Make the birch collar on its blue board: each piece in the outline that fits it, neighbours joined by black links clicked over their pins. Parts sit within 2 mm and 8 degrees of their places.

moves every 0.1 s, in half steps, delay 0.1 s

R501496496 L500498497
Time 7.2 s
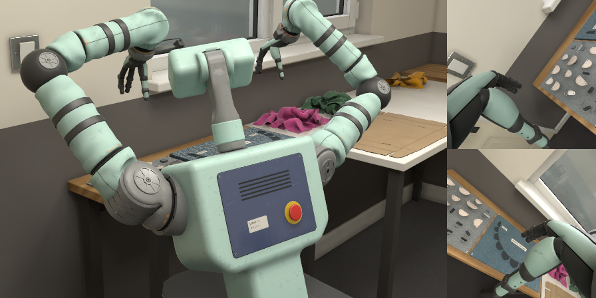C518 R538583699500600500438500578081t513490603i518589604m503590605e605589665 L452585640500600500562500422080t513510603i518411604m503410605e418558567

R500498497
Re504494499 L500500497e497498503
R500500497e508488497 Le496492501
Re511484494 L499498496e494486500
Re515480493 Le494484500
Re517476491 Le494480500
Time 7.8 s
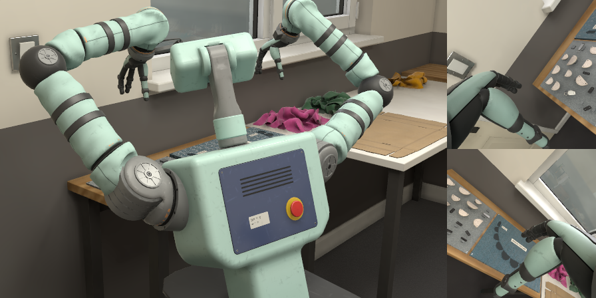C518 R538583699500600500438500578081t513490603i518589604m503590605e607586664 L452585640500600500562500422080t513510603i518411604m503410605e417554566

Re518472490 Le497476500
Re517470488 Le497476500
Re517470488 Le497476500
Re517468488 Le497476500
R500496494e515466487 L500498497e499476501
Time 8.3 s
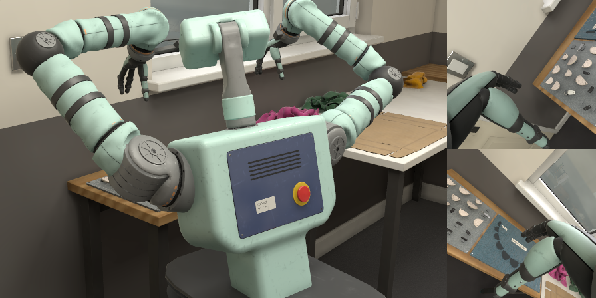C518 R538583699500600500438500578081t513490603i518589604m503590605e612579661 L452585640500600500562500422080t513510603i518411604m503410605e417547565

Re514470488 Le499480501
Re511474491 L500498497e499484501
R500496497e508476491 Le500486500
Re507480493 L500496497e500490500
L499494496e500494500
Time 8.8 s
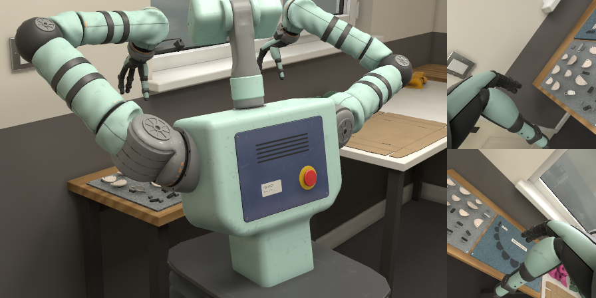C518 R538583699500600500438500578081t513490603i518589604m503590605e615573659 L452585640500600500562500422080t513510603i518411604m503410605e417542565

hold
L500496497
L500496497
hold
hold
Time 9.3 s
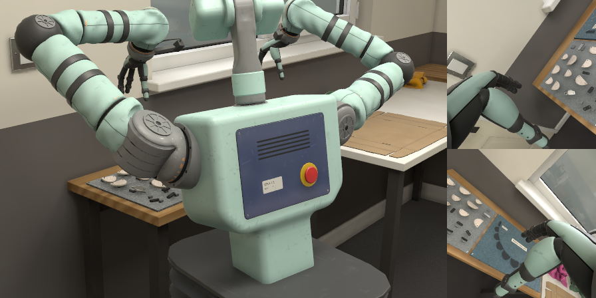C518 R538583699500600500438500578081t513490603i518589604m503590605e616572658 L452585640500600500562500422080t513510603i518411604m503410605e417541565

hold
B502495500
B505487500
B508478500
B512470500
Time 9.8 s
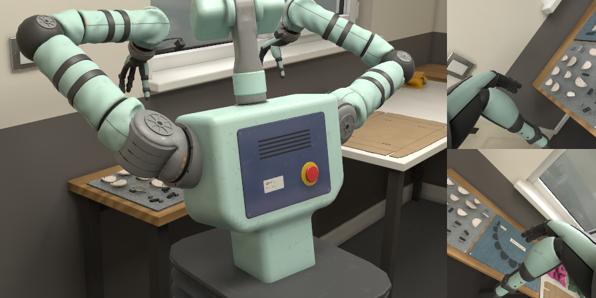C518 R539583701500600500438500578081t513490603i518589604m503590605e617572661 L453585642500600500562500422080t513510603i518411604m503410605e418541567

B515461500
B518454500
B520448500
B522444500
B523440500
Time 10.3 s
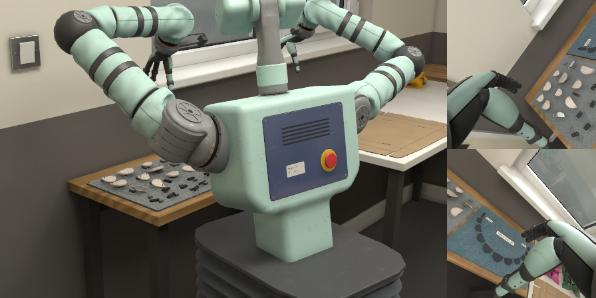C518 R553583724500600500438500578081t513490603i518589604m503590605e629572681 L467585666500600500562500422080t513510603i518411604m503410605e430541588

B524438500
B524437500
B524438500
B523439500
B522442500
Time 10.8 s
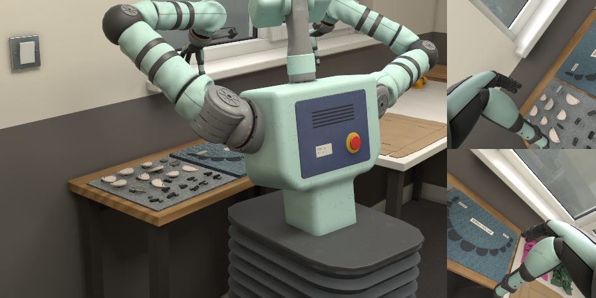C518 R574583759500600500438500578081t513490603i518589604m503590605e651572719 L488585701500600500562500422080t513510603i518411604m503410605e453541625

B521447500
B518453500
B515460500
B513467500
B510476499
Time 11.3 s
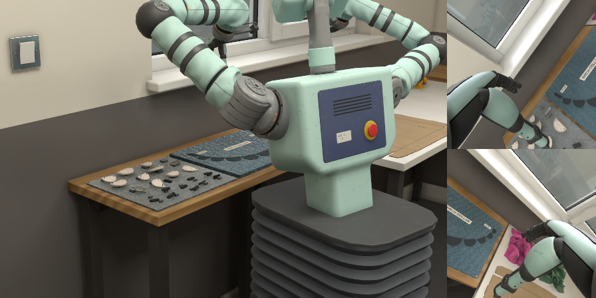C518 R586583781500600500438500578081t513490603i518589604m503590605e663571738 L500585722500600500562500422080t513510603i518411604m503410605e464541644

B506484500
hold
hold
hold
hold
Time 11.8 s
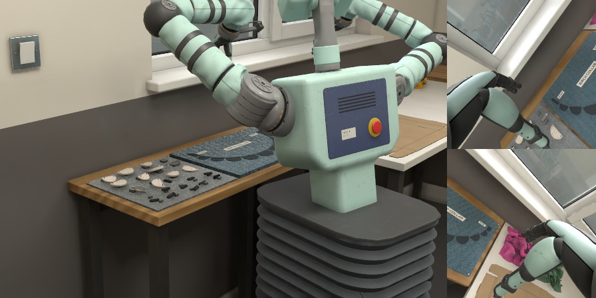C518 R589583785500600500438500578081t513490603i518589604m503590605e667571745 L503585727500600500562500422080t513510603i518411604m503410605e468541651

hold
hold
hold
hold
hold
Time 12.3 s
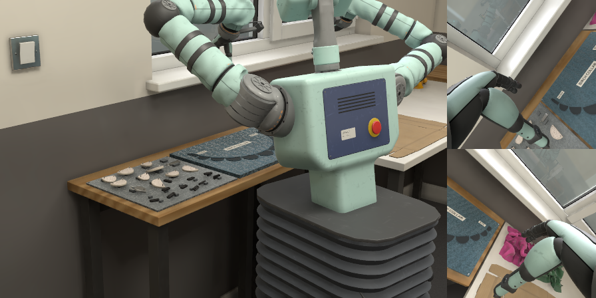C518 R589583786500600500438500578081t513490603i518589604m503590605e667572745 L503585727500600500562500422080t513510603i518411604m503410605e468541651

hold
Ri498500500m500490501
R501498499i497500500m500463490
Ri496500500m501450470
Ri497500500m502462461
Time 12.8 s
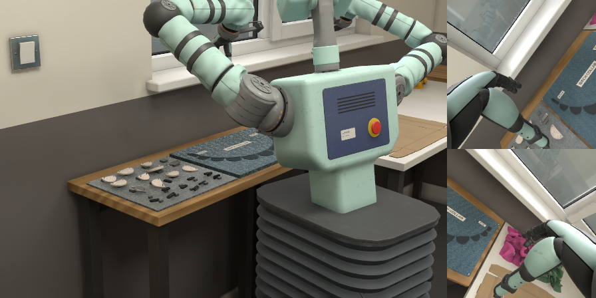C518 R589583786500600500438500578070t513490603i515589604m504555596e667572745 L503585727500600500562500422080t513510603i518411604m503410605e468541651

Ri498500500m502482469
hold
Rm500498494 L500498497
Rm500499496
hold
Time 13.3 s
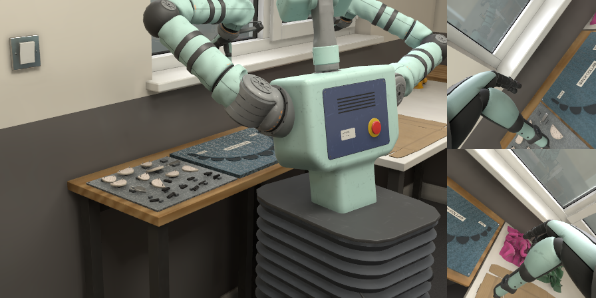C518 R589583785500600500438500578061t513489603i513589604m505537563e667572745 L503585727500600500562500422080t513510603i518411604m503410605e468541652

Li499500500m500510501
Li497500500m500537490
Li496500500m501550470
Li496500500m502538462
Lm502518469
hold
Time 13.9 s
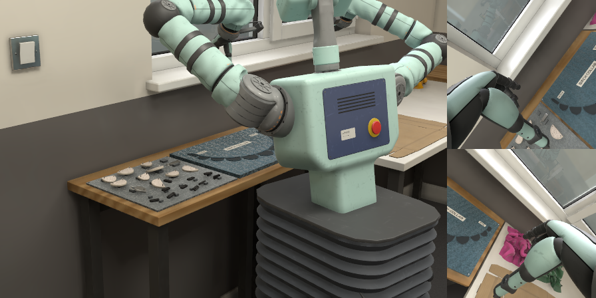C518 R589583785500600500438500578061t513489603i513589604m505536562e667572745 L503585727500600500562500422062t513510603i514411604m505461574e468541651

Lm500502494
Lm500501496
R501502496500498500500 L497500494500506500500t500495501i500505501
R500510494500496500500 L491510489500516500500t500491500i500510496
R499528496500490500500 L481526479499534501500t500489496i500512492
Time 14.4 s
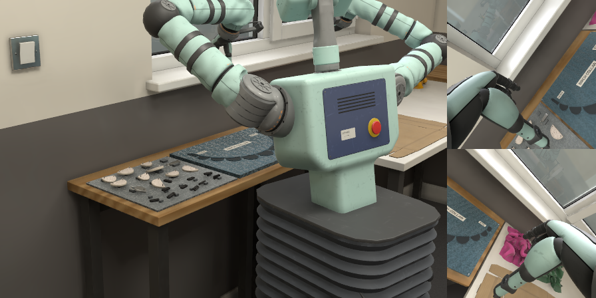C518 R589584785500600500438500578061t513489603i513589604m505536562e667572745 L503585727500600500561500421058t513510604i513414605m505464563e467541651

R496550496500482500500 L468546467499558501500t500487489i500510489
R496568496500476500500 L457560458497574503500t500488487i500509488
R496578496501474499500 L451570453499580504500t500490490i500503494
R496582496501472499500 L451574450499582504500t500496495i500503496
R497584494500472500500e497590500 L451574450499578504500t500497498i500502499
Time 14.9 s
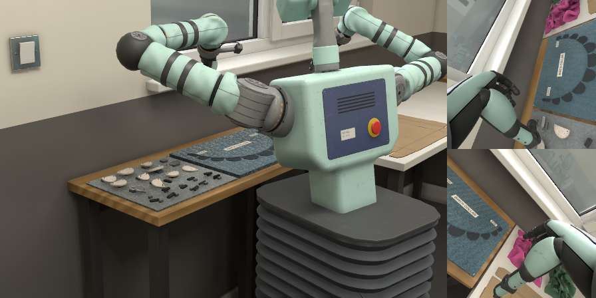C518 R588599785500600500425500566061t513489603i513589604m505536562e668588747 L494599718497600499510499401030t513491592i513431592m505464563e451562637

R499578496500474500500e490586499 L451574450499572504500t500494499i501508498m500500499
R497570497500476500500e491572494 L450576448500568506500t500499500i500501500m500499500
R497554497500482500500 L450576451500562506500
R500530497500488500500 L450576451500558506500
R500510497 L448574450501554504500i500499500
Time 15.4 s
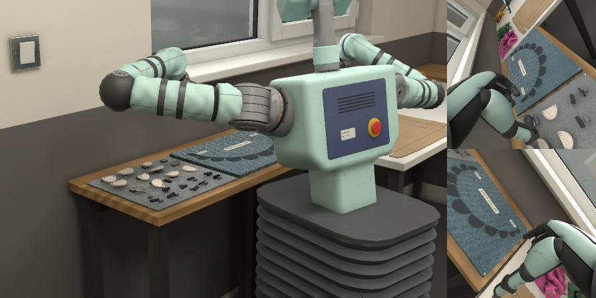C518 R587620785500600500412500547061t513489603i513589604m505536562e667608745 L480621705493600502447498415025t513487591i513434591m505463562e446580616

R500500497 L450574448503548506500m500501500
L451574450503542506500
L451574450501536504500
R501498499 L454570453501530504500
L458562460503524506500
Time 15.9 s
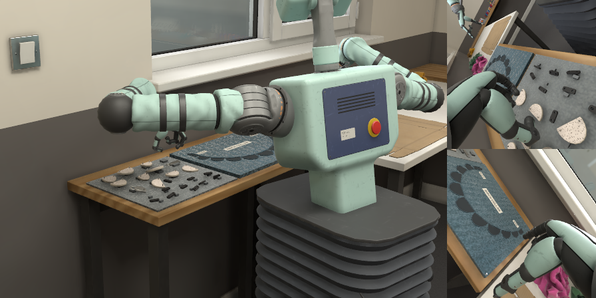C518 R587622785500600500411500545061t513489603i513589604m505536562e667610745 L466642692492599508416498445026t513488591i513433591m505464563e447590606

L468546469501516504500
L483526480501508501500
L493510490501504501500
hold
hold
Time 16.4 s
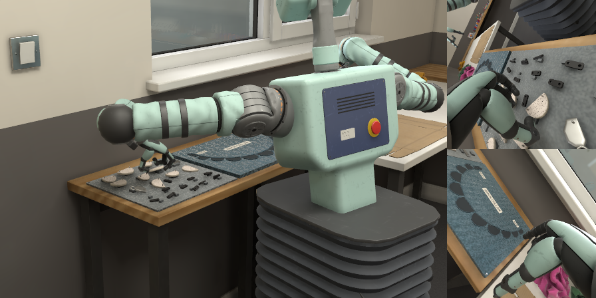C518 R587622785500600500411500545061t513489603i513589604m505536562e667610745 L458653685491599511410497457026t513488591i513433591m505464563e448594602

hold
hold
R503494497
L503494497
hold
hold
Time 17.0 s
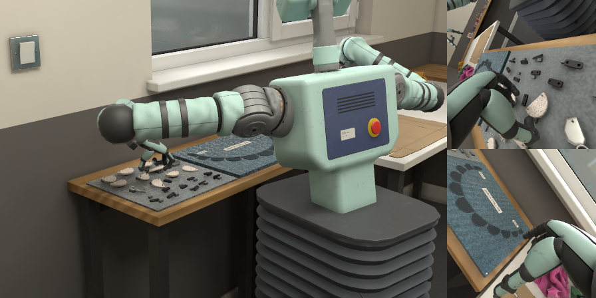C518 R587621785500600500411500545061t513489603i513589604m505536562e667610745 L459653685491599511410497457026t513488591i513433591m505464563e448594602

hold
R500496497 L500510500501502496500
L500522503503504491500
L500528503503504491500
L501530501503504494500
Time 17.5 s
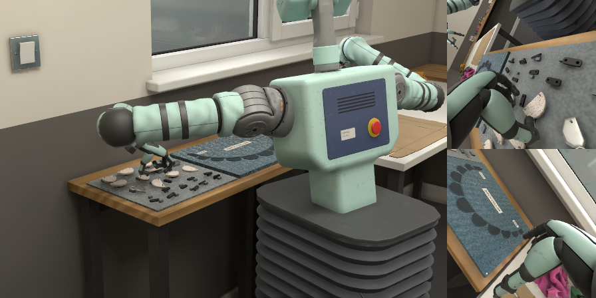C518 R587621785500600500411500545061t513489603i513589604m505536562e667610745 L459657686496599513409502459026t513488591i513433591m505464563e448598603

L501526499503502497500
L501520499
L500514497
L500506497
L501502499
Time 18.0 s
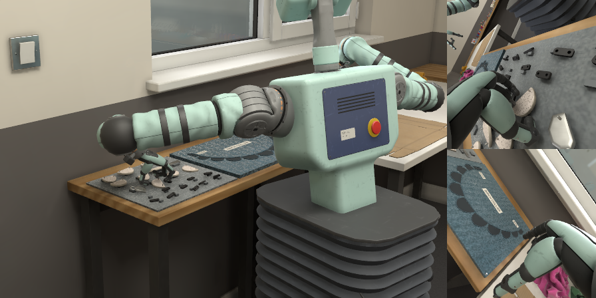C518 R587621785500600500411500545061t513489603i513589604m505536562e667610745 L459663686498599514409503460026t513488591i513433591m505464563e448601604

hold
hold
L501496499t500497500i500503500
Lt501495500i501505500
hold
Li500505500
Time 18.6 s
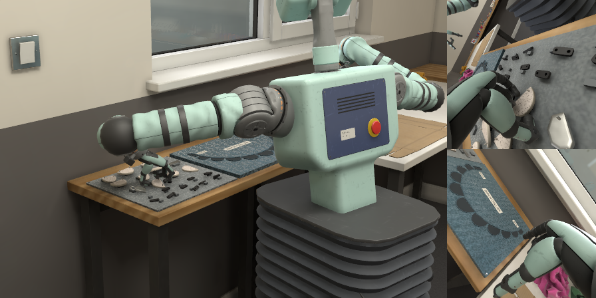C518 R587621785500600500411500545061t513489603i513589604m505536562e667610745 L459663686497599514409503460021t514484591i514437591m505464563e448601604

Li500505500
Li500505500
Lt500498500i501505500
Lt499500500i500501500
Lt499498499i500502499m500500498
Lt500498499m500500497
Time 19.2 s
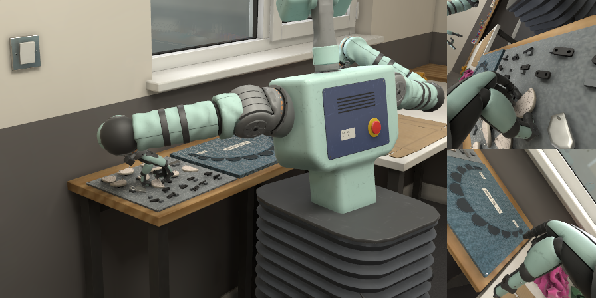C518 R587621785500600500411500545061t513489603i513589604m505536562e667610745 L459663686497599514409503460017t514483591i514442592m505464562e448601604

Lt501496499i501504499
Lm500500497
Lm500500497
Lt500498499
Lm500500498
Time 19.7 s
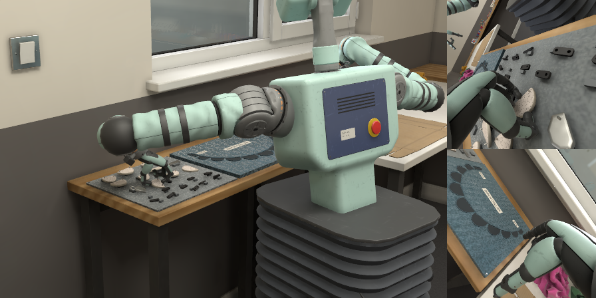C518 R587621785500600500411500545061t513489603i513589604m505536562e667610745 L459663686498599514409503460016t514482591i514442591m505464558e448601604

L501496499
L501490499
L504480501500498500500
L513466513500490500500
L526458525499480499500
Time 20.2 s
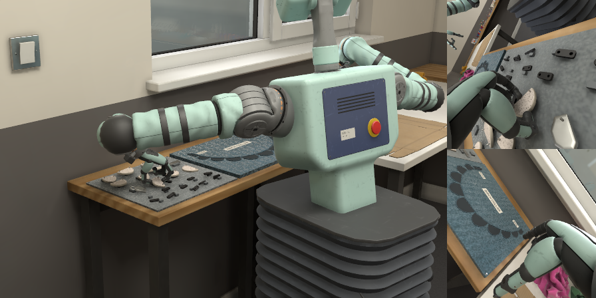C518 R587621785500600500411500545061t513489603i513589604m505536562e667610745 L460660687497599513409503458015t514481590i514442592m505464556e448599604

L544462543496468499500
L560472559496458499500e492488534
L567486565496450499500
L569494570497448497500
L570496571499448496500
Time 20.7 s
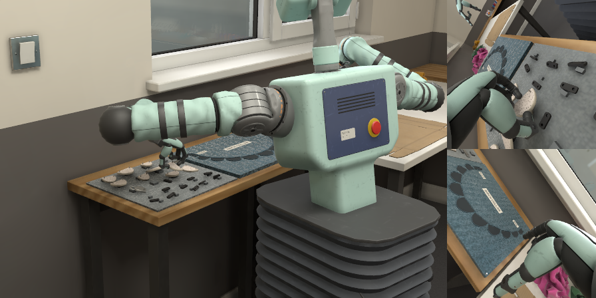C518 R587621785500600500411500545061t513489603i513589604m505536562e667609745 L474654701494600507430501428015t514481590i515442592m505464556e446597614

L572496570499448496500
L572496570499448496500
L570496571499448496500
L570496571500446497500
L570498571500446497500
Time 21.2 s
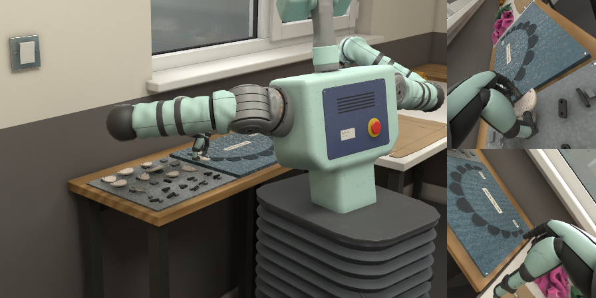C518 R587621785500600500411500545061t513489603i513589604m505536562e667609745 L491653719496600502468501405015t514481590i515442592m505464556e447602632

L569498570500446497500
L567496568500448497500
L563498561501454496500
L552500550501460496500
L534502531501474499500
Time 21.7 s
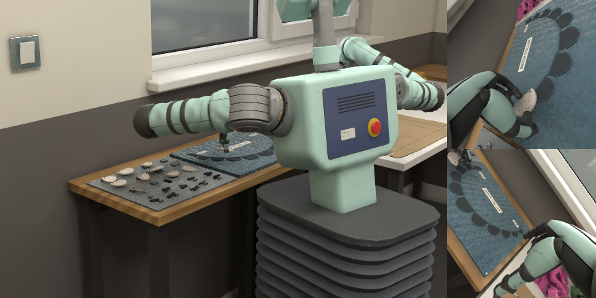C518 R588622785500600500411500545061t513489603i513589604m505536562e667609745 L511653739500600500519500402015t514481590i515442592m505464556e463609665

L517502514500486500500
L506500503
hold
hold
hold
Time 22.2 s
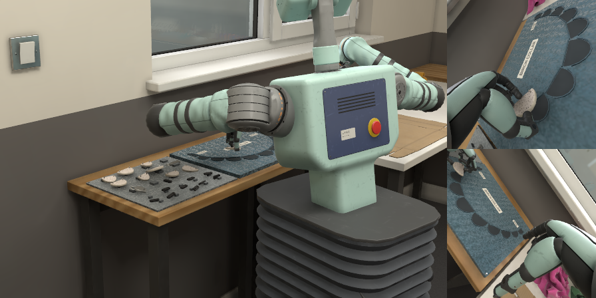C518 R588621785500600500411500545061t513489603i513589604m505536562e667609745 L514654742500600500528500404015t514481590i515442592m505464556e466610668

hold
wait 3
L499506496504502501500
L500516497509504503500
L500522497507504501500
L500522497504504501500
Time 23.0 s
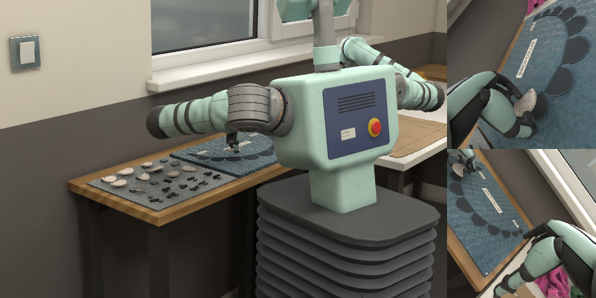C518 R588621785500600500411500545061t513489603i513589604m505536562e667609745 L514657742499600503527503404015t514481590i515442592m505464556e466613667

L500520497
L500516497
L500510497
L500504497
hold
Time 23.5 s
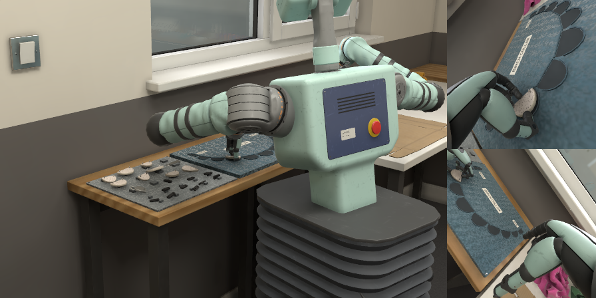C518 R588621785500600500411500545061t513489603i513589604m505536562e667609745 L514662742499600504525505403015t514481590i515442592m505464556e466616666

hold
Lt500499500
Lt500499500i500501499
Lt500501500i500499500
Lt500502500i500498500
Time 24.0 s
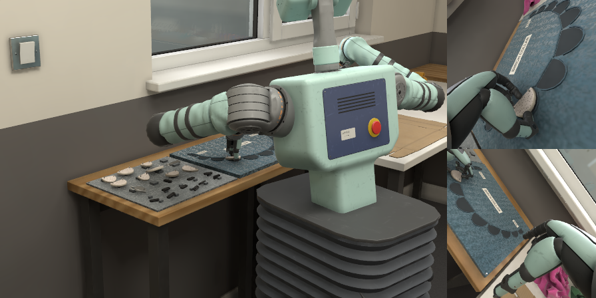C518 R588621785500600500411500545061t513489603i513589604m505536562e667609745 L514662742499600504525505403016t515481591i514441592m505464556e466616666

Lt500503500i500498500
Lt500503500i500497500
Lt499503500i499496500
Li499496500m500500503
Lm500500504
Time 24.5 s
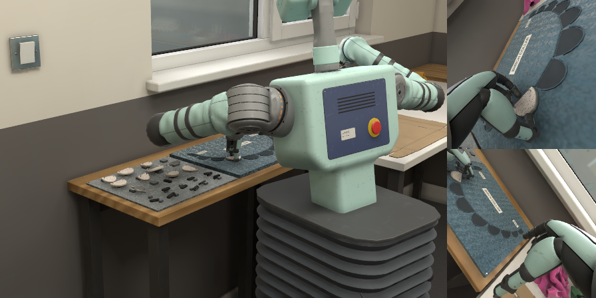C518 R588621785500600500411500545061t513489603i513589604m505536562e667609745 L514662742499600504525505403022t514485591i514437592m505464557e466616666

Lm500500505
L500496497
L500488497
L496476493
L481466482500494500500
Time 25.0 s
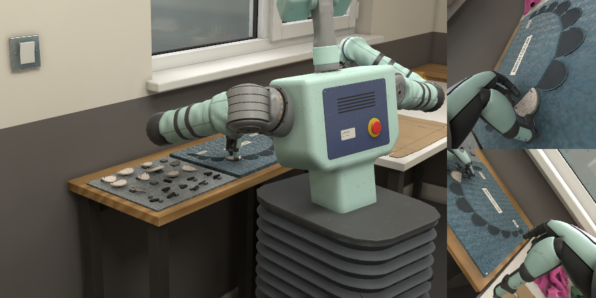C518 R588621785500600500411500545061t513489603i513589604m505536562e667609745 L514660742499600504525505403023t514486591i513435592m505464562e466614665

L463460467500486500500m500500501
L440462444499476499500
L418470426499468499500
L407482418497462500500
L403492414496460499500
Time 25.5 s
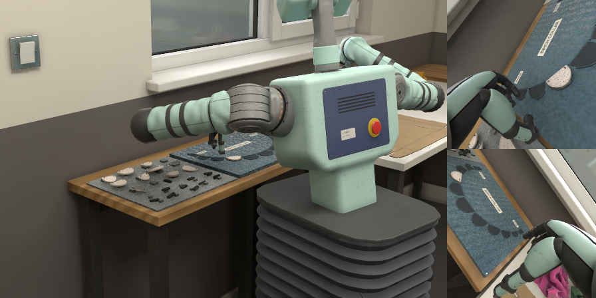C518 R587621785500600500411500545061t513489603i513589604m505536562e667610745 L496652727499600504548504412023t514486590i513435592m505464563e455609651

L402498411496462499500
L405498414496462499500e466468409
L414498422496466499500
L425500433497470497500
L451500455499480499500
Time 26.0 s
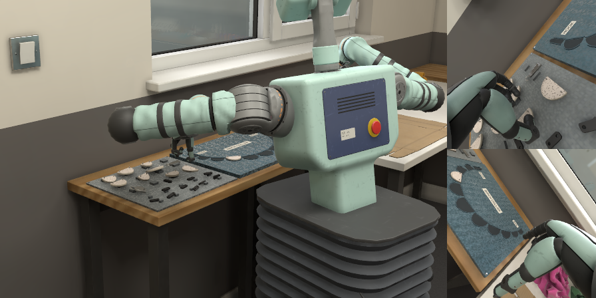C518 R587621785500600500411500545061t513489603i513589604m505536562e667610745 L474652707500600501571501430023t514486590i513435592m505464563e447603631

L474498478499490501500
L490498490
hold
hold
hold
L500508500
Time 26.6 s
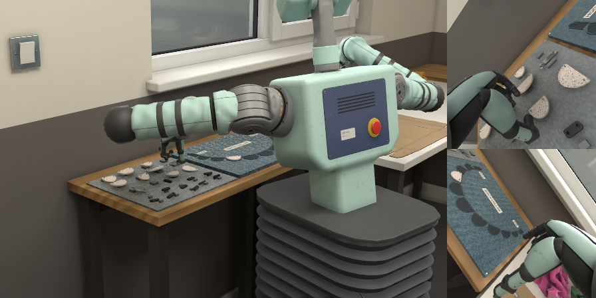C518 R587621785500600500411500545061t513489603i513589604m505536562e667610745 L469652703500600500576500435023t514486590i513435592m505464563e446601624

L500522503
L503530503
L501532501500500500500
L501528499
L500522497
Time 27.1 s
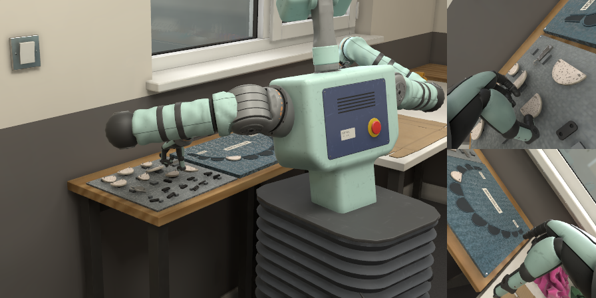C518 R587621785500600500411500545061t513489603i513589604m505536562e667610745 L469659704500600500576500435023t514486590i513435592m505464563e447605625

L500512497
L501506499
L501502499
hold
hold
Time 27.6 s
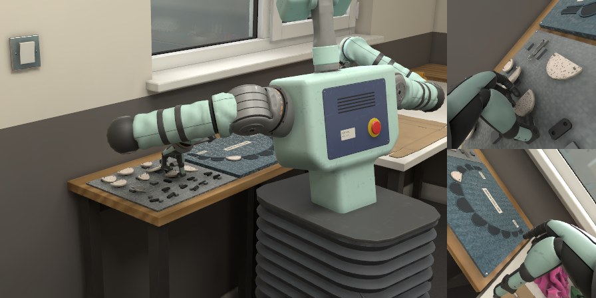C518 R587621785500600500411500545061t513489603i513589604m505536562e667610745 L469663704500600500576500435023t514486590i513435592m505464563e448607625

Lt500498500i500503500
Lt500495500i500505500
Li500506500
Li501506500
Li501506500
Lt501498500i501506500
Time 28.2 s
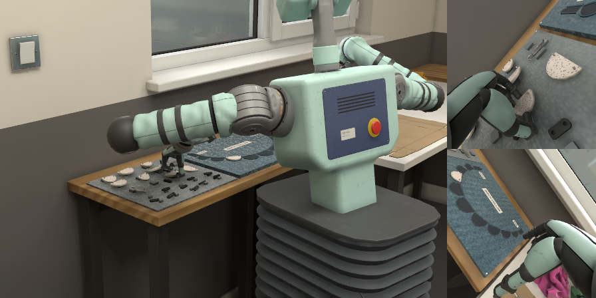C518 R587621785500600500411500545061t513489603i513589604m505536562e667610745 L469663704500600500576500435015t514481591i514442592m505464563e448607625

Lt500501500i500502499m500500499
Lt500499499i500502498m500500498
Lm500500497
Lt500495499i500504499m500500497
Lt500496499m500500497
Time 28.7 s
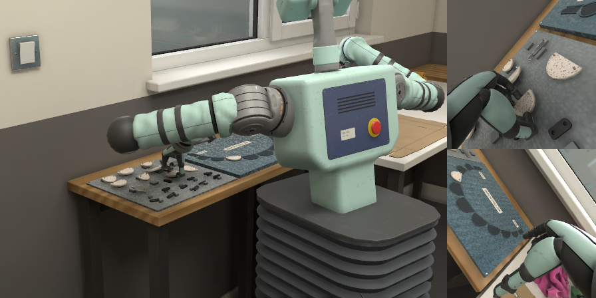C518 R587621785500600500411500545061t513489603i513589604m505536562e667610745 L469663704500600500576500435015t514481590i514444591m505464560e448607625

Lm500500497
Li501504499
Lm500500498
L500490500
L501478501500502500500
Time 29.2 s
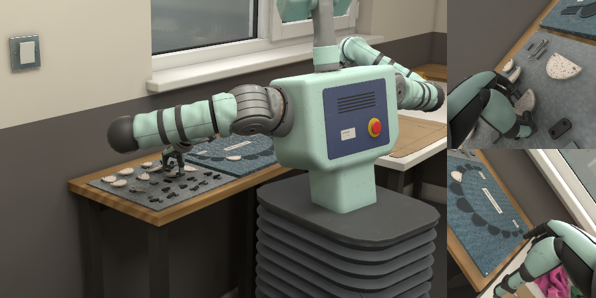C518 R587621785500600500411500545061t513489603i513589604m505536562e667610745 L469662704500600500576500435013t514480591i515444592m505464557e448607625

L511468511500510500500
L524462527500520500500
L543466550500534500500
L558478567500546500500
L563488575501552499500
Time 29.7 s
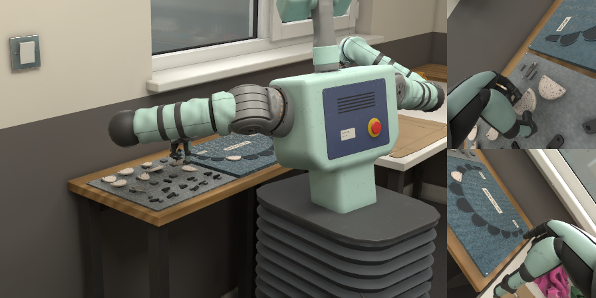C518 R587621785500600500411500545061t513489603i513589604m505536562e667609745 L476655712500600499562500421013t514480591i515444592m505464556e448605631

L566494578501554499500e518510565
L568496580503556500500e522508569
L568496577503556500500
L560498570501550499500
L552498559501542499500
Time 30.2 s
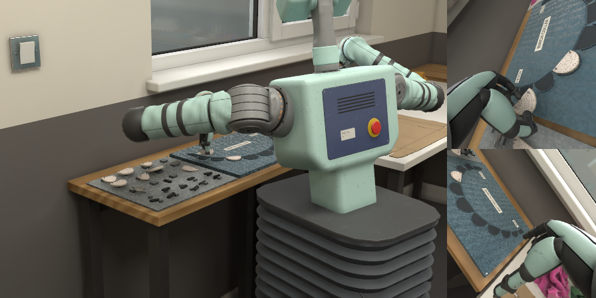C518 R588621785500600500411500545061t513489603i513589604m505536562e667609745 L496654736500600499511499401013t514480591i515444592m505464556e455608652

L533498538503526500500
L514498517503514500500
L504496504501506499500
L501496499
hold
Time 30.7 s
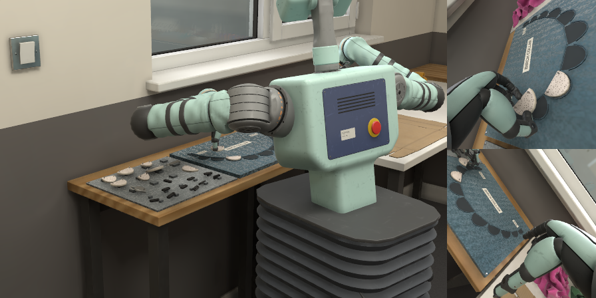C518 R587621785500600500411500545061t513489603i513589604m505536562e667609745 L500654742500600500497500400013t514480591i515444592m505464556e457608657

hold
L501508499497508500500
L500516500494514500500
L499522501496512501500
L500522500497510500500
L500520497
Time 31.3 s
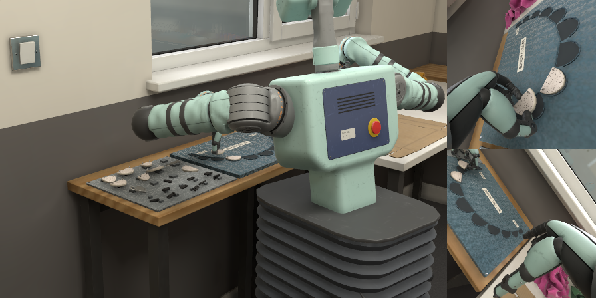C518 R588621785500600500411500545061t513489603i513589604m505536562e667610745 L501658742500600497490497401013t514480591i515444592m505464556e458609658

L500516497500502500500
L500510497
L500504497
L500500497
hold
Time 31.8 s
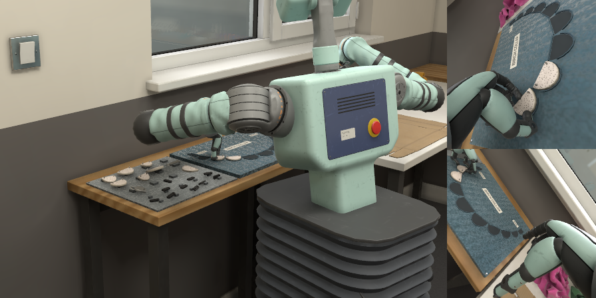C518 R588621785500600500411500545061t513489603i513589604m505536562e667610745 L501662742500600497487496401013t514480591i515444592m505464556e459612657

hold
Lt500499499i500502499
Lt500500501i500501500
Lt500501500i500499500
Lt500502500i500498500
Lt500503500i500497500
Lt500504500i500496500
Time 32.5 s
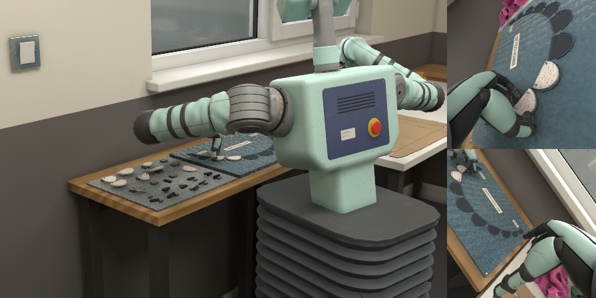C518 R588621785500600500411500545061t513489603i513589604m505536562e667610745 L501662742500600496487496401015t514481591i515443592m505464556e459612657

L500498497i499494500
Li499494500
Li499497500m500500503
Lm500500505
L500492497i500501500
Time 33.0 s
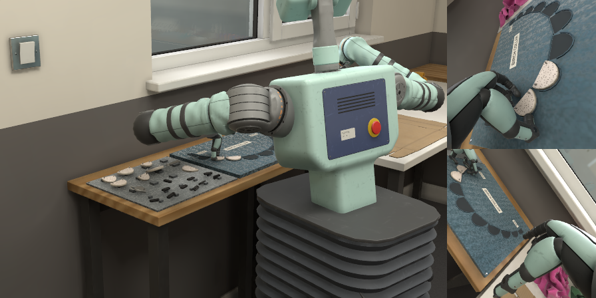C518 R588621785500600500411500545061t513489603i513589604m505536562e667610745 L501662742500600496487496401021t514484591i514436592m505464559e459612657

L499482496t500499500m500500503
L487470490500494500500m500500502
L469460481500486500500
L443460467500472500500t499506500i499495500
L413466452500458500500t498506500
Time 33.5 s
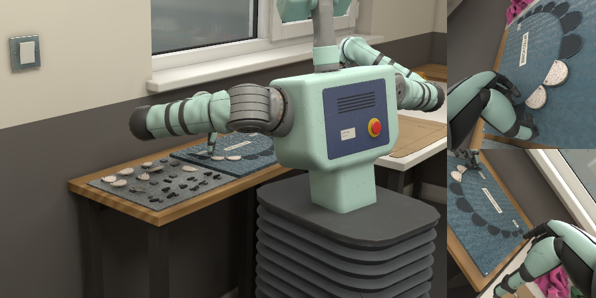C518 R588621785500600500411500545061t513489603i513589604m505536562e667610745 L494655738500600497499497400022t514485591i514436592m505464562e455607653

L393476441503450500500t499505500
L386488437503448500500
L384496435501446501500
L386496437501446501500
L386498437501446501500
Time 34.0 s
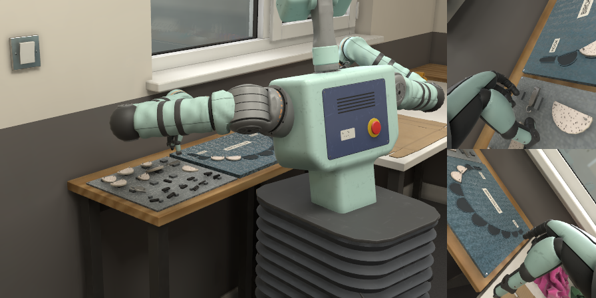C518 R587621785500600500411500545061t513489603i513589604m505536562e667610745 L466652724501600499542499409028t513489591i513432592m505464562e448602635

L384498435500444503500
L392498439500448503500
L404498446501454501500e497482466
L427498460501466501500
L459498477499480501500
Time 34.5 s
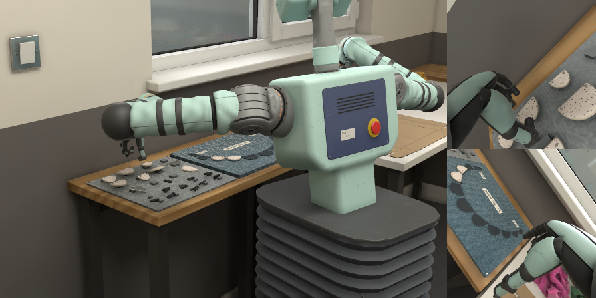C518 R587621785500600500411500545061t513489603i513589604m505536562e667610745 L436652708501600501580500440028t513489591i513432592m505464562e446597619

L483496489499490501500
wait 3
L501498499
hold
L501498499
hold
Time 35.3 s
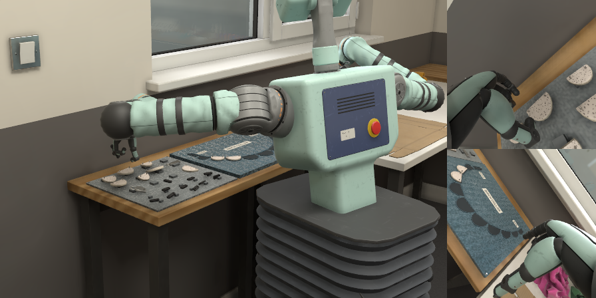C518 R587621785500600500411500545061t513489603i513589604m505536562e667610745 L434652707500600500583500444028t513489591i513432592m505464562e446596619

L501498499
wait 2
L501510501
L503522503
L501528501
L500530500
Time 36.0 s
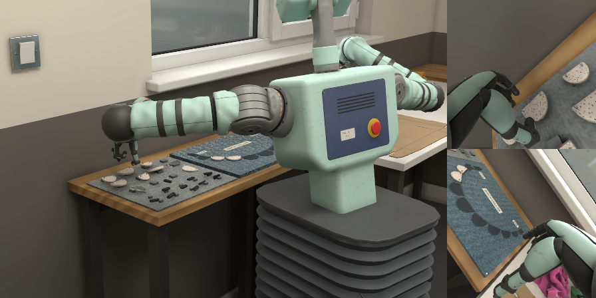C518 R587621785500600500411500545061t513489603i513589604m505536562e667610745 L434656707500600500583500444028t513489591i513432592m505464562e446598620

L500528500
L501522499
L501514499
L501506499
L501502499
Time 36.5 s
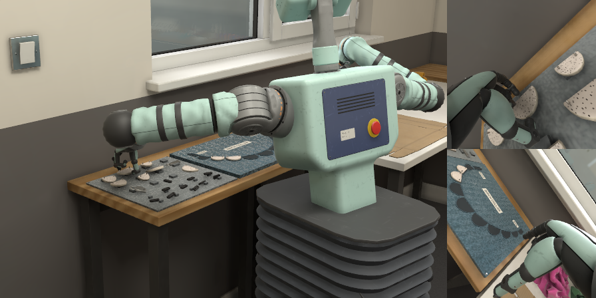C518 R587621785500600500411500545061t513489603i513589604m505536562e667610745 L434662708500600500583500444028t513489591i513432592m505464562e446602621

hold
hold
L500496497t500497500i500503500
Lt501494500i501505500
Li501505500
Li501505500
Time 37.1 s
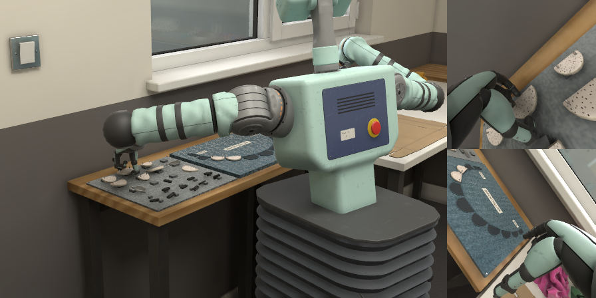C518 R587621785500600500411500545061t513489603i513589604m505536562e667610745 L434663708500600500583500444022t513485591i514436592m505464562e446603621

Li500505500
Li500505500
Lt499502499i500501499
Lt499499499i500502499m500500498
Lm500500497
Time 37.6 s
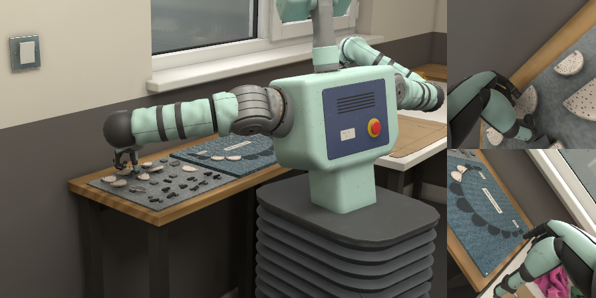C518 R587621785500600500411500545061t513489603i513589604m505536562e667610745 L434663708500600500583500444021t513485591i514440592m505464562e446603621

Lt501496499i501503499
Li501504499m500500497
Lm500500497
hold
L501496499
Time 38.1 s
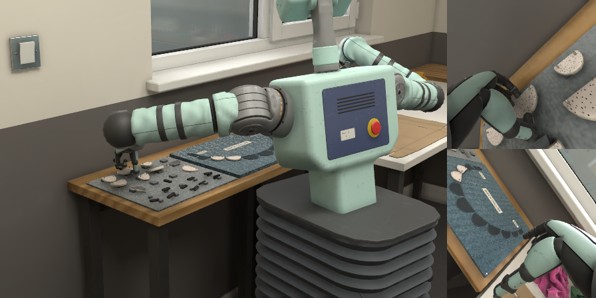C518 R587621785500600500411500545061t513489603i513589604m505536562e667610745 L434663708500600500583500444018t514483590i514440591m505464557e446603621

L501488499m500499499
L506478500
L521466507500504500500
L543460516500506500500
L574468530500508500500
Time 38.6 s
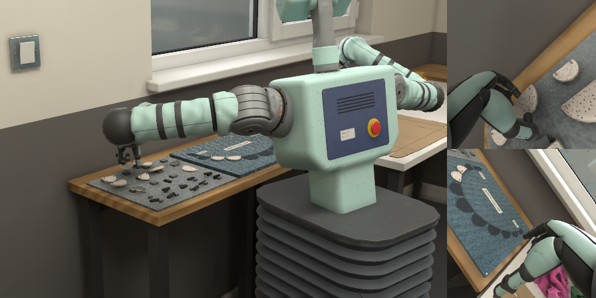C518 R587621785500600500411500545061t513489603i513589604m505536562e667610745 L439657710500600500581500442019t514483590i514440592m505463556e446600622

L601478542500510500500
L614488546500512500500e511512569
L618494548500514500500e517514578
L620496549500514500500e522518583
L620498549501514499500e528520589
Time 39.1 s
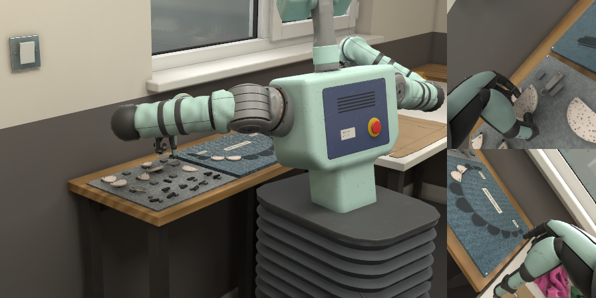C518 R587621785500600500411500545061t513489603i513589604m505536562e667609745 L469654723499600500574500433019t514483590i514440592m505463556e450604641

L618498548501514499500
L618498548500514500500
L618496548500512500500
L618496548500512497500
L618496548501514499500
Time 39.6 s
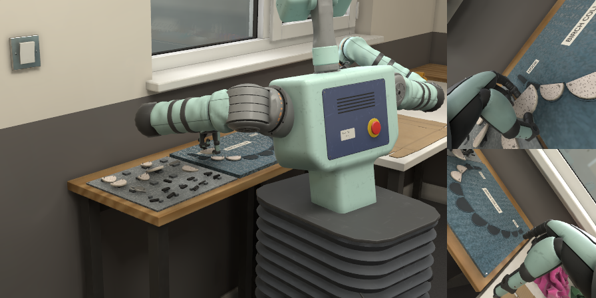C518 R588621785500600500411500545061t513489603i513589604m505536562e667609745 L502654737500600500565500424019t514483590i514440592m505463556e463608666

L614496546501514499500
L602496541501512499500
L587496534501510499500
L557496522501508499500
L527498509
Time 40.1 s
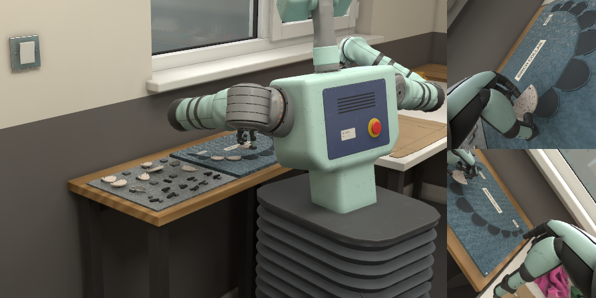C518 R588622785500600500411500545061t513489603i513589604m505536562e667609745 L526654747500600500557500418019t514483590i514440592m505463556e479609680

L508498500
hold
hold
hold
hold
hold
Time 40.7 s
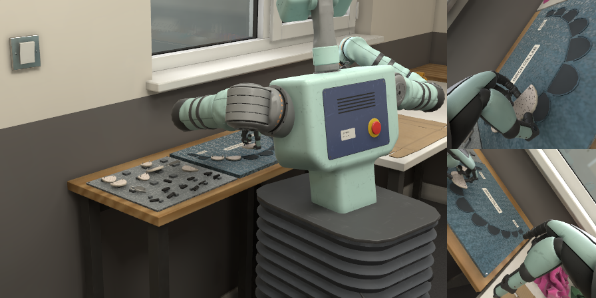C518 R588621785500600500411500545061t513489603i513589604m505536562e667609745 L528654748500600500557500418019t514483590i514440592m505463556e482609682

hold
L497496497
hold
L500496497
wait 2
L500506497501504501500
L501516499500510503500
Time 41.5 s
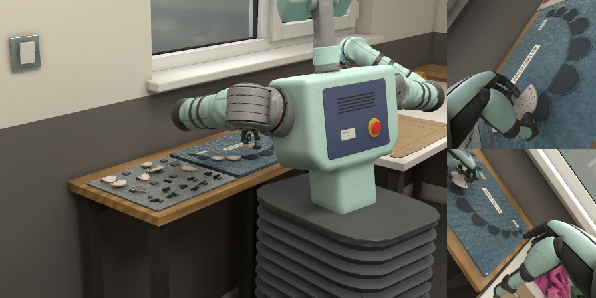C518 R588621785500600500411500545061t513489603i513589604m505536562e667609745 L528654748500600500557500418019t514483590i514440592m505463556e481609682

L501520499499510501500
L503522497500506500500
L500520497
L500516497
L500510497
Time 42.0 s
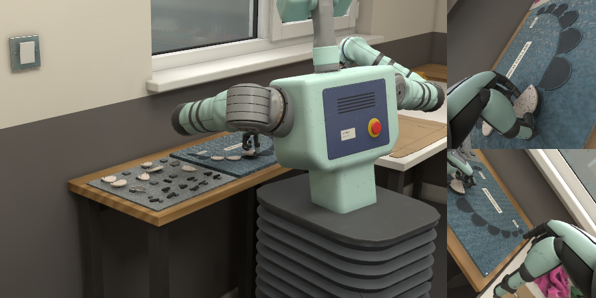C518 R588621785500600500411500545061t513489603i513589604m505536562e667609745 L528660748499600500551500414019t514483590i514440592m505463556e482613681

L500504497t498499500
hold
hold
Lt500498499
Lt500499500i500501500
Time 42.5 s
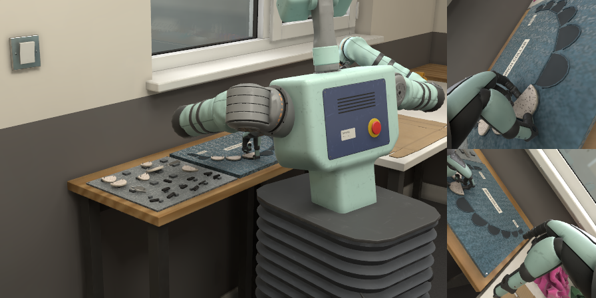C518 R588621785500600500411500545061t513489603i513589604m505536562e667609745 L528662748499600500551500414018t513483591i514440591m505463556e482614681

Lt500501500i500499500
Lt500502500i500498500
Lt500503500i500498500
Lt500503500i500497500
Lt500503500i500496500
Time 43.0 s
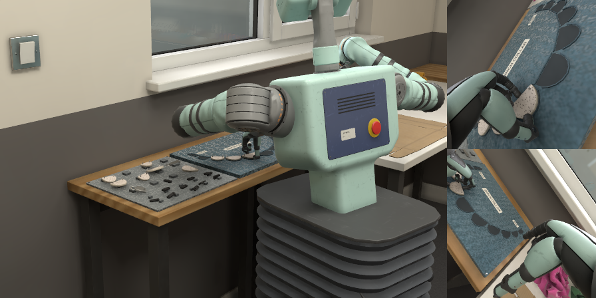C518 R588621785500600500411500545061t513489603i513589604m505536562e667609745 L528662748499600500551500414021t513485591i514438592m505463556e482614681

Li499496500
Lm500500502
Lm500501504
L499496499m500500505
L499488499m500500504
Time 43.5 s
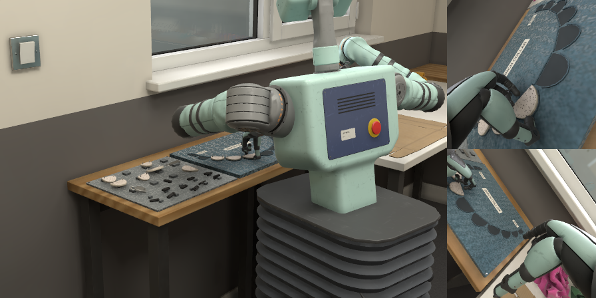C518 R588621785500600500411500545061t513489603i513589604m505536562e667609745 L528662748499600500551500414026t513487591i513434592m505463558e482614681

L496476496
L477466492499496501500
L452460487497492503500t500497500i500503500m500500501
L419464480496486507500t500495500i500505500
L392474473493482510500e447470465
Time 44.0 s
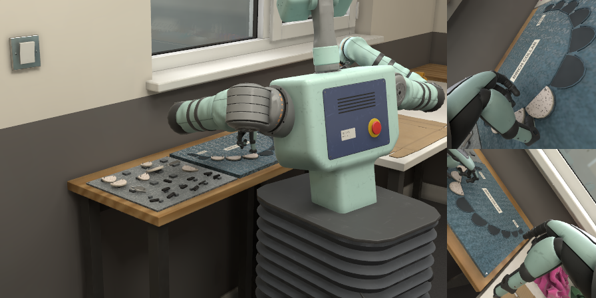C518 R588621785500600500411500545061t513489603i513589604m505536562e667609745 L521655746498600499555500417024t513486591i513435592m505463562e475609678

R500496497 L378486471493480510500i501505500e444474457
L374494469492478509500i501505500
L371498469490476510500t501499500
L372498471490478510500t501498500i500502500
L386500473492480509500t501496500
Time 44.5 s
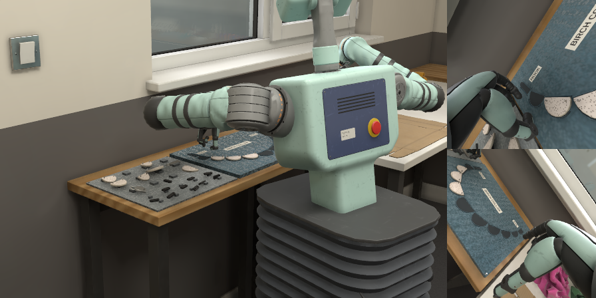C518 R588621785500600500411500545061t513489603i513589604m505536562e667610745 L486653739490599490571500429016t514482591i514443592m505463562e461604665

L403500476493484507500t500499499i500502499m500500499
L438500484496490504500t500499500i499500500m500501500
L470500491497494503500i500501500m500501500
L489500495t500498499i500502499m500500498
Lt500499500i500499500m500499500
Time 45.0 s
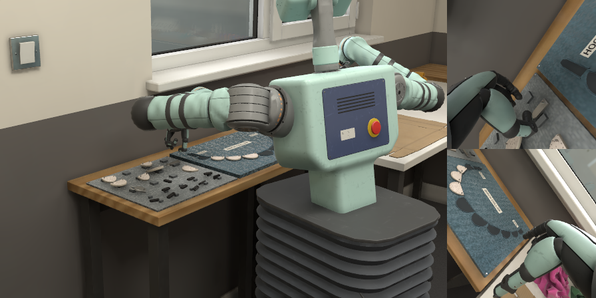C518 R588621785500600500411500545061t513489603i513589604m505536562e667610745 L468654734487598483578499438013t514479591i514444591m505464562e458603660

hold
Lm500500501
hold
hold
L501496499
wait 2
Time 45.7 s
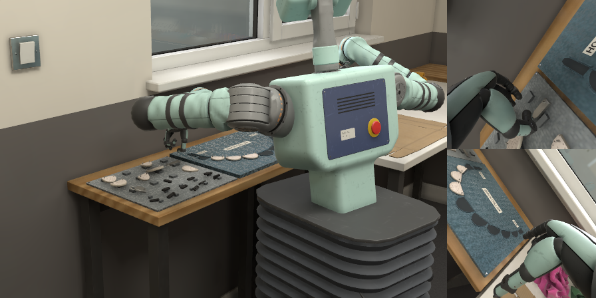C518 R588621785500600500411500545061t513489603i513589604m505536562e667610745 L468654734487598483578500437013t514479591i514443591m505463562e458603660

hold
L501510499
L501522499501500501500
L501530499
L501532499
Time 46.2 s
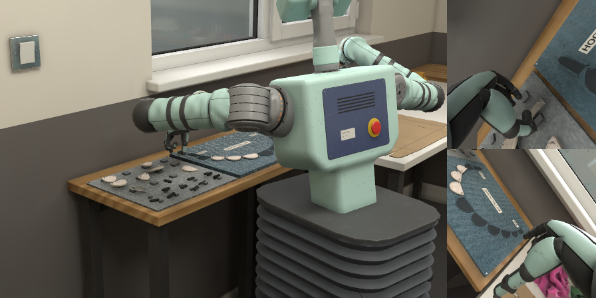C518 R588621785500600500411500545061t513489603i513589604m505536562e667610745 L468659735487598484578500438013t514479591i514443591m505463562e458606660

L501528499
L500522497
L500512497
L499508496
L497508497
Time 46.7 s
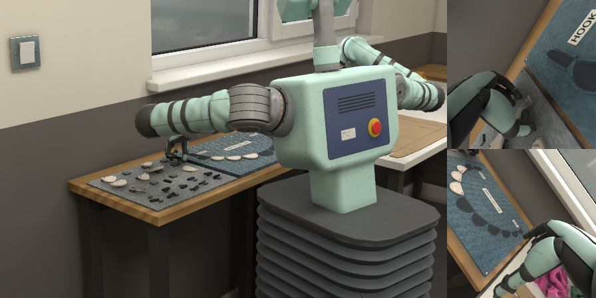C518 R588621785500600500411500545061t513489603i513589604m505536562e667609745 L468663735487598484578501437012t513478589i514443591m505463562e459608660

Lt501499501i500502500
Lt501496501i500505500
hold
Li501505500
Li501505500
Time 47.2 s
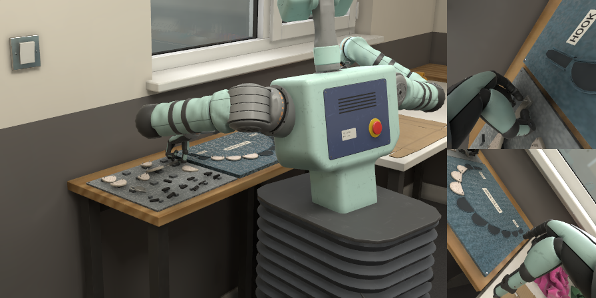C518 R588621785500600500411500545061t513489603i513589604m505536562e667610745 L469663735487598484578500437008t513476589i515447591m505463562e460609660

Li501505500
Li500505500
Lt501497502i500505500
Lt501497502i500505500
Lt501501501i500501499
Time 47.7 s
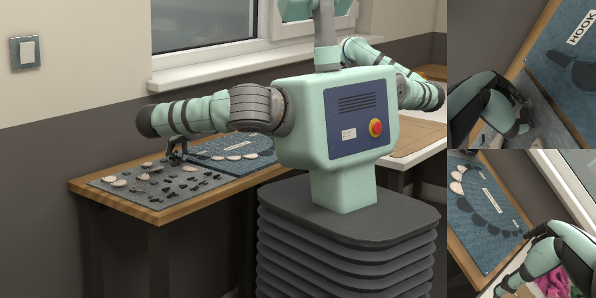C518 R588621785500600500411500545061t513489603i513589604m505536562e667609745 L469663735487598484578500437003t513474589i515453592m505463562e460609660

Lt502498500i501503498m500500499
Lt502496499i501504497m500500497
hold
Lt501497500i501505497m500500497
Lm500500497
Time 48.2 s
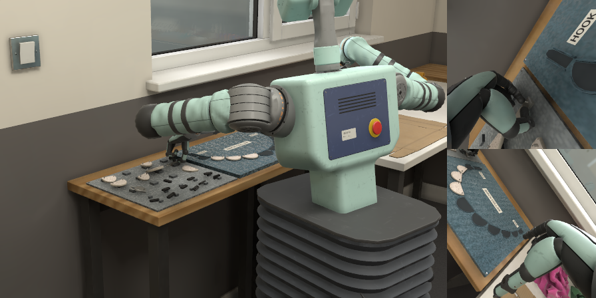C518 R588621785500600500411500545061t513489603i513589604m505536562e667609745 L468663735487598484578500437003t514473589i516452592m505463559e460609660

hold
hold
L497496497t500498500m500500498
L497486497500504500500
L501470501500514500500
L509454506501524501500t501497500i500503500m500499499
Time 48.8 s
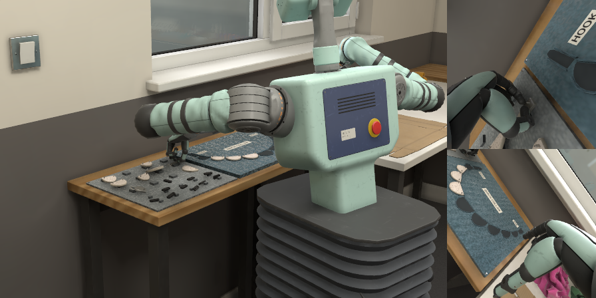C518 R587622785500600500411500545061t513489603i513589604m505536562e667610745 L468663735487598484577500436000t514472589i516456590m506463556e459608660

L517454511500540500500t500499501i499499502m500500507
L514466511500542500500t500496501i499500502
L507484507t500496501i500500501
L500496500501506499500t500495501
Lt500496500i500501500
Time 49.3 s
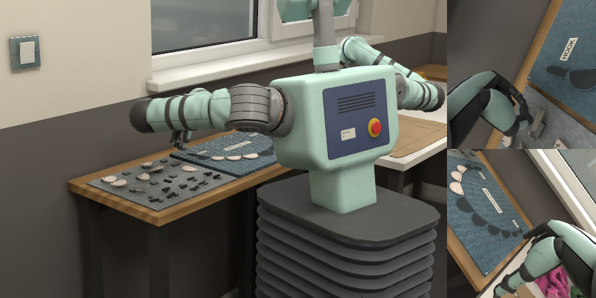C518 R588621785500600500411500545061t513489603i513589604m505536562e667610745 L471654738482598489557501418000t514469590i516457591m506464562e456604657

Lt500498500i499500500
L500496497t500499499i500502499
L500490497t500501499i500500499
L500482497t500506500i499494500
L497478494504494496500t500510500i498487500
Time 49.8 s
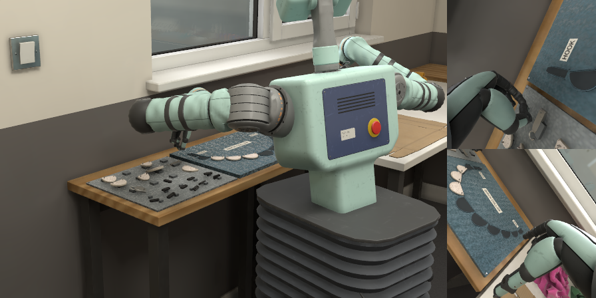C518 R588621785500600500411500545061t513489603i513589604m505536562e667610745 L471653738483598489556501417000t514467590i516457592m506463562e456604657

L494474492507486490500t500511501i498487500
L491480489512478484500t500507500
L490490487517472480500
L491496489514476483500i500499500
L494498492508486489500
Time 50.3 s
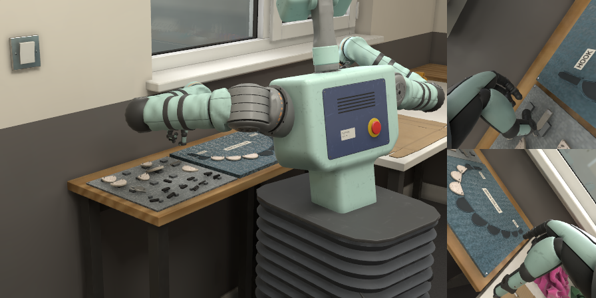C518 R588621785500600500411500545061t513489603i513589604m505536562e667610745 L469649736497600497570500429012t514478591i514443591m506463562e454603653

L497496494504492496500
hold
hold
L501502496497498500500
L503508494493492502500
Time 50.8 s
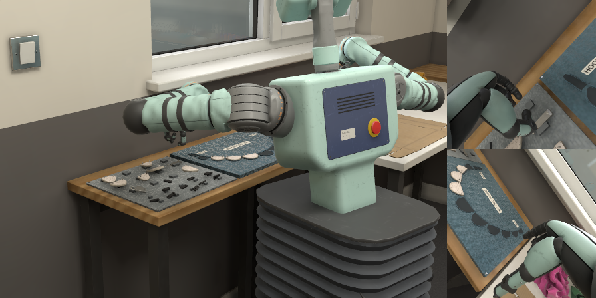C518 R588621785500600500411500545061t513489603i513589604m505536562e667610745 L469649736500600499574500433012t514478590i514443591m506463562e454603652

L504514493489488500500
L503516491486486500500
L503514491489488500500
L503508494493492502500
hold
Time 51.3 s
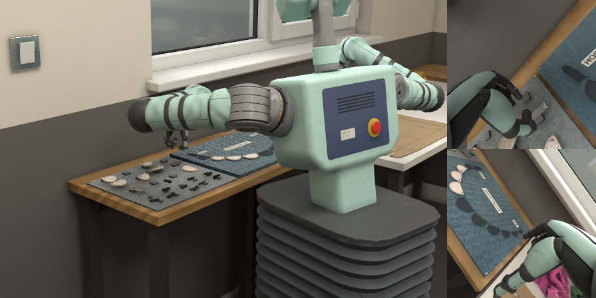C518 R588621785500600500411500545061t513489603i513589604m505536562e667610745 L469653734500600490580494441012t514478590i514443591m506463562e456603656

hold
hold
L499508496
L499520496
L500528497500502500500
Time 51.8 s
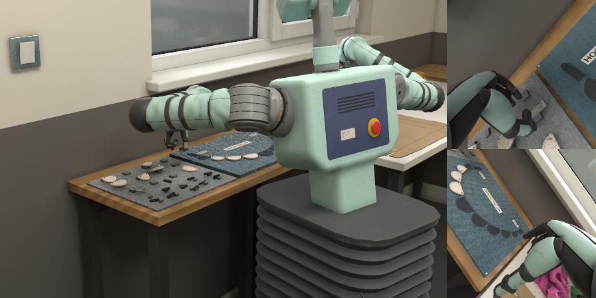C518 R588621785500600500411500545061t513489603i513589604m505536562e667610745 L469655734500599489581494442012t514478590i514443591m506463562e456605657

L500530497
L500526497
L500520497
L501514496
L500508497
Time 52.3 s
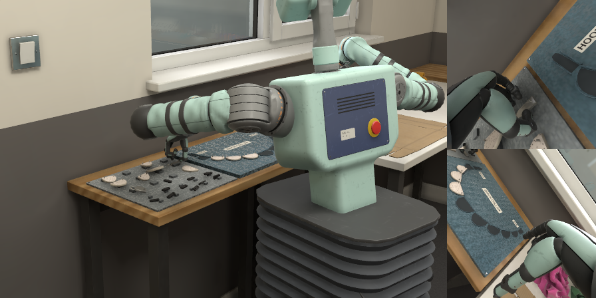C518 R588621785500600500411500545061t513489603i513589604m505536562e667610745 L469662734500599488581493441012t514478590i514443591m506463562e457608657

hold
hold
Lt500501501
Lt500498501i500503500
Lt501496501i501505500
hold
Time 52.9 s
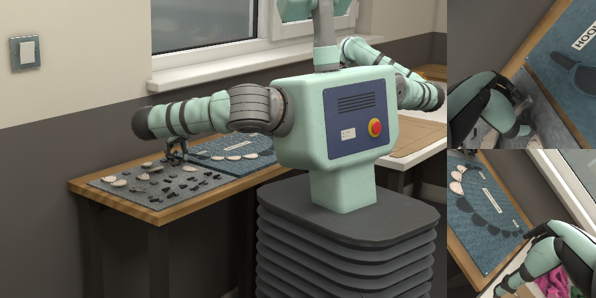C518 R588621785500600500411500545061t513489603i513589604m505536562e667610745 L470663734500599489581494441012t514478590i514443591m506463562e458609657

Li501505500
Li500505500
Lt500498500i500505500
Lt501498500i500501500
Lt500497501i500499500
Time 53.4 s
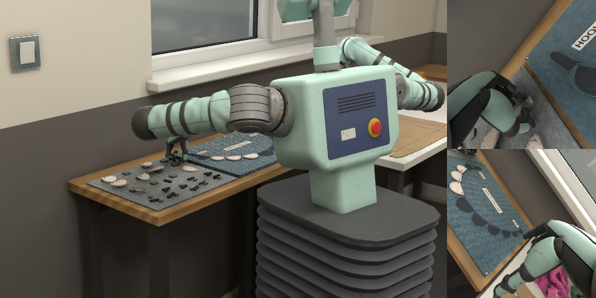C518 R588621785500600500411500545061t513489603i513589604m505536562e667610745 L470663734500599489581494441005t514474590i515450592m506463562e458609657

hold
Lt500497501
Lt500497501
hold
Lt501497501
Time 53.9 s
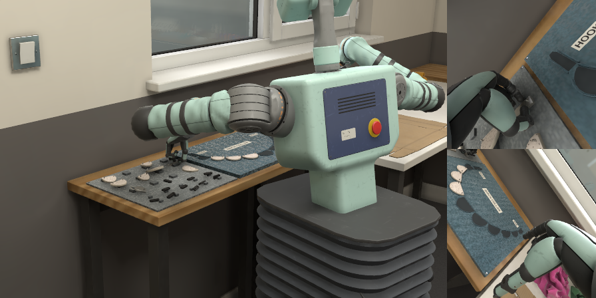C518 R588621785500600500411500545061t513489603i513589604m505536562e667610745 L470663734499599489581494441002t514471590i515449592m506463562e458609657

hold
Lt501498501
Lt500498501
Lt500497501
hold
Lt500498500
Lt500498501
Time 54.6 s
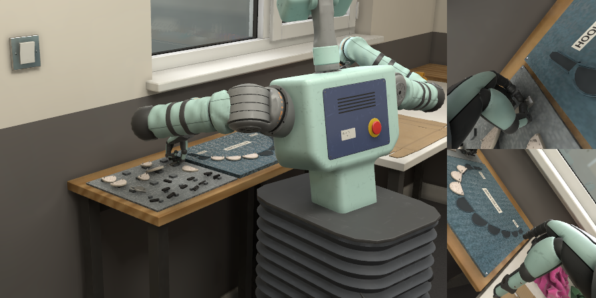C518 R588621785500600500411500545061t513489603i513589604m505536562e667610745 L470663734500599489581494441000t514465590i515449592m506463562e458609657

Lt500501500i500503499
Lt501499499i501505498m500500498
Lm500500497
hold
Lt500498499i500504498m500500497
Lm500500497
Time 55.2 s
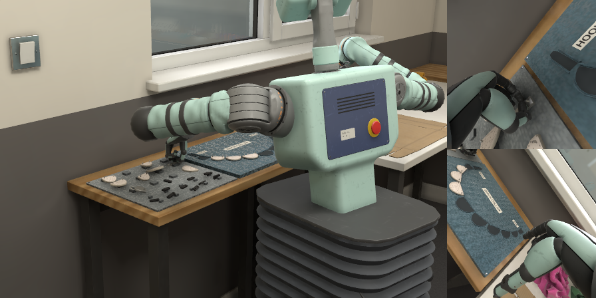C518 R588621785500600500411500545061t513489603i513589604m505536562e667610745 L469664734500599489581494441000t515464588i515451591m506463559e458609657

Lt500499500
L501496496m500500497
L501488496
L503478497500502500500m500500498
L506464500501512501500t500499500i501504498m500500498
L509456506503526500500
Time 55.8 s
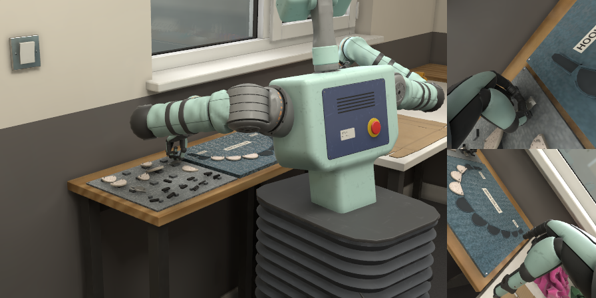C518 R588621785500600500411500545061t513489603i513589604m505536562e667610745 L470660734499599489578494438000t515463588i516453590m506463555e457607656

L509466508503530500500t500503502i500499501m500500501
L503486506501518499500t500500502i500503502m500500508
L500496500i500503501
Li500505500
Lt500499499i500502498
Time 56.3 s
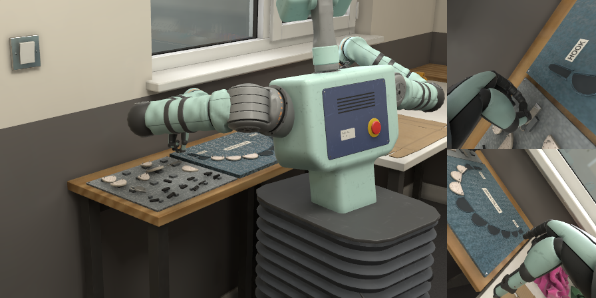C518 R588621785500600500411500545061t513489603i513589604m505536562e667610745 L471656736498599490569494428000t515464591i516455592m506463561e456606655

L500490497t500497498i501503498m500500499
L500482497m500500497
L497474494506492500500
L494468489513482498500
L493474487514480497500t500500499i500501499
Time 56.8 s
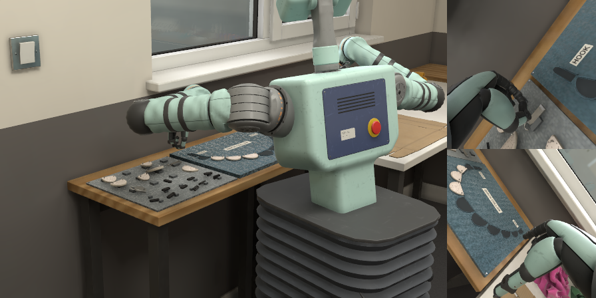C518 R588621785500600500411500545061t513489603i513589604m505536562e667610745 L470652736499600493572496431000t515464590i516455592m506463559e455604655

L496486490513486498500t500507501i499495500m500500502
L497492494506492500500t499513501i498489500m499500503
L499496496503496500500t499514501i498489500m499500503
Lt500510501
L500498497500500500500t500504500m500500501
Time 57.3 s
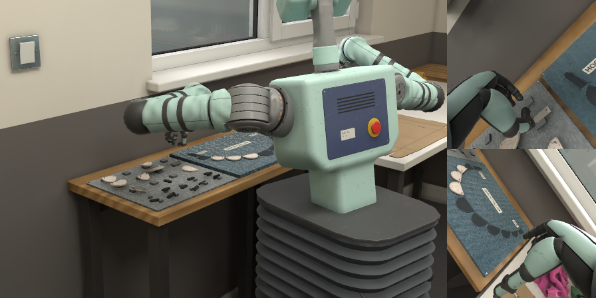C518 R588621785500600500411500545061t513489603i513589604m505536562e667610745 L469649734500600500578500438009t514476591i514445592m505463562e454603652

hold
hold
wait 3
L493498485501500501500t500504500i500497500
L483500466504500501500t500505500i500496500
L467504437507498501500
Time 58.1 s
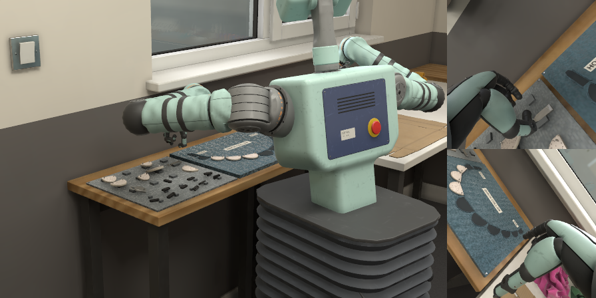C518 R588622785500600500411500545061t513489603i513589604m505536562e667610745 L468650731499600501578501438016t514481591i514441592m505463562e452603648

L452506412510496504500
L442508393511496505500
L438508389511498505500
L445506399510498504500
L453506416509498503500
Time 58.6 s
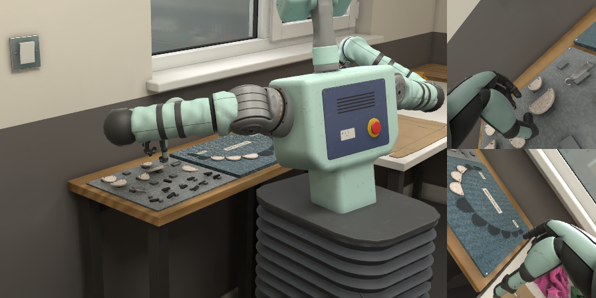C518 R587621785500600500411500545061t513489603i513589604m505536562e667610745 L454652708495599511580510440019t514483591i514439592m505463562e446602623

L469504445506498503500
L485502472
L494500489
L499498496500500500500
hold
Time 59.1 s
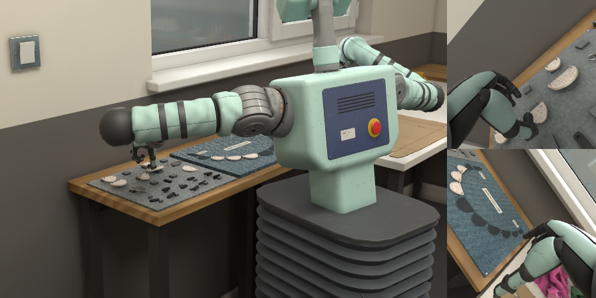C518 R587621785500600500411500545061t513489603i513589604m505536562e667610745 L448653697494599515580514441019t514483591i514439592m505463562e447597607

hold
L501508499499498501500e499504513
L503520500496496504500
L503528500496496504500
L503530500497498503500
L501526499
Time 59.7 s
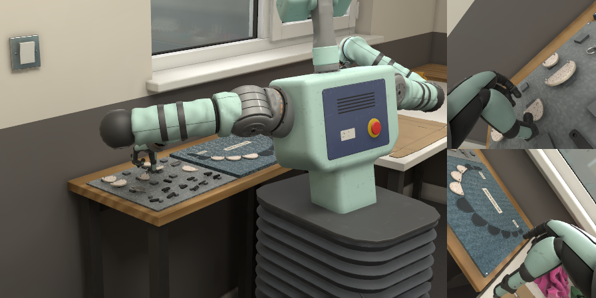C518 R587621785500600500411500545061t513489603i513589604m505536562e667610745 L448658698491599512581514443019t514483591i514439592m505463562e447601610

L501520499
L500512497
L500506497
hold
L501502499
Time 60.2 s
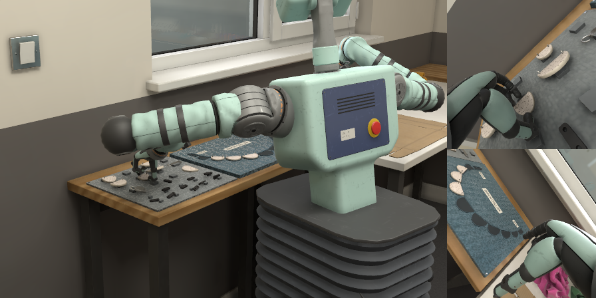C518 R588621785500600500411500545061t513489603i513589604m505536562e667610745 L448663698491599512581514443019t514483591i514439592m505463562e447603610

hold
Lt500495500i500505500
hold
Li500505500
Li501505500
Lt501497500i501505500
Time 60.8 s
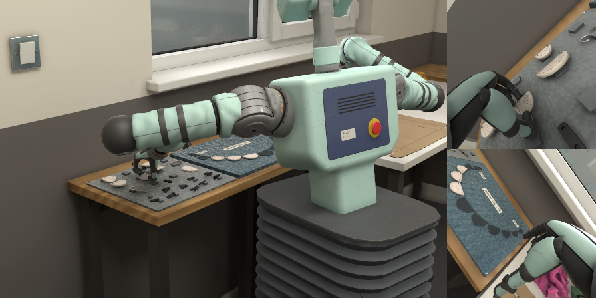C518 R588621785500600500411500545061t513489603i513589604m505536562e667610745 L449663698491599512581514443013t514479591i514444592m505463562e447603610

Li501505500
Lt501496500i500500499
hold
Lt501496500
hold
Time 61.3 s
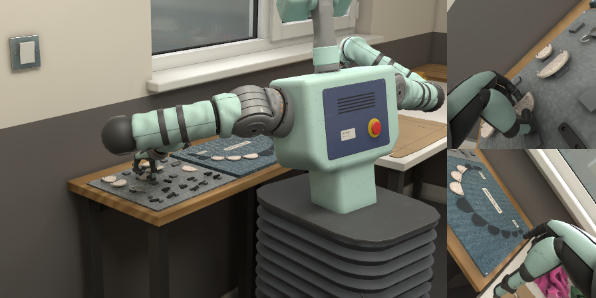C518 R588621785500600500411500545061t513489603i513589604m505536562e667610745 L448663698491599512581514443009t514476590i515446592m505463562e447603610

hold
Lt500497500
hold
Lt500498501
hold
Lt500499501
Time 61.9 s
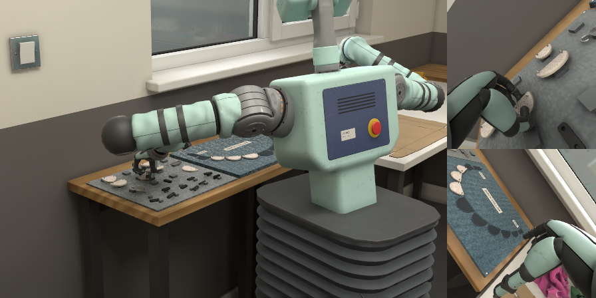C518 R588621785500600500411500545061t513489603i513589604m505536562e667610745 L449663698491599512581514443005t514472589i515445591m505463562e447603610

Li499500500
Lt500502500i500502499
Lt501500500i500503499m500500498
Lm500500497
hold
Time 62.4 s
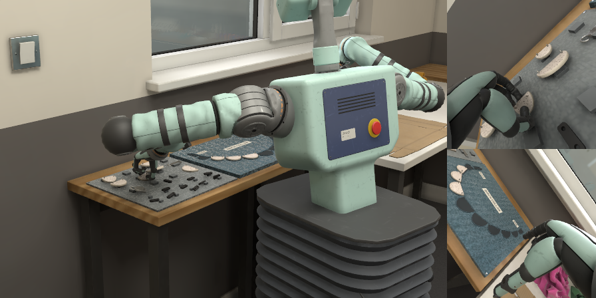C518 R588621785500600500411500545061t513489603i513589604m505536562e667610745 L448663698491599512581514443006t514473589i515445591m505463561e447603610

Lm500500497
Li500503499m500500497
hold
Lm500500498
L501494499
L501484499
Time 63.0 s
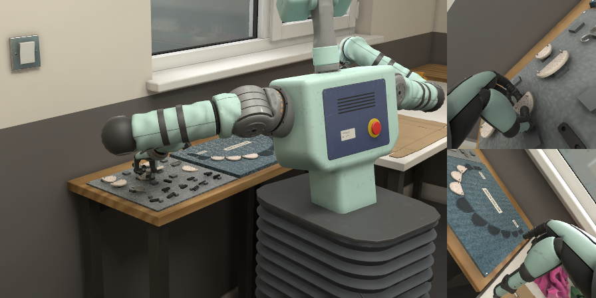C518 R588621785500600500411500545061t513489603i513589604m505536562e667610745 L448663698491599512581514443005t515472589i515446591m505463556e447603610

L509472508500508500500t500499500
L523462525497522500500t500499500i500502500
L543462550496540499500
L550472557494544497500t499498501i500503501m500500506
L530486532497526497500t499497501i500504501
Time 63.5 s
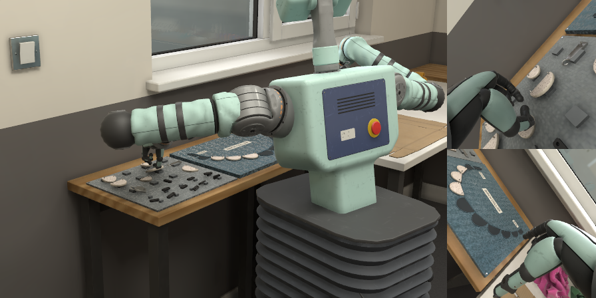C518 R588621785500600500411500545061t513489603i513589604m505536562e667610745 L455655705494599511567512427002t515471590i515449591m505463556e446601613

L507496507t500497501
Lt500497500i500505500
L500496497t500497500i500505500
Lt500502500i500501500
L501492499t500508500i499491500
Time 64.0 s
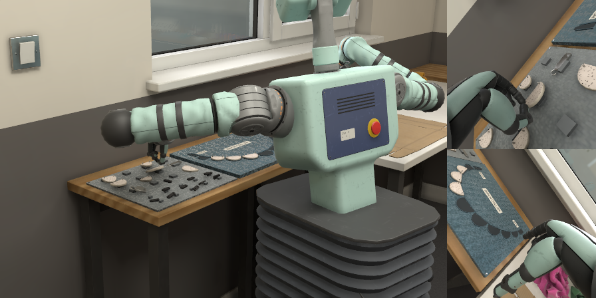C518 R588621785500600500411500545061t513489603i513589604m505536562e667610745 L457655708495599510562511422000t514468590i516455592m505464562e446601616

L500484497t499514500i498485499
L494476489497494500500t499513501i498486499
L486472480494486497500i499491500
L477478472491478494500t500504500
L470488465489474492500
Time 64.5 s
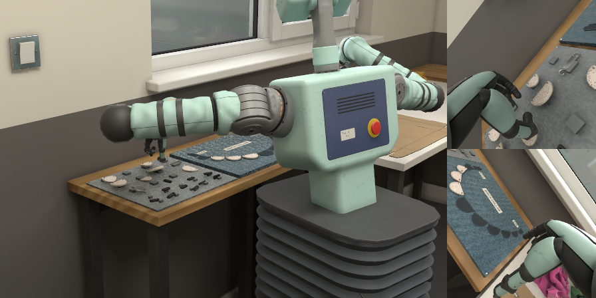C518 R588621785500600500411500545061t513489603i513589604m505536562e667610745 L455650705496600507568508427018t514482591i514439591m505463562e446597615

L474496469490476493500
L483498480493484496500
L493498490
hold
hold
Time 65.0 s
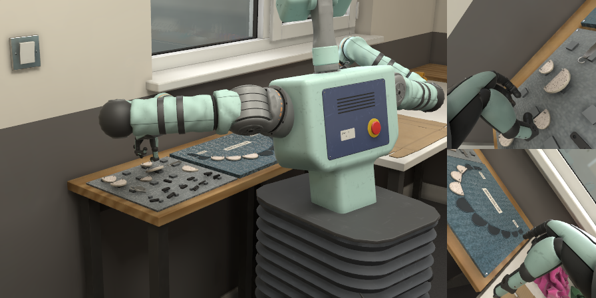C518 R588621785500600500411500545061t513489603i513589604m505536562e667610745 L450649700500600500578500437019t514483591i514439592m505463562e446594614

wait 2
L507498510499500501500t500496500i500504500
L516500527496500504500t500498499i500503499
L531506555492500506500t500498500i500502500
L544510579489502509500i500501500
L554510594487502510500t500498499i500503499m500500498
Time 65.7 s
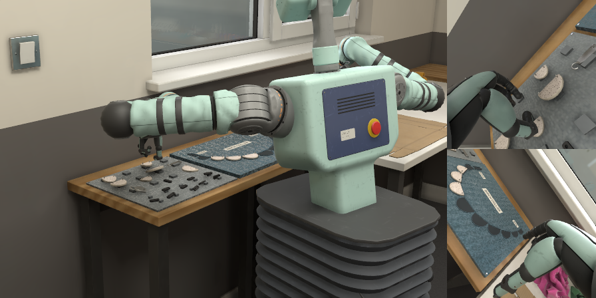C518 R587621785500600500411500545061t513489603i513589604m505536562e667610745 L454650706498600497578500437015t514480590i514441591m505463562e446597623

L558510598489502511500t500499500i500501500m500500501
L554508591489502511500t500498499i500503499m500500499
L545508574490502510500t500499501i500500501m500500501
L529504548494502506500
L514500522
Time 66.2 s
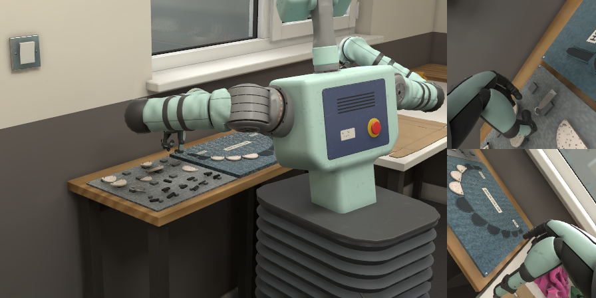C518 R588621785500600500411500545061t513489603i513589604m505536562e667610745 L467654731488598485577500436012t514478590i514444591m505463561e455603656

hold
L501498499
hold
L500498497
hold
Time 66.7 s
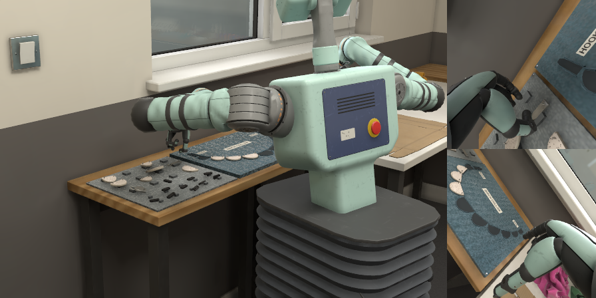C518 R588621785500600500411500545061t513489603i513589604m505536562e667610745 L469654734487598485576500435012t514478591i514443592m505463562e457604659

hold
hold
L499496496
hold
hold
L500498497
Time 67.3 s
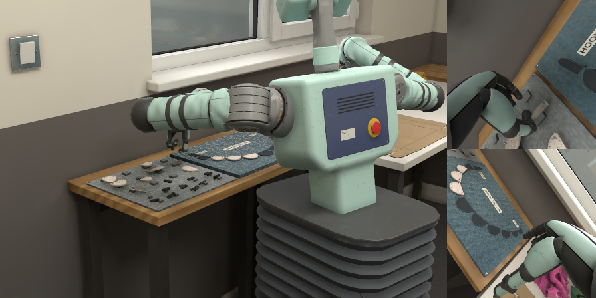C518 R588621785500600500411500545061t513489603i513589604m505536562e667610745 L469654734487598485576500435012t514478591i514443592m505463562e457604659

hold
L500504497499500501500
L500516497
L501524499
L499528499501498501500e506512506
L500530497
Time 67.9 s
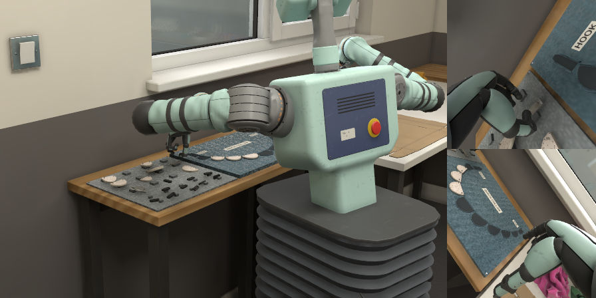C518 R588621785500600500411500545061t513489603i513589604m505536562e667610745 L469659734486598484577500436012t514478591i514443592m505463562e458606659

L500524497
L500518497
L500510497
L500510497
Lt502497501i501505500
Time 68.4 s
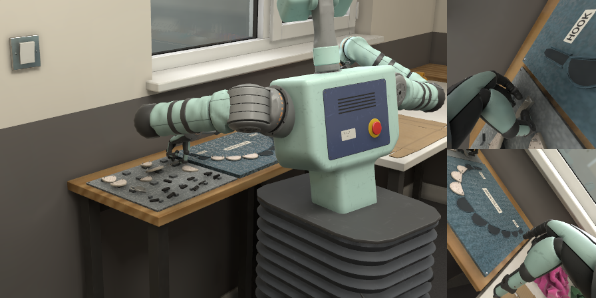C518 R588621785500600500411500545061t513489603i513589604m505536562e667610745 L469663734486598484577501436011t513477589i514443592m505463562e459608660

hold
Li501506500
Li500506500
Lt502498502i500505500
Lt502497502i500501500
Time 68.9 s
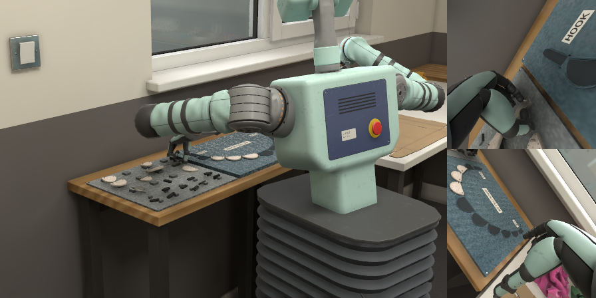C518 R588621785500600500411500545061t513489603i513589604m505536562e667610745 L470664734486598484577500436006t513475589i515450593m505463562e459608660

L496506496t502497502i500500499
Lt502497502
Lt502497501
Lt501497502
hold
Lt501497502
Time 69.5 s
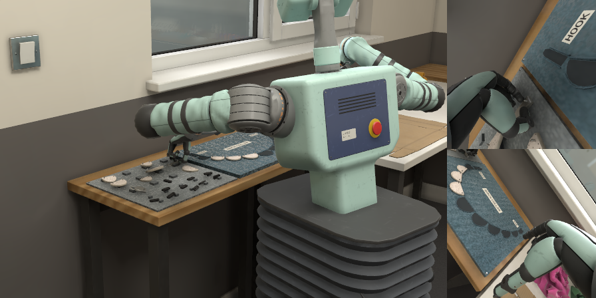C518 R588621785500600500411500545061t513489603i513589604m505536562e667610745 L470664734486598484577501436003t513473589i515450592m505463562e459608660

hold
hold
Lt501497501
Lt501502501
Lt501500501i500503499
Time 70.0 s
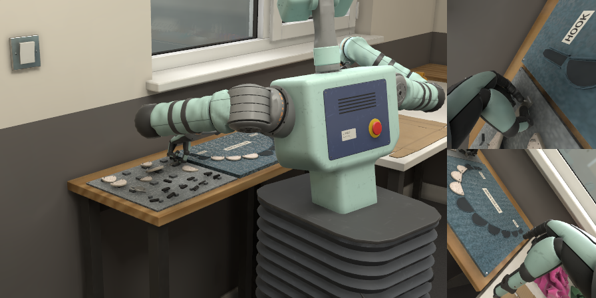C518 R588621785500600500411500545061t513489603i513589604m505536562e667610745 L470663734486598484577501436002t513471589i515449592m505463562e459608660

Lt502498500i501505498m500500497
hold
hold
L496496496t501497500m500500497
L497486497500502500500
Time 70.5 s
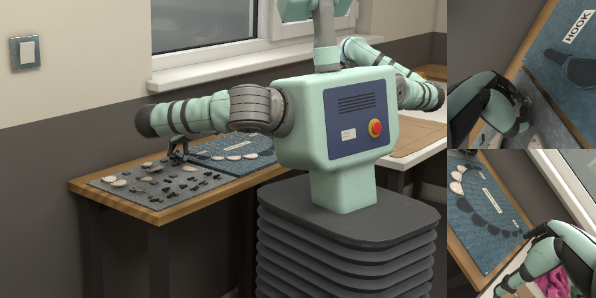C518 R588621785500600500411500545061t513489603i513589604m505536562e667610745 L469663734486598484577500436002t514472589i515450592m505463559e459608660

L501470501500512500500t500496499m500500497
L509456506500524500500t500497500i500504499m500500497
L514454511500540500500
L514466514500542500500t500500502i500501502m500500506
L507484507500524500500t500498502i500503502
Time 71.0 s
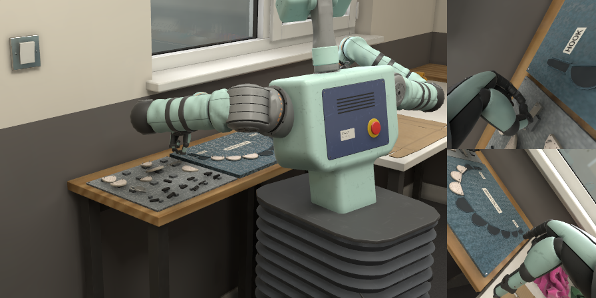C518 R588621785500600500411500545061t513489603i513589604m505536562e667610745 L471655737483598487561500421000t515468589i516456590m505463555e456604658

Lt500497501i500502501
Lt500496501
L500494497t500503500i499494500m500500501
L500486497t500510501i499489500
L499480496501498499500t500512499i499487499
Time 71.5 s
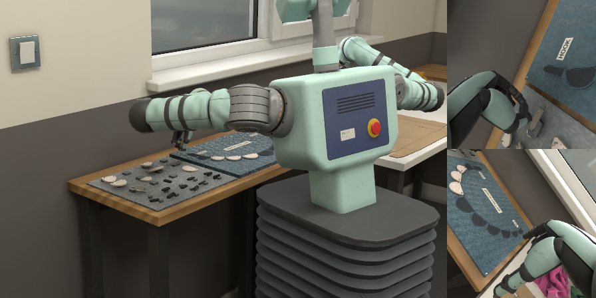C518 R588621785500600500411500545061t513489603i513589604m505536562e667610745 L471654738482598488555500417000t515467591i515454592m505463562e456603657

L496476493506490491500
L494476489511482486500
L491484486515474481500
L490494485515472481500
L491496489513480487500
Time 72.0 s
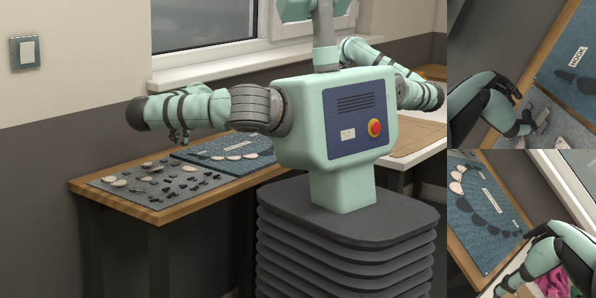C518 R588621785500600500411500545061t513489603i513589604m505536562e667610745 L470649736495600495568500426012t515478590i515442591m505464562e454602653

L496498493507490493500
L499498496503496497500
hold
hold
L499502496496500504500
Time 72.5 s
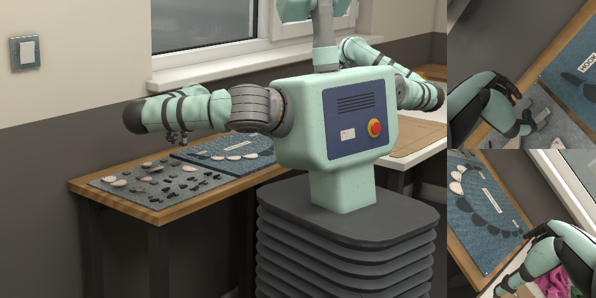C518 R588621785500600500411500545061t513489603i513589604m505536562e667610745 L470649735500600500573500431012t515478590i515442591m505464562e453603651

L497508494490500510500
L497514494485500516500
L497518492482500519500
L496514493485500513500
L499508496492500509500
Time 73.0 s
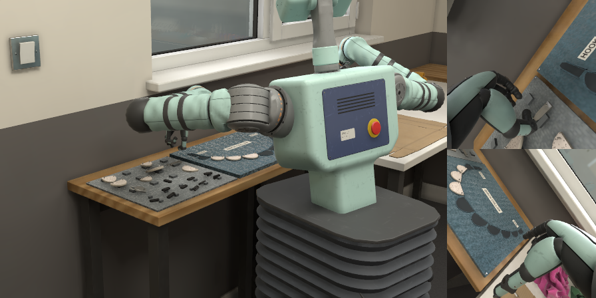C518 R588621785500600500411500545061t513489603i513589604m505536562e667610745 L468653734489599489573500432012t515478590i515442591m505464562e455603656

L499502496496500504500
hold
hold
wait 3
L503498497
hold
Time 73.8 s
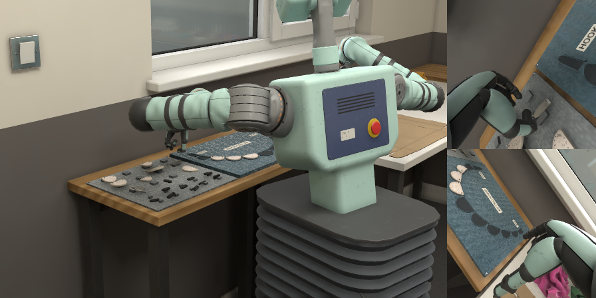C518 R588621785500600500411500545061t513489603i513589604m505536562e667610745 L468654733486598485573500431012t515478590i515442591m505464562e456603658

hold
hold
L501500496497498497500
L504502493496498496500
L506502491496500493500
L504504490494500492500
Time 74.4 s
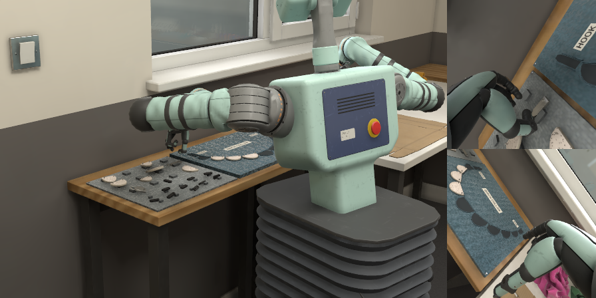C518 R588621785500600500411500545061t513489603i513589604m505536562e667610745 L469655733487598483573498432012t515478590i515442591m505464562e456603658

L504506490493498493500
L506508491494498494500
L506516491494498494500
L506524491496498493500
L503522494
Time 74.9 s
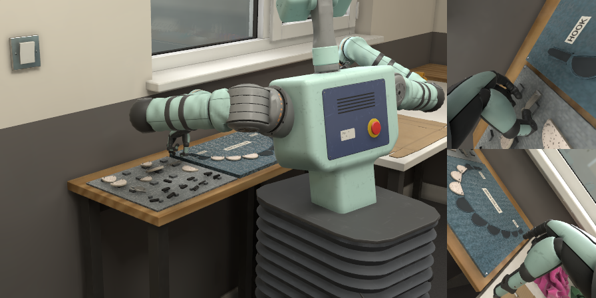C518 R588621785500600500411500545061t513489603i513589604m505536562e667610745 L471658731494597477574489433012t515478590i515442591m505464562e457604658

L500518497
L500512497
L501504499
L501502501
L503502506i499500501
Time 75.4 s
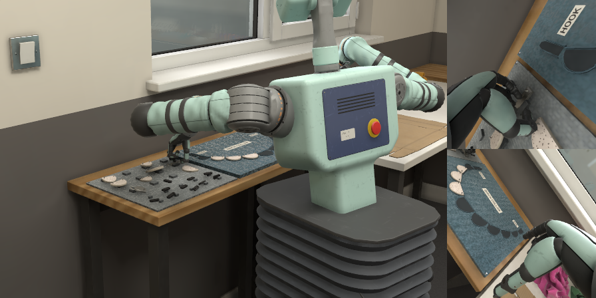C518 R588621785500600500411500545061t513489603i513589604m505536562e667610745 L471662731496597476574487434012t515478590i515443591m505464562e458607658

L503500508
L503500511i499499502
L504500510
L504500507
L501496504i499498502
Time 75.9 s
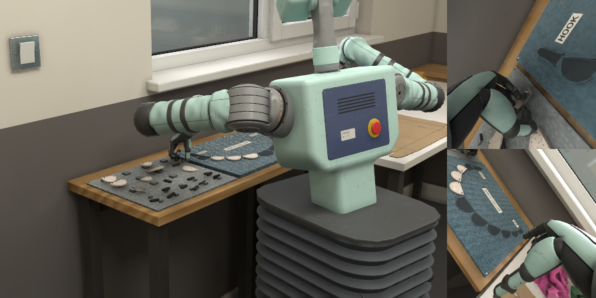C518 R588621785500600500411500545061t513489603i513589604m505536562e667610745 L472662733496597476574487434011t515478590i514444591m505464562e459607660

L500492500
hold
L500494497i500498501
Li500499500
Li500500499
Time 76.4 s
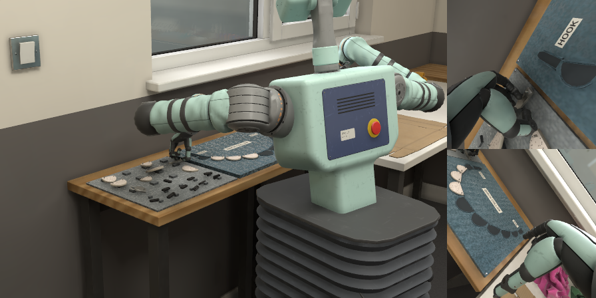C518 R588621785500600500411500545061t513489603i513589604m505536562e667610745 L472662734496597476574487434013t515478590i514442593m505464562e459607661

L500496497i500501499
L500488497i500501499
L499478499
L497466500503502503500
L494462503507502507500
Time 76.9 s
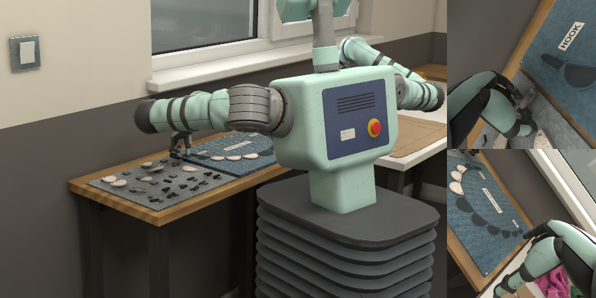C518 R588621785500600500411500545061t513489603i513589604m505536562e667610745 L472659734495597476574487433012t515478590i514442592m505464562e459605661

L492470506509504511500
L490482507510504513500
L492492506510502510500
L494498503506502506500
hold
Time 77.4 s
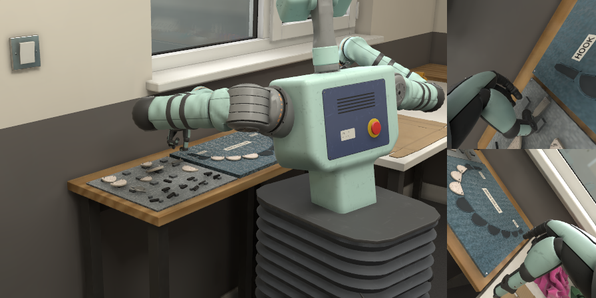C518 R588621785500600500411500545061t513489603i513589604m505536562e667610745 L469654737486598485572500431012t515478590i514442592m505464562e458603660

hold
hold
L500510494
L498522493
L499528496
L499530496
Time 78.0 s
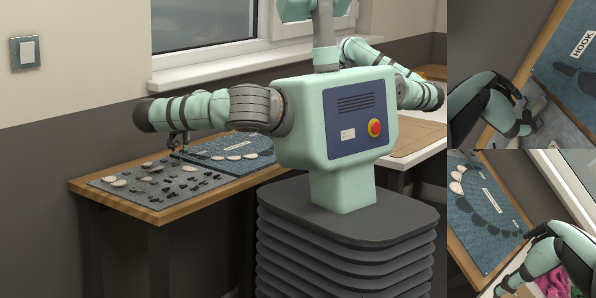C518 R588621785500600500411500545061t513489603i513589604m505536562e667610745 L469658737486598485572500431012t515478590i514442592m505464562e458606660

L500528497
L500522497
L500512497
L500506497
L500502497
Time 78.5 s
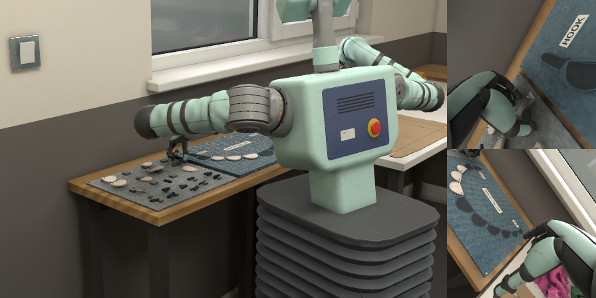C518 R588621785500600500411500545061t513489603i513589604m505536562e667610745 L469664737486598485572500431012t515478590i514442592m505464562e459609660

hold
Lt500498500i500503500
Lt500495500i501505500
hold
Li501505500
Li500504500
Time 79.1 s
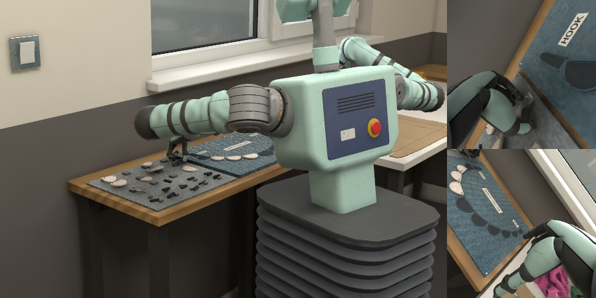C518 R588621785500600500411500545061t513489603i513589604m505536562e667610745 L469664737486598485572500431006t515474590i515447591m505464562e459609660

Lt500499500i500504500
Lt500498500i500504500
Lt500502500i500500501
Lt500499499i500502499m500500499
Lt500497498i500503498m500500497
hold
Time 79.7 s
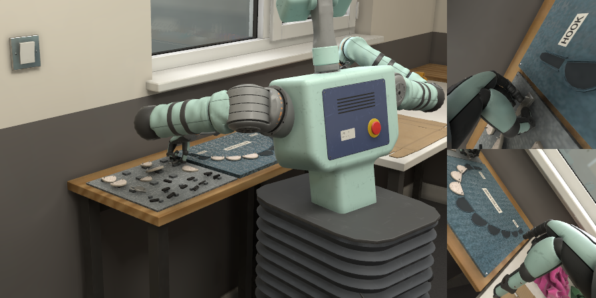C518 R588621785500600500411500545061t513489603i513589604m505536562e667610745 L469664737486598485572500431004t515474590i515450591m505464562e459609660

Lt501496499i501504499m500500497
Lm500500497
hold
Lt500496499m500500497
L500496497t500495498i500504498
L500488497500502500500
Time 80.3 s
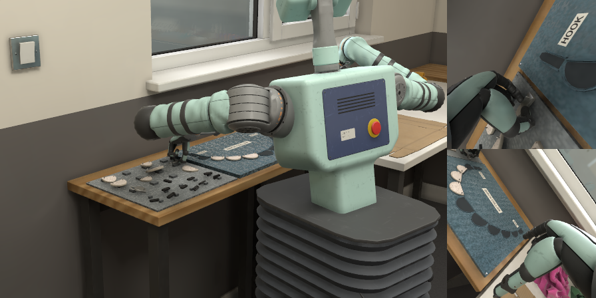C518 R588621785500600500411500545061t513489603i513589604m505536562e667610745 L469664737486598485572500431003t515473590i516451591m506463557e459609660

L500478500501504501500m500500498
L503466503501514501500t501496499
L509456508500528500500t500498499i500503499m500499499
L514458514500544500500i500502499m500499501
L519466521500560500500m500500502e487480485
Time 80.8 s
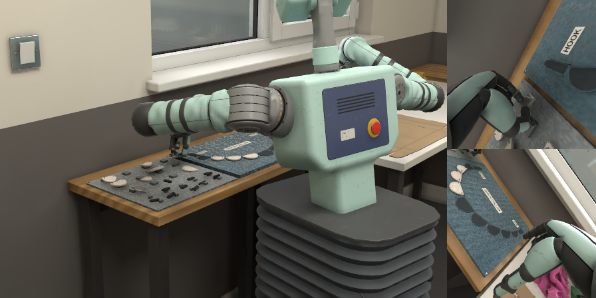C518 R588621785500600500411500545061t513489603i513589604m505536562e667610745 L470658738483598487564500423003t515473590i515451591m506463554e458606659

L520478525500570497500m500500502
L520490525501572499500
L520496525500572500500t501497499i501503499
L520496525500574500500t501496499
L520498525501574499500i501504498m500500499
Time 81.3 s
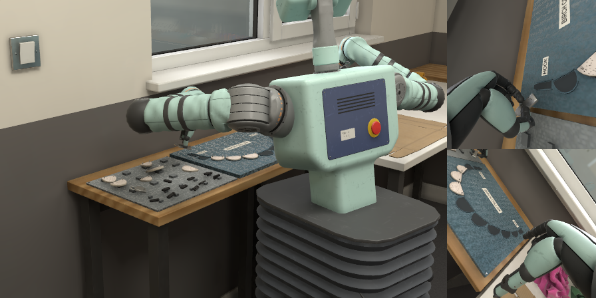C518 R588621785500600500411500545061t513489603i513589604m505536562e667610745 L476653746478598500499499400003t515473590i515451592m506463556e455603655

L519498527501572499500t500495498m500500498
L516500524501564499500
L514502520501554499500i500505498m500500498
L511502511500536500500m500499498
L506500503500520500500
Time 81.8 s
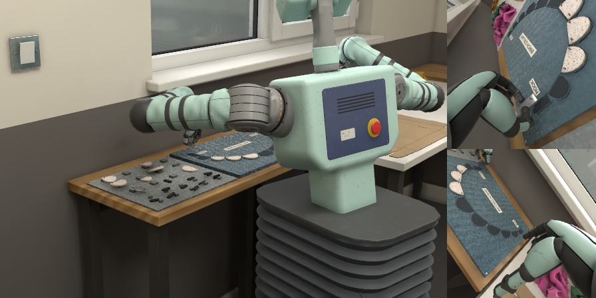C518 R588621785500600500411500545061t513489603i513589604m505536562e667610745 L480654753483598512444500417003t515473591i515451592m506463554e458605659

L501500499
Lt501497499i501503499m500500501
Lm500501503
hold
Lt500497499m500501503
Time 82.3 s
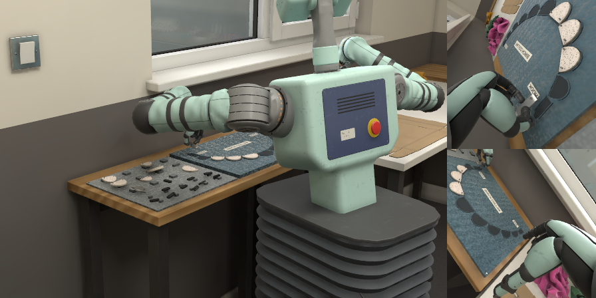C518 R588621785500600500411500545061t513489603i513589604m505536562e667610745 L481655754484598512439500421003t515473591i516452592m506462554e458605660

L500500497494496500500
L499504496489492500500
L497510497486490500500
L497514497486490500500
L500520497490494499500
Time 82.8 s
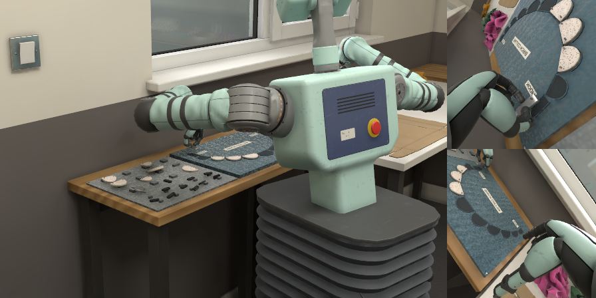C518 R588621785500600500411500545061t513489603i513589604m505536562e667610745 L481656754483598505443494418003t515473591i516452592m506463557e459604662

L500522497
L499518496
L500510497
hold
hold
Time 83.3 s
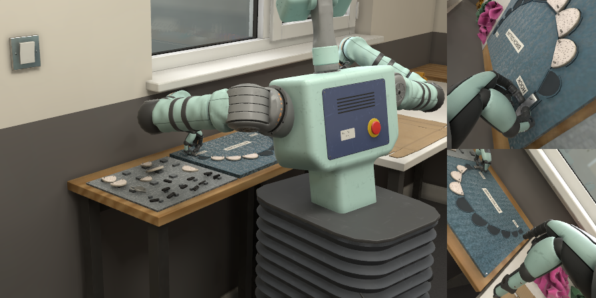C518 R588621785500600500411500545061t513489603i513589604m505536562e667610745 L480662753484599500445491417003t515473591i516452592m506463557e461606664

Lt501498499i500502499
Lt500499500i500501500
Lt500501500i500499500
Lt500502500i500498500
Lt500503500i500497500
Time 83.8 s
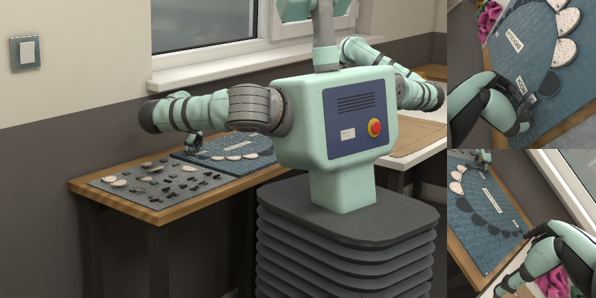C518 R588621785500600500411500545061t513489603i513589604m505536562e667610745 L480662754484599500445491417003t515473591i516452592m506463557e461606664

Lt500503500i500497500
Lt500504500i500496500
Lt500501500i499495500m500500502
Li499497500m500500504
Lm500500504
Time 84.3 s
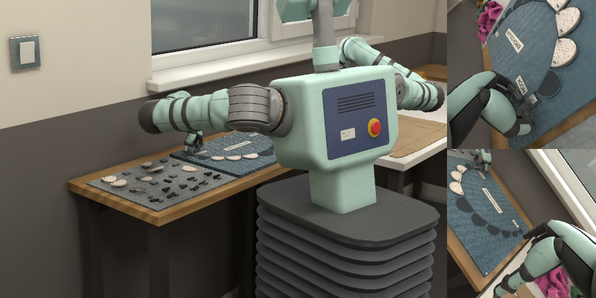C518 R588621785500600500411500545061t513489603i513589604m505536562e667610745 L480662754484599500445491417010t515477591i515446592m506463558e461606664

L501496496m500500503
L500488494500498500500m500500502
L498478493500496500500
L493466482501488501500
L484462468503478500500t499502500i499497500m500500501
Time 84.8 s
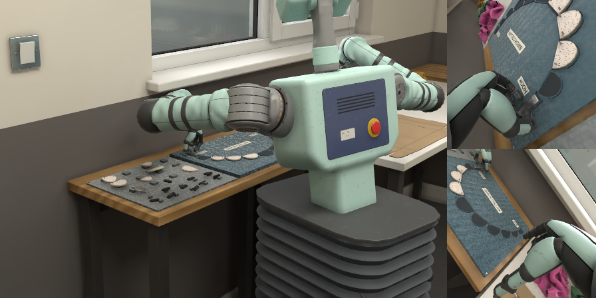C518 R588621785500600500411500545061t513489603i513589604m505536562e667610745 L480659753483599499447491415009t515477591i515445592m506463562e459604662

L472468448503462497500t499508500i499492500
L462478430503446497500i499492499
L458490417504438499500
L456496416504436499500
L456498416504436499500
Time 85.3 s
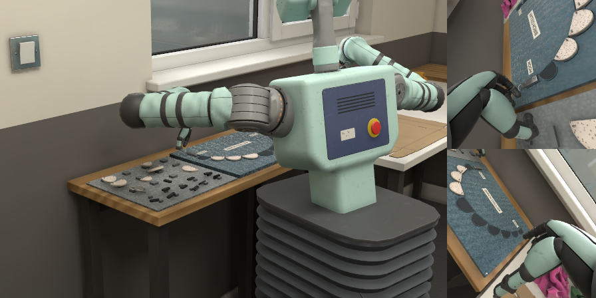C518 R588621785500600500411500545061t513489603i513589604m505536562e667610745 L471654736485599496489495401021t514484591i514437591m505463562e449597643

L456498416506434500500
L456498416504434501500
L456498416504434501500
L456498416503434503500
L456500416503436503500
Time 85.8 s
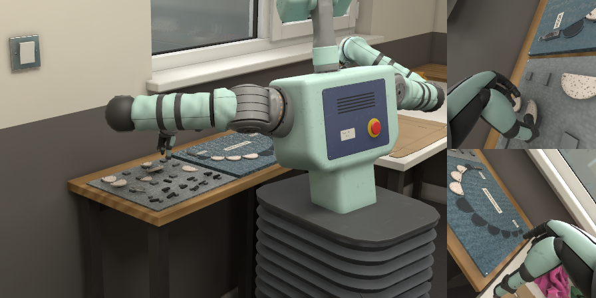C518 R588621785500600500411500545061t513489603i513589604m505536562e667610745 L459653713488599494549500413021t514484591i514437591m505463562e446595626

L461500426503442503500e497484469
L467500437500452503500
L478500459499468501500
L488500478499482501500
hold
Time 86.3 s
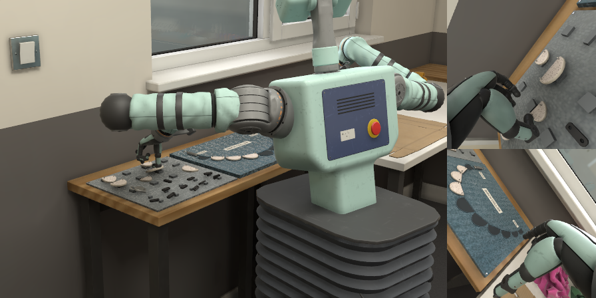C518 R587621785500600500411500545061t513489603i513589604m505536562e667610745 L451654697489599491580503441021t514484591i514437591m505463562e445592620

hold
hold
L497500500504502499500
L492502503508504500500
L490504504511504500500
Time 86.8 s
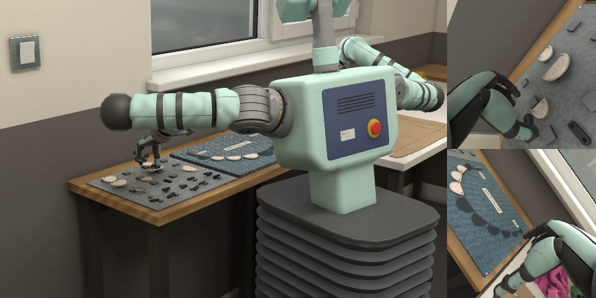C518 R588621785500600500411500545061t513489603i513589604m505536562e667610745 L450654697490599492581504442021t514484591i514437591m505463562e445592619

L489504506513504501500
L489506506513506501500
L492510506511506500500
L492518506511504500500
L492522506511504500500
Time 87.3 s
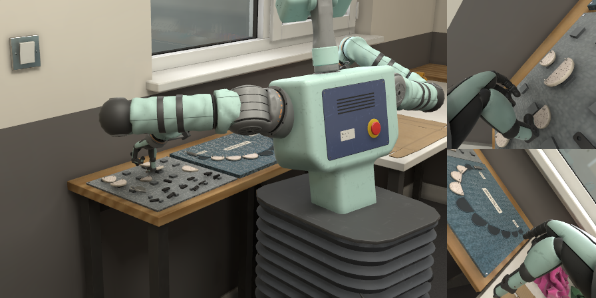C518 R588621785500600500411500545061t513489603i513589604m505536562e667610745 L447657700489599504578511439021t514484591i514437591m505463562e446595615

L496522501
L499518499503502500500
L500510497
L501506499
L504502501
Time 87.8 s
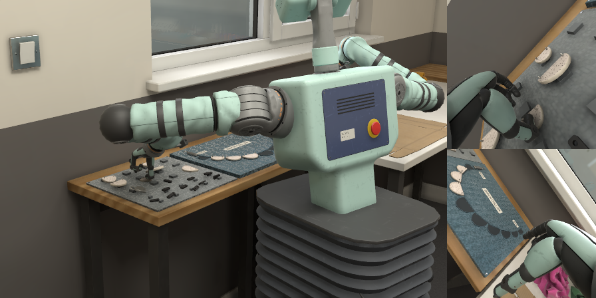C518 R587621785500600500411500545061t513489603i513589604m505536562e667610745 L446662700489599508577513438021t514484591i514437591m505463562e446598614

L506500503
L509500506t500501500
L513500507
L513500507
L510498504
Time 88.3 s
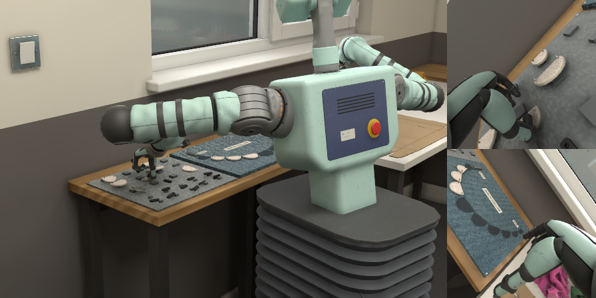C518 R587621785500600500411500545061t513489603i513589604m505536562e667610745 L448663702490599508577513437021t513484590i514437591m505463562e446599616

L504494501t501501501
L503490500
hold
hold
hold
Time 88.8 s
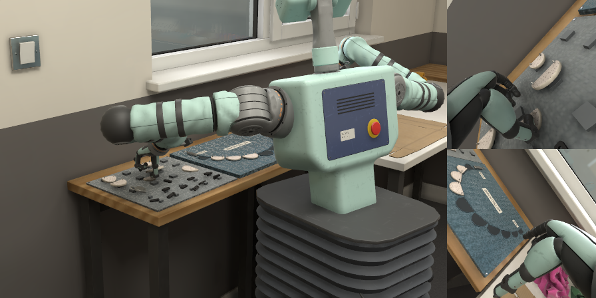C518 R587621785500600500411500545061t513489603i513589604m505536562e667610745 L449662703490599508577513438022t514485591i514437591m505463562e446599617

L500488497
L501476496
L506466494497500497500
L511464489494500492500
L517472486490500487500
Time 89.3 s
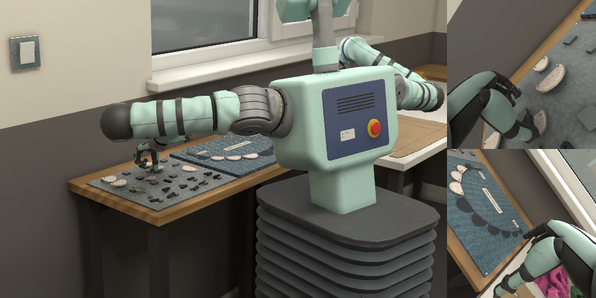C518 R587621785500600500411500545061t513489603i513589604m505536562e667610745 L449657702490599507577512437022t514485591i514437591m505463562e446596616

L515484484490500487500
L513494487493500490500
L508496491496500493500
hold
hold
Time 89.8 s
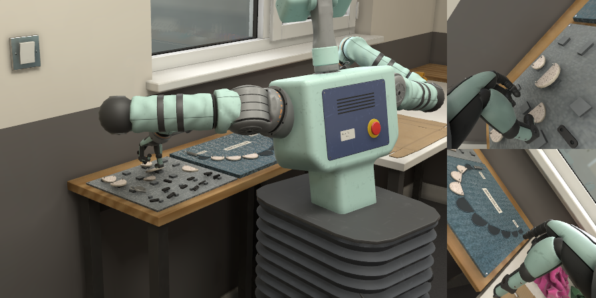C518 R587621785500600500411500545061t513489603i513589604m505536562e667610745 L453654699500600500578500437022t514485591i514437591m505463562e445592615

hold
L501510496500504500500
L500524494499510501500
L500530494499510501500
L501530496500506500500e501512501
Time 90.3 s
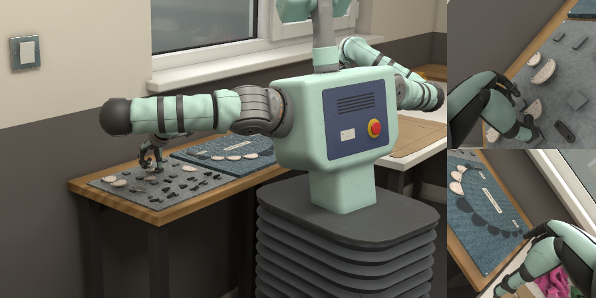C518 R588621785500600500411500545061t513489603i513589604m505536562e667610745 L453659698500600499574500433022t514485591i514437591m505463562e446594615

L500526497e500508503
L501522499
L503514497
L500506497
L500502497
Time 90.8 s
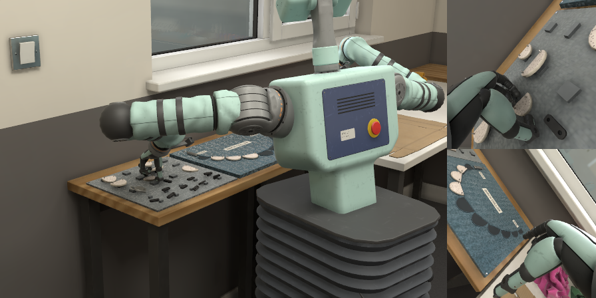C518 R587621785500600500411500545061t513489603i513589604m505536562e667610745 L453664698500600500574500432022t514485591i514437591m505463562e446597615

hold
hold
Lt500495500i500505501
hold
hold
Lt500497500i501505500
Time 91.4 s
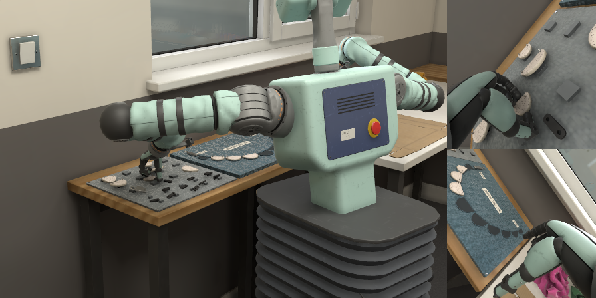C518 R588621785500600500411500545061t513489603i513589604m505536562e667610745 L453664698500600500574500432016t514481591i514441592m505463562e446597615

Li501505500
Lt501498500i501505500
Lt500502499i500501499
Lt500499499i500502499m500500499
Lm500500497
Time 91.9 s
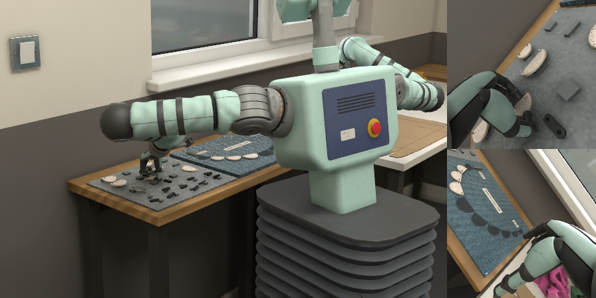C518 R588621785500600500411500545061t513489603i513589604m505536562e667610745 L453664698500600499574500432014t514481590i515445591m505463562e446597615

Lt500496499i500503499
Lm500500497
Li501504499m500500497
hold
L500492500m500500498
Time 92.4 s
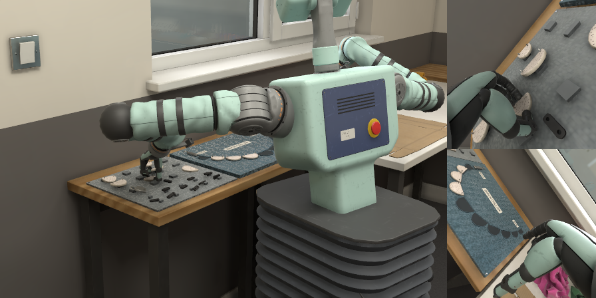C518 R588621785500600500411500545061t513489603i513589604m505536562e667610745 L453664698500600500574500432012t514479590i515445592m506463558e446597615

L500484500500502500500m500500498
L509472508500508500500
L523460525500520500500
L542460549500536500500
L559466574501552499500
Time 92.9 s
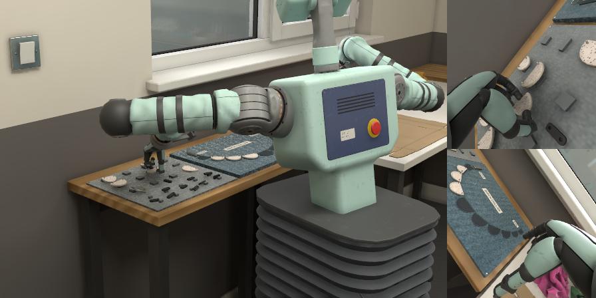C518 R588621785500600500411500545061t513489603i513589604m505536562e667610745 L458657704500600499562500422012t514479591i515445592m506463556e445594619

L571476591501564499500
L578488598500570500500
L581494601501574499500
L579496599503574500500e521510596
L574496594503568500500
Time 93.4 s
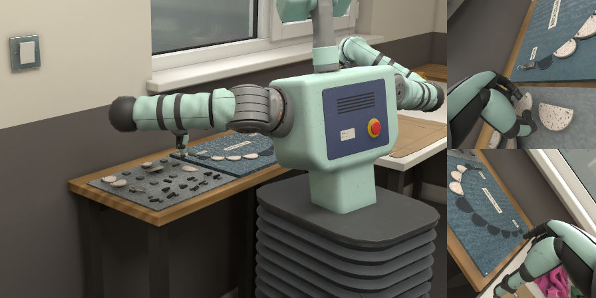C518 R587621785500600500411500545061t513489603i513589604m505536562e667610745 L477654728500600499508499400012t514479591i515445592m506463556e447597636

L566496584501560499500
L552496561501544499500
L530498535503526500500
L512498514503512500500
hold
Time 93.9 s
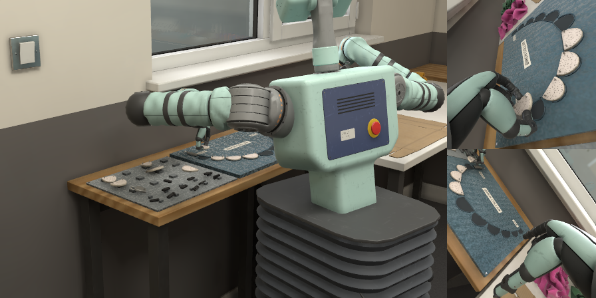C518 R588621785500600500411500545061t513489603i513589604m505536562e667610745 L490654746499600500467500406012t514479591i515445592m506463556e455599656

hold
hold
hold
L501506496
L500516494501502499500
L500522494
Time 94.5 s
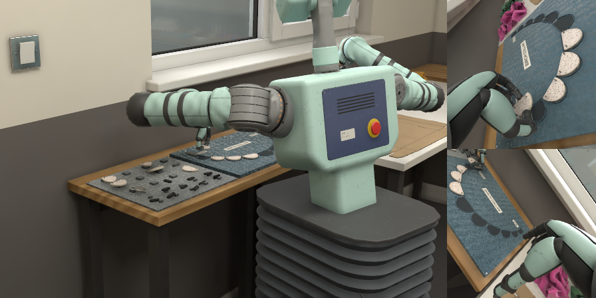C518 R588621785500600500411500545061t513489603i513589604m505536562e667610745 L490656746500600500466500406012t514478591i515445592m506463556e455601656

L501524496500502500500
L500520497
L500516497
L500510497
L500504497
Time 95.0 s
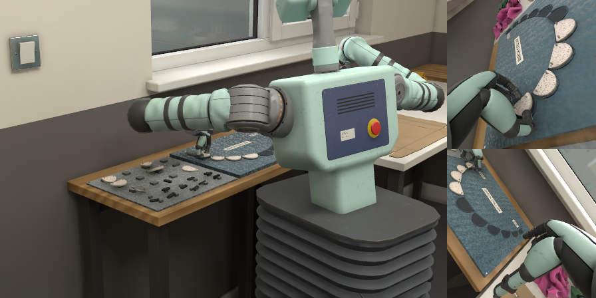C518 R588621785500600500411500545061t513489603i513589604m505536562e667610745 L490662745500600500465500406012t514479591i515445592m506463556e456604656

hold
hold
Lt500499499i500502499
Lt499500500i500501500
Lt500501500i500499500
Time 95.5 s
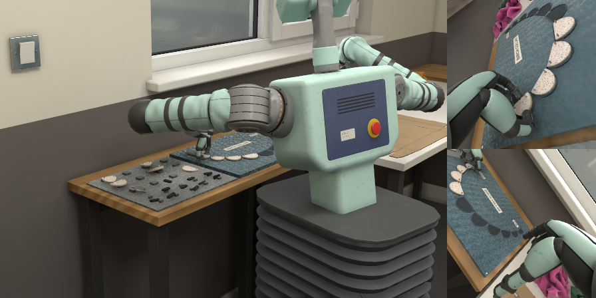C518 R588621785500600500411500545061t513489603i513589604m505536562e667610745 L490662745500600500465500406012t514479591i515445591m506463556e456604656

Lt500502500i500498500
Lt500503500i500497500
Lt500504500i500496500
Lt499505500i499495501
hold
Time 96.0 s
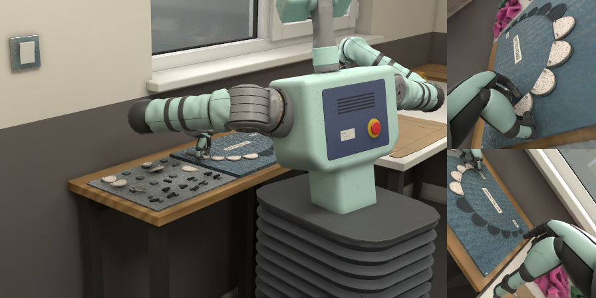C518 R588621785500600500411500545061t513489603i513589604m505536562e667610745 L490663745500600500465500406018t514483590i515441591m506463556e456604656

Lm500500501
Lt500499500i500499500m500500503
L500492497t500498500m500500505
L499482496m500500505
L494472486
L487464468500504500500
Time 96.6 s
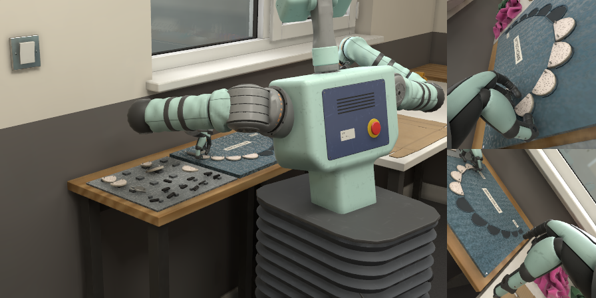C518 R588621785500600500411500545061t513489603i513589604m505536562e667610745 L490660745500600500465500406019t514483590i514439592m506464561e455603655

L477464444500508500500t501495500i500505500m500500501
L463474417500510500500
L455486397499512499500i500505500
L449494389499514499500
L447498388499514499500t500498500
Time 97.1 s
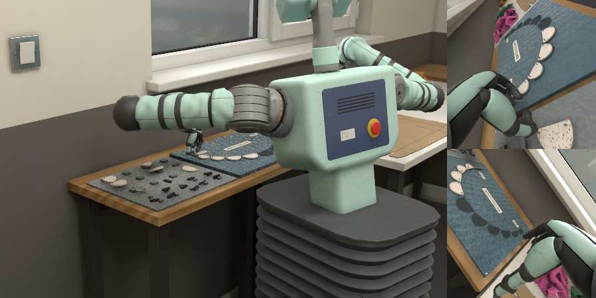C518 R588621785500600500411500545061t513489603i513589604m505536562e667610745 L483654728500600501459501409013t514479591i514443592m506464562e448598639

L450498388499514499500t500498500
L453500393497512500500t500500499i501503499
L458500406499512501500t500499500i500501500
L468498430500510500500
L481498459
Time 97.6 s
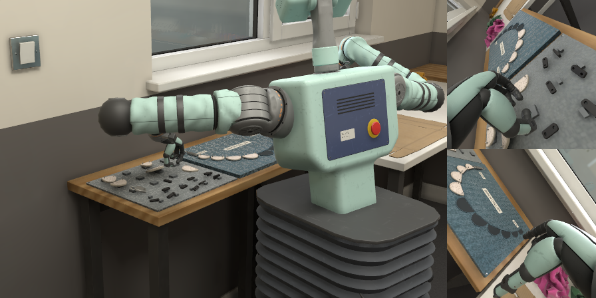C518 R588621785500600500411500545061t513489603i513589604m505536562e667610745 L468654698499600501447500415009t514477590i515446592m506464562e446591608

L491500480
hold
hold
hold
L503508497
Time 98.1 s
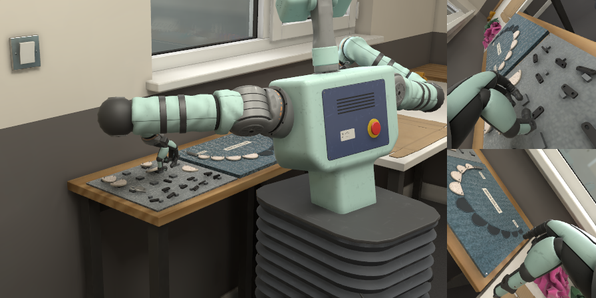C518 R587621785500600500411500545061t513489603i513589604m505536562e667610745 L467654694500600500446500416009t514476591i514445592m506464562e447591606

L503520497499502499500
L501528499e499514513
L499530499e499512513
L499526499
L501522499
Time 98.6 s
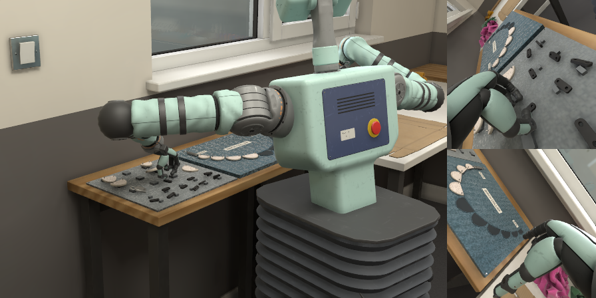C518 R587621785500600500411500545061t513489603i513589604m505536562e667610745 L467662694501600500445500416009t514476591i514445592m506464562e447594608

L501512499
L500506497
hold
L501498499
Lt500498500i500503500
Lt500496500i501505500
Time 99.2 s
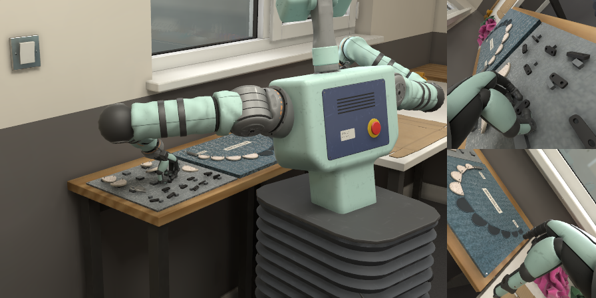C518 R587621785500600500411500545061t513489603i513589604m505536562e667610745 L467664694501600500445500416009t514476591i514445592m506464562e447595608

Li501505500
Lt500497500i501505500
Lt500498500i500505500
Lt500498500i500505500
Lt500502499i500501499
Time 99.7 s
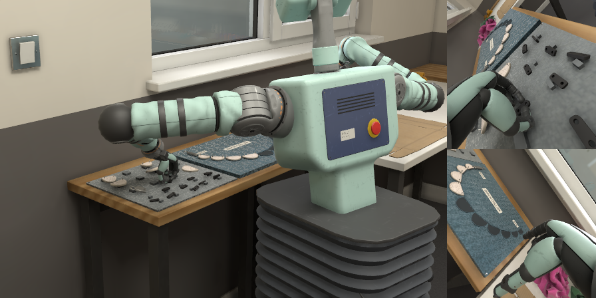C518 R587621785500600500411500545061t513489603i513589604m505536562e667610745 L467664694501600500445500416002t515472591i515452592m506464562e447595608

Lt500499498i500502498m500500499
Li501503498m500500498
Lt501496498i501504498m500500497
hold
Lt501495499i501504498m500500497
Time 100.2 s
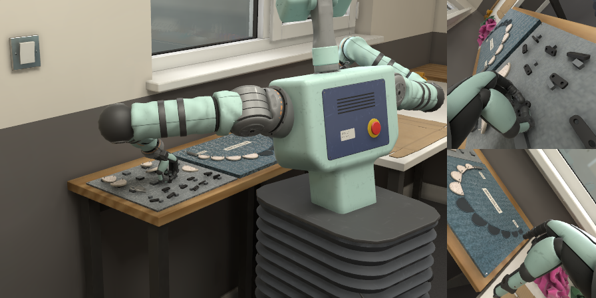C518 R587621785500600500411500545061t513489603i513589604m505536562e667610745 L467664694501600500445500416002t515473590i516453591m506463560e447595608

Li501505498
L501496499t501494498i501506497m500500497
L501490499
L504480501500498500500
L516466512500492500500t500493497m500500498
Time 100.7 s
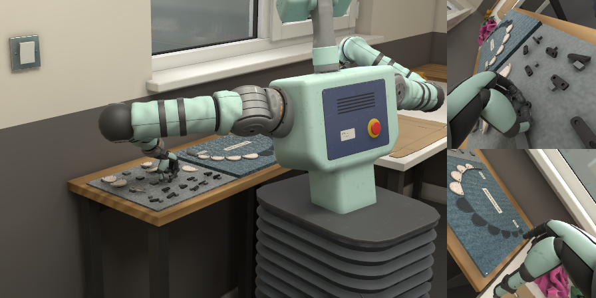C518 R587621785500600500411500545061t513489603i513589604m505536562e667610745 L467662695501600500446500416001t515473590i516454592m506463556e446594608

L530458526500486500500
L552456547500478500500
L567462565500470500500t501493497m500499498
L576476574501466501500
L580488575500464500500
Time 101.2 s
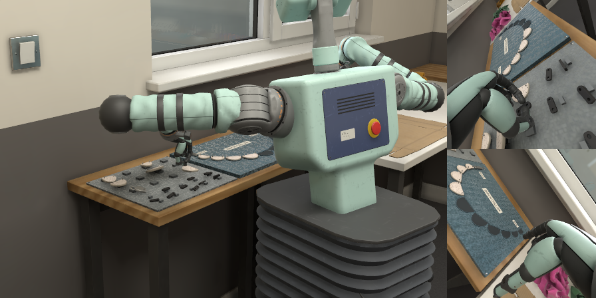C518 R588621785500600500411500545061t513489603i513589604m505536562e667610745 L482653709500600499466499406002t514473590i516454592m506463553e445593622

L582494577501464499500
L582498577503462500500
L580498575503462500500
L580496575501464499500
L580498575500464500500
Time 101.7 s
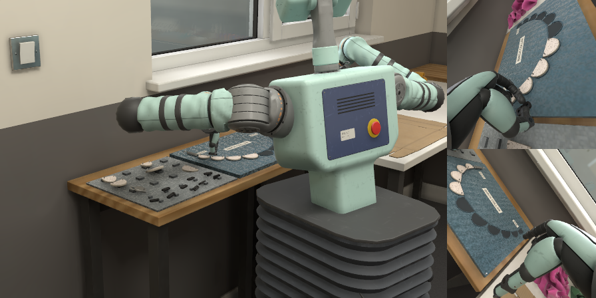C518 R588621785500600500411500545061t513489603i513589604m505536562e667610745 L503653731500600500500500400002t514473590i516454592m506462553e453601652

L579500574500464500500
L572498567501466501500
L562498554501472501500
L540498533500482500500
L517498514500490500500
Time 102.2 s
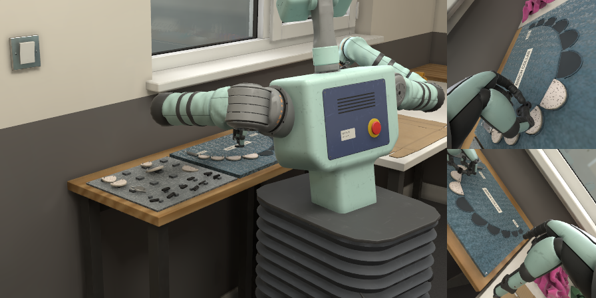C518 R588622785500600500411500545061t513489603i513589604m505536562e667609745 L521653747500600500527500404002t514473590i516454592m506462553e470603675

L506498503
hold
L500498497
hold
L500500497501500499500
L500510494503494494500
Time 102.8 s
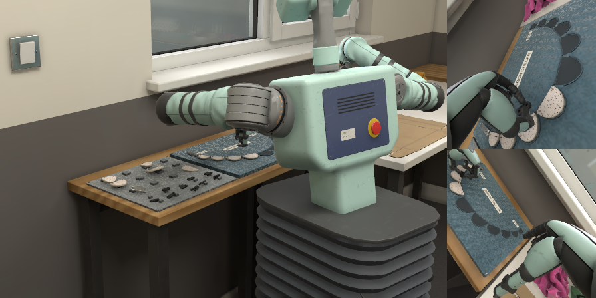C518 R588621785500600500411500545061t513489603i513589604m505536562e667610745 L522653748500600500528500404002t514473590i516454592m506462553e471604676

L498520493503490491500
L500526494503492494500
L500526497
L500518497
L500508497
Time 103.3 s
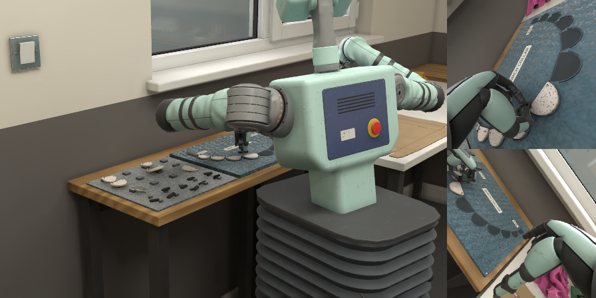C518 R588621785500600500411500545061t513489603i513589604m505536562e667610745 L522659748504600502533500406002t514473590i516454592m506462553e472609675

L500502497
hold
hold
Lt502495498i500504498
Lt501498499i500501499
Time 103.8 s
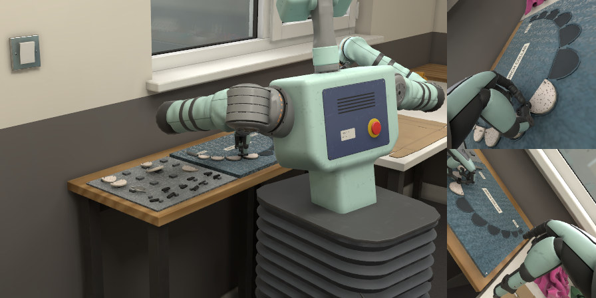C518 R588621785500600500411500545061t513489603i513589604m505536562e667610745 L522660748504600502533500406002t514473590i516454592m506462553e472610675

Lt500501500i500499500
Lt499502500
Lt499503500i500498500
Lt499504500i499493500m500501503
Lt500501500m500500505
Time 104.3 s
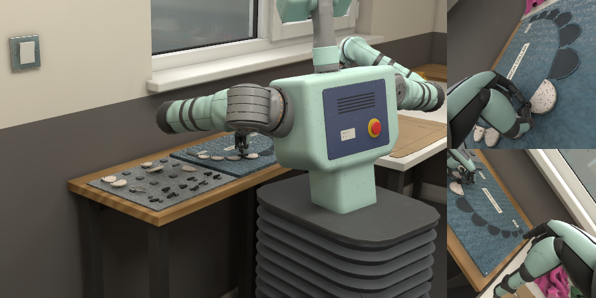C518 R588621785500600500411500545061t513489603i513589604m505536562e667610745 L522660748504600502533500406006t514475590i516451592m506463553e472610675

Lm500500505
L500496497m500500505
L500488497m500500504
L497478494m500501504
L490468482
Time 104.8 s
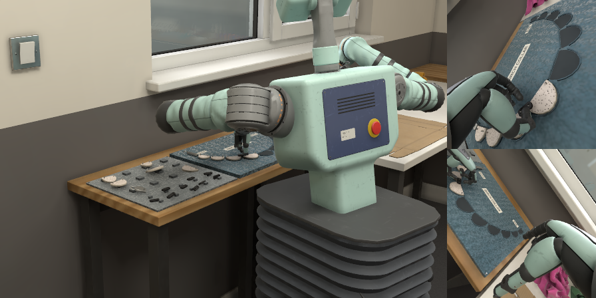C518 R588621785500600500411500545061t513489603i513589604m505536562e667610745 L522659748504600502533500406008t514475590i515446592m506463560e472609675

L480462466500498500500t500501500i499499500
L465470444499494501500
L451482424499492501500e450480448
L444490415500492503500
L442496410497492503500
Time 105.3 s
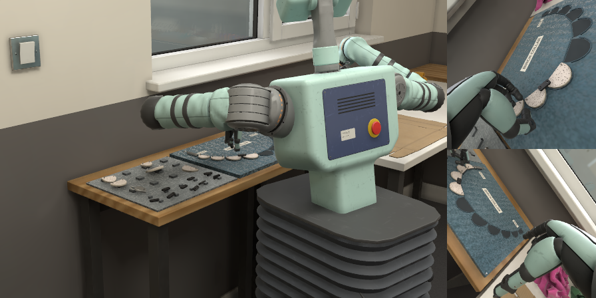C518 R588621785500600500411500545061t513489603i513589604m505536562e667610745 L513652734503600502537501407009t514476590i514445592m506464562e463604667

L442500410496492504500
L444500412497492503500
L449498420497492503500
L457498433497494503500
L471500455
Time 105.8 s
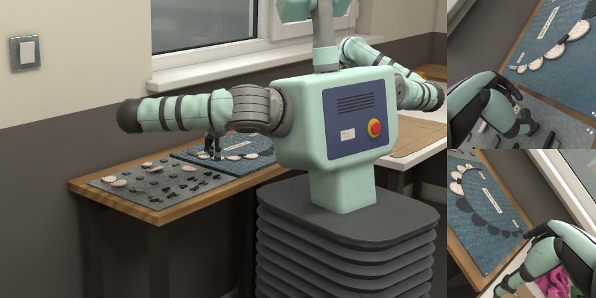C518 R588621785500600500411500545061t513489603i513589604m505536562e667610745 L497652710500600501544501410009t514476590i514445592m506464562e449600642

L486500478497498500500
L496498490
hold
hold
hold
L499508496
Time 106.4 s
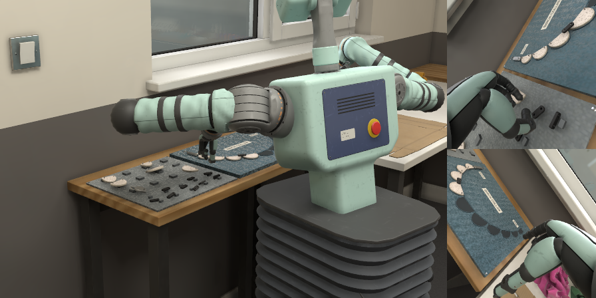C518 R588621785500600500411500545061t513489603i513589604m505536562e667610745 L495653707500600500545500411009t514476590i514445592m506464562e448600638

L499520496
L499528496
L499530499
L500526497
L500520497
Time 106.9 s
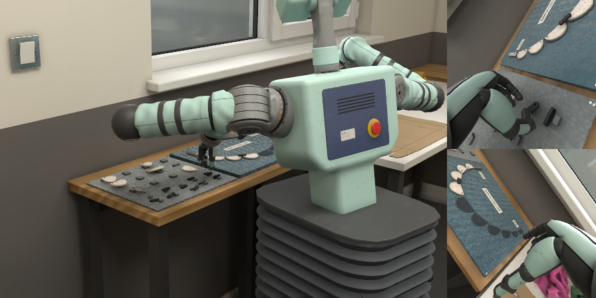C518 R588621785500600500411500545061t513489603i513589604m505536562e667610745 L495660707500600500545500411009t514476590i514445592m506464562e449605637

L500514497
L500508497
hold
hold
Lt500497500i500503500
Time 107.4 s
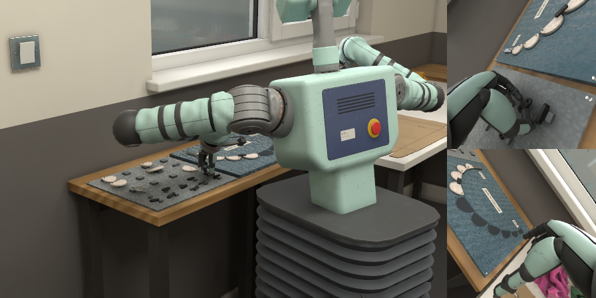C518 R588621785500600500411500545061t513489603i513589604m505536562e667610745 L495663707500600500545500411009t514476590i514445592m506464562e449607637

Lt501495500i501505500
Li501505500
Lt500497500i500505500
Li500505500
Li501505500
Lt500502499i500502498
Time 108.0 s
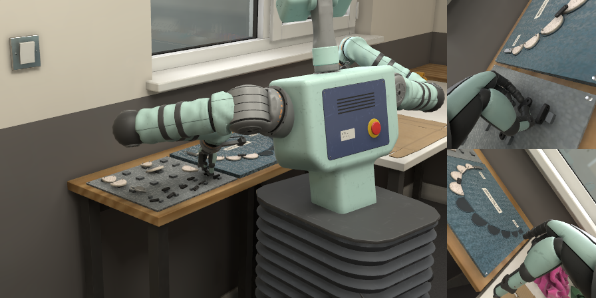C518 R588621785500600500411500545061t513489603i513589604m505536562e667610745 L495663707500600500545500411001t515472591i515451592m506464562e449607637

Lt501499498i501503497m500500498
Lt501496497i501504496m500500497
Lt500497498i500502499
Lt500494498i500504499m500500497
Li501505499m500500497
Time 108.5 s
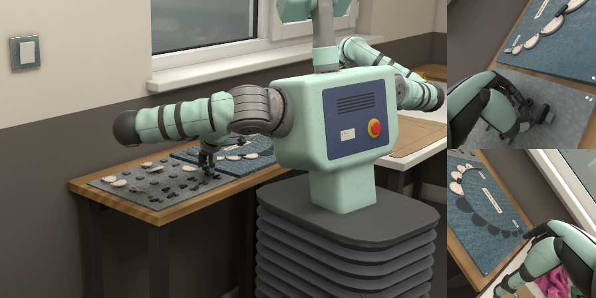C518 R588621785500600500411500545061t513489603i513589604m505536562e667610745 L495663707500600500545500411002t515473590i516453591m506464560e449607637

Lt501494498
L501496499t501494498i501506497m500500497
L501488499
L501478501500502500500m500500497e497482506
L506466517500508500500e499474518
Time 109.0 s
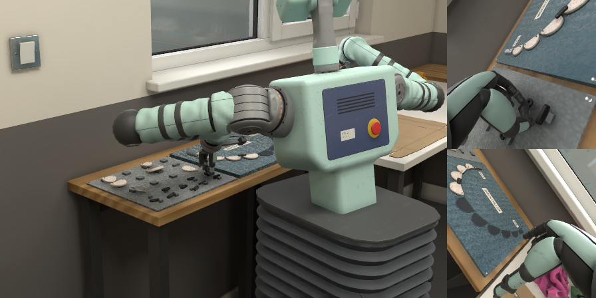C518 R588621785500600500411500545061t513489603i513589604m505536562e667610745 L495661707500600500545500410001t515472590i515453592m506464555e449605638

L513460538500514500500e503474531
L522464563500524500500m500499499e512482548
L531472586500534500500e519490561
L535484598501538499500e526500567
L535492601503538500500
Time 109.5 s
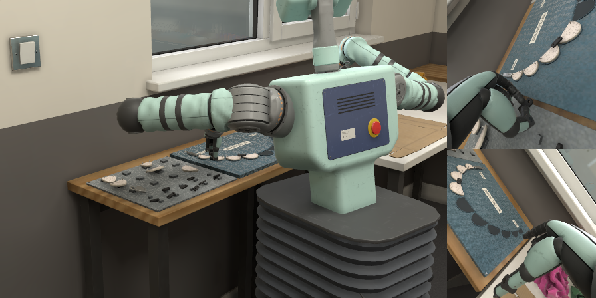C518 R588621785500600500411500545061t513489603i513589604m505536562e667610745 L500653724500600499524499403002t515472590i515453592m506463553e453601652

L532496590503536500500
L528496575501530499500
L518496548501520499500
L507496524503510500500
L503498508
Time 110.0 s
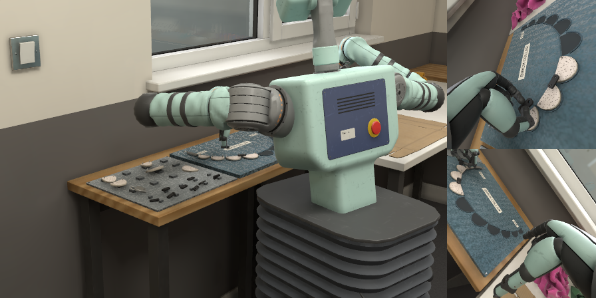C518 R588621785500600500411500545061t513489603i513589604m505536562e667610745 L507653743500600499499499400002t515472590i515453592m506463553e459601663

L500498500
hold
hold
L499506496
L500516494500498500500
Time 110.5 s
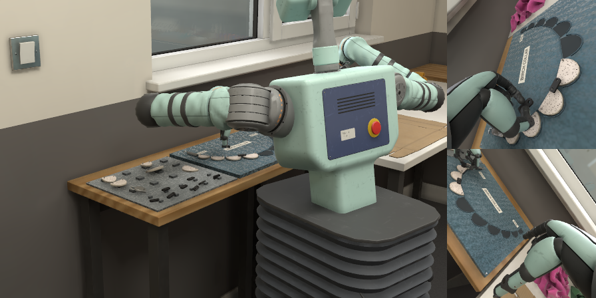C518 R588621785500600500411500545061t513489603i513589604m505536562e667610745 L507654745500600500498500400002t515472590i515453592m506463553e460602663

L500520494501496499500
L499522496
L499520496
L500516497
L500510497
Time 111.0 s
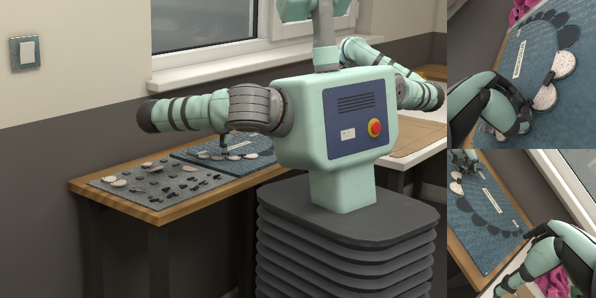C518 R588621785500600500411500545061t513489603i513589604m505536562e667610745 L507660744501600500499500400002t515472590i515453592m506463553e460606663

L500504497
hold
hold
Lt501495498i501504498
Lt500498499i500501499
Lt500501500i500499500
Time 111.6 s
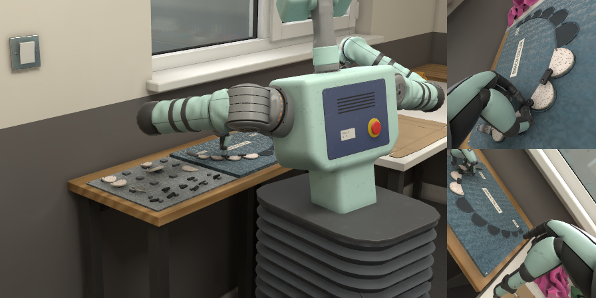C518 R588621785500600500411500545061t513489603i513589604m505536562e667610745 L507661744501600500499500400002t515472590i516453592m506463553e461607663

Lt500502500
Lt500503500i500498500
Lt500505500i499494500m500500502
Lt500502500i499494500m500500505
hold
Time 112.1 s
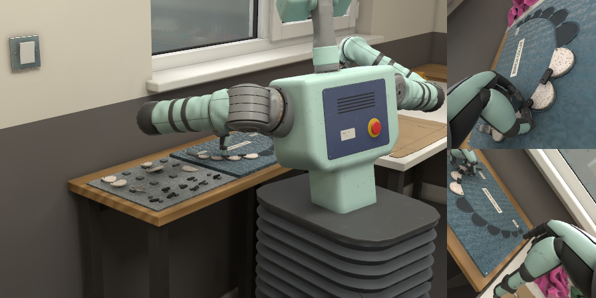C518 R588621785500600500411500545061t513489603i513589604m505536562e667610745 L507661744501600500499500400007t515476590i515449592m506463554e461607663

L500496497m500500505
L500488497m499500505
L497478494500502500500
L491468480500514500500
L484462465500530500500m500500501
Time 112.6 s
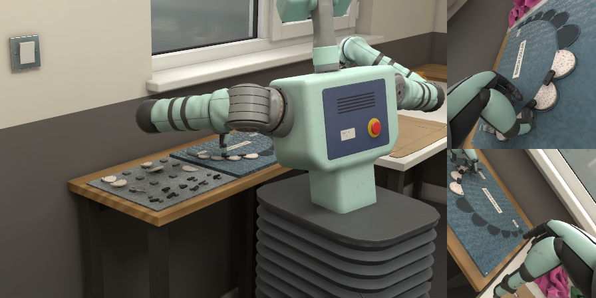C518 R588621785500600500411500545061t513489603i513589604m505536562e667610745 L507658744500600500497500400008t515476590i515446592m505463562e460606662

L468468444500550500500
L456480424499568501500
L451490413500578500500
L449496409499584499500
L448498410499584499500
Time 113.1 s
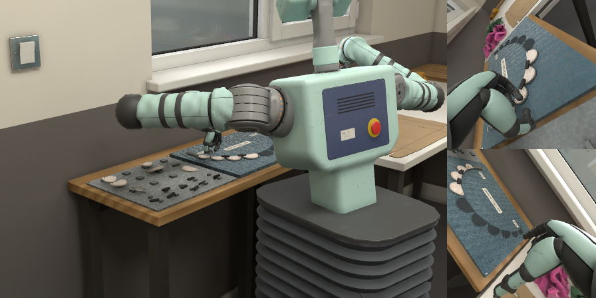C518 R588621785500600500411500545061t513489603i513589604m505536562e667610745 L497653725500600500444500417008t515476590i515446592m505463562e450598645

L449498412499584499500
L451498410499584499500
L449498409500584500500
L449498409500584500500
L451498407497586500500
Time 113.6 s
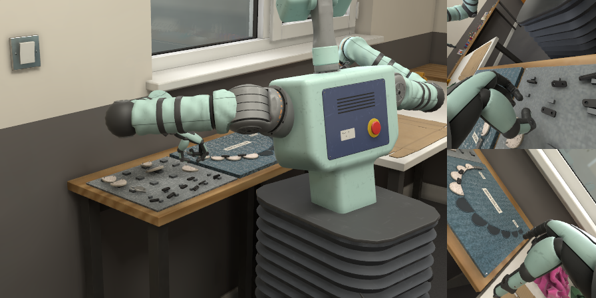C518 R588621785500600500411500545061t513489603i513589604m505536562e667610745 L483652702500600501402500481008t515476590i515446592m505463562e446598630

L451498407496586501500
L451498410497582500500
L454498419497574500500
L461500431499564501500
L474500455499544501500
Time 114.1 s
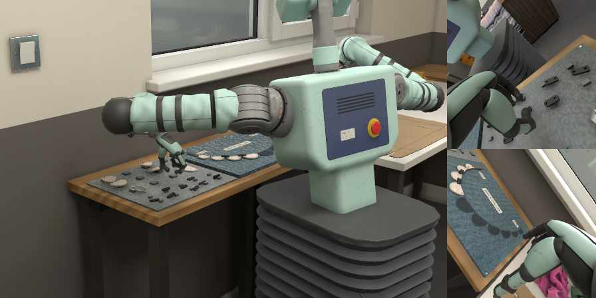C518 R587621785500600500411500545061t513489603i513589604m505536562e667610745 L469652677500600501418500557008t515476590i515446592m505463562e445594622

L487498476499522501500
L496498490499508501500
L500498494
hold
hold
L501510499
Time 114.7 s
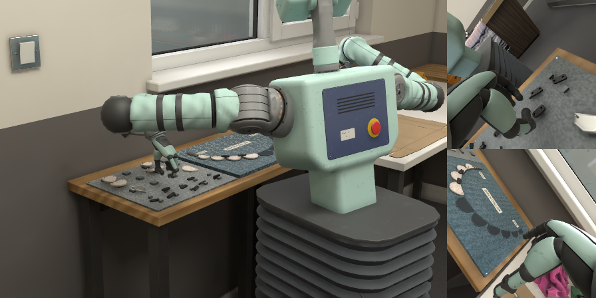C518 R587621785500600500411500545061t513489603i513589604m505536562e667610745 L467652674500600500424500565008t515476590i515446592m505463562e445594621

L501522499500502500500
L499528499
L499530499
L501526499
L501520499499500501500
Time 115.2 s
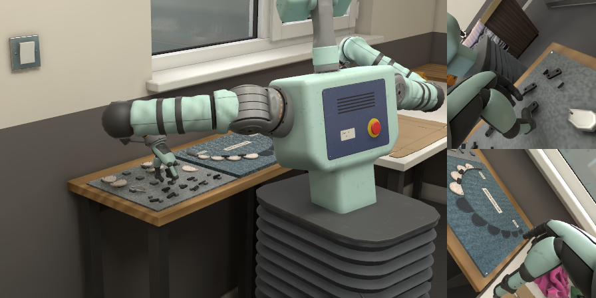C518 R587621785500600500411500545061t513489603i513589604m505536562e667610745 L467660674500600500424500565008t515476590i515446592m505463562e446599622

L500514497
L500506497
L501502499
hold
hold
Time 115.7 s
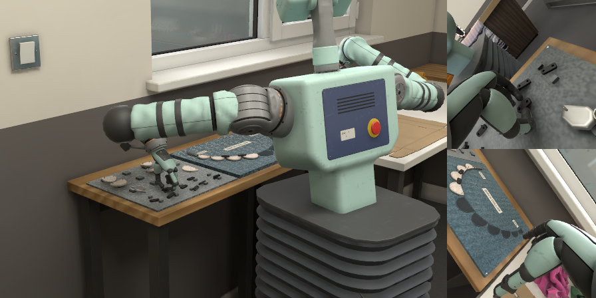C518 R587621785500600500411500545061t513489603i513589604m505536562e667610745 L467663674500600499424500565008t515476590i515446592m505463562e446600623

Lt500498500i500503500
Lt500495500i501505500
Li501505500
Li501505500
Li500505500
Lt500503500i500501499
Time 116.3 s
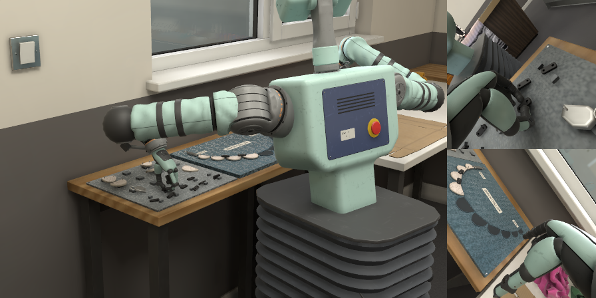C518 R587621785500600500411500545061t513489603i513589604m505536562e667610745 L467663674500600499424500565002t515472590i515450592m505463562e446600623

Lt500500499i500502498m500500499
Lt501497498i501504497m500500497
Li501505497
Lt500495498i501506498m500500497
Lm500500497
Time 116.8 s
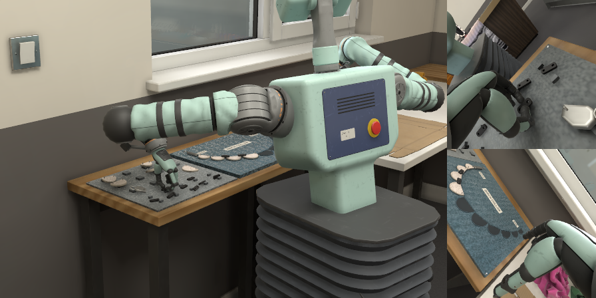C518 R588621785500600500411500545061t513489603i513589604m505536562e667610745 L467663674500600499424500565002t515473590i516452591m505463559e446600623

Lt500494498
Li501506497m500500497
L500496497
L501488499
L503478503501496499500m500500498
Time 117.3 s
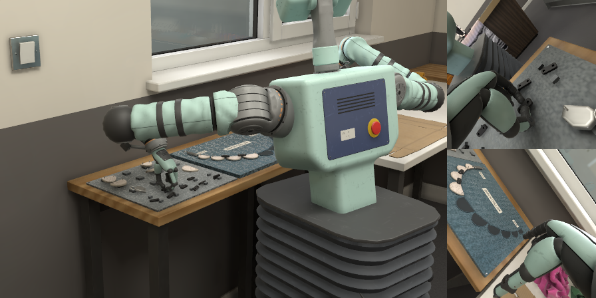C518 R588621785500600500411500545061t513489603i513589604m505536562e667610745 L467662674500600499424500565002t515472590i515453592m505463556e446600623

L509466517500484500500
L516460535500470500500
L525464563500450500500m500499498
L534472586501432499500
L540484597501422499500
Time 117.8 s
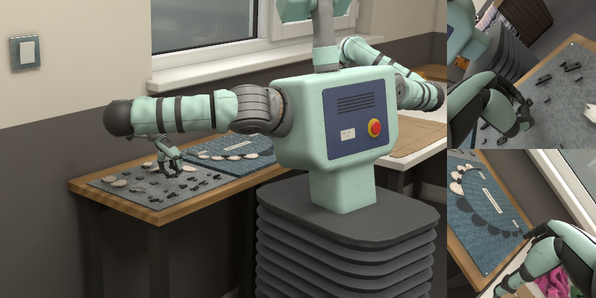C518 R588621785500600500411500545061t513489603i513589604m505536562e667610745 L471654685500600499408500540002t515472590i515453592m505463553e446597628

L541494601500418500500
L543496603501418501500e508510538
L543496603503418500500e508506538
L543498603504418501500
L543498603504418501500
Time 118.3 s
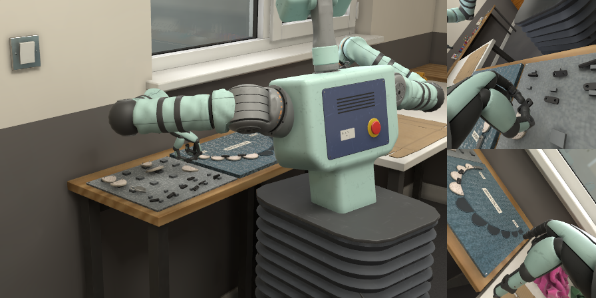C518 R587621785500600500411500545061t513489603i513589604m505536562e667610745 L482653711500600498404500473002t515472590i515453592m505462552e448599637

L543496603503418500500
L541496601503418500500
L538498590504426501500
L532496576504438501500
L522496549504460501500
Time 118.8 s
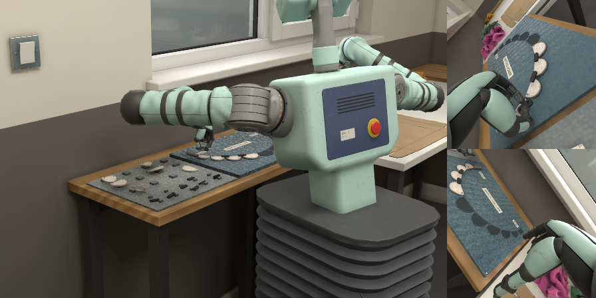C518 R588621785500600500411500545061t513489603i513589604m505536562e667610745 L493653738500600498448499415002t515472590i515453592m505462552e453596653

L510498524504478501500
L502498507503490500500
hold
hold
hold
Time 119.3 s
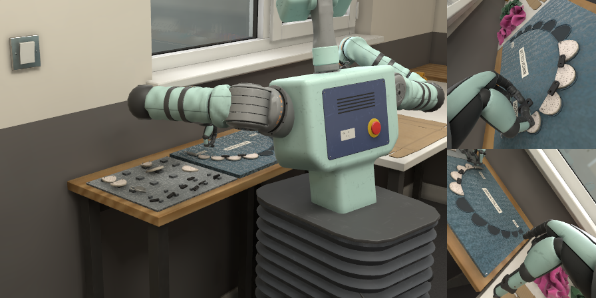C518 R587621785500600500411500545061t513489603i513589604m505536562e667610745 L496653746500600500467500406002t515472590i515453592m505462552e456595659

L501506496497500500500
L503516494492500500500
L500522494492500500500
L500522494494500500500
L501520496
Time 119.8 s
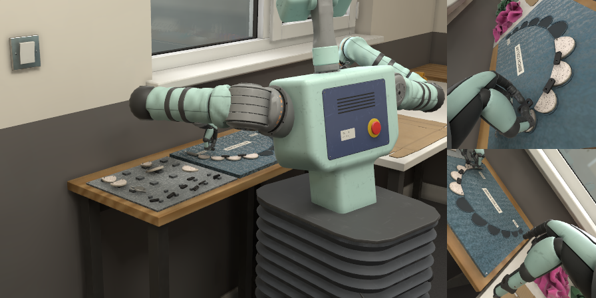C518 R588621785500600500411500545061t513489603i513589604m505536562e667610745 L496656745500600496467496406002t515472590i515453592m505462552e457596660

L500516497
L500508497
L500504497500500500500
hold
Li501507496
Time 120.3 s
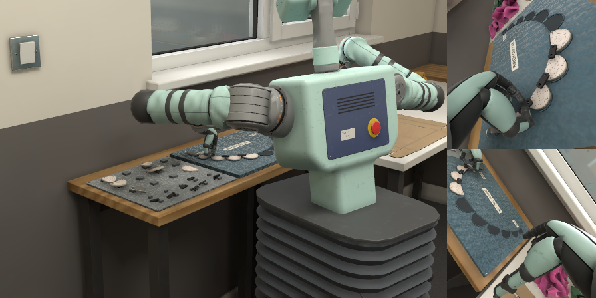C518 R588621785500600500411500545061t513489603i513589604m505536562e667610745 L496661745500600494467495406002t515472590i515453592m505462552e457599661

hold
hold
hold
Lt500496499i501503499
Lt500500499i500501500
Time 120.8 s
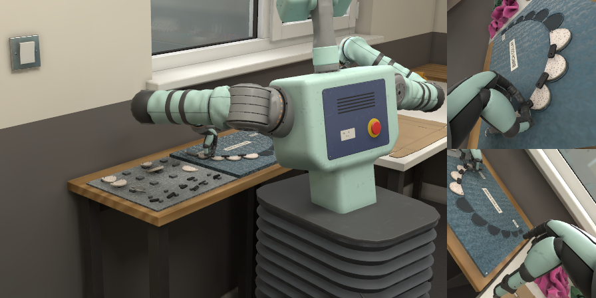C518 R588621785500600500411500545061t513489603i513589604m505536562e667610745 L496661745500600494467495406002t515473591i515453592m505462552e457599661

Lt500501500i500499500
Lt500502500i500498500
Lt500503500i499497500
Lt500504500i499494500m500500502
Lt500502500i499494500m500501505
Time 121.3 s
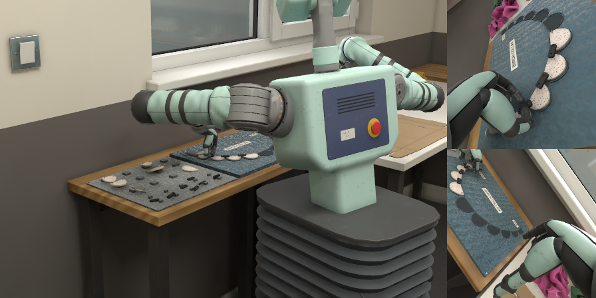C518 R588621785500600500411500545061t513489603i513589604m505536562e667610745 L496661745500600494467495406006t514475590i515450592m505462553e457599661

hold
L500492497t500499500m500500505
L500482497500502500500m500500505
L496472485500510500500m500500505
L491464466501522501500
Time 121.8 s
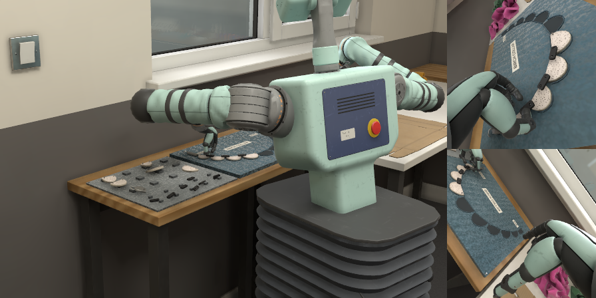C518 R588621785500600500411500545061t513489603i513589604m505536562e667610745 L495658744500600494464495407008t514476590i515446592m505463561e456597660

L483466437504540504500
L473478407506562508500
L466488386509576508500
L464494379510582507500
L463496375511586505500
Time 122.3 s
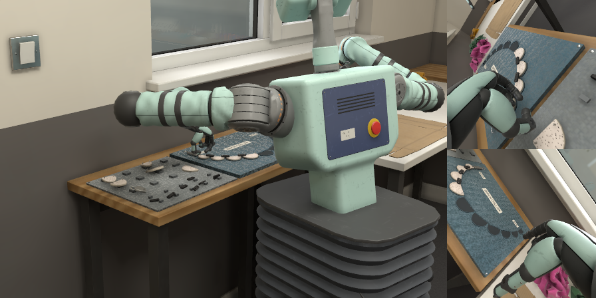C518 R588621785500600500411500545061t513489603i513589604m505536562e667610745 L489653723493600503424496435008t514475590i514445592m505463562e449596644

L461498373511586505500
L461500373511586503500
L461500373511586500500e497488422
L460500375511586497500e500478431
L459500376510586496500e505480438
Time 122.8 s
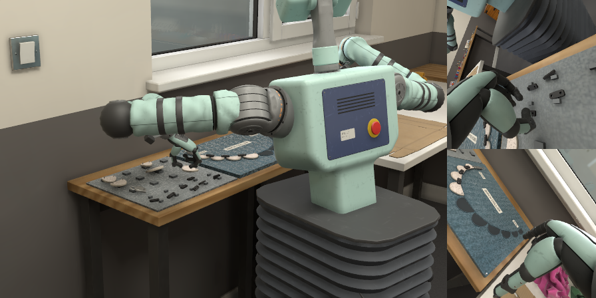C518 R588621785500600500411500545061t513489603i513589604m505536562e667610745 L477653687501598522402497517008t514475590i514445592m505463562e446594614

L462500385508582494500e506482448
L466502397507572493500
L475504423504554493500
L487502454501532496500
L494500477499516499500
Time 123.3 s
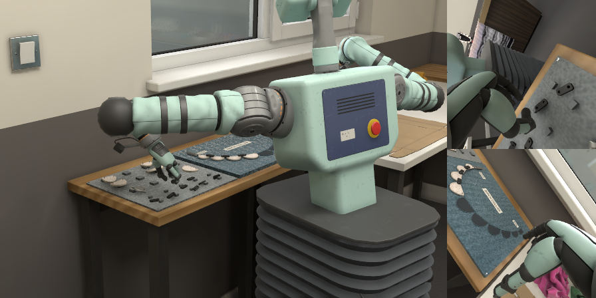C518 R587621785500600500411500545061t513489603i513589604m505536562e667610745 L470653664519595524425498566008t514475590i514445592m505463562e447590603

hold
L500498497
hold
hold
L501510501
L504522504497502500500
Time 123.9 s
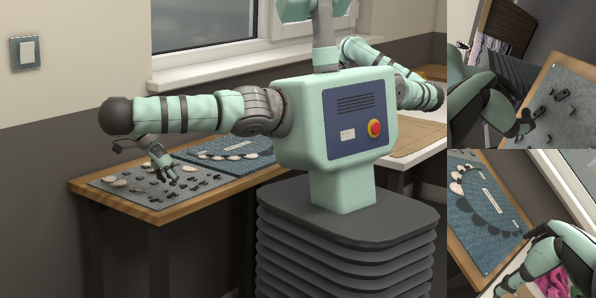C518 R587621785500600500411500545061t513489603i513589604m505536562e667610745 L470655663520595522428499569008t514475590i514445592m505463562e447591603

L507528507
L507528507499502499500
L507526504
L506520503
L504512501
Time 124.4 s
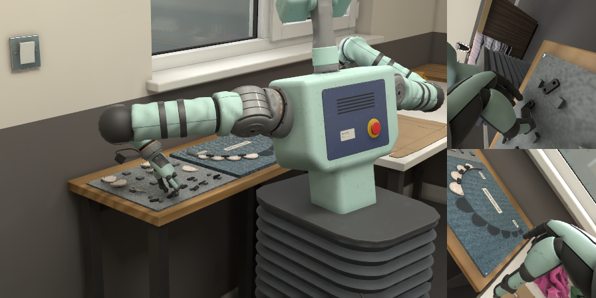C518 R587621785500600500411500545061t513489603i513589604m505536562e667610745 L471662665521596520429501570008t514475590i514445592m505463562e447596606

L503506500
hold
hold
Lt500498500i500503500
Lt500496500i500505500
hold
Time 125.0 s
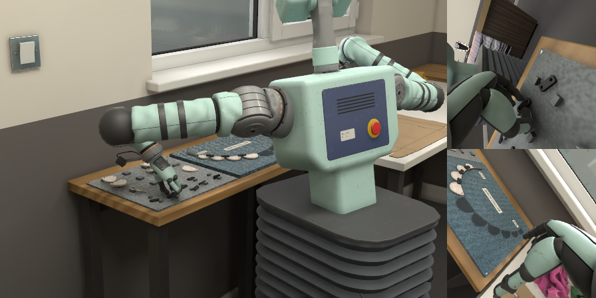C518 R587621785500600500411500545061t513489603i513589604m505536562e667610745 L471663665521596520429501570007t514475590i515447592m505463562e447597607

Lt500497500i501505500
Li501505500
Li501505500
Lt500501499i500502499
Lt501498498i501503497m500500499
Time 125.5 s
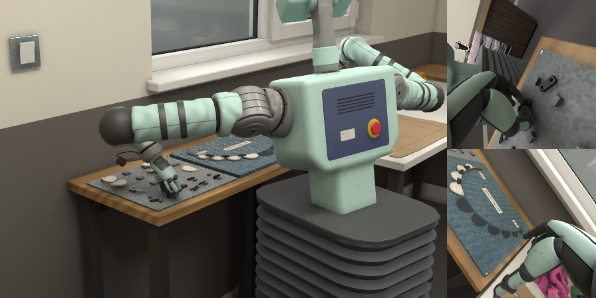C518 R588621785500600500411500545061t513489603i513589604m505536562e667610745 L472663665521596520429501570002t514472591i516452593m505463562e447597607

Lt501495497i501505496m500500497
hold
Lt501493497i501506497m500500497
Lm500500497
hold
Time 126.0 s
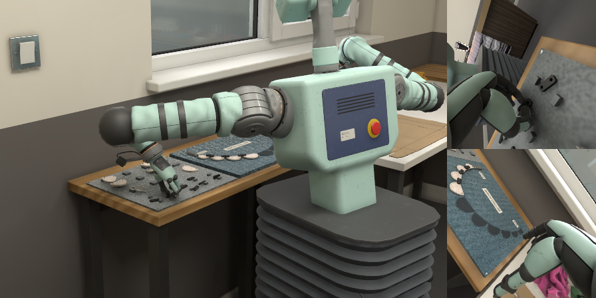C518 R587621785500600500411500545061t513489603i513589604m505536562e667610745 L472663665521596520429501570002t515472590i516453592m505463558e447597607

Lm500500497
hold
hold
L501488499m500500498
L503478503499496501500
L505466521497486503500
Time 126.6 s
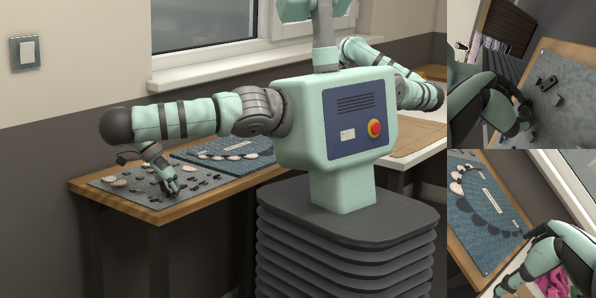C518 R587621785500600500411500545061t513489603i513589604m505536562e667610745 L472663665521596520429501570002t515472590i516453592m505463555e447597607

L509458545497474503500m500499498
L517462575494456503500
L521468602492440506500
L523480617490432504500
L524490621490430504500
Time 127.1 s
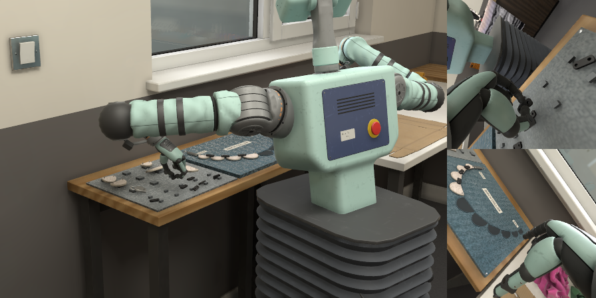C518 R587621785500600500411500545061t513489603i513589604m505536562e667610745 L474654681510597520410501544002t515472590i516453592m505462553e446596615

L523496623490428502500e504510579
L522496624490428502500
L522496624492428500500
L524496624491426497500
L523498623490426496500
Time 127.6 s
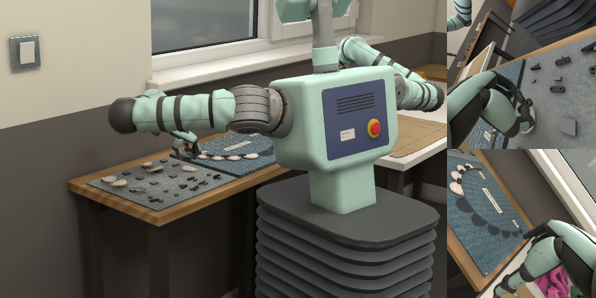C518 R587621785500600500411500545061t513489603i513589604m505536562e667610745 L480653715498599511402500479002t515472590i516453592m505462552e447598637

L520496620493430496500
L519496610496436496500
L516496593496446496500
L509498559497464497500
L503498528501480499500e515492525
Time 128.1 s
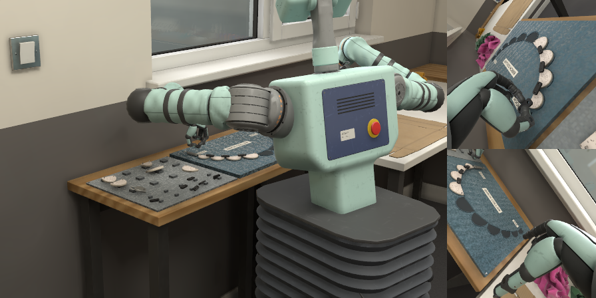C518 R588621785500600500411500545061t513489603i513589604m505536562e667610745 L486653748500600499435499424002t515472590i516453592m505462552e457596661

L500496508
hold
hold
hold
L499508496497498500500
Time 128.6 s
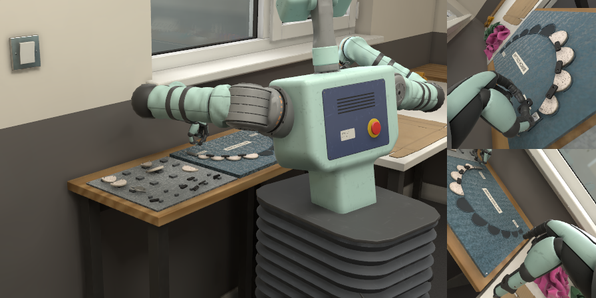C518 R588621785500600500411500545061t513489603i513589604m505536562e667610745 L486653750500600500439500421002t515472590i516453592m505462552e458595662

L499518496493496502500
L499522496493496502500
L500522494494498500500
L499520496
L499516496
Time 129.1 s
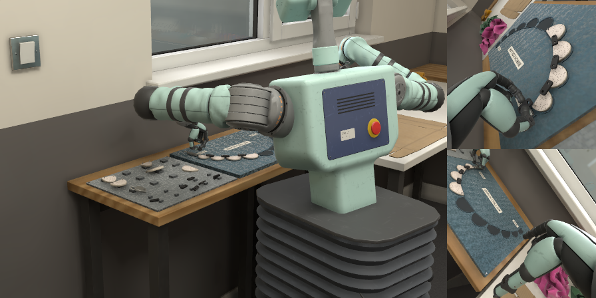C518 R588621785500600500411500545061t513489603i513589604m505536562e667610745 L486658749500600495441496419002t515472590i516453592m505462552e459598664

L500510497
L500504497
hold
hold
L500498497t501495498i500504498
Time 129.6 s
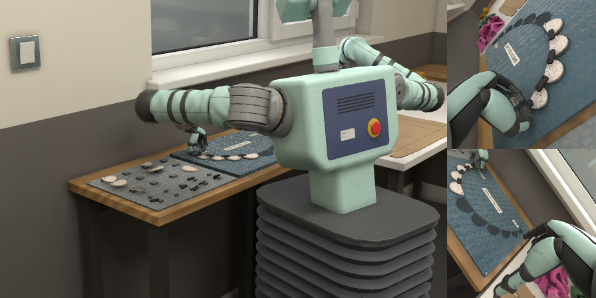C518 R588621785500600500411500545061t513489603i513589604m505536562e667610745 L486661749500600495441496419002t515472590i516453592m505462552e459599664

Lt500498499i500502499
Lt500501500i500499500
Lt500502500
Lt500503500i500497500
Lt500503500i500497500
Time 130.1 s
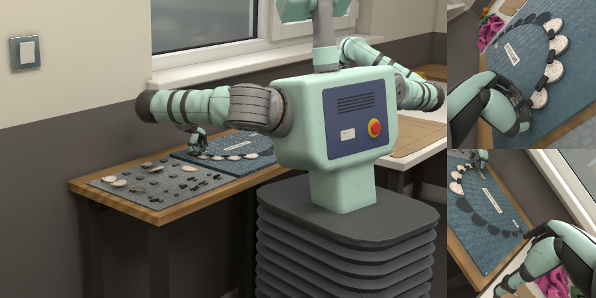C518 R588621785500600500411500545061t513489603i513589604m505536562e667610745 L486661749500600495441496419003t515473590i516452592m505462552e459599664

Lt500504500i500494500m500501502
Lt500501500i499495500m500501505
Lm500502506
Lm500501506
L500496497m500500505
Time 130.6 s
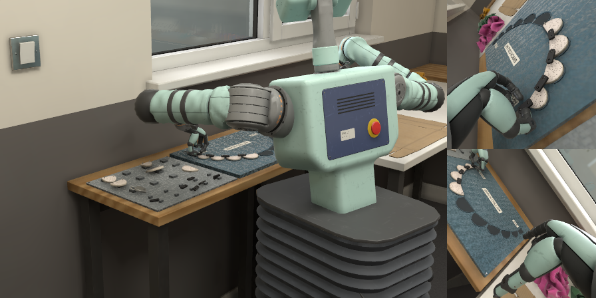C518 R588621785500600500411500545061t513489603i513589604m505536562e667610745 L486661749500600495441496419008t515476590i515446592m505464558e459599664

L501488496i499500500
L498476493500498500500
L488462478501494501500m500500501
L477452458503488500500t500503500i500497500m500500501
L464444431501480499500t499509501i499492500
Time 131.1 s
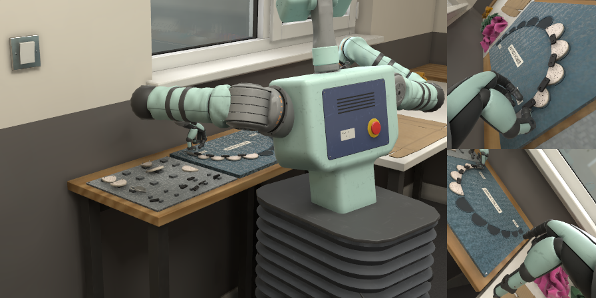C518 R588622785500600500411500545061t513489603i513589604m505536562e667610745 L484655746499600496444496417008t515476590i515445592m505464562e457596661

L451442410500474500500t498513501i498487500e456442404
L445446399500470500500t498511501e463442394
L443452395501470499500e473450387
L440458395501470499500
L440460395500470500500
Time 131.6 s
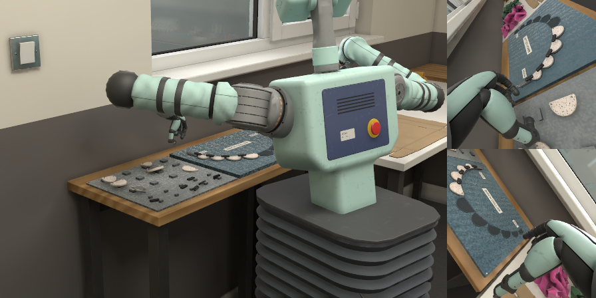C518 R588621785500600500411500545061t513489603i513589604m505536562e667610745 L468641719500600498470498405028t513489591i513432592m505464562e446579628

L442460393500468500500
L440460392500468500500
L439460393500468500500
L440460395500470500500
L440460395500470500500
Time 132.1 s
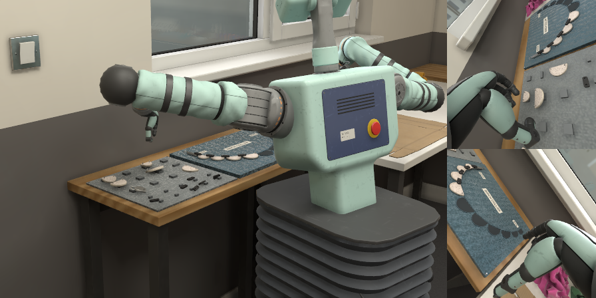C518 R587621785500600500411500545061t513489603i513589604m505536562e667610745 L452630691500600500499500400029t513489591i513432592m505464562e452570596

L442460396499470501500
L448464407499472501500
L456470421500476500500
L471480447500484500500
L485488472497492500500
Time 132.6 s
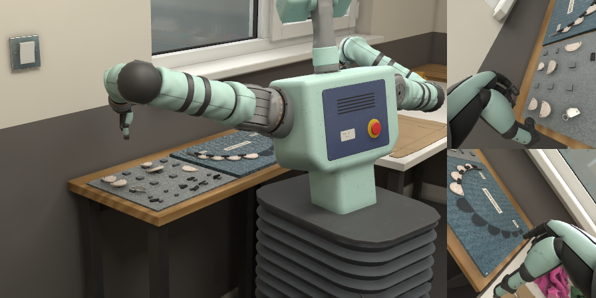C518 R588621785500600500411500545061t513489603i513589604m505536562e667610745 L440622669500600501522501402029t513489591i513432592m505464562e465565577

L494494489
L497498497500500500500
hold
hold
L503496497 B500500501
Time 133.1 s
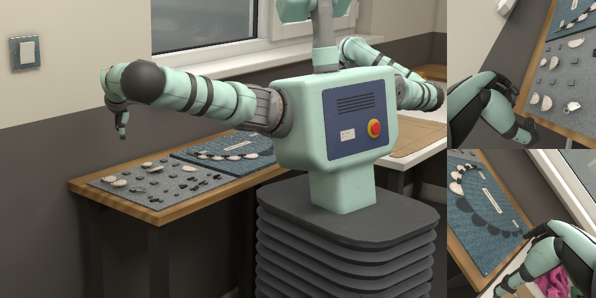C518 R587621785500600500411500545061t513489603i513589604m505536562e667610745 L439622667500600500523500403029t513489591i513432592m505464562e465564576

B501501508
B504504521
B507507536
B509509549
B510510559
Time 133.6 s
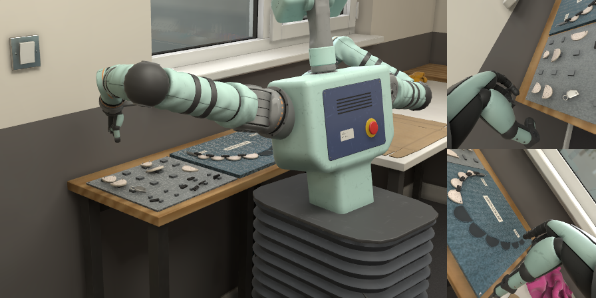C518 R573622785500600500407500538061t513489603i513589604m505536562e658610751 L435622656500600500531500405029t513489591i513432592m505464562e467564569

B511512566
L503496497 B511513571
B511513571
B511512567
B511510560
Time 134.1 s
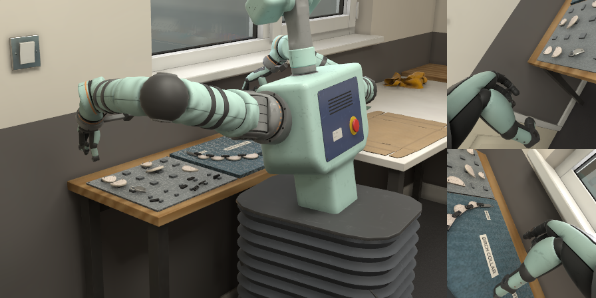C518 R523621777500600500401500510061t513489603i513589604m505536562e611610768 L425622614500600500556500417029t513489591i513432592m505464562e483564538

B509509551
B506507538
B504504524
hold
hold
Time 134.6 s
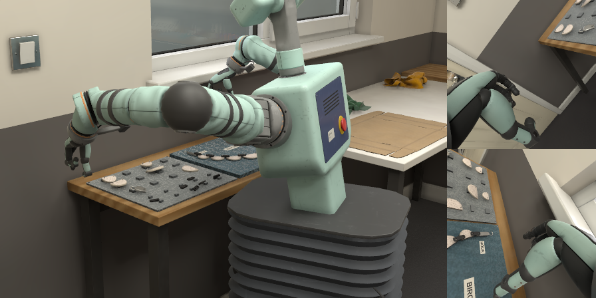C518 R502621769500600500400500498061t513489603i513589604m505536562e591610771 L425622595500600500566500425029t513489591i513432592m505464562e492564528

hold
hold
hold
hold
hold
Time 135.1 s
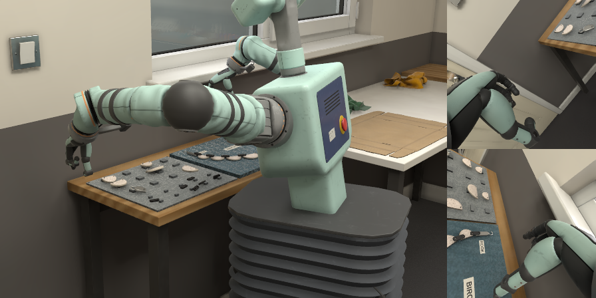C518 R502621769500600500400500498061t513489603i513589604m505536562e591610772 L425622596500600500566500425029t513489591i513432592m505464562e492564528

hold
R501498499500502500500
R490504490500508500500t500506501i500494501
R477512478500516500500t500509500i499489498
R451526458500532500500t500512495i500489495e461488512
R427540437500546500500t500513488i500488488e428490517
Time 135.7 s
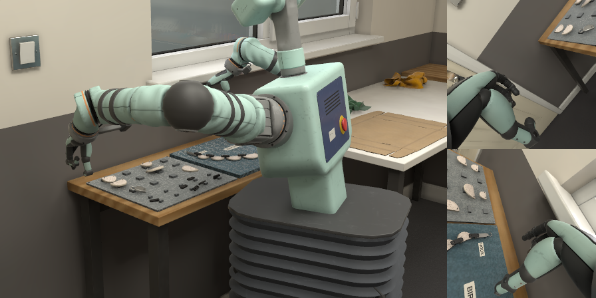C518 R499623767500600500400500504052t513494604i513582605m505536562e589609772 L426622596500600500566500425029t513489591i513432592m505464562e492564528

R413548426500550500500t500511487i500490488e394506514
R407552421500550503500t500511491i500490492e364530499
R403552417500546503500t500504499i500498500e350550480
R401550415500542503500t501515497i502487496m500500498e347554460
R401550415500534503500t500501499i500497499m500501500e355550443
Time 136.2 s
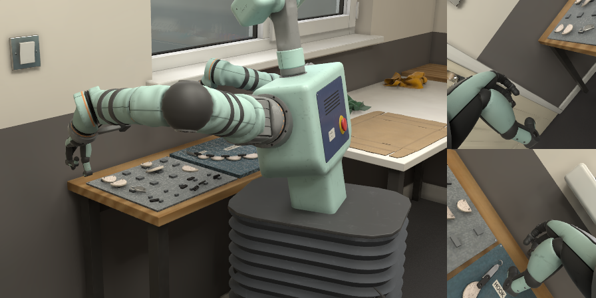C518 R476637748501600500412501547027t513512592i513566592m505536562e559613773 L425622596500600500566500425029t513489591i513432592m505464562e492564528

R404550418501528501500t500500498i500499499m500500501e370546430
R414546425501522501500t500497499m500500501
R430538435500516503500
R457526458500508503500t500501500
R478512479
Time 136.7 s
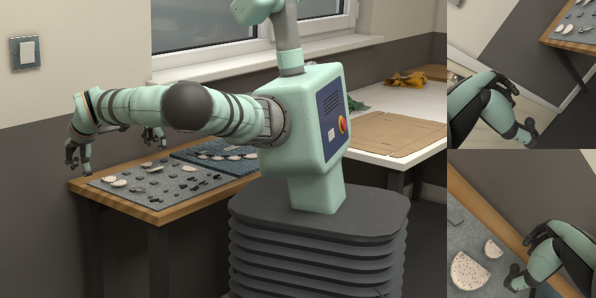C518 R451650728501600500427501568023t513515590i513563592m505537563e527623756 L425622596500600500566500425029t513489591i513432592m505464562e492564528

hold
R501498499
hold
hold
hold
hold
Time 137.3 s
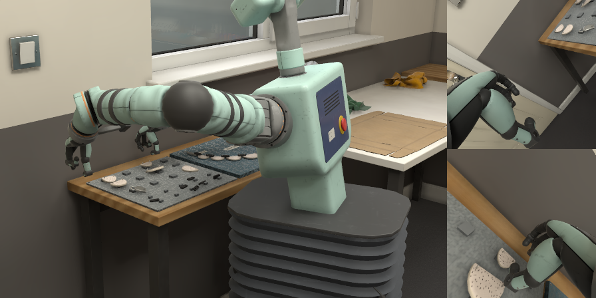C518 R448653725500600500427500568022t513515591i513564592m505537563e524624753 L425622596500600500566500425029t513489591i513432592m505464562e492564528

R501496501500502500500
hold
R503498500
hold
hold
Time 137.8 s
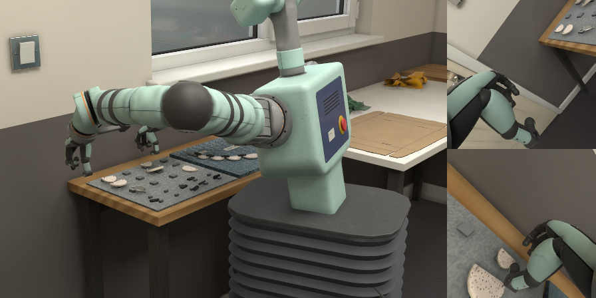C518 R448653725500600500428500569022t513515591i513564592m505537563e524624753 L425622596500600500566500425029t513489591i513432592m505464562e492564528

hold
R503508503
R503520503499498501500
R503526503
R506528503
R504526501
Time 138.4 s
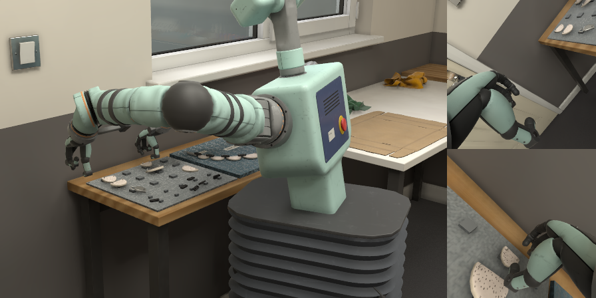C518 R448657725500600500427500568022t513515591i513564592m505537563e526626753 L425622596500600500566500425029t513489591i513432592m505464562e492564528

R503520500
R503512500
R501506501
hold
R503498500
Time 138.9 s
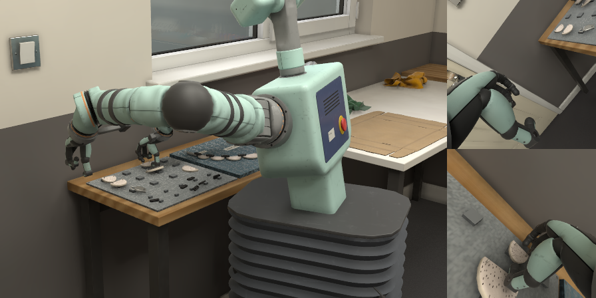C518 R448662726500600500427500568022t513515591i513564592m505537563e527628752 L425622596500600500566500425029t513489591i513432592m505464562e492564528

Rt500503500i500497500
Rt501505500i501495500
Ri501495500
Ri501495500
Rt500502500i500495500
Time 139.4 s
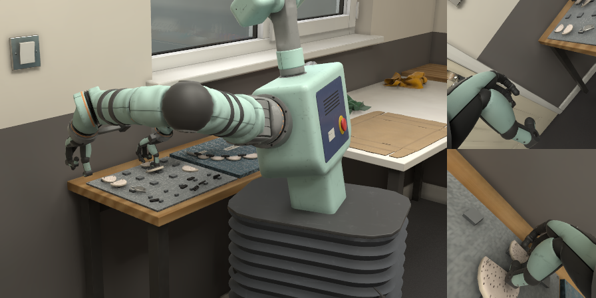C518 R448662725500600500427500568015t514520591i514559592m505537563e527628752 L425622596500600500566500425029t513489591i513432592m505464562e492564528

Ri500495500
Rt500502500i500495500
Rt500500499i500499499
Rt500501499i500498498m500500497
hold
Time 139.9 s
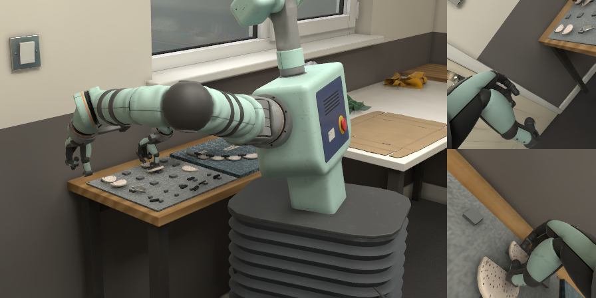C518 R448662725500600500427500568013t514520591i514555592m505537562e527628752 L425622596500600500566500425029t513489591i513432592m505464562e492564528

Rt500504499i500496499
Rm500500497
hold
Rt500502499m500500497
R503490503
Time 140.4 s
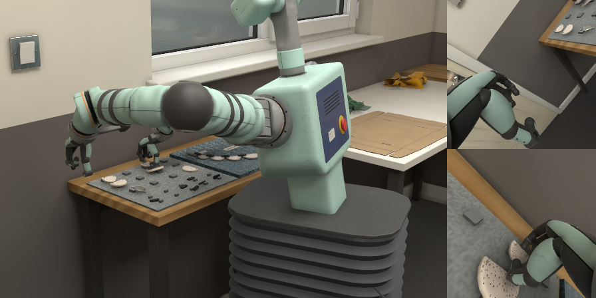C518 R448662725500600500427500568011t514522590i514555592m505537557e527628752 L425622596500600500566500425029t513489591i513432592m505464562e492564528

R504480507
R513468521
R525462541500498500500
R542470572500494500500
R555482598500492500500
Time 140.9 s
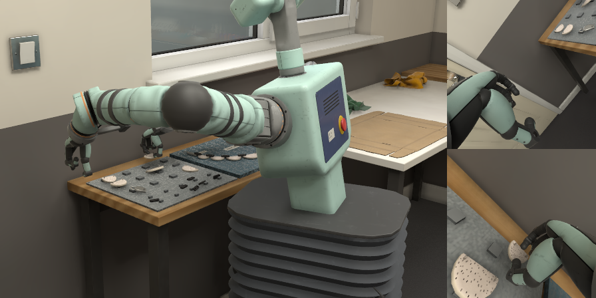C518 R452656732500600500426500567011t514522591i514555592m505537556e530626756 L425622596500600500566500425029t513489591i513432592m505464562e492564528

R565490611500488500500
R570496612500484500500
R574498608500480500500
R578496604500476500500
R584498601501472499500
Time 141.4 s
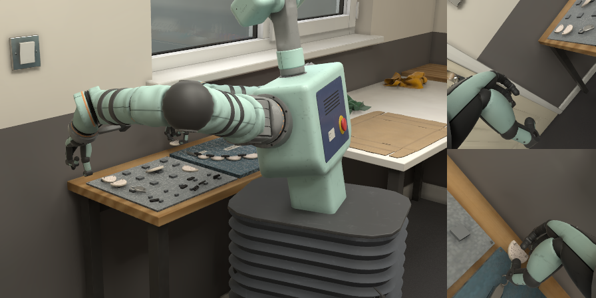C518 R472654764499600499415500553011t514522591i514555592m505537556e565614773 L425622596500600500566500425029t513489591i513432592m505464562e492564528

R589498595500468497500
R595498589499464499500
R600498583500460500500
R606498580500456500500
R610498576500454500500
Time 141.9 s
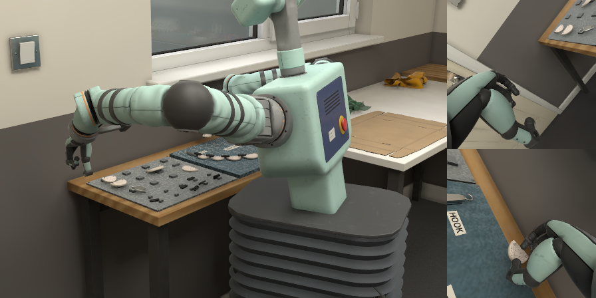C518 R496655786501600499403501525011t514522591i514555592m505537556e588596774 L426622596500600500566500425029t513489591i513432592m505464562e492564528

R614496572501450501500e561490481 Le496502501
R620498566501446501500
R628500563500440500500
R631500557499438499500
R620500549499440499500
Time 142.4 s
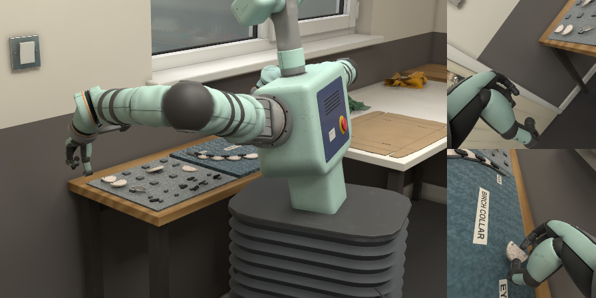C518 R528654806499600500403499475011t514522590i514554592m505537556e604595769 L426622596500600500566500425029t513489591i513432592m505464562e492564528

R600502538500448497500e486544500
R567502523500464497500e483542500
R537504508500480497500
hold
R506502497
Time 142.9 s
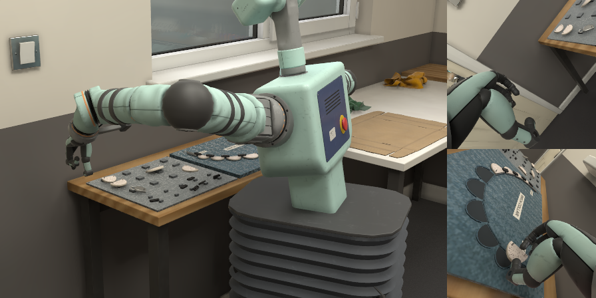C518 R547654814499600500417499444011t514522590i514554592m505537556e603604768 L425622596500600500566500425029t513489591i513432592m505464562e491564528

hold
hold
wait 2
R500498497
R499498496
hold
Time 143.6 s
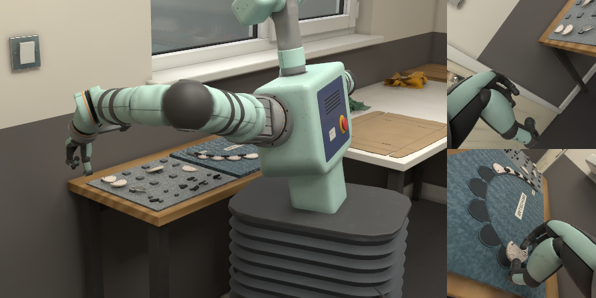C518 R547655814500600500417500444011t514522590i514554592m505537556e603604768 L425622596500600500566500425029t513489591i513432592m505464562e492564528

hold
hold
R501500499494496494500
R500504500489492492500e463512512
R499508501487490490500
R500514500489492492500
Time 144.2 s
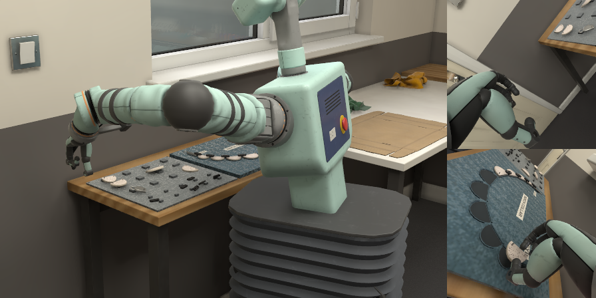C518 R547656814503600496419500442011t514522590i514554592m505537556e599605770 L426622596500600500566500425029t513489591i513432592m505464562e492564528

R500516500494494494500
R500518497
R503514497
R503508497
hold
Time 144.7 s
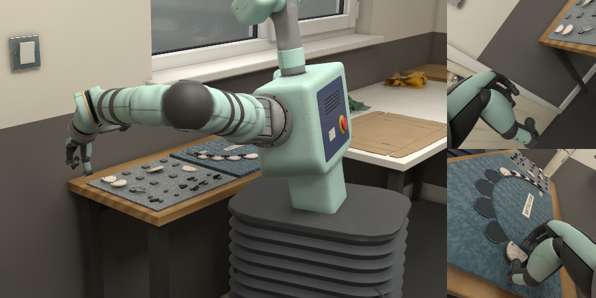C518 R547661814508599491422500438011t514522590i514554592m505537556e593609771 L426622596500600500566500425029t513489591i513432592m505464562e492564528

hold
hold
hold
hold
hold
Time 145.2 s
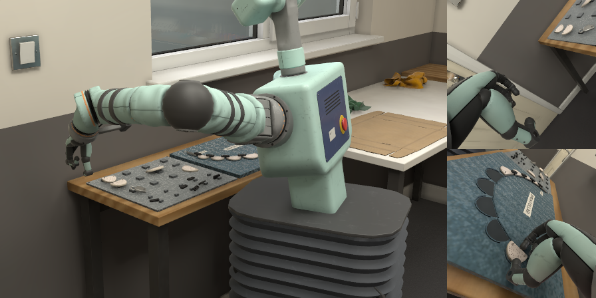C518 R547661814508599491422500438011t514522590i515554592m505537556e593609771 L426622596500600500566500425029t513489591i513432592m505464562e492564528

R501494499
hold
R501496499
hold
Ri500497499
Rt500501500i500499500
Rt500499500i500501500
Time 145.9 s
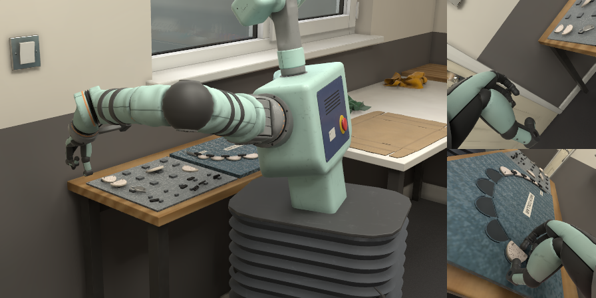C518 R547661814508599491422500438011t514522590i514554592m505537556e593609771 L425622596500600500566500425029t513489591i513432592m505464562e492564528

Rt500498500
Rt500497500i500502500
Rt499495500i499506500m500500502
Rt499497500m500500504
Rm500500505
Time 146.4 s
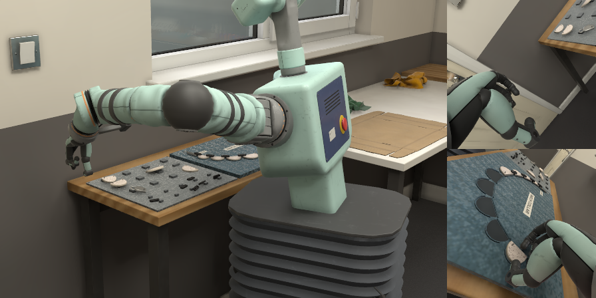C518 R547661814508599491422500438015t514519590i514557592m505537557e593609771 L425622596500600500566500425029t513489591i513432592m505464562e492564528

hold
R500488497m500500502
R498476493m500500501
R494466475501500501500m500500501
R489460451503500503500
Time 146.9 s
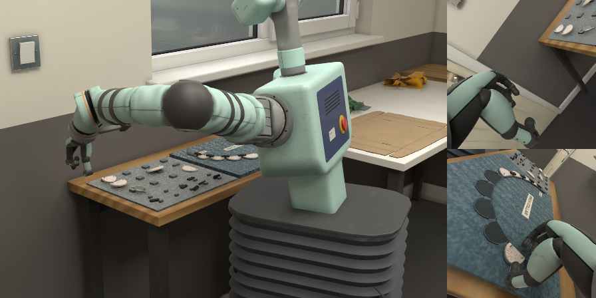C518 R546659813508599491422500438018t513518590i514561592m505536562e593608771 L425622596500600500566500425029t513489591i513432592m505464562e492564528

R478466417503498506500e565490476
R469478389504496507500e566508469
R463488375506494508500
R460492369504492510500
R458496370504492510500
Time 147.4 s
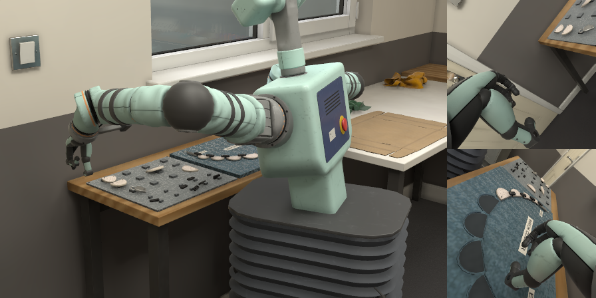C518 R539653790504600496424501436018t513518590i514561592m505536562e610606764 L426622596500600500566500425029t513489591i513432592m505464562e492564528

R456498373504490510500
R450496376503488511500
R446496378503486511500
R446498381504486510500
R443498383503484511500e454524519
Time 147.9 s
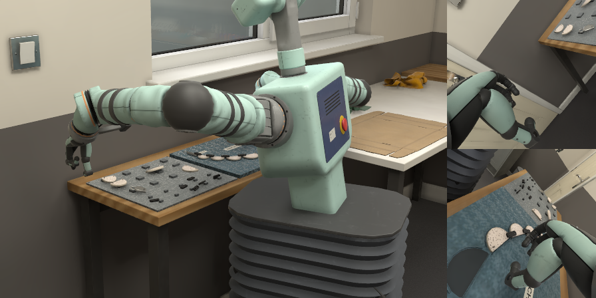C518 R524653753495600503432499427019t513518590i514561592m505536562e611611762 L425622596500600500566500425029t513489591i513432592m505464562e491564528

R436496388503482511500e433530526
R433496391503480511500e413532530
R429496395503478511500e396542524
R425496399502478513500e381556513
R422496402502476513500e370562499
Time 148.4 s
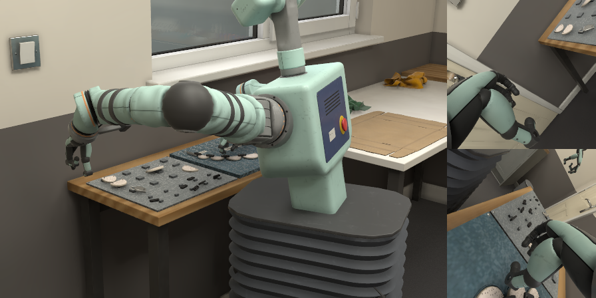C518 R508653727487599505444497417019t513518590i514561592m505536562e593618768 L425622596500600500566500425029t513489591i513432592m505464562e492564528

R418496404502474513500e363560484
R414496408502472513500e362552470
R411496411502472513500e365544458
R408496414502470513500e369534448
R407496415502468513500e377524440
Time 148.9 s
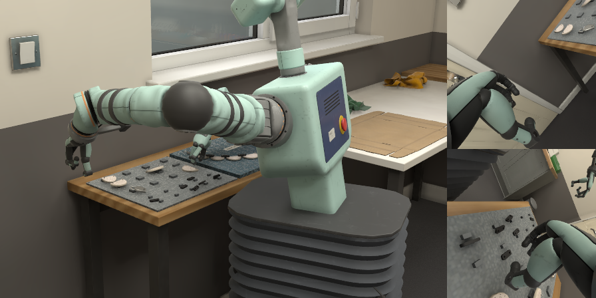C518 R482653699475597502469494405019t513518590i514561592m505536562e550634761 L425622596500600500566500425029t513489591i513432592m505464562e492565528

R403496417500468514500
R404498421499466513500
R413500429500468511500
R426502442500474511500
R453502463499482507500
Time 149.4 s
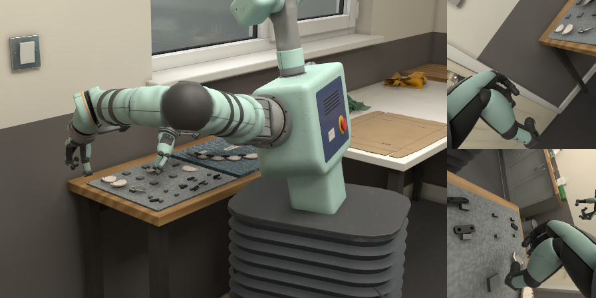C518 R458653680467594494496493400019t513518590i514561592m505536562e527635746 L425622596500600500566500425029t513489591i513432592m505464562e492564528

R477500481499490504500
R493498493
hold
hold
hold
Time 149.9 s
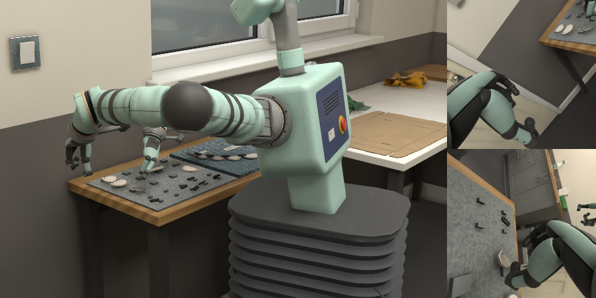C518 R451654674464593490506492400019t513518590i514561592m505536562e520634740 L425622596500600500566500425029t513489591i513432592m505464562e492564528

hold
R501498501
R503498503
R503498503
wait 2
R501502499509500506500
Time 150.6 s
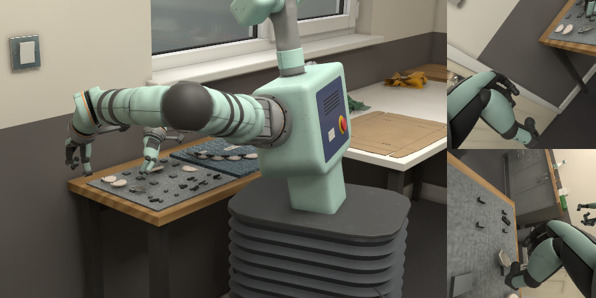C518 R451654675464593490506492400019t513518590i514561592m505536562e520634740 L425622596500600500566500425029t513489591i513432592m505464562e492564528

R500506497516502510500e496504490
R500508494519502510500
R500512494519502510500
R496516496519502510500
R493522499516502510500
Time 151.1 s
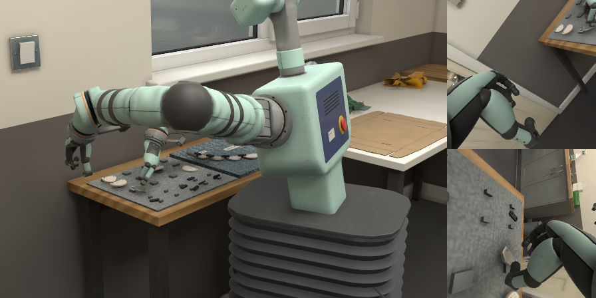C518 R449658674456590506504509400019t513518590i514561592m505536562e519635738 L425622596500600500566500425029t513489591i513432592m505464562e492564528

R493520502509502506500
R493516502
R496510501501500501500
R499506501
hold
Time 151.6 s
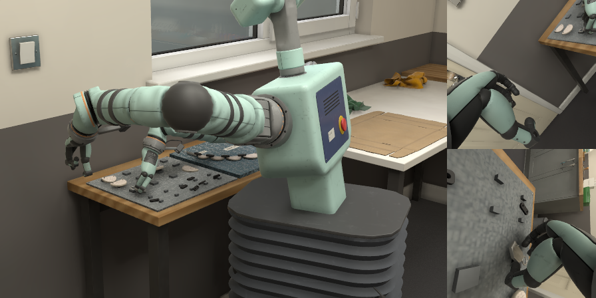C518 R447662674454588511503514401019t513518590i514561592m505536562e519636736 L425622596500600500566500425029t513489591i513432592m505464562e492564528

hold
Rt501503500i501497500
Rt501505500i501495500
Ri501495500
Ri500495500
Rt500502500i500495500
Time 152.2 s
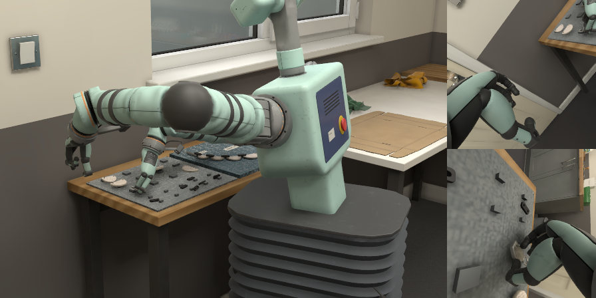C518 R447662674454588511503514401011t514522590i515556592m505536562e519636736 L425622596500600500566500425029t513489591i513432592m505464562e492564528

Ri500495500
Rt500502500i500499500
Rt500500499i500498498
Rt500502498i501496497m500500498
Rt501503498m500500497
Ri501495499
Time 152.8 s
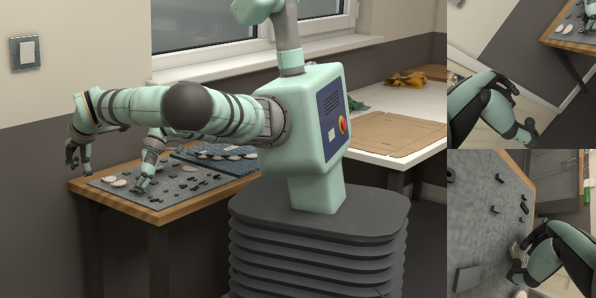C518 R447662674454588511503514401009t514523590i515553591m505536562e519636736 L425622596500600500566500425029t513489591i513432592m505464562e492564528

Rm500500497
Rt500503499m500500497
hold
Rm500500497
R501496501
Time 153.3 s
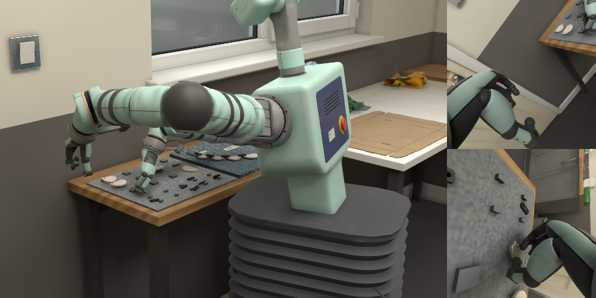C518 R447662674454588511503514401008t515524590i515553592m505537557e519636736 L425622596500600500566500425029t513489591i513432592m505464562e492564528

R503488503
R506478506m500500498
R514466520499502499500
R527458541497506497500
R545462569499510496500
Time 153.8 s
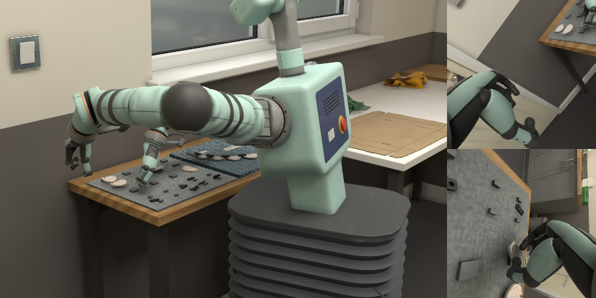C518 R449657677455589511502513401008t515524590i515552592m505537554e519634739 L425622596500600500566500425029t513489591i513432592m505464562e492564528

R558470592499512496500m500501499e560488570
R567482607497514494500e580492572
R568492611496516493500e593490571
R568498611496516493500e599484565
R571498611498514493500e603480558
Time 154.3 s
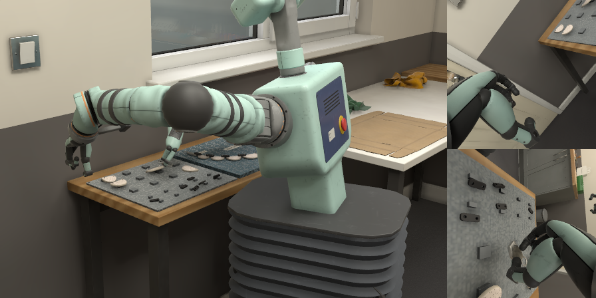C518 R467652706461591514488510401008t515524590i515552592m505538553e543630761 L425622596500600500566500425029t513489591i513432592m505464562e492564528

R571498611498514493500
R568498611497516494500
R570498612496516493500
R570500612496516493500e605464518
R570500612497516494500e598466508
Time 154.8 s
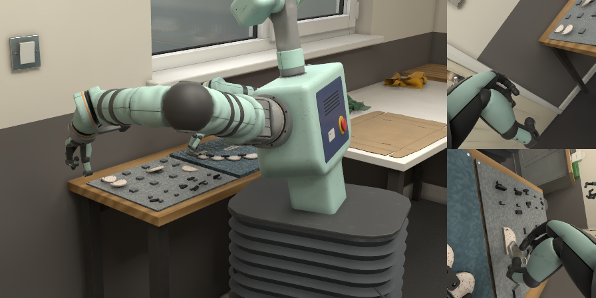C518 R484652734467593516476508403008t515524590i515552592m505538553e567622770 L425622596500600500566500425029t513489591i513432592m505464562e492565528

R570498612497516494500e591464504
R570498612496516496500
R568498611496516496500
R570498612497514494500
R570498612497516494500
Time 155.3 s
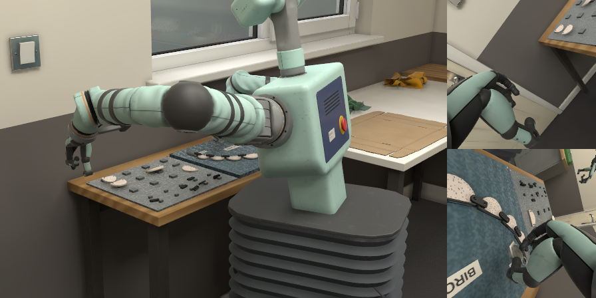C518 R505652767474595516462504408008t515524590i515552592m505538553e594611770 L425622596500600500566500425029t513489591i513432592m505464562e492565528

R570498612496516496500
R570500612496516496500
R570500612497516494500
R571498611497516494500
R572498612496516496500
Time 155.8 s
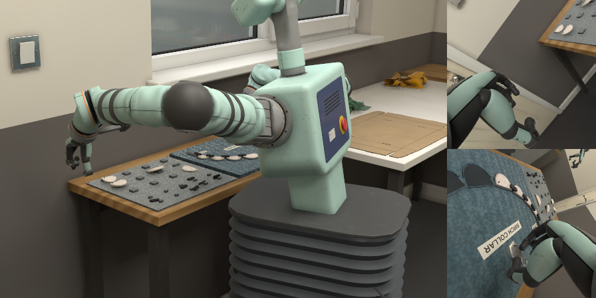C518 R524652797479597514449501414008t515524590i515552592m505538553e600607769 L425622596500600500566500425029t513489591i513432592m505464562e492565528

R570500609496516496500
R562506599499514496500
R554510583499512496500
R535508553500508497500
R519506527500504497500
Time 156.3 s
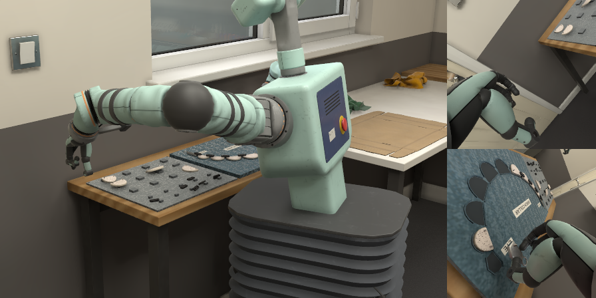C518 R538654821482598512440499420008t515524590i515552592m505538553e591606772 L425622596500600500566500425029t513489591i513432592m505464562e492565528

Re487510499
R506498500501502499500
hold
R501498499
hold
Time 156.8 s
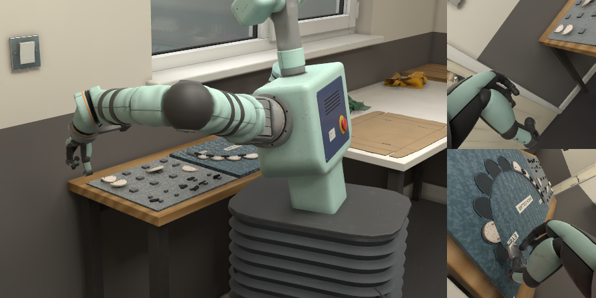C518 R539654822484598513439500421008t515524590i515552592m505538553e590608772 L426622596500600500566500425029t513489591i513432592m505464562e492564528

R501498499
R501508499497496503500
R500518497496494504500
R499524496497496503500e477528500
R500524497499498501500
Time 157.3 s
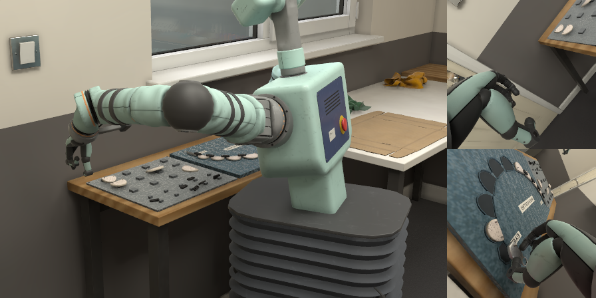C518 R539659822481598510441497419008t515524590i515552592m505538553e587611772 L425622596500600500566500425029t513489591i513432592m505464562e492564528

R500516497
R500508497
hold
hold
hold
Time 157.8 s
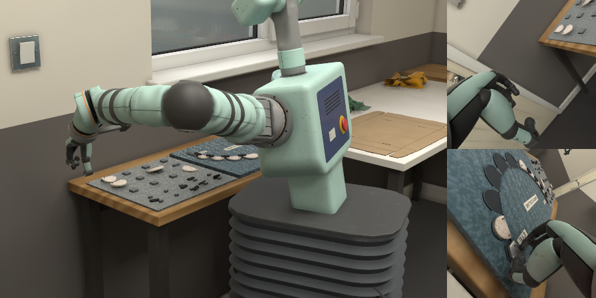C518 R539661822481598510441497419008t515524591i515552592m505538553e585613772 L426622596500600500566500425029t513489591i513432592m505464562e492564528

R501498499
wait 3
Rt499502499
Rt500501499i500498499
Rt500499500i500501500
hold
Rt500498500i500502500
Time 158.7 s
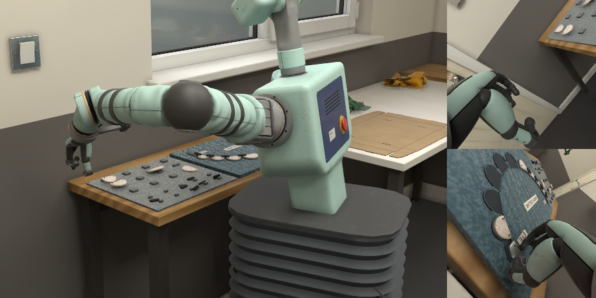C518 R539661822481598510441497419009t515524591i515552592m505538553e585613772 L425622596500600500566500425029t513489591i513432592m505464562e492564528

Rt499495500i499506500m500499503
Rt499497500m500499506
Rm500499506
R501494499m500500505
R500488497m500500504
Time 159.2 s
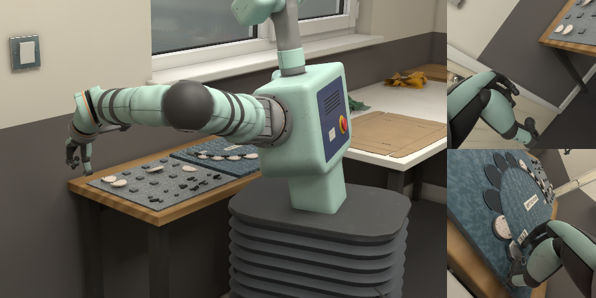C518 R539661822481598510441497419015t514520591i514558592m505536559e586613772 L426622596500600500566500425029t513489591i513432592m505464562e492564528

R499482496
R493470482m500500502
R481462462499500499500t500499500i500502500
R465468435497502497500t499493500i499507500
R449478409497504494500t499491500i499509499
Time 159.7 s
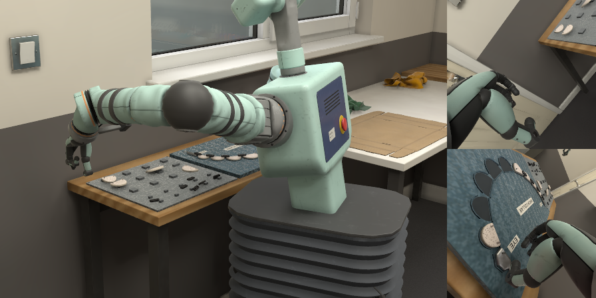C518 R535655816482598509441497419016t514519591i514560592m505536562e593611771 L426622596500600500566500425029t513489591i513432592m505464562e492564528

R440486392497504494500
R435492386496504496500
R433496385494504497500
R435498386493504496500
R435498386494502494500
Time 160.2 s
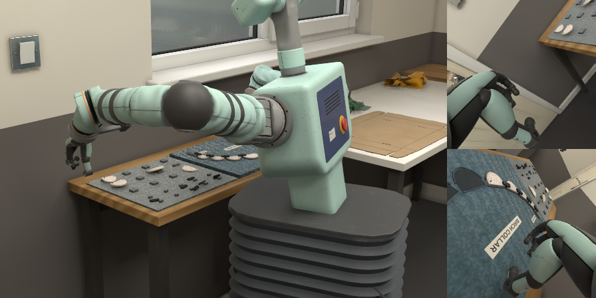C518 R520653790488599508438499421029t513511591i513568591m505536562e599612768 L425622596500600500566500425029t513489591i513432592m505464562e492564528

R435496386496502496500
R435496386496504496500
R435496386494504497500
R435496386494504497500e436526508
R433496385496504496500e422532505
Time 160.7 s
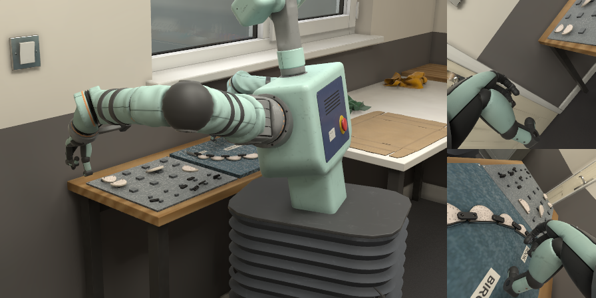C518 R502653760494600505435500424029t513511591i513568591m505536562e590613771 L425622596500600500566500425029t513489591i513432592m505464562e492564528

R433496385496504496500e412534501
R435496386494504497500e405534494
R440498398494504497500e408534489
R449500412496502496500e416530483
R464500437
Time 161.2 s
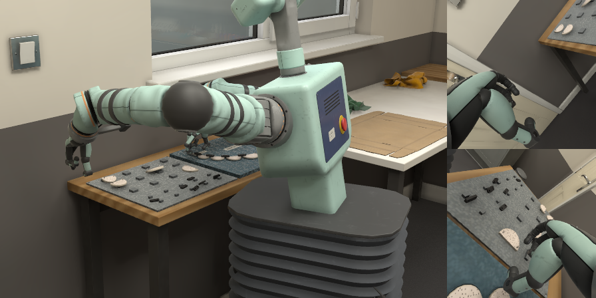C518 R483654727499600501432500426029t513511591i513568591m505536562e563623770 L425622596500600500566500425029t513489591i513432592m505464562e492564528

R481500465499502501500
R494500486499502501500
hold
hold
hold
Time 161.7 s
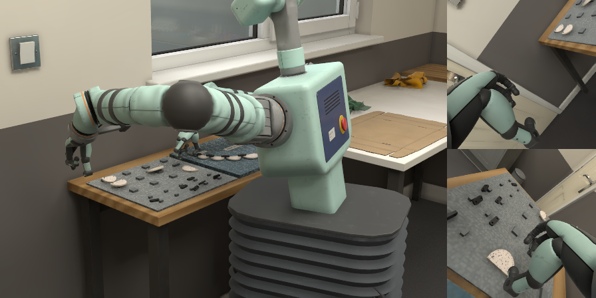C518 R479654721500600500432500427029t513511591i513568591m505536562e558624768 L425622596500600500566500425029t513489591i513432592m505464562e492564528

R500508500
R501522501
R503530500
R503530500
R501526501
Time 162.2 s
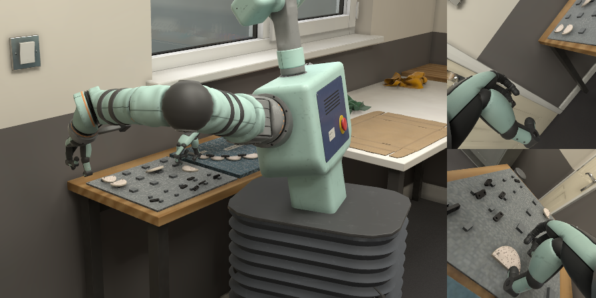C518 R479660721500600500432500427029t513511591i513568591m505536562e559627767 L425622596500600500566500425029t513489591i513432592m505464562e492564528

R503522500
R501514499
R501506499
hold
R501498501
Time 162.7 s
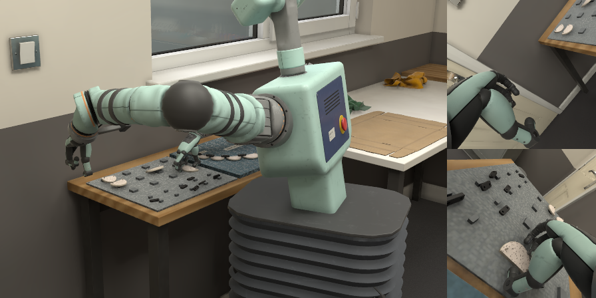C518 R479664721500600500432500427029t513511591i513568591m505536562e560630765 L425622596500600500566500425029t513489591i513432592m505464562e492564528

Rt500502500i500497501
Rt500505500i500495501
Rt501505500
R503498500t501504500i501495500
Rt501503500i501495500
Ri500495500
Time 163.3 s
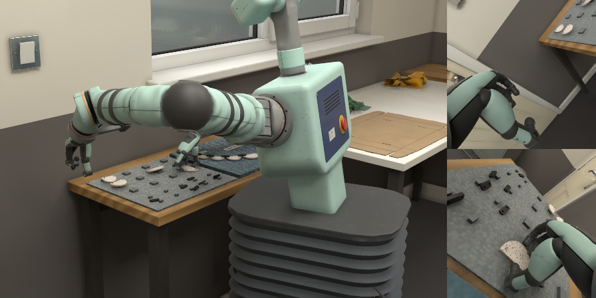C518 R479664721500600500432500427021t514516591i514562592m505536562e560630765 L425622596500600500566500425029t513489591i513432592m505464562e492564528

Rt500499500i500499500
Ri500498499m500500499
Rt499501500m500500497
Rt500503499i501496499
Rm500500497
Rt500503499m500500497
Ri500496499
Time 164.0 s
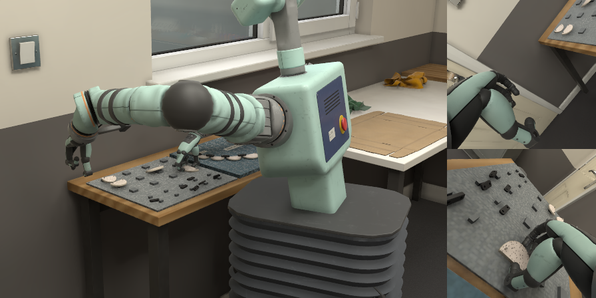C518 R479664721500600500432500427019t514516590i514560591m505536559e560630765 L425622596500600500566500425029t513489591i513432592m505464562e492564528

R503496500m500500498
R503488500m500501498
R506478503500496500500
R520466514500484500500
R540458528500470500500
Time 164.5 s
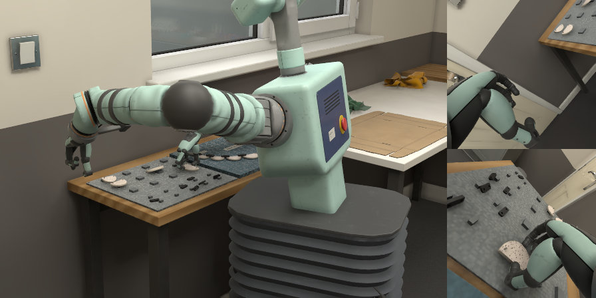C518 R479662721500600500433500426019t514517591i514560591m505537556e560628766 L425622596500600500566500425029t513489591i513432592m505464562e492564528

R567462549500448500500e539462523
R590472565500430500500e548458522
R602484573499420499500e548454519
R604492576499416499500
R606496578500416497500
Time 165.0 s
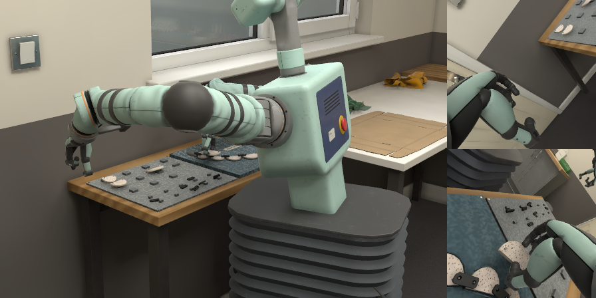C518 R501654737499600500486500401019t514517591i514560591m505537555e574614773 L425622596500600500566500425029t513489591i513432592m505464562e492564528

R609498578501416499500
R607500576501416499500
R607500576501414499500
R609498578503414497500
R607498576503418497500e540432497
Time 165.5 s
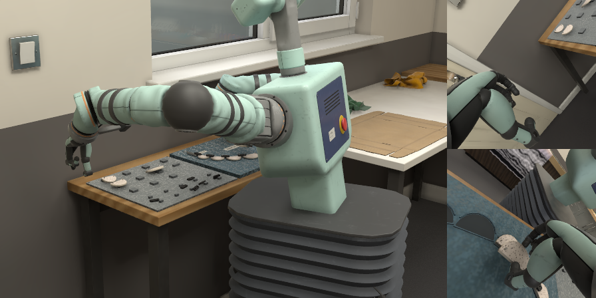C518 R530654758498600500561501421019t514517591i514560591m505537555e586599774 L425622596500600500566500425029t513489591i513432592m505464562e492564528

R596498568501426496500e537428494
R581498557500436497500e531438491 Le497498503
R556498537501456499500
R530498518501478499500
R513496507501490499500
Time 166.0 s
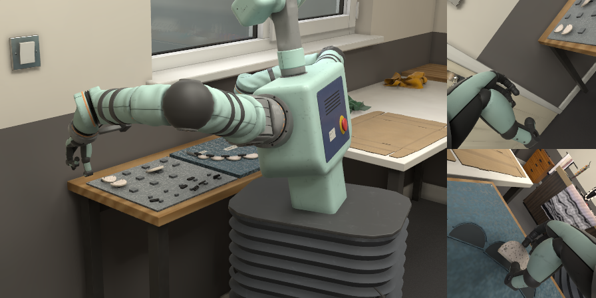C518 R550654772499600499593500464019t514517591i514560591m505537555e594585772 L426622596500600500566500425029t513489591i513432592m505464562e492564528

hold
hold
hold
hold
R504498499
hold
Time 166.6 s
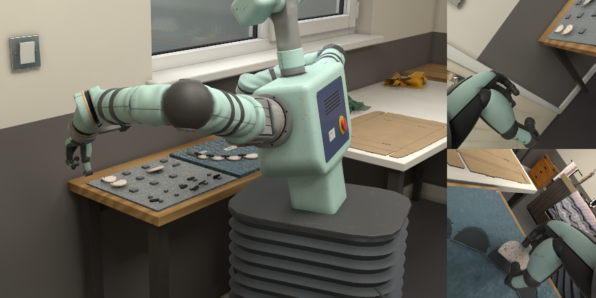C518 R550654773500600500594500467019t514517591i514560591m505537555e594585772 L425622596500600500566500425029t513489591i513432592m505464562e492564528

R504498499
hold
hold
hold
R501506499
R501516499
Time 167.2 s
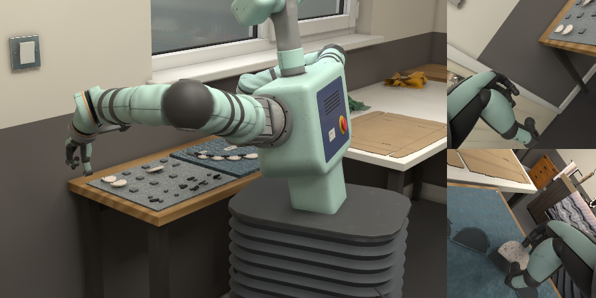C518 R551655773500600500594500467019t514517591i514560591m505537555e594586772 L425622596500600500566500425029t513489591i513432592m505464562e492564528

R501520499
R500520500
R501518499
R503516500
R501510499501502501500
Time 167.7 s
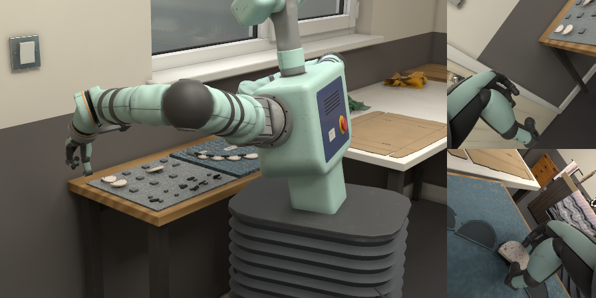C518 R551661773500600500594500467019t514517591i514560591m505537555e594592773 L425622596500600500566500425029t513489591i513432592m505464562e492564528

R501504499
hold
hold
Ri500497499
Rt500501500i500499500
Rt500499500i500501500
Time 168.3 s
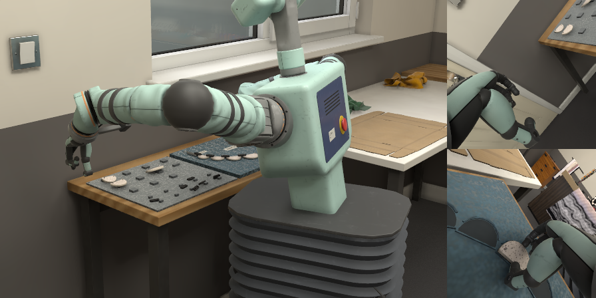C518 R550662773500600500594500466019t514517591i514560591m505537555e594593773 L425622596500600500566500425029t513489591i513432592m505464562e492564528

Rt500498500
Rt500497500i500502500
Rt500497500i500503500
Rt499496500i499505500
Rt499498500i499505500
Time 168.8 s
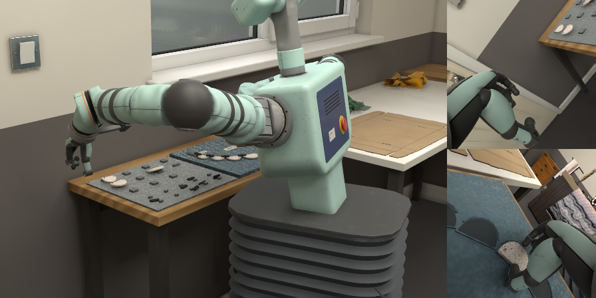C518 R550662773500600500594500466023t513514591i514562591m505537555e594593773 L425622596500600500566500425029t513489591i513432592m505464562e492564528

Rt500499500m500499503
Ri500501500m500500504
R503496500m500500505
R503488500m500500504
R501476499
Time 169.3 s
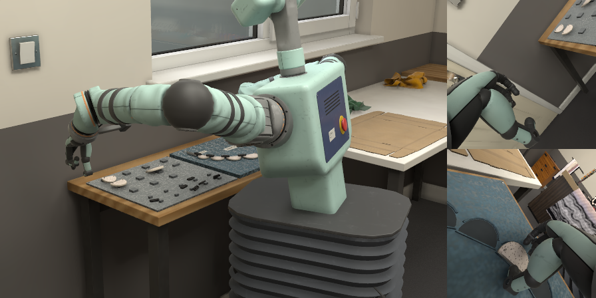C518 R551661773500600500594501466027t513512591i513566591m505537560e594592773 L425622596500600500566500425029t513489591i513432592m505464562e492564528

R501466499
R503458497m500500501
R503454500
R503458500
R501470499
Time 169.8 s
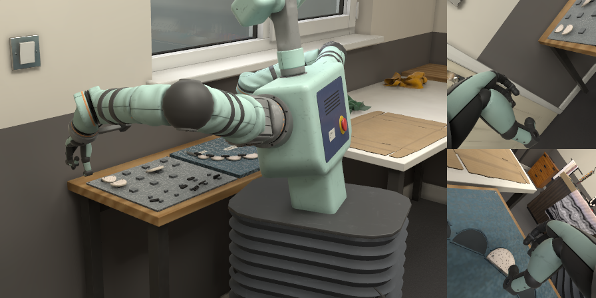C518 R550652773499600501594501466026t513512591i513566591m505537562e594583772 L425622596500600500566500425029t513489591i513432592m505464562e492564528

R504484499
hold
hold
hold
B499503495
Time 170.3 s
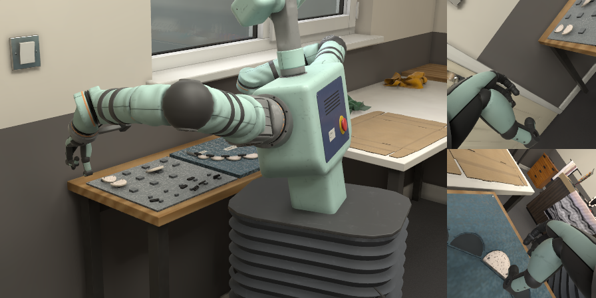C518 R550650773500600500594500466026t513512591i513566591m505537562e593578771 L425622596500600500566500425029t513489591i513432592m505464562e492564528

B496514482
B493527464
B491538450
B489544443
B489543443
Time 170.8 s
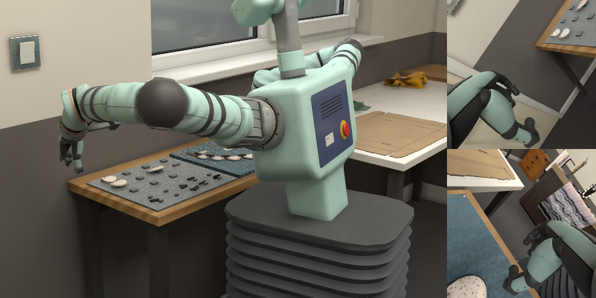C518 R567649758500600500588501453026t513512591i513566591m505537562e609577750 L418622600500600500554500416029t513489591i513432592m505464562e474564524

R501498501 B491536451
B494525466
B497512484
hold
hold
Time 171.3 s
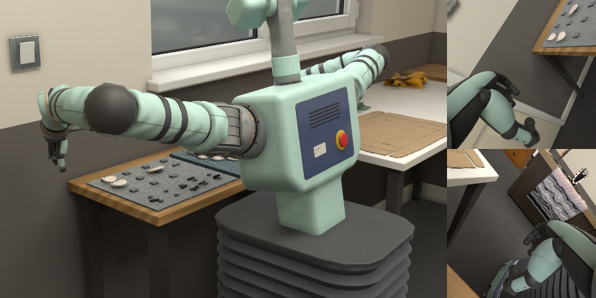C518 R577650745500600500583500444026t513512591i513566591m505537562e619578733 L412622605500600500545500411029t513489591i513432592m505464562e459564523

hold
hold
hold
hold
hold
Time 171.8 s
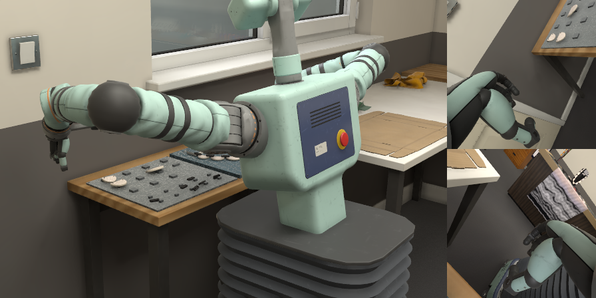C518 R577649745500600501583500444026t513512591i513566591m505537562e619578733 L412622605500600500545500411029t513489591i513432592m505464562e460564522

hold
hold
R489496492500508500500
R471496483500520500500
R440498473500540500500
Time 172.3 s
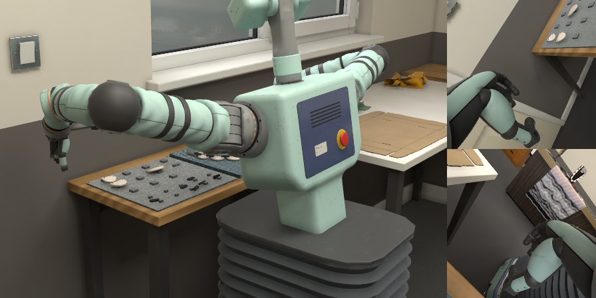C518 R575650744500600500580500440026t513512591i513566591m505537562e618579734 L413622605500600500545500411029t513489591i513432592m505464562e460564522

R412500462500558500500
R393500452500568500500
R385500447499574501500
R382500447500576503500
R383498448500578503500
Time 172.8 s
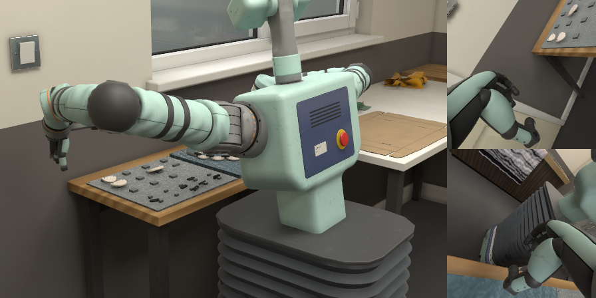C518 R545650732501600501527501404026t513512591i513566591m505537562e606597741 L412622605500600500545500411029t513489591i513432592m505464562e460564522

R382498447500578503500
R382500447500578503500
R380500448499578504500e451558502
R382500449499578504500e445554499
R383500448500578503500e439544499
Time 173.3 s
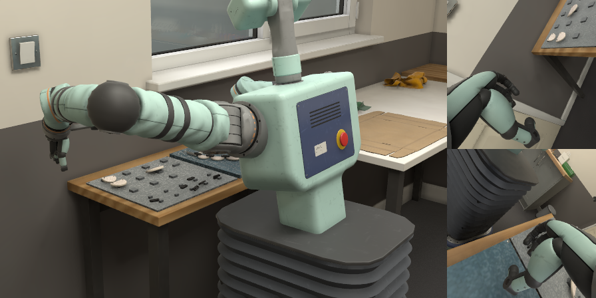C518 R516651719502600501463501407026t513512591i513566591m505537562e595609743 L412622605500600500545500411029t513489591i513432592m505464562e460564522

R382498447500578503500e429538498
R382498447500578506500e418534496
R380498448500578506500e405532489
R382498449501578504500e392532479
R383498448501578504500e379530466
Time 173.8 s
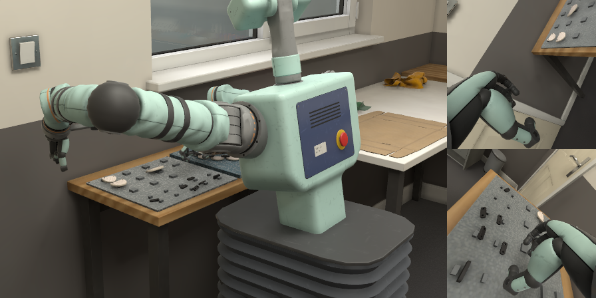C518 R483651705502600500410502456026t513512591i513566591m505537562e573618742 L412622605500600500545500411029t513489591i513432592m505464562e460564522

R382498447501578504500e371526452
R382500449501578504500
R382498449501578504500
R385498449501578504500
R397498453501570504500
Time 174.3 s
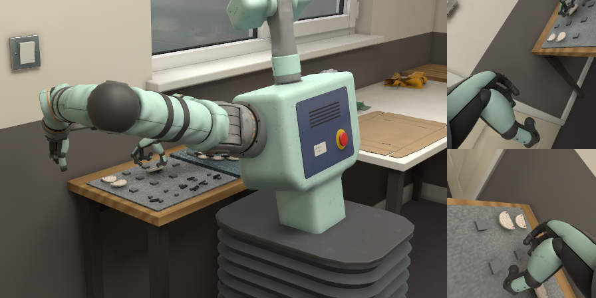C518 R450652691502600500404502526026t513512591i513566591m505537562e537622728 L412622605500600500545500411029t513489591i513432592m505464562e460564522

R415498462501558504500
R446498475500538503500
R476498488501520501500
R493498499501510501500
hold
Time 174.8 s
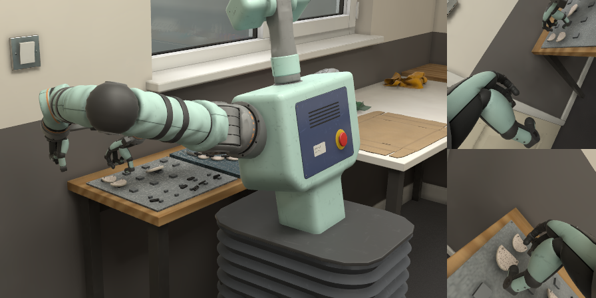C518 R433652683501600500421500561026t513512591i513566591m505537562e516619707 L412622605500600500545500411029t513489591i513432592m505464562e460564522

hold
hold
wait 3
R503496503
hold
hold
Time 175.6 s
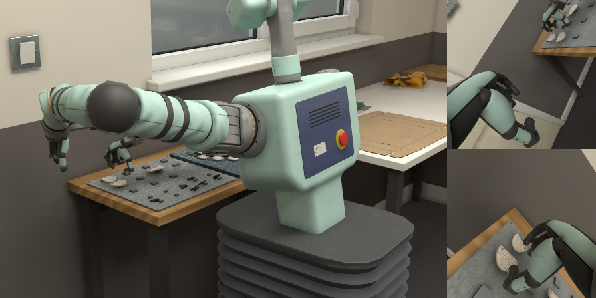C518 R433652684500600500421500561026t513512591i513566591m505537562e516619707 L412622605500600500545500411029t513489591i513432592m505464562e460564522

hold
R504510501499498501500
R506522503
R504528504
R504530504
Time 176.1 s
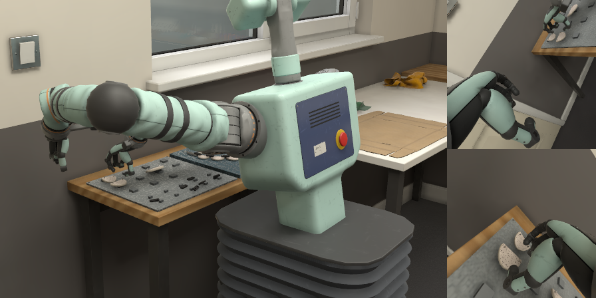C518 R433657684500600500421500561026t513512591i513566591m505537562e517621707 L412622605500600500545500411029t513489591i513432592m505464562e460564522

R504526501
R503520500
R503512500
R503506500
R503502500
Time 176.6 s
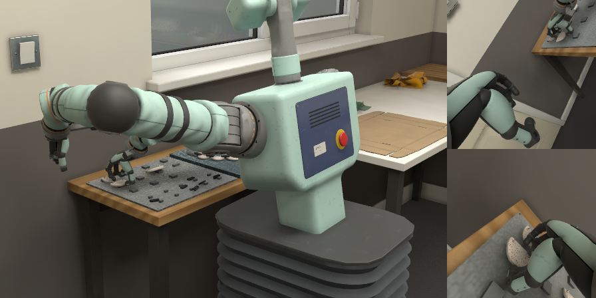C518 R433662684500600500421500561026t513512591i513566591m505537562e518624707 L412622605500600500545500411029t513489591i513432592m505464562e460564522

hold
hold
Rt500503500i500497500
Rt500505500i500495500
hold
Ri500495500
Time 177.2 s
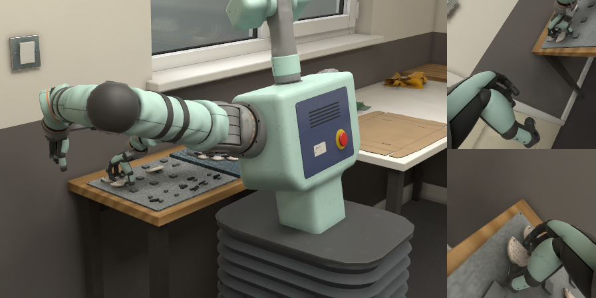C518 R433663684500600500421500561022t513515591i514563591m505537562e518624707 L412622605500600500545500411029t513489591i513432592m505464562e460564522

Ri500495500
Ri500495500
Rt500498500i500499500
Rt500501499i500499499m500500499
Ri500499499m500500497
Rt500504499i500497499
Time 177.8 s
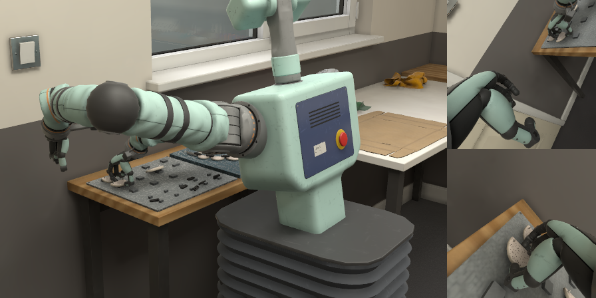C518 R433663684500600500421500561019t513516591i514558591m505537562e518624707 L412622605500600500545500411029t513489591i513432592m505464562e460564522

Rm500500497
Rm500500497
Ri501496499
R504496501m500500498
R504488501m500500498
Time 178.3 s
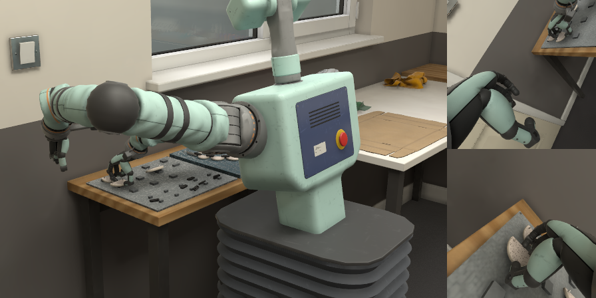C518 R433663684500600500421500561017t513518590i514558591m505537557e518624707 L412622605500600500545500411029t513489591i513432592m505464562e460564522

R507478504i500496499
R520466514501496501500
R537460531501494501500e526492545
R563468553500492500500
R583480572499488499500
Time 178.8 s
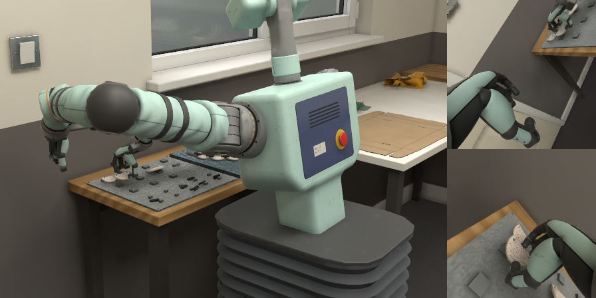C518 R439656689499600500419499558016t513518591i514557591m505537556e525623716 L412622605500600500545500411029t513489591i513432592m505464562e460564522

R595488583499486499500
R600494586500486500500
R602498588500486500500
R600498586500486497500
R600498586500486497500
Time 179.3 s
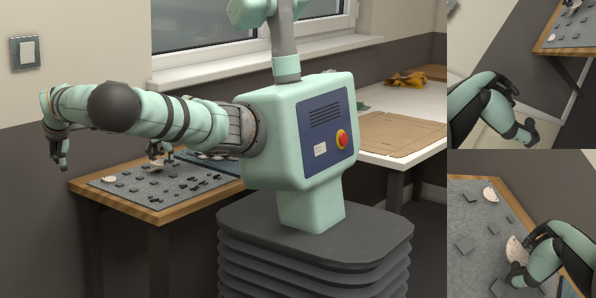C518 R462654710498600500412499548016t513518591i514557591m505537556e548624733 L412622605500600500545500411029t513489591i513432592m505464562e460564522

R600498586500486500500
R600498589500484500500
R600498589500484497500
R600498586500486497500
R599498585500486500500
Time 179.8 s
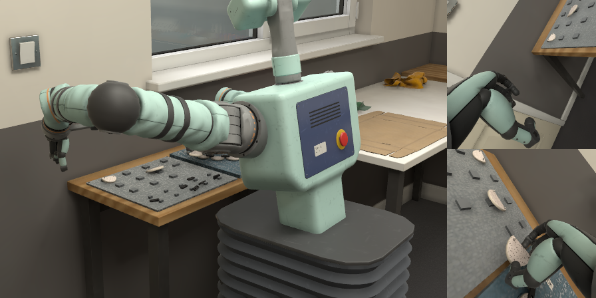C518 R489654733499600500406499535016t513518591i514557591m505537556e584616743 L412622605500600500545500411029t513489591i513432592m505464562e460564522

R599498585500486500500
R599498585501486499500
R597498586501486499500
R596498585500486500500
R599496585500486500500
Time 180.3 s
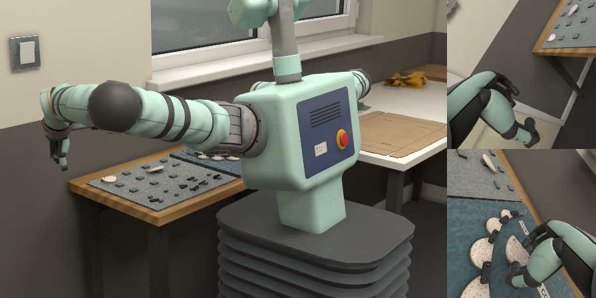C518 R516654757500600500403500522016t513518591i514557591m505537556e610597739 L413622605500600500545500411029t513489591i513432592m505464562e460564522

R599496585501486499500
R597498583501484499500
R596498582501484499500
R587498574500486500500
R573500560500488500500
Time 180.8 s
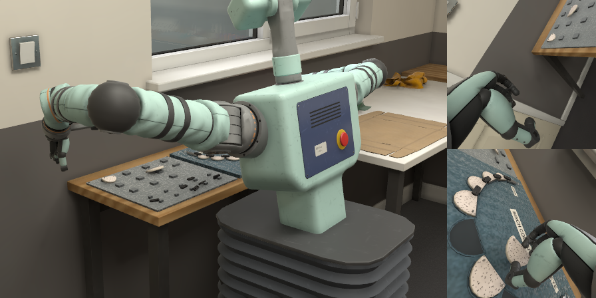C518 R543654781500600500400500509016t513518591i514557591m505537556e619590735 L413622605500600500545500411029t513489591i513432592m505464562e460564522

R549500536501492499500
R524500515
hold
R501498499
hold
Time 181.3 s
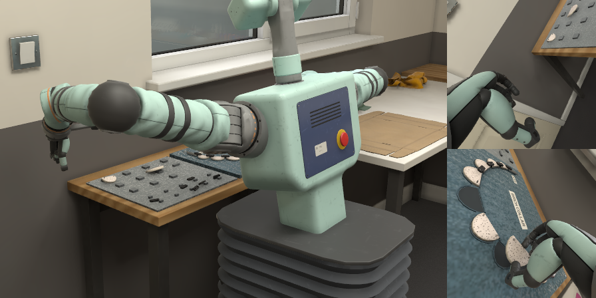C518 R554654790499600500400499503016t513518591i514557591m505537556e619595734 L413622605500600500545500411029t513489591i513432592m505464562e460564522

hold
hold
hold
R500496494
hold
R500496497
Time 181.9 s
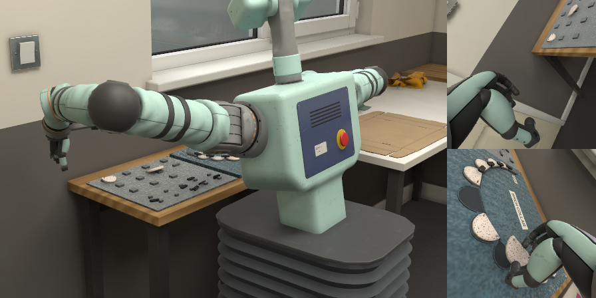C518 R554654790500600500400500503016t513518591i514557591m505537556e619595734 L413622605500600500545500411029t513489591i513432592m505464562e460564522

R500496497
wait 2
R500506497499492496500
R499514496498484493500
R499520496500486494500
R499522496501490496500t501502499
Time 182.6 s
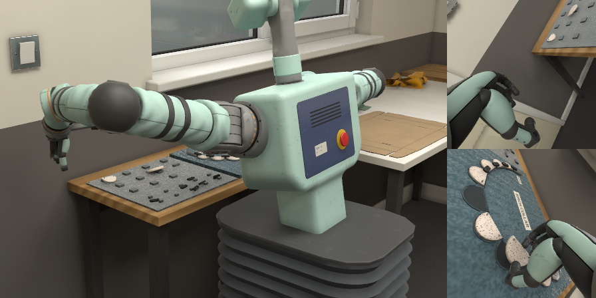C518 R553657790503600500400503496016t513518591i514557591m505537556e617599736 L413622605500600500545500411029t513489591i513432592m505464562e460564522

R500518497500494497500
R501514499
R501508499
R500502497
hold
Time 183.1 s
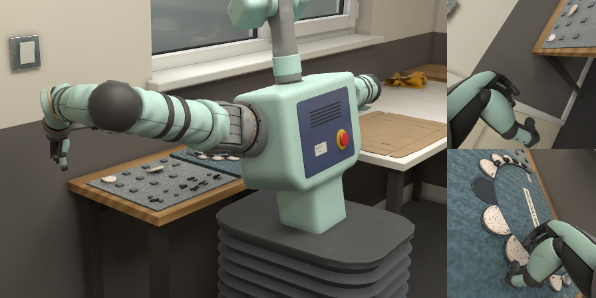C518 R553662790505600500400505492016t514519591i514558591m505537556e615602736 L413622605500600500545500411029t513489591i513432592m505464562e460564522

R501498499
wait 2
Ri500498499
Rt500501500i500499500
Rt500499500i500501500
Rt500498500i500501500
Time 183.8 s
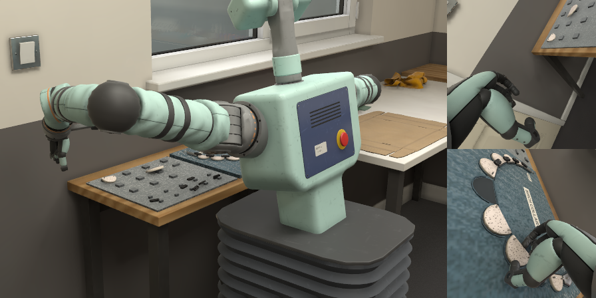C518 R553662790505600500400505493016t515519591i514558591m505537556e615602736 L413622605500600500545500411029t513489591i513432592m505464562e460564522

Rt500497500i500502500
Rt500497500i500503500
Rt499497500i499505500m500500502
Rm500500503
Rm500500505
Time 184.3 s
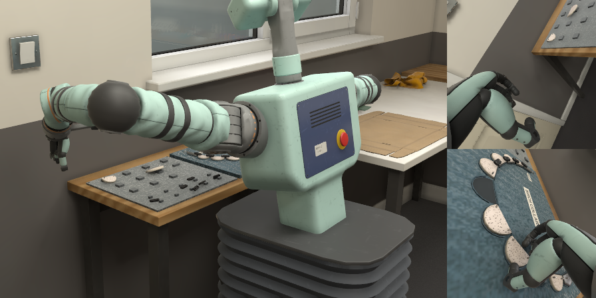C518 R553662790505600500400505493022t514515591i514562591m505537556e615602736 L413622605500600500545500411029t513489591i513432592m505464562e460564522

Rm500500504
R500494497m500500503
R500486497m500500502
R497478494
R481466482500504500500
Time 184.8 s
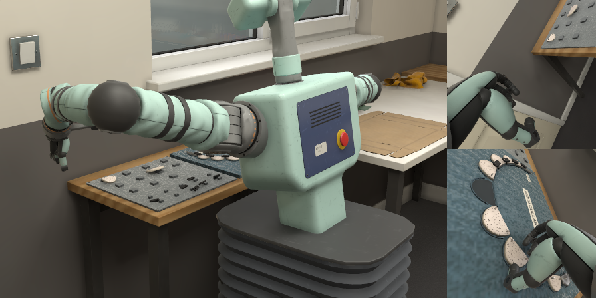C518 R553660789505600500400505493024t514514591i513564591m505537562e616600736 L413622605500600500545500411029t513489591i513432592m505464562e460564522

R461458468500510500500t500498500i500503500
R434462447501516499500t499497500i500504500
R413472429500518497500
R400482419499522499500
R394492417499524499500
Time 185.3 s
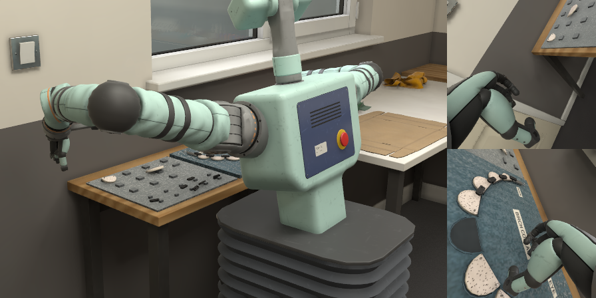C518 R534652774507600499401507508028t513511591i513568591m505537562e614591738 L413622605500600500545500411029t513489591i513432592m505464562e460564522

R393496418499524499500
R393496418499522499500
R391496417499524499500
R393496415500524500500
R394496417500524500500
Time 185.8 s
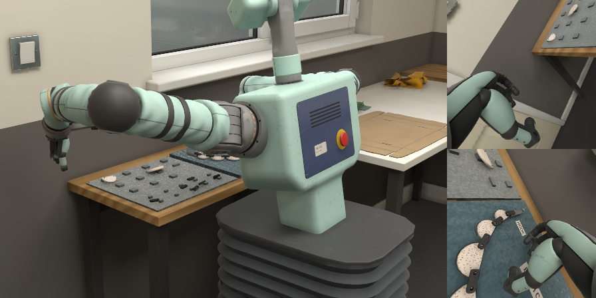C518 R507652754509600497404510528028t513511591i513568591m505537562e601599743 L413622605500600500545500411029t513489591i513432592m505464562e460564522

R394496417499524499500
R393494418499524499500
R394496417499524499500
R396496418497524500500
R398496421497524500500
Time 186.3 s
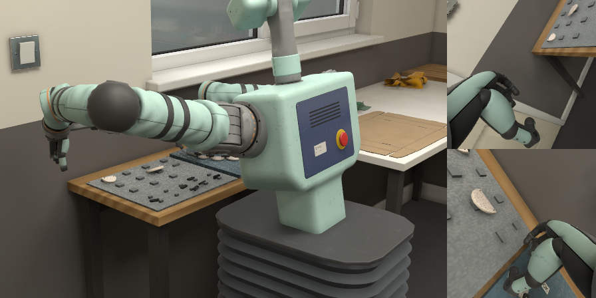C518 R474652730510599493414512550028t513511591i513568591m505537562e561611743 L412622605500600500545500411029t513489591i513432592m505464562e460564522

R408496428499522499500
R426498439499518499500
R453498460499512501500
R477498481499506501500
R494498494
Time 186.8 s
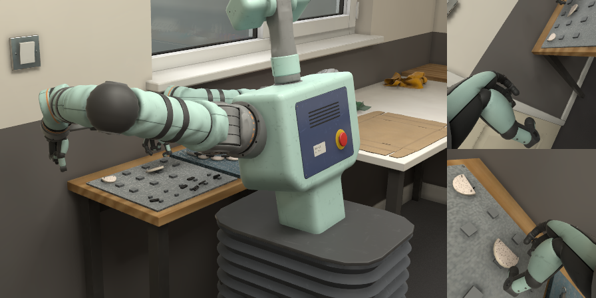C518 R456652716511599491422514561028t513511591i513568591m505537562e539612734 L412622605500600500545500411029t513489591i513432592m505464562e460564522

hold
hold
hold
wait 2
R504496501
R506498503
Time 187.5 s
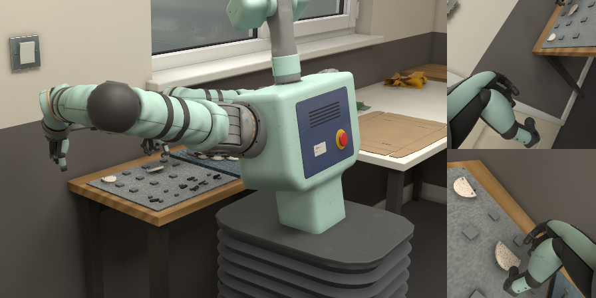C518 R456652716510599491422514561028t513511591i513568591m505537562e539612734 L412622605500600500545500411029t513489591i513432592m505464562e460564522

hold
hold
hold
R501508501
R503520503499500501500
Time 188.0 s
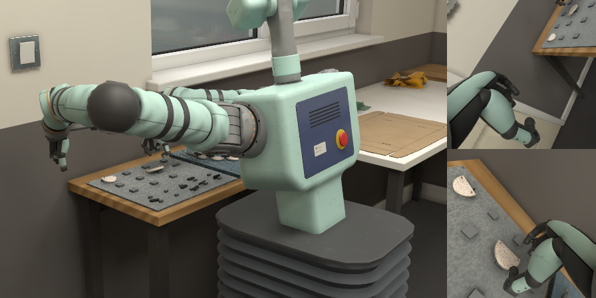C518 R456653716510599491422514561028t513511591i513568591m505537562e539612734 L412622605500600500545500411029t513489591i513432592m505464562e460564522

R504528501
R503530500
R503526500499500501500
R501520501
R501512501
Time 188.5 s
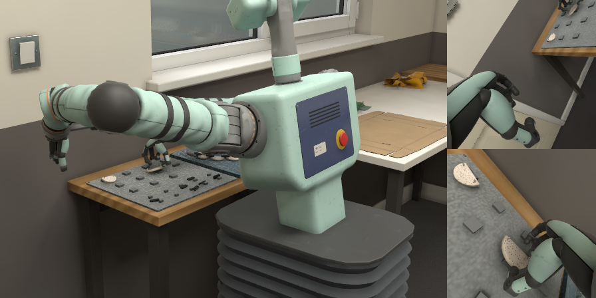C518 R456661716510599490422514561028t513511591i513568591m505537562e541616733 L412622605500600500545500411029t513489591i513432592m505464562e460564522

R503506500
hold
R503498500
Rt501503500i500497500
Rt501506500i500495500
Ri500495500
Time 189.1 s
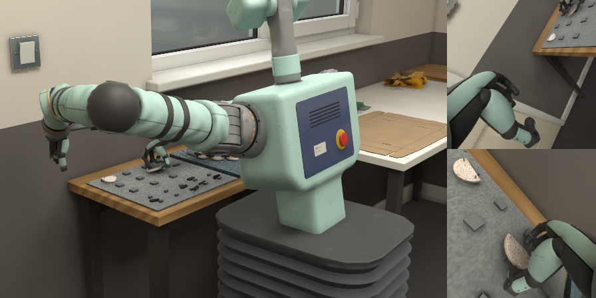C518 R456662716510599490422514561025t513513591i513566591m505537562e541618733 L412622605500600500545500411029t513489591i513432592m505464562e460564522

Ri500495500
Ri500495500
Rt500499500i500499500
Ri501498499
Rt500500499m500500497
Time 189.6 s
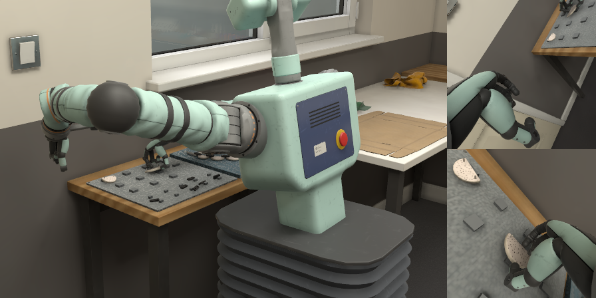C518 R456662717510599490422514561021t513516591i514561591m505537562e541618733 L412622605500600500545500411029t513489591i513432592m505464562e460564522

Rt500501499i501496499
Rt500503499
Rt500502500i499499501m500500503
Ri500496501
Rt500499500
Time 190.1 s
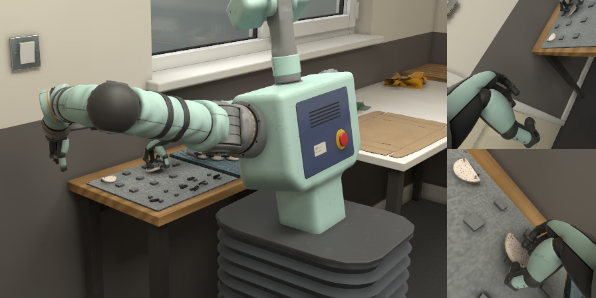C518 R456662716509599490422514561017t513517590i514558591m505537562e541618733 L412622605500600500545500411029t513489591i513432592m505464562e460564522

Ri500495500
R503490500i500495500
R507480501i500495500
R523466511501500501500i500495500
R544460521i500495500
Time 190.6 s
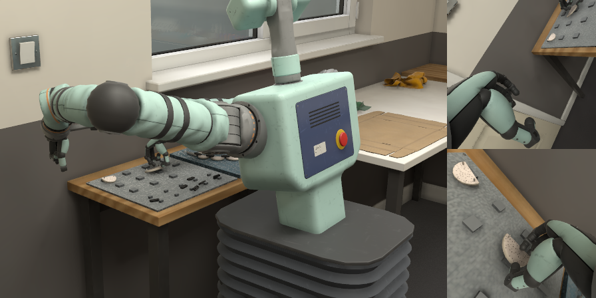C518 R458658718509599490422513561015t513516590i515551591m505537563e543616735 L412622605500600500545500411029t513489591i513432592m505464562e460564522

R553470523501500501500i500495500
R533486515i500495500
Ri500495500
Ri501495500
Rt500503500i500498499m500500499
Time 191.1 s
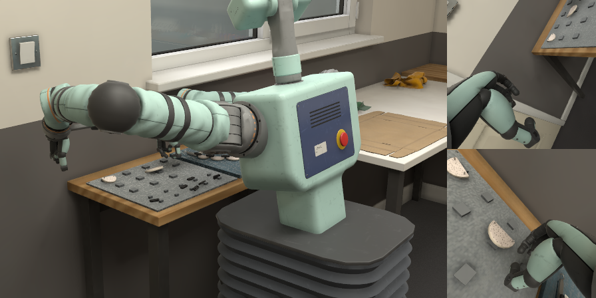C518 R464655721508599491422512561012t513516590i516544592m505537563e549614738 L412622605500600500545500411029t513489591i513432592m505464562e460564522

Rt500501501i500499500m499500500
Rt501505501i500499500
Rt501505500
Rt501506500
Rt501506500
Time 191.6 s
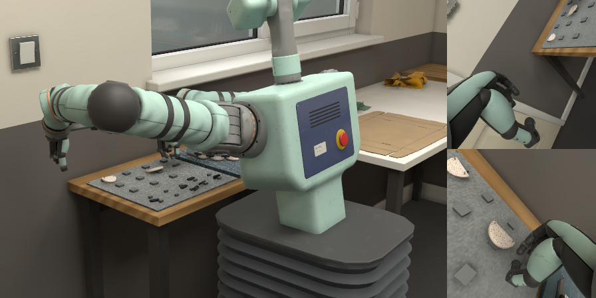C518 R464655721509599491422512561006t514521591i516543592m505537562e549614738 L412622605500600500545500411029t513489591i513432592m505464562e460564522

Rt500505500m501500500
R503496500t500506500i499504500
R503490500t500498500i499513500
R501482499501500501500t500492500i498517500
R490476493506500506500t499485500i498519499
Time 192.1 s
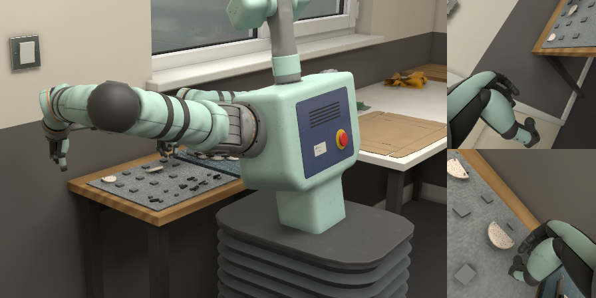C518 R464653720508599491422512561008t514525591i515553592m506537562e549613738 L412622605500600500545500411029t513489591i513432592m505464562e460564522

R476472485510500510500t498486500i498515499
R473476482511500511500i499509500
R479486485510500510500
R487494490507500507500
hold
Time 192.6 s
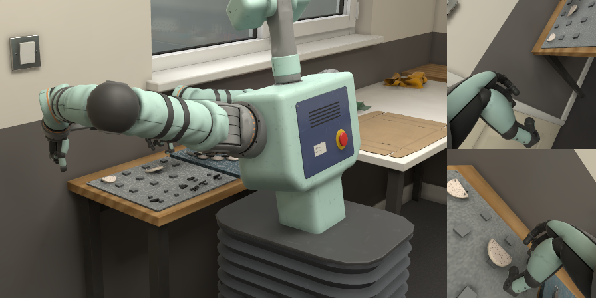C518 R458649717501600499422501562028t513511591i513567592m506537562e544612736 L412622605500600500545500411029t513489591i513432592m505464562e460564522

hold
hold
hold
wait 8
R504500496497502497500
R506504494494502494500
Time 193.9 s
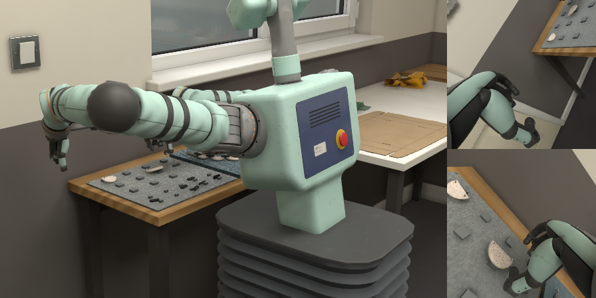C518 R458650717501600499422501562029t513511591i513567592m506537562e543613736 L412622605500600500545500411029t513489591i513432592m505464562e460564522

R504506493493502493500
R504506493493502493500
R506510491496502493500
R506514491496502493500
R504524493493502493500
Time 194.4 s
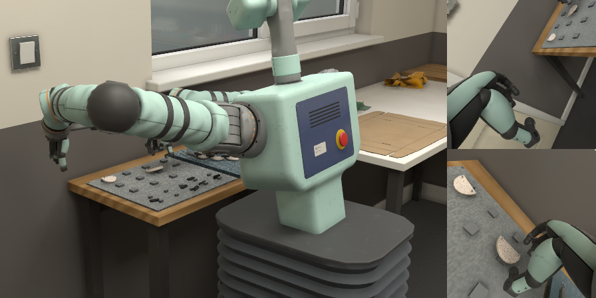C518 R459653714508600494423510564029t513511591i513567592m506537562e541613735 L412622605500600500545500411029t513489591i513432592m505464562e460564522

R506534494494502494500
R504532496497502497500
R503524500
R503516500
R503510500
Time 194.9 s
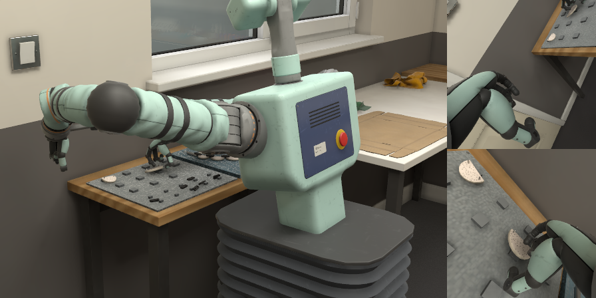C518 R459661714510599491425514564029t513511591i513567592m506537562e541617733 L412622605500600500545500411029t513489591i513432592m505464562e460564522

R504504504
R507502510
R510502515i499501501
R512502520
R512500520
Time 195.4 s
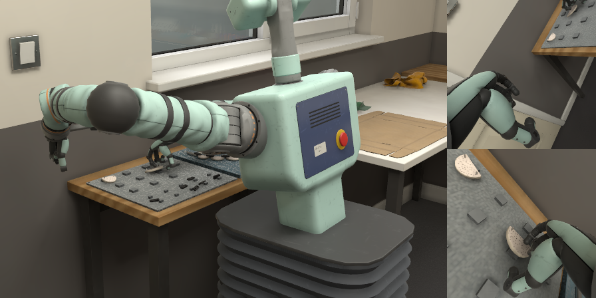C518 R460662716510599491424513564029t513511591i513567591m506537562e543617734 L412622605500600500545500411029t513489591i513432592m505464562e460564522

R512500520i499502501
R512502517
R512502514
R511502511
R510500510
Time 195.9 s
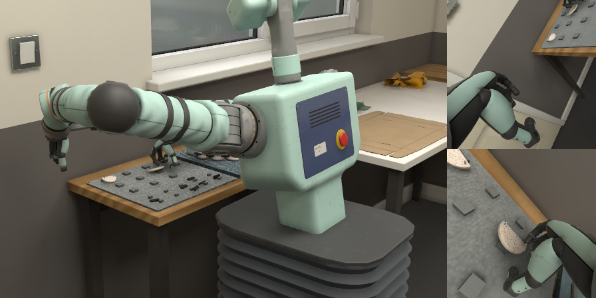C518 R462662720510599491424513564029t513511591i513569591m506537562e546617735 L412622605500600500545500411029t513489591i513432592m505464562e460564522

R507490507i500499500
R501478504
R497466506504500504500
R493460507506500508500
R487468510509500511500
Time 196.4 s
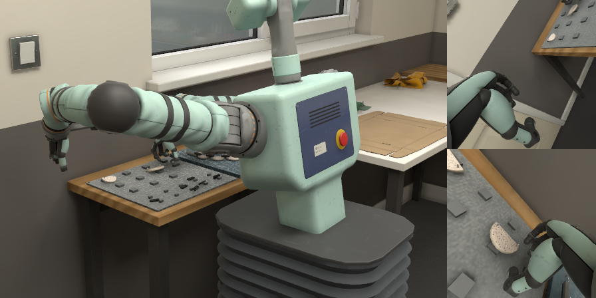C518 R462657722507599493424510564029t513511591i513568591m506537562e547615737 L412622605500600500545500411029t513489591i513432592m505464562e460564522

R487478513512500514500
R490488510510500510500
R496496507506500506500
hold
hold
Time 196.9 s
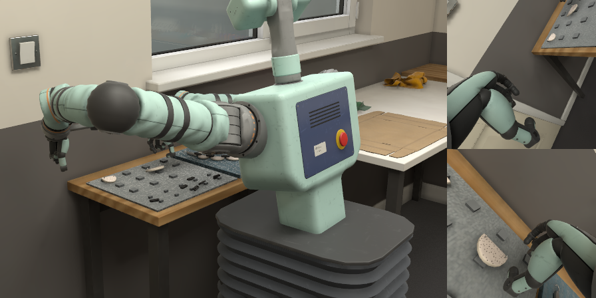C518 R459654725500600500424500565029t513511591i513568591m506537562e547615737 L412622605500600500545500411029t513489591i513432592m505464562e460564522

hold
R500498494496506493500t500499500i500501500
R496502490493514487500
R494502489490516485500
R494502489488516483500t500499500
R494504489490518485500
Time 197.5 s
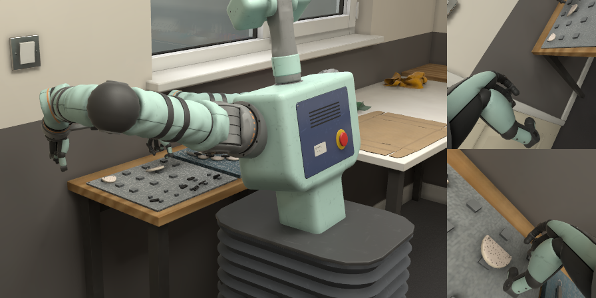C518 R458655723509599493431511571030t513510591i513569591m506537562e540613734 L412622605500600500545500411029t513489591i513432592m505464562e460564522

R497510489490518485500
R500516486490516485500
R503522486490514487500
R504522490493508493500
R506518494
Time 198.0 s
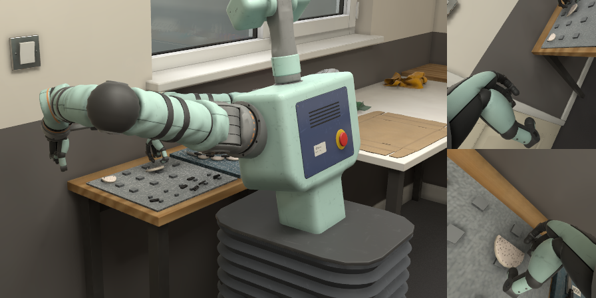C518 R457659719520596482444526579031t513509591i513569591m506537562e534613730 L412622605500600500545500411029t513489591i513432592m505464562e460564522

R506510497
R504504499
hold
R503500500
Rt500502499i500497500
Rt501504499i501495500
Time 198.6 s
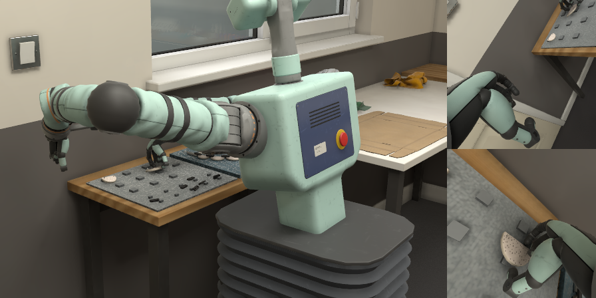C518 R457663718521596481445527579030t513510591i513569591m506537562e534615729 L412622605500600500545500411029t513489591i513432592m505464562e460564522

hold
Rt501505500i501495501
Rt500504500i500496500
Ri500495500
Rt500499500i500499500
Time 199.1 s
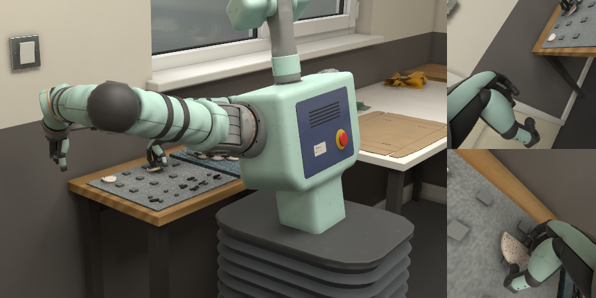C518 R457663718521596481445528579022t513515591i514563591m506537562e534615729 L412622605500600500545500411029t513489591i513432592m505464562e460564522

Rt500501500i500497499m500500498
Rt500502500m500500497
Rt500504499i500496499
Rt500504499m500500497
Rm500500497
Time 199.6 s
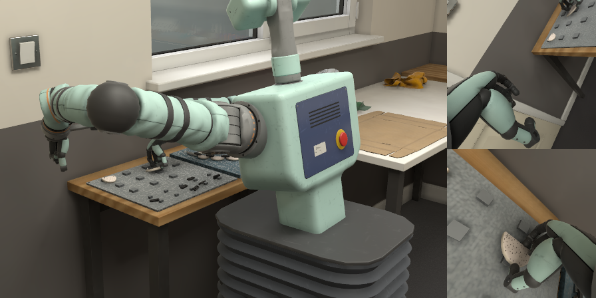C518 R457663718521596481445528579022t513515590i514562591m506537560e534615729 L412622605500600500545500411029t513489591i513432592m505464562e460564522

R503498500500502500500
Ri501495499m500500497
R503498500500500500500
R503496500
R503488500m500501498
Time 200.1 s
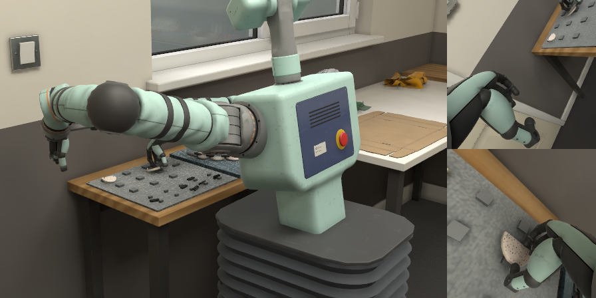C518 R457663718521596481445528579021t513515590i514562591m506537555e534615729 L412622605500600500545500411029t513489591i513432592m505464562e460564522

R507478501
R524466510501500501500
R544458521503498503500
R570462534504498504500
R594472547506498506500t500503500i500496499
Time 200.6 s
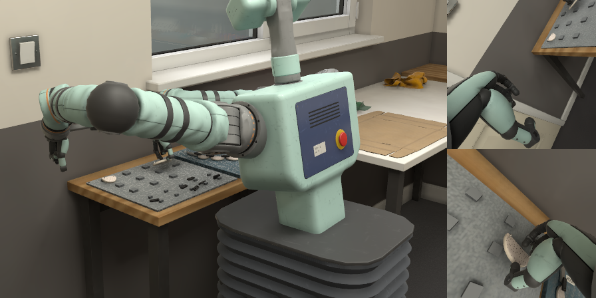C518 R466655723519597484444524579018t513518590i514558591m506538554e542611736 L412622605500600500545500411029t513489591i513432592m505464562e460564522

R608484552504498507500t500503500i500497500
R608494552504496507500t501500501i500499501m499499509
R568496533504498504500t501503500i500496501
R526498511t501504500
Ri500496500m500500502
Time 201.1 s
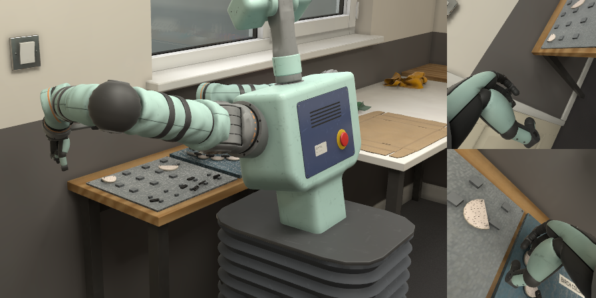C518 R486653732514598488441518579013t514520590i515555591m505536561e564609744 L413622605500600500545500411029t513489591i513432592m505464562e460564522

Rt500504500i500495500
Rt500503500
R503496500t500503500i500495500
Rt500503500i500495500
R503498500t500503500i501495500
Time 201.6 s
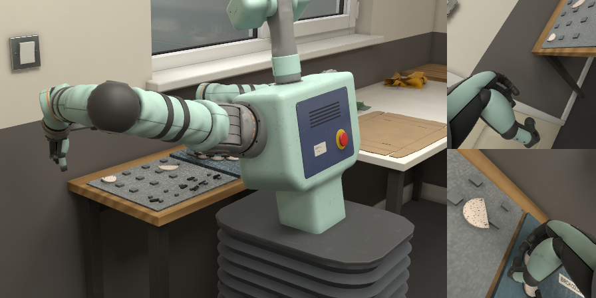C518 R486653733514598488441518579004t514526590i515549592m505536562e565609744 L412622605500600500545500411029t513489591i513432592m505464562e460564522

Rt500503500i501495500
Rt500504500i501495499
Rt500504500
R500496497501504501500t500496500i498510500
R491496494503510503500t499489500i497517500
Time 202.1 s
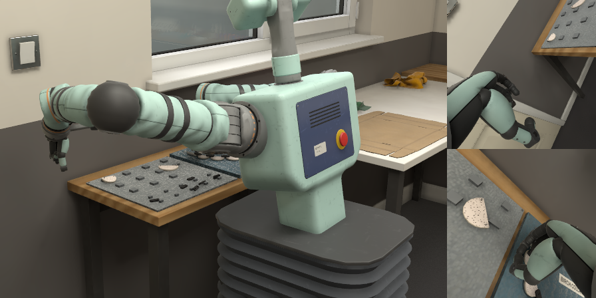C518 R486653732514598488442518580000t515530590i516544591m505536562e564609744 L412622605500600500545500411029t513489591i513432592m505464562e460564522

R477498486504520504500t499484500i497521500
R460500478507534507500t497484501i498518500
R449500472510544510500
R443500467513550510500t499494500
R444498468514548508500
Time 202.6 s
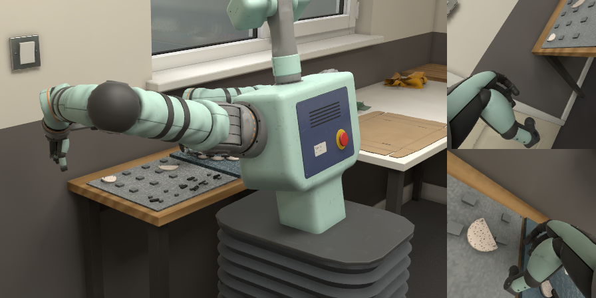C518 R474654727505600492471509595029t512511591i513568592m505536562e547609739 L412622605500600500545500411029t513489591i513432592m505464562e460564522

R452498472513544507500
R464498479511534505500
R480496489507518504500
R493496496503508503500
hold
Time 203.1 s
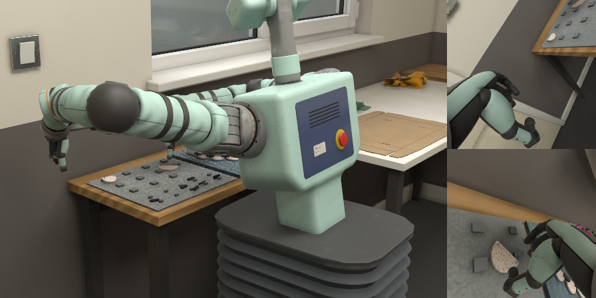C518 R465654722500600500496500600030t512510591i513569592m505536562e533606732 L412622605500600500545500411029t513489591i513432592m505464562e460564522

hold
hold
hold
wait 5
R501508499
R501522499
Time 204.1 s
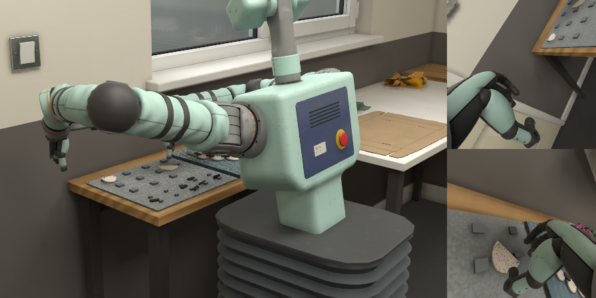C518 R465654722500600500497500600030t512510591i513569592m505536562e533606732 L412622605500600500545500411029t513489591i513432592m505464562e460564522

R501528499497502500500
R501530499
R503526500
R504520499
R503512500
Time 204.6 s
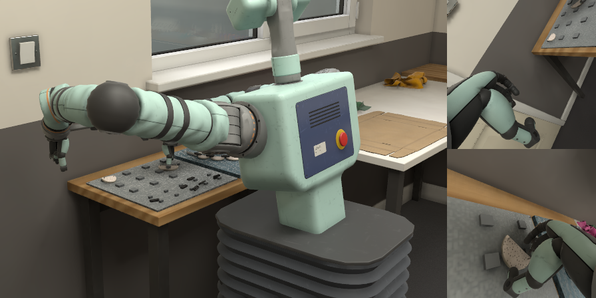C518 R464662722500600499497501600030t512510591i513569592m505536562e533611730 L412622605500600500545500411029t513489591i513432592m505464562e460564522

R503506500
R503502500
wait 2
Rt501502500i500497500
Rt501505500i500495500
hold
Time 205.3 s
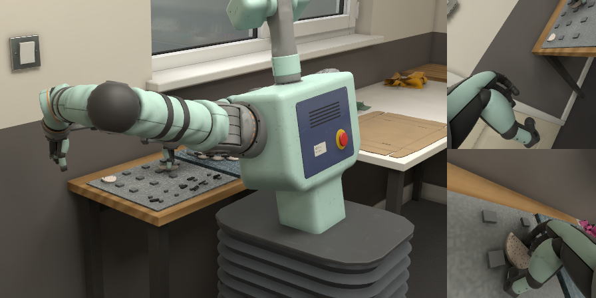C518 R464664722500600499497501600029t513511591i513568591m505536562e533612730 L412622605500600500545500411029t513489591i513432592m505464562e460564522

Rt501505500i501495500
Ri501495500
Ri500495500
Rt499499499i500499499
Rt499501499i500498499m500500498
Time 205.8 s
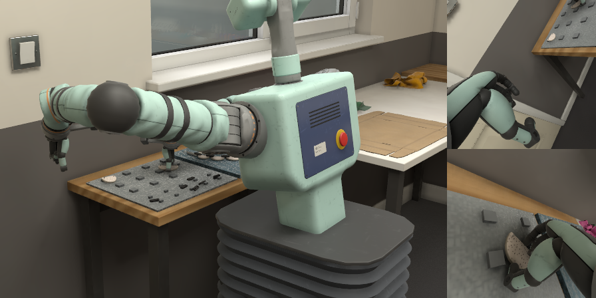C518 R465664722500600499497501600022t514515591i514562592m505536562e533612730 L412622605500600500545500411029t513489591i513432592m505464562e460564522

Rm500500497
Rt500503499i500497499
Rm500500497
Rt501503500i501496500m500500497
hold
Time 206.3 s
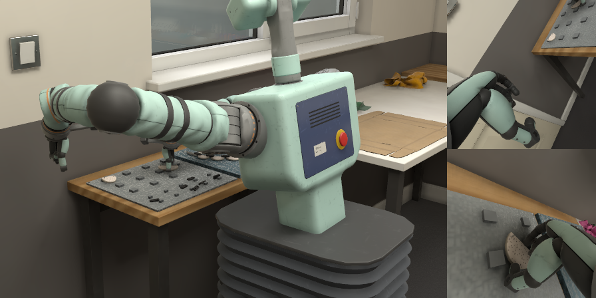C518 R464664722500600499497501600021t513516590i514562591m505536558e533612730 L412622605500600500545500411029t513489591i513432592m505464562e460564522

R503494500m500500498
R503488500
R509478503500498500500
R526466511500492500500t500504499i500496499m500501499e523490519
R544458521500486500500e547488535
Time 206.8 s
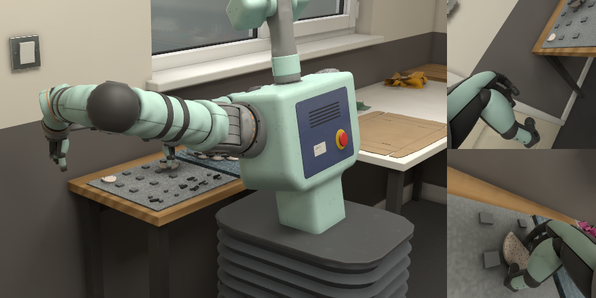C518 R467660723500600499495501600021t514515591i514561592m505537556e535610732 L412622605500600500545500411029t513489591i513432592m505464562e460564522

R574462536500478500500
R598472548500470500500
R611484555500464500500
R615492556500464500500
R617496558501464499500
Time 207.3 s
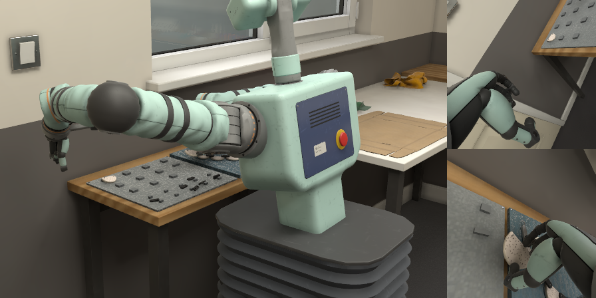C518 R492654735499600499467500594021t514516591i514561592m505537555e568606745 L412622605500600500545500411029t513489591i513432592m505464562e460564522

R617498558501464499500
R615500556499464499500
R615498556499462499500
R614498555500462500500
R613498553500464500500
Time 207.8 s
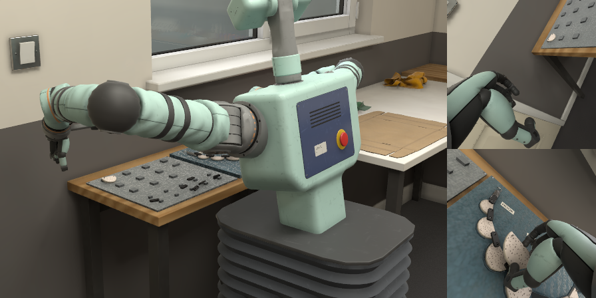C518 R524655751500600500436500577021t514516591i514561592m505537555e609584740 L413622605500600500545500411029t513489591i513432592m505464562e460564522

R601496548500468500500
R584494540499472501500
R556496526499482501500
R528498514499492501500
hold
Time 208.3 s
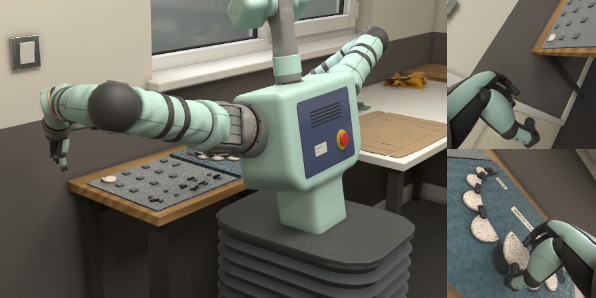C518 R543654760500600500421500561021t514516591i514561592m505537555e616564730 L412622605500600500545500411029t513489591i513432592m505464562e460564522

R503498500500500500500
hold
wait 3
R501498496
hold
R500498497
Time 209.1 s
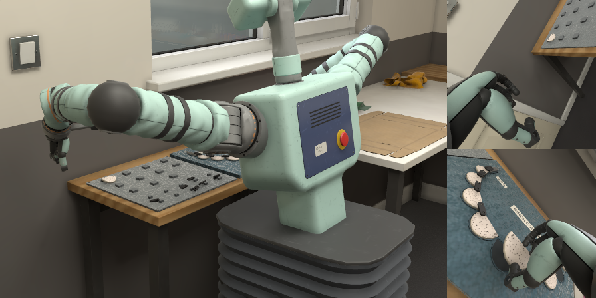C518 R543655760500600500421500561021t514516591i514561592m505537555e616564730 L412622605500600500545500411029t513489591i513432592m505464562e460564522

hold
hold
R501496499
R501502499499492499500
R500514500497482497500
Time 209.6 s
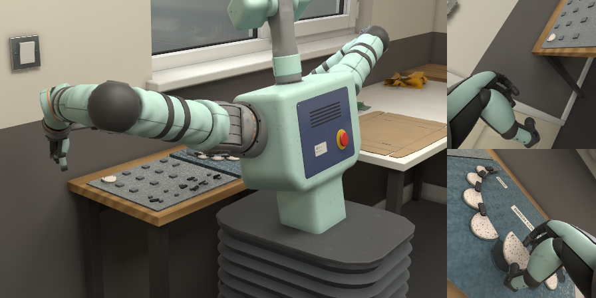C518 R543655760500600500421500561021t514516591i514561592m505537555e616564730 L412622605500600500545500411029t513489591i513432592m505464562e460564522

R499524501497482497500
R501526501500490500500
R501522499
R501514499500500500500
R503506497
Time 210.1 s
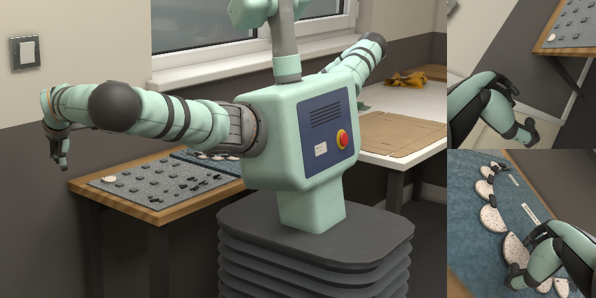C518 R542662761501600498415502552021t514516591i514561592m505537555e616570733 L413622605500600500545500411029t513489591i513432592m505464562e460564522

hold
R501498499
hold
hold
Rt500502500i500498500
Rt499500500i500499500
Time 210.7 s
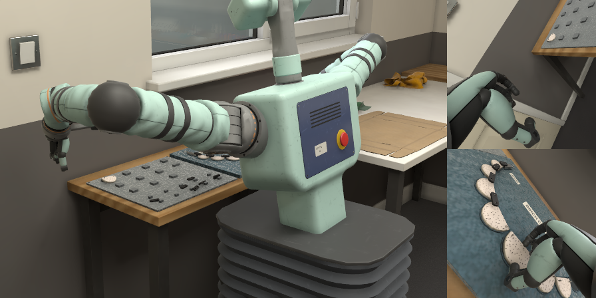C518 R543662761501600498415502552021t514516591i514561592m505537555e616570733 L413622605500600500545500411029t513489591i513432592m505464562e460564522

Rt500499500i500501500
Rt500498500i500502500
Rt500497500i500503500
Rt499497500i500503500
Rt499497500i499505500m500499503
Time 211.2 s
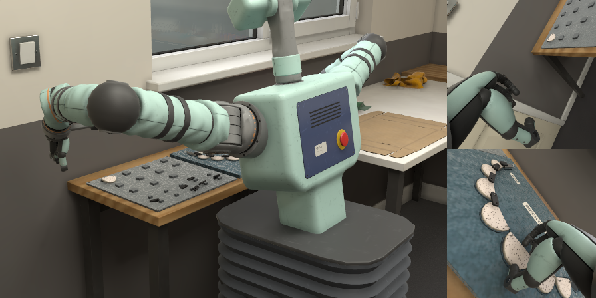C518 R543662761501600498415502552025t513513591i514564592m505537555e616570733 L412622605500600500545500411029t513489591i513432592m505464562e460564522

Rm500499504
Rt500499500m500500505
Rm500500504
R501492499m500500503
R500484497
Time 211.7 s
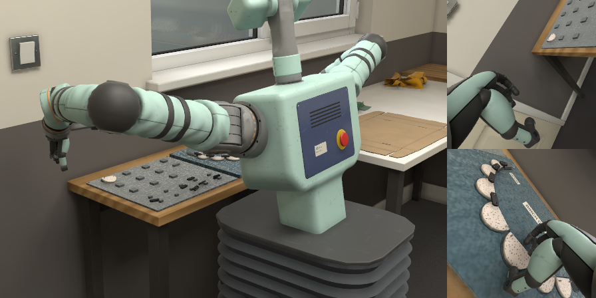C518 R543662761501600498415502552028t513511591i513568592m505537561e616570733 L412622605500600500545500411029t513489591i513432592m505464562e460564522

R489472492m500500501
R473462482499502501500
R447464468499504501500t500502499i500499499
R417474453499504504500t501504499i501496499m500500499
R397484445497506506500t500502500i500499500m500500501
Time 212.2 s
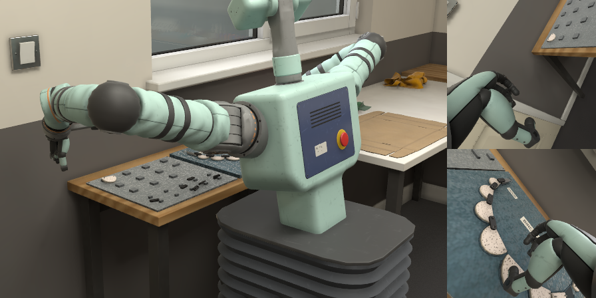C518 R531654754500600498416501554026t513513590i513567591m505536562e614573735 L413622605500600500545500411029t513489591i513432592m505464562e460564522

R392492442497506506500t500503500i500497500m500500499e446598545 Le499498501
R389496439497506506500t500500501i500499500m500500501e423602542
R387496438499506507500t500501500i500497500m500500499e407600535
R390496438499506507500t500499500i500501500m500500501e393590524
R390496438497506506500i500501500
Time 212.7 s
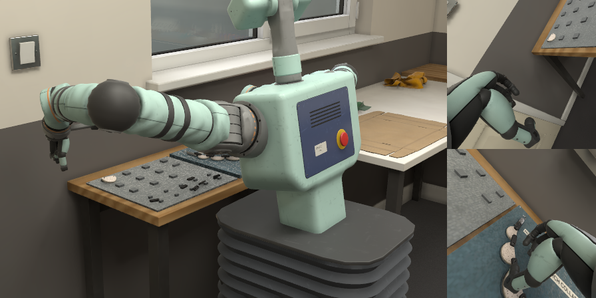C518 R503654740495600495419499559023t513515591i513564591m505536562e599595744 L412622605500600500545500411029t513489591i513432592m505464562e460564523

R390496438497508506500
R390498438499508507500
R390496438499506507500
R389496439499506507500
R389498439499506507500
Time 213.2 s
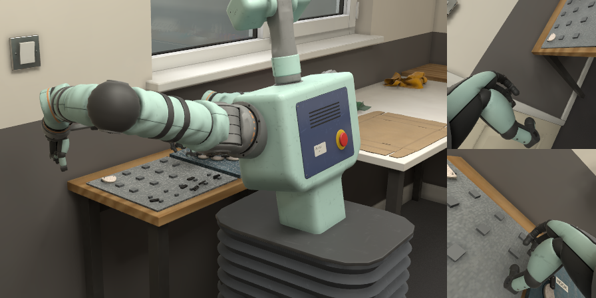C518 R468653721489599493424496565024t513514591i513565591m505536563e558614741 L412622605500600500545500411029t513489591i513432592m505464562e460564522

R392498439499506507500
R392498439499506507500
R390498441499508507500e393502432
R392500442499508507500e400492425
R392500442499506507500e405488417
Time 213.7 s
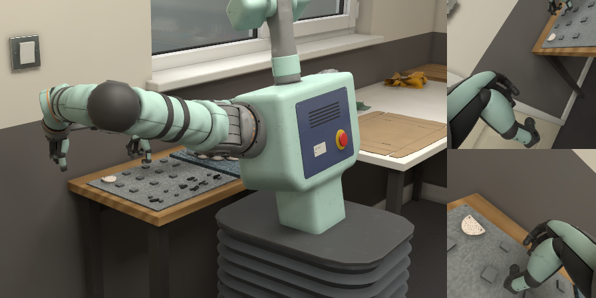C518 R439653706485599492428494569024t513514591i513565591m505536563e534617728 L412622605500600500545500411029t513489591i513432592m505464562e460564522

R397498445499506507500e417486411
R410502452499506507500e428482411
R434502467499504507500
R464502485
R486502497
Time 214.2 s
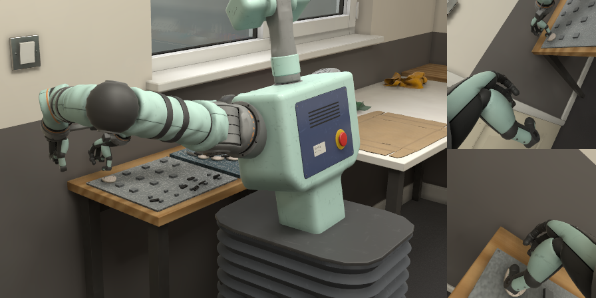C518 R415654692480598492431492572024t513514591i513565591m505536563e512612706 L412622604500600500545500411029t513489591i513432592m505464562e460563522

hold
hold
hold
hold
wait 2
R506496503
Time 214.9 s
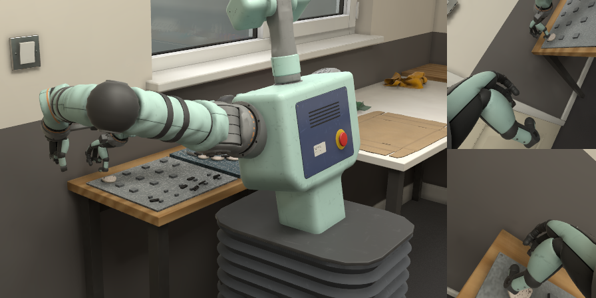C518 R414654692479597492432491572024t513514591i513565591m505536563e511612703 L412622605500600500545500411029t513489591i513432592m505464562e460563522

hold
hold
hold
R503506500
R503518500499502501500
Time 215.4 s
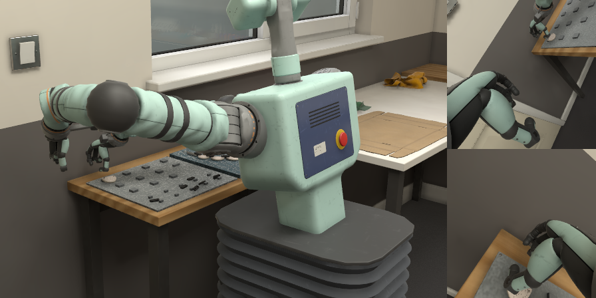C518 R414654693479597492432491572024t513514591i513565591m505536563e511612704 L412622605500600500545500411029t513489591i513432592m505464562e460563522

R503526500
R503528500
R504524501
R504518501
R503510500
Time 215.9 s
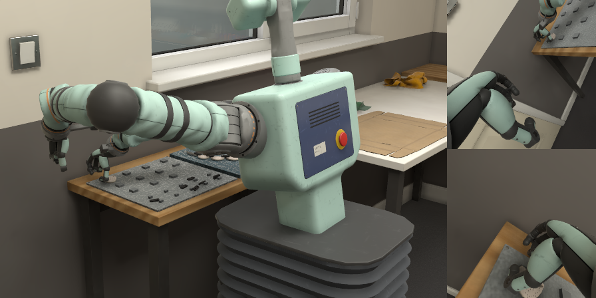C518 R414662693479597491432492573024t513514591i513565591m505536563e511616702 L412622605500600500545500411029t513489591i513432592m505464562e460563522

R503504500
R506500503
R509498506
R511498508
R513496510
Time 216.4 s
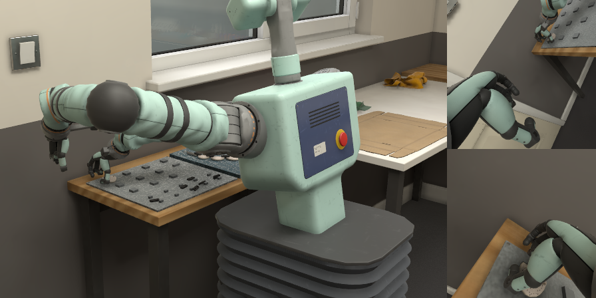C518 R415664694479597492432491573024t513514591i513565591m505536563e512617703 L412622605500600500545500411029t513489591i513432592m505464562e460563522

R516496510
R517496511
R516496512
R516496512
R516498512
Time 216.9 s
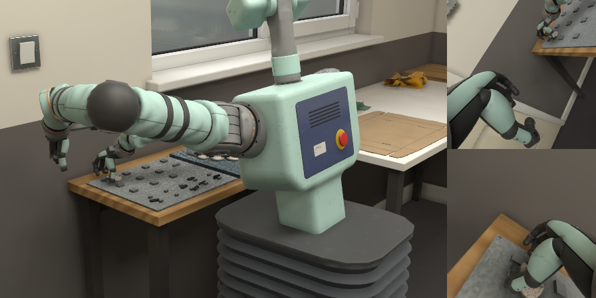C518 R418664697479597492432491573024t513514591i513565591m505536563e515618707 L412622605500600500545500411029t513489591i513432592m505464562e460563522

R514496511
R513496510
R511496508e503494508
R507488504e499490507
R506476500501500499500
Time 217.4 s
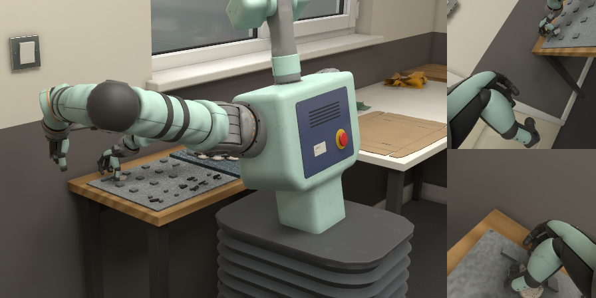C518 R421663699478597492432491573024t513514591i513565591m505536563e517618711 L412622605500600500545500411029t513489591i513432592m505464562e460563522

R516466498504504490500
R528458500507506484500
R537462499508508477500
R541470498508508474500
R531482497507506479500
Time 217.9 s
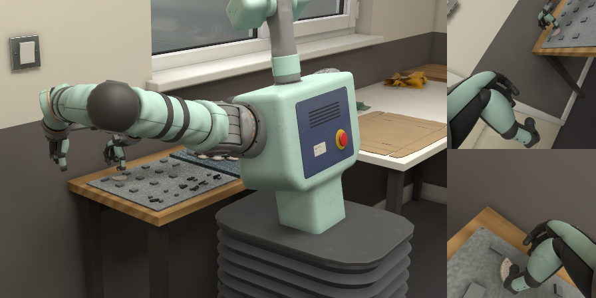C518 R428654699494600498436497576024t513514591i513565591m505536563e516614711 L412622605500600500545500411029t513489591i513432592m505464562e460564522

R518494498504504487500
R510498501
R506496500500502497500
hold
R503496500
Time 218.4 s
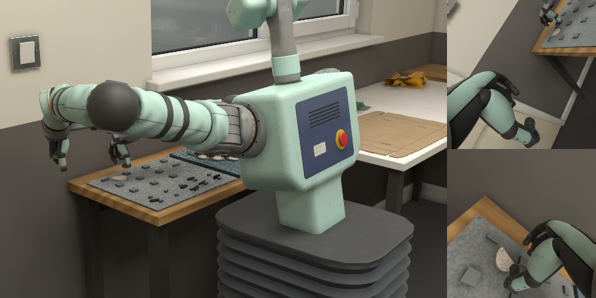C518 R431654699500600500437500578024t513514591i513565591m505536563e515613710 L412622605500600500545500411029t513489591i513432592m505464562e460564522

R503498500
R503504500501506501500
R504508499501514501500
R504510499500518500500
R504512499500520500500
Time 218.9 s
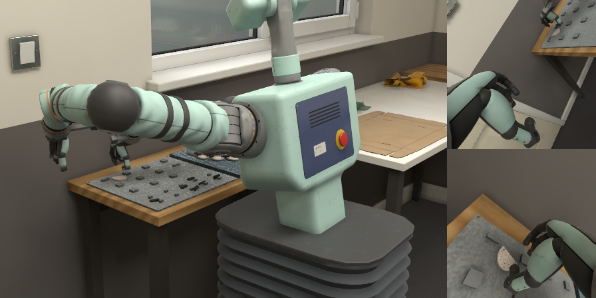C518 R431656699500600500443500582024t513514591i513565591m505536563e514614709 L412622605500600500545500411029t513489591i513432592m505464562e460564522

R507520498500520500500
R507528498500516500500
R504526499500510500500
R503520500
R503512500
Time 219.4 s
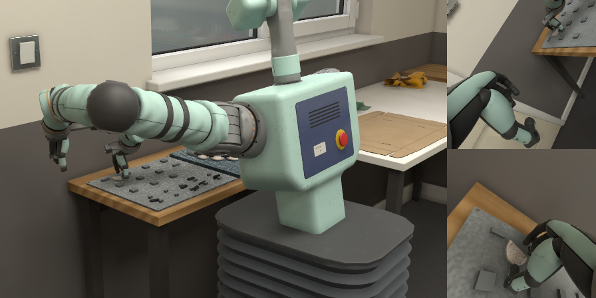C518 R431663698500600500455500589024t513514591i513565591m505536563e513617704 L412622605500600500545500411029t513489591i513432592m505464562e460564522

R503506500
hold
hold
Rt501502500i500497500
Rt501505500i501495500
hold
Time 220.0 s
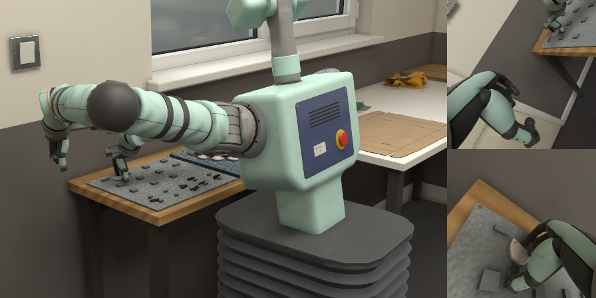C518 R431664698500600500455500589023t513514591i513564591m505536563e513617703 L412622605500600500545500411029t513489591i513432592m505464562e460564522

Ri501495500
Ri500495500
Rt500501500i500495500
Rt500502500i500495500
Rt500500499i500499499m500500499
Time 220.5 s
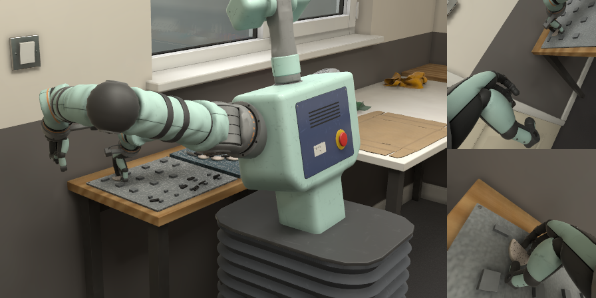C518 R431664698500600500455500589015t514518591i514556592m505536563e513617703 L412622605500600500545500411029t513489591i513432592m505464562e460564522

Rt500502499i500498499m500500498
Rm500500497
Rt500504499i500497499
Rm500500497
Ri500496499
Rm500500497
R504488501
R510478501499498501500e502490513
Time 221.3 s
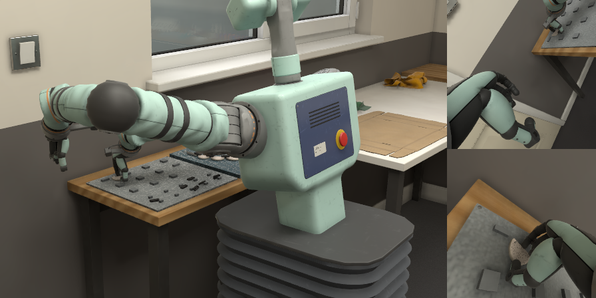C518 R431663699500600500455500589013t514521590i514557592m505537557e513617704 L412622605500600500545500411029t513489591i513432592m505464562e460564522

R528466500499490501500
R552456501501478501500
R586454500500466500500
R616458501499454499500
R632468502500446497500
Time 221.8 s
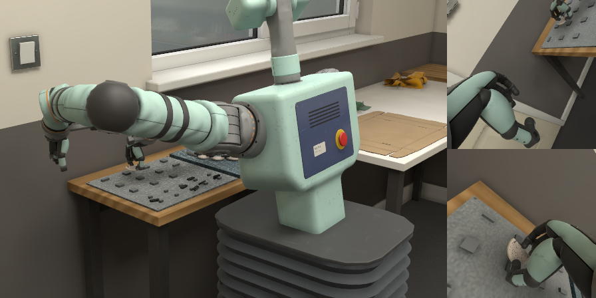C518 R449653698499600500434499575013t514521591i514557592m505536556e528619722 L412622605500600500545500411029t513489591i513432592m505464562e460563522

R633480501500446497500e612502583
R620482500500450497500
R602480498500458497500
R568484499500472497500
R535488501500486497500
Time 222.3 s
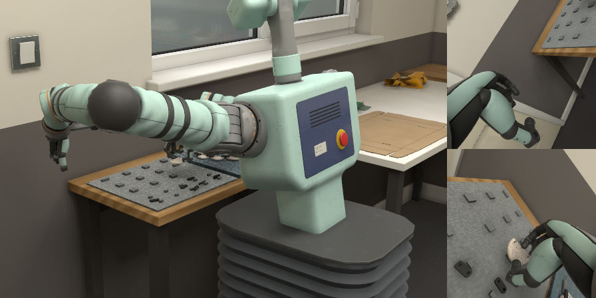C518 R477649698499600501409499542013t514521591i514557592m505536556e553618738 L413622605500600500545500411029t513489591i513432592m505464562e460563522

R514492500
R506496500499498499500
hold
hold
B500499500
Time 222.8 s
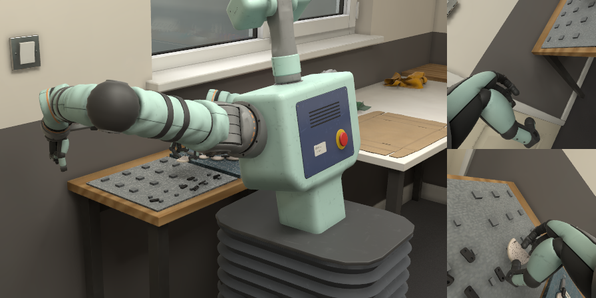C518 R478648698500600500408500540013t514521591i514557592m505536556e555618739 L412622605500600500545500411029t513489591i513432592m505464562e460563522

B496492500
B489478501
R509496503 B482465502
B478458502
B477457501
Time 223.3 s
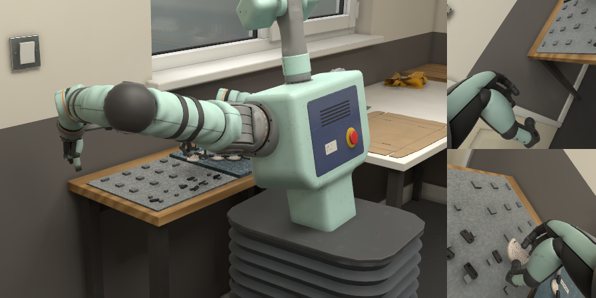C518 R492648704500600500408500540013t514521591i514557592m505536556e569618745 L426622610500600500545500411029t513489591i513432592m505464562e474563528

B480462501
B487474501
B495489500
hold
hold
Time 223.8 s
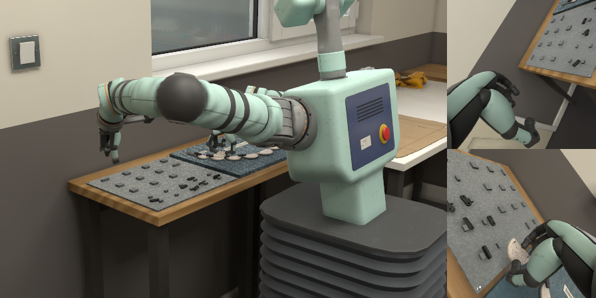C518 R504648710500600500408500539013t514521591i514557592m505536556e579618750 L438622616500600500546500411029t513489591i513432592m505464562e486564534

hold
hold
hold
hold
hold
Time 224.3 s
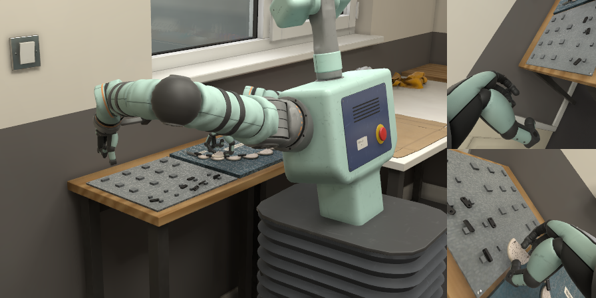C518 R504648710500600500408500539013t514521591i514557592m505536556e579618751 L438622616500600500546500411029t513489591i513432592m505464562e486563534

hold
hold
R512498514500496500500
R520498534500492500500
R536502563500488500500
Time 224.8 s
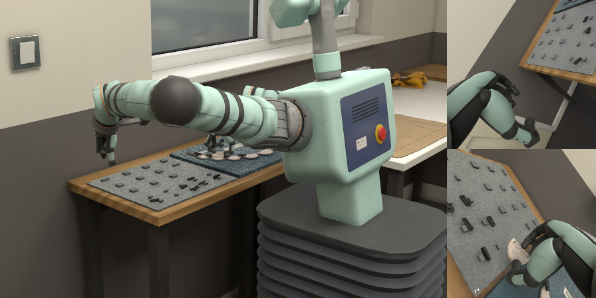C518 R504648712500600500407500538013t514521591i514557592m505536556e581617751 L438622616500600500546500411029t513489591i513432592m505464562e486563534

R551504591500482500500
R558506609499476501500
R561506618500474500500
R564506621501474501500
R564506621501474501500
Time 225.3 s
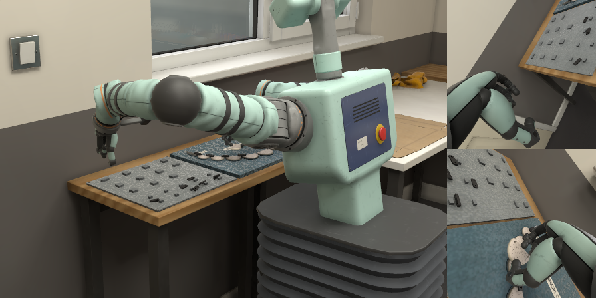C518 R519650739500600500402500519013t514521591i514557592m505536556e610610756 L438622616500600500546500411029t513489591i513432592m505464562e486563534

R564506621500474500500
R564506621500474500500e549476489
R561506621503474500500
R561506621503474500500
R563506619501474499500
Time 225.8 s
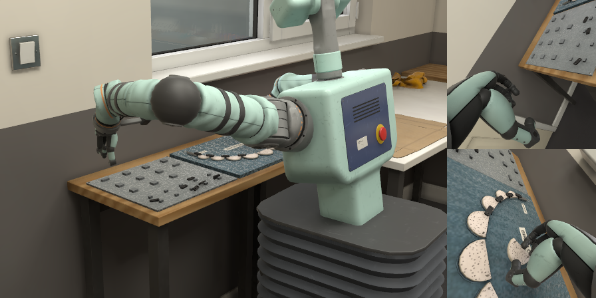C518 R536652773500600500400500495013t514521591i514557592m505536556e628600754 L438622616500600500546500411029t513489591i513432592m505464562e486563534

R563506616501474499500
R555506604503476500500
R545504586503478500500
R529502553501486499500
R514500522501492499500
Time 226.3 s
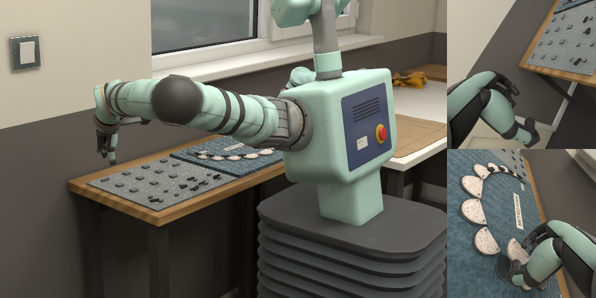C518 R551654801499600499403499474013t514521591i514557592m505536556e621606755 L438622616500600500546500411029t513489591i513432592m505464562e486563534

R506498506
hold
hold
hold
hold
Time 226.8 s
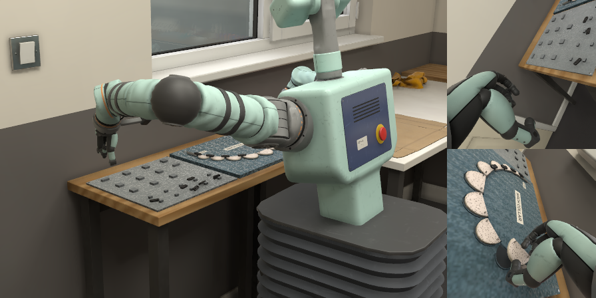C518 R552655803499600500404499472013t514521591i514557592m505536556e619607756 L438622616500600500546500411029t513489591i513432592m505464562e486563534

hold
R500496497
R499496496
hold
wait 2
R503508497500490500500
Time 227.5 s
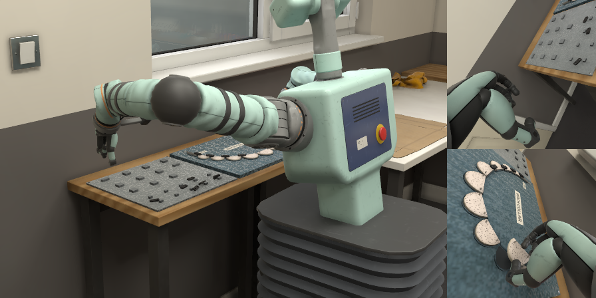C518 R551655803500600500404500472013t514521591i514557592m505536556e619607756 L438622616500600500546500411029t513489591i513432592m505464562e486563534

R504522499499482499500
R504526499499486499500
R501526499
R501518499
R503508497
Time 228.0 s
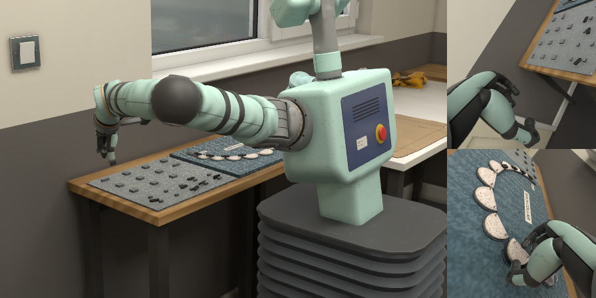C518 R552661803500600499407500463013t514521591i514557592m505536556e614610756 L438622616500600500546500411029t513489591i513432592m505464562e486563534

R503500497t500501499i501496498m500501499
hold
hold
Rt500501500i500498500
R501498499t500501500i500500501m500499501
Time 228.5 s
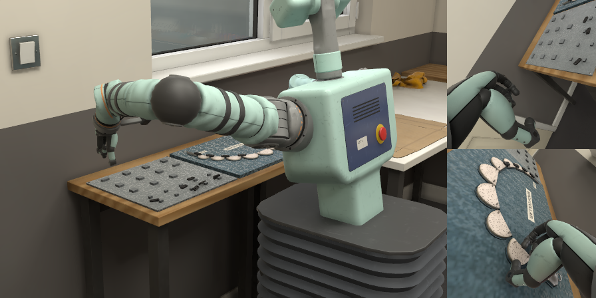C518 R552662803500600499407500463014t514520590i515556591m505537556e614611755 L438622616500600500546500411029t513489591i513432592m505464562e486563534

Rt500499500i500501500
Rt500498500i500502500
Rt500497500i500502499
Rt499496500i499504500
Ri499505500
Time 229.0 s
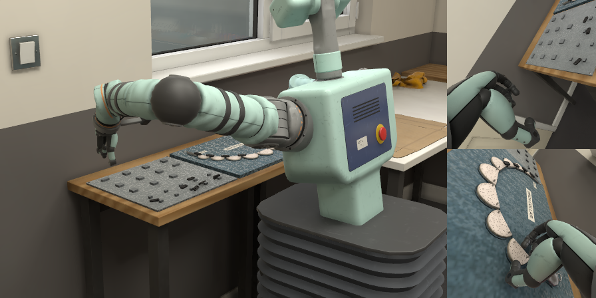C518 R552662803500600499407500463016t514519590i514558592m505536556e614611755 L438622616500600500546500411029t513489591i513432592m505464562e486563534

Rm500500502
Rt500499500i500502500m500500504
Rm500500504
R500492497m500500504
R500484497
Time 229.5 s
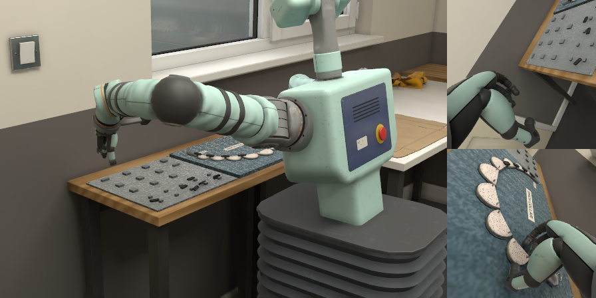C518 R552662803500600499407500463021t513516590i514563592m505536560e614611755 L438622616500600500546500411029t513489591i513432592m505464562e486563534

R496472487
R484464471500496500500
R468466450500492500500
R451476424500490500500
R441488406499488501500
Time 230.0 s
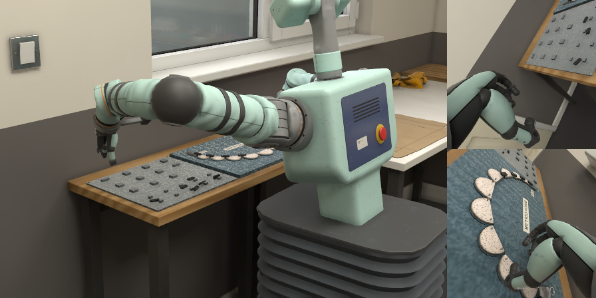C518 R546655795501600500409501460021t513516590i514563592m505536562e618608755 L438622616500600500546500411029t513489591i513432592m505464562e486563534

R436494399499488501500
R433496396499486501500
R433496396499486501500e475506503
R432498395499486501500e463510503
R433496396499486501500e455520501
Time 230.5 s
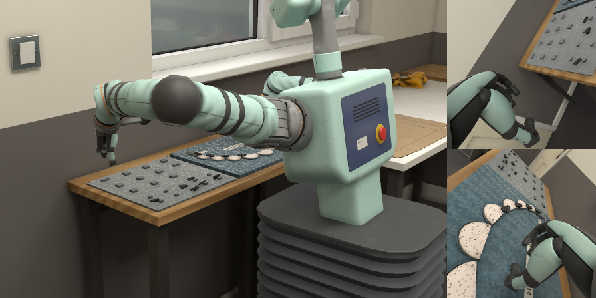C518 R528654768501600500414500449021t513516590i514563592m505536562e613610756 L438622616500600500546500411029t513489591i513432592m505464562e486563534

R433496396499486501500
R433496396500486500500
R432496398501488501500
R432496398500488503500
R435496398499486501500
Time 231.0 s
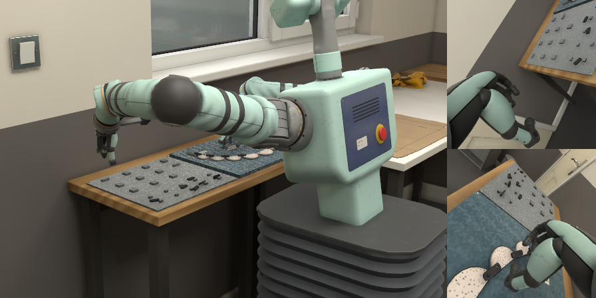C518 R511654742501600500420501439021t513516590i514563592m505536562e600614755 L438622616500600500546500411029t513489591i513432592m505464562e486563534

R435496398499486501500
R435496398499486501500
R435496398499486501500
R439498405500488503500
R448496416500490503500
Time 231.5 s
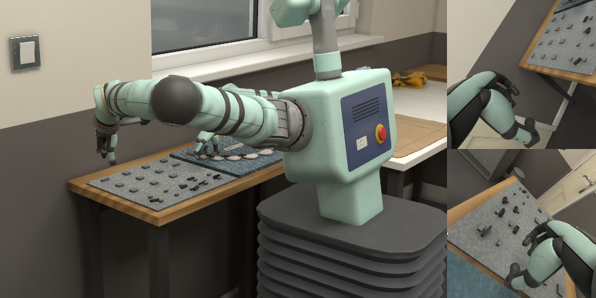C518 R490654711500600500430500428021t513516590i514563592m505536562e573619747 L438622616500600500546500411029t513489591i513432592m505464562e486563534

R462496438500492500500
R478498465
R493496485499498501500
R501496496
hold
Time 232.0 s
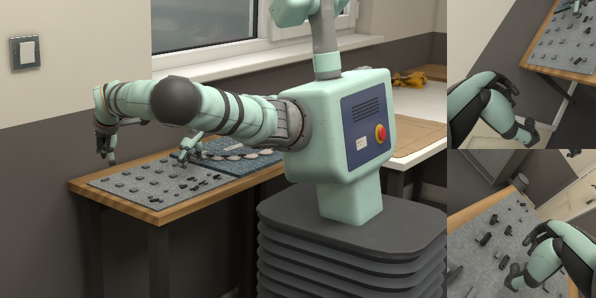C518 R482654700500600500434500425021t513516590i514563592m505536562e564619743 L438622616500600500546500411029t513489591i513432592m505464562e486563534

hold
hold
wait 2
R504496504
hold
hold
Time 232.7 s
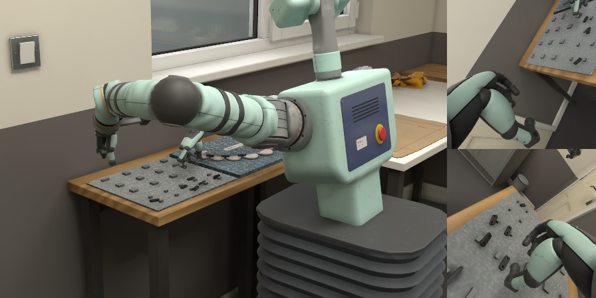C518 R483654700500600500434500425021t513516590i514563592m505536562e565619743 L438622616500600500546500411029t513489591i513432592m505464562e486563534

R503498500
hold
R503500500
R503508500
R503520500
R503528500
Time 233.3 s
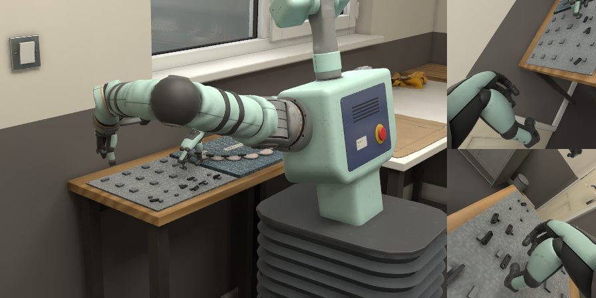C518 R483656700500600500434500425021t513516590i514563592m505536562e565619743 L438622616500600500546500411029t513489591i513432592m505464562e486563534

R504530501
R503526503
R503522500
R503514500
R503506500
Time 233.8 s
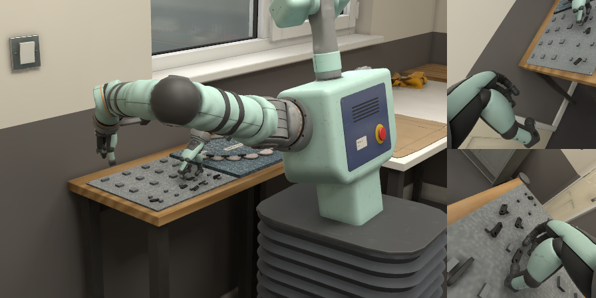C518 R483664700500600500434500425021t513516590i514563592m505536562e566624741 L438622616500600500546500411029t513489591i513432592m505464562e486563534

hold
R503498500
Rt501503500i500497500
Rt501505500i500495500
hold
Ri501495500
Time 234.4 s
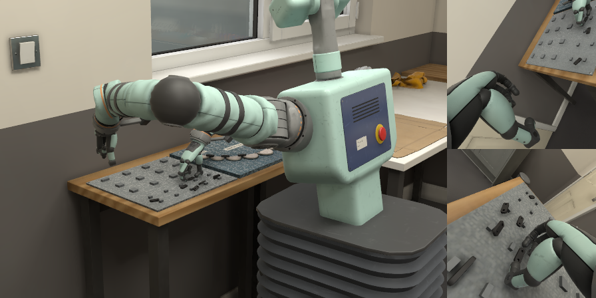C518 R483664700500600500434500425017t514519590i514560592m505536562e566624741 L438622616500600500546500411029t513489591i513432592m505464562e486563534

Rt500502500i500495500
Ri500495500
Rt500499500i500499500
Rt500501499i500498498m500500498
Rt500502499m500500497
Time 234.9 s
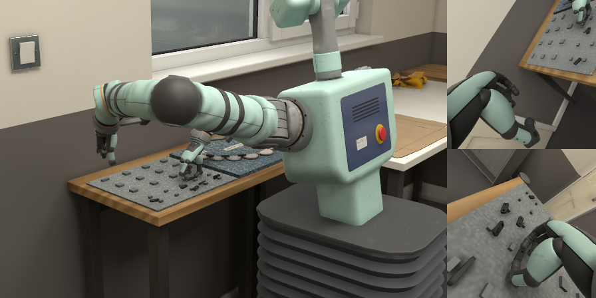C518 R483664700500600500434500425014t514520591i514556592m505536562e566624741 L438622616500600500546500411029t513489591i513432592m505464562e486563534

Rt501505499i501496499
Rm500500497
Rt500504499i501495499m500500497
hold
Rm500500497
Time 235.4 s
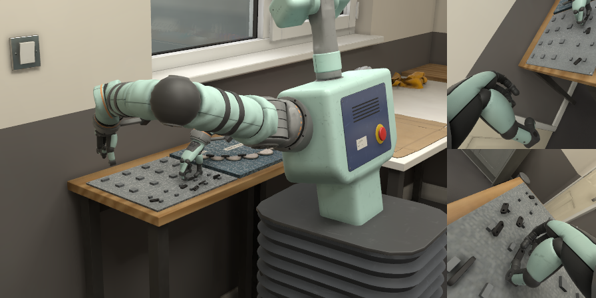C518 R483664700500600500434500425013t515521591i515556592m505536557e566624741 L438622616500600500546500411029t513489591i513432592m505464562e486563534

R501490501500502500500
R506478506
R514466522500510500500m500500498
R525456543500520500500
R539456572500532500500
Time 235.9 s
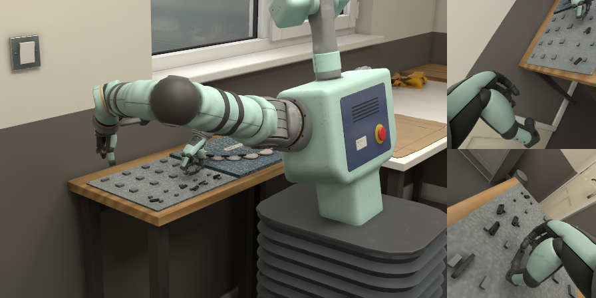C518 R484659704500600500429500429013t514521591i515556592m505536554e567622743 L438622616500600500546500411029t513489591i513432592m505464562e486563534

R552462595500542500500m500501499
R558476609500548500500e588482538
R560488614500550500500
R560494614500550500500
R560496614500552500500
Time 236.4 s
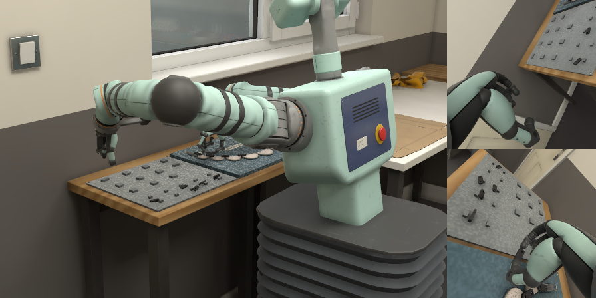C518 R499653731500600500407500464013t514521591i515556592m505537553e589616754 L438622616500600500546500411029t513489591i513432592m505464562e486564534

R560498614500552500500
R560498614500550500500
R560498614501550499500
R560500611501552499500
R560498614500552500500
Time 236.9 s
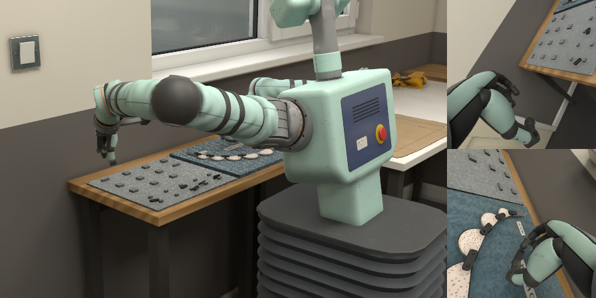C518 R517653766500600499402500518013t514521591i515556592m505537553e613607757 L438622616500600500546500411029t513489591i513432592m505464562e486564534

R560498614500550500500
R560498614501550499500
R558498612501552499500
R558498612501552499500
R558498609501550499500
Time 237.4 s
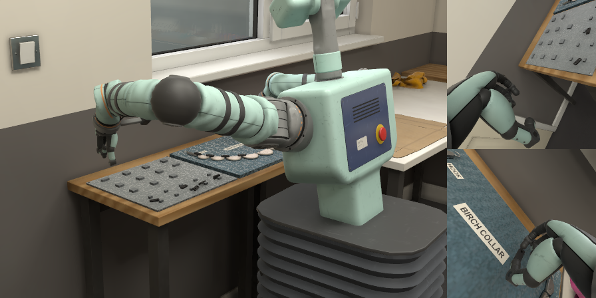C518 R531653794500600499418500558013t514521591i515556592m505537553e620603756 L438622616500600500546500411029t513489591i513432592m505464562e486564534

R554498600503546500500
R545498583503538500500
R529498553501526499500
R513498527501514499500
hold
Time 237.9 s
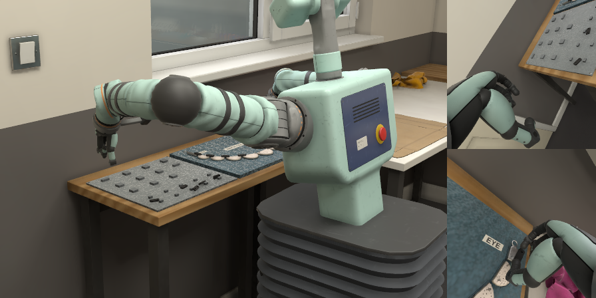C518 R543653817500600500443500582013t514521591i515556592m505537553e618602757 L438622616500600500546500411029t513489591i513432592m505464562e486564534

hold
hold
R501498499
R501500499499498501500
R503510497492492509500
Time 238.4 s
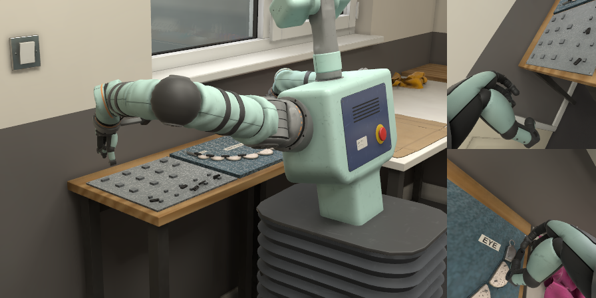C518 R543653817500600500443500582013t514521591i515556592m505537553e618603757 L438622616500600500546500411029t513489591i513432592m505464562e486564534

R504520499486486514500
R503524500490490510500
R501524499
R500516497
R501508499
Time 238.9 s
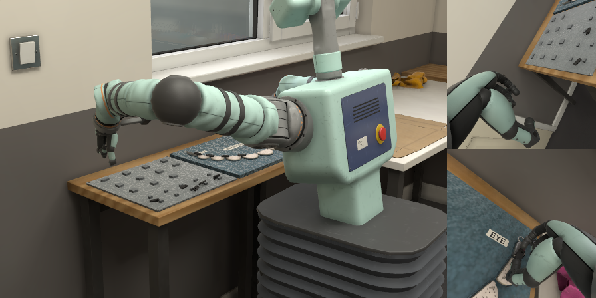C518 R543659817493599492438502578013t514521591i515556592m505537553e618606756 L438622616500600500546500411029t513489591i513432592m505464562e486564534

R501502499
hold
hold
hold
hold
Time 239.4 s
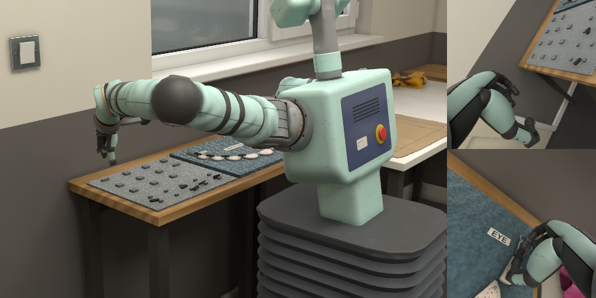C518 R543660817493600493438502578013t514521591i515556592m505537553e618607756 L438622616500600500546500411029t513489591i513432592m505464562e486564534

R501496496
hold
hold
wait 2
Rt500502499i500497499
Rt500501500i500499500
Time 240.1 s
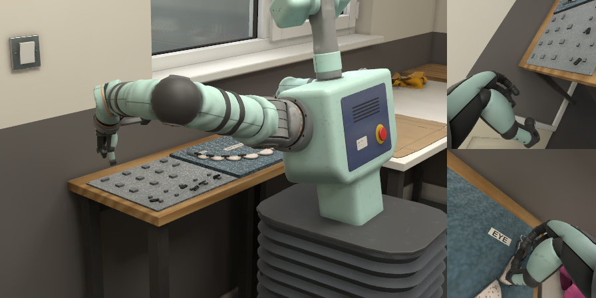C518 R543660816493600493438502578013t514521591i515556592m505537553e618607756 L438622616500600500546500411029t513489591i513432592m505464562e486564534

Rt500499500i500501500
Rt500498500i500502500
Rt500497500i500503500
Rt499496500i499505500m500499504
Rm500499506
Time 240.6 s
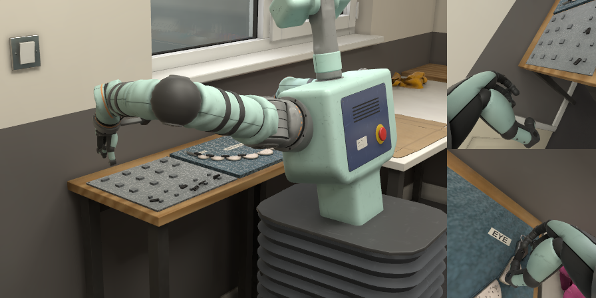C518 R543660816493600493438502578017t514518591i514559592m505537554e618607756 L438622616500600500546500411029t513489591i513432592m505464562e486564534

Rm500499506
Rm500500505
Rm500500504
R501492499
R500484497
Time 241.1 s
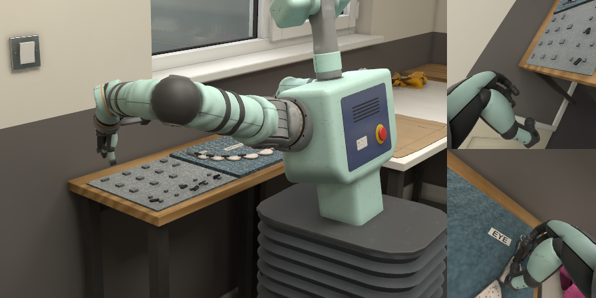C518 R543660816493600493438502578020t513516591i514562592m505536561e618607756 L438622616500600500546500411029t513489591i513432592m505464562e486564534

R496474487500494500500
R485468469500488500500
R474472441500476500500t500499500i500501500
R460482411501464499500
R450492393501456499500
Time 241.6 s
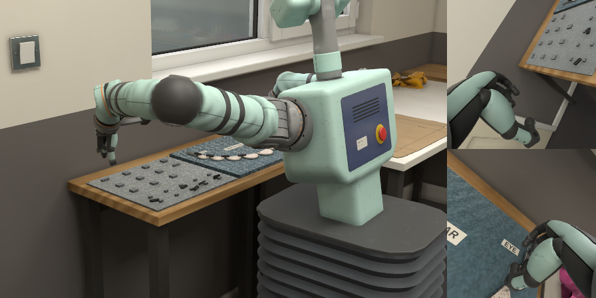C518 R537654804495600493425501566021t513516591i514562592m505536562e621603756 L438622616500600500546500411029t513489591i513432592m505464562e486564534

R446496383500452500500
R444496379501450501500
R443496378503448500500
R442496379501448499500
R443498378500450500500
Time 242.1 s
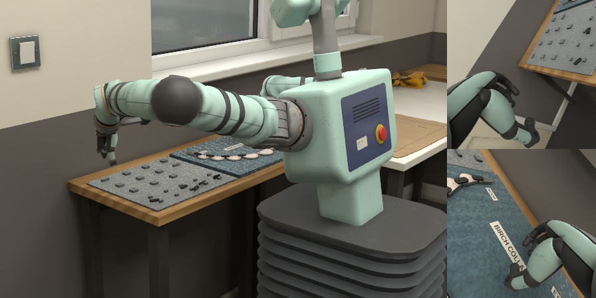C518 R523654776499600494405501530021t513515591i514563592m505536562e619606756 L438622616500600500546500411029t513489591i513432592m505464562e486564534

R443498378501450501500
R443496378501448501500
R443496378501448501500
R444496379501450501500
R444496379501450501500
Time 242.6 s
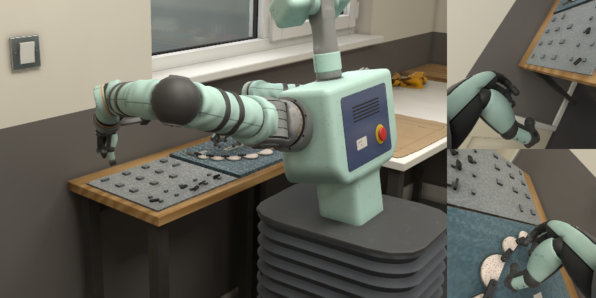C518 R507654743501600496401501483021t513515591i514563592m505536562e604613756 L438622616500600500546500411029t513489591i513432592m505464562e486564534

R444496379501450501500
R446496381500450503500
R446496381500452503500
R446496381500452503500
R446496383500450503500
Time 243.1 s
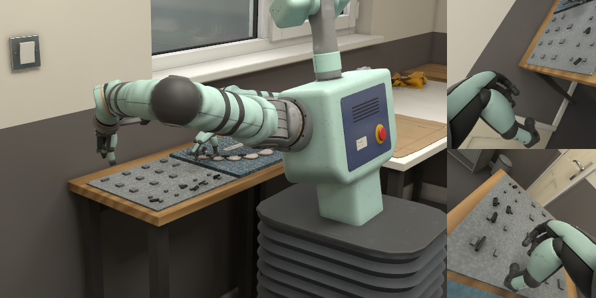C518 R491654710501600499420500440021t513515591i514563592m505536562e579618750 L438622616500600500546500411029t513489591i513432592m505464562e486564534

R450496390500454503500e404512441
R458498403500460503500
R468498427501470504500
R484498459500482503500
R494496483
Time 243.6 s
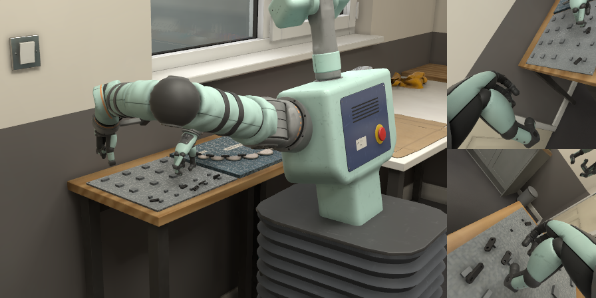C518 R479654684500600500448500414021t513515591i514563592m505536562e554620735 L438622615500600500546500411029t513489591i513432592m505464562e486563534

hold
R503498500500500500500
hold
hold
hold
R504496501
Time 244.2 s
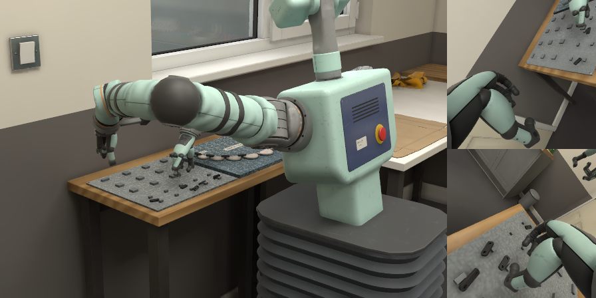C518 R478654683500600500449500414021t513515591i514563592m505536562e554620734 L438622616500600500546500411029t513489591i513432592m505464562e486563534

R504496504
hold
hold
hold
R503508500
R503522500
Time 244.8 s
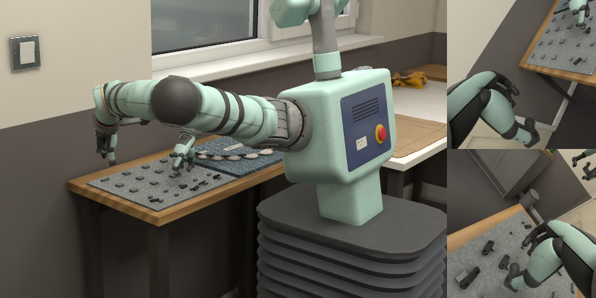C518 R478654684500600500449500414021t513515591i514563592m505536562e554620734 L438622616500600500546500411029t513489591i513432592m505464562e486563534

R504530501
R504530501501500501500
R503526500
R503520500
R503512500
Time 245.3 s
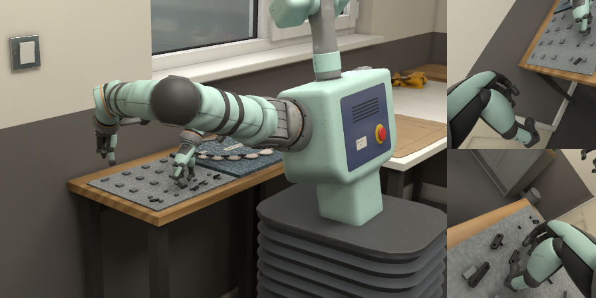C518 R479663684500600500449500414021t513515591i514563592m505536562e555625733 L438622616500600500546500411029t513489591i513432592m505464562e486563534

R503506500
R503502500
hold
hold
Rt501506500i501495500
hold
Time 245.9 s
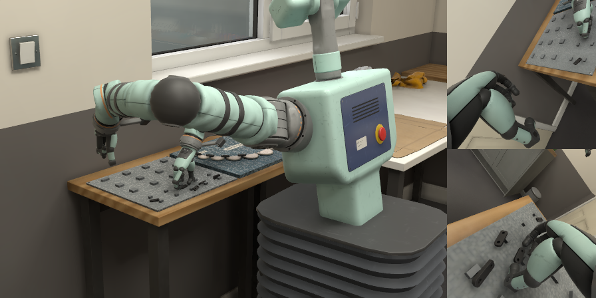C518 R479664684500600500449500414021t513516591i514563592m505536562e556625733 L438622616500600500546500411029t513489591i513432592m505464562e486563534

Ri501495500
Ri500495500
Ri500495500
Rt499498499i500498499
Rt500501498i501497498m500500498
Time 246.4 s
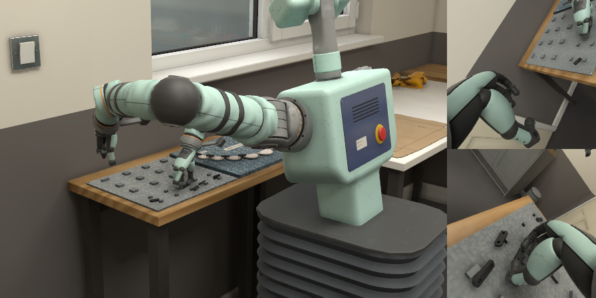C518 R479664684500600500449500414013t514520591i514556592m505536562e556625733 L438622616500600500546500411029t513489591i513432592m505464562e486563534

Rm500500497
Rt500504499i500497499
Rm500500497
Rm500500497
hold
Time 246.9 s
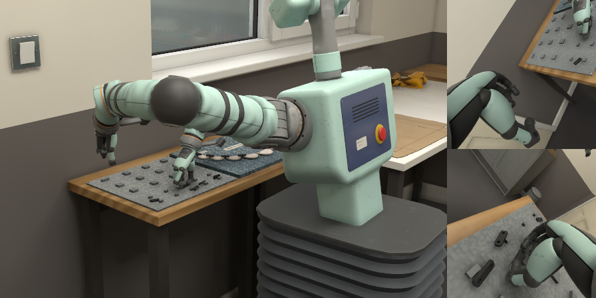C518 R479664684500600500449500414013t514521590i514556591m505536559e556625733 L438622616500600500546500411029t513489591i513432592m505464562e486563534

Ri501496499m500500498
R503494500m500501498
R503484500i501495499
R509470511500506500500i501495498m500501498
R520460531500516500500
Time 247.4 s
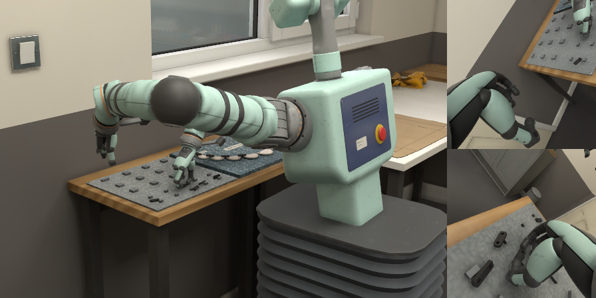C518 R479662684500600500448500414013t514521591i515556592m505537555e556624734 L438622616500600500546500411029t513489591i513432592m505464562e486563534

R533456557500530500500t500503499
R548458583499544501500i500494497m500500499
R558468601499554501500
R562482608499558499500m500500499e598488551
R564492609499558499500i501495498e601490540
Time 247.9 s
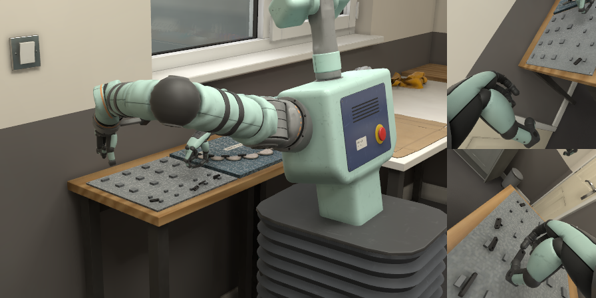C518 R488653702499600500424499435013t514521591i514556592m505537554e572619747 L438622616500600500546500411029t513489591i513432592m505464562e486563534

R564498609500558500500e599486532
R562498608501558499500e594482524
R561498609500558497500
R561498609499558499500
R564500609500560500500
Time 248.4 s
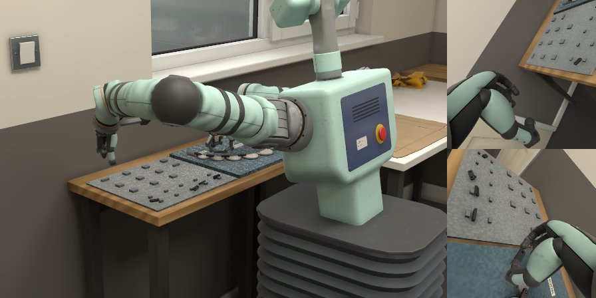C518 R507653735500600499400500491013t514521591i515556592m505537553e604613756 L438622616500600500546500411029t513489591i513432592m505464562e486563534

R564498609501560499500
R562498608501558499500
R562498608500558500500
R562498611500560500500
R562500611501560499500
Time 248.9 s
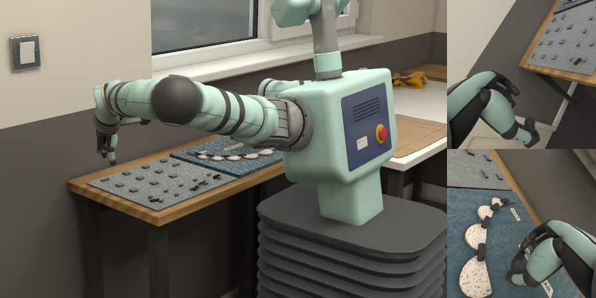C518 R523653762499600499409500541013t514521591i515556592m505537553e619606756 L438622616500600500546500411029t513489591i513432592m505464562e486563534

R561498609501560499500
R562498608501560499500
R562498608501560499500
R560500602501556499500
R551500591501548499500
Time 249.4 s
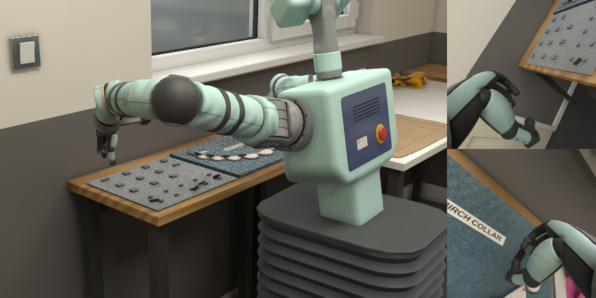C518 R540653792499600499445500584013t514521591i515556592m505537553e625601755 L438622616500600500546500411029t513489591i513432592m505464562e486563534

R538498567501536499500
R523498536501522499500
R510498515501510499500
hold
hold
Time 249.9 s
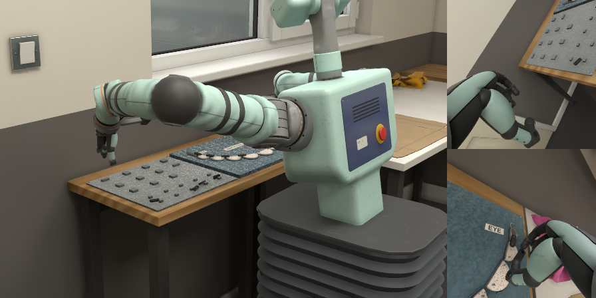C518 R549653808500600500472500596013t514521591i515556592m505537553e624601755 L438622616500600500546500411029t513489591i513432592m505464562e486563534

hold
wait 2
R500498497
R499498496
hold
hold
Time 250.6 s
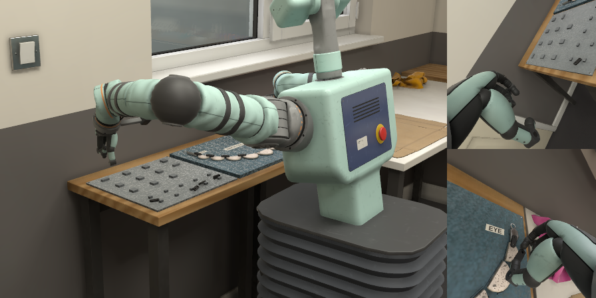C518 R548653808500600500472500596013t514521591i515556592m505537553e623601755 L438622616500600500546500411029t513489591i513432592m505464562e486563534

hold
R504508499497494503500
R504520499494486506500
R503526500
R503526500
R501518499
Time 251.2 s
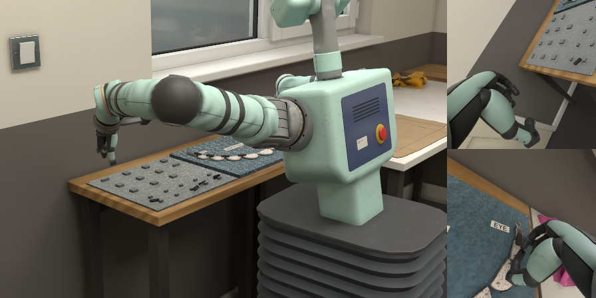C518 R548658808498600497466502594013t514521591i515556592m505537553e624603755 L438622616500600500546500411029t513489591i513432592m505464562e486563534

R501510499
hold
hold
hold
Rt500502499i501497499
Rt499500500i500499500
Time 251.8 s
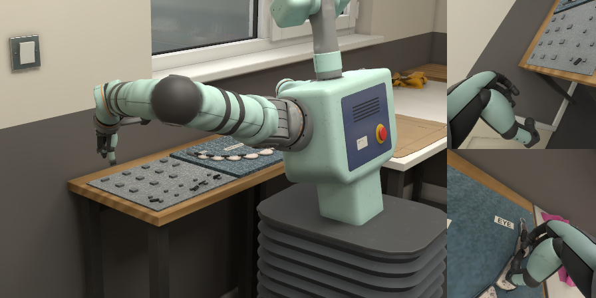C518 R548660808498600497466502594013t514521591i515556592m505537553e624604754 L438622616500600500546500411029t513489591i513432592m505464562e486563534

Rt500499500i500501500
Rt500498500i500502500
Rt500497500i500503500
Rt500496500i499505500m500499504
Rm500499506
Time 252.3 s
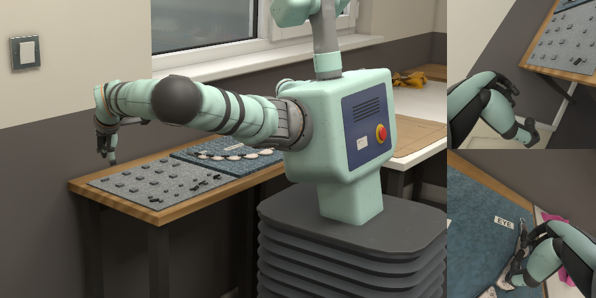C518 R548660808498600497466502594017t514519591i515558592m505537553e624604754 L438622616500600500546500411029t513489591i513432592m505464562e486563534

Rt499499499m500499506
Rm500500505
Rm500500504
R500492497
R501484496
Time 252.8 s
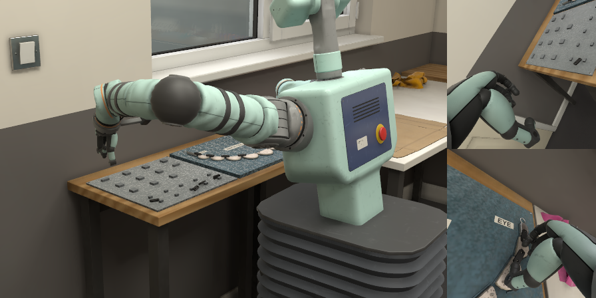C518 R548660808498600497466502594019t513517590i514561592m505536561e624604755 L438622616500600500546500411029t513489591i513432592m505464562e486563534

R497472486501498499500
R490460468501494496500
R476460441503488491500
R462468413507480487500
R453480393508474486500
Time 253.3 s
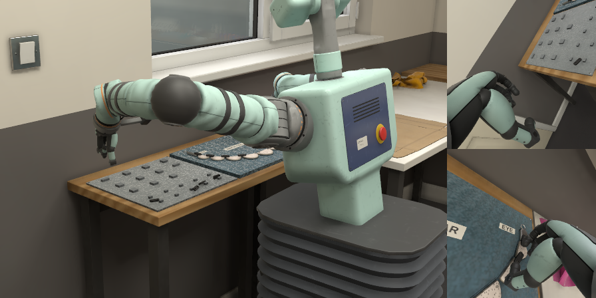C518 R544653798503600500460501591019t513517590i514561592m505536562e624600755 L438622616500600500546500411029t513489591i513432592m505464562e486563534

R449490383510470484500
R450496379510466484500
R450498379511460486500
R452498380513456487500
R452498380513452487500
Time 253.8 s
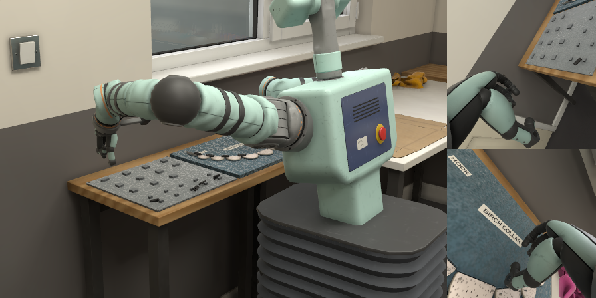C518 R532651770514598512436500577019t513517590i514561592m505536562e616605756 L438622616500600500546500411029t513489591i513432592m505464562e486563534

R453498379514448488500
R453498379515444490500
R454498380515440493500
R454498380517436494500
R456498379518432498500
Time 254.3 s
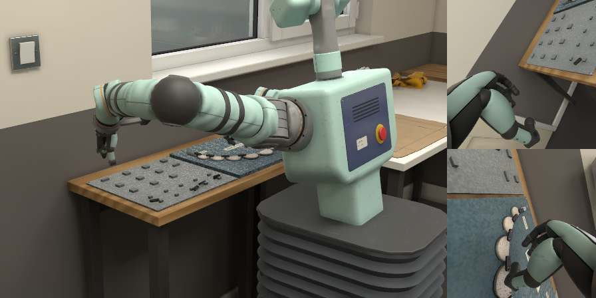C518 R519651738512593534407499536019t513517590i514561592m505536562e598614755 L438622616500600500546500411029t513489591i513432592m505464562e486563534

R457498380518426501500
R459498382517422503500
R459498385517418505500
R460502386514414508500e456498488
R460508389513410510500e462490491
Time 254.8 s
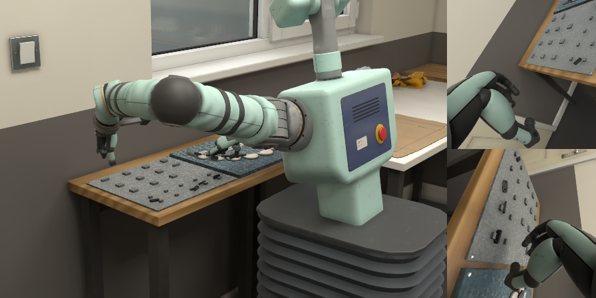C518 R505651706481585549406499466019t513517590i514561592m505536562e581621750 L438622616500600500546500411029t513489591i513432592m505464562e486563534

R462514396510412513500e466490492
R466518409507420515500
R476516435504438513500
R485510463502462507500
R494504486499482501500
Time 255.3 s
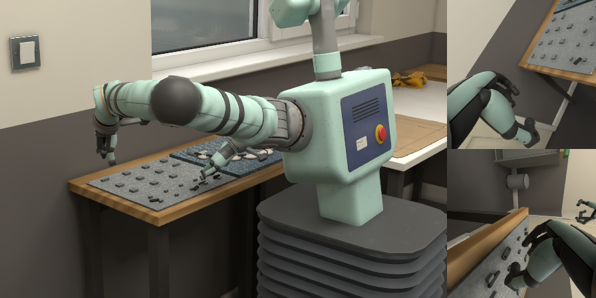C518 R493655678440576527457499410019t513517590i514561592m505536562e570618747 L438622616500600500546500411029t513489591i513432592m505464562e486564534

R500500497
R503498500499498501500
hold
hold
R494506506500500497500
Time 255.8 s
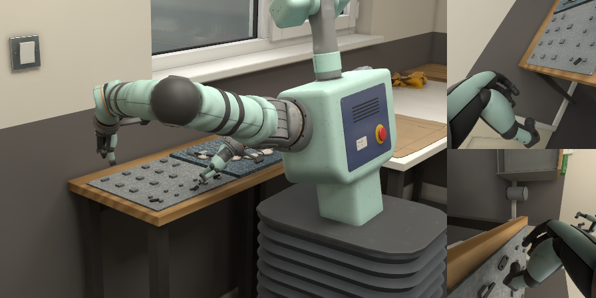C518 R493656677438575523462498407019t513517590i514561592m505536562e570617747 L438622616500600500546500411029t513489591i513432592m505464562e486564534

R487516510501498496500
R485522510501498496500
R482522510501500496500
R486520509501500499500
R489516506
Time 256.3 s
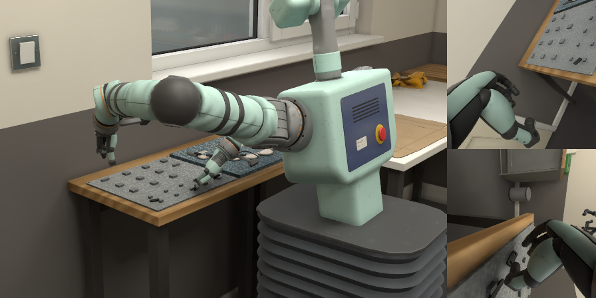C518 R489661679441577523463500407019t513517590i514561592m505536562e568617746 L438622616500600500546500411029t513489591i513432592m505464562e486564534

R493508504
R497504503
hold
hold
Rt501503500i501497500
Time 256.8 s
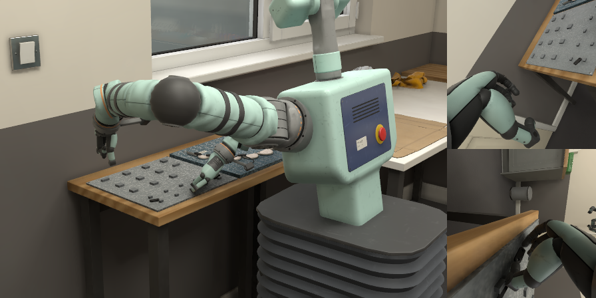C518 R487664680441577524463500407019t513517590i514561592m505536562e568618746 L438622616500600500546500411029t513489591i513432592m505464562e486564534

Rt501505500i501495500
Ri501495500
Ri500495500
Rt500499500i500499499
Rt500500499i500498499
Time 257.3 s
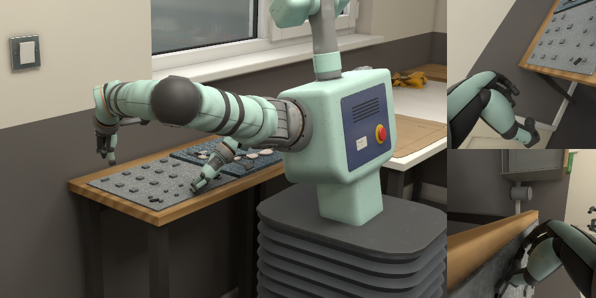C518 R487663680441577524463500407013t514521590i514557592m505536562e568618746 L438622616500600500546500411029t513489591i513432592m505464562e486564534

Rt500501499i501497498m500500497
Rt500501500i500498500
Rt500502500i500498500
Rm500500498
Rm500500498
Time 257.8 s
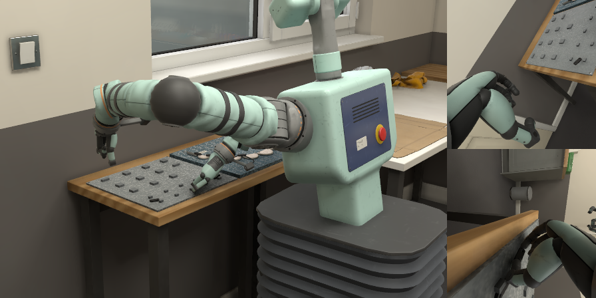C518 R487663680441577524463500407013t514521590i514556592m505536559e568618746 L438622616500600500546500411029t513489591i513432592m505464562e486564534

R503496500i500497499
R501488501
R504478504500504500500
R513464521499516496500
R525456541496530493500
R541454567493548490500
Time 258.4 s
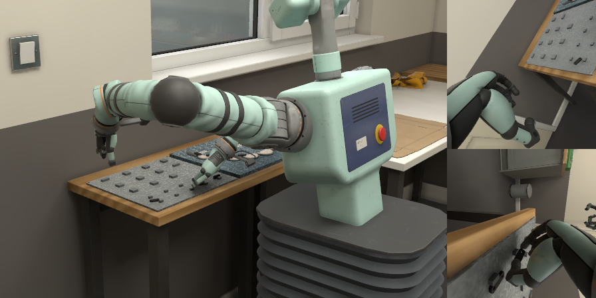C518 R488659682443578526458500409013t514521591i514556592m505536558e569616747 L438622616500600500546500411029t513489591i513432592m505464562e486564534

R551458591490566487500
R555470607487576487500t500502499m500501499
R558484612486578489500m500501498
R560494614484580490500i501496498
R561496615483580492500t500503498i501495498m500500498
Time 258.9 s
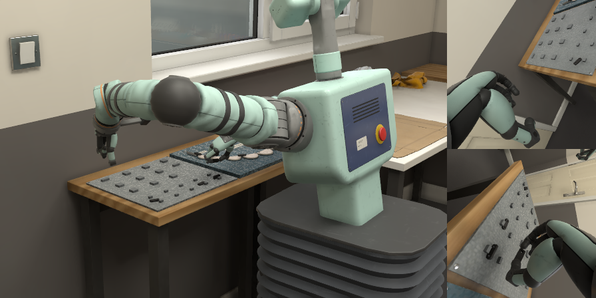C518 R504651710478588543411499455013t514521591i514556592m505537556e588611755 L438622616500600500546500411029t513489591i513432592m505464562e486564534

R561498618480580495500m500500498e568470516
R561498618480580497500m500500498e565466513
R561498618483582500500m500501498e564466509
R563498619483582503500
R564498618482580507500
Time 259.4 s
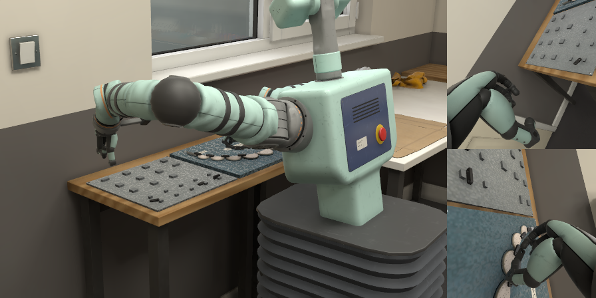C518 R519651739507595532402499522013t514521591i514556592m505537554e603604758 L438622616500600500546500411029t513489591i513432592m505464562e486564534

R565500619483580509500
R565498619486580512500
R565498616487580513500
R567498618490580516500
R567500615493578518500
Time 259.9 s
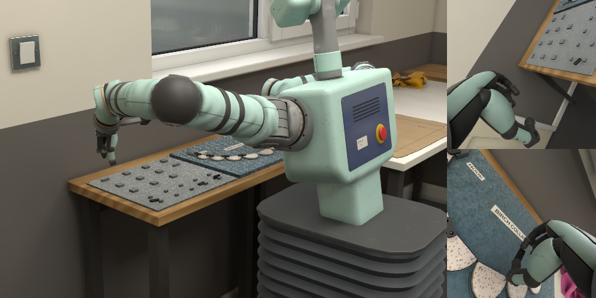C518 R537651770512599508444500583013t514521591i514556592m505538553e618595757 L438622616500600500546500411029t513489591i513432592m505464562e486563534

R561502604496572516500
R551506586499560513500
R535506556500540508500
R519506529501520504500
R509502511501508501500i501496499
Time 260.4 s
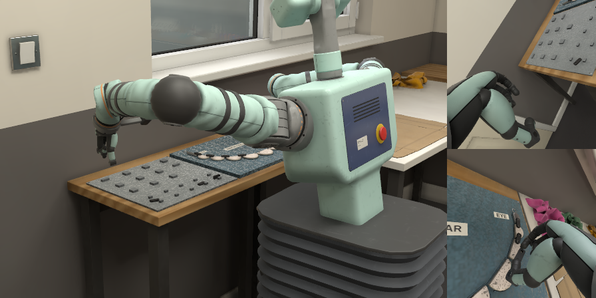C518 R551653795500600499501501600013t514521591i514556592m505538553e623593756 L438622616500600500546500411029t513489591i513432592m505464562e486563534

Rt500501499i500497499m500499501
Rm500499502
Rt500500499m500499503
R501498499500500503500
R501500499499500513500
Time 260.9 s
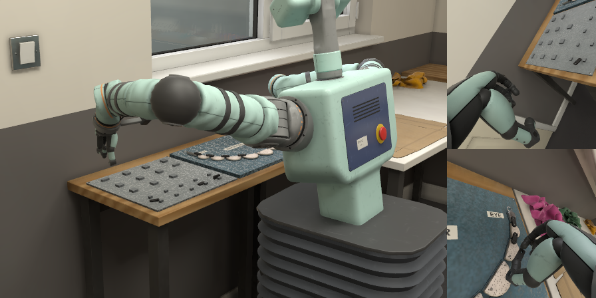C518 R551653796500600500503500600013t514521590i514556592m505537555e623593756 L438622616500600500546500411029t513489591i513432592m505464562e486563534

R504502499499498524500
R506502500498498531500
R506502500498498534500
R504508499498496531500
R504514499499496527500
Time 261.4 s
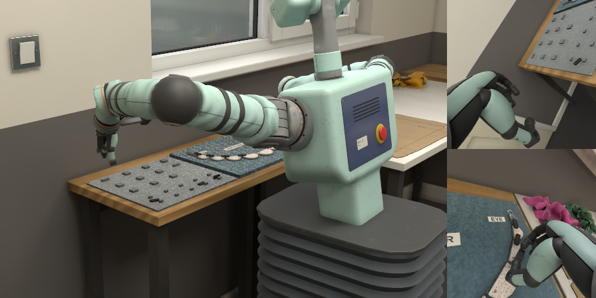C518 R551654796475597498501502600013t514521590i514556592m505537556e632589753 L438622616500600500546500411029t513489591i513432592m505464562e486563534

R504520499497498517500
R501522499499500507500
R501516499e494508503
R501508499
hold
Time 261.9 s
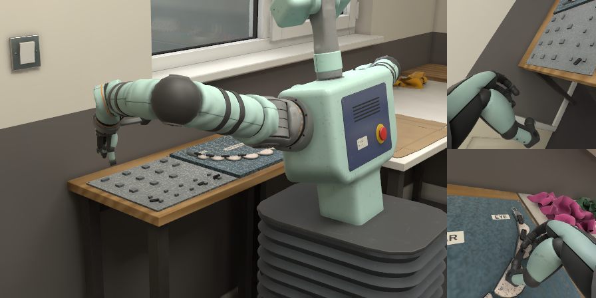C518 R551660796465594497499503600013t514521590i514556592m505537556e633590753 L438622616500600500546500411029t513489591i513432592m505464562e486564534

R501498499
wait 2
Ri500498499m500500501
Ri500499500
Rt500499500i500501500m500500499
Rt500498500i500502500m500500499
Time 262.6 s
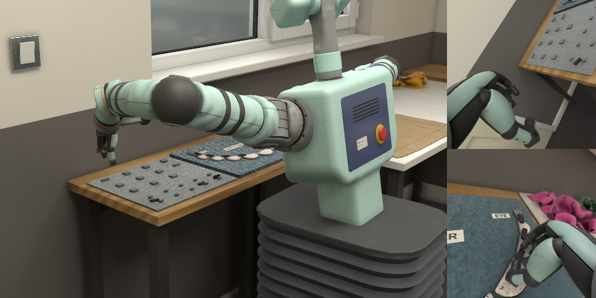C518 R551660796465594497499503600013t514521590i514556592m505537557e633590753 L438622616500600500546500411029t513489591i513432592m505464562e486564534

Rt500497500i500503500
Rt499495501i499506500m500500502
Rt499497501m500500504
Rm500500505
R501496499m500500504
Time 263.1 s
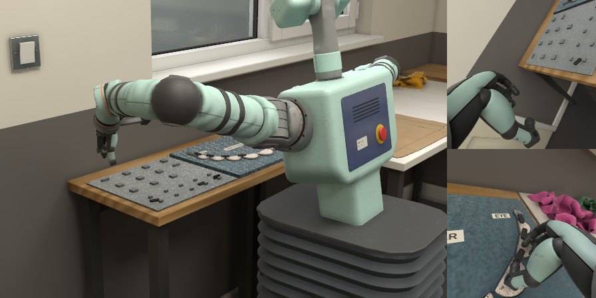C518 R551660796465594497499503600021t514516591i514562592m505537558e633590753 L438622616500600500546500411029t513489591i513432592m505464562e486564534

R500488497m500500503
R498478493500498500500
R488468480500492500500
R475464462501484499500
R455472431501472496500
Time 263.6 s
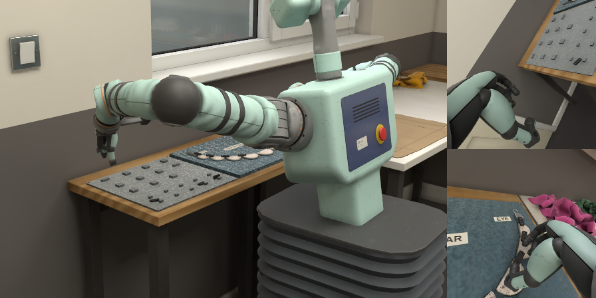C518 R549655793466594495495503600021t513516591i513563592m505537562e633588752 L438622616500600500546500411029t513489591i513432592m505464562e486564534

R441484406501460493500
R431492394501454493500
R426494389503452491500
R428496388504452493500
R428496388504452496500
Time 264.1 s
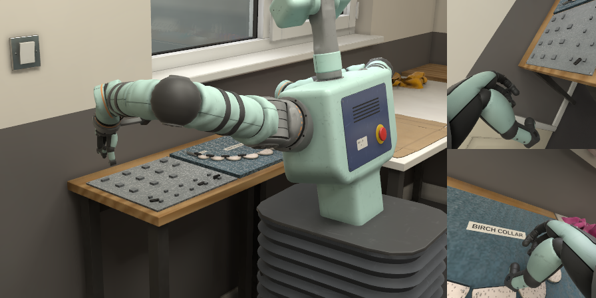C518 R533653769475596487462502592021t513516591i513563592m505537562e627593755 L438622616500600500546500411029t513489591i513432592m505464562e486564534

R426496387504452496500e427542512
R426496387506452494500
R426496387506452494500
R428496388504454496500
R428496388506454497500
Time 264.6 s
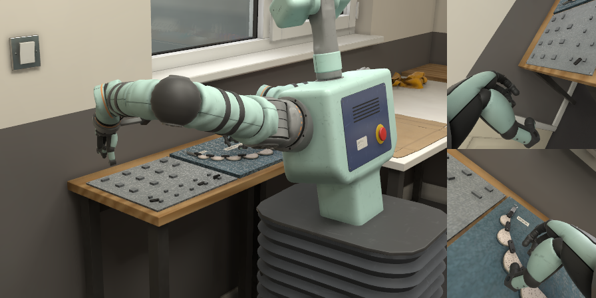C518 R513653738488598484425501566021t513516591i513563592m505537562e606605758 L438622616500600500546500411029t513489591i513432592m505464562e486564534

R428496388507452498500
R428496388507452498500
R429496386507452498500
R429496386507454498500
R429496389507454501500
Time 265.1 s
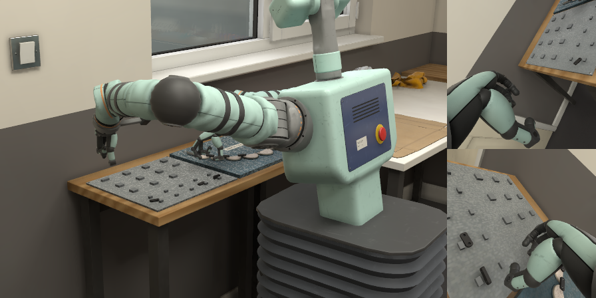C518 R491653704499599489402501522021t513516591i513563592m505537562e570613749 L438622616500600500546500411029t513489591i513432592m505464562e486564534

R429496389506452503500
R430496388506454503500
R430496388507454504500
R430498391507454504500
R436502402504458504500
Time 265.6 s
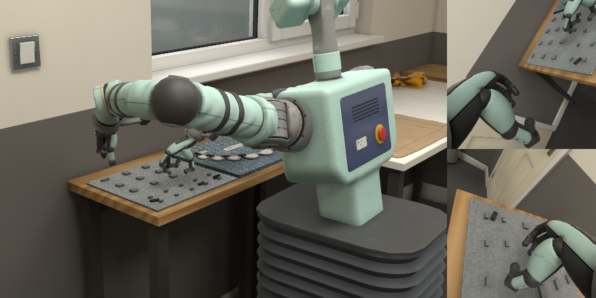C518 R471652673502600497403501477021t513516591i513563592m505537562e544613728 L438622616500600500546500411029t513489591i513432592m505464562e486563534

R448502419503466506500
R467502448501478504500
R484502476500490503500
R494500494
hold
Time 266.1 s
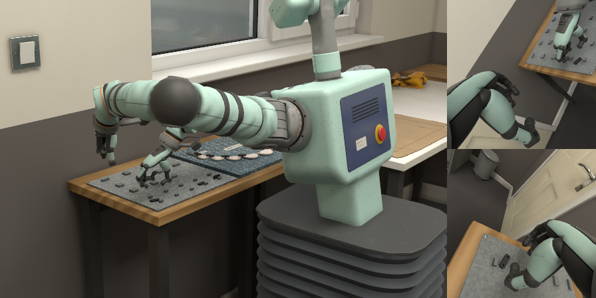C518 R460654657500600500411500455021t513516591i513563592m505537562e537612716 L438622616500600500546500411029t513489591i513432592m505464562e486563534

hold
hold
hold
hold
R506496503
hold
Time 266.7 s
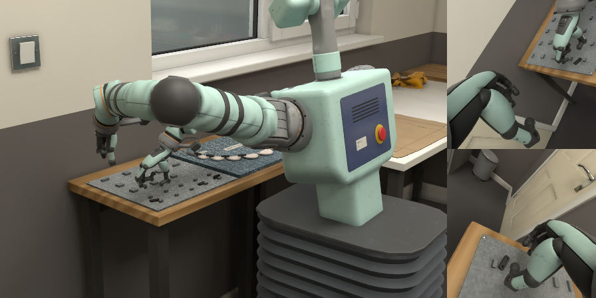C518 R460654657500600500410500456021t513516591i513563592m505537562e537612716 L438622616500600500546500411029t513489591i513432592m505464562e486563534

hold
hold
R501508501
R503520503
R504528501500498500500
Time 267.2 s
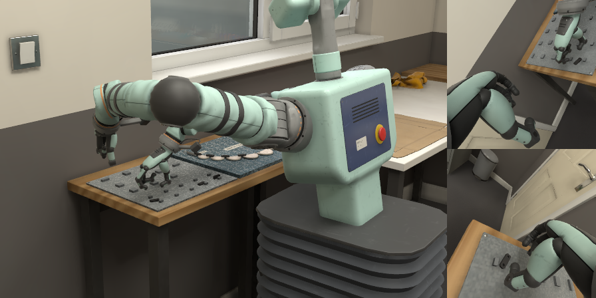C518 R460656658500600500410500456021t513516591i513563592m505537562e537613717 L438622616500600500546500411029t513489591i513432592m505464562e486563534

R503530500
R503528500
R503522500
R504512501
R501504501
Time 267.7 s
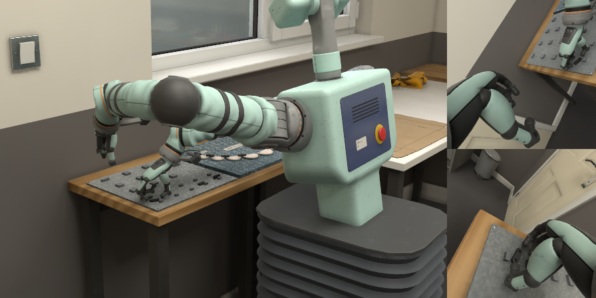C518 R460664658500600500411500455021t513516591i513563592m505537562e538618715 L438622616500600500546500411029t513489591i513432592m505464562e486563534

R501500501
R503498500
Rt501503500i501497500
Rt501505500i501495500
Ri501495500
Ri500495500
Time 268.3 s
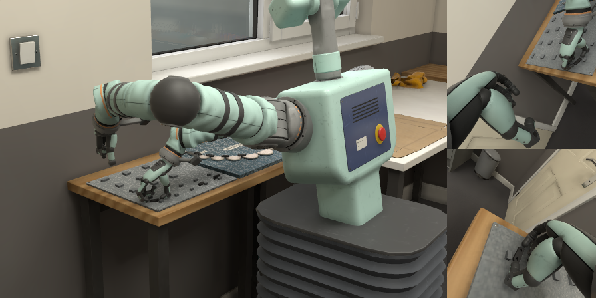C518 R460664658500600500411500455016t514519591i514559592m505537562e538618715 L438622616500600500546500411029t513489591i513432592m505464562e486563534

Rt500502500i500495500
Rt500499500i500499500
Rt500500499i501498499
Rt500502498i501497498m500500497
hold
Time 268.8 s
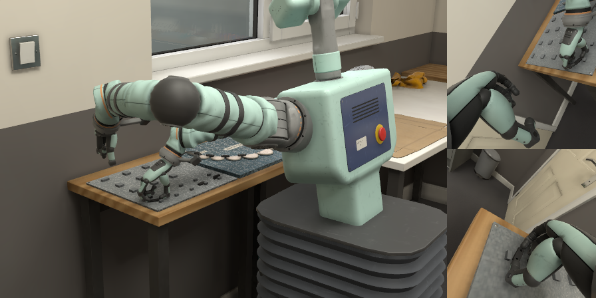C518 R460664658500600500411500455014t514520591i514556592m505537562e538618715 L438622616500600500546500411029t513489591i513432592m505464562e486563534

Rt500504499i500495499
Rm500500497
Rt500504499
Ri501494498m500500497
Rm500500497
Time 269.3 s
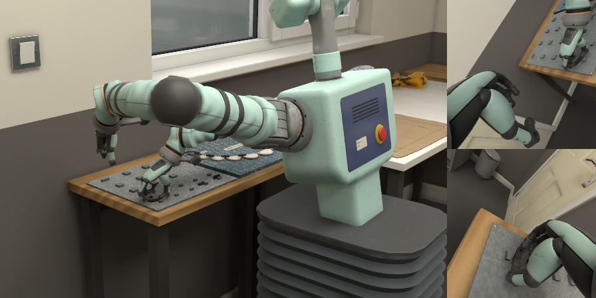C518 R460664658500600500411500455013t514521591i514556592m505537557e538618715 L438622616500600500546500411029t513489591i513432592m505464562e486563534

R504490501
R506478506500504500500
R517464520500512500500m500500498
R530456538500520500500
R549456564500534500500
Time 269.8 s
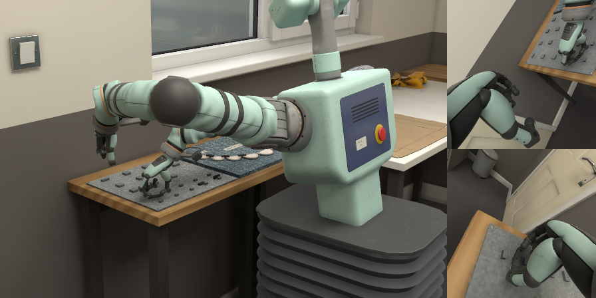C518 R462659661500600500408500461013t514521591i514556592m505537554e540615721 L438622616500600500546500411029t513489591i513432592m505464562e486563534

R565462585500546500500
R572476595500552500500
R575488601501554499500
R574494602500556497500e565490563
R574498602500556497500e566488556
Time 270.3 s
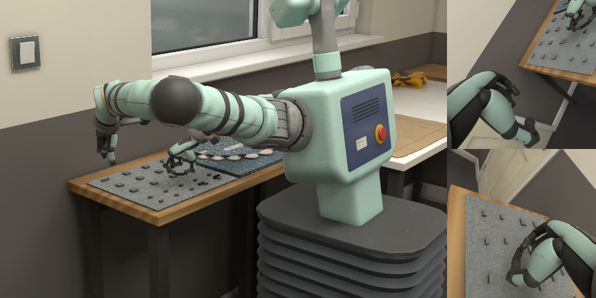C518 R478652682499600500400499499013t514521591i514556592m505537553e553614737 L438622616500600500546500411029t513489591i513432592m505464562e486563534

R576500602501556499500e569488550
R576500602501556499500
R576498602501556499500
R576498602500558497500
R575500604500558497500
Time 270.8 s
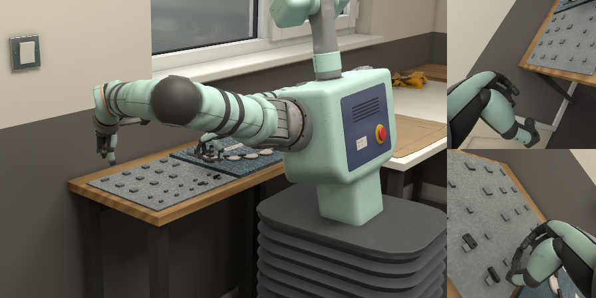C518 R500652713499600499416499554013t514521591i514556592m505537553e577610753 L438622616500600500546500411029t513489591i513432592m505464562e486563534

R575500604501556499500
R576498602501556499500
R576498602501556499500
R575500604501558499500
R574500602500558497500
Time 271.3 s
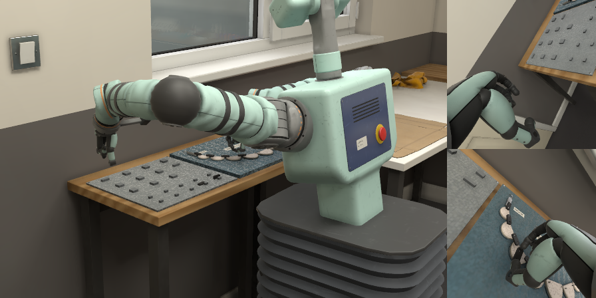C518 R520653740499600500455500589013t514521591i514556592m505537553e597602758 L438622616500600500546500411029t513489591i513432592m505464562e486563534

R576498602500556497500
R576498602501556499500
R576500602501556499500
R574498599500556500500
R566498590500550500500
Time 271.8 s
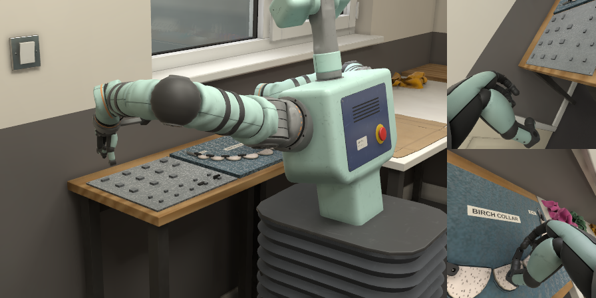C518 R540653768499600499506501600013t514521591i514556592m505537553e612594758 L438622616500600500546500411029t513489591i513432592m505464562e486563534

R556498574501542499500
R537498548501528499500
R520498525501514499500
hold
hold
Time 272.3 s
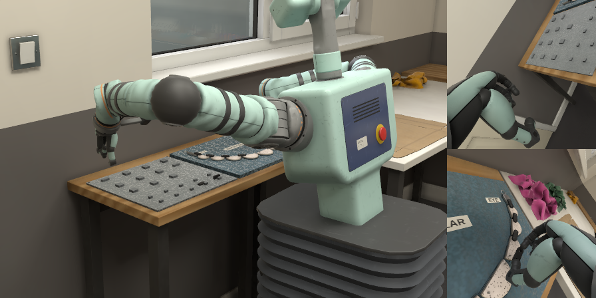C518 R551653783500600500534501594013t514521591i514556592m505537553e616591758 L438622616500600500546500411029t513489591i513432592m505464562e486563534

R501496499
hold
hold
hold
R501498499
R500498497
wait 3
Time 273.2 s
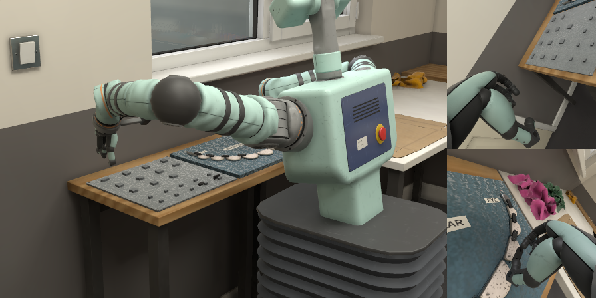C518 R550653782500600500534500594013t514521591i514556592m505537553e616591758 L438622616500600500546500411029t513489591i513432592m505464562e486563534

R503510497504508504500
R504522499506514508500
R504526499503510506500
R501524499
R501518499
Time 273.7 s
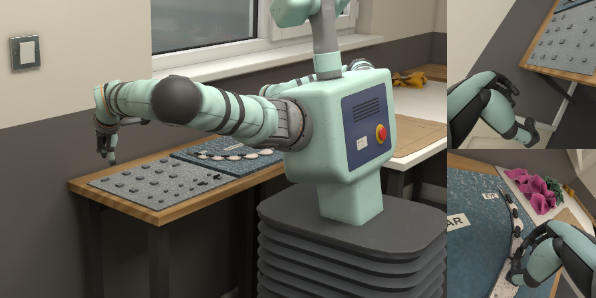C518 R551658782496600503540499592013t514521591i514556592m505537553e615594758 L438622616500600500546500411029t513489591i513432592m505464562e486563534

R501510499
hold
R501498499
hold
hold
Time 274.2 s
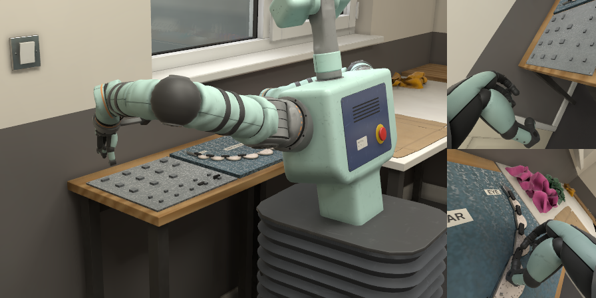C518 R551660782496600503540499592013t514521591i514556592m505537553e615595758 L438622616500600500546500411029t513489591i513432592m505464562e486563534

Rt500502499i500497499
Rt500501500i500499500
Rt500499500i500501500
Rt500498500i500502500
Rt500497500i500503500
Rt500496500i500504500
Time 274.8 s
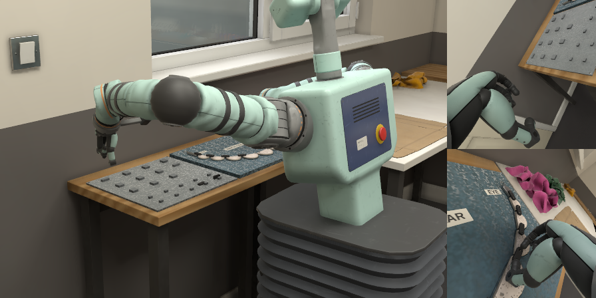C518 R551660782496600503540499592014t514520591i514557592m505537553e615595758 L438622616500600500546500411029t513489591i513432592m505464562e486563534

Ri499505500m500499504
Rm500500505
Ri500502499m500500505
Rm500500505
R501492499m500500504
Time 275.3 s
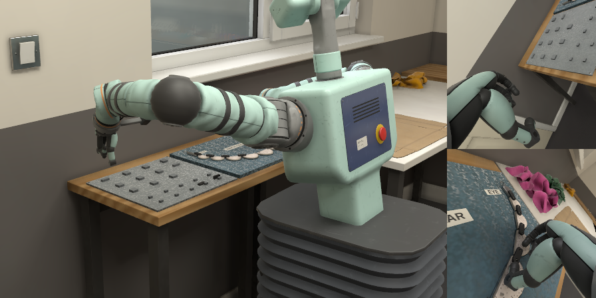C518 R551660782496600503540499592020t514516591i514562592m505537558e615595758 L438622616500600500546500411029t513489591i513432592m505464562e486563534

R501484499m500500503
R496474490501492501500
R487466476501478501500
R474466455501460504500t499499499i499501500
R459478433502440507500
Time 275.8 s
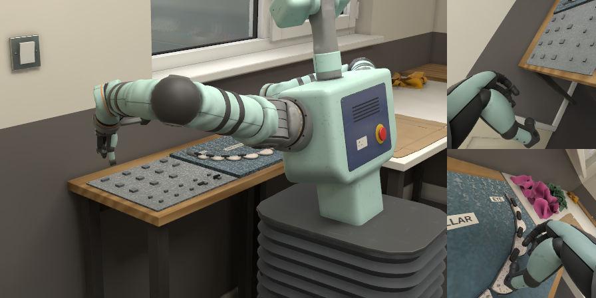C518 R547654777494600503524498597021t514516591i514562591m505536562e617592758 L438622616500600500546500411029t513489591i513432592m505464562e486563534

R449488420500426508500t500499500
R444494415497418509500
R442498410497416509500
R442498410496416510500e500506500
R441498412494414509500e493506502
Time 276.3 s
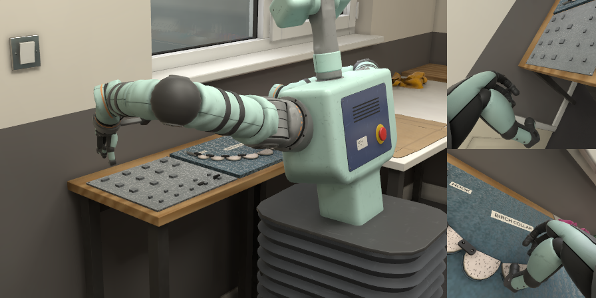C518 R533653756488599496458499591022t514515591i514563591m505536562e619594757 L438622616500600500546500411029t513489591i513432592m505464562e486563534

R441496412494414509500e486510503
R441496412492416509500
R441498412490416507500
R438498412490414504500
R436496410489414503500
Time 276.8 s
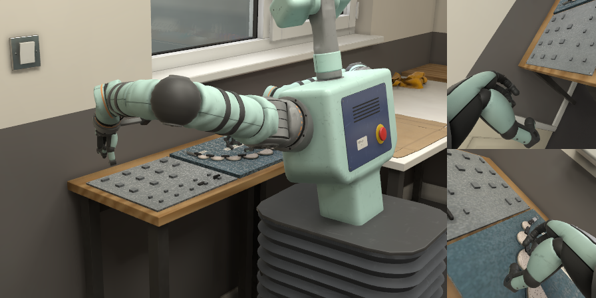C518 R515653729494598480403499525022t514515591i514563591m505536562e609598759 L438622616500600500546500411029t513489591i513432592m505464562e486563534

R438496412489416503500
R436496410490416502500
R435496412490416499500
R436498410491416497500
R441500412491420497500
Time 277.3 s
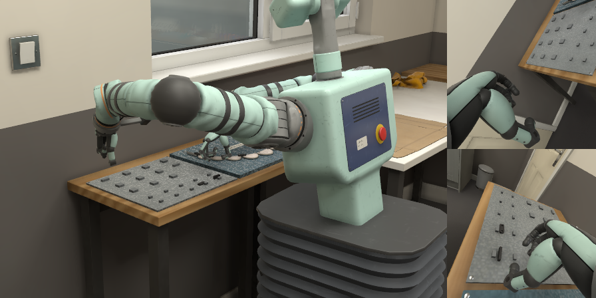C518 R499653708512596473410499456022t514515591i514563591m505536562e586603757 L438622616500600500546500411029t513489591i513432592m505464562e486563534

R448502422494430497500
R464504443496448499500
R483504466497470500500
R494502486500488500500
hold
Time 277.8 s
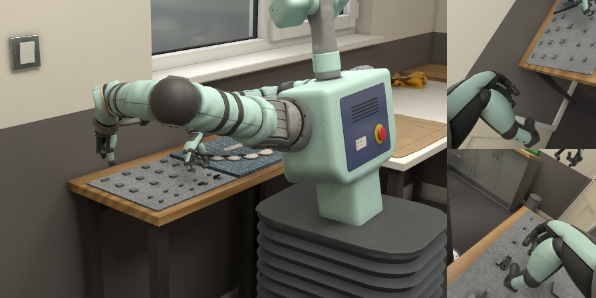C518 R489655692527594479442498418022t514515591i514563591m505536562e559609743 L438622616500600500546500411029t513489591i513432592m505464562e486563534

R503498500500500500500
hold
R503496500
R503494500t500505500i500495500
R501488501
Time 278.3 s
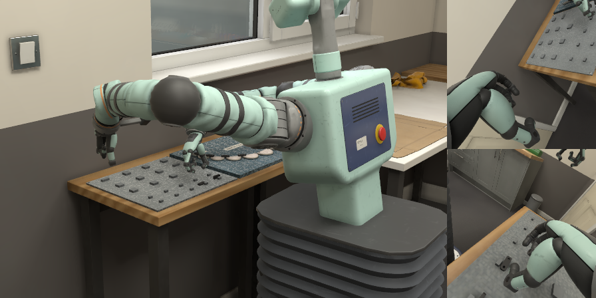C518 R489655692527594479443498418022t514515591i514563591m505536562e558609743 L438622616500600500546500411029t513489591i513432592m505464562e486563534

R496486501503496506500
R487488499507490510500t501503499i501496500
R476492499512482517500t500502500
R465494499516474527500t500502500
R459498499517472531500t500502500i500499500
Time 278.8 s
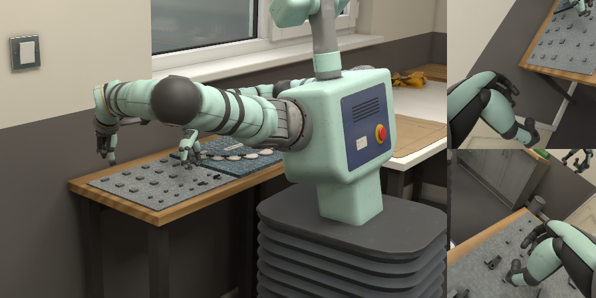C518 R483653692517598490454498411012t514521591i515556591m505536562e553608740 L438622616500600500546500411029t513489591i513432592m505464562e486563534

R462502499516474529500t500500499i500498499
R472504500510480524500t500501500i499500500
R486504500506488514500i500499500
R494502500t500503499i500497499m500500498
R500498500500498503500t501500500i500499500m500500501
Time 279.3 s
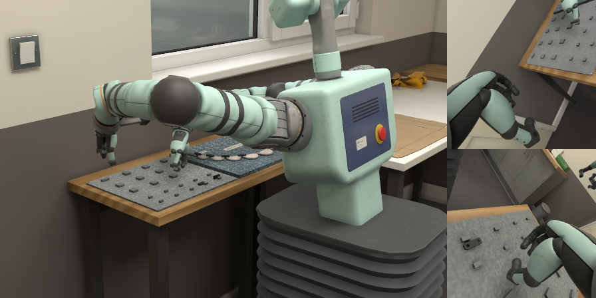C518 R475654692501600500469500405010t514523590i515555591m505536562e550609736 L438622616500600500546500411029t513489591i513432592m505464562e486563534

Ri500501500m500500501
Rt500499501
Ri500501501
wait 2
R504496501
hold
R504498501
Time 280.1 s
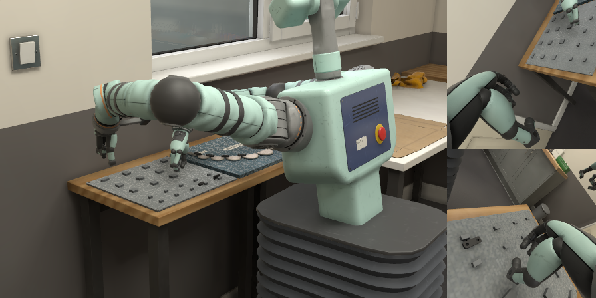C518 R475654692500600500469499405010t514523591i515555592m505536562e550609736 L438622616500600500546500411029t513489591i513432592m505464562e486563534

hold
hold
R511496500501506501500t500498500i500503500
R521496498501512501500t499492501i499508500
R540496497500522500500
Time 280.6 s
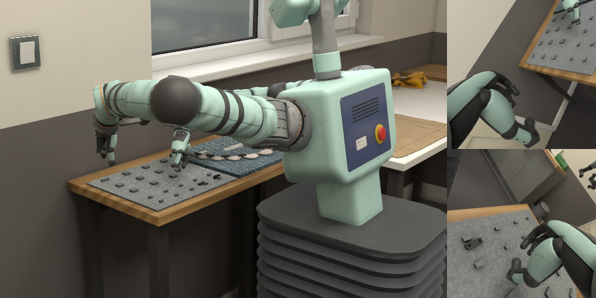C518 R476654692499600500466500406012t514522591i515557592m505536562e551609737 L438622616500600500546500411029t513489591i513432592m505464562e486563534

R555496495500530500500t499495499
R559498493499532499500t500498499
R554498494499530499500
R538498495499522499500
R521498498500510500500
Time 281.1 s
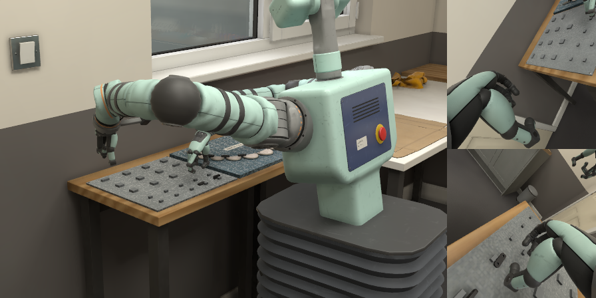C518 R490654691500600500443500418021t514516591i514563592m505536562e563609746 L438622616500600500546500411029t513489591i513432592m505464562e486563534

R508498500500504500500
hold
R503496500
hold
R503498500
R503508500
R503520500
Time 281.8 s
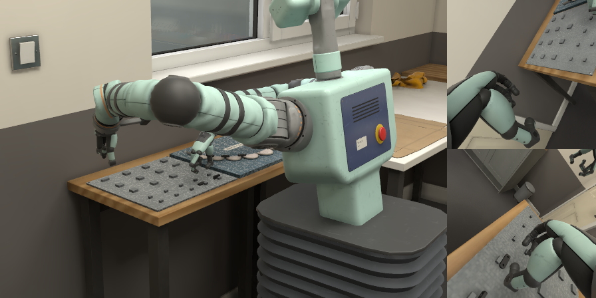C518 R491655691500600500440500420022t514516591i514563592m505536562e566609748 L438622616500600500546500411029t513489591i513432592m505464562e486563534

R503528500
R501530501
R501526501500498500500
R504520499
R503512500
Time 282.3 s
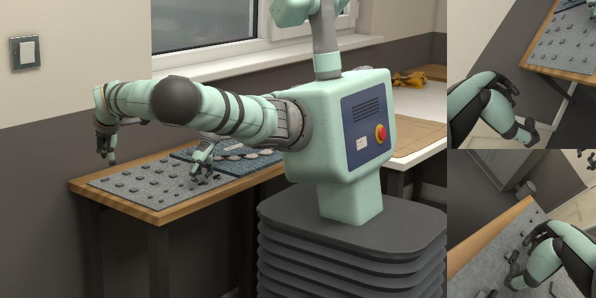C518 R491662691500600500441500419022t514516591i514563592m505536562e566614746 L438622616500600500546500411029t513489591i513432592m505464562e486563534

R503506500
R503502500
hold
hold
Rt500503500i500497500
Rt500505500i500495500
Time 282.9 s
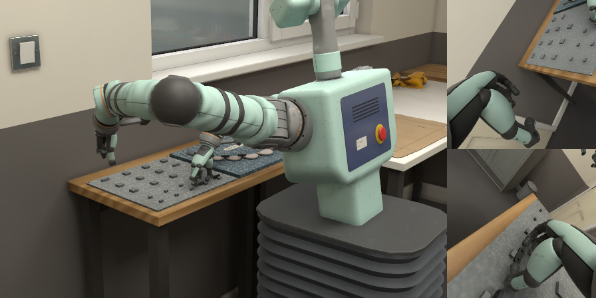C518 R491664691500600500441500419021t514516591i514563592m505536562e566615746 L438622616500600500546500411029t513489591i513432592m505464562e486563534

Ri501495500
Ri501495500
Rt501502500i501495500
Ri500495500
Rt500498499i500499499
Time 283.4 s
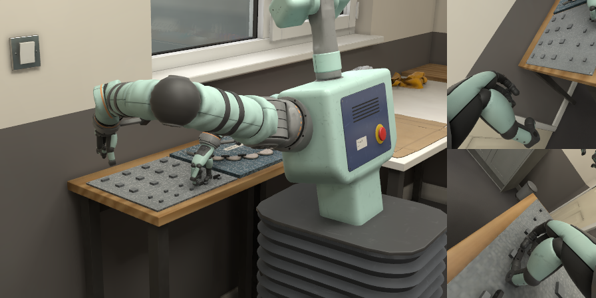C518 R491664691500600500441500419013t514520591i515556592m505536562e566615746 L438622616500600500546500411029t513489591i513432592m505464562e486563534

Rt499501499i500497498m500500498
Rt500503499m500500497
Rt500504499i500497499
Rt500504499i500496499m500500497
Ri501495499m500500497
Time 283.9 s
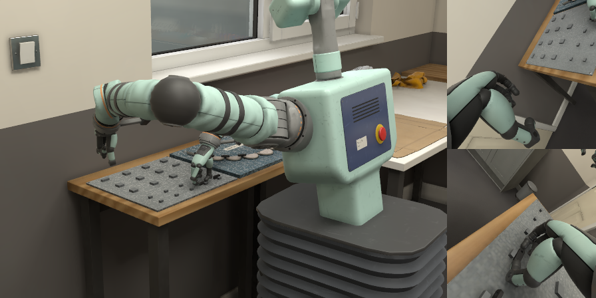C518 R491664691500600500441500419013t514521591i514556592m505536559e566614746 L438622616500600500546500411029t513489591i513432592m505464562e486563534

hold
Rm500500497
R503490500
R504478504
R514466520m500500498
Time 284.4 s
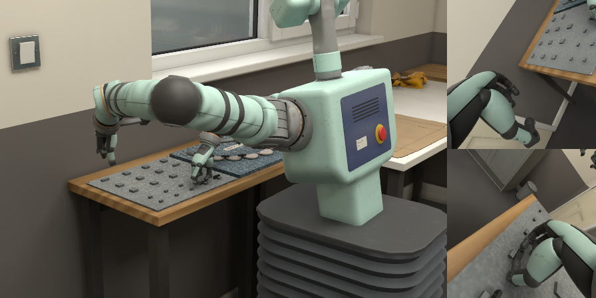C518 R491662691500600500441500419013t514521591i515556592m505537555e567613747 L438622616500600500546500411029t513489591i513432592m505464562e486563534

R529458536
R545456560
R559462583500502500500i501494497m500501499
R566476592
R569490595
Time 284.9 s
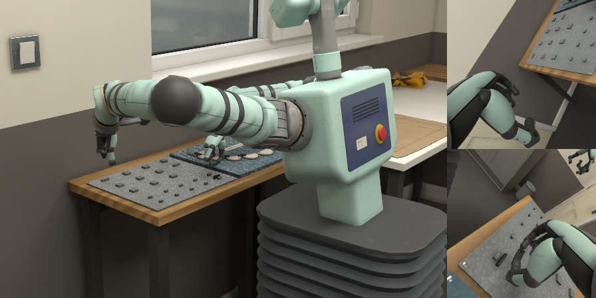C518 R504653709499600500440500420013t514521591i515556592m505537553e584606755 L438622616500600500546500411029t513489591i513432592m505464562e486563534

R571496597499500499500
R571498597
R569500598
R569500598
R569498598
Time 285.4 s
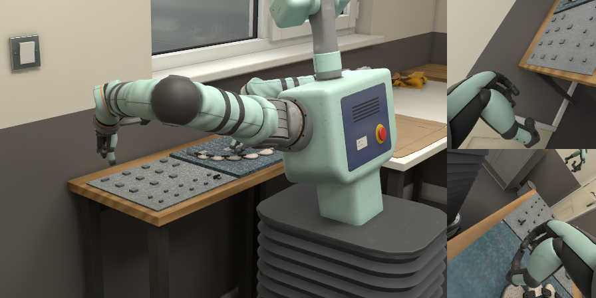C518 R522653735500600499440499420013t514521591i515556592m505537553e607601758 L438622616500600500546500411029t513489591i513432592m505464562e486563534

R568498597500502500500
R568500597
R568500594
R561498584
R551498571e513486498
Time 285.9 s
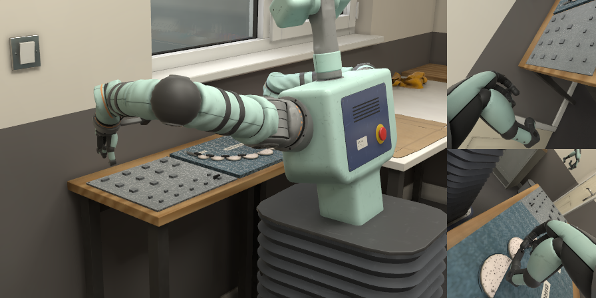C518 R540653761499600499439498421013t514521591i515556592m505537553e619596757 L438622616500600500546500411029t513489591i513432592m505464562e486563534

R533498546
R517498522
R507498507
R503496500
hold
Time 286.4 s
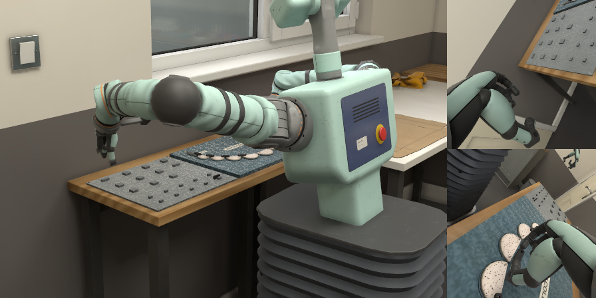C518 R545653768499600499439499421013t514521591i515556592m505537553e621595757 L438622616500600500546500411029t513489591i513432592m505464562e486564534

hold
hold
hold
R500498497
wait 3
R501508499500496497500
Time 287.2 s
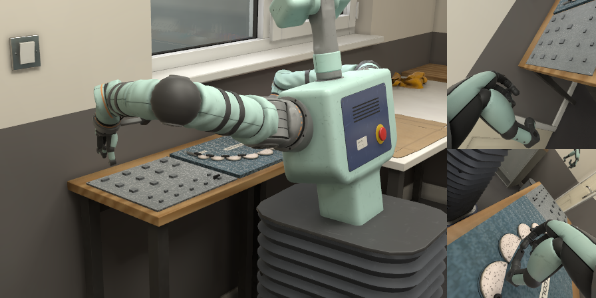C518 R545653768500600499439499421013t514521591i515556592m505537553e621595757 L438622616500600500546500411029t513489591i513432592m505464562e486564534

R500520500499492496500
R500526500
R501526499
R501518499500500500500
R501508499
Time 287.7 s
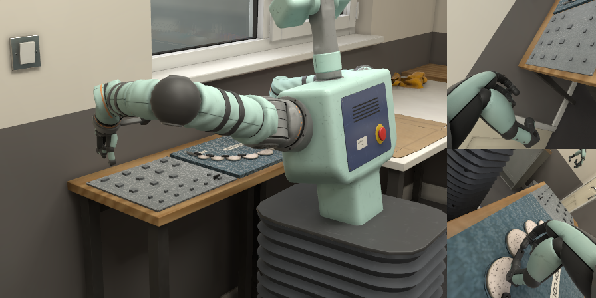C518 R545660768502600498442500419013t514521591i515556592m505537553e618599757 L438622616500600500546500411029t513489591i513432592m505464562e486564534

R501502499
hold
R501498499
hold
Ri500496499m500500499
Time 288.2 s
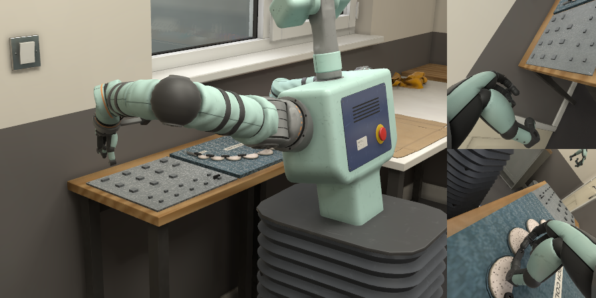C518 R545660768502600498442500418013t514521591i515556592m505537553e618600757 L438622616500600500546500411029t513489591i513432592m505464562e486564534

Rt500501500i500499500m500500499
Rt500499500i500501500m500500501
Rt500498500m500500501
Rt500497500i500502500
Rt499496500i499506500m500499503
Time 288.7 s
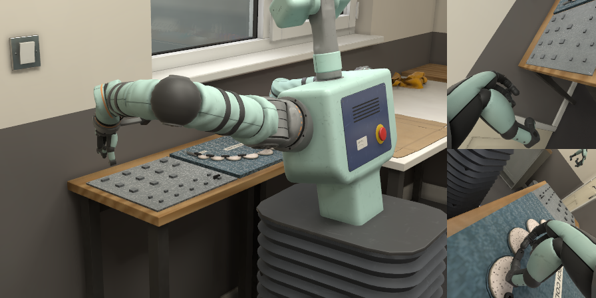C518 R545660768502600498442500418015t514519591i515557592m505538554e618600757 L438622616500600500546500411029t513489591i513432592m505464562e486564534

Rt500497500m500499506
Rm500499506
R501496499t500500499m500500505
R501488499m500500503
R498478493499500499500m500500502
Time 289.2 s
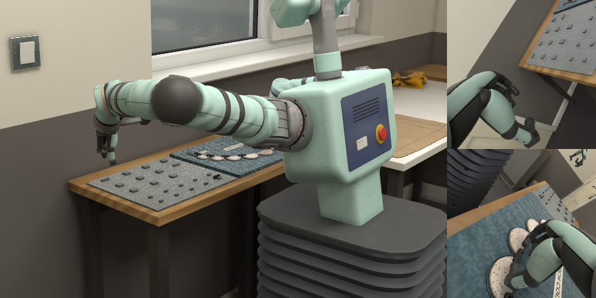C518 R545660768502600498442500419020t514517590i514562592m505536561e618599757 L438622616500600500546500411029t513489591i513432592m505464562e486564534

R487466479496500496500
R470458462493502490500t500499500i500501499
R448464436487504482500
R429474412481506473500
R418484401478506471500m500500501
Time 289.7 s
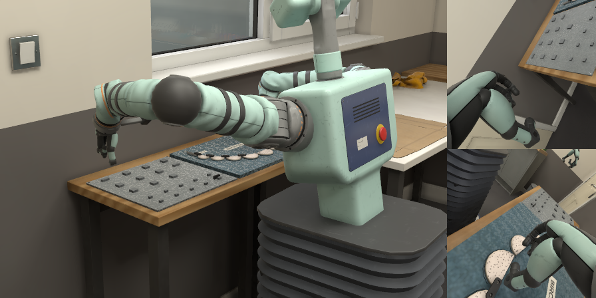C518 R536652757512599490440500420021t514516590i514563591m505536562e612598758 L438622616500600500546500411029t513489591i513432592m505464562e486564534

R416492397477506472500
R418498395477506472500e394518489
R418500395477506472500e389518479
R416506397476506473500e389532468
R419514399476506473500e393556452
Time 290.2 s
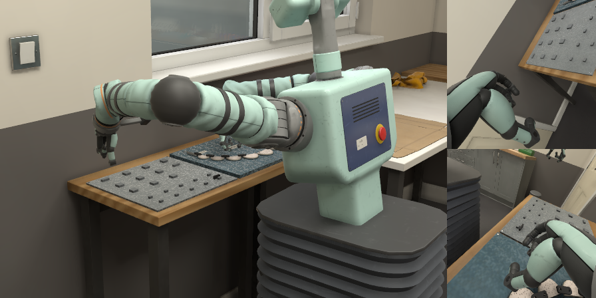C518 R511651725540585466436500423021t514516590i514563591m505536563e578604754 L438622616500600500546500411029t513489591i513432592m505464562e486563534

R428520408478506476500e409570439
R441524423483506480500e424568435
R464520448489504489500e451548450
R484512473493504496500e476526471
Re490512487
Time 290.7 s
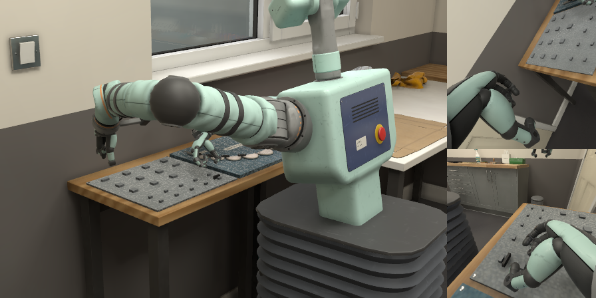C518 R497656707551573454433500425021t514516590i514563591m505536563e562617742 L438622616500600500546500411029t513489591i513432592m505464562e486563534

hold
hold
R501498501
R503500500500500500500
R510506496
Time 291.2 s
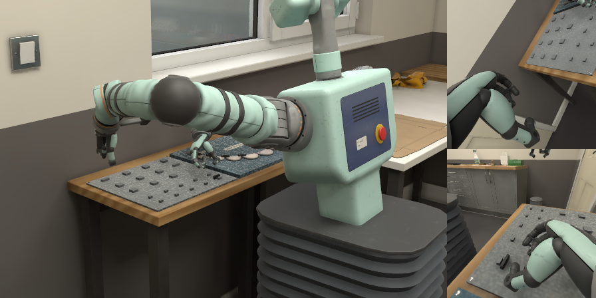C518 R497657707551572453433500426021t514516590i514563591m505536563e561619741 L438622616500600500546500411029t513489591i513432592m505464562e486563534

R515514493499498499500
R520520488
R520522486
R518518487
R515512490
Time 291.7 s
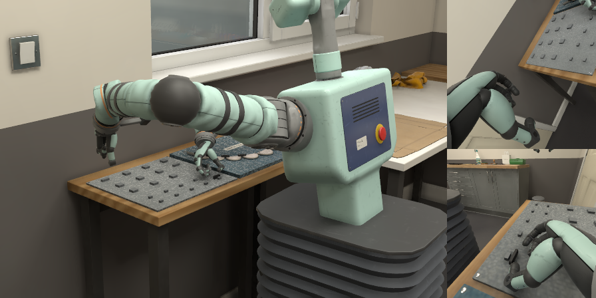C518 R501662704552571453433500425021t514516590i514563591m505536563e565623741 L438622616500600500546500411029t513489591i513432592m505464562e486563534

R510508493
R507504496
hold
hold
R503498500t500503500i500498500
Rt500505500i500495500
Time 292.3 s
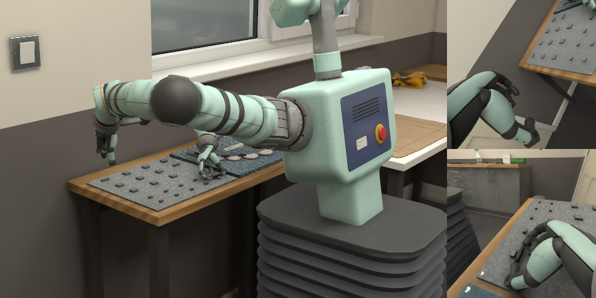C518 R502664703552571453433500425021t514516590i514563591m505536563e566624741 L438622616500600500546500411029t513489591i513432592m505464562e486563534

hold
Ri500495500
Rt500502500i500496500
Ri500496500
Rt500499500i500499500m500500499
Rt500501499i501498499m500500498
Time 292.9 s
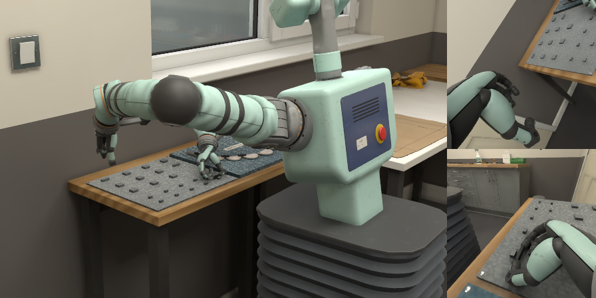C518 R502664703552571453433500425014t514520590i514557592m505536563e566624741 L438622616500600500546500411029t513489591i513432592m505464562e486563534

Rt500500499i500500499m500500497
Rt500503499i500497499m500500497
Rt500502500
Rm500500498
hold
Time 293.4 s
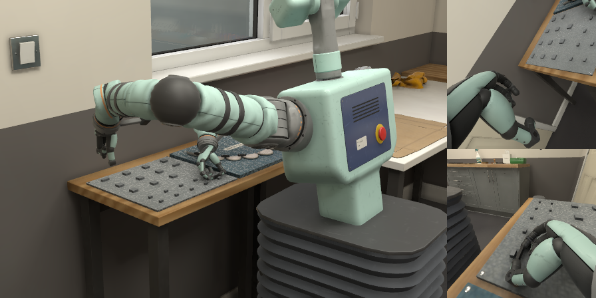C518 R502664702552571453433500425013t514521590i514557591m505536559e566624741 L438622616500600500546500411029t513489591i513432592m505464562e486563534

hold
hold
R504498501
hold
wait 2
R504486501
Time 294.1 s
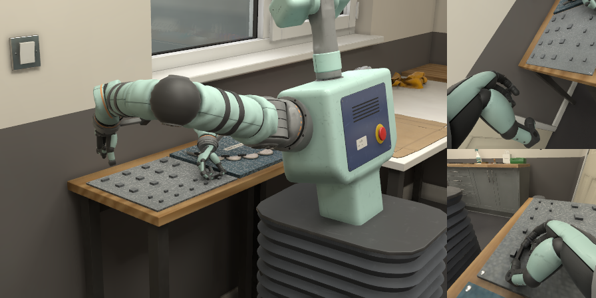C518 R502664703552571453433500425013t514521590i514557591m505536558e566624741 L438622616500600500546500411029t513489591i513432592m505464562e486563534

R506476503501500501500
R510464510507502507500
R517454522513504513500
R527450535520504522500
R535454548526506531500
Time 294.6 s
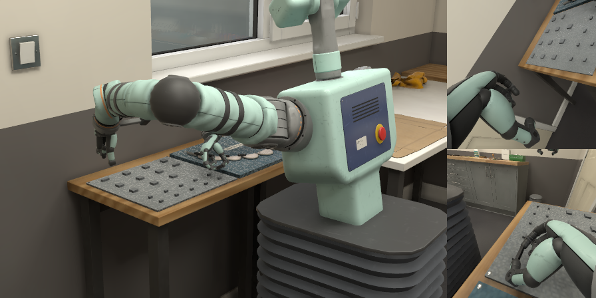C518 R505656706546578458432500427013t514521591i514557591m505536558e570620745 L438622616500600500546500411029t513489591i513432592m505464562e486563534

R540466553532506533500t500502499m500501498
R540478553534506533500t500503499i501496499
R539488555534508533500m500500498
R539494555534508533500t500504499i501495499m500500498
R539498555534508533500m500500498
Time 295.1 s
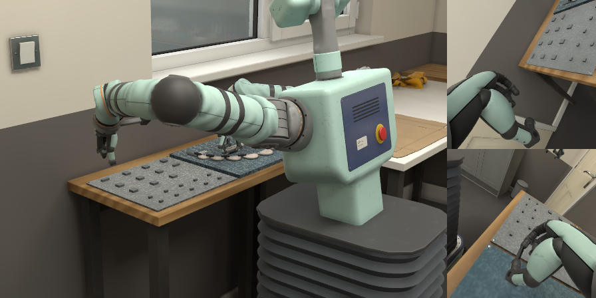C518 R514650722515598484427500432013t514521590i515556592m505537556e592615755 L438622616500600500546500411029t513489591i513432592m505464562e486563534

R540500553536508532500m500500498
R540498553536506532500m500501498
R538498553537506531500
R538500553539508532500
R538502553537508531500t500503499
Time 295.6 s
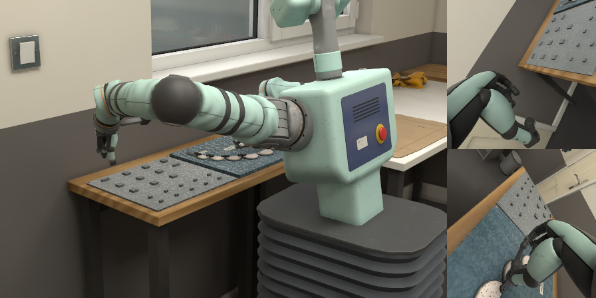C518 R523651738484597519422500437013t514521591i515556592m505538553e616613754 L438622616500600500546500411029t513489591i513432592m505464562e486563534

R538502553539508529500t500502499i500496498m500500501
R536504552539508529500t500503499
R533510546536508526500i501495498
R529514539531506522500m500500499
R519510527521504512500
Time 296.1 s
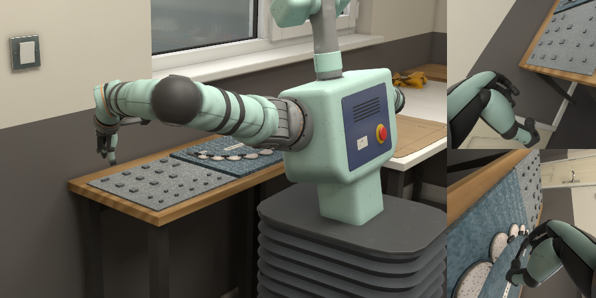C518 R532652754462575553418499443013t514521591i515556592m505538554e640615745 L438622616500600500546500411029t513489591i513432592m505464562e486563534

R510506513511502505500
R504502504506502503500i500496499
Rt500501499i500497499m500500501
Ri500498499m500499503
hold
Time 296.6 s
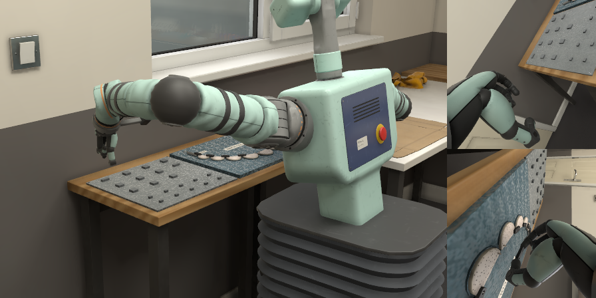C518 R533654756460571558417500444013t514521591i514557592m505538554e642617743 L438622616500600500546500411029t513489591i513432592m505464562e486563534

Rm500499503
hold
R500498500
R499498499
hold
hold
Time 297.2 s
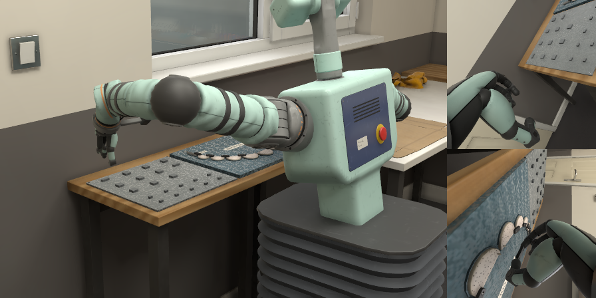C518 R533654756460571558417500444013t514521590i514557592m505537557e641617743 L438622616500600500546500411029t513489591i513432592m505464562e486563534

hold
R503508500500496500500
R503520503500492500500
R503524503
R503524500
R501516499
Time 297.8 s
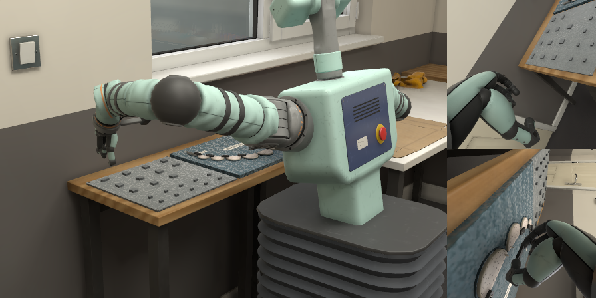C518 R533658756459571556419500441013t514521590i514557592m505537557e641617743 L438622616500600500546500411029t513489591i513432592m505464562e486563534

R501508499
hold
hold
hold
Rt499500500i500499500
Rt500499500i500501500
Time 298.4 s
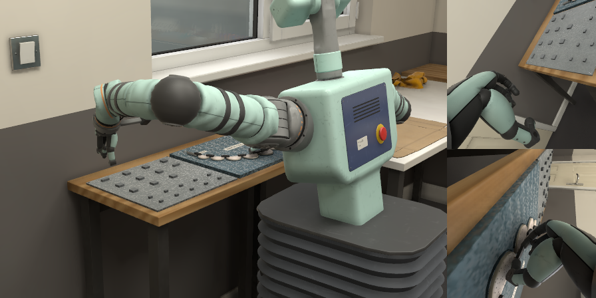C518 R533660756459571556419500441013t514521590i514557592m505537557e641619743 L438622616500600500546500411029t513489591i513432592m505464562e486563534

Rt500498500i500501500
Rt500498500i500502500
Rt500497500i500503500
Rt500496500i500504500
Ri500504500
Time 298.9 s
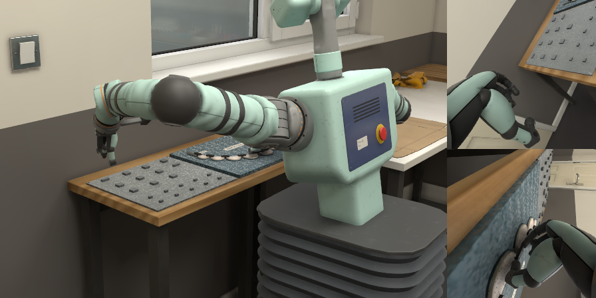C518 R533660756459571556419500441017t514519590i514559592m505537557e641619743 L438622616500600500546500411029t513489591i513432592m505464562e486563534

Rt500499500i499503500
hold
hold
R501488499i500499500
R501478499
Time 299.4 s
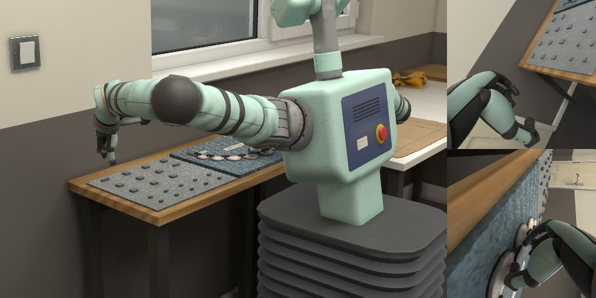C518 R533660756459571556419500441021t514516590i513563592m505537557e641619742 L438622616500600500546500411029t513489591i513432592m505464562e486563534

R501466499m500500502
R501458499m500500504
R501462499m500500504e500480508
R501470499m500500503e500486506
R501482501m500500502e499490504
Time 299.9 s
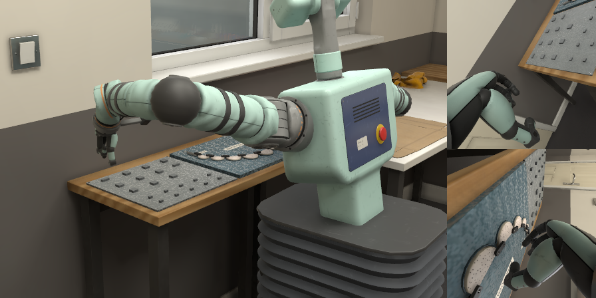C518 R533651756459571557419500441020t514517590i514562592m505536561e642613745 L438622616500600500546500411029t513489591i513432592m505464562e486564534

R501492501e499496501
R501496499m500500501e499502501
Re499502501
hold
hold
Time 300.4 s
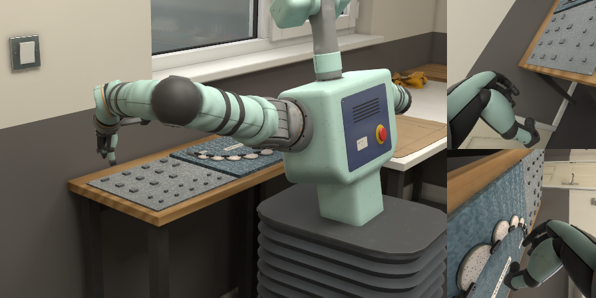C518 R533650756459571556419500441020t514517590i514562592m505536562e642612745 L438622616500600500546500411029t513489591i513432592m505464562e486564534

Ri500501500
Rt511505503i500507502m500500505
Rt531521501i501524506m499509526
Rt541538491i504544499m498545543
Rt533551478i506545491m498582525
Rt507553470i507533485m500583497
Rt492539476i506514491
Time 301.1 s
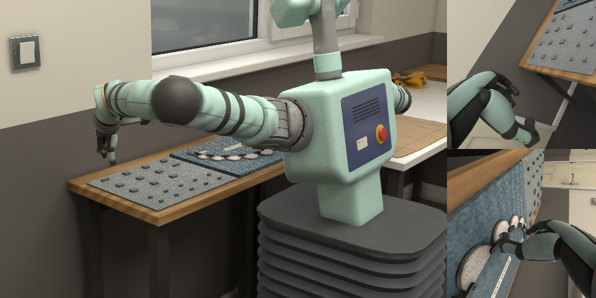C518 R533650756459571557419500441028t556549586i516603594m503575606e642612745 L438622616500600500546500411029t513489591i513432592m505464562e486564534

Rt489521486i504505495m501513492
Rt493505498i499493507m500496504
Rt496489508i493469520m499460517
Rt491476512i492440523m500425499
Rt482465508i495434513m501425472
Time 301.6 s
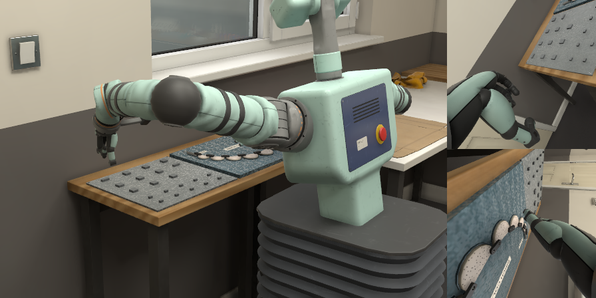C518 R533650756459571557419500441008t547581568i517601598m503602603e642612745 L438622616500600500546500411029t513489591i513432592m505464562e486564534

Rt473461499i499450501m502451460
Rt479473495i501475497
Rt488485496m501496489
Rt495495497i500497499m500499495
R500498500499500499500i500497499m500500496
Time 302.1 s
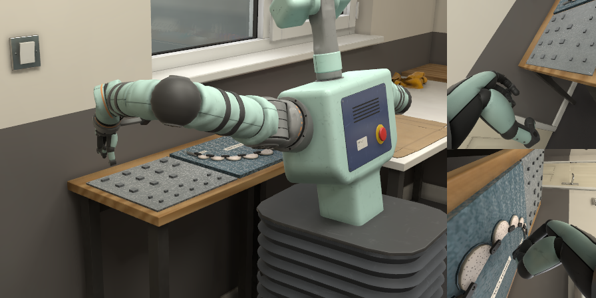C518 R533650756459571557419500441000t521540569i514543605m505536566e642612745 L438622616500600500546500411029t513489591i513432592m505464562e486564534

R489496497494504497500t499499499i500499500
R473496496490510493500t498498499
R443500495477518486500i500499500
R416500491466524481500
R399498489460530478500
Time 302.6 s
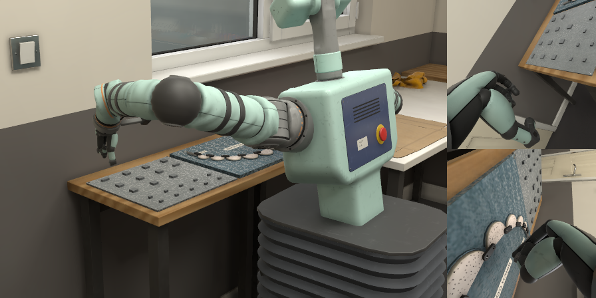C518 R524651755470581550414499450000t518538568i514541605m505537562e625618751 L438622616500600500546500411029t513489591i513432592m505464562e486564534

R394498489456532479500
R391496489454534484500
R394496489453534485500
R405498492456530491500
R421500493463524495500
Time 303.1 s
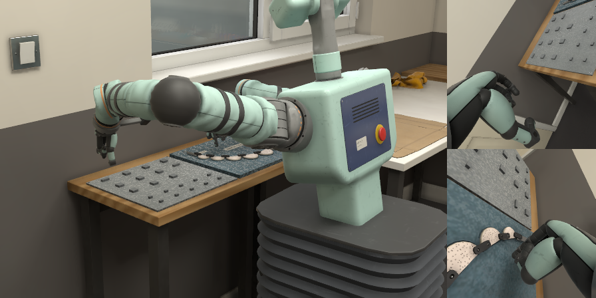C518 R498652752495598520403500476000t518537568i514540605m505537562e595620753 L438622616500600500546500411029t513489591i513432592m505464562e486564534

R449500495476516499500
R477498498489510500500
R494498500
hold
hold
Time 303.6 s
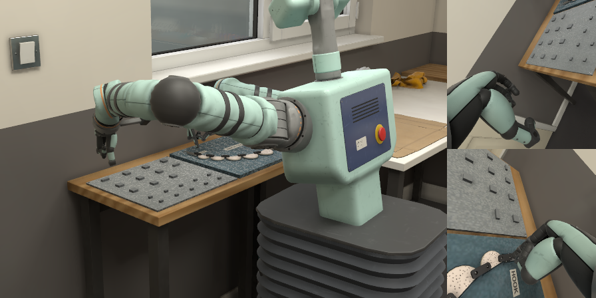C518 R486653750500600500401500489000t518537568i514540605m505537562e581620750 L438622616500600500546500411029t513489591i513432592m505464562e486564534

hold
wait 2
R504496501
hold
R504496501
hold
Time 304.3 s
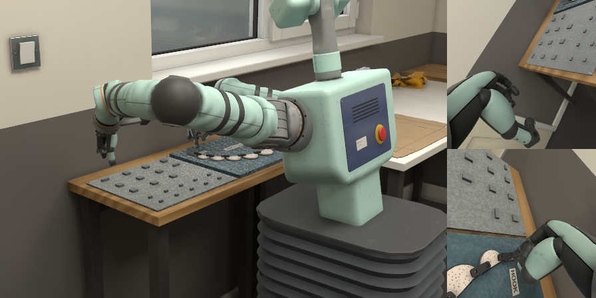C518 R486653751500600500401500489000t518537568i514540605m505537562e581620750 L438622616500600500546500411029t513489591i513432592m505464562e486564534

hold
R501504499497500500500
R501510499
R501516499
R501518499
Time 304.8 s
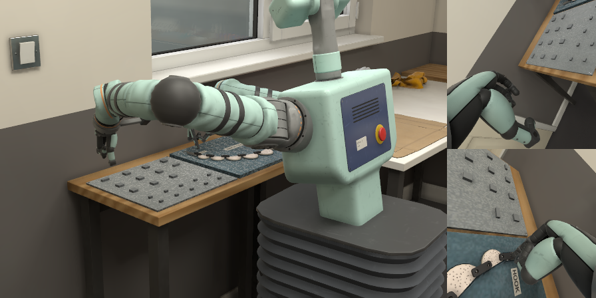C518 R486655751500600499401500489000t518537568i514540605m505537562e581621750 L438622616500600500546500411029t513489591i513432592m505464562e486564534

R501514499
R501510499
R503512500
R501516501
R500520500i500502501
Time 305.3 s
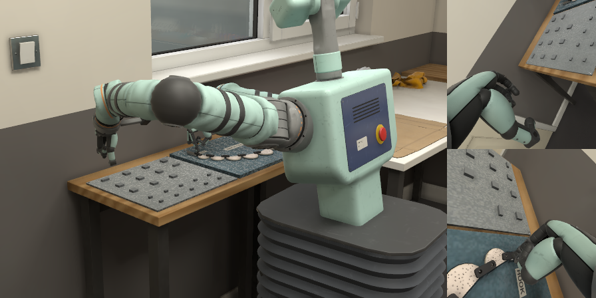C518 R486657750499600499401499489000t518537568i515539604m505537562e581622749 L438622615500600500546500411029t513489591i513432592m505464562e486564534

R501524501
hold
R506522500i499505502
hold
Ri499506502
Ri499507503
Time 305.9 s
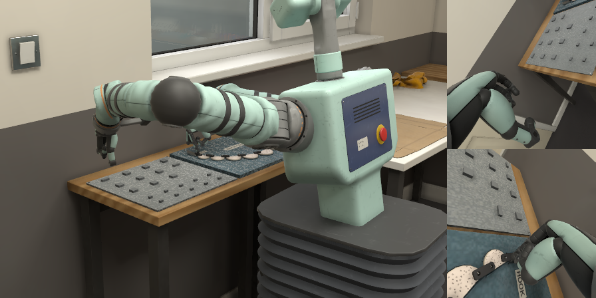C518 R485657750499600499401499489000t518537568i515535603m505537562e580623749 L438622615500600500546500411029t513489591i513432592m505464562e486564534

R504526501i498510503
R503530500i498511503
R506532500i498512504
Ri498513505
hold
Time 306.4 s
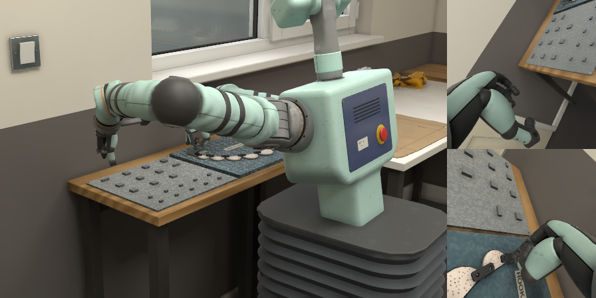C518 R484658750499600499401499489000t518537568i516534602m505537562e580623748 L438622615500600500546500411029t513489591i513432592m505464562e486564534

Ri497515505
R506528500i497514504
R507522501
R510512501i497516505
R511500503i497516505
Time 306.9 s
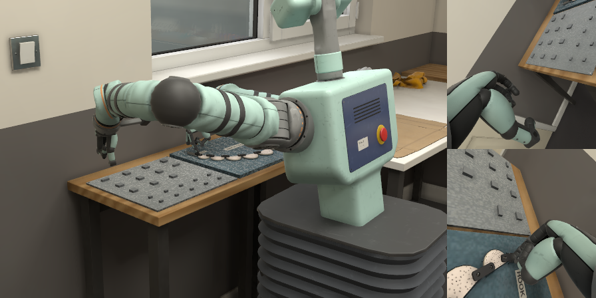C518 R485657750499600499401499489000t518537568i515536603m505537562e580623749 L438622615500600500546500411029t513489591i513432592m505464562e485564534

R510492501i497517504
R511486497i498514503e506500500
R518480493
R535478484i500499500
R549482478i501493499
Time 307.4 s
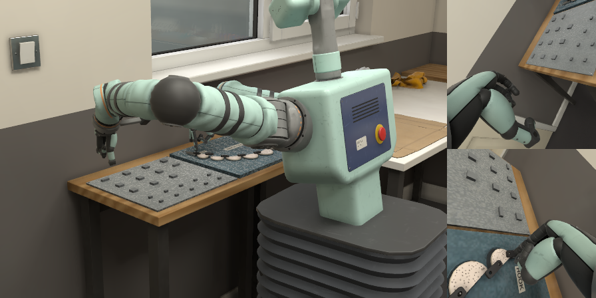C518 R488654750500600499401500489000t518537568i513551607m505537562e583622750 L438622616500600500546500411029t513489591i513432592m505464562e486564534

R542490482i502490498
R527496490500500500500i501493498
R513498496i501495499
hold
R501498499
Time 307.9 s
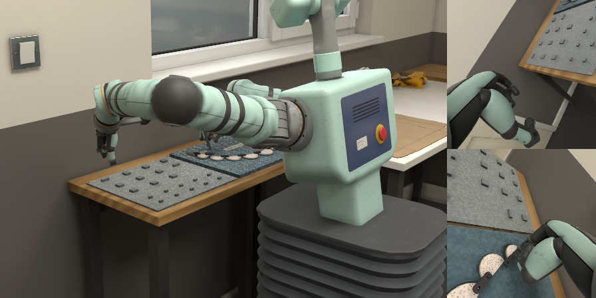C518 R496653746499600500401499489000t518537568i514541605m505537562e591621752 L438622616500600500546500411029t513489591i513432592m505464562e486563534

hold
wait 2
R494500500
R487502499
R484502499
R483502497
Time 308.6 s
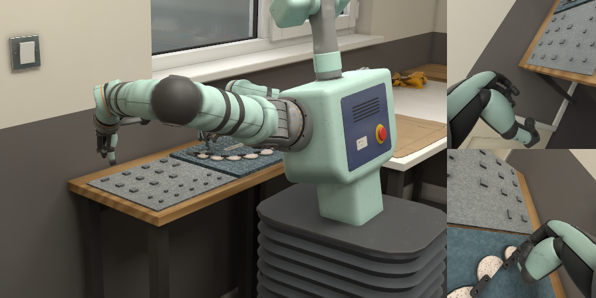C518 R494653746500600499401500489000t518537568i515540605m505537562e589622751 L438622616500600500546500411029t513489591i513432592m505464562e486563534

R483504497501500499500
R487508499
R493512499
R499514499
R503512500
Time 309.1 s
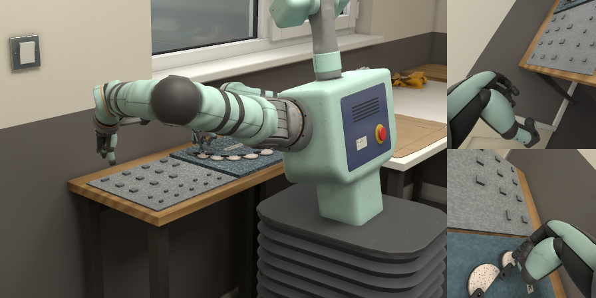C518 R490656746501600500401501489000t518537568i515540605m505537562e585623750 L438622616500600500546500411029t513489591i513432592m505464562e486563534

R503506500
R503504500
R501504499
R501502499i500499500
hold
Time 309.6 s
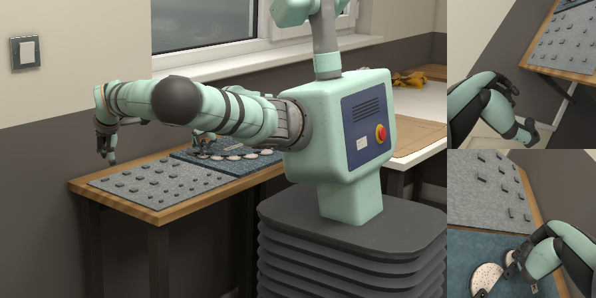C518 R490658746500600500401500489000t518537568i515540604m505537562e585624749 L438622616500600500546500411029t513489591i513432592m505464562e486563534

R504502496i499501500
R506502494
R506502494
hold
hold
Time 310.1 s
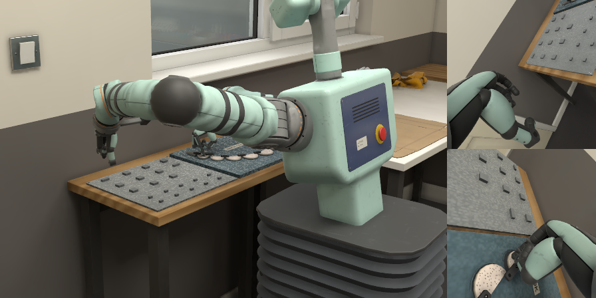C518 R490658745500600500401500489000t518537568i515538604m505537562e585624749 L438622616500600500546500411029t513489591i513432592m505464562e486563534

R503500497
R503494497
R504486499
R503480500
R506476503i500502501
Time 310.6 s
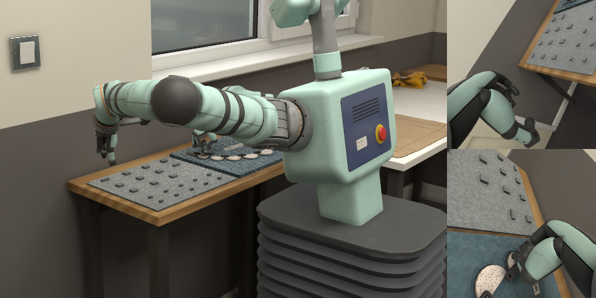C518 R490657745500600500401500489000t518537568i515538604m505537562e585623750 L438622616500600500546500411029t513489591i513432592m505464562e486563534

R516470510i500501501
R526468517
R523476517i500501500
R519488512
R510494507
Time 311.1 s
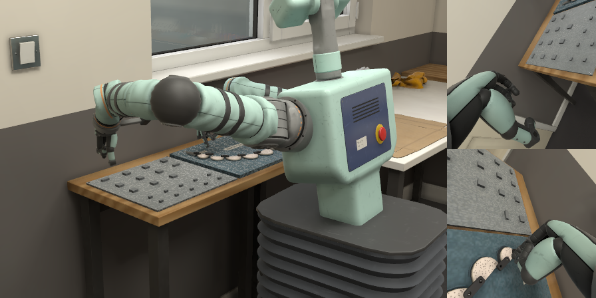C518 R494651748500600500401500489000t518537568i515539604m505537562e590620752 L438622616500600500546500411029t513489591i513432592m505464562e486563534

Ri500499500
R503498500
Ri500499500
Ri500501500
hold
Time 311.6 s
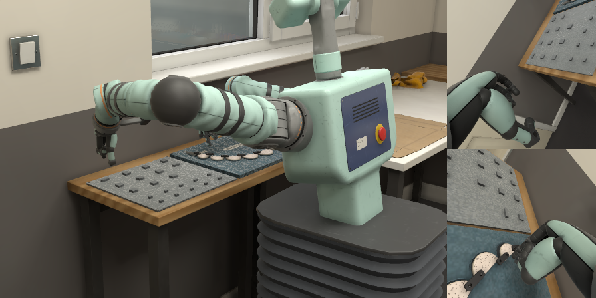C518 R495651748500600500401500489000t518537568i515539604m505537562e590620752 L438622616500600500546500411029t513489591i513432592m505464562e486563534

R493500502
R479506507
R461512515i500501500
R442516522
R444518521500500503500i500501500
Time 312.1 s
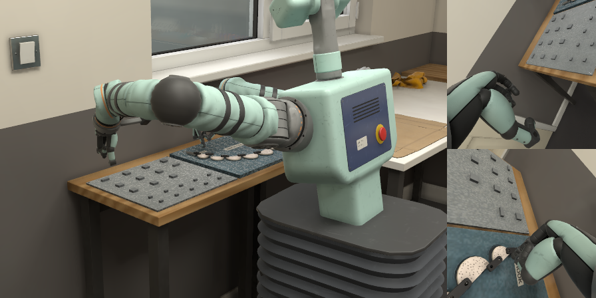C518 R487654752501600500401501489000t518537568i515538604m505537562e581620750 L438622616500600500546500411029t513489591i513432592m505464562e486563534

R462514513i499500500
R482510507i499502501
R497508503i500501501
R504506501i500502501
R504504499
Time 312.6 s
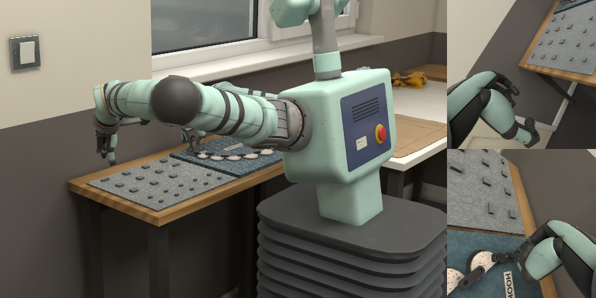C518 R481657754500600500401500489000t518537568i515539604m505537562e576621748 L438622616500600500546500411029t513489591i513432592m505464562e486563534

R504500499
R506498497
R507498496
R507498496
R507496496
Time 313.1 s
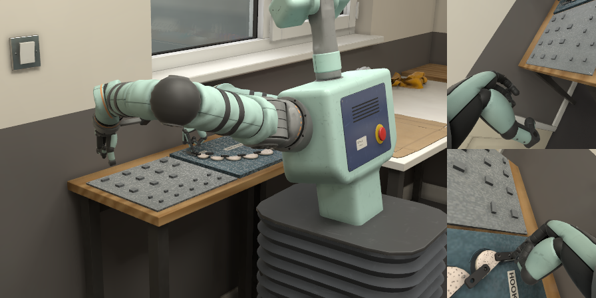C518 R482658753500600500401500489000t518537568i515540605m505537562e577622748 L438622616500600500546500411029t513489591i513432592m505464562e486563534

R506496497
R504498499
hold
R503494500
R501490501
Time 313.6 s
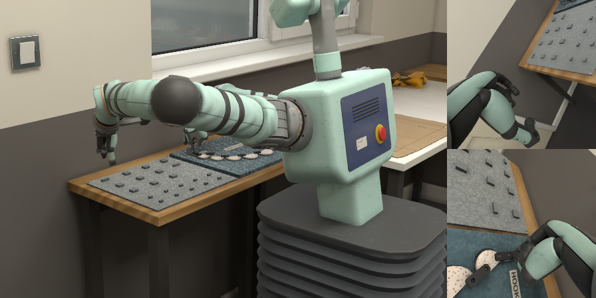C518 R482658753500600500401500489000t518537568i515540605m505537562e578622748 L438622616500600500546500411029t513489591i513432592m505464562e486563534

R504486501
R511486500
R525490497
R547494495
R551498494
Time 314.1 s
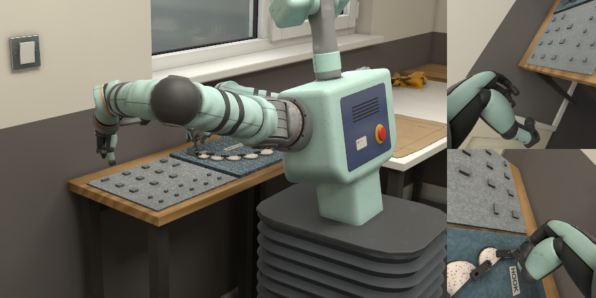C518 R488656752499600500401499489000t518537568i515540605m505537562e583622750 L438622616500600500546500411029t513489591i513432592m505464562e486563534

R540502497
R521508498
R510512498
R501510499
R500506497
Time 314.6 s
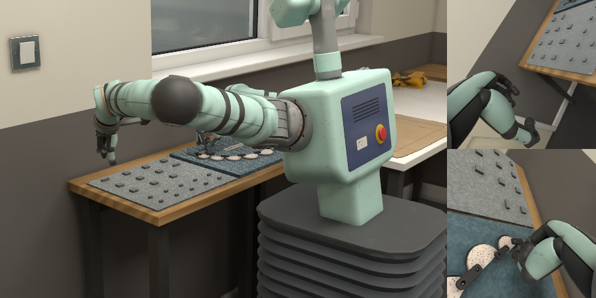C518 R493658752499600500401499489000t518537568i515540605m505537562e588623750 L438622616500600500546500411029t513489591i513432592m505464562e486563534

R501502496
R501498496
R500498494
R500498494
R501496496
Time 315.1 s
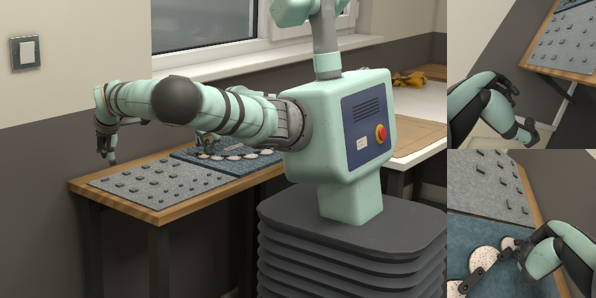C518 R492659750500600500401500489000t518537568i515540605m505537562e588624750 L438622616500600500546500411029t513489591i513432592m505464562e486563534

R501496496
hold
hold
R503494500
R503490503
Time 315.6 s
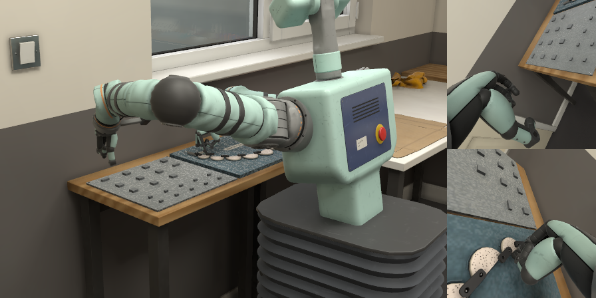C518 R492659750500600500401500489000t518537568i515540605m505537562e588624750 L438622616500600500546500411029t513489591i513432592m505464562e486563534

R503484503
R503480500
R506474497
R508468494e499492504
R510470493e500494503
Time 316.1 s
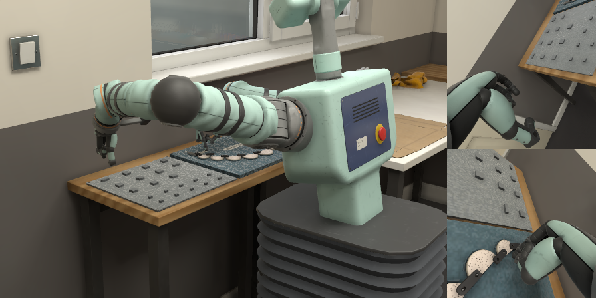C518 R493653750499600500401499489000t518537568i515540605m505537562e588621751 L438622616500600500546500411029t513489591i513432592m505464562e486563534

R508480491
hold
hold
hold
R501502504
R500506508
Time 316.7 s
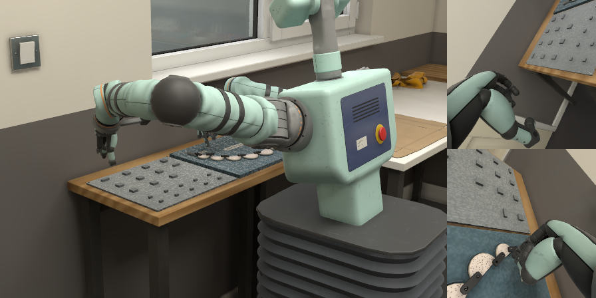C518 R494651749500600500401499489000t518537568i515540605m505537562e589621752 L438622616500600500546500411029t513489591i513432592m505464562e486563534

R499510510
R497514509499500499500
R500520506
R501524501
R503518500
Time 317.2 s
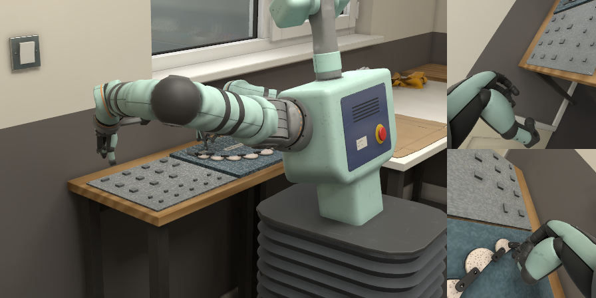C518 R493655751500600499401500489000t518537568i515540605m505537562e588622751 L438622616500600500546500411029t513489591i513432592m505464562e486563534

R501510499
R501504496
R500500494
R500498494
R500498494
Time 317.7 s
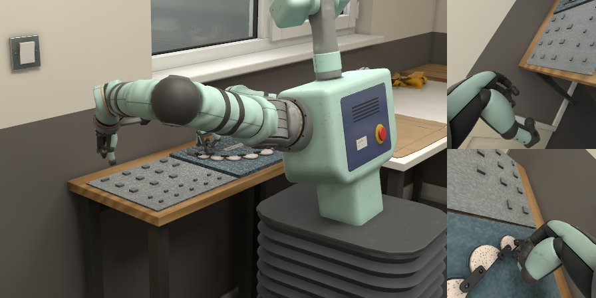C518 R493659750500600499401500489000t518537568i515540605m505537562e588624750 L438622616500600500546500411029t513489591i513432592m505464562e486563534

R500498494
R501496496
R503496497
hold
R503494500i499501500
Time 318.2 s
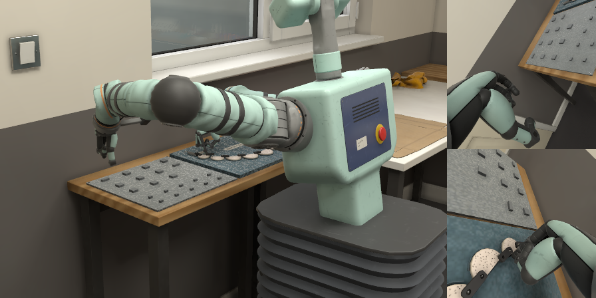C518 R493659749500600499401500489000t518537568i515540605m505537562e588624750 L438622616500600500546500411029t513489591i513432592m505464562e486563534

R503488503
R503482503
R504476501
R506468497i500501501
R508462494
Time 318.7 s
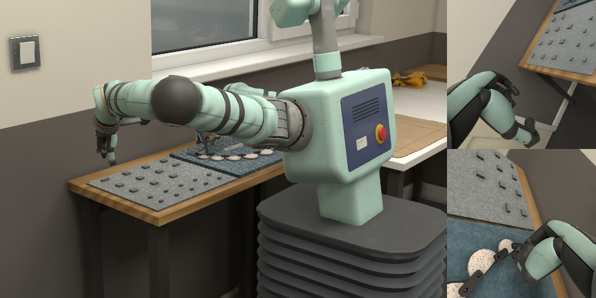C518 R493655750500600499401500489000t518537568i515539604m505537562e588622751 L438622616500600500546500411029t513489591i513432592m505464562e486563534

R510468493
R511480491
R510490496
R507496498
hold
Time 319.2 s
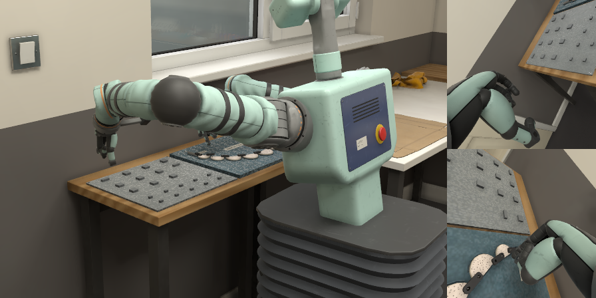C518 R495650748500600499401500489000t518537568i515540604m505537562e589619752 L438622616500600500546500411029t513489591i513432592m505464562e486563534

R501496499
R501496499
hold
Ri500501500
Rt500500506i499508502
Rt498493524i498523504
Rt496472536i498538502
Rt495457529i499540497
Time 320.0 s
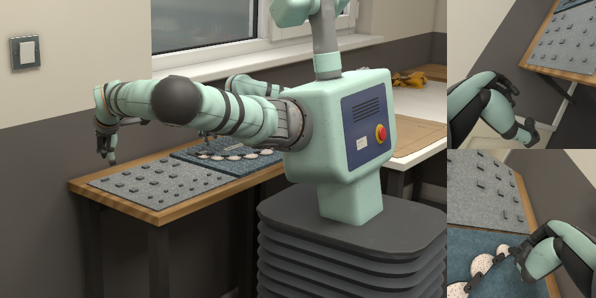C518 R495650748500600499401500489000t517535582i513554608m505537562e590619752 L438622616500600500546500411029t513489591i513432592m505464562e486563534

Rt497460514i500528496
Rt498474501
hold
Rt500495499
hold
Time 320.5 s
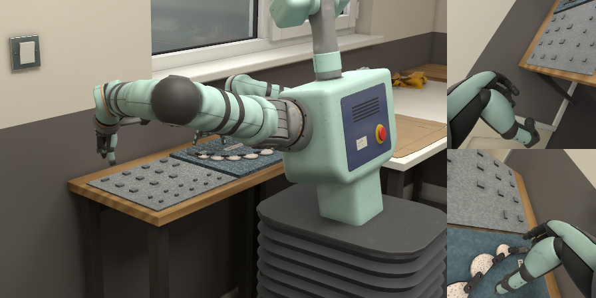C518 R495650748500600499401500489060t513490603i513589604m505537562e590619752 L438622616500600500546500411029t513489591i513432592m505464562e486563534

hold
R503500497500504500500t500502501i500493502
R503502497501512499500t500507501i500488495
R504506493501524499500t500510498i500485491
R504510490501532499500t500512494i500488486
R504510490500534500500i500491490
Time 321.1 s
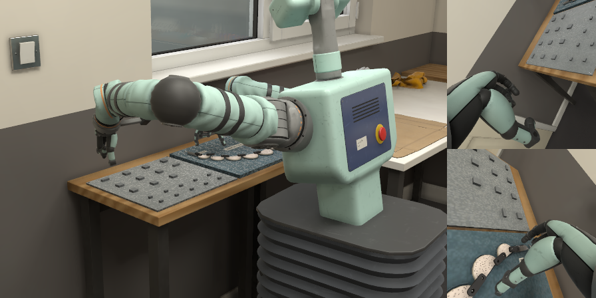C518 R495651747501600500400501502046t512496603i513573599m505537562e590620752 L438622616500600500546500411029t513489591i513432592m505464562e486563534

R504508490500532500500i501491495
R504506493499522499500t497498492i500497499
R503502497499510499500i501496500
Rt499499488
Rt499506492
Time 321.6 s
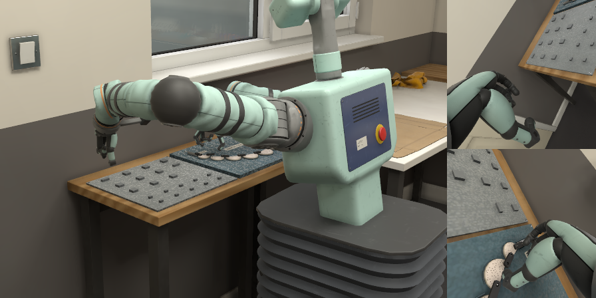C518 R496654745502600499402502522031t513507597i514564592m505537562e590621752 L438622616500600500546500411029t513489591i513432592m505464562e486563534

Rt500506497
Rt500501501i500496499m500500499
Rt500497500i500499500m500500501
Rt500501498m500500501
hold
Rt500503498
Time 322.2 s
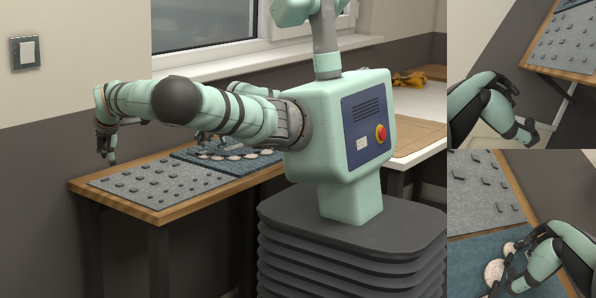C518 R496654745502600499402502522025t513511591i514561592m505537563e590621752 L438622616500600500546500411029t513489591i513432592m505464562e486563534

Rt501504499m500500499
Rt500502499i500499499
Rt500504499i500496499m500500498
Rt500501500i500501500m500500501
Rt500502500i500499500m500500499
Ri499503501m500500501
hold
Ri500502500
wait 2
R503508497500502500500
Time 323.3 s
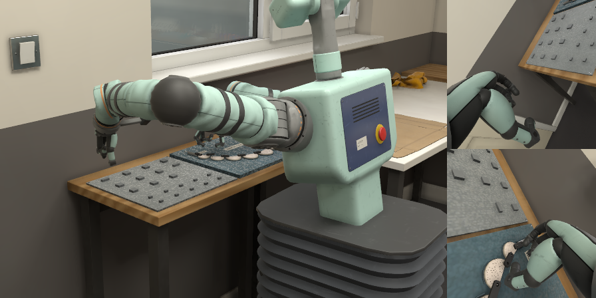C518 R496654745502600499402502522020t513517590i514562591m505537563e590621752 L438622616500600500546500411029t513489591i513432592m505464562e486563534

R503520497501502499500
R503524500
R503524500
R501518499
R501508499
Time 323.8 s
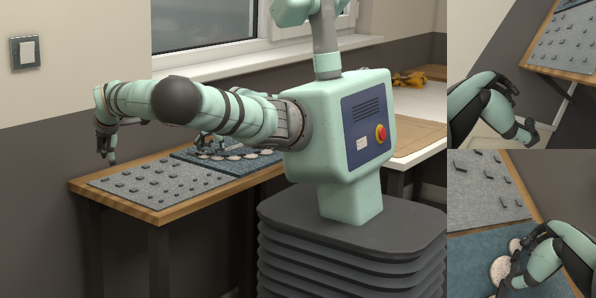C518 R496660745503600499403503523020t513517590i514563591m505537563e590624750 L438622616500600500546500411029t513489591i513432592m505464562e486563534

R503502500
hold
hold
Rt501502500i500497500
Rt501505500i500495500
hold
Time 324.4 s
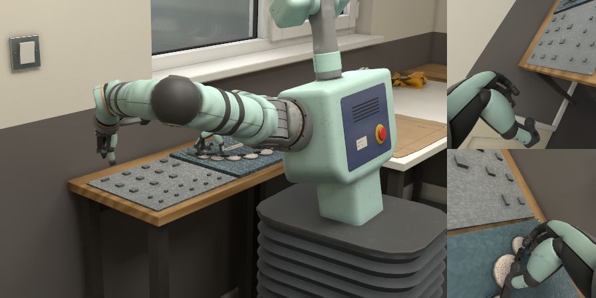C518 R496661745503600500403503523019t514518590i514561591m505537563e590625750 L438622616500600500546500411029t513489591i513432592m505464562e486563534

Ri500495500
Ri500495500
Ri500498500
Rt499499500i500499499m500500499
Rt500502499i501497498m500500497
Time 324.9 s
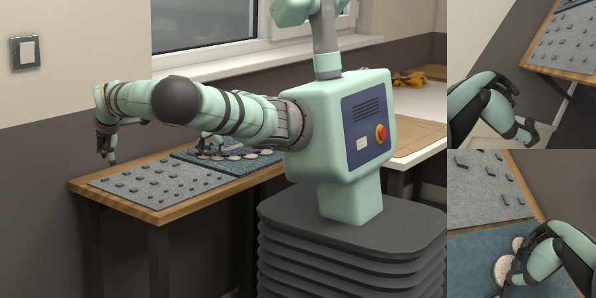C518 R496660745503600500403503523013t514521590i514557592m505537562e590624750 L438622616500600500546500411029t513489591i513432592m505464562e486563534

hold
Rt501505499i501495499m500500497
Rt500503499m500500497
Rt500501500i500498500
Ri500498500m500500497
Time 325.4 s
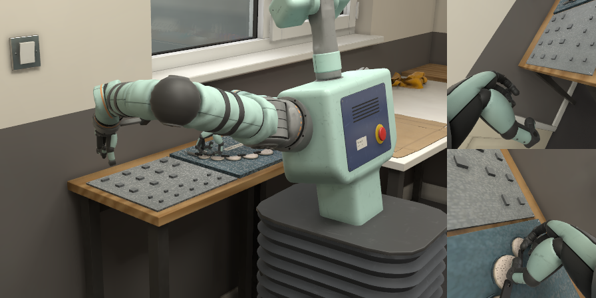C518 R496661745503600500403503523009t515524589i515554591m505537558e590624750 L438622616500600500546500411029t513489591i513432592m505464562e486563534

Ri500498499
Ri500499500
R503496500t500501500i500497500
R503494500
R504492501
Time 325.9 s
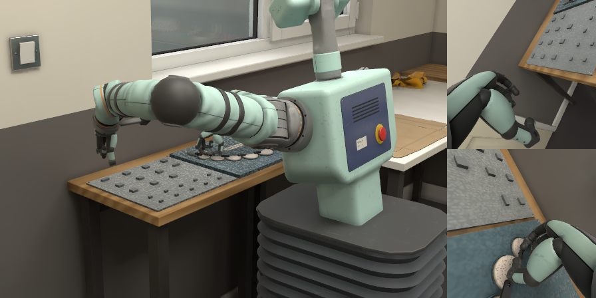C518 R496660745503600500403503523009t514524590i515554592m505537556e590624750 L438622616500600500546500411029t513489591i513432592m505464562e486563534

R504490504m500500501
R504490504i501497498
R504488507t500502500i500497499
R509488511t500501501i500498501m500500506
R510492513t500504501i500497501
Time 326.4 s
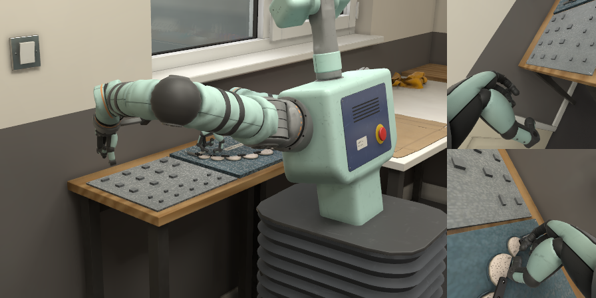C518 R497658747503600500403503523005t515525590i515550591m505536558e591623751 L438622616500600500546500411029t513489591i513432592m505464562e486563534

Ri500496501
Rt500504500i501495500
Rt500504500i501495500
Rt500504500i501495500
Rt500501500i500501500
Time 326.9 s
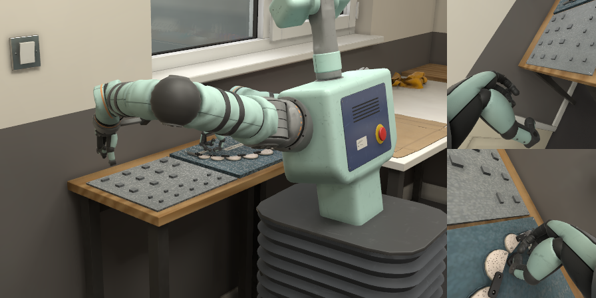C518 R497658748503600500403503523000t515531591i516544592m505536562e592623751 L438622616500600500546500411029t513489591i513432592m505464562e486563534

R503494500500504500500t500494500i498511500
R506490500500510503500t499487501i498517500
R507488501501514504500t499485501i498517500
R507488501501516504500
R507488501500514503500t499495499i499505499
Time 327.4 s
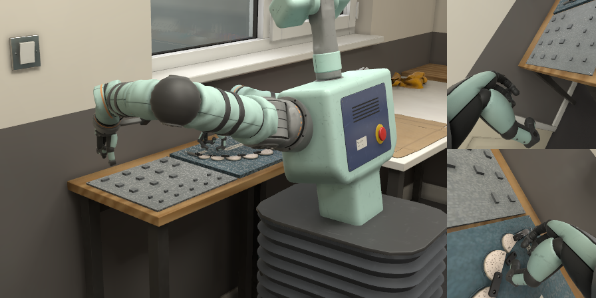C518 R498656748501600500405501530017t514519592i514560592m505537562e592623751 L438622616500600500546500411029t513489591i513432592m505464562e486563534

R507488501500514503500t500498499
hold
hold
R497498503501502501500
R492498506503504506500
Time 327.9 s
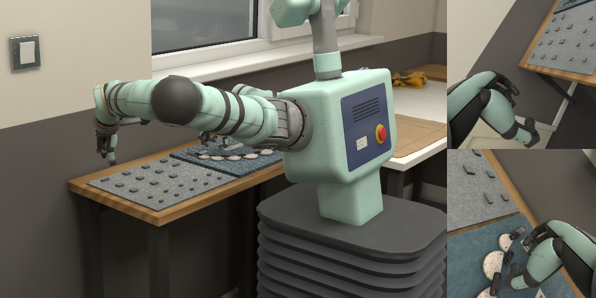C518 R498655749499600500408499538022t514516591i513563591m505537562e593623752 L438622616500600500546500411029t513489591i513432592m505464562e486563534

R490500507503506508500
R487500507504506510500
R487500507506504508500
R487500507506504508500
R489506506503504508500
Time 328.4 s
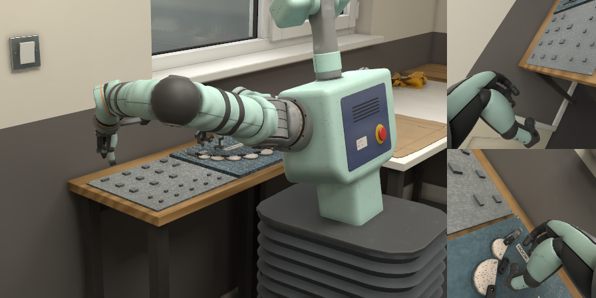C518 R494656751491600505410490542022t514515591i513563591m505537562e592625750 L438622616500600500546500411029t513489591i513432592m505464562e486563534

R492512506503504508500
R496518504
R499520501
R501514499
R503508500
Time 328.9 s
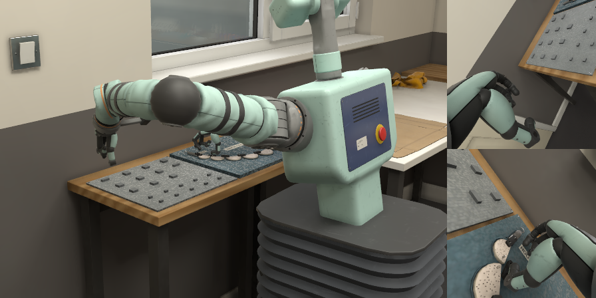C518 R492660752488599506411487544022t514515591i513563591m505537562e592628748 L438622616500600500546500411029t513489591i513432592m505464562e486563534

R501502504
R502502510
R500502514
R500500517
R502498516
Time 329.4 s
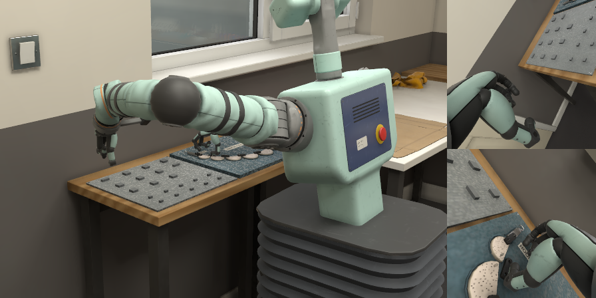C518 R492661754488599506411487544022t514516590i513563591m505537562e592628748 L438622616500600500546500411029t513489591i513432592m505464562e486564534

R503498514
R503494508
R501490501t499500500
R500490500
hold
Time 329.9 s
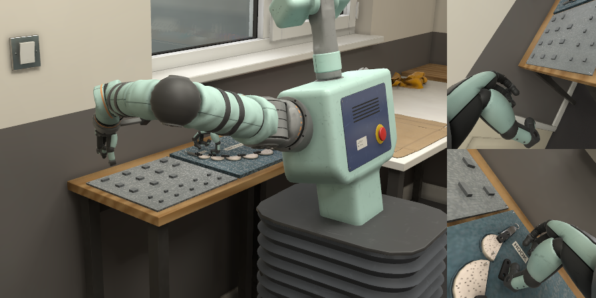C518 R492660756488599506411487544022t513516591i513563591m505537562e592627749 L438622616500600500546500411029t513489591i513432592m505464562e486564534

R503496500
hold
R503496500t501500500
R503488500
R504478499
R508468494499500496500
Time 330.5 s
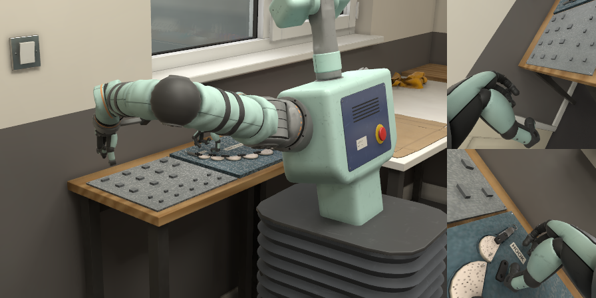C518 R492658757488599506411487544022t514516590i513563591m505537562e592626749 L438622616500600500546500411029t513489591i513432592m505464562e486563534

R514464491496500490500
R518472487493500487500
R521484484491500486500
R517492488494500489500
R511496494498500493500
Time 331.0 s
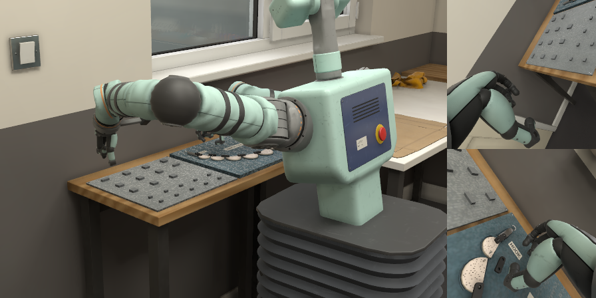C518 R496653753498600501410498544022t514516590i513563591m505537562e591621752 L438622616500600500546500411029t513489591i513432592m505464562e486563534

R506498497499498496500
hold
hold
hold
hold
R503502497500496500500
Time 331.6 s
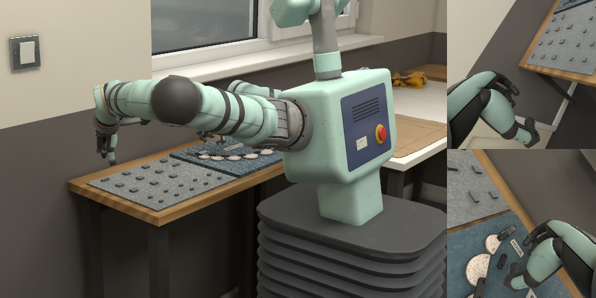C518 R497653753500600500410500544022t514516590i513563591m505537562e591621752 L438622616500600500546500411029t513489591i513432592m505464562e486563534

R504508496500490503500
R504512496500486503500
R503512497500486500500
R503518497500486500500
R503526494500488500500
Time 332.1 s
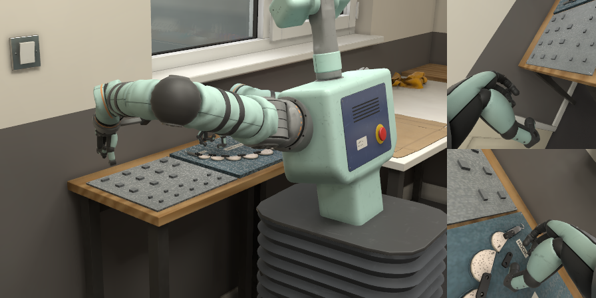C518 R497657752499600500405499533022t514516590i513563591m505537562e593623751 L438622616500600500546500411029t513489591i513432592m505464562e486563534

R503526497
R501520499500498500500
R503512500
R503508500
hold
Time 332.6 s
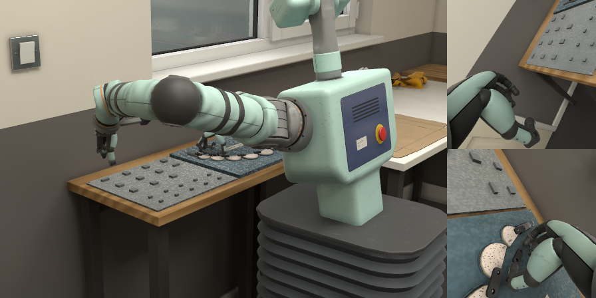C518 R497663752500600500405500530022t514516590i513563591m505537562e593625750 L438622616500600500546500411029t513489591i513432592m505464562e486563534

hold
Rt500503500i500497500
Rt500505500i500495500
hold
Ri500495500
Rt500502500i500495500
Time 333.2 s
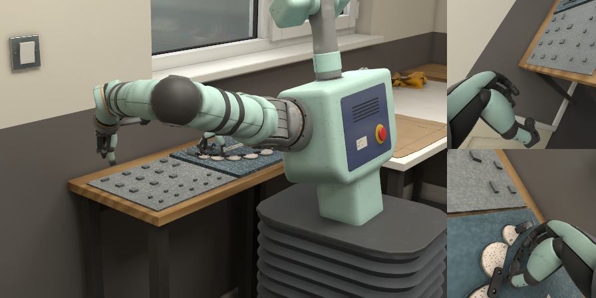C518 R497663752500600500405500530015t514520590i514559591m505537562e593625750 L438622616500600500546500411029t513489591i513432592m505464562e486563534

hold
Rt500498500i500499500
Rt500501499i500498499m500500499
Rt500502499m500500497
Rt501504499i501496499
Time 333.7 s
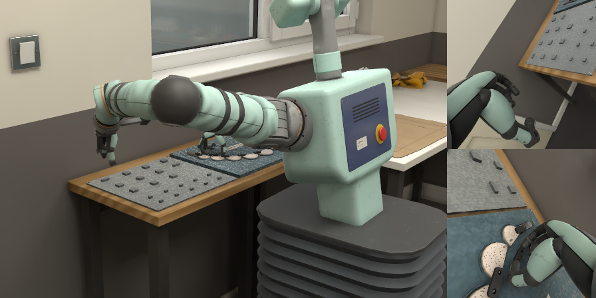C518 R497663752500600500405500530014t514519590i514556591m505537562e593625750 L438622616500600500546500411029t513489591i513432592m505464562e486563534

Rt501504499m500500497
Rm500500497
hold
R503496500t500503499m500500497
R503490500
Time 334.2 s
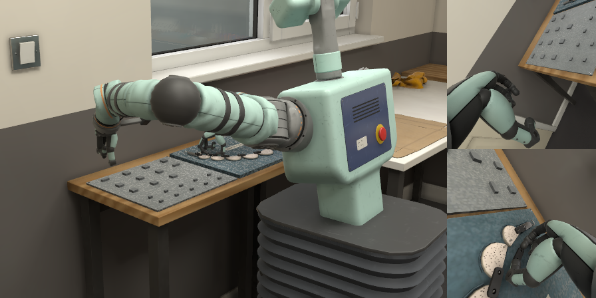C518 R497663752500600500405500530013t515521591i515556592m505537558e593625750 L438622616500600500546500411029t513489591i513432592m505464562e486563534

R503480497
R498466490t500504498i501495498m500501498
R497458483500504500500t500505498i501494498
R497460475500506500500
R495470470
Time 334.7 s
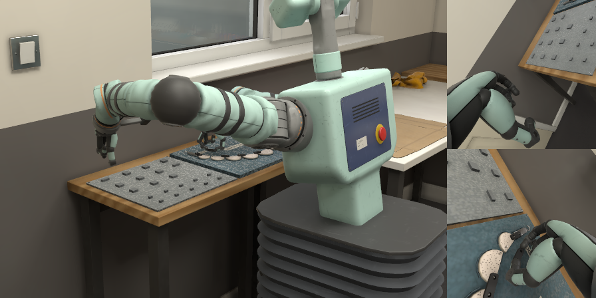C518 R497657750500600500405500531013t515521591i515556592m505537554e592623751 L438622616500600500546500411029t513489591i513432592m505464562e486563534

R495482479500502500500
R500492489500502500500
Rm500500499
R501498499
hold
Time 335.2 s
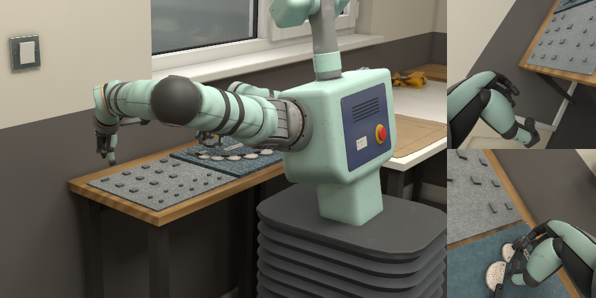C518 R495653745500600500406500533013t515521591i515556592m505538553e590622751 L438622616500600500546500411029t513489591i513432592m505464562e486563534

hold
R506508500494508506500
R507520498490514510500
R506526500
R503526500
R501520499
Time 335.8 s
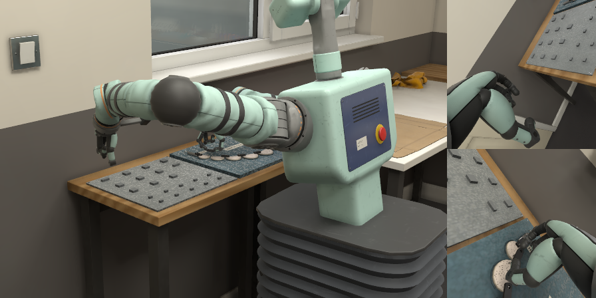C518 R496658745495600496408497539013t515521591i515556592m505538553e592626750 L438622616500600500546500411029t513489591i513432592m505464562e486563534

R501510499
R503502500
hold
hold
hold
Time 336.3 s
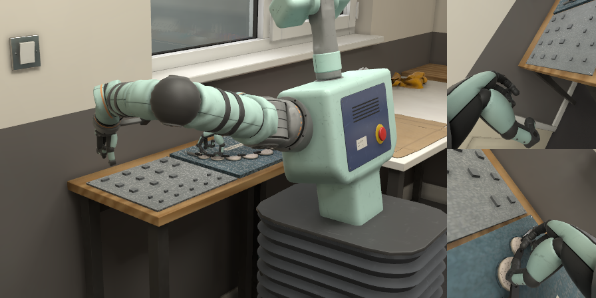C518 R496660745495600496408497539013t515521591i515556592m505538553e593627749 L438622616500600500546500411029t513489591i513432592m505464562e486563534

Rt500502499i500497498
Rt500499500i500499500
Ri500501500
Rt500498500i500502500
Rt500497500i500503500
Rt499496500i499505500m500499504
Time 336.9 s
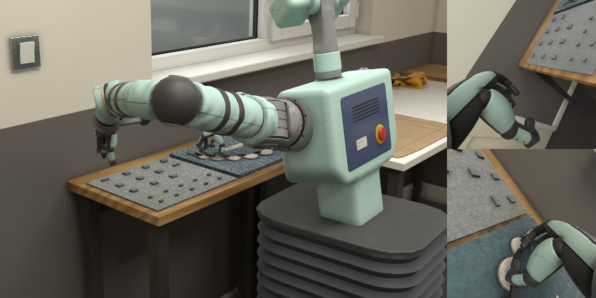C518 R496660745495600496408497539014t515520591i515557592m505538553e593627749 L438622616500600500546500411029t513489591i513432592m505464562e486563534

Rm500500505
Rt499499500m500500505
Rm500500505
Ri500500499m500499504
R501492499
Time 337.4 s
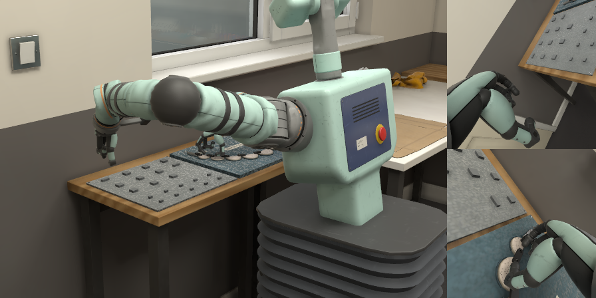C518 R496660745495600496408497539020t514517591i514562592m505537560e593627749 L438622616500600500546500411029t513489591i513432592m505464562e486563534

R501484499m500500502
R503472500
R503460500
R503458500
R503464500
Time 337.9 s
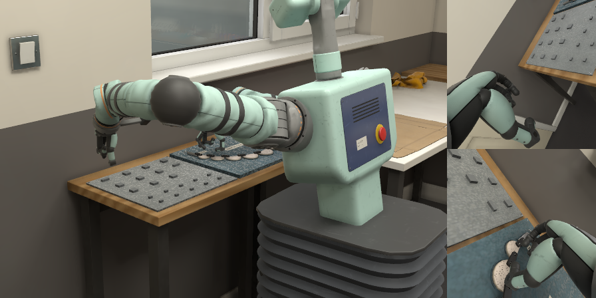C518 R496655745495600496408497539019t513517591i514561591m505537562e592624751 L438622616500600500546500411029t513489591i513432592m505464562e486563534

R503476500
R500488500
hold
hold
hold
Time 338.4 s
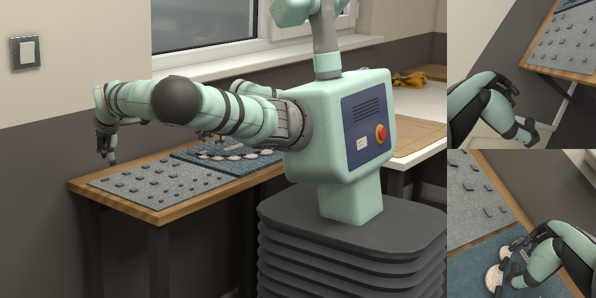C518 R496650745495600496408497539019t513517591i514561591m505537562e591622752 L438622616500600500546500411029t513489591i513432592m505464562e486563534

Rt503502501i499503502m500500501
Rt522513502i499516506m499499513
R503496500t538530496i501539503m498524538
Rt540545485i504547495m498568537
Rt521553473i506542484m499586513
Rt498546472i507522487m500568490
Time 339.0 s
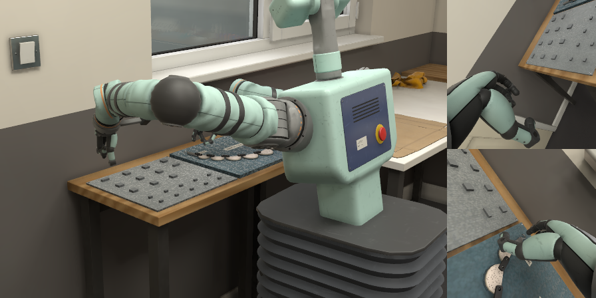C518 R496650745495600496408497539031t559558581i516610591m503593606e591621752 L438622616500600500546500411029t513489591i513432592m505464562e486563534

Rt489530480i506510491
Rt489514489i503500500m500508494
Rt496496504i496481515m500482510
Rt495481512i492454525m500440511
Rt487469512i494432519m501421487
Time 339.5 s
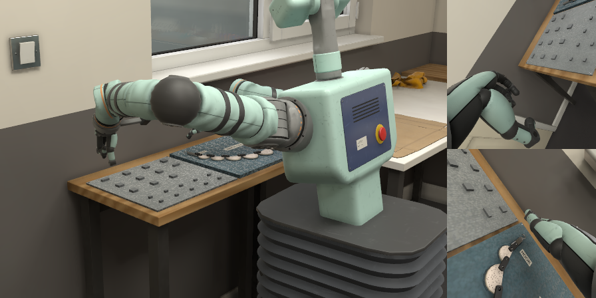C518 R496650745495600496408497539009t548581568i517602598m503602603e591621752 L438622616500600500546500411029t513489591i513432592m505464562e486563534

Rt476462503i498437507m502435464
Rt476469495i500461498m502468463
Rt483479496m501491480
Ri500496499
Rt495495499i501496499m500500495
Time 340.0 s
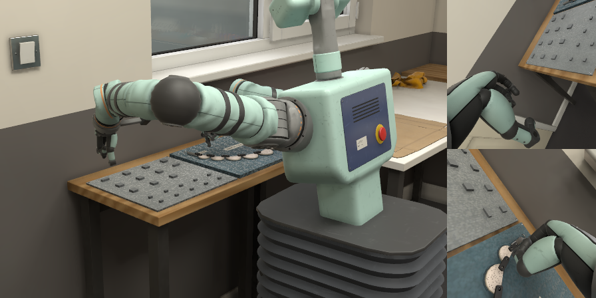C518 R496650745495600496408497539000t522541569i514542605m505537566e591621752 L438622616500600500546500411029t513489591i513432592m505464562e486563534

R503500500501502499500
R504508501504502496500i500499500
R503510503506500494500t499499499
R503508503504500496500
R504506501503500497500
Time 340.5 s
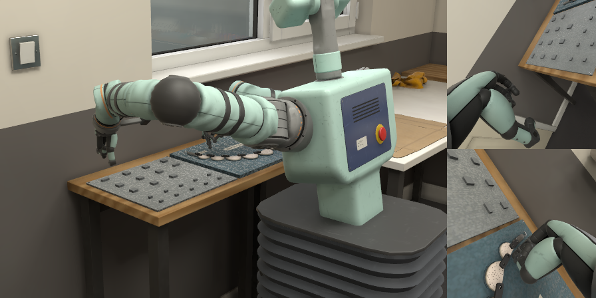C518 R496652745499600499408499540000t518537568i514540605m505537562e590622751 L438622616500600500546500411029t513489591i513432592m505464562e486563534

hold
R503498500501500499500
hold
hold
R501502501
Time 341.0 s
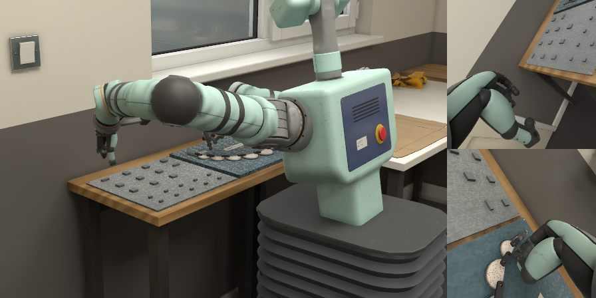C518 R496653746500600500408500540000t518537568i514540605m505537562e590622751 L438622616500600500546500411029t513489591i513432592m505464562e486563534

R501508501
R503514500
R503516500
R501512499
R500508500
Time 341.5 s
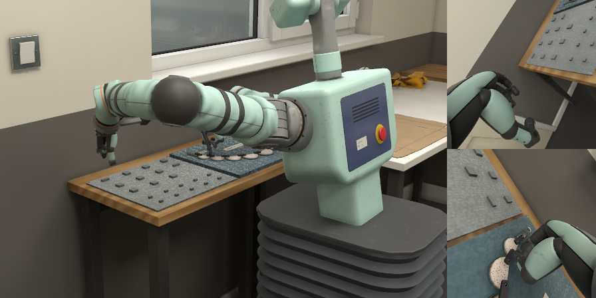C518 R496657746500600500408500540000t518537568i515540604m505537562e590624751 L438622616500600500546500411029t513489591i513432592m505464562e486563534

R500508500
R501512499
R501514499
R500518500
R501522501
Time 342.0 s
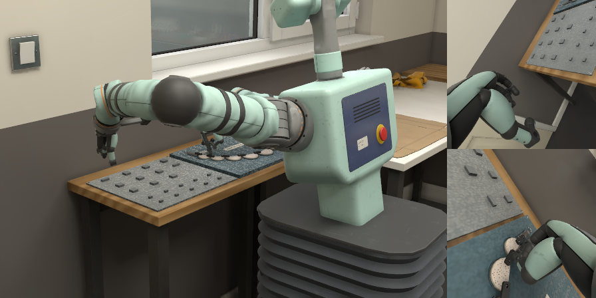C518 R496657746499600501408499540000t518537568i515537604m505537562e590624750 L438622615500600500546500411029t513489591i513432592m505464562e486563534

R503524500i500503501
R503528500
R503532500
Ri499505502
R504528499i499507502
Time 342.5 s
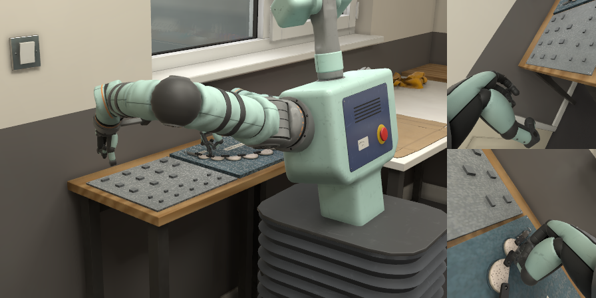C518 R495658746499600501408498540000t518536568i516535603m505537562e590625750 L438622615500600500546500411029t513489591i513432592m505464562e486564534

R506510497
R510490496
R508480497i498508503
R507474498i499505502
R515476496i499503501
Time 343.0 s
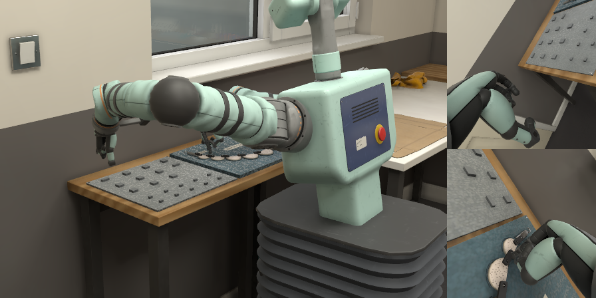C518 R496655746500600500408500540000t518537568i514541605m505537562e590623751 L437622616500600500546500411029t513489591i513432592m505464562e486564534

R530484495i500499500
R547490495
R555494495
R545498496
R527500498
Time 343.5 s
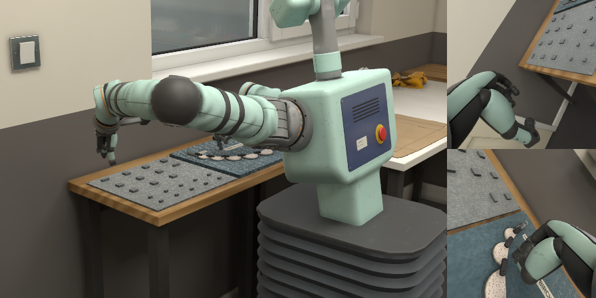C518 R506653745500600501408499540000t518537568i514541605m505537562e598621753 L438622616500600500546500411029t513489591i513432592m505464562e486563534

R513498498
hold
hold
hold
R501504499
R501512499
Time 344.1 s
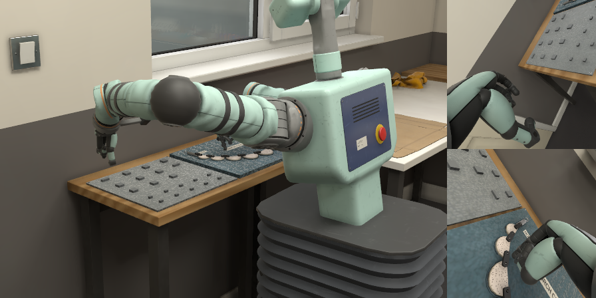C518 R508653745500600500408500540000t518537568i514541605m505537562e602620753 L438622616500600500546500411029t513489591i513432592m505464562e486563534

R501516499
R501516499499500501500
R500514500
R501510501
R503510500
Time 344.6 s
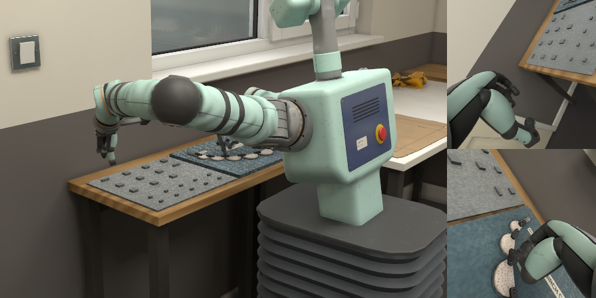C518 R508657745499600500408500540000t518537568i515540604m505537562e602623752 L438622616500600500546500411029t513489591i513432592m505464562e486563534

R501514499
R500518500
R500522500
R501524499i499504501
R504528499
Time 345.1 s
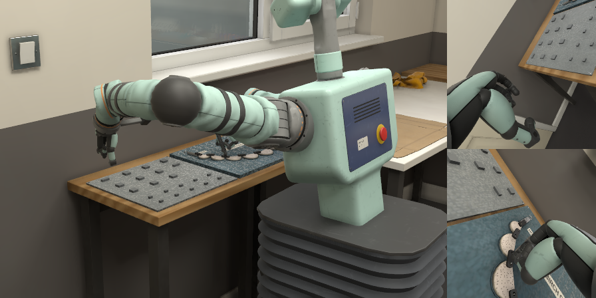C518 R507657745499600500408499540000t518537568i515536603m505537562e602623752 L438622615500600500546500411029t513489591i513432592m505464562e486563534

R504530499i499506502
R504534499i499507503
hold
R507528496i498509504
R511510494i498510504
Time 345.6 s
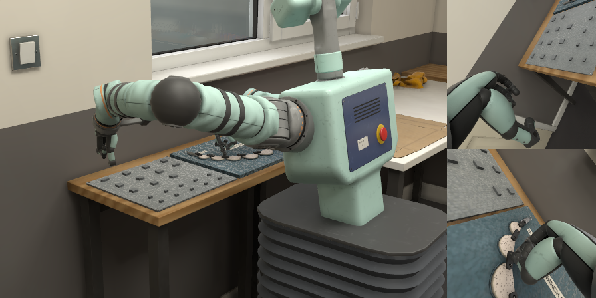C518 R507658745498600500408498540000t518537568i516534602m505537562e601623752 L438622615500600500546500411029t513489591i513432592m505464562e485564534

R513492493
R508482497i498511503
R507476498
R518478501i500499500
R533484504i500497499
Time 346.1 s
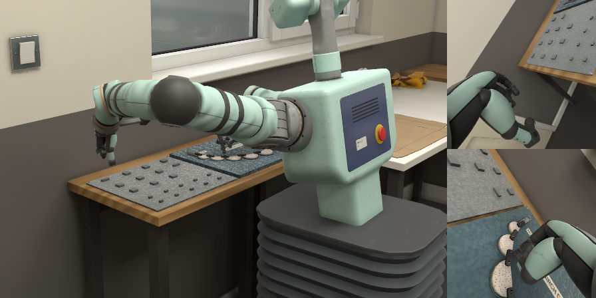C518 R508655745500600499408500540000t518537568i514544606m505537562e602621753 L438622616500600500546500411029t513489591i513432592m505464562e486564534

R550490509
R561494515
R550496512i500499500
R531498505
hold
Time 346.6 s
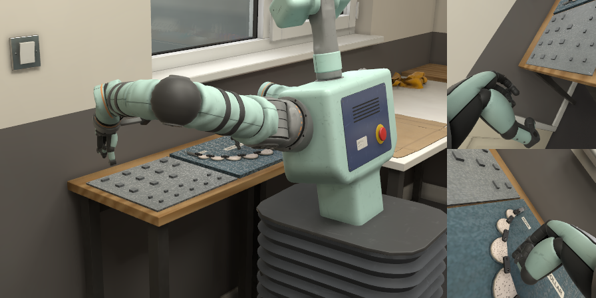C518 R520653747499600500408499540000t518537568i514541605m505537562e615616754 L438622616500600500546500411029t513489591i513432592m505464562e486563534

R504498499501500499500
hold
hold
R500506500
R500512500497500500500
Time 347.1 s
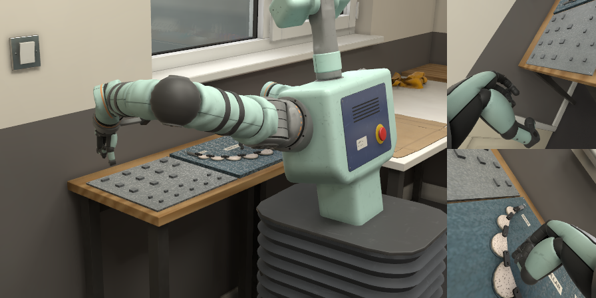C518 R522653747500600501408500540000t518537568i514540605m505537562e616615754 L438622616500600500546500411029t513489591i513432592m505464562e486563534

R501516499
R501516499500500500500
R500514500
R500510500
R503510500
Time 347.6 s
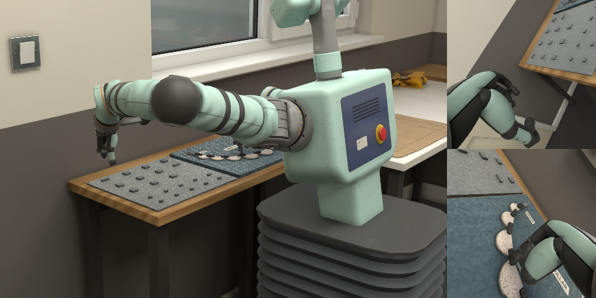C518 R521657747500600500408500540000t518537568i515539604m505537562e616618753 L438622616500600500546500411029t513489591i513432592m505464562e486563534

R503514500
R500518500i500502501
R500522500
R501524499
R501526499i499507502
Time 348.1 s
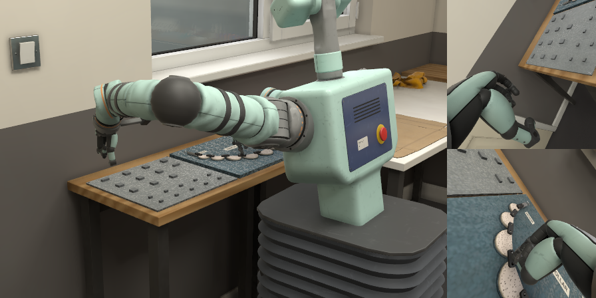C518 R521657748499600500408499540000t518537568i515536603m505537562e615619752 L438622615500600500546500411029t513489591i513432592m505464562e486564534

R504530499
R504532499i498509503
Ri498511504
R504530499
R508512497i498512504
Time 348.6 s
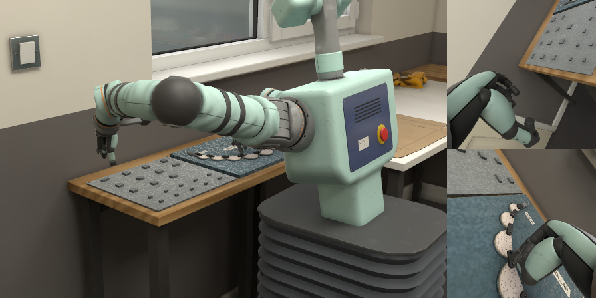C518 R520658748499600500408499540000t518536568i515534602m505537562e615619752 L438622615500600500546500411029t513489591i513432592m505464562e485564534

R513492496
R508482497i498511503
R506476500
R517478505501508501500i500498499
R531484514501516501500i501496499
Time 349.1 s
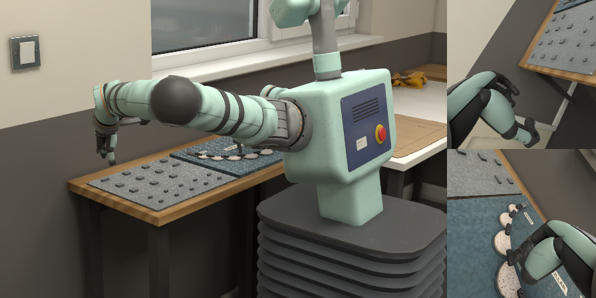C518 R522654748500600499409500540000t518537568i514544606m505537562e617615753 L438622616500600500546500411029t513489591i513432592m505464562e486564534

R548490525500526500500e538484495
R560494530500534500500
R550498526501528499500
R530498515501516499500
R513498507
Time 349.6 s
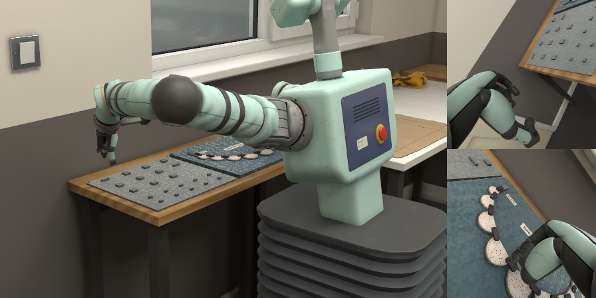C518 R533653754499600500420499560000t518537568i515540605m505537562e626611752 L438622616500600500546500411029t513489591i513432592m505464562e486563534

hold
hold
hold
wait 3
R500498497
hold
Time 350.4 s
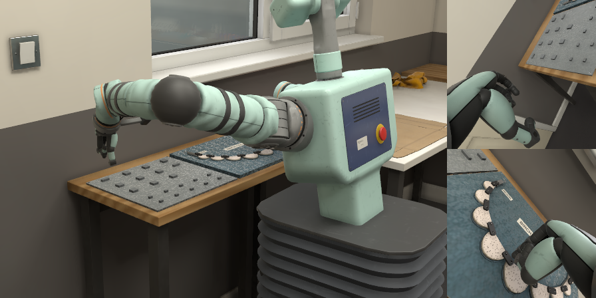C518 R535653755500600500421500562000t518537568i515540605m505537562e627610752 L438622616500600500546500411029t513489591i513432592m505464562e486563534

hold
hold
R503506500
R504512501499502501500
R503514500
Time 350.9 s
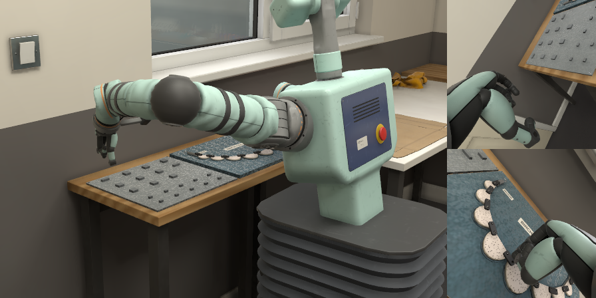C518 R535654755500600500422500562000t518537568i515540605m505537562e628611752 L438622616500600500546500411029t513489591i513432592m505464562e486563534

R501514501500500500500
R501514501
R500510500
R501510499
R501514499
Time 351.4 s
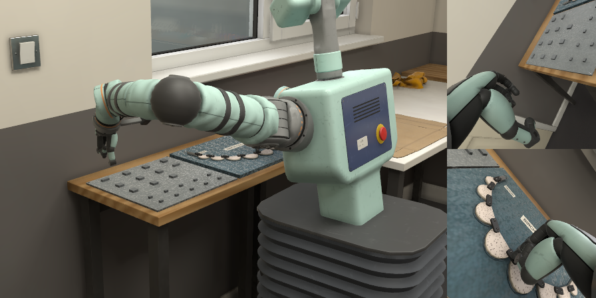C518 R534657755499600500422499562000t518537568i515539604m505537562e627613751 L438622616500600500546500411029t513489591i513432592m505464562e486563534

R500518500i499502501
R501522501i499503501
R503524500
R504528499i499506502
R504530499i499505502
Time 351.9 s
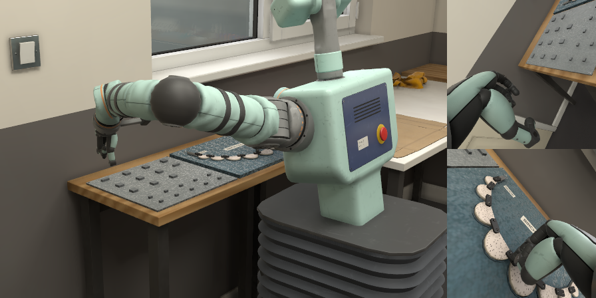C518 R534657755499600501422499562000t518537568i515536603m505537562e627614751 L438622615500600500546500411029t513489591i513432592m505464562e486563534

R504534499i498508503
Ri498509503
R506530497i498511504
R507512496
R508492494i498510503
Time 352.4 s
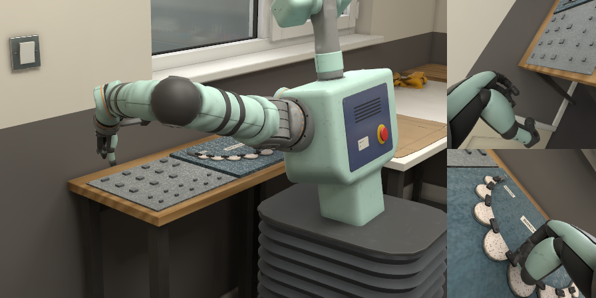C518 R534657755499600500422499562000t518537568i515536603m505537562e627614751 L438622615500600500546500411029t513489591i513432592m505464562e485564534

R507482496i498511503
R506476500500502500500
R514478508500508500500i500498500
R526484522500514500500i501496499
R539492540500526500500i500497499
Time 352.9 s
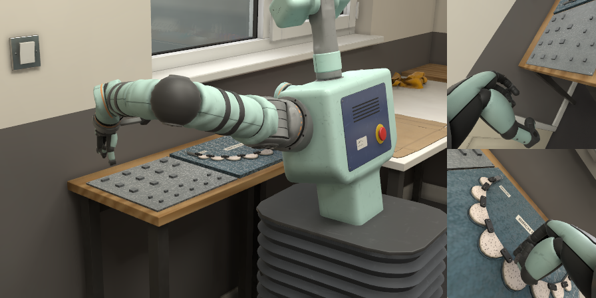C518 R537653757500600499425500567000t518537568i514544606m505537562e629609752 L438622616500600500546500411029t513489591i513432592m505464562e486563534

R547496554501534499500i501496499
R540496545501526499500
R524498527500516500500
R511498511501508501500
hold
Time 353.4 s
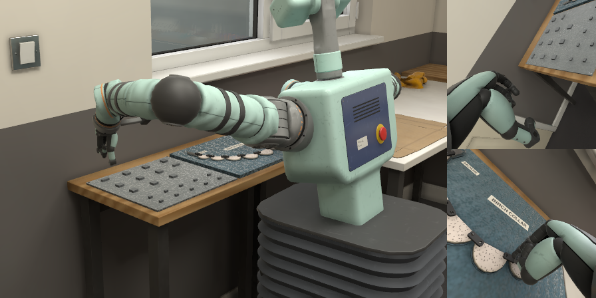C518 R545653767499600500440500580000t518537568i515540605m505537562e635603751 L438622616500600500546500411029t513489591i513432592m505464562e486563534

hold
hold
R501504499
R500510500499500499500
R500514500
R501516499
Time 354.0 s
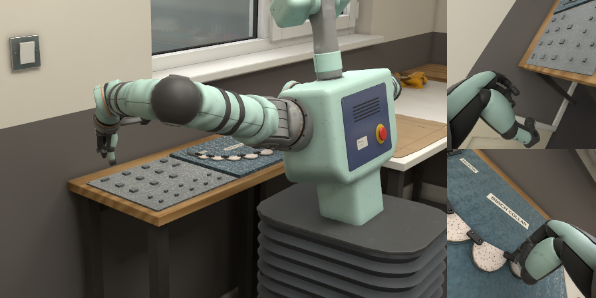C518 R545655767500600500440500580000t518537568i515540605m505537562e634605751 L438622616500600500546500411029t513489591i513432592m505464562e486563534

R501514499
R501510501
R501510501
R501514499i499502501
R500518500i499503501
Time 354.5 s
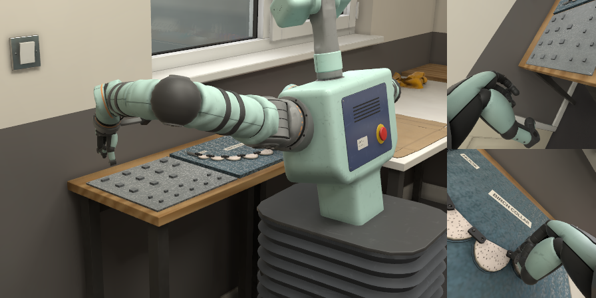C518 R545657767500600500440500580000t518537568i515538604m505537562e634606750 L438622616500600500546500411029t513489591i513432592m505464562e486563534

R501520501
R503522500i499503501
R503526500i499505502
R503530500i499506502
R503532497
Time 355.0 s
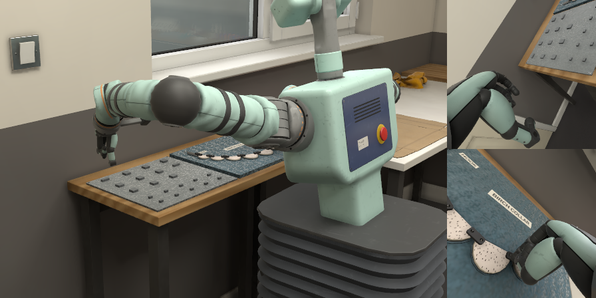C518 R544658768499600500440499580000t518537568i515534602m505537562e634608750 L438622615500600500546500411029t513489591i513432592m505464562e485563534

hold
R504528496i498509503
R506510494i498510503
R507490493i498510504
R506480497i498509503
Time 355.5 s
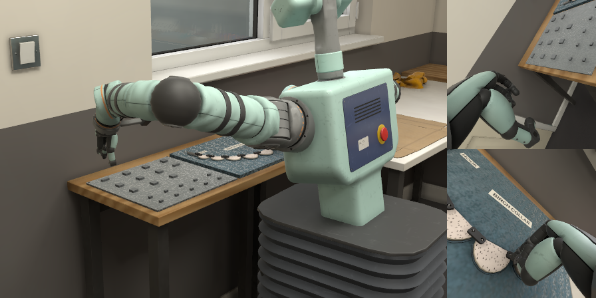C518 R545657767500600500440500580000t518536568i515536603m505537562e634607750 L438622615500600500546500411029t513489591i513432592m505464562e485564534

R504476501i498508502
R509478508503506500500i500499500
R516484524503516500500i501496499
R522492546500528500500i501496499
R526496559499534501500
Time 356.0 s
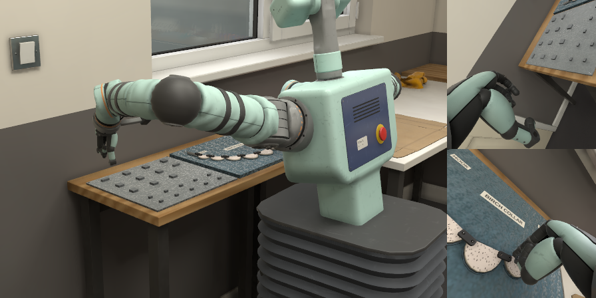C518 R547653770500600501445500583000t518537568i514543605m505537562e635603751 L438622616500600500546500411029t513489591i513432592m505464562e486563534

R522498546500526500500
R515498528500516500500
R507496513
hold
hold
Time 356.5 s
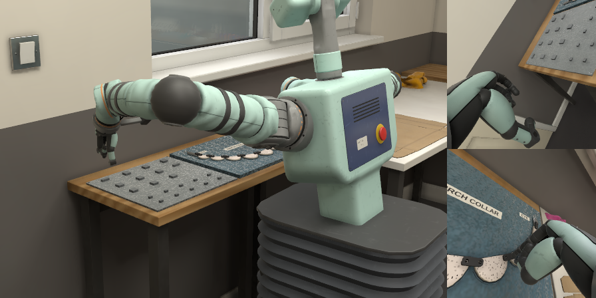C518 R551653781499600499463500593000t518537568i515540605m505537562e635602751 L438622616500600500546500411029t513489591i513432592m505464562e486563534

hold
R504506499501502499500
R504512499
R501514499
R501516499501500501500
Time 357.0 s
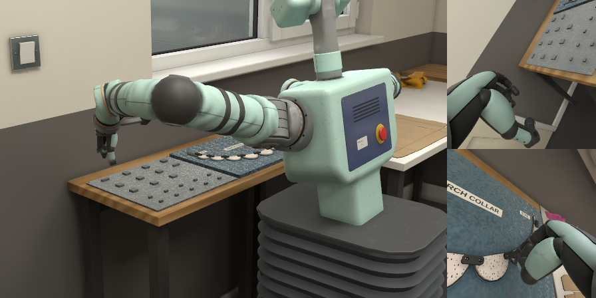C518 R551655781500600500463500593000t518537568i515540605m505537562e635603751 L438622616500600500546500411029t513489591i513432592m505464562e486563534

R501514499
R501510501
R501512501
R500514500
R500518500i499502501
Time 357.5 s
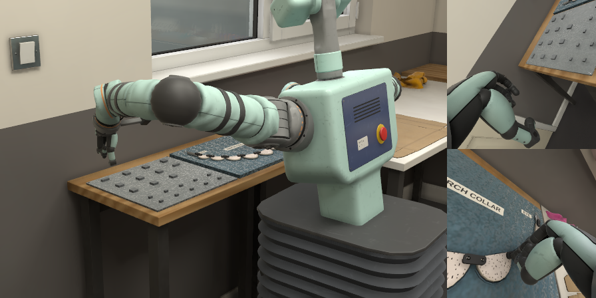C518 R551657781499600501463498593000t518537568i515538604m505537562e634605751 L438622615500600500546500411029t513489591i513432592m505464562e486563534

R501522499
R501526499
R503528500i499503501
R503532500
R501534499
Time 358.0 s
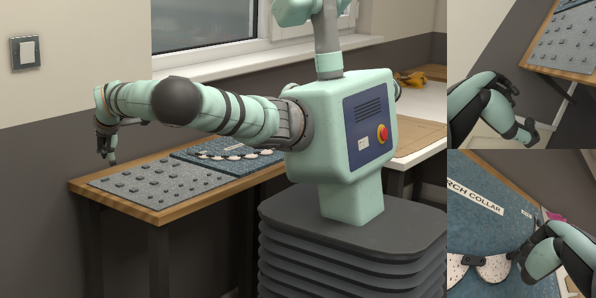C518 R551657782499600502464497593000t518536568i515536603m505537562e634606750 L438622615500600500546500411029t513489591i513432592m505464562e485564534

R501534499
R503530497i499506502
R503512494
R506494491i499507502
R503482494i499507502
R503476500i498507502
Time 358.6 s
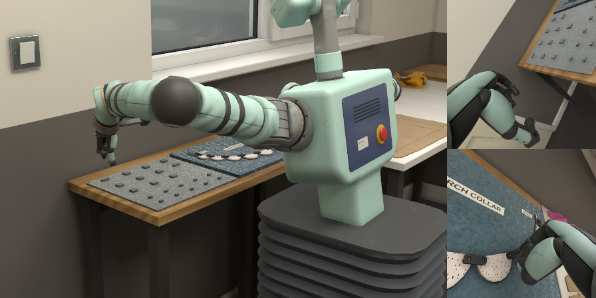C518 R551657781500600501463499593000t518537568i515539604m505537562e634604751 L438622616500600500546500411029t513489591i513432592m505464562e486564534

R506476508i500502501
R507484524
R508492547i500498500
R508496561
R505496549
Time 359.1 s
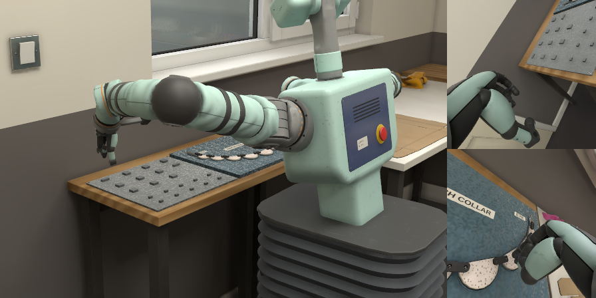C518 R552653788500600500463499593000t518537568i514540605m505537562e634602751 L438622616500600500546500411029t513489591i513432592m505464562e486563534

R503496528500500500500
R504496510
hold
hold
hold
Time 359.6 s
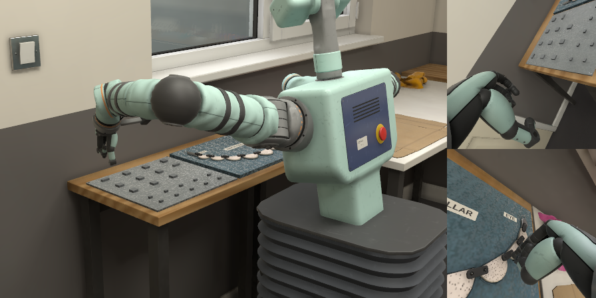C518 R553653794500600500463500593000t518537568i514540604m505537562e634602751 L438622616500600500546500411029t513489591i513432592m505464562e486563534

R499504499
R497512500499498501500
R500516500
R503516500500500500500
R501514499
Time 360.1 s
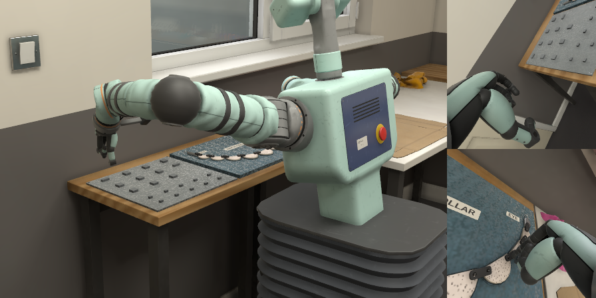C518 R552655794499600500463500593000t518537568i514540604m505537562e633604751 L438622616500600500546500411029t513489591i513432592m505464562e486563534

R500510500
R500512500i500499500
R500516500i500499500
R501518499
R501522499i499503501
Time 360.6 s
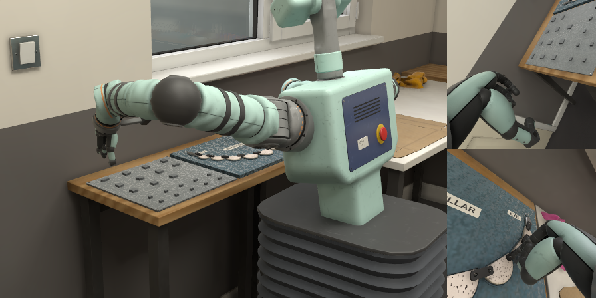C518 R552657795499600500463499593000t518537568i515537604m505537562e633606751 L438622615500600500546500411029t513489591i513432592m505464562e486563534

R501524499i499504501
R501528499
R501532499i499506502
R501534499i499508503
R501534499i498510503
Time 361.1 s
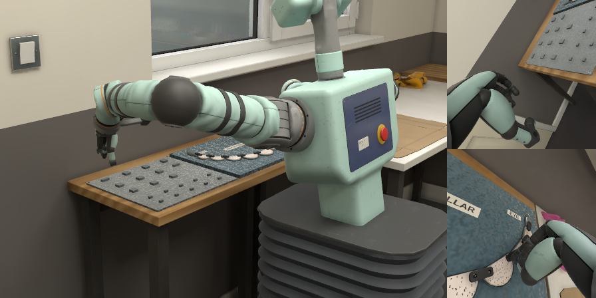C518 R552657795499600501463498593000t518536568i515535603m505537562e632607751 L438622615500600500546500411029t513489591i513432592m505464562e485564534

R501532499
R503514494
R503494491i498511504
R501484496i498510503
R503476500i499507502
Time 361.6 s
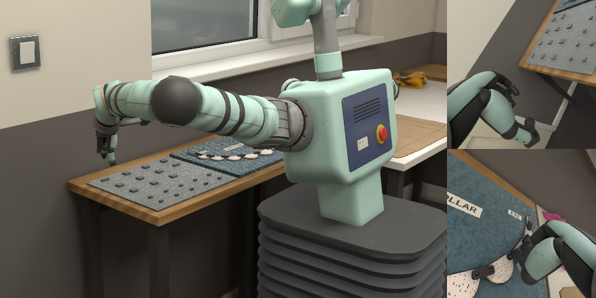C518 R552656794500600500463500593000t518537568i514544606m505537562e633605751 L438622616500600500546500411029t513489591i513432592m505464562e486564534

R503476508i500499500
R499484521i501495499
R495490540i501495499
R491494552
R492496543
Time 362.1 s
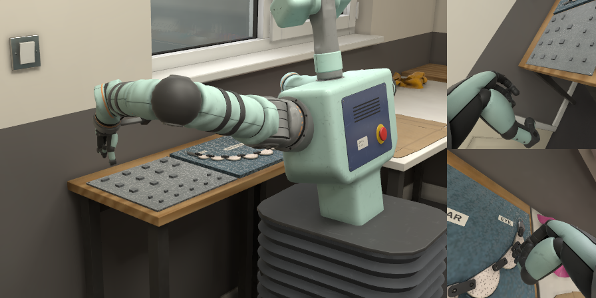C518 R551653801500600499463500593000t518537568i514541605m505537562e631604752 L438622616500600500546500411029t513489591i513432592m505464562e486563534

R496498524i500499500
hold
R503496500
hold
hold
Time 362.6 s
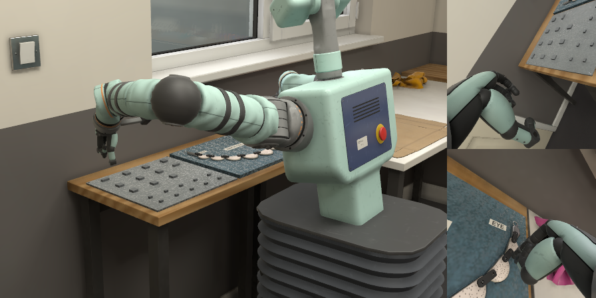C518 R551653806500600500463500593000t518537568i515540604m505537562e628606753 L438622616500600500546500411029t513489591i513432592m505464562e486563534

R500504500501502499500
R499510499
R500514497
R501516499
R503514500
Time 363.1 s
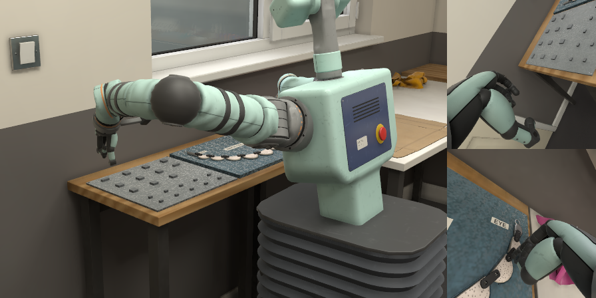C518 R550656806500600500464500593000t518537568i515539604m505537562e627608753 L438622616500600500546500411029t513489591i513432592m505464562e486563534

R503510500
R501510499
R500514500500500500500
R501516501
R501520501
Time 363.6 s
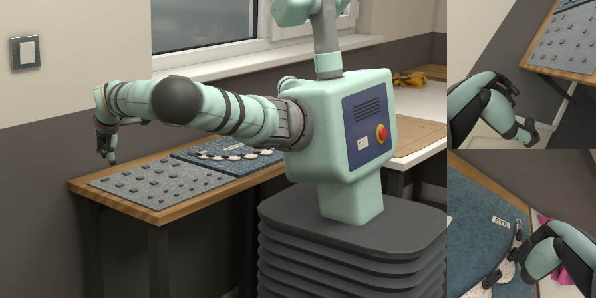C518 R550657807500600501464499593000t518537568i515537604m505537562e626609753 L438622615500600500546500411029t513489591i513432592m505464562e486563534

R501524501
R503528500
R503530500
R503534500
Ri499505502
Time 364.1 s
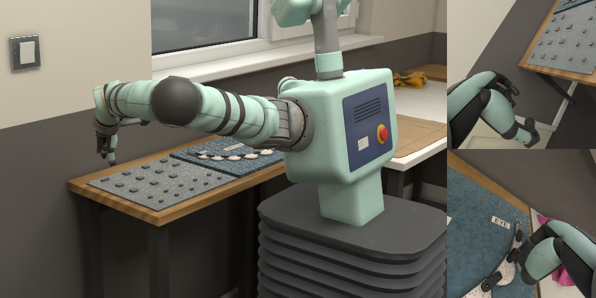C518 R550657807499600502464498593000t518536568i515535603m505537562e626610753 L438622615500600500546500411029t513489591i513432592m505464562e485564534

R501530499i499507502
R503512494
R506492491i498508503
R504482496i499508503
R501476499i499507502
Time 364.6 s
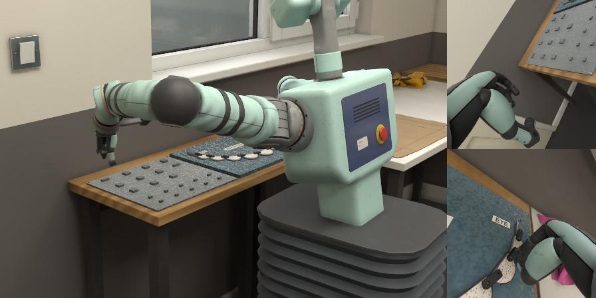C518 R550656806500600500463500593000t518537568i514541605m505537562e627608753 L438622616500600500546500411029t513489591i513432592m505464562e486564534

R499476504i500501500
R492482514i500498499
R483490531
R478494540
R481498531
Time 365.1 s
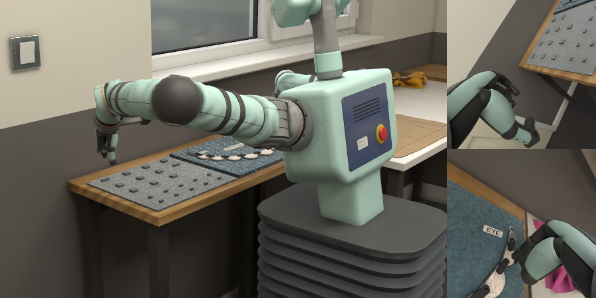C518 R547653811500600500464500593000t518537568i515538604m505537562e623608754 L438622616500600500546500411029t513489591i513432592m505464562e486563534

R490498519i500501501
R499496507501498501500
R501496499
R503498497500500500500i500501500
R501498499
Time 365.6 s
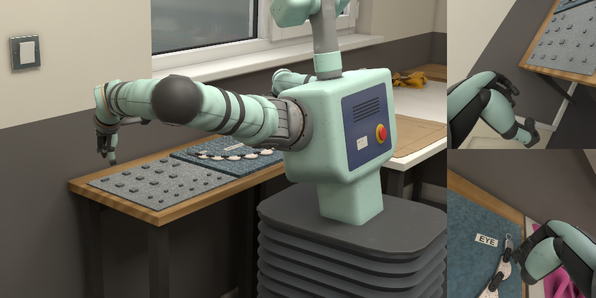C518 R545653815500600500463500593000t518537568i515539604m505537562e618610755 L438622616500600500546500411029t513489591i513432592m505464562e486563534

hold
hold
hold
R501502499
R501510499
R501516499
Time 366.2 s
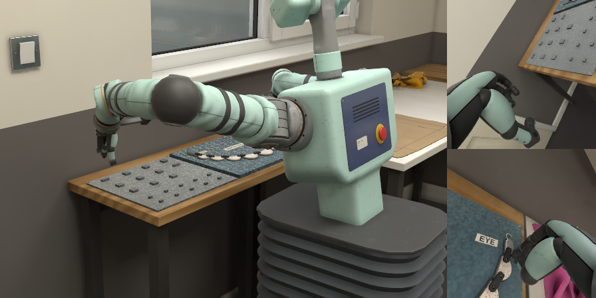C518 R545653815500600500463500593000t518537568i515540604m505537562e618610755 L438622616500600500546500411029t513489591i513432592m505464562e486563534

R501516499
R501512499
R501510499
R501510499i499503501
R500514500
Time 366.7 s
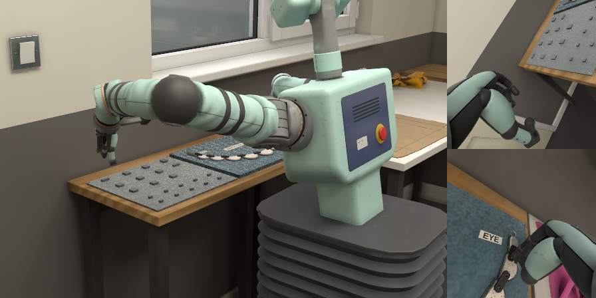C518 R545657815500600500463499593000t518537568i515539604m505537562e618612754 L438622616500600500546500411029t513489591i513432592m505464562e486563534

R501518501
R501520501
R501524501
R503526500
R501530499
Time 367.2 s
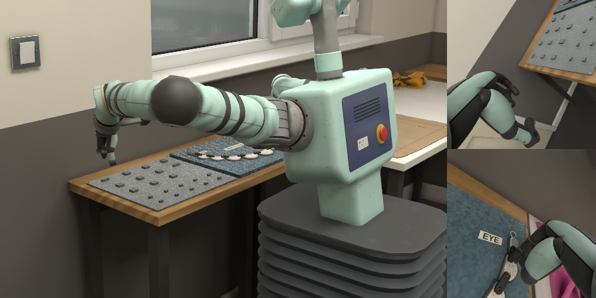C518 R545657816499600501463499593000t518537568i515537603m505537562e617612754 L438622615500600500546500411029t513489591i513432592m505464562e486563534

R501534499
R501534499
R503530497
R503512494i499508503
R506492491
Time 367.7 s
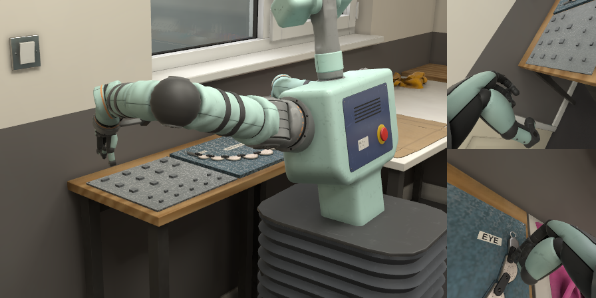C518 R545657816499600501463499593000t518537568i515536602m505537562e616613754 L438622615500600500546500411029t513489591i513432592m505464562e485564534

R504482493i499507502
R503476497i499506502
R503476497i500500501
R503482497i500500501
R503490497i500498500
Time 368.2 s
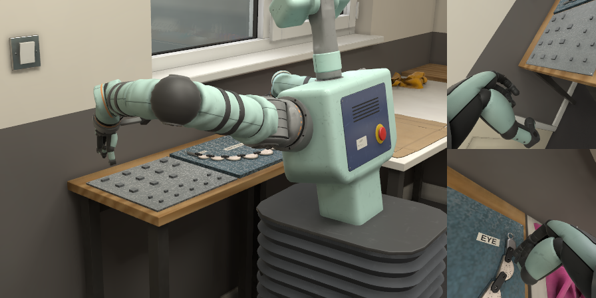C518 R545654815500600500463500593000t518537568i514545606m505537562e618610755 L438622616500600500546500411029t513489591i513432592m505464562e486563534

R501494499i500496499
hold
hold
hold
R500494497
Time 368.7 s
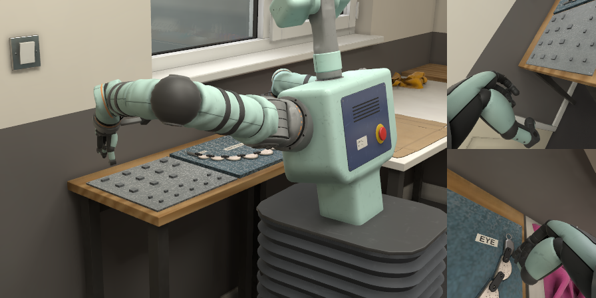C518 R545653815500600500463500593000t518537568i514540605m505537562e618610755 L438622616500600500546500411029t513489591i513432592m505464562e486563534

R497490492
R483490475500498500500
R467494454500494500500
R447496429500492500500
R434496410499490501500
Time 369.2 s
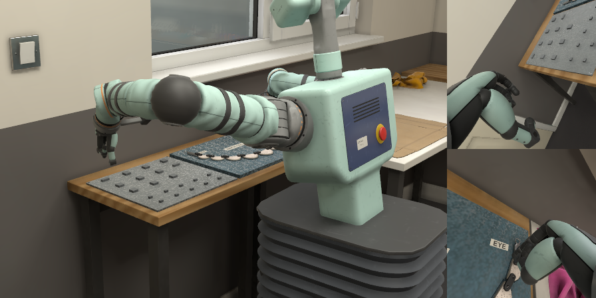C518 R537652805500600500460500591000t518537568i514540605m505537562e616611755 L438622616500600500546500411029t513489591i513432592m505464562e486563534

R428496402499490501500
R426498401500488500500
R425498399500488500500
R425498399500488500500
R426496401500488500500
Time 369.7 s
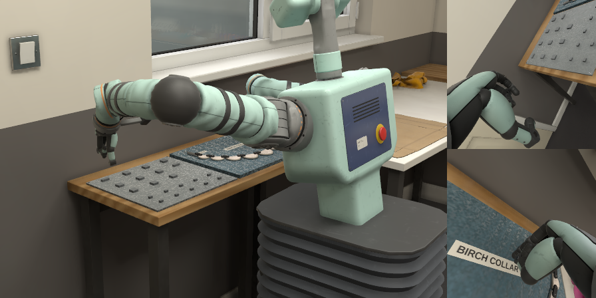C518 R519652781500600501451499587000t518537568i514540605m505537562e607616755 L438622616500600500546500411029t513489591i513432592m505464562e486563534

R426496401499488501500
R428498399497488500500
R428500402499488499500
R435502412500490500500
R447506426499492501500
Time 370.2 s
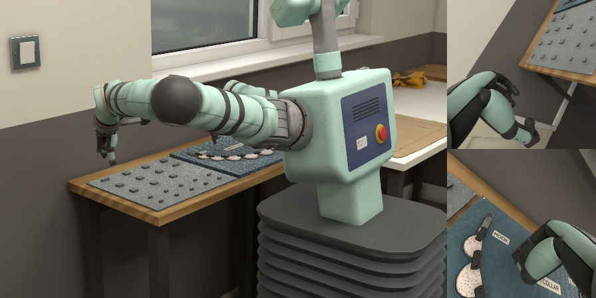C518 R496652752500600501441500581000t518537568i514540605m505537562e582623749 L438622616500600500546500411029t513489591i513432592m505464562e486563534

R467506451499494501500
R484502476
R497500492
hold
hold
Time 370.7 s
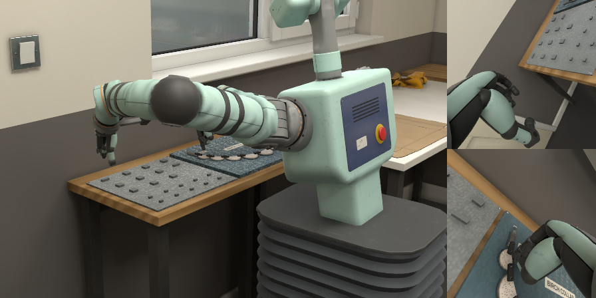C518 R491653745500600500439500579000t518537568i514540605m505537562e577624746 L438622616500600500546500411029t513489591i513432592m505464562e486563534

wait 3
R504498501
hold
hold
R501496501
hold
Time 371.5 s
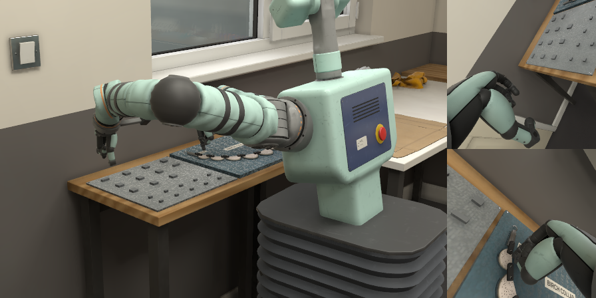C518 R491653745500600500439500579000t518537568i514540605m505537562e577624746 L438622616500600500546500411029t513489591i513432592m505464562e486563534

R503498500
R503504500
R501510501
R501514501
R503514500
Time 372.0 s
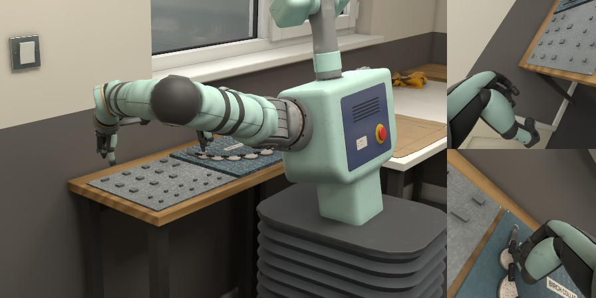C518 R491656746500600500439500579000t518537568i514540605m505537562e577625746 L438622616500600500546500411029t513489591i513432592m505464562e486563534

R503510500
R503504500
R501500501
R500498503
R500498503
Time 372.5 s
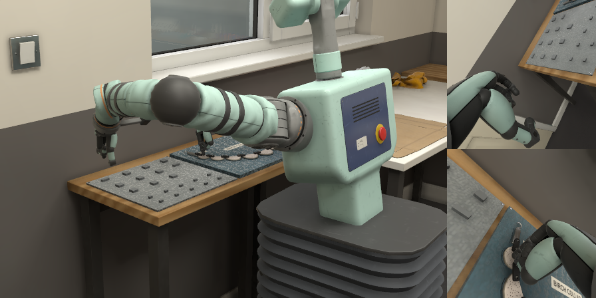C518 R491658746500600500439500579000t518537568i514540605m505537562e577626746 L438622616500600500546500411029t513489591i513432592m505464562e486563534

R500496503
R500496500
hold
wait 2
R501498501
R501498504
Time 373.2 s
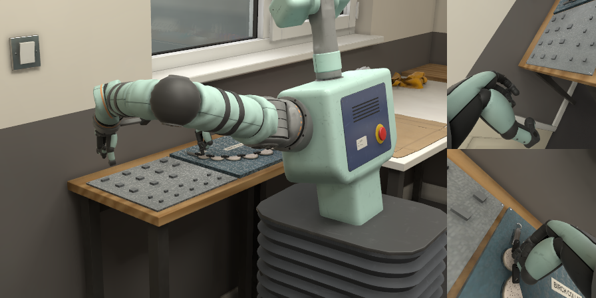C518 R490658746500600500439500579000t518537568i514540605m505537562e577626746 L438622616500600500546500411029t513489591i513432592m505464562e486563534

hold
hold
hold
R504492499
R506486497
R504482499
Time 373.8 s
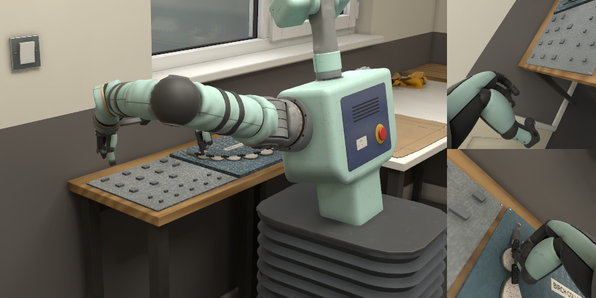C518 R490657747500600500439500579000t518537568i514540605m505537562e577626746 L438622616500600500546500411029t513489591i513432592m505464562e486563534

R506476497
R514466488
R527458481
R548456465
R566458450e526486517
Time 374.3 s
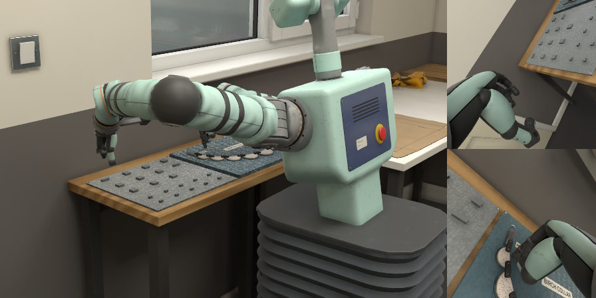C518 R493650744500600500439500579000t518537568i514540605m505537562e578624747 L438622616500600500546500411029t513489591i513432592m505464562e486563534

R577460441
R580460438
R574462444
R563468452
R542478468
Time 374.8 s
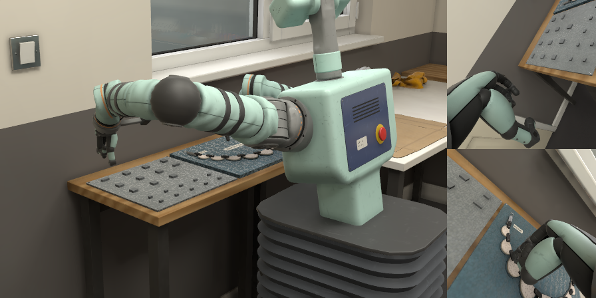C518 R512640729499600501439499579000t518537568i514540605m505537562e585617752 L438622616500600500546500411029t513489591i513432592m505464562e486563534

R522488483
hold
hold
hold
Rt499500502i500503501m500500501
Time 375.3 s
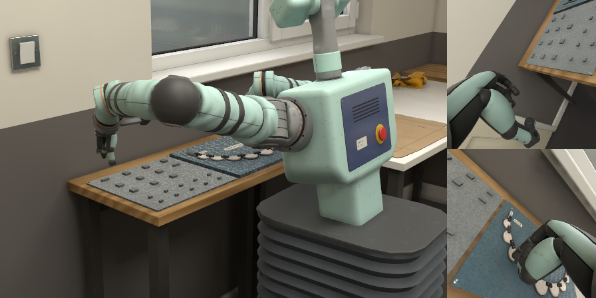C518 R518637724500600500439500579000t518537568i514540605m505537562e586611755 L438622616500600500546500411029t513489591i513432592m505464562e486563534

Rt499498515i499515504m500500510
Rt497484532i500532503m499511529
Rt496465534i502541500m498537540
Rt496456522i504536497m499549532
Rt498467507m500541515
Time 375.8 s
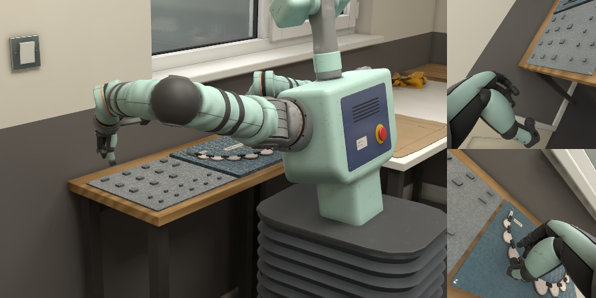C518 R518637724500600500439500579051t514509605i516578607m503566603e586611755 L438622616500600500546500411029t513489591i513432592m505464562e486563534

Rt499481499m500524502
hold
hold
hold
hold
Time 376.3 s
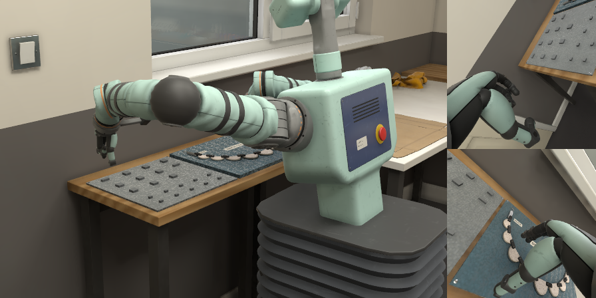C518 R518637724500600500439500579081t513490603i518588605m503589606e586611755 L438622616500600500546500411029t513489591i513432592m505464562e486563534

Rt500499500
hold
hold
hold
hold
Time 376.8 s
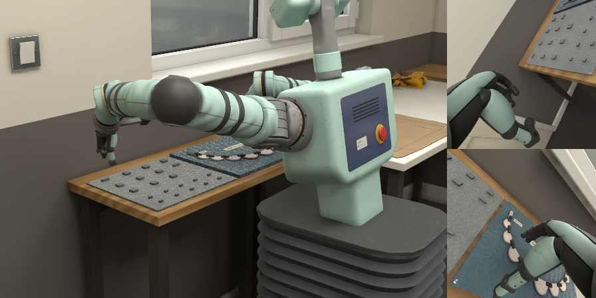C518 R518637724500600500439500579081t513489603i518588605m503589605e586611755 L438622616500600500546500411029t513489591i513432592m505464562e486563534

done
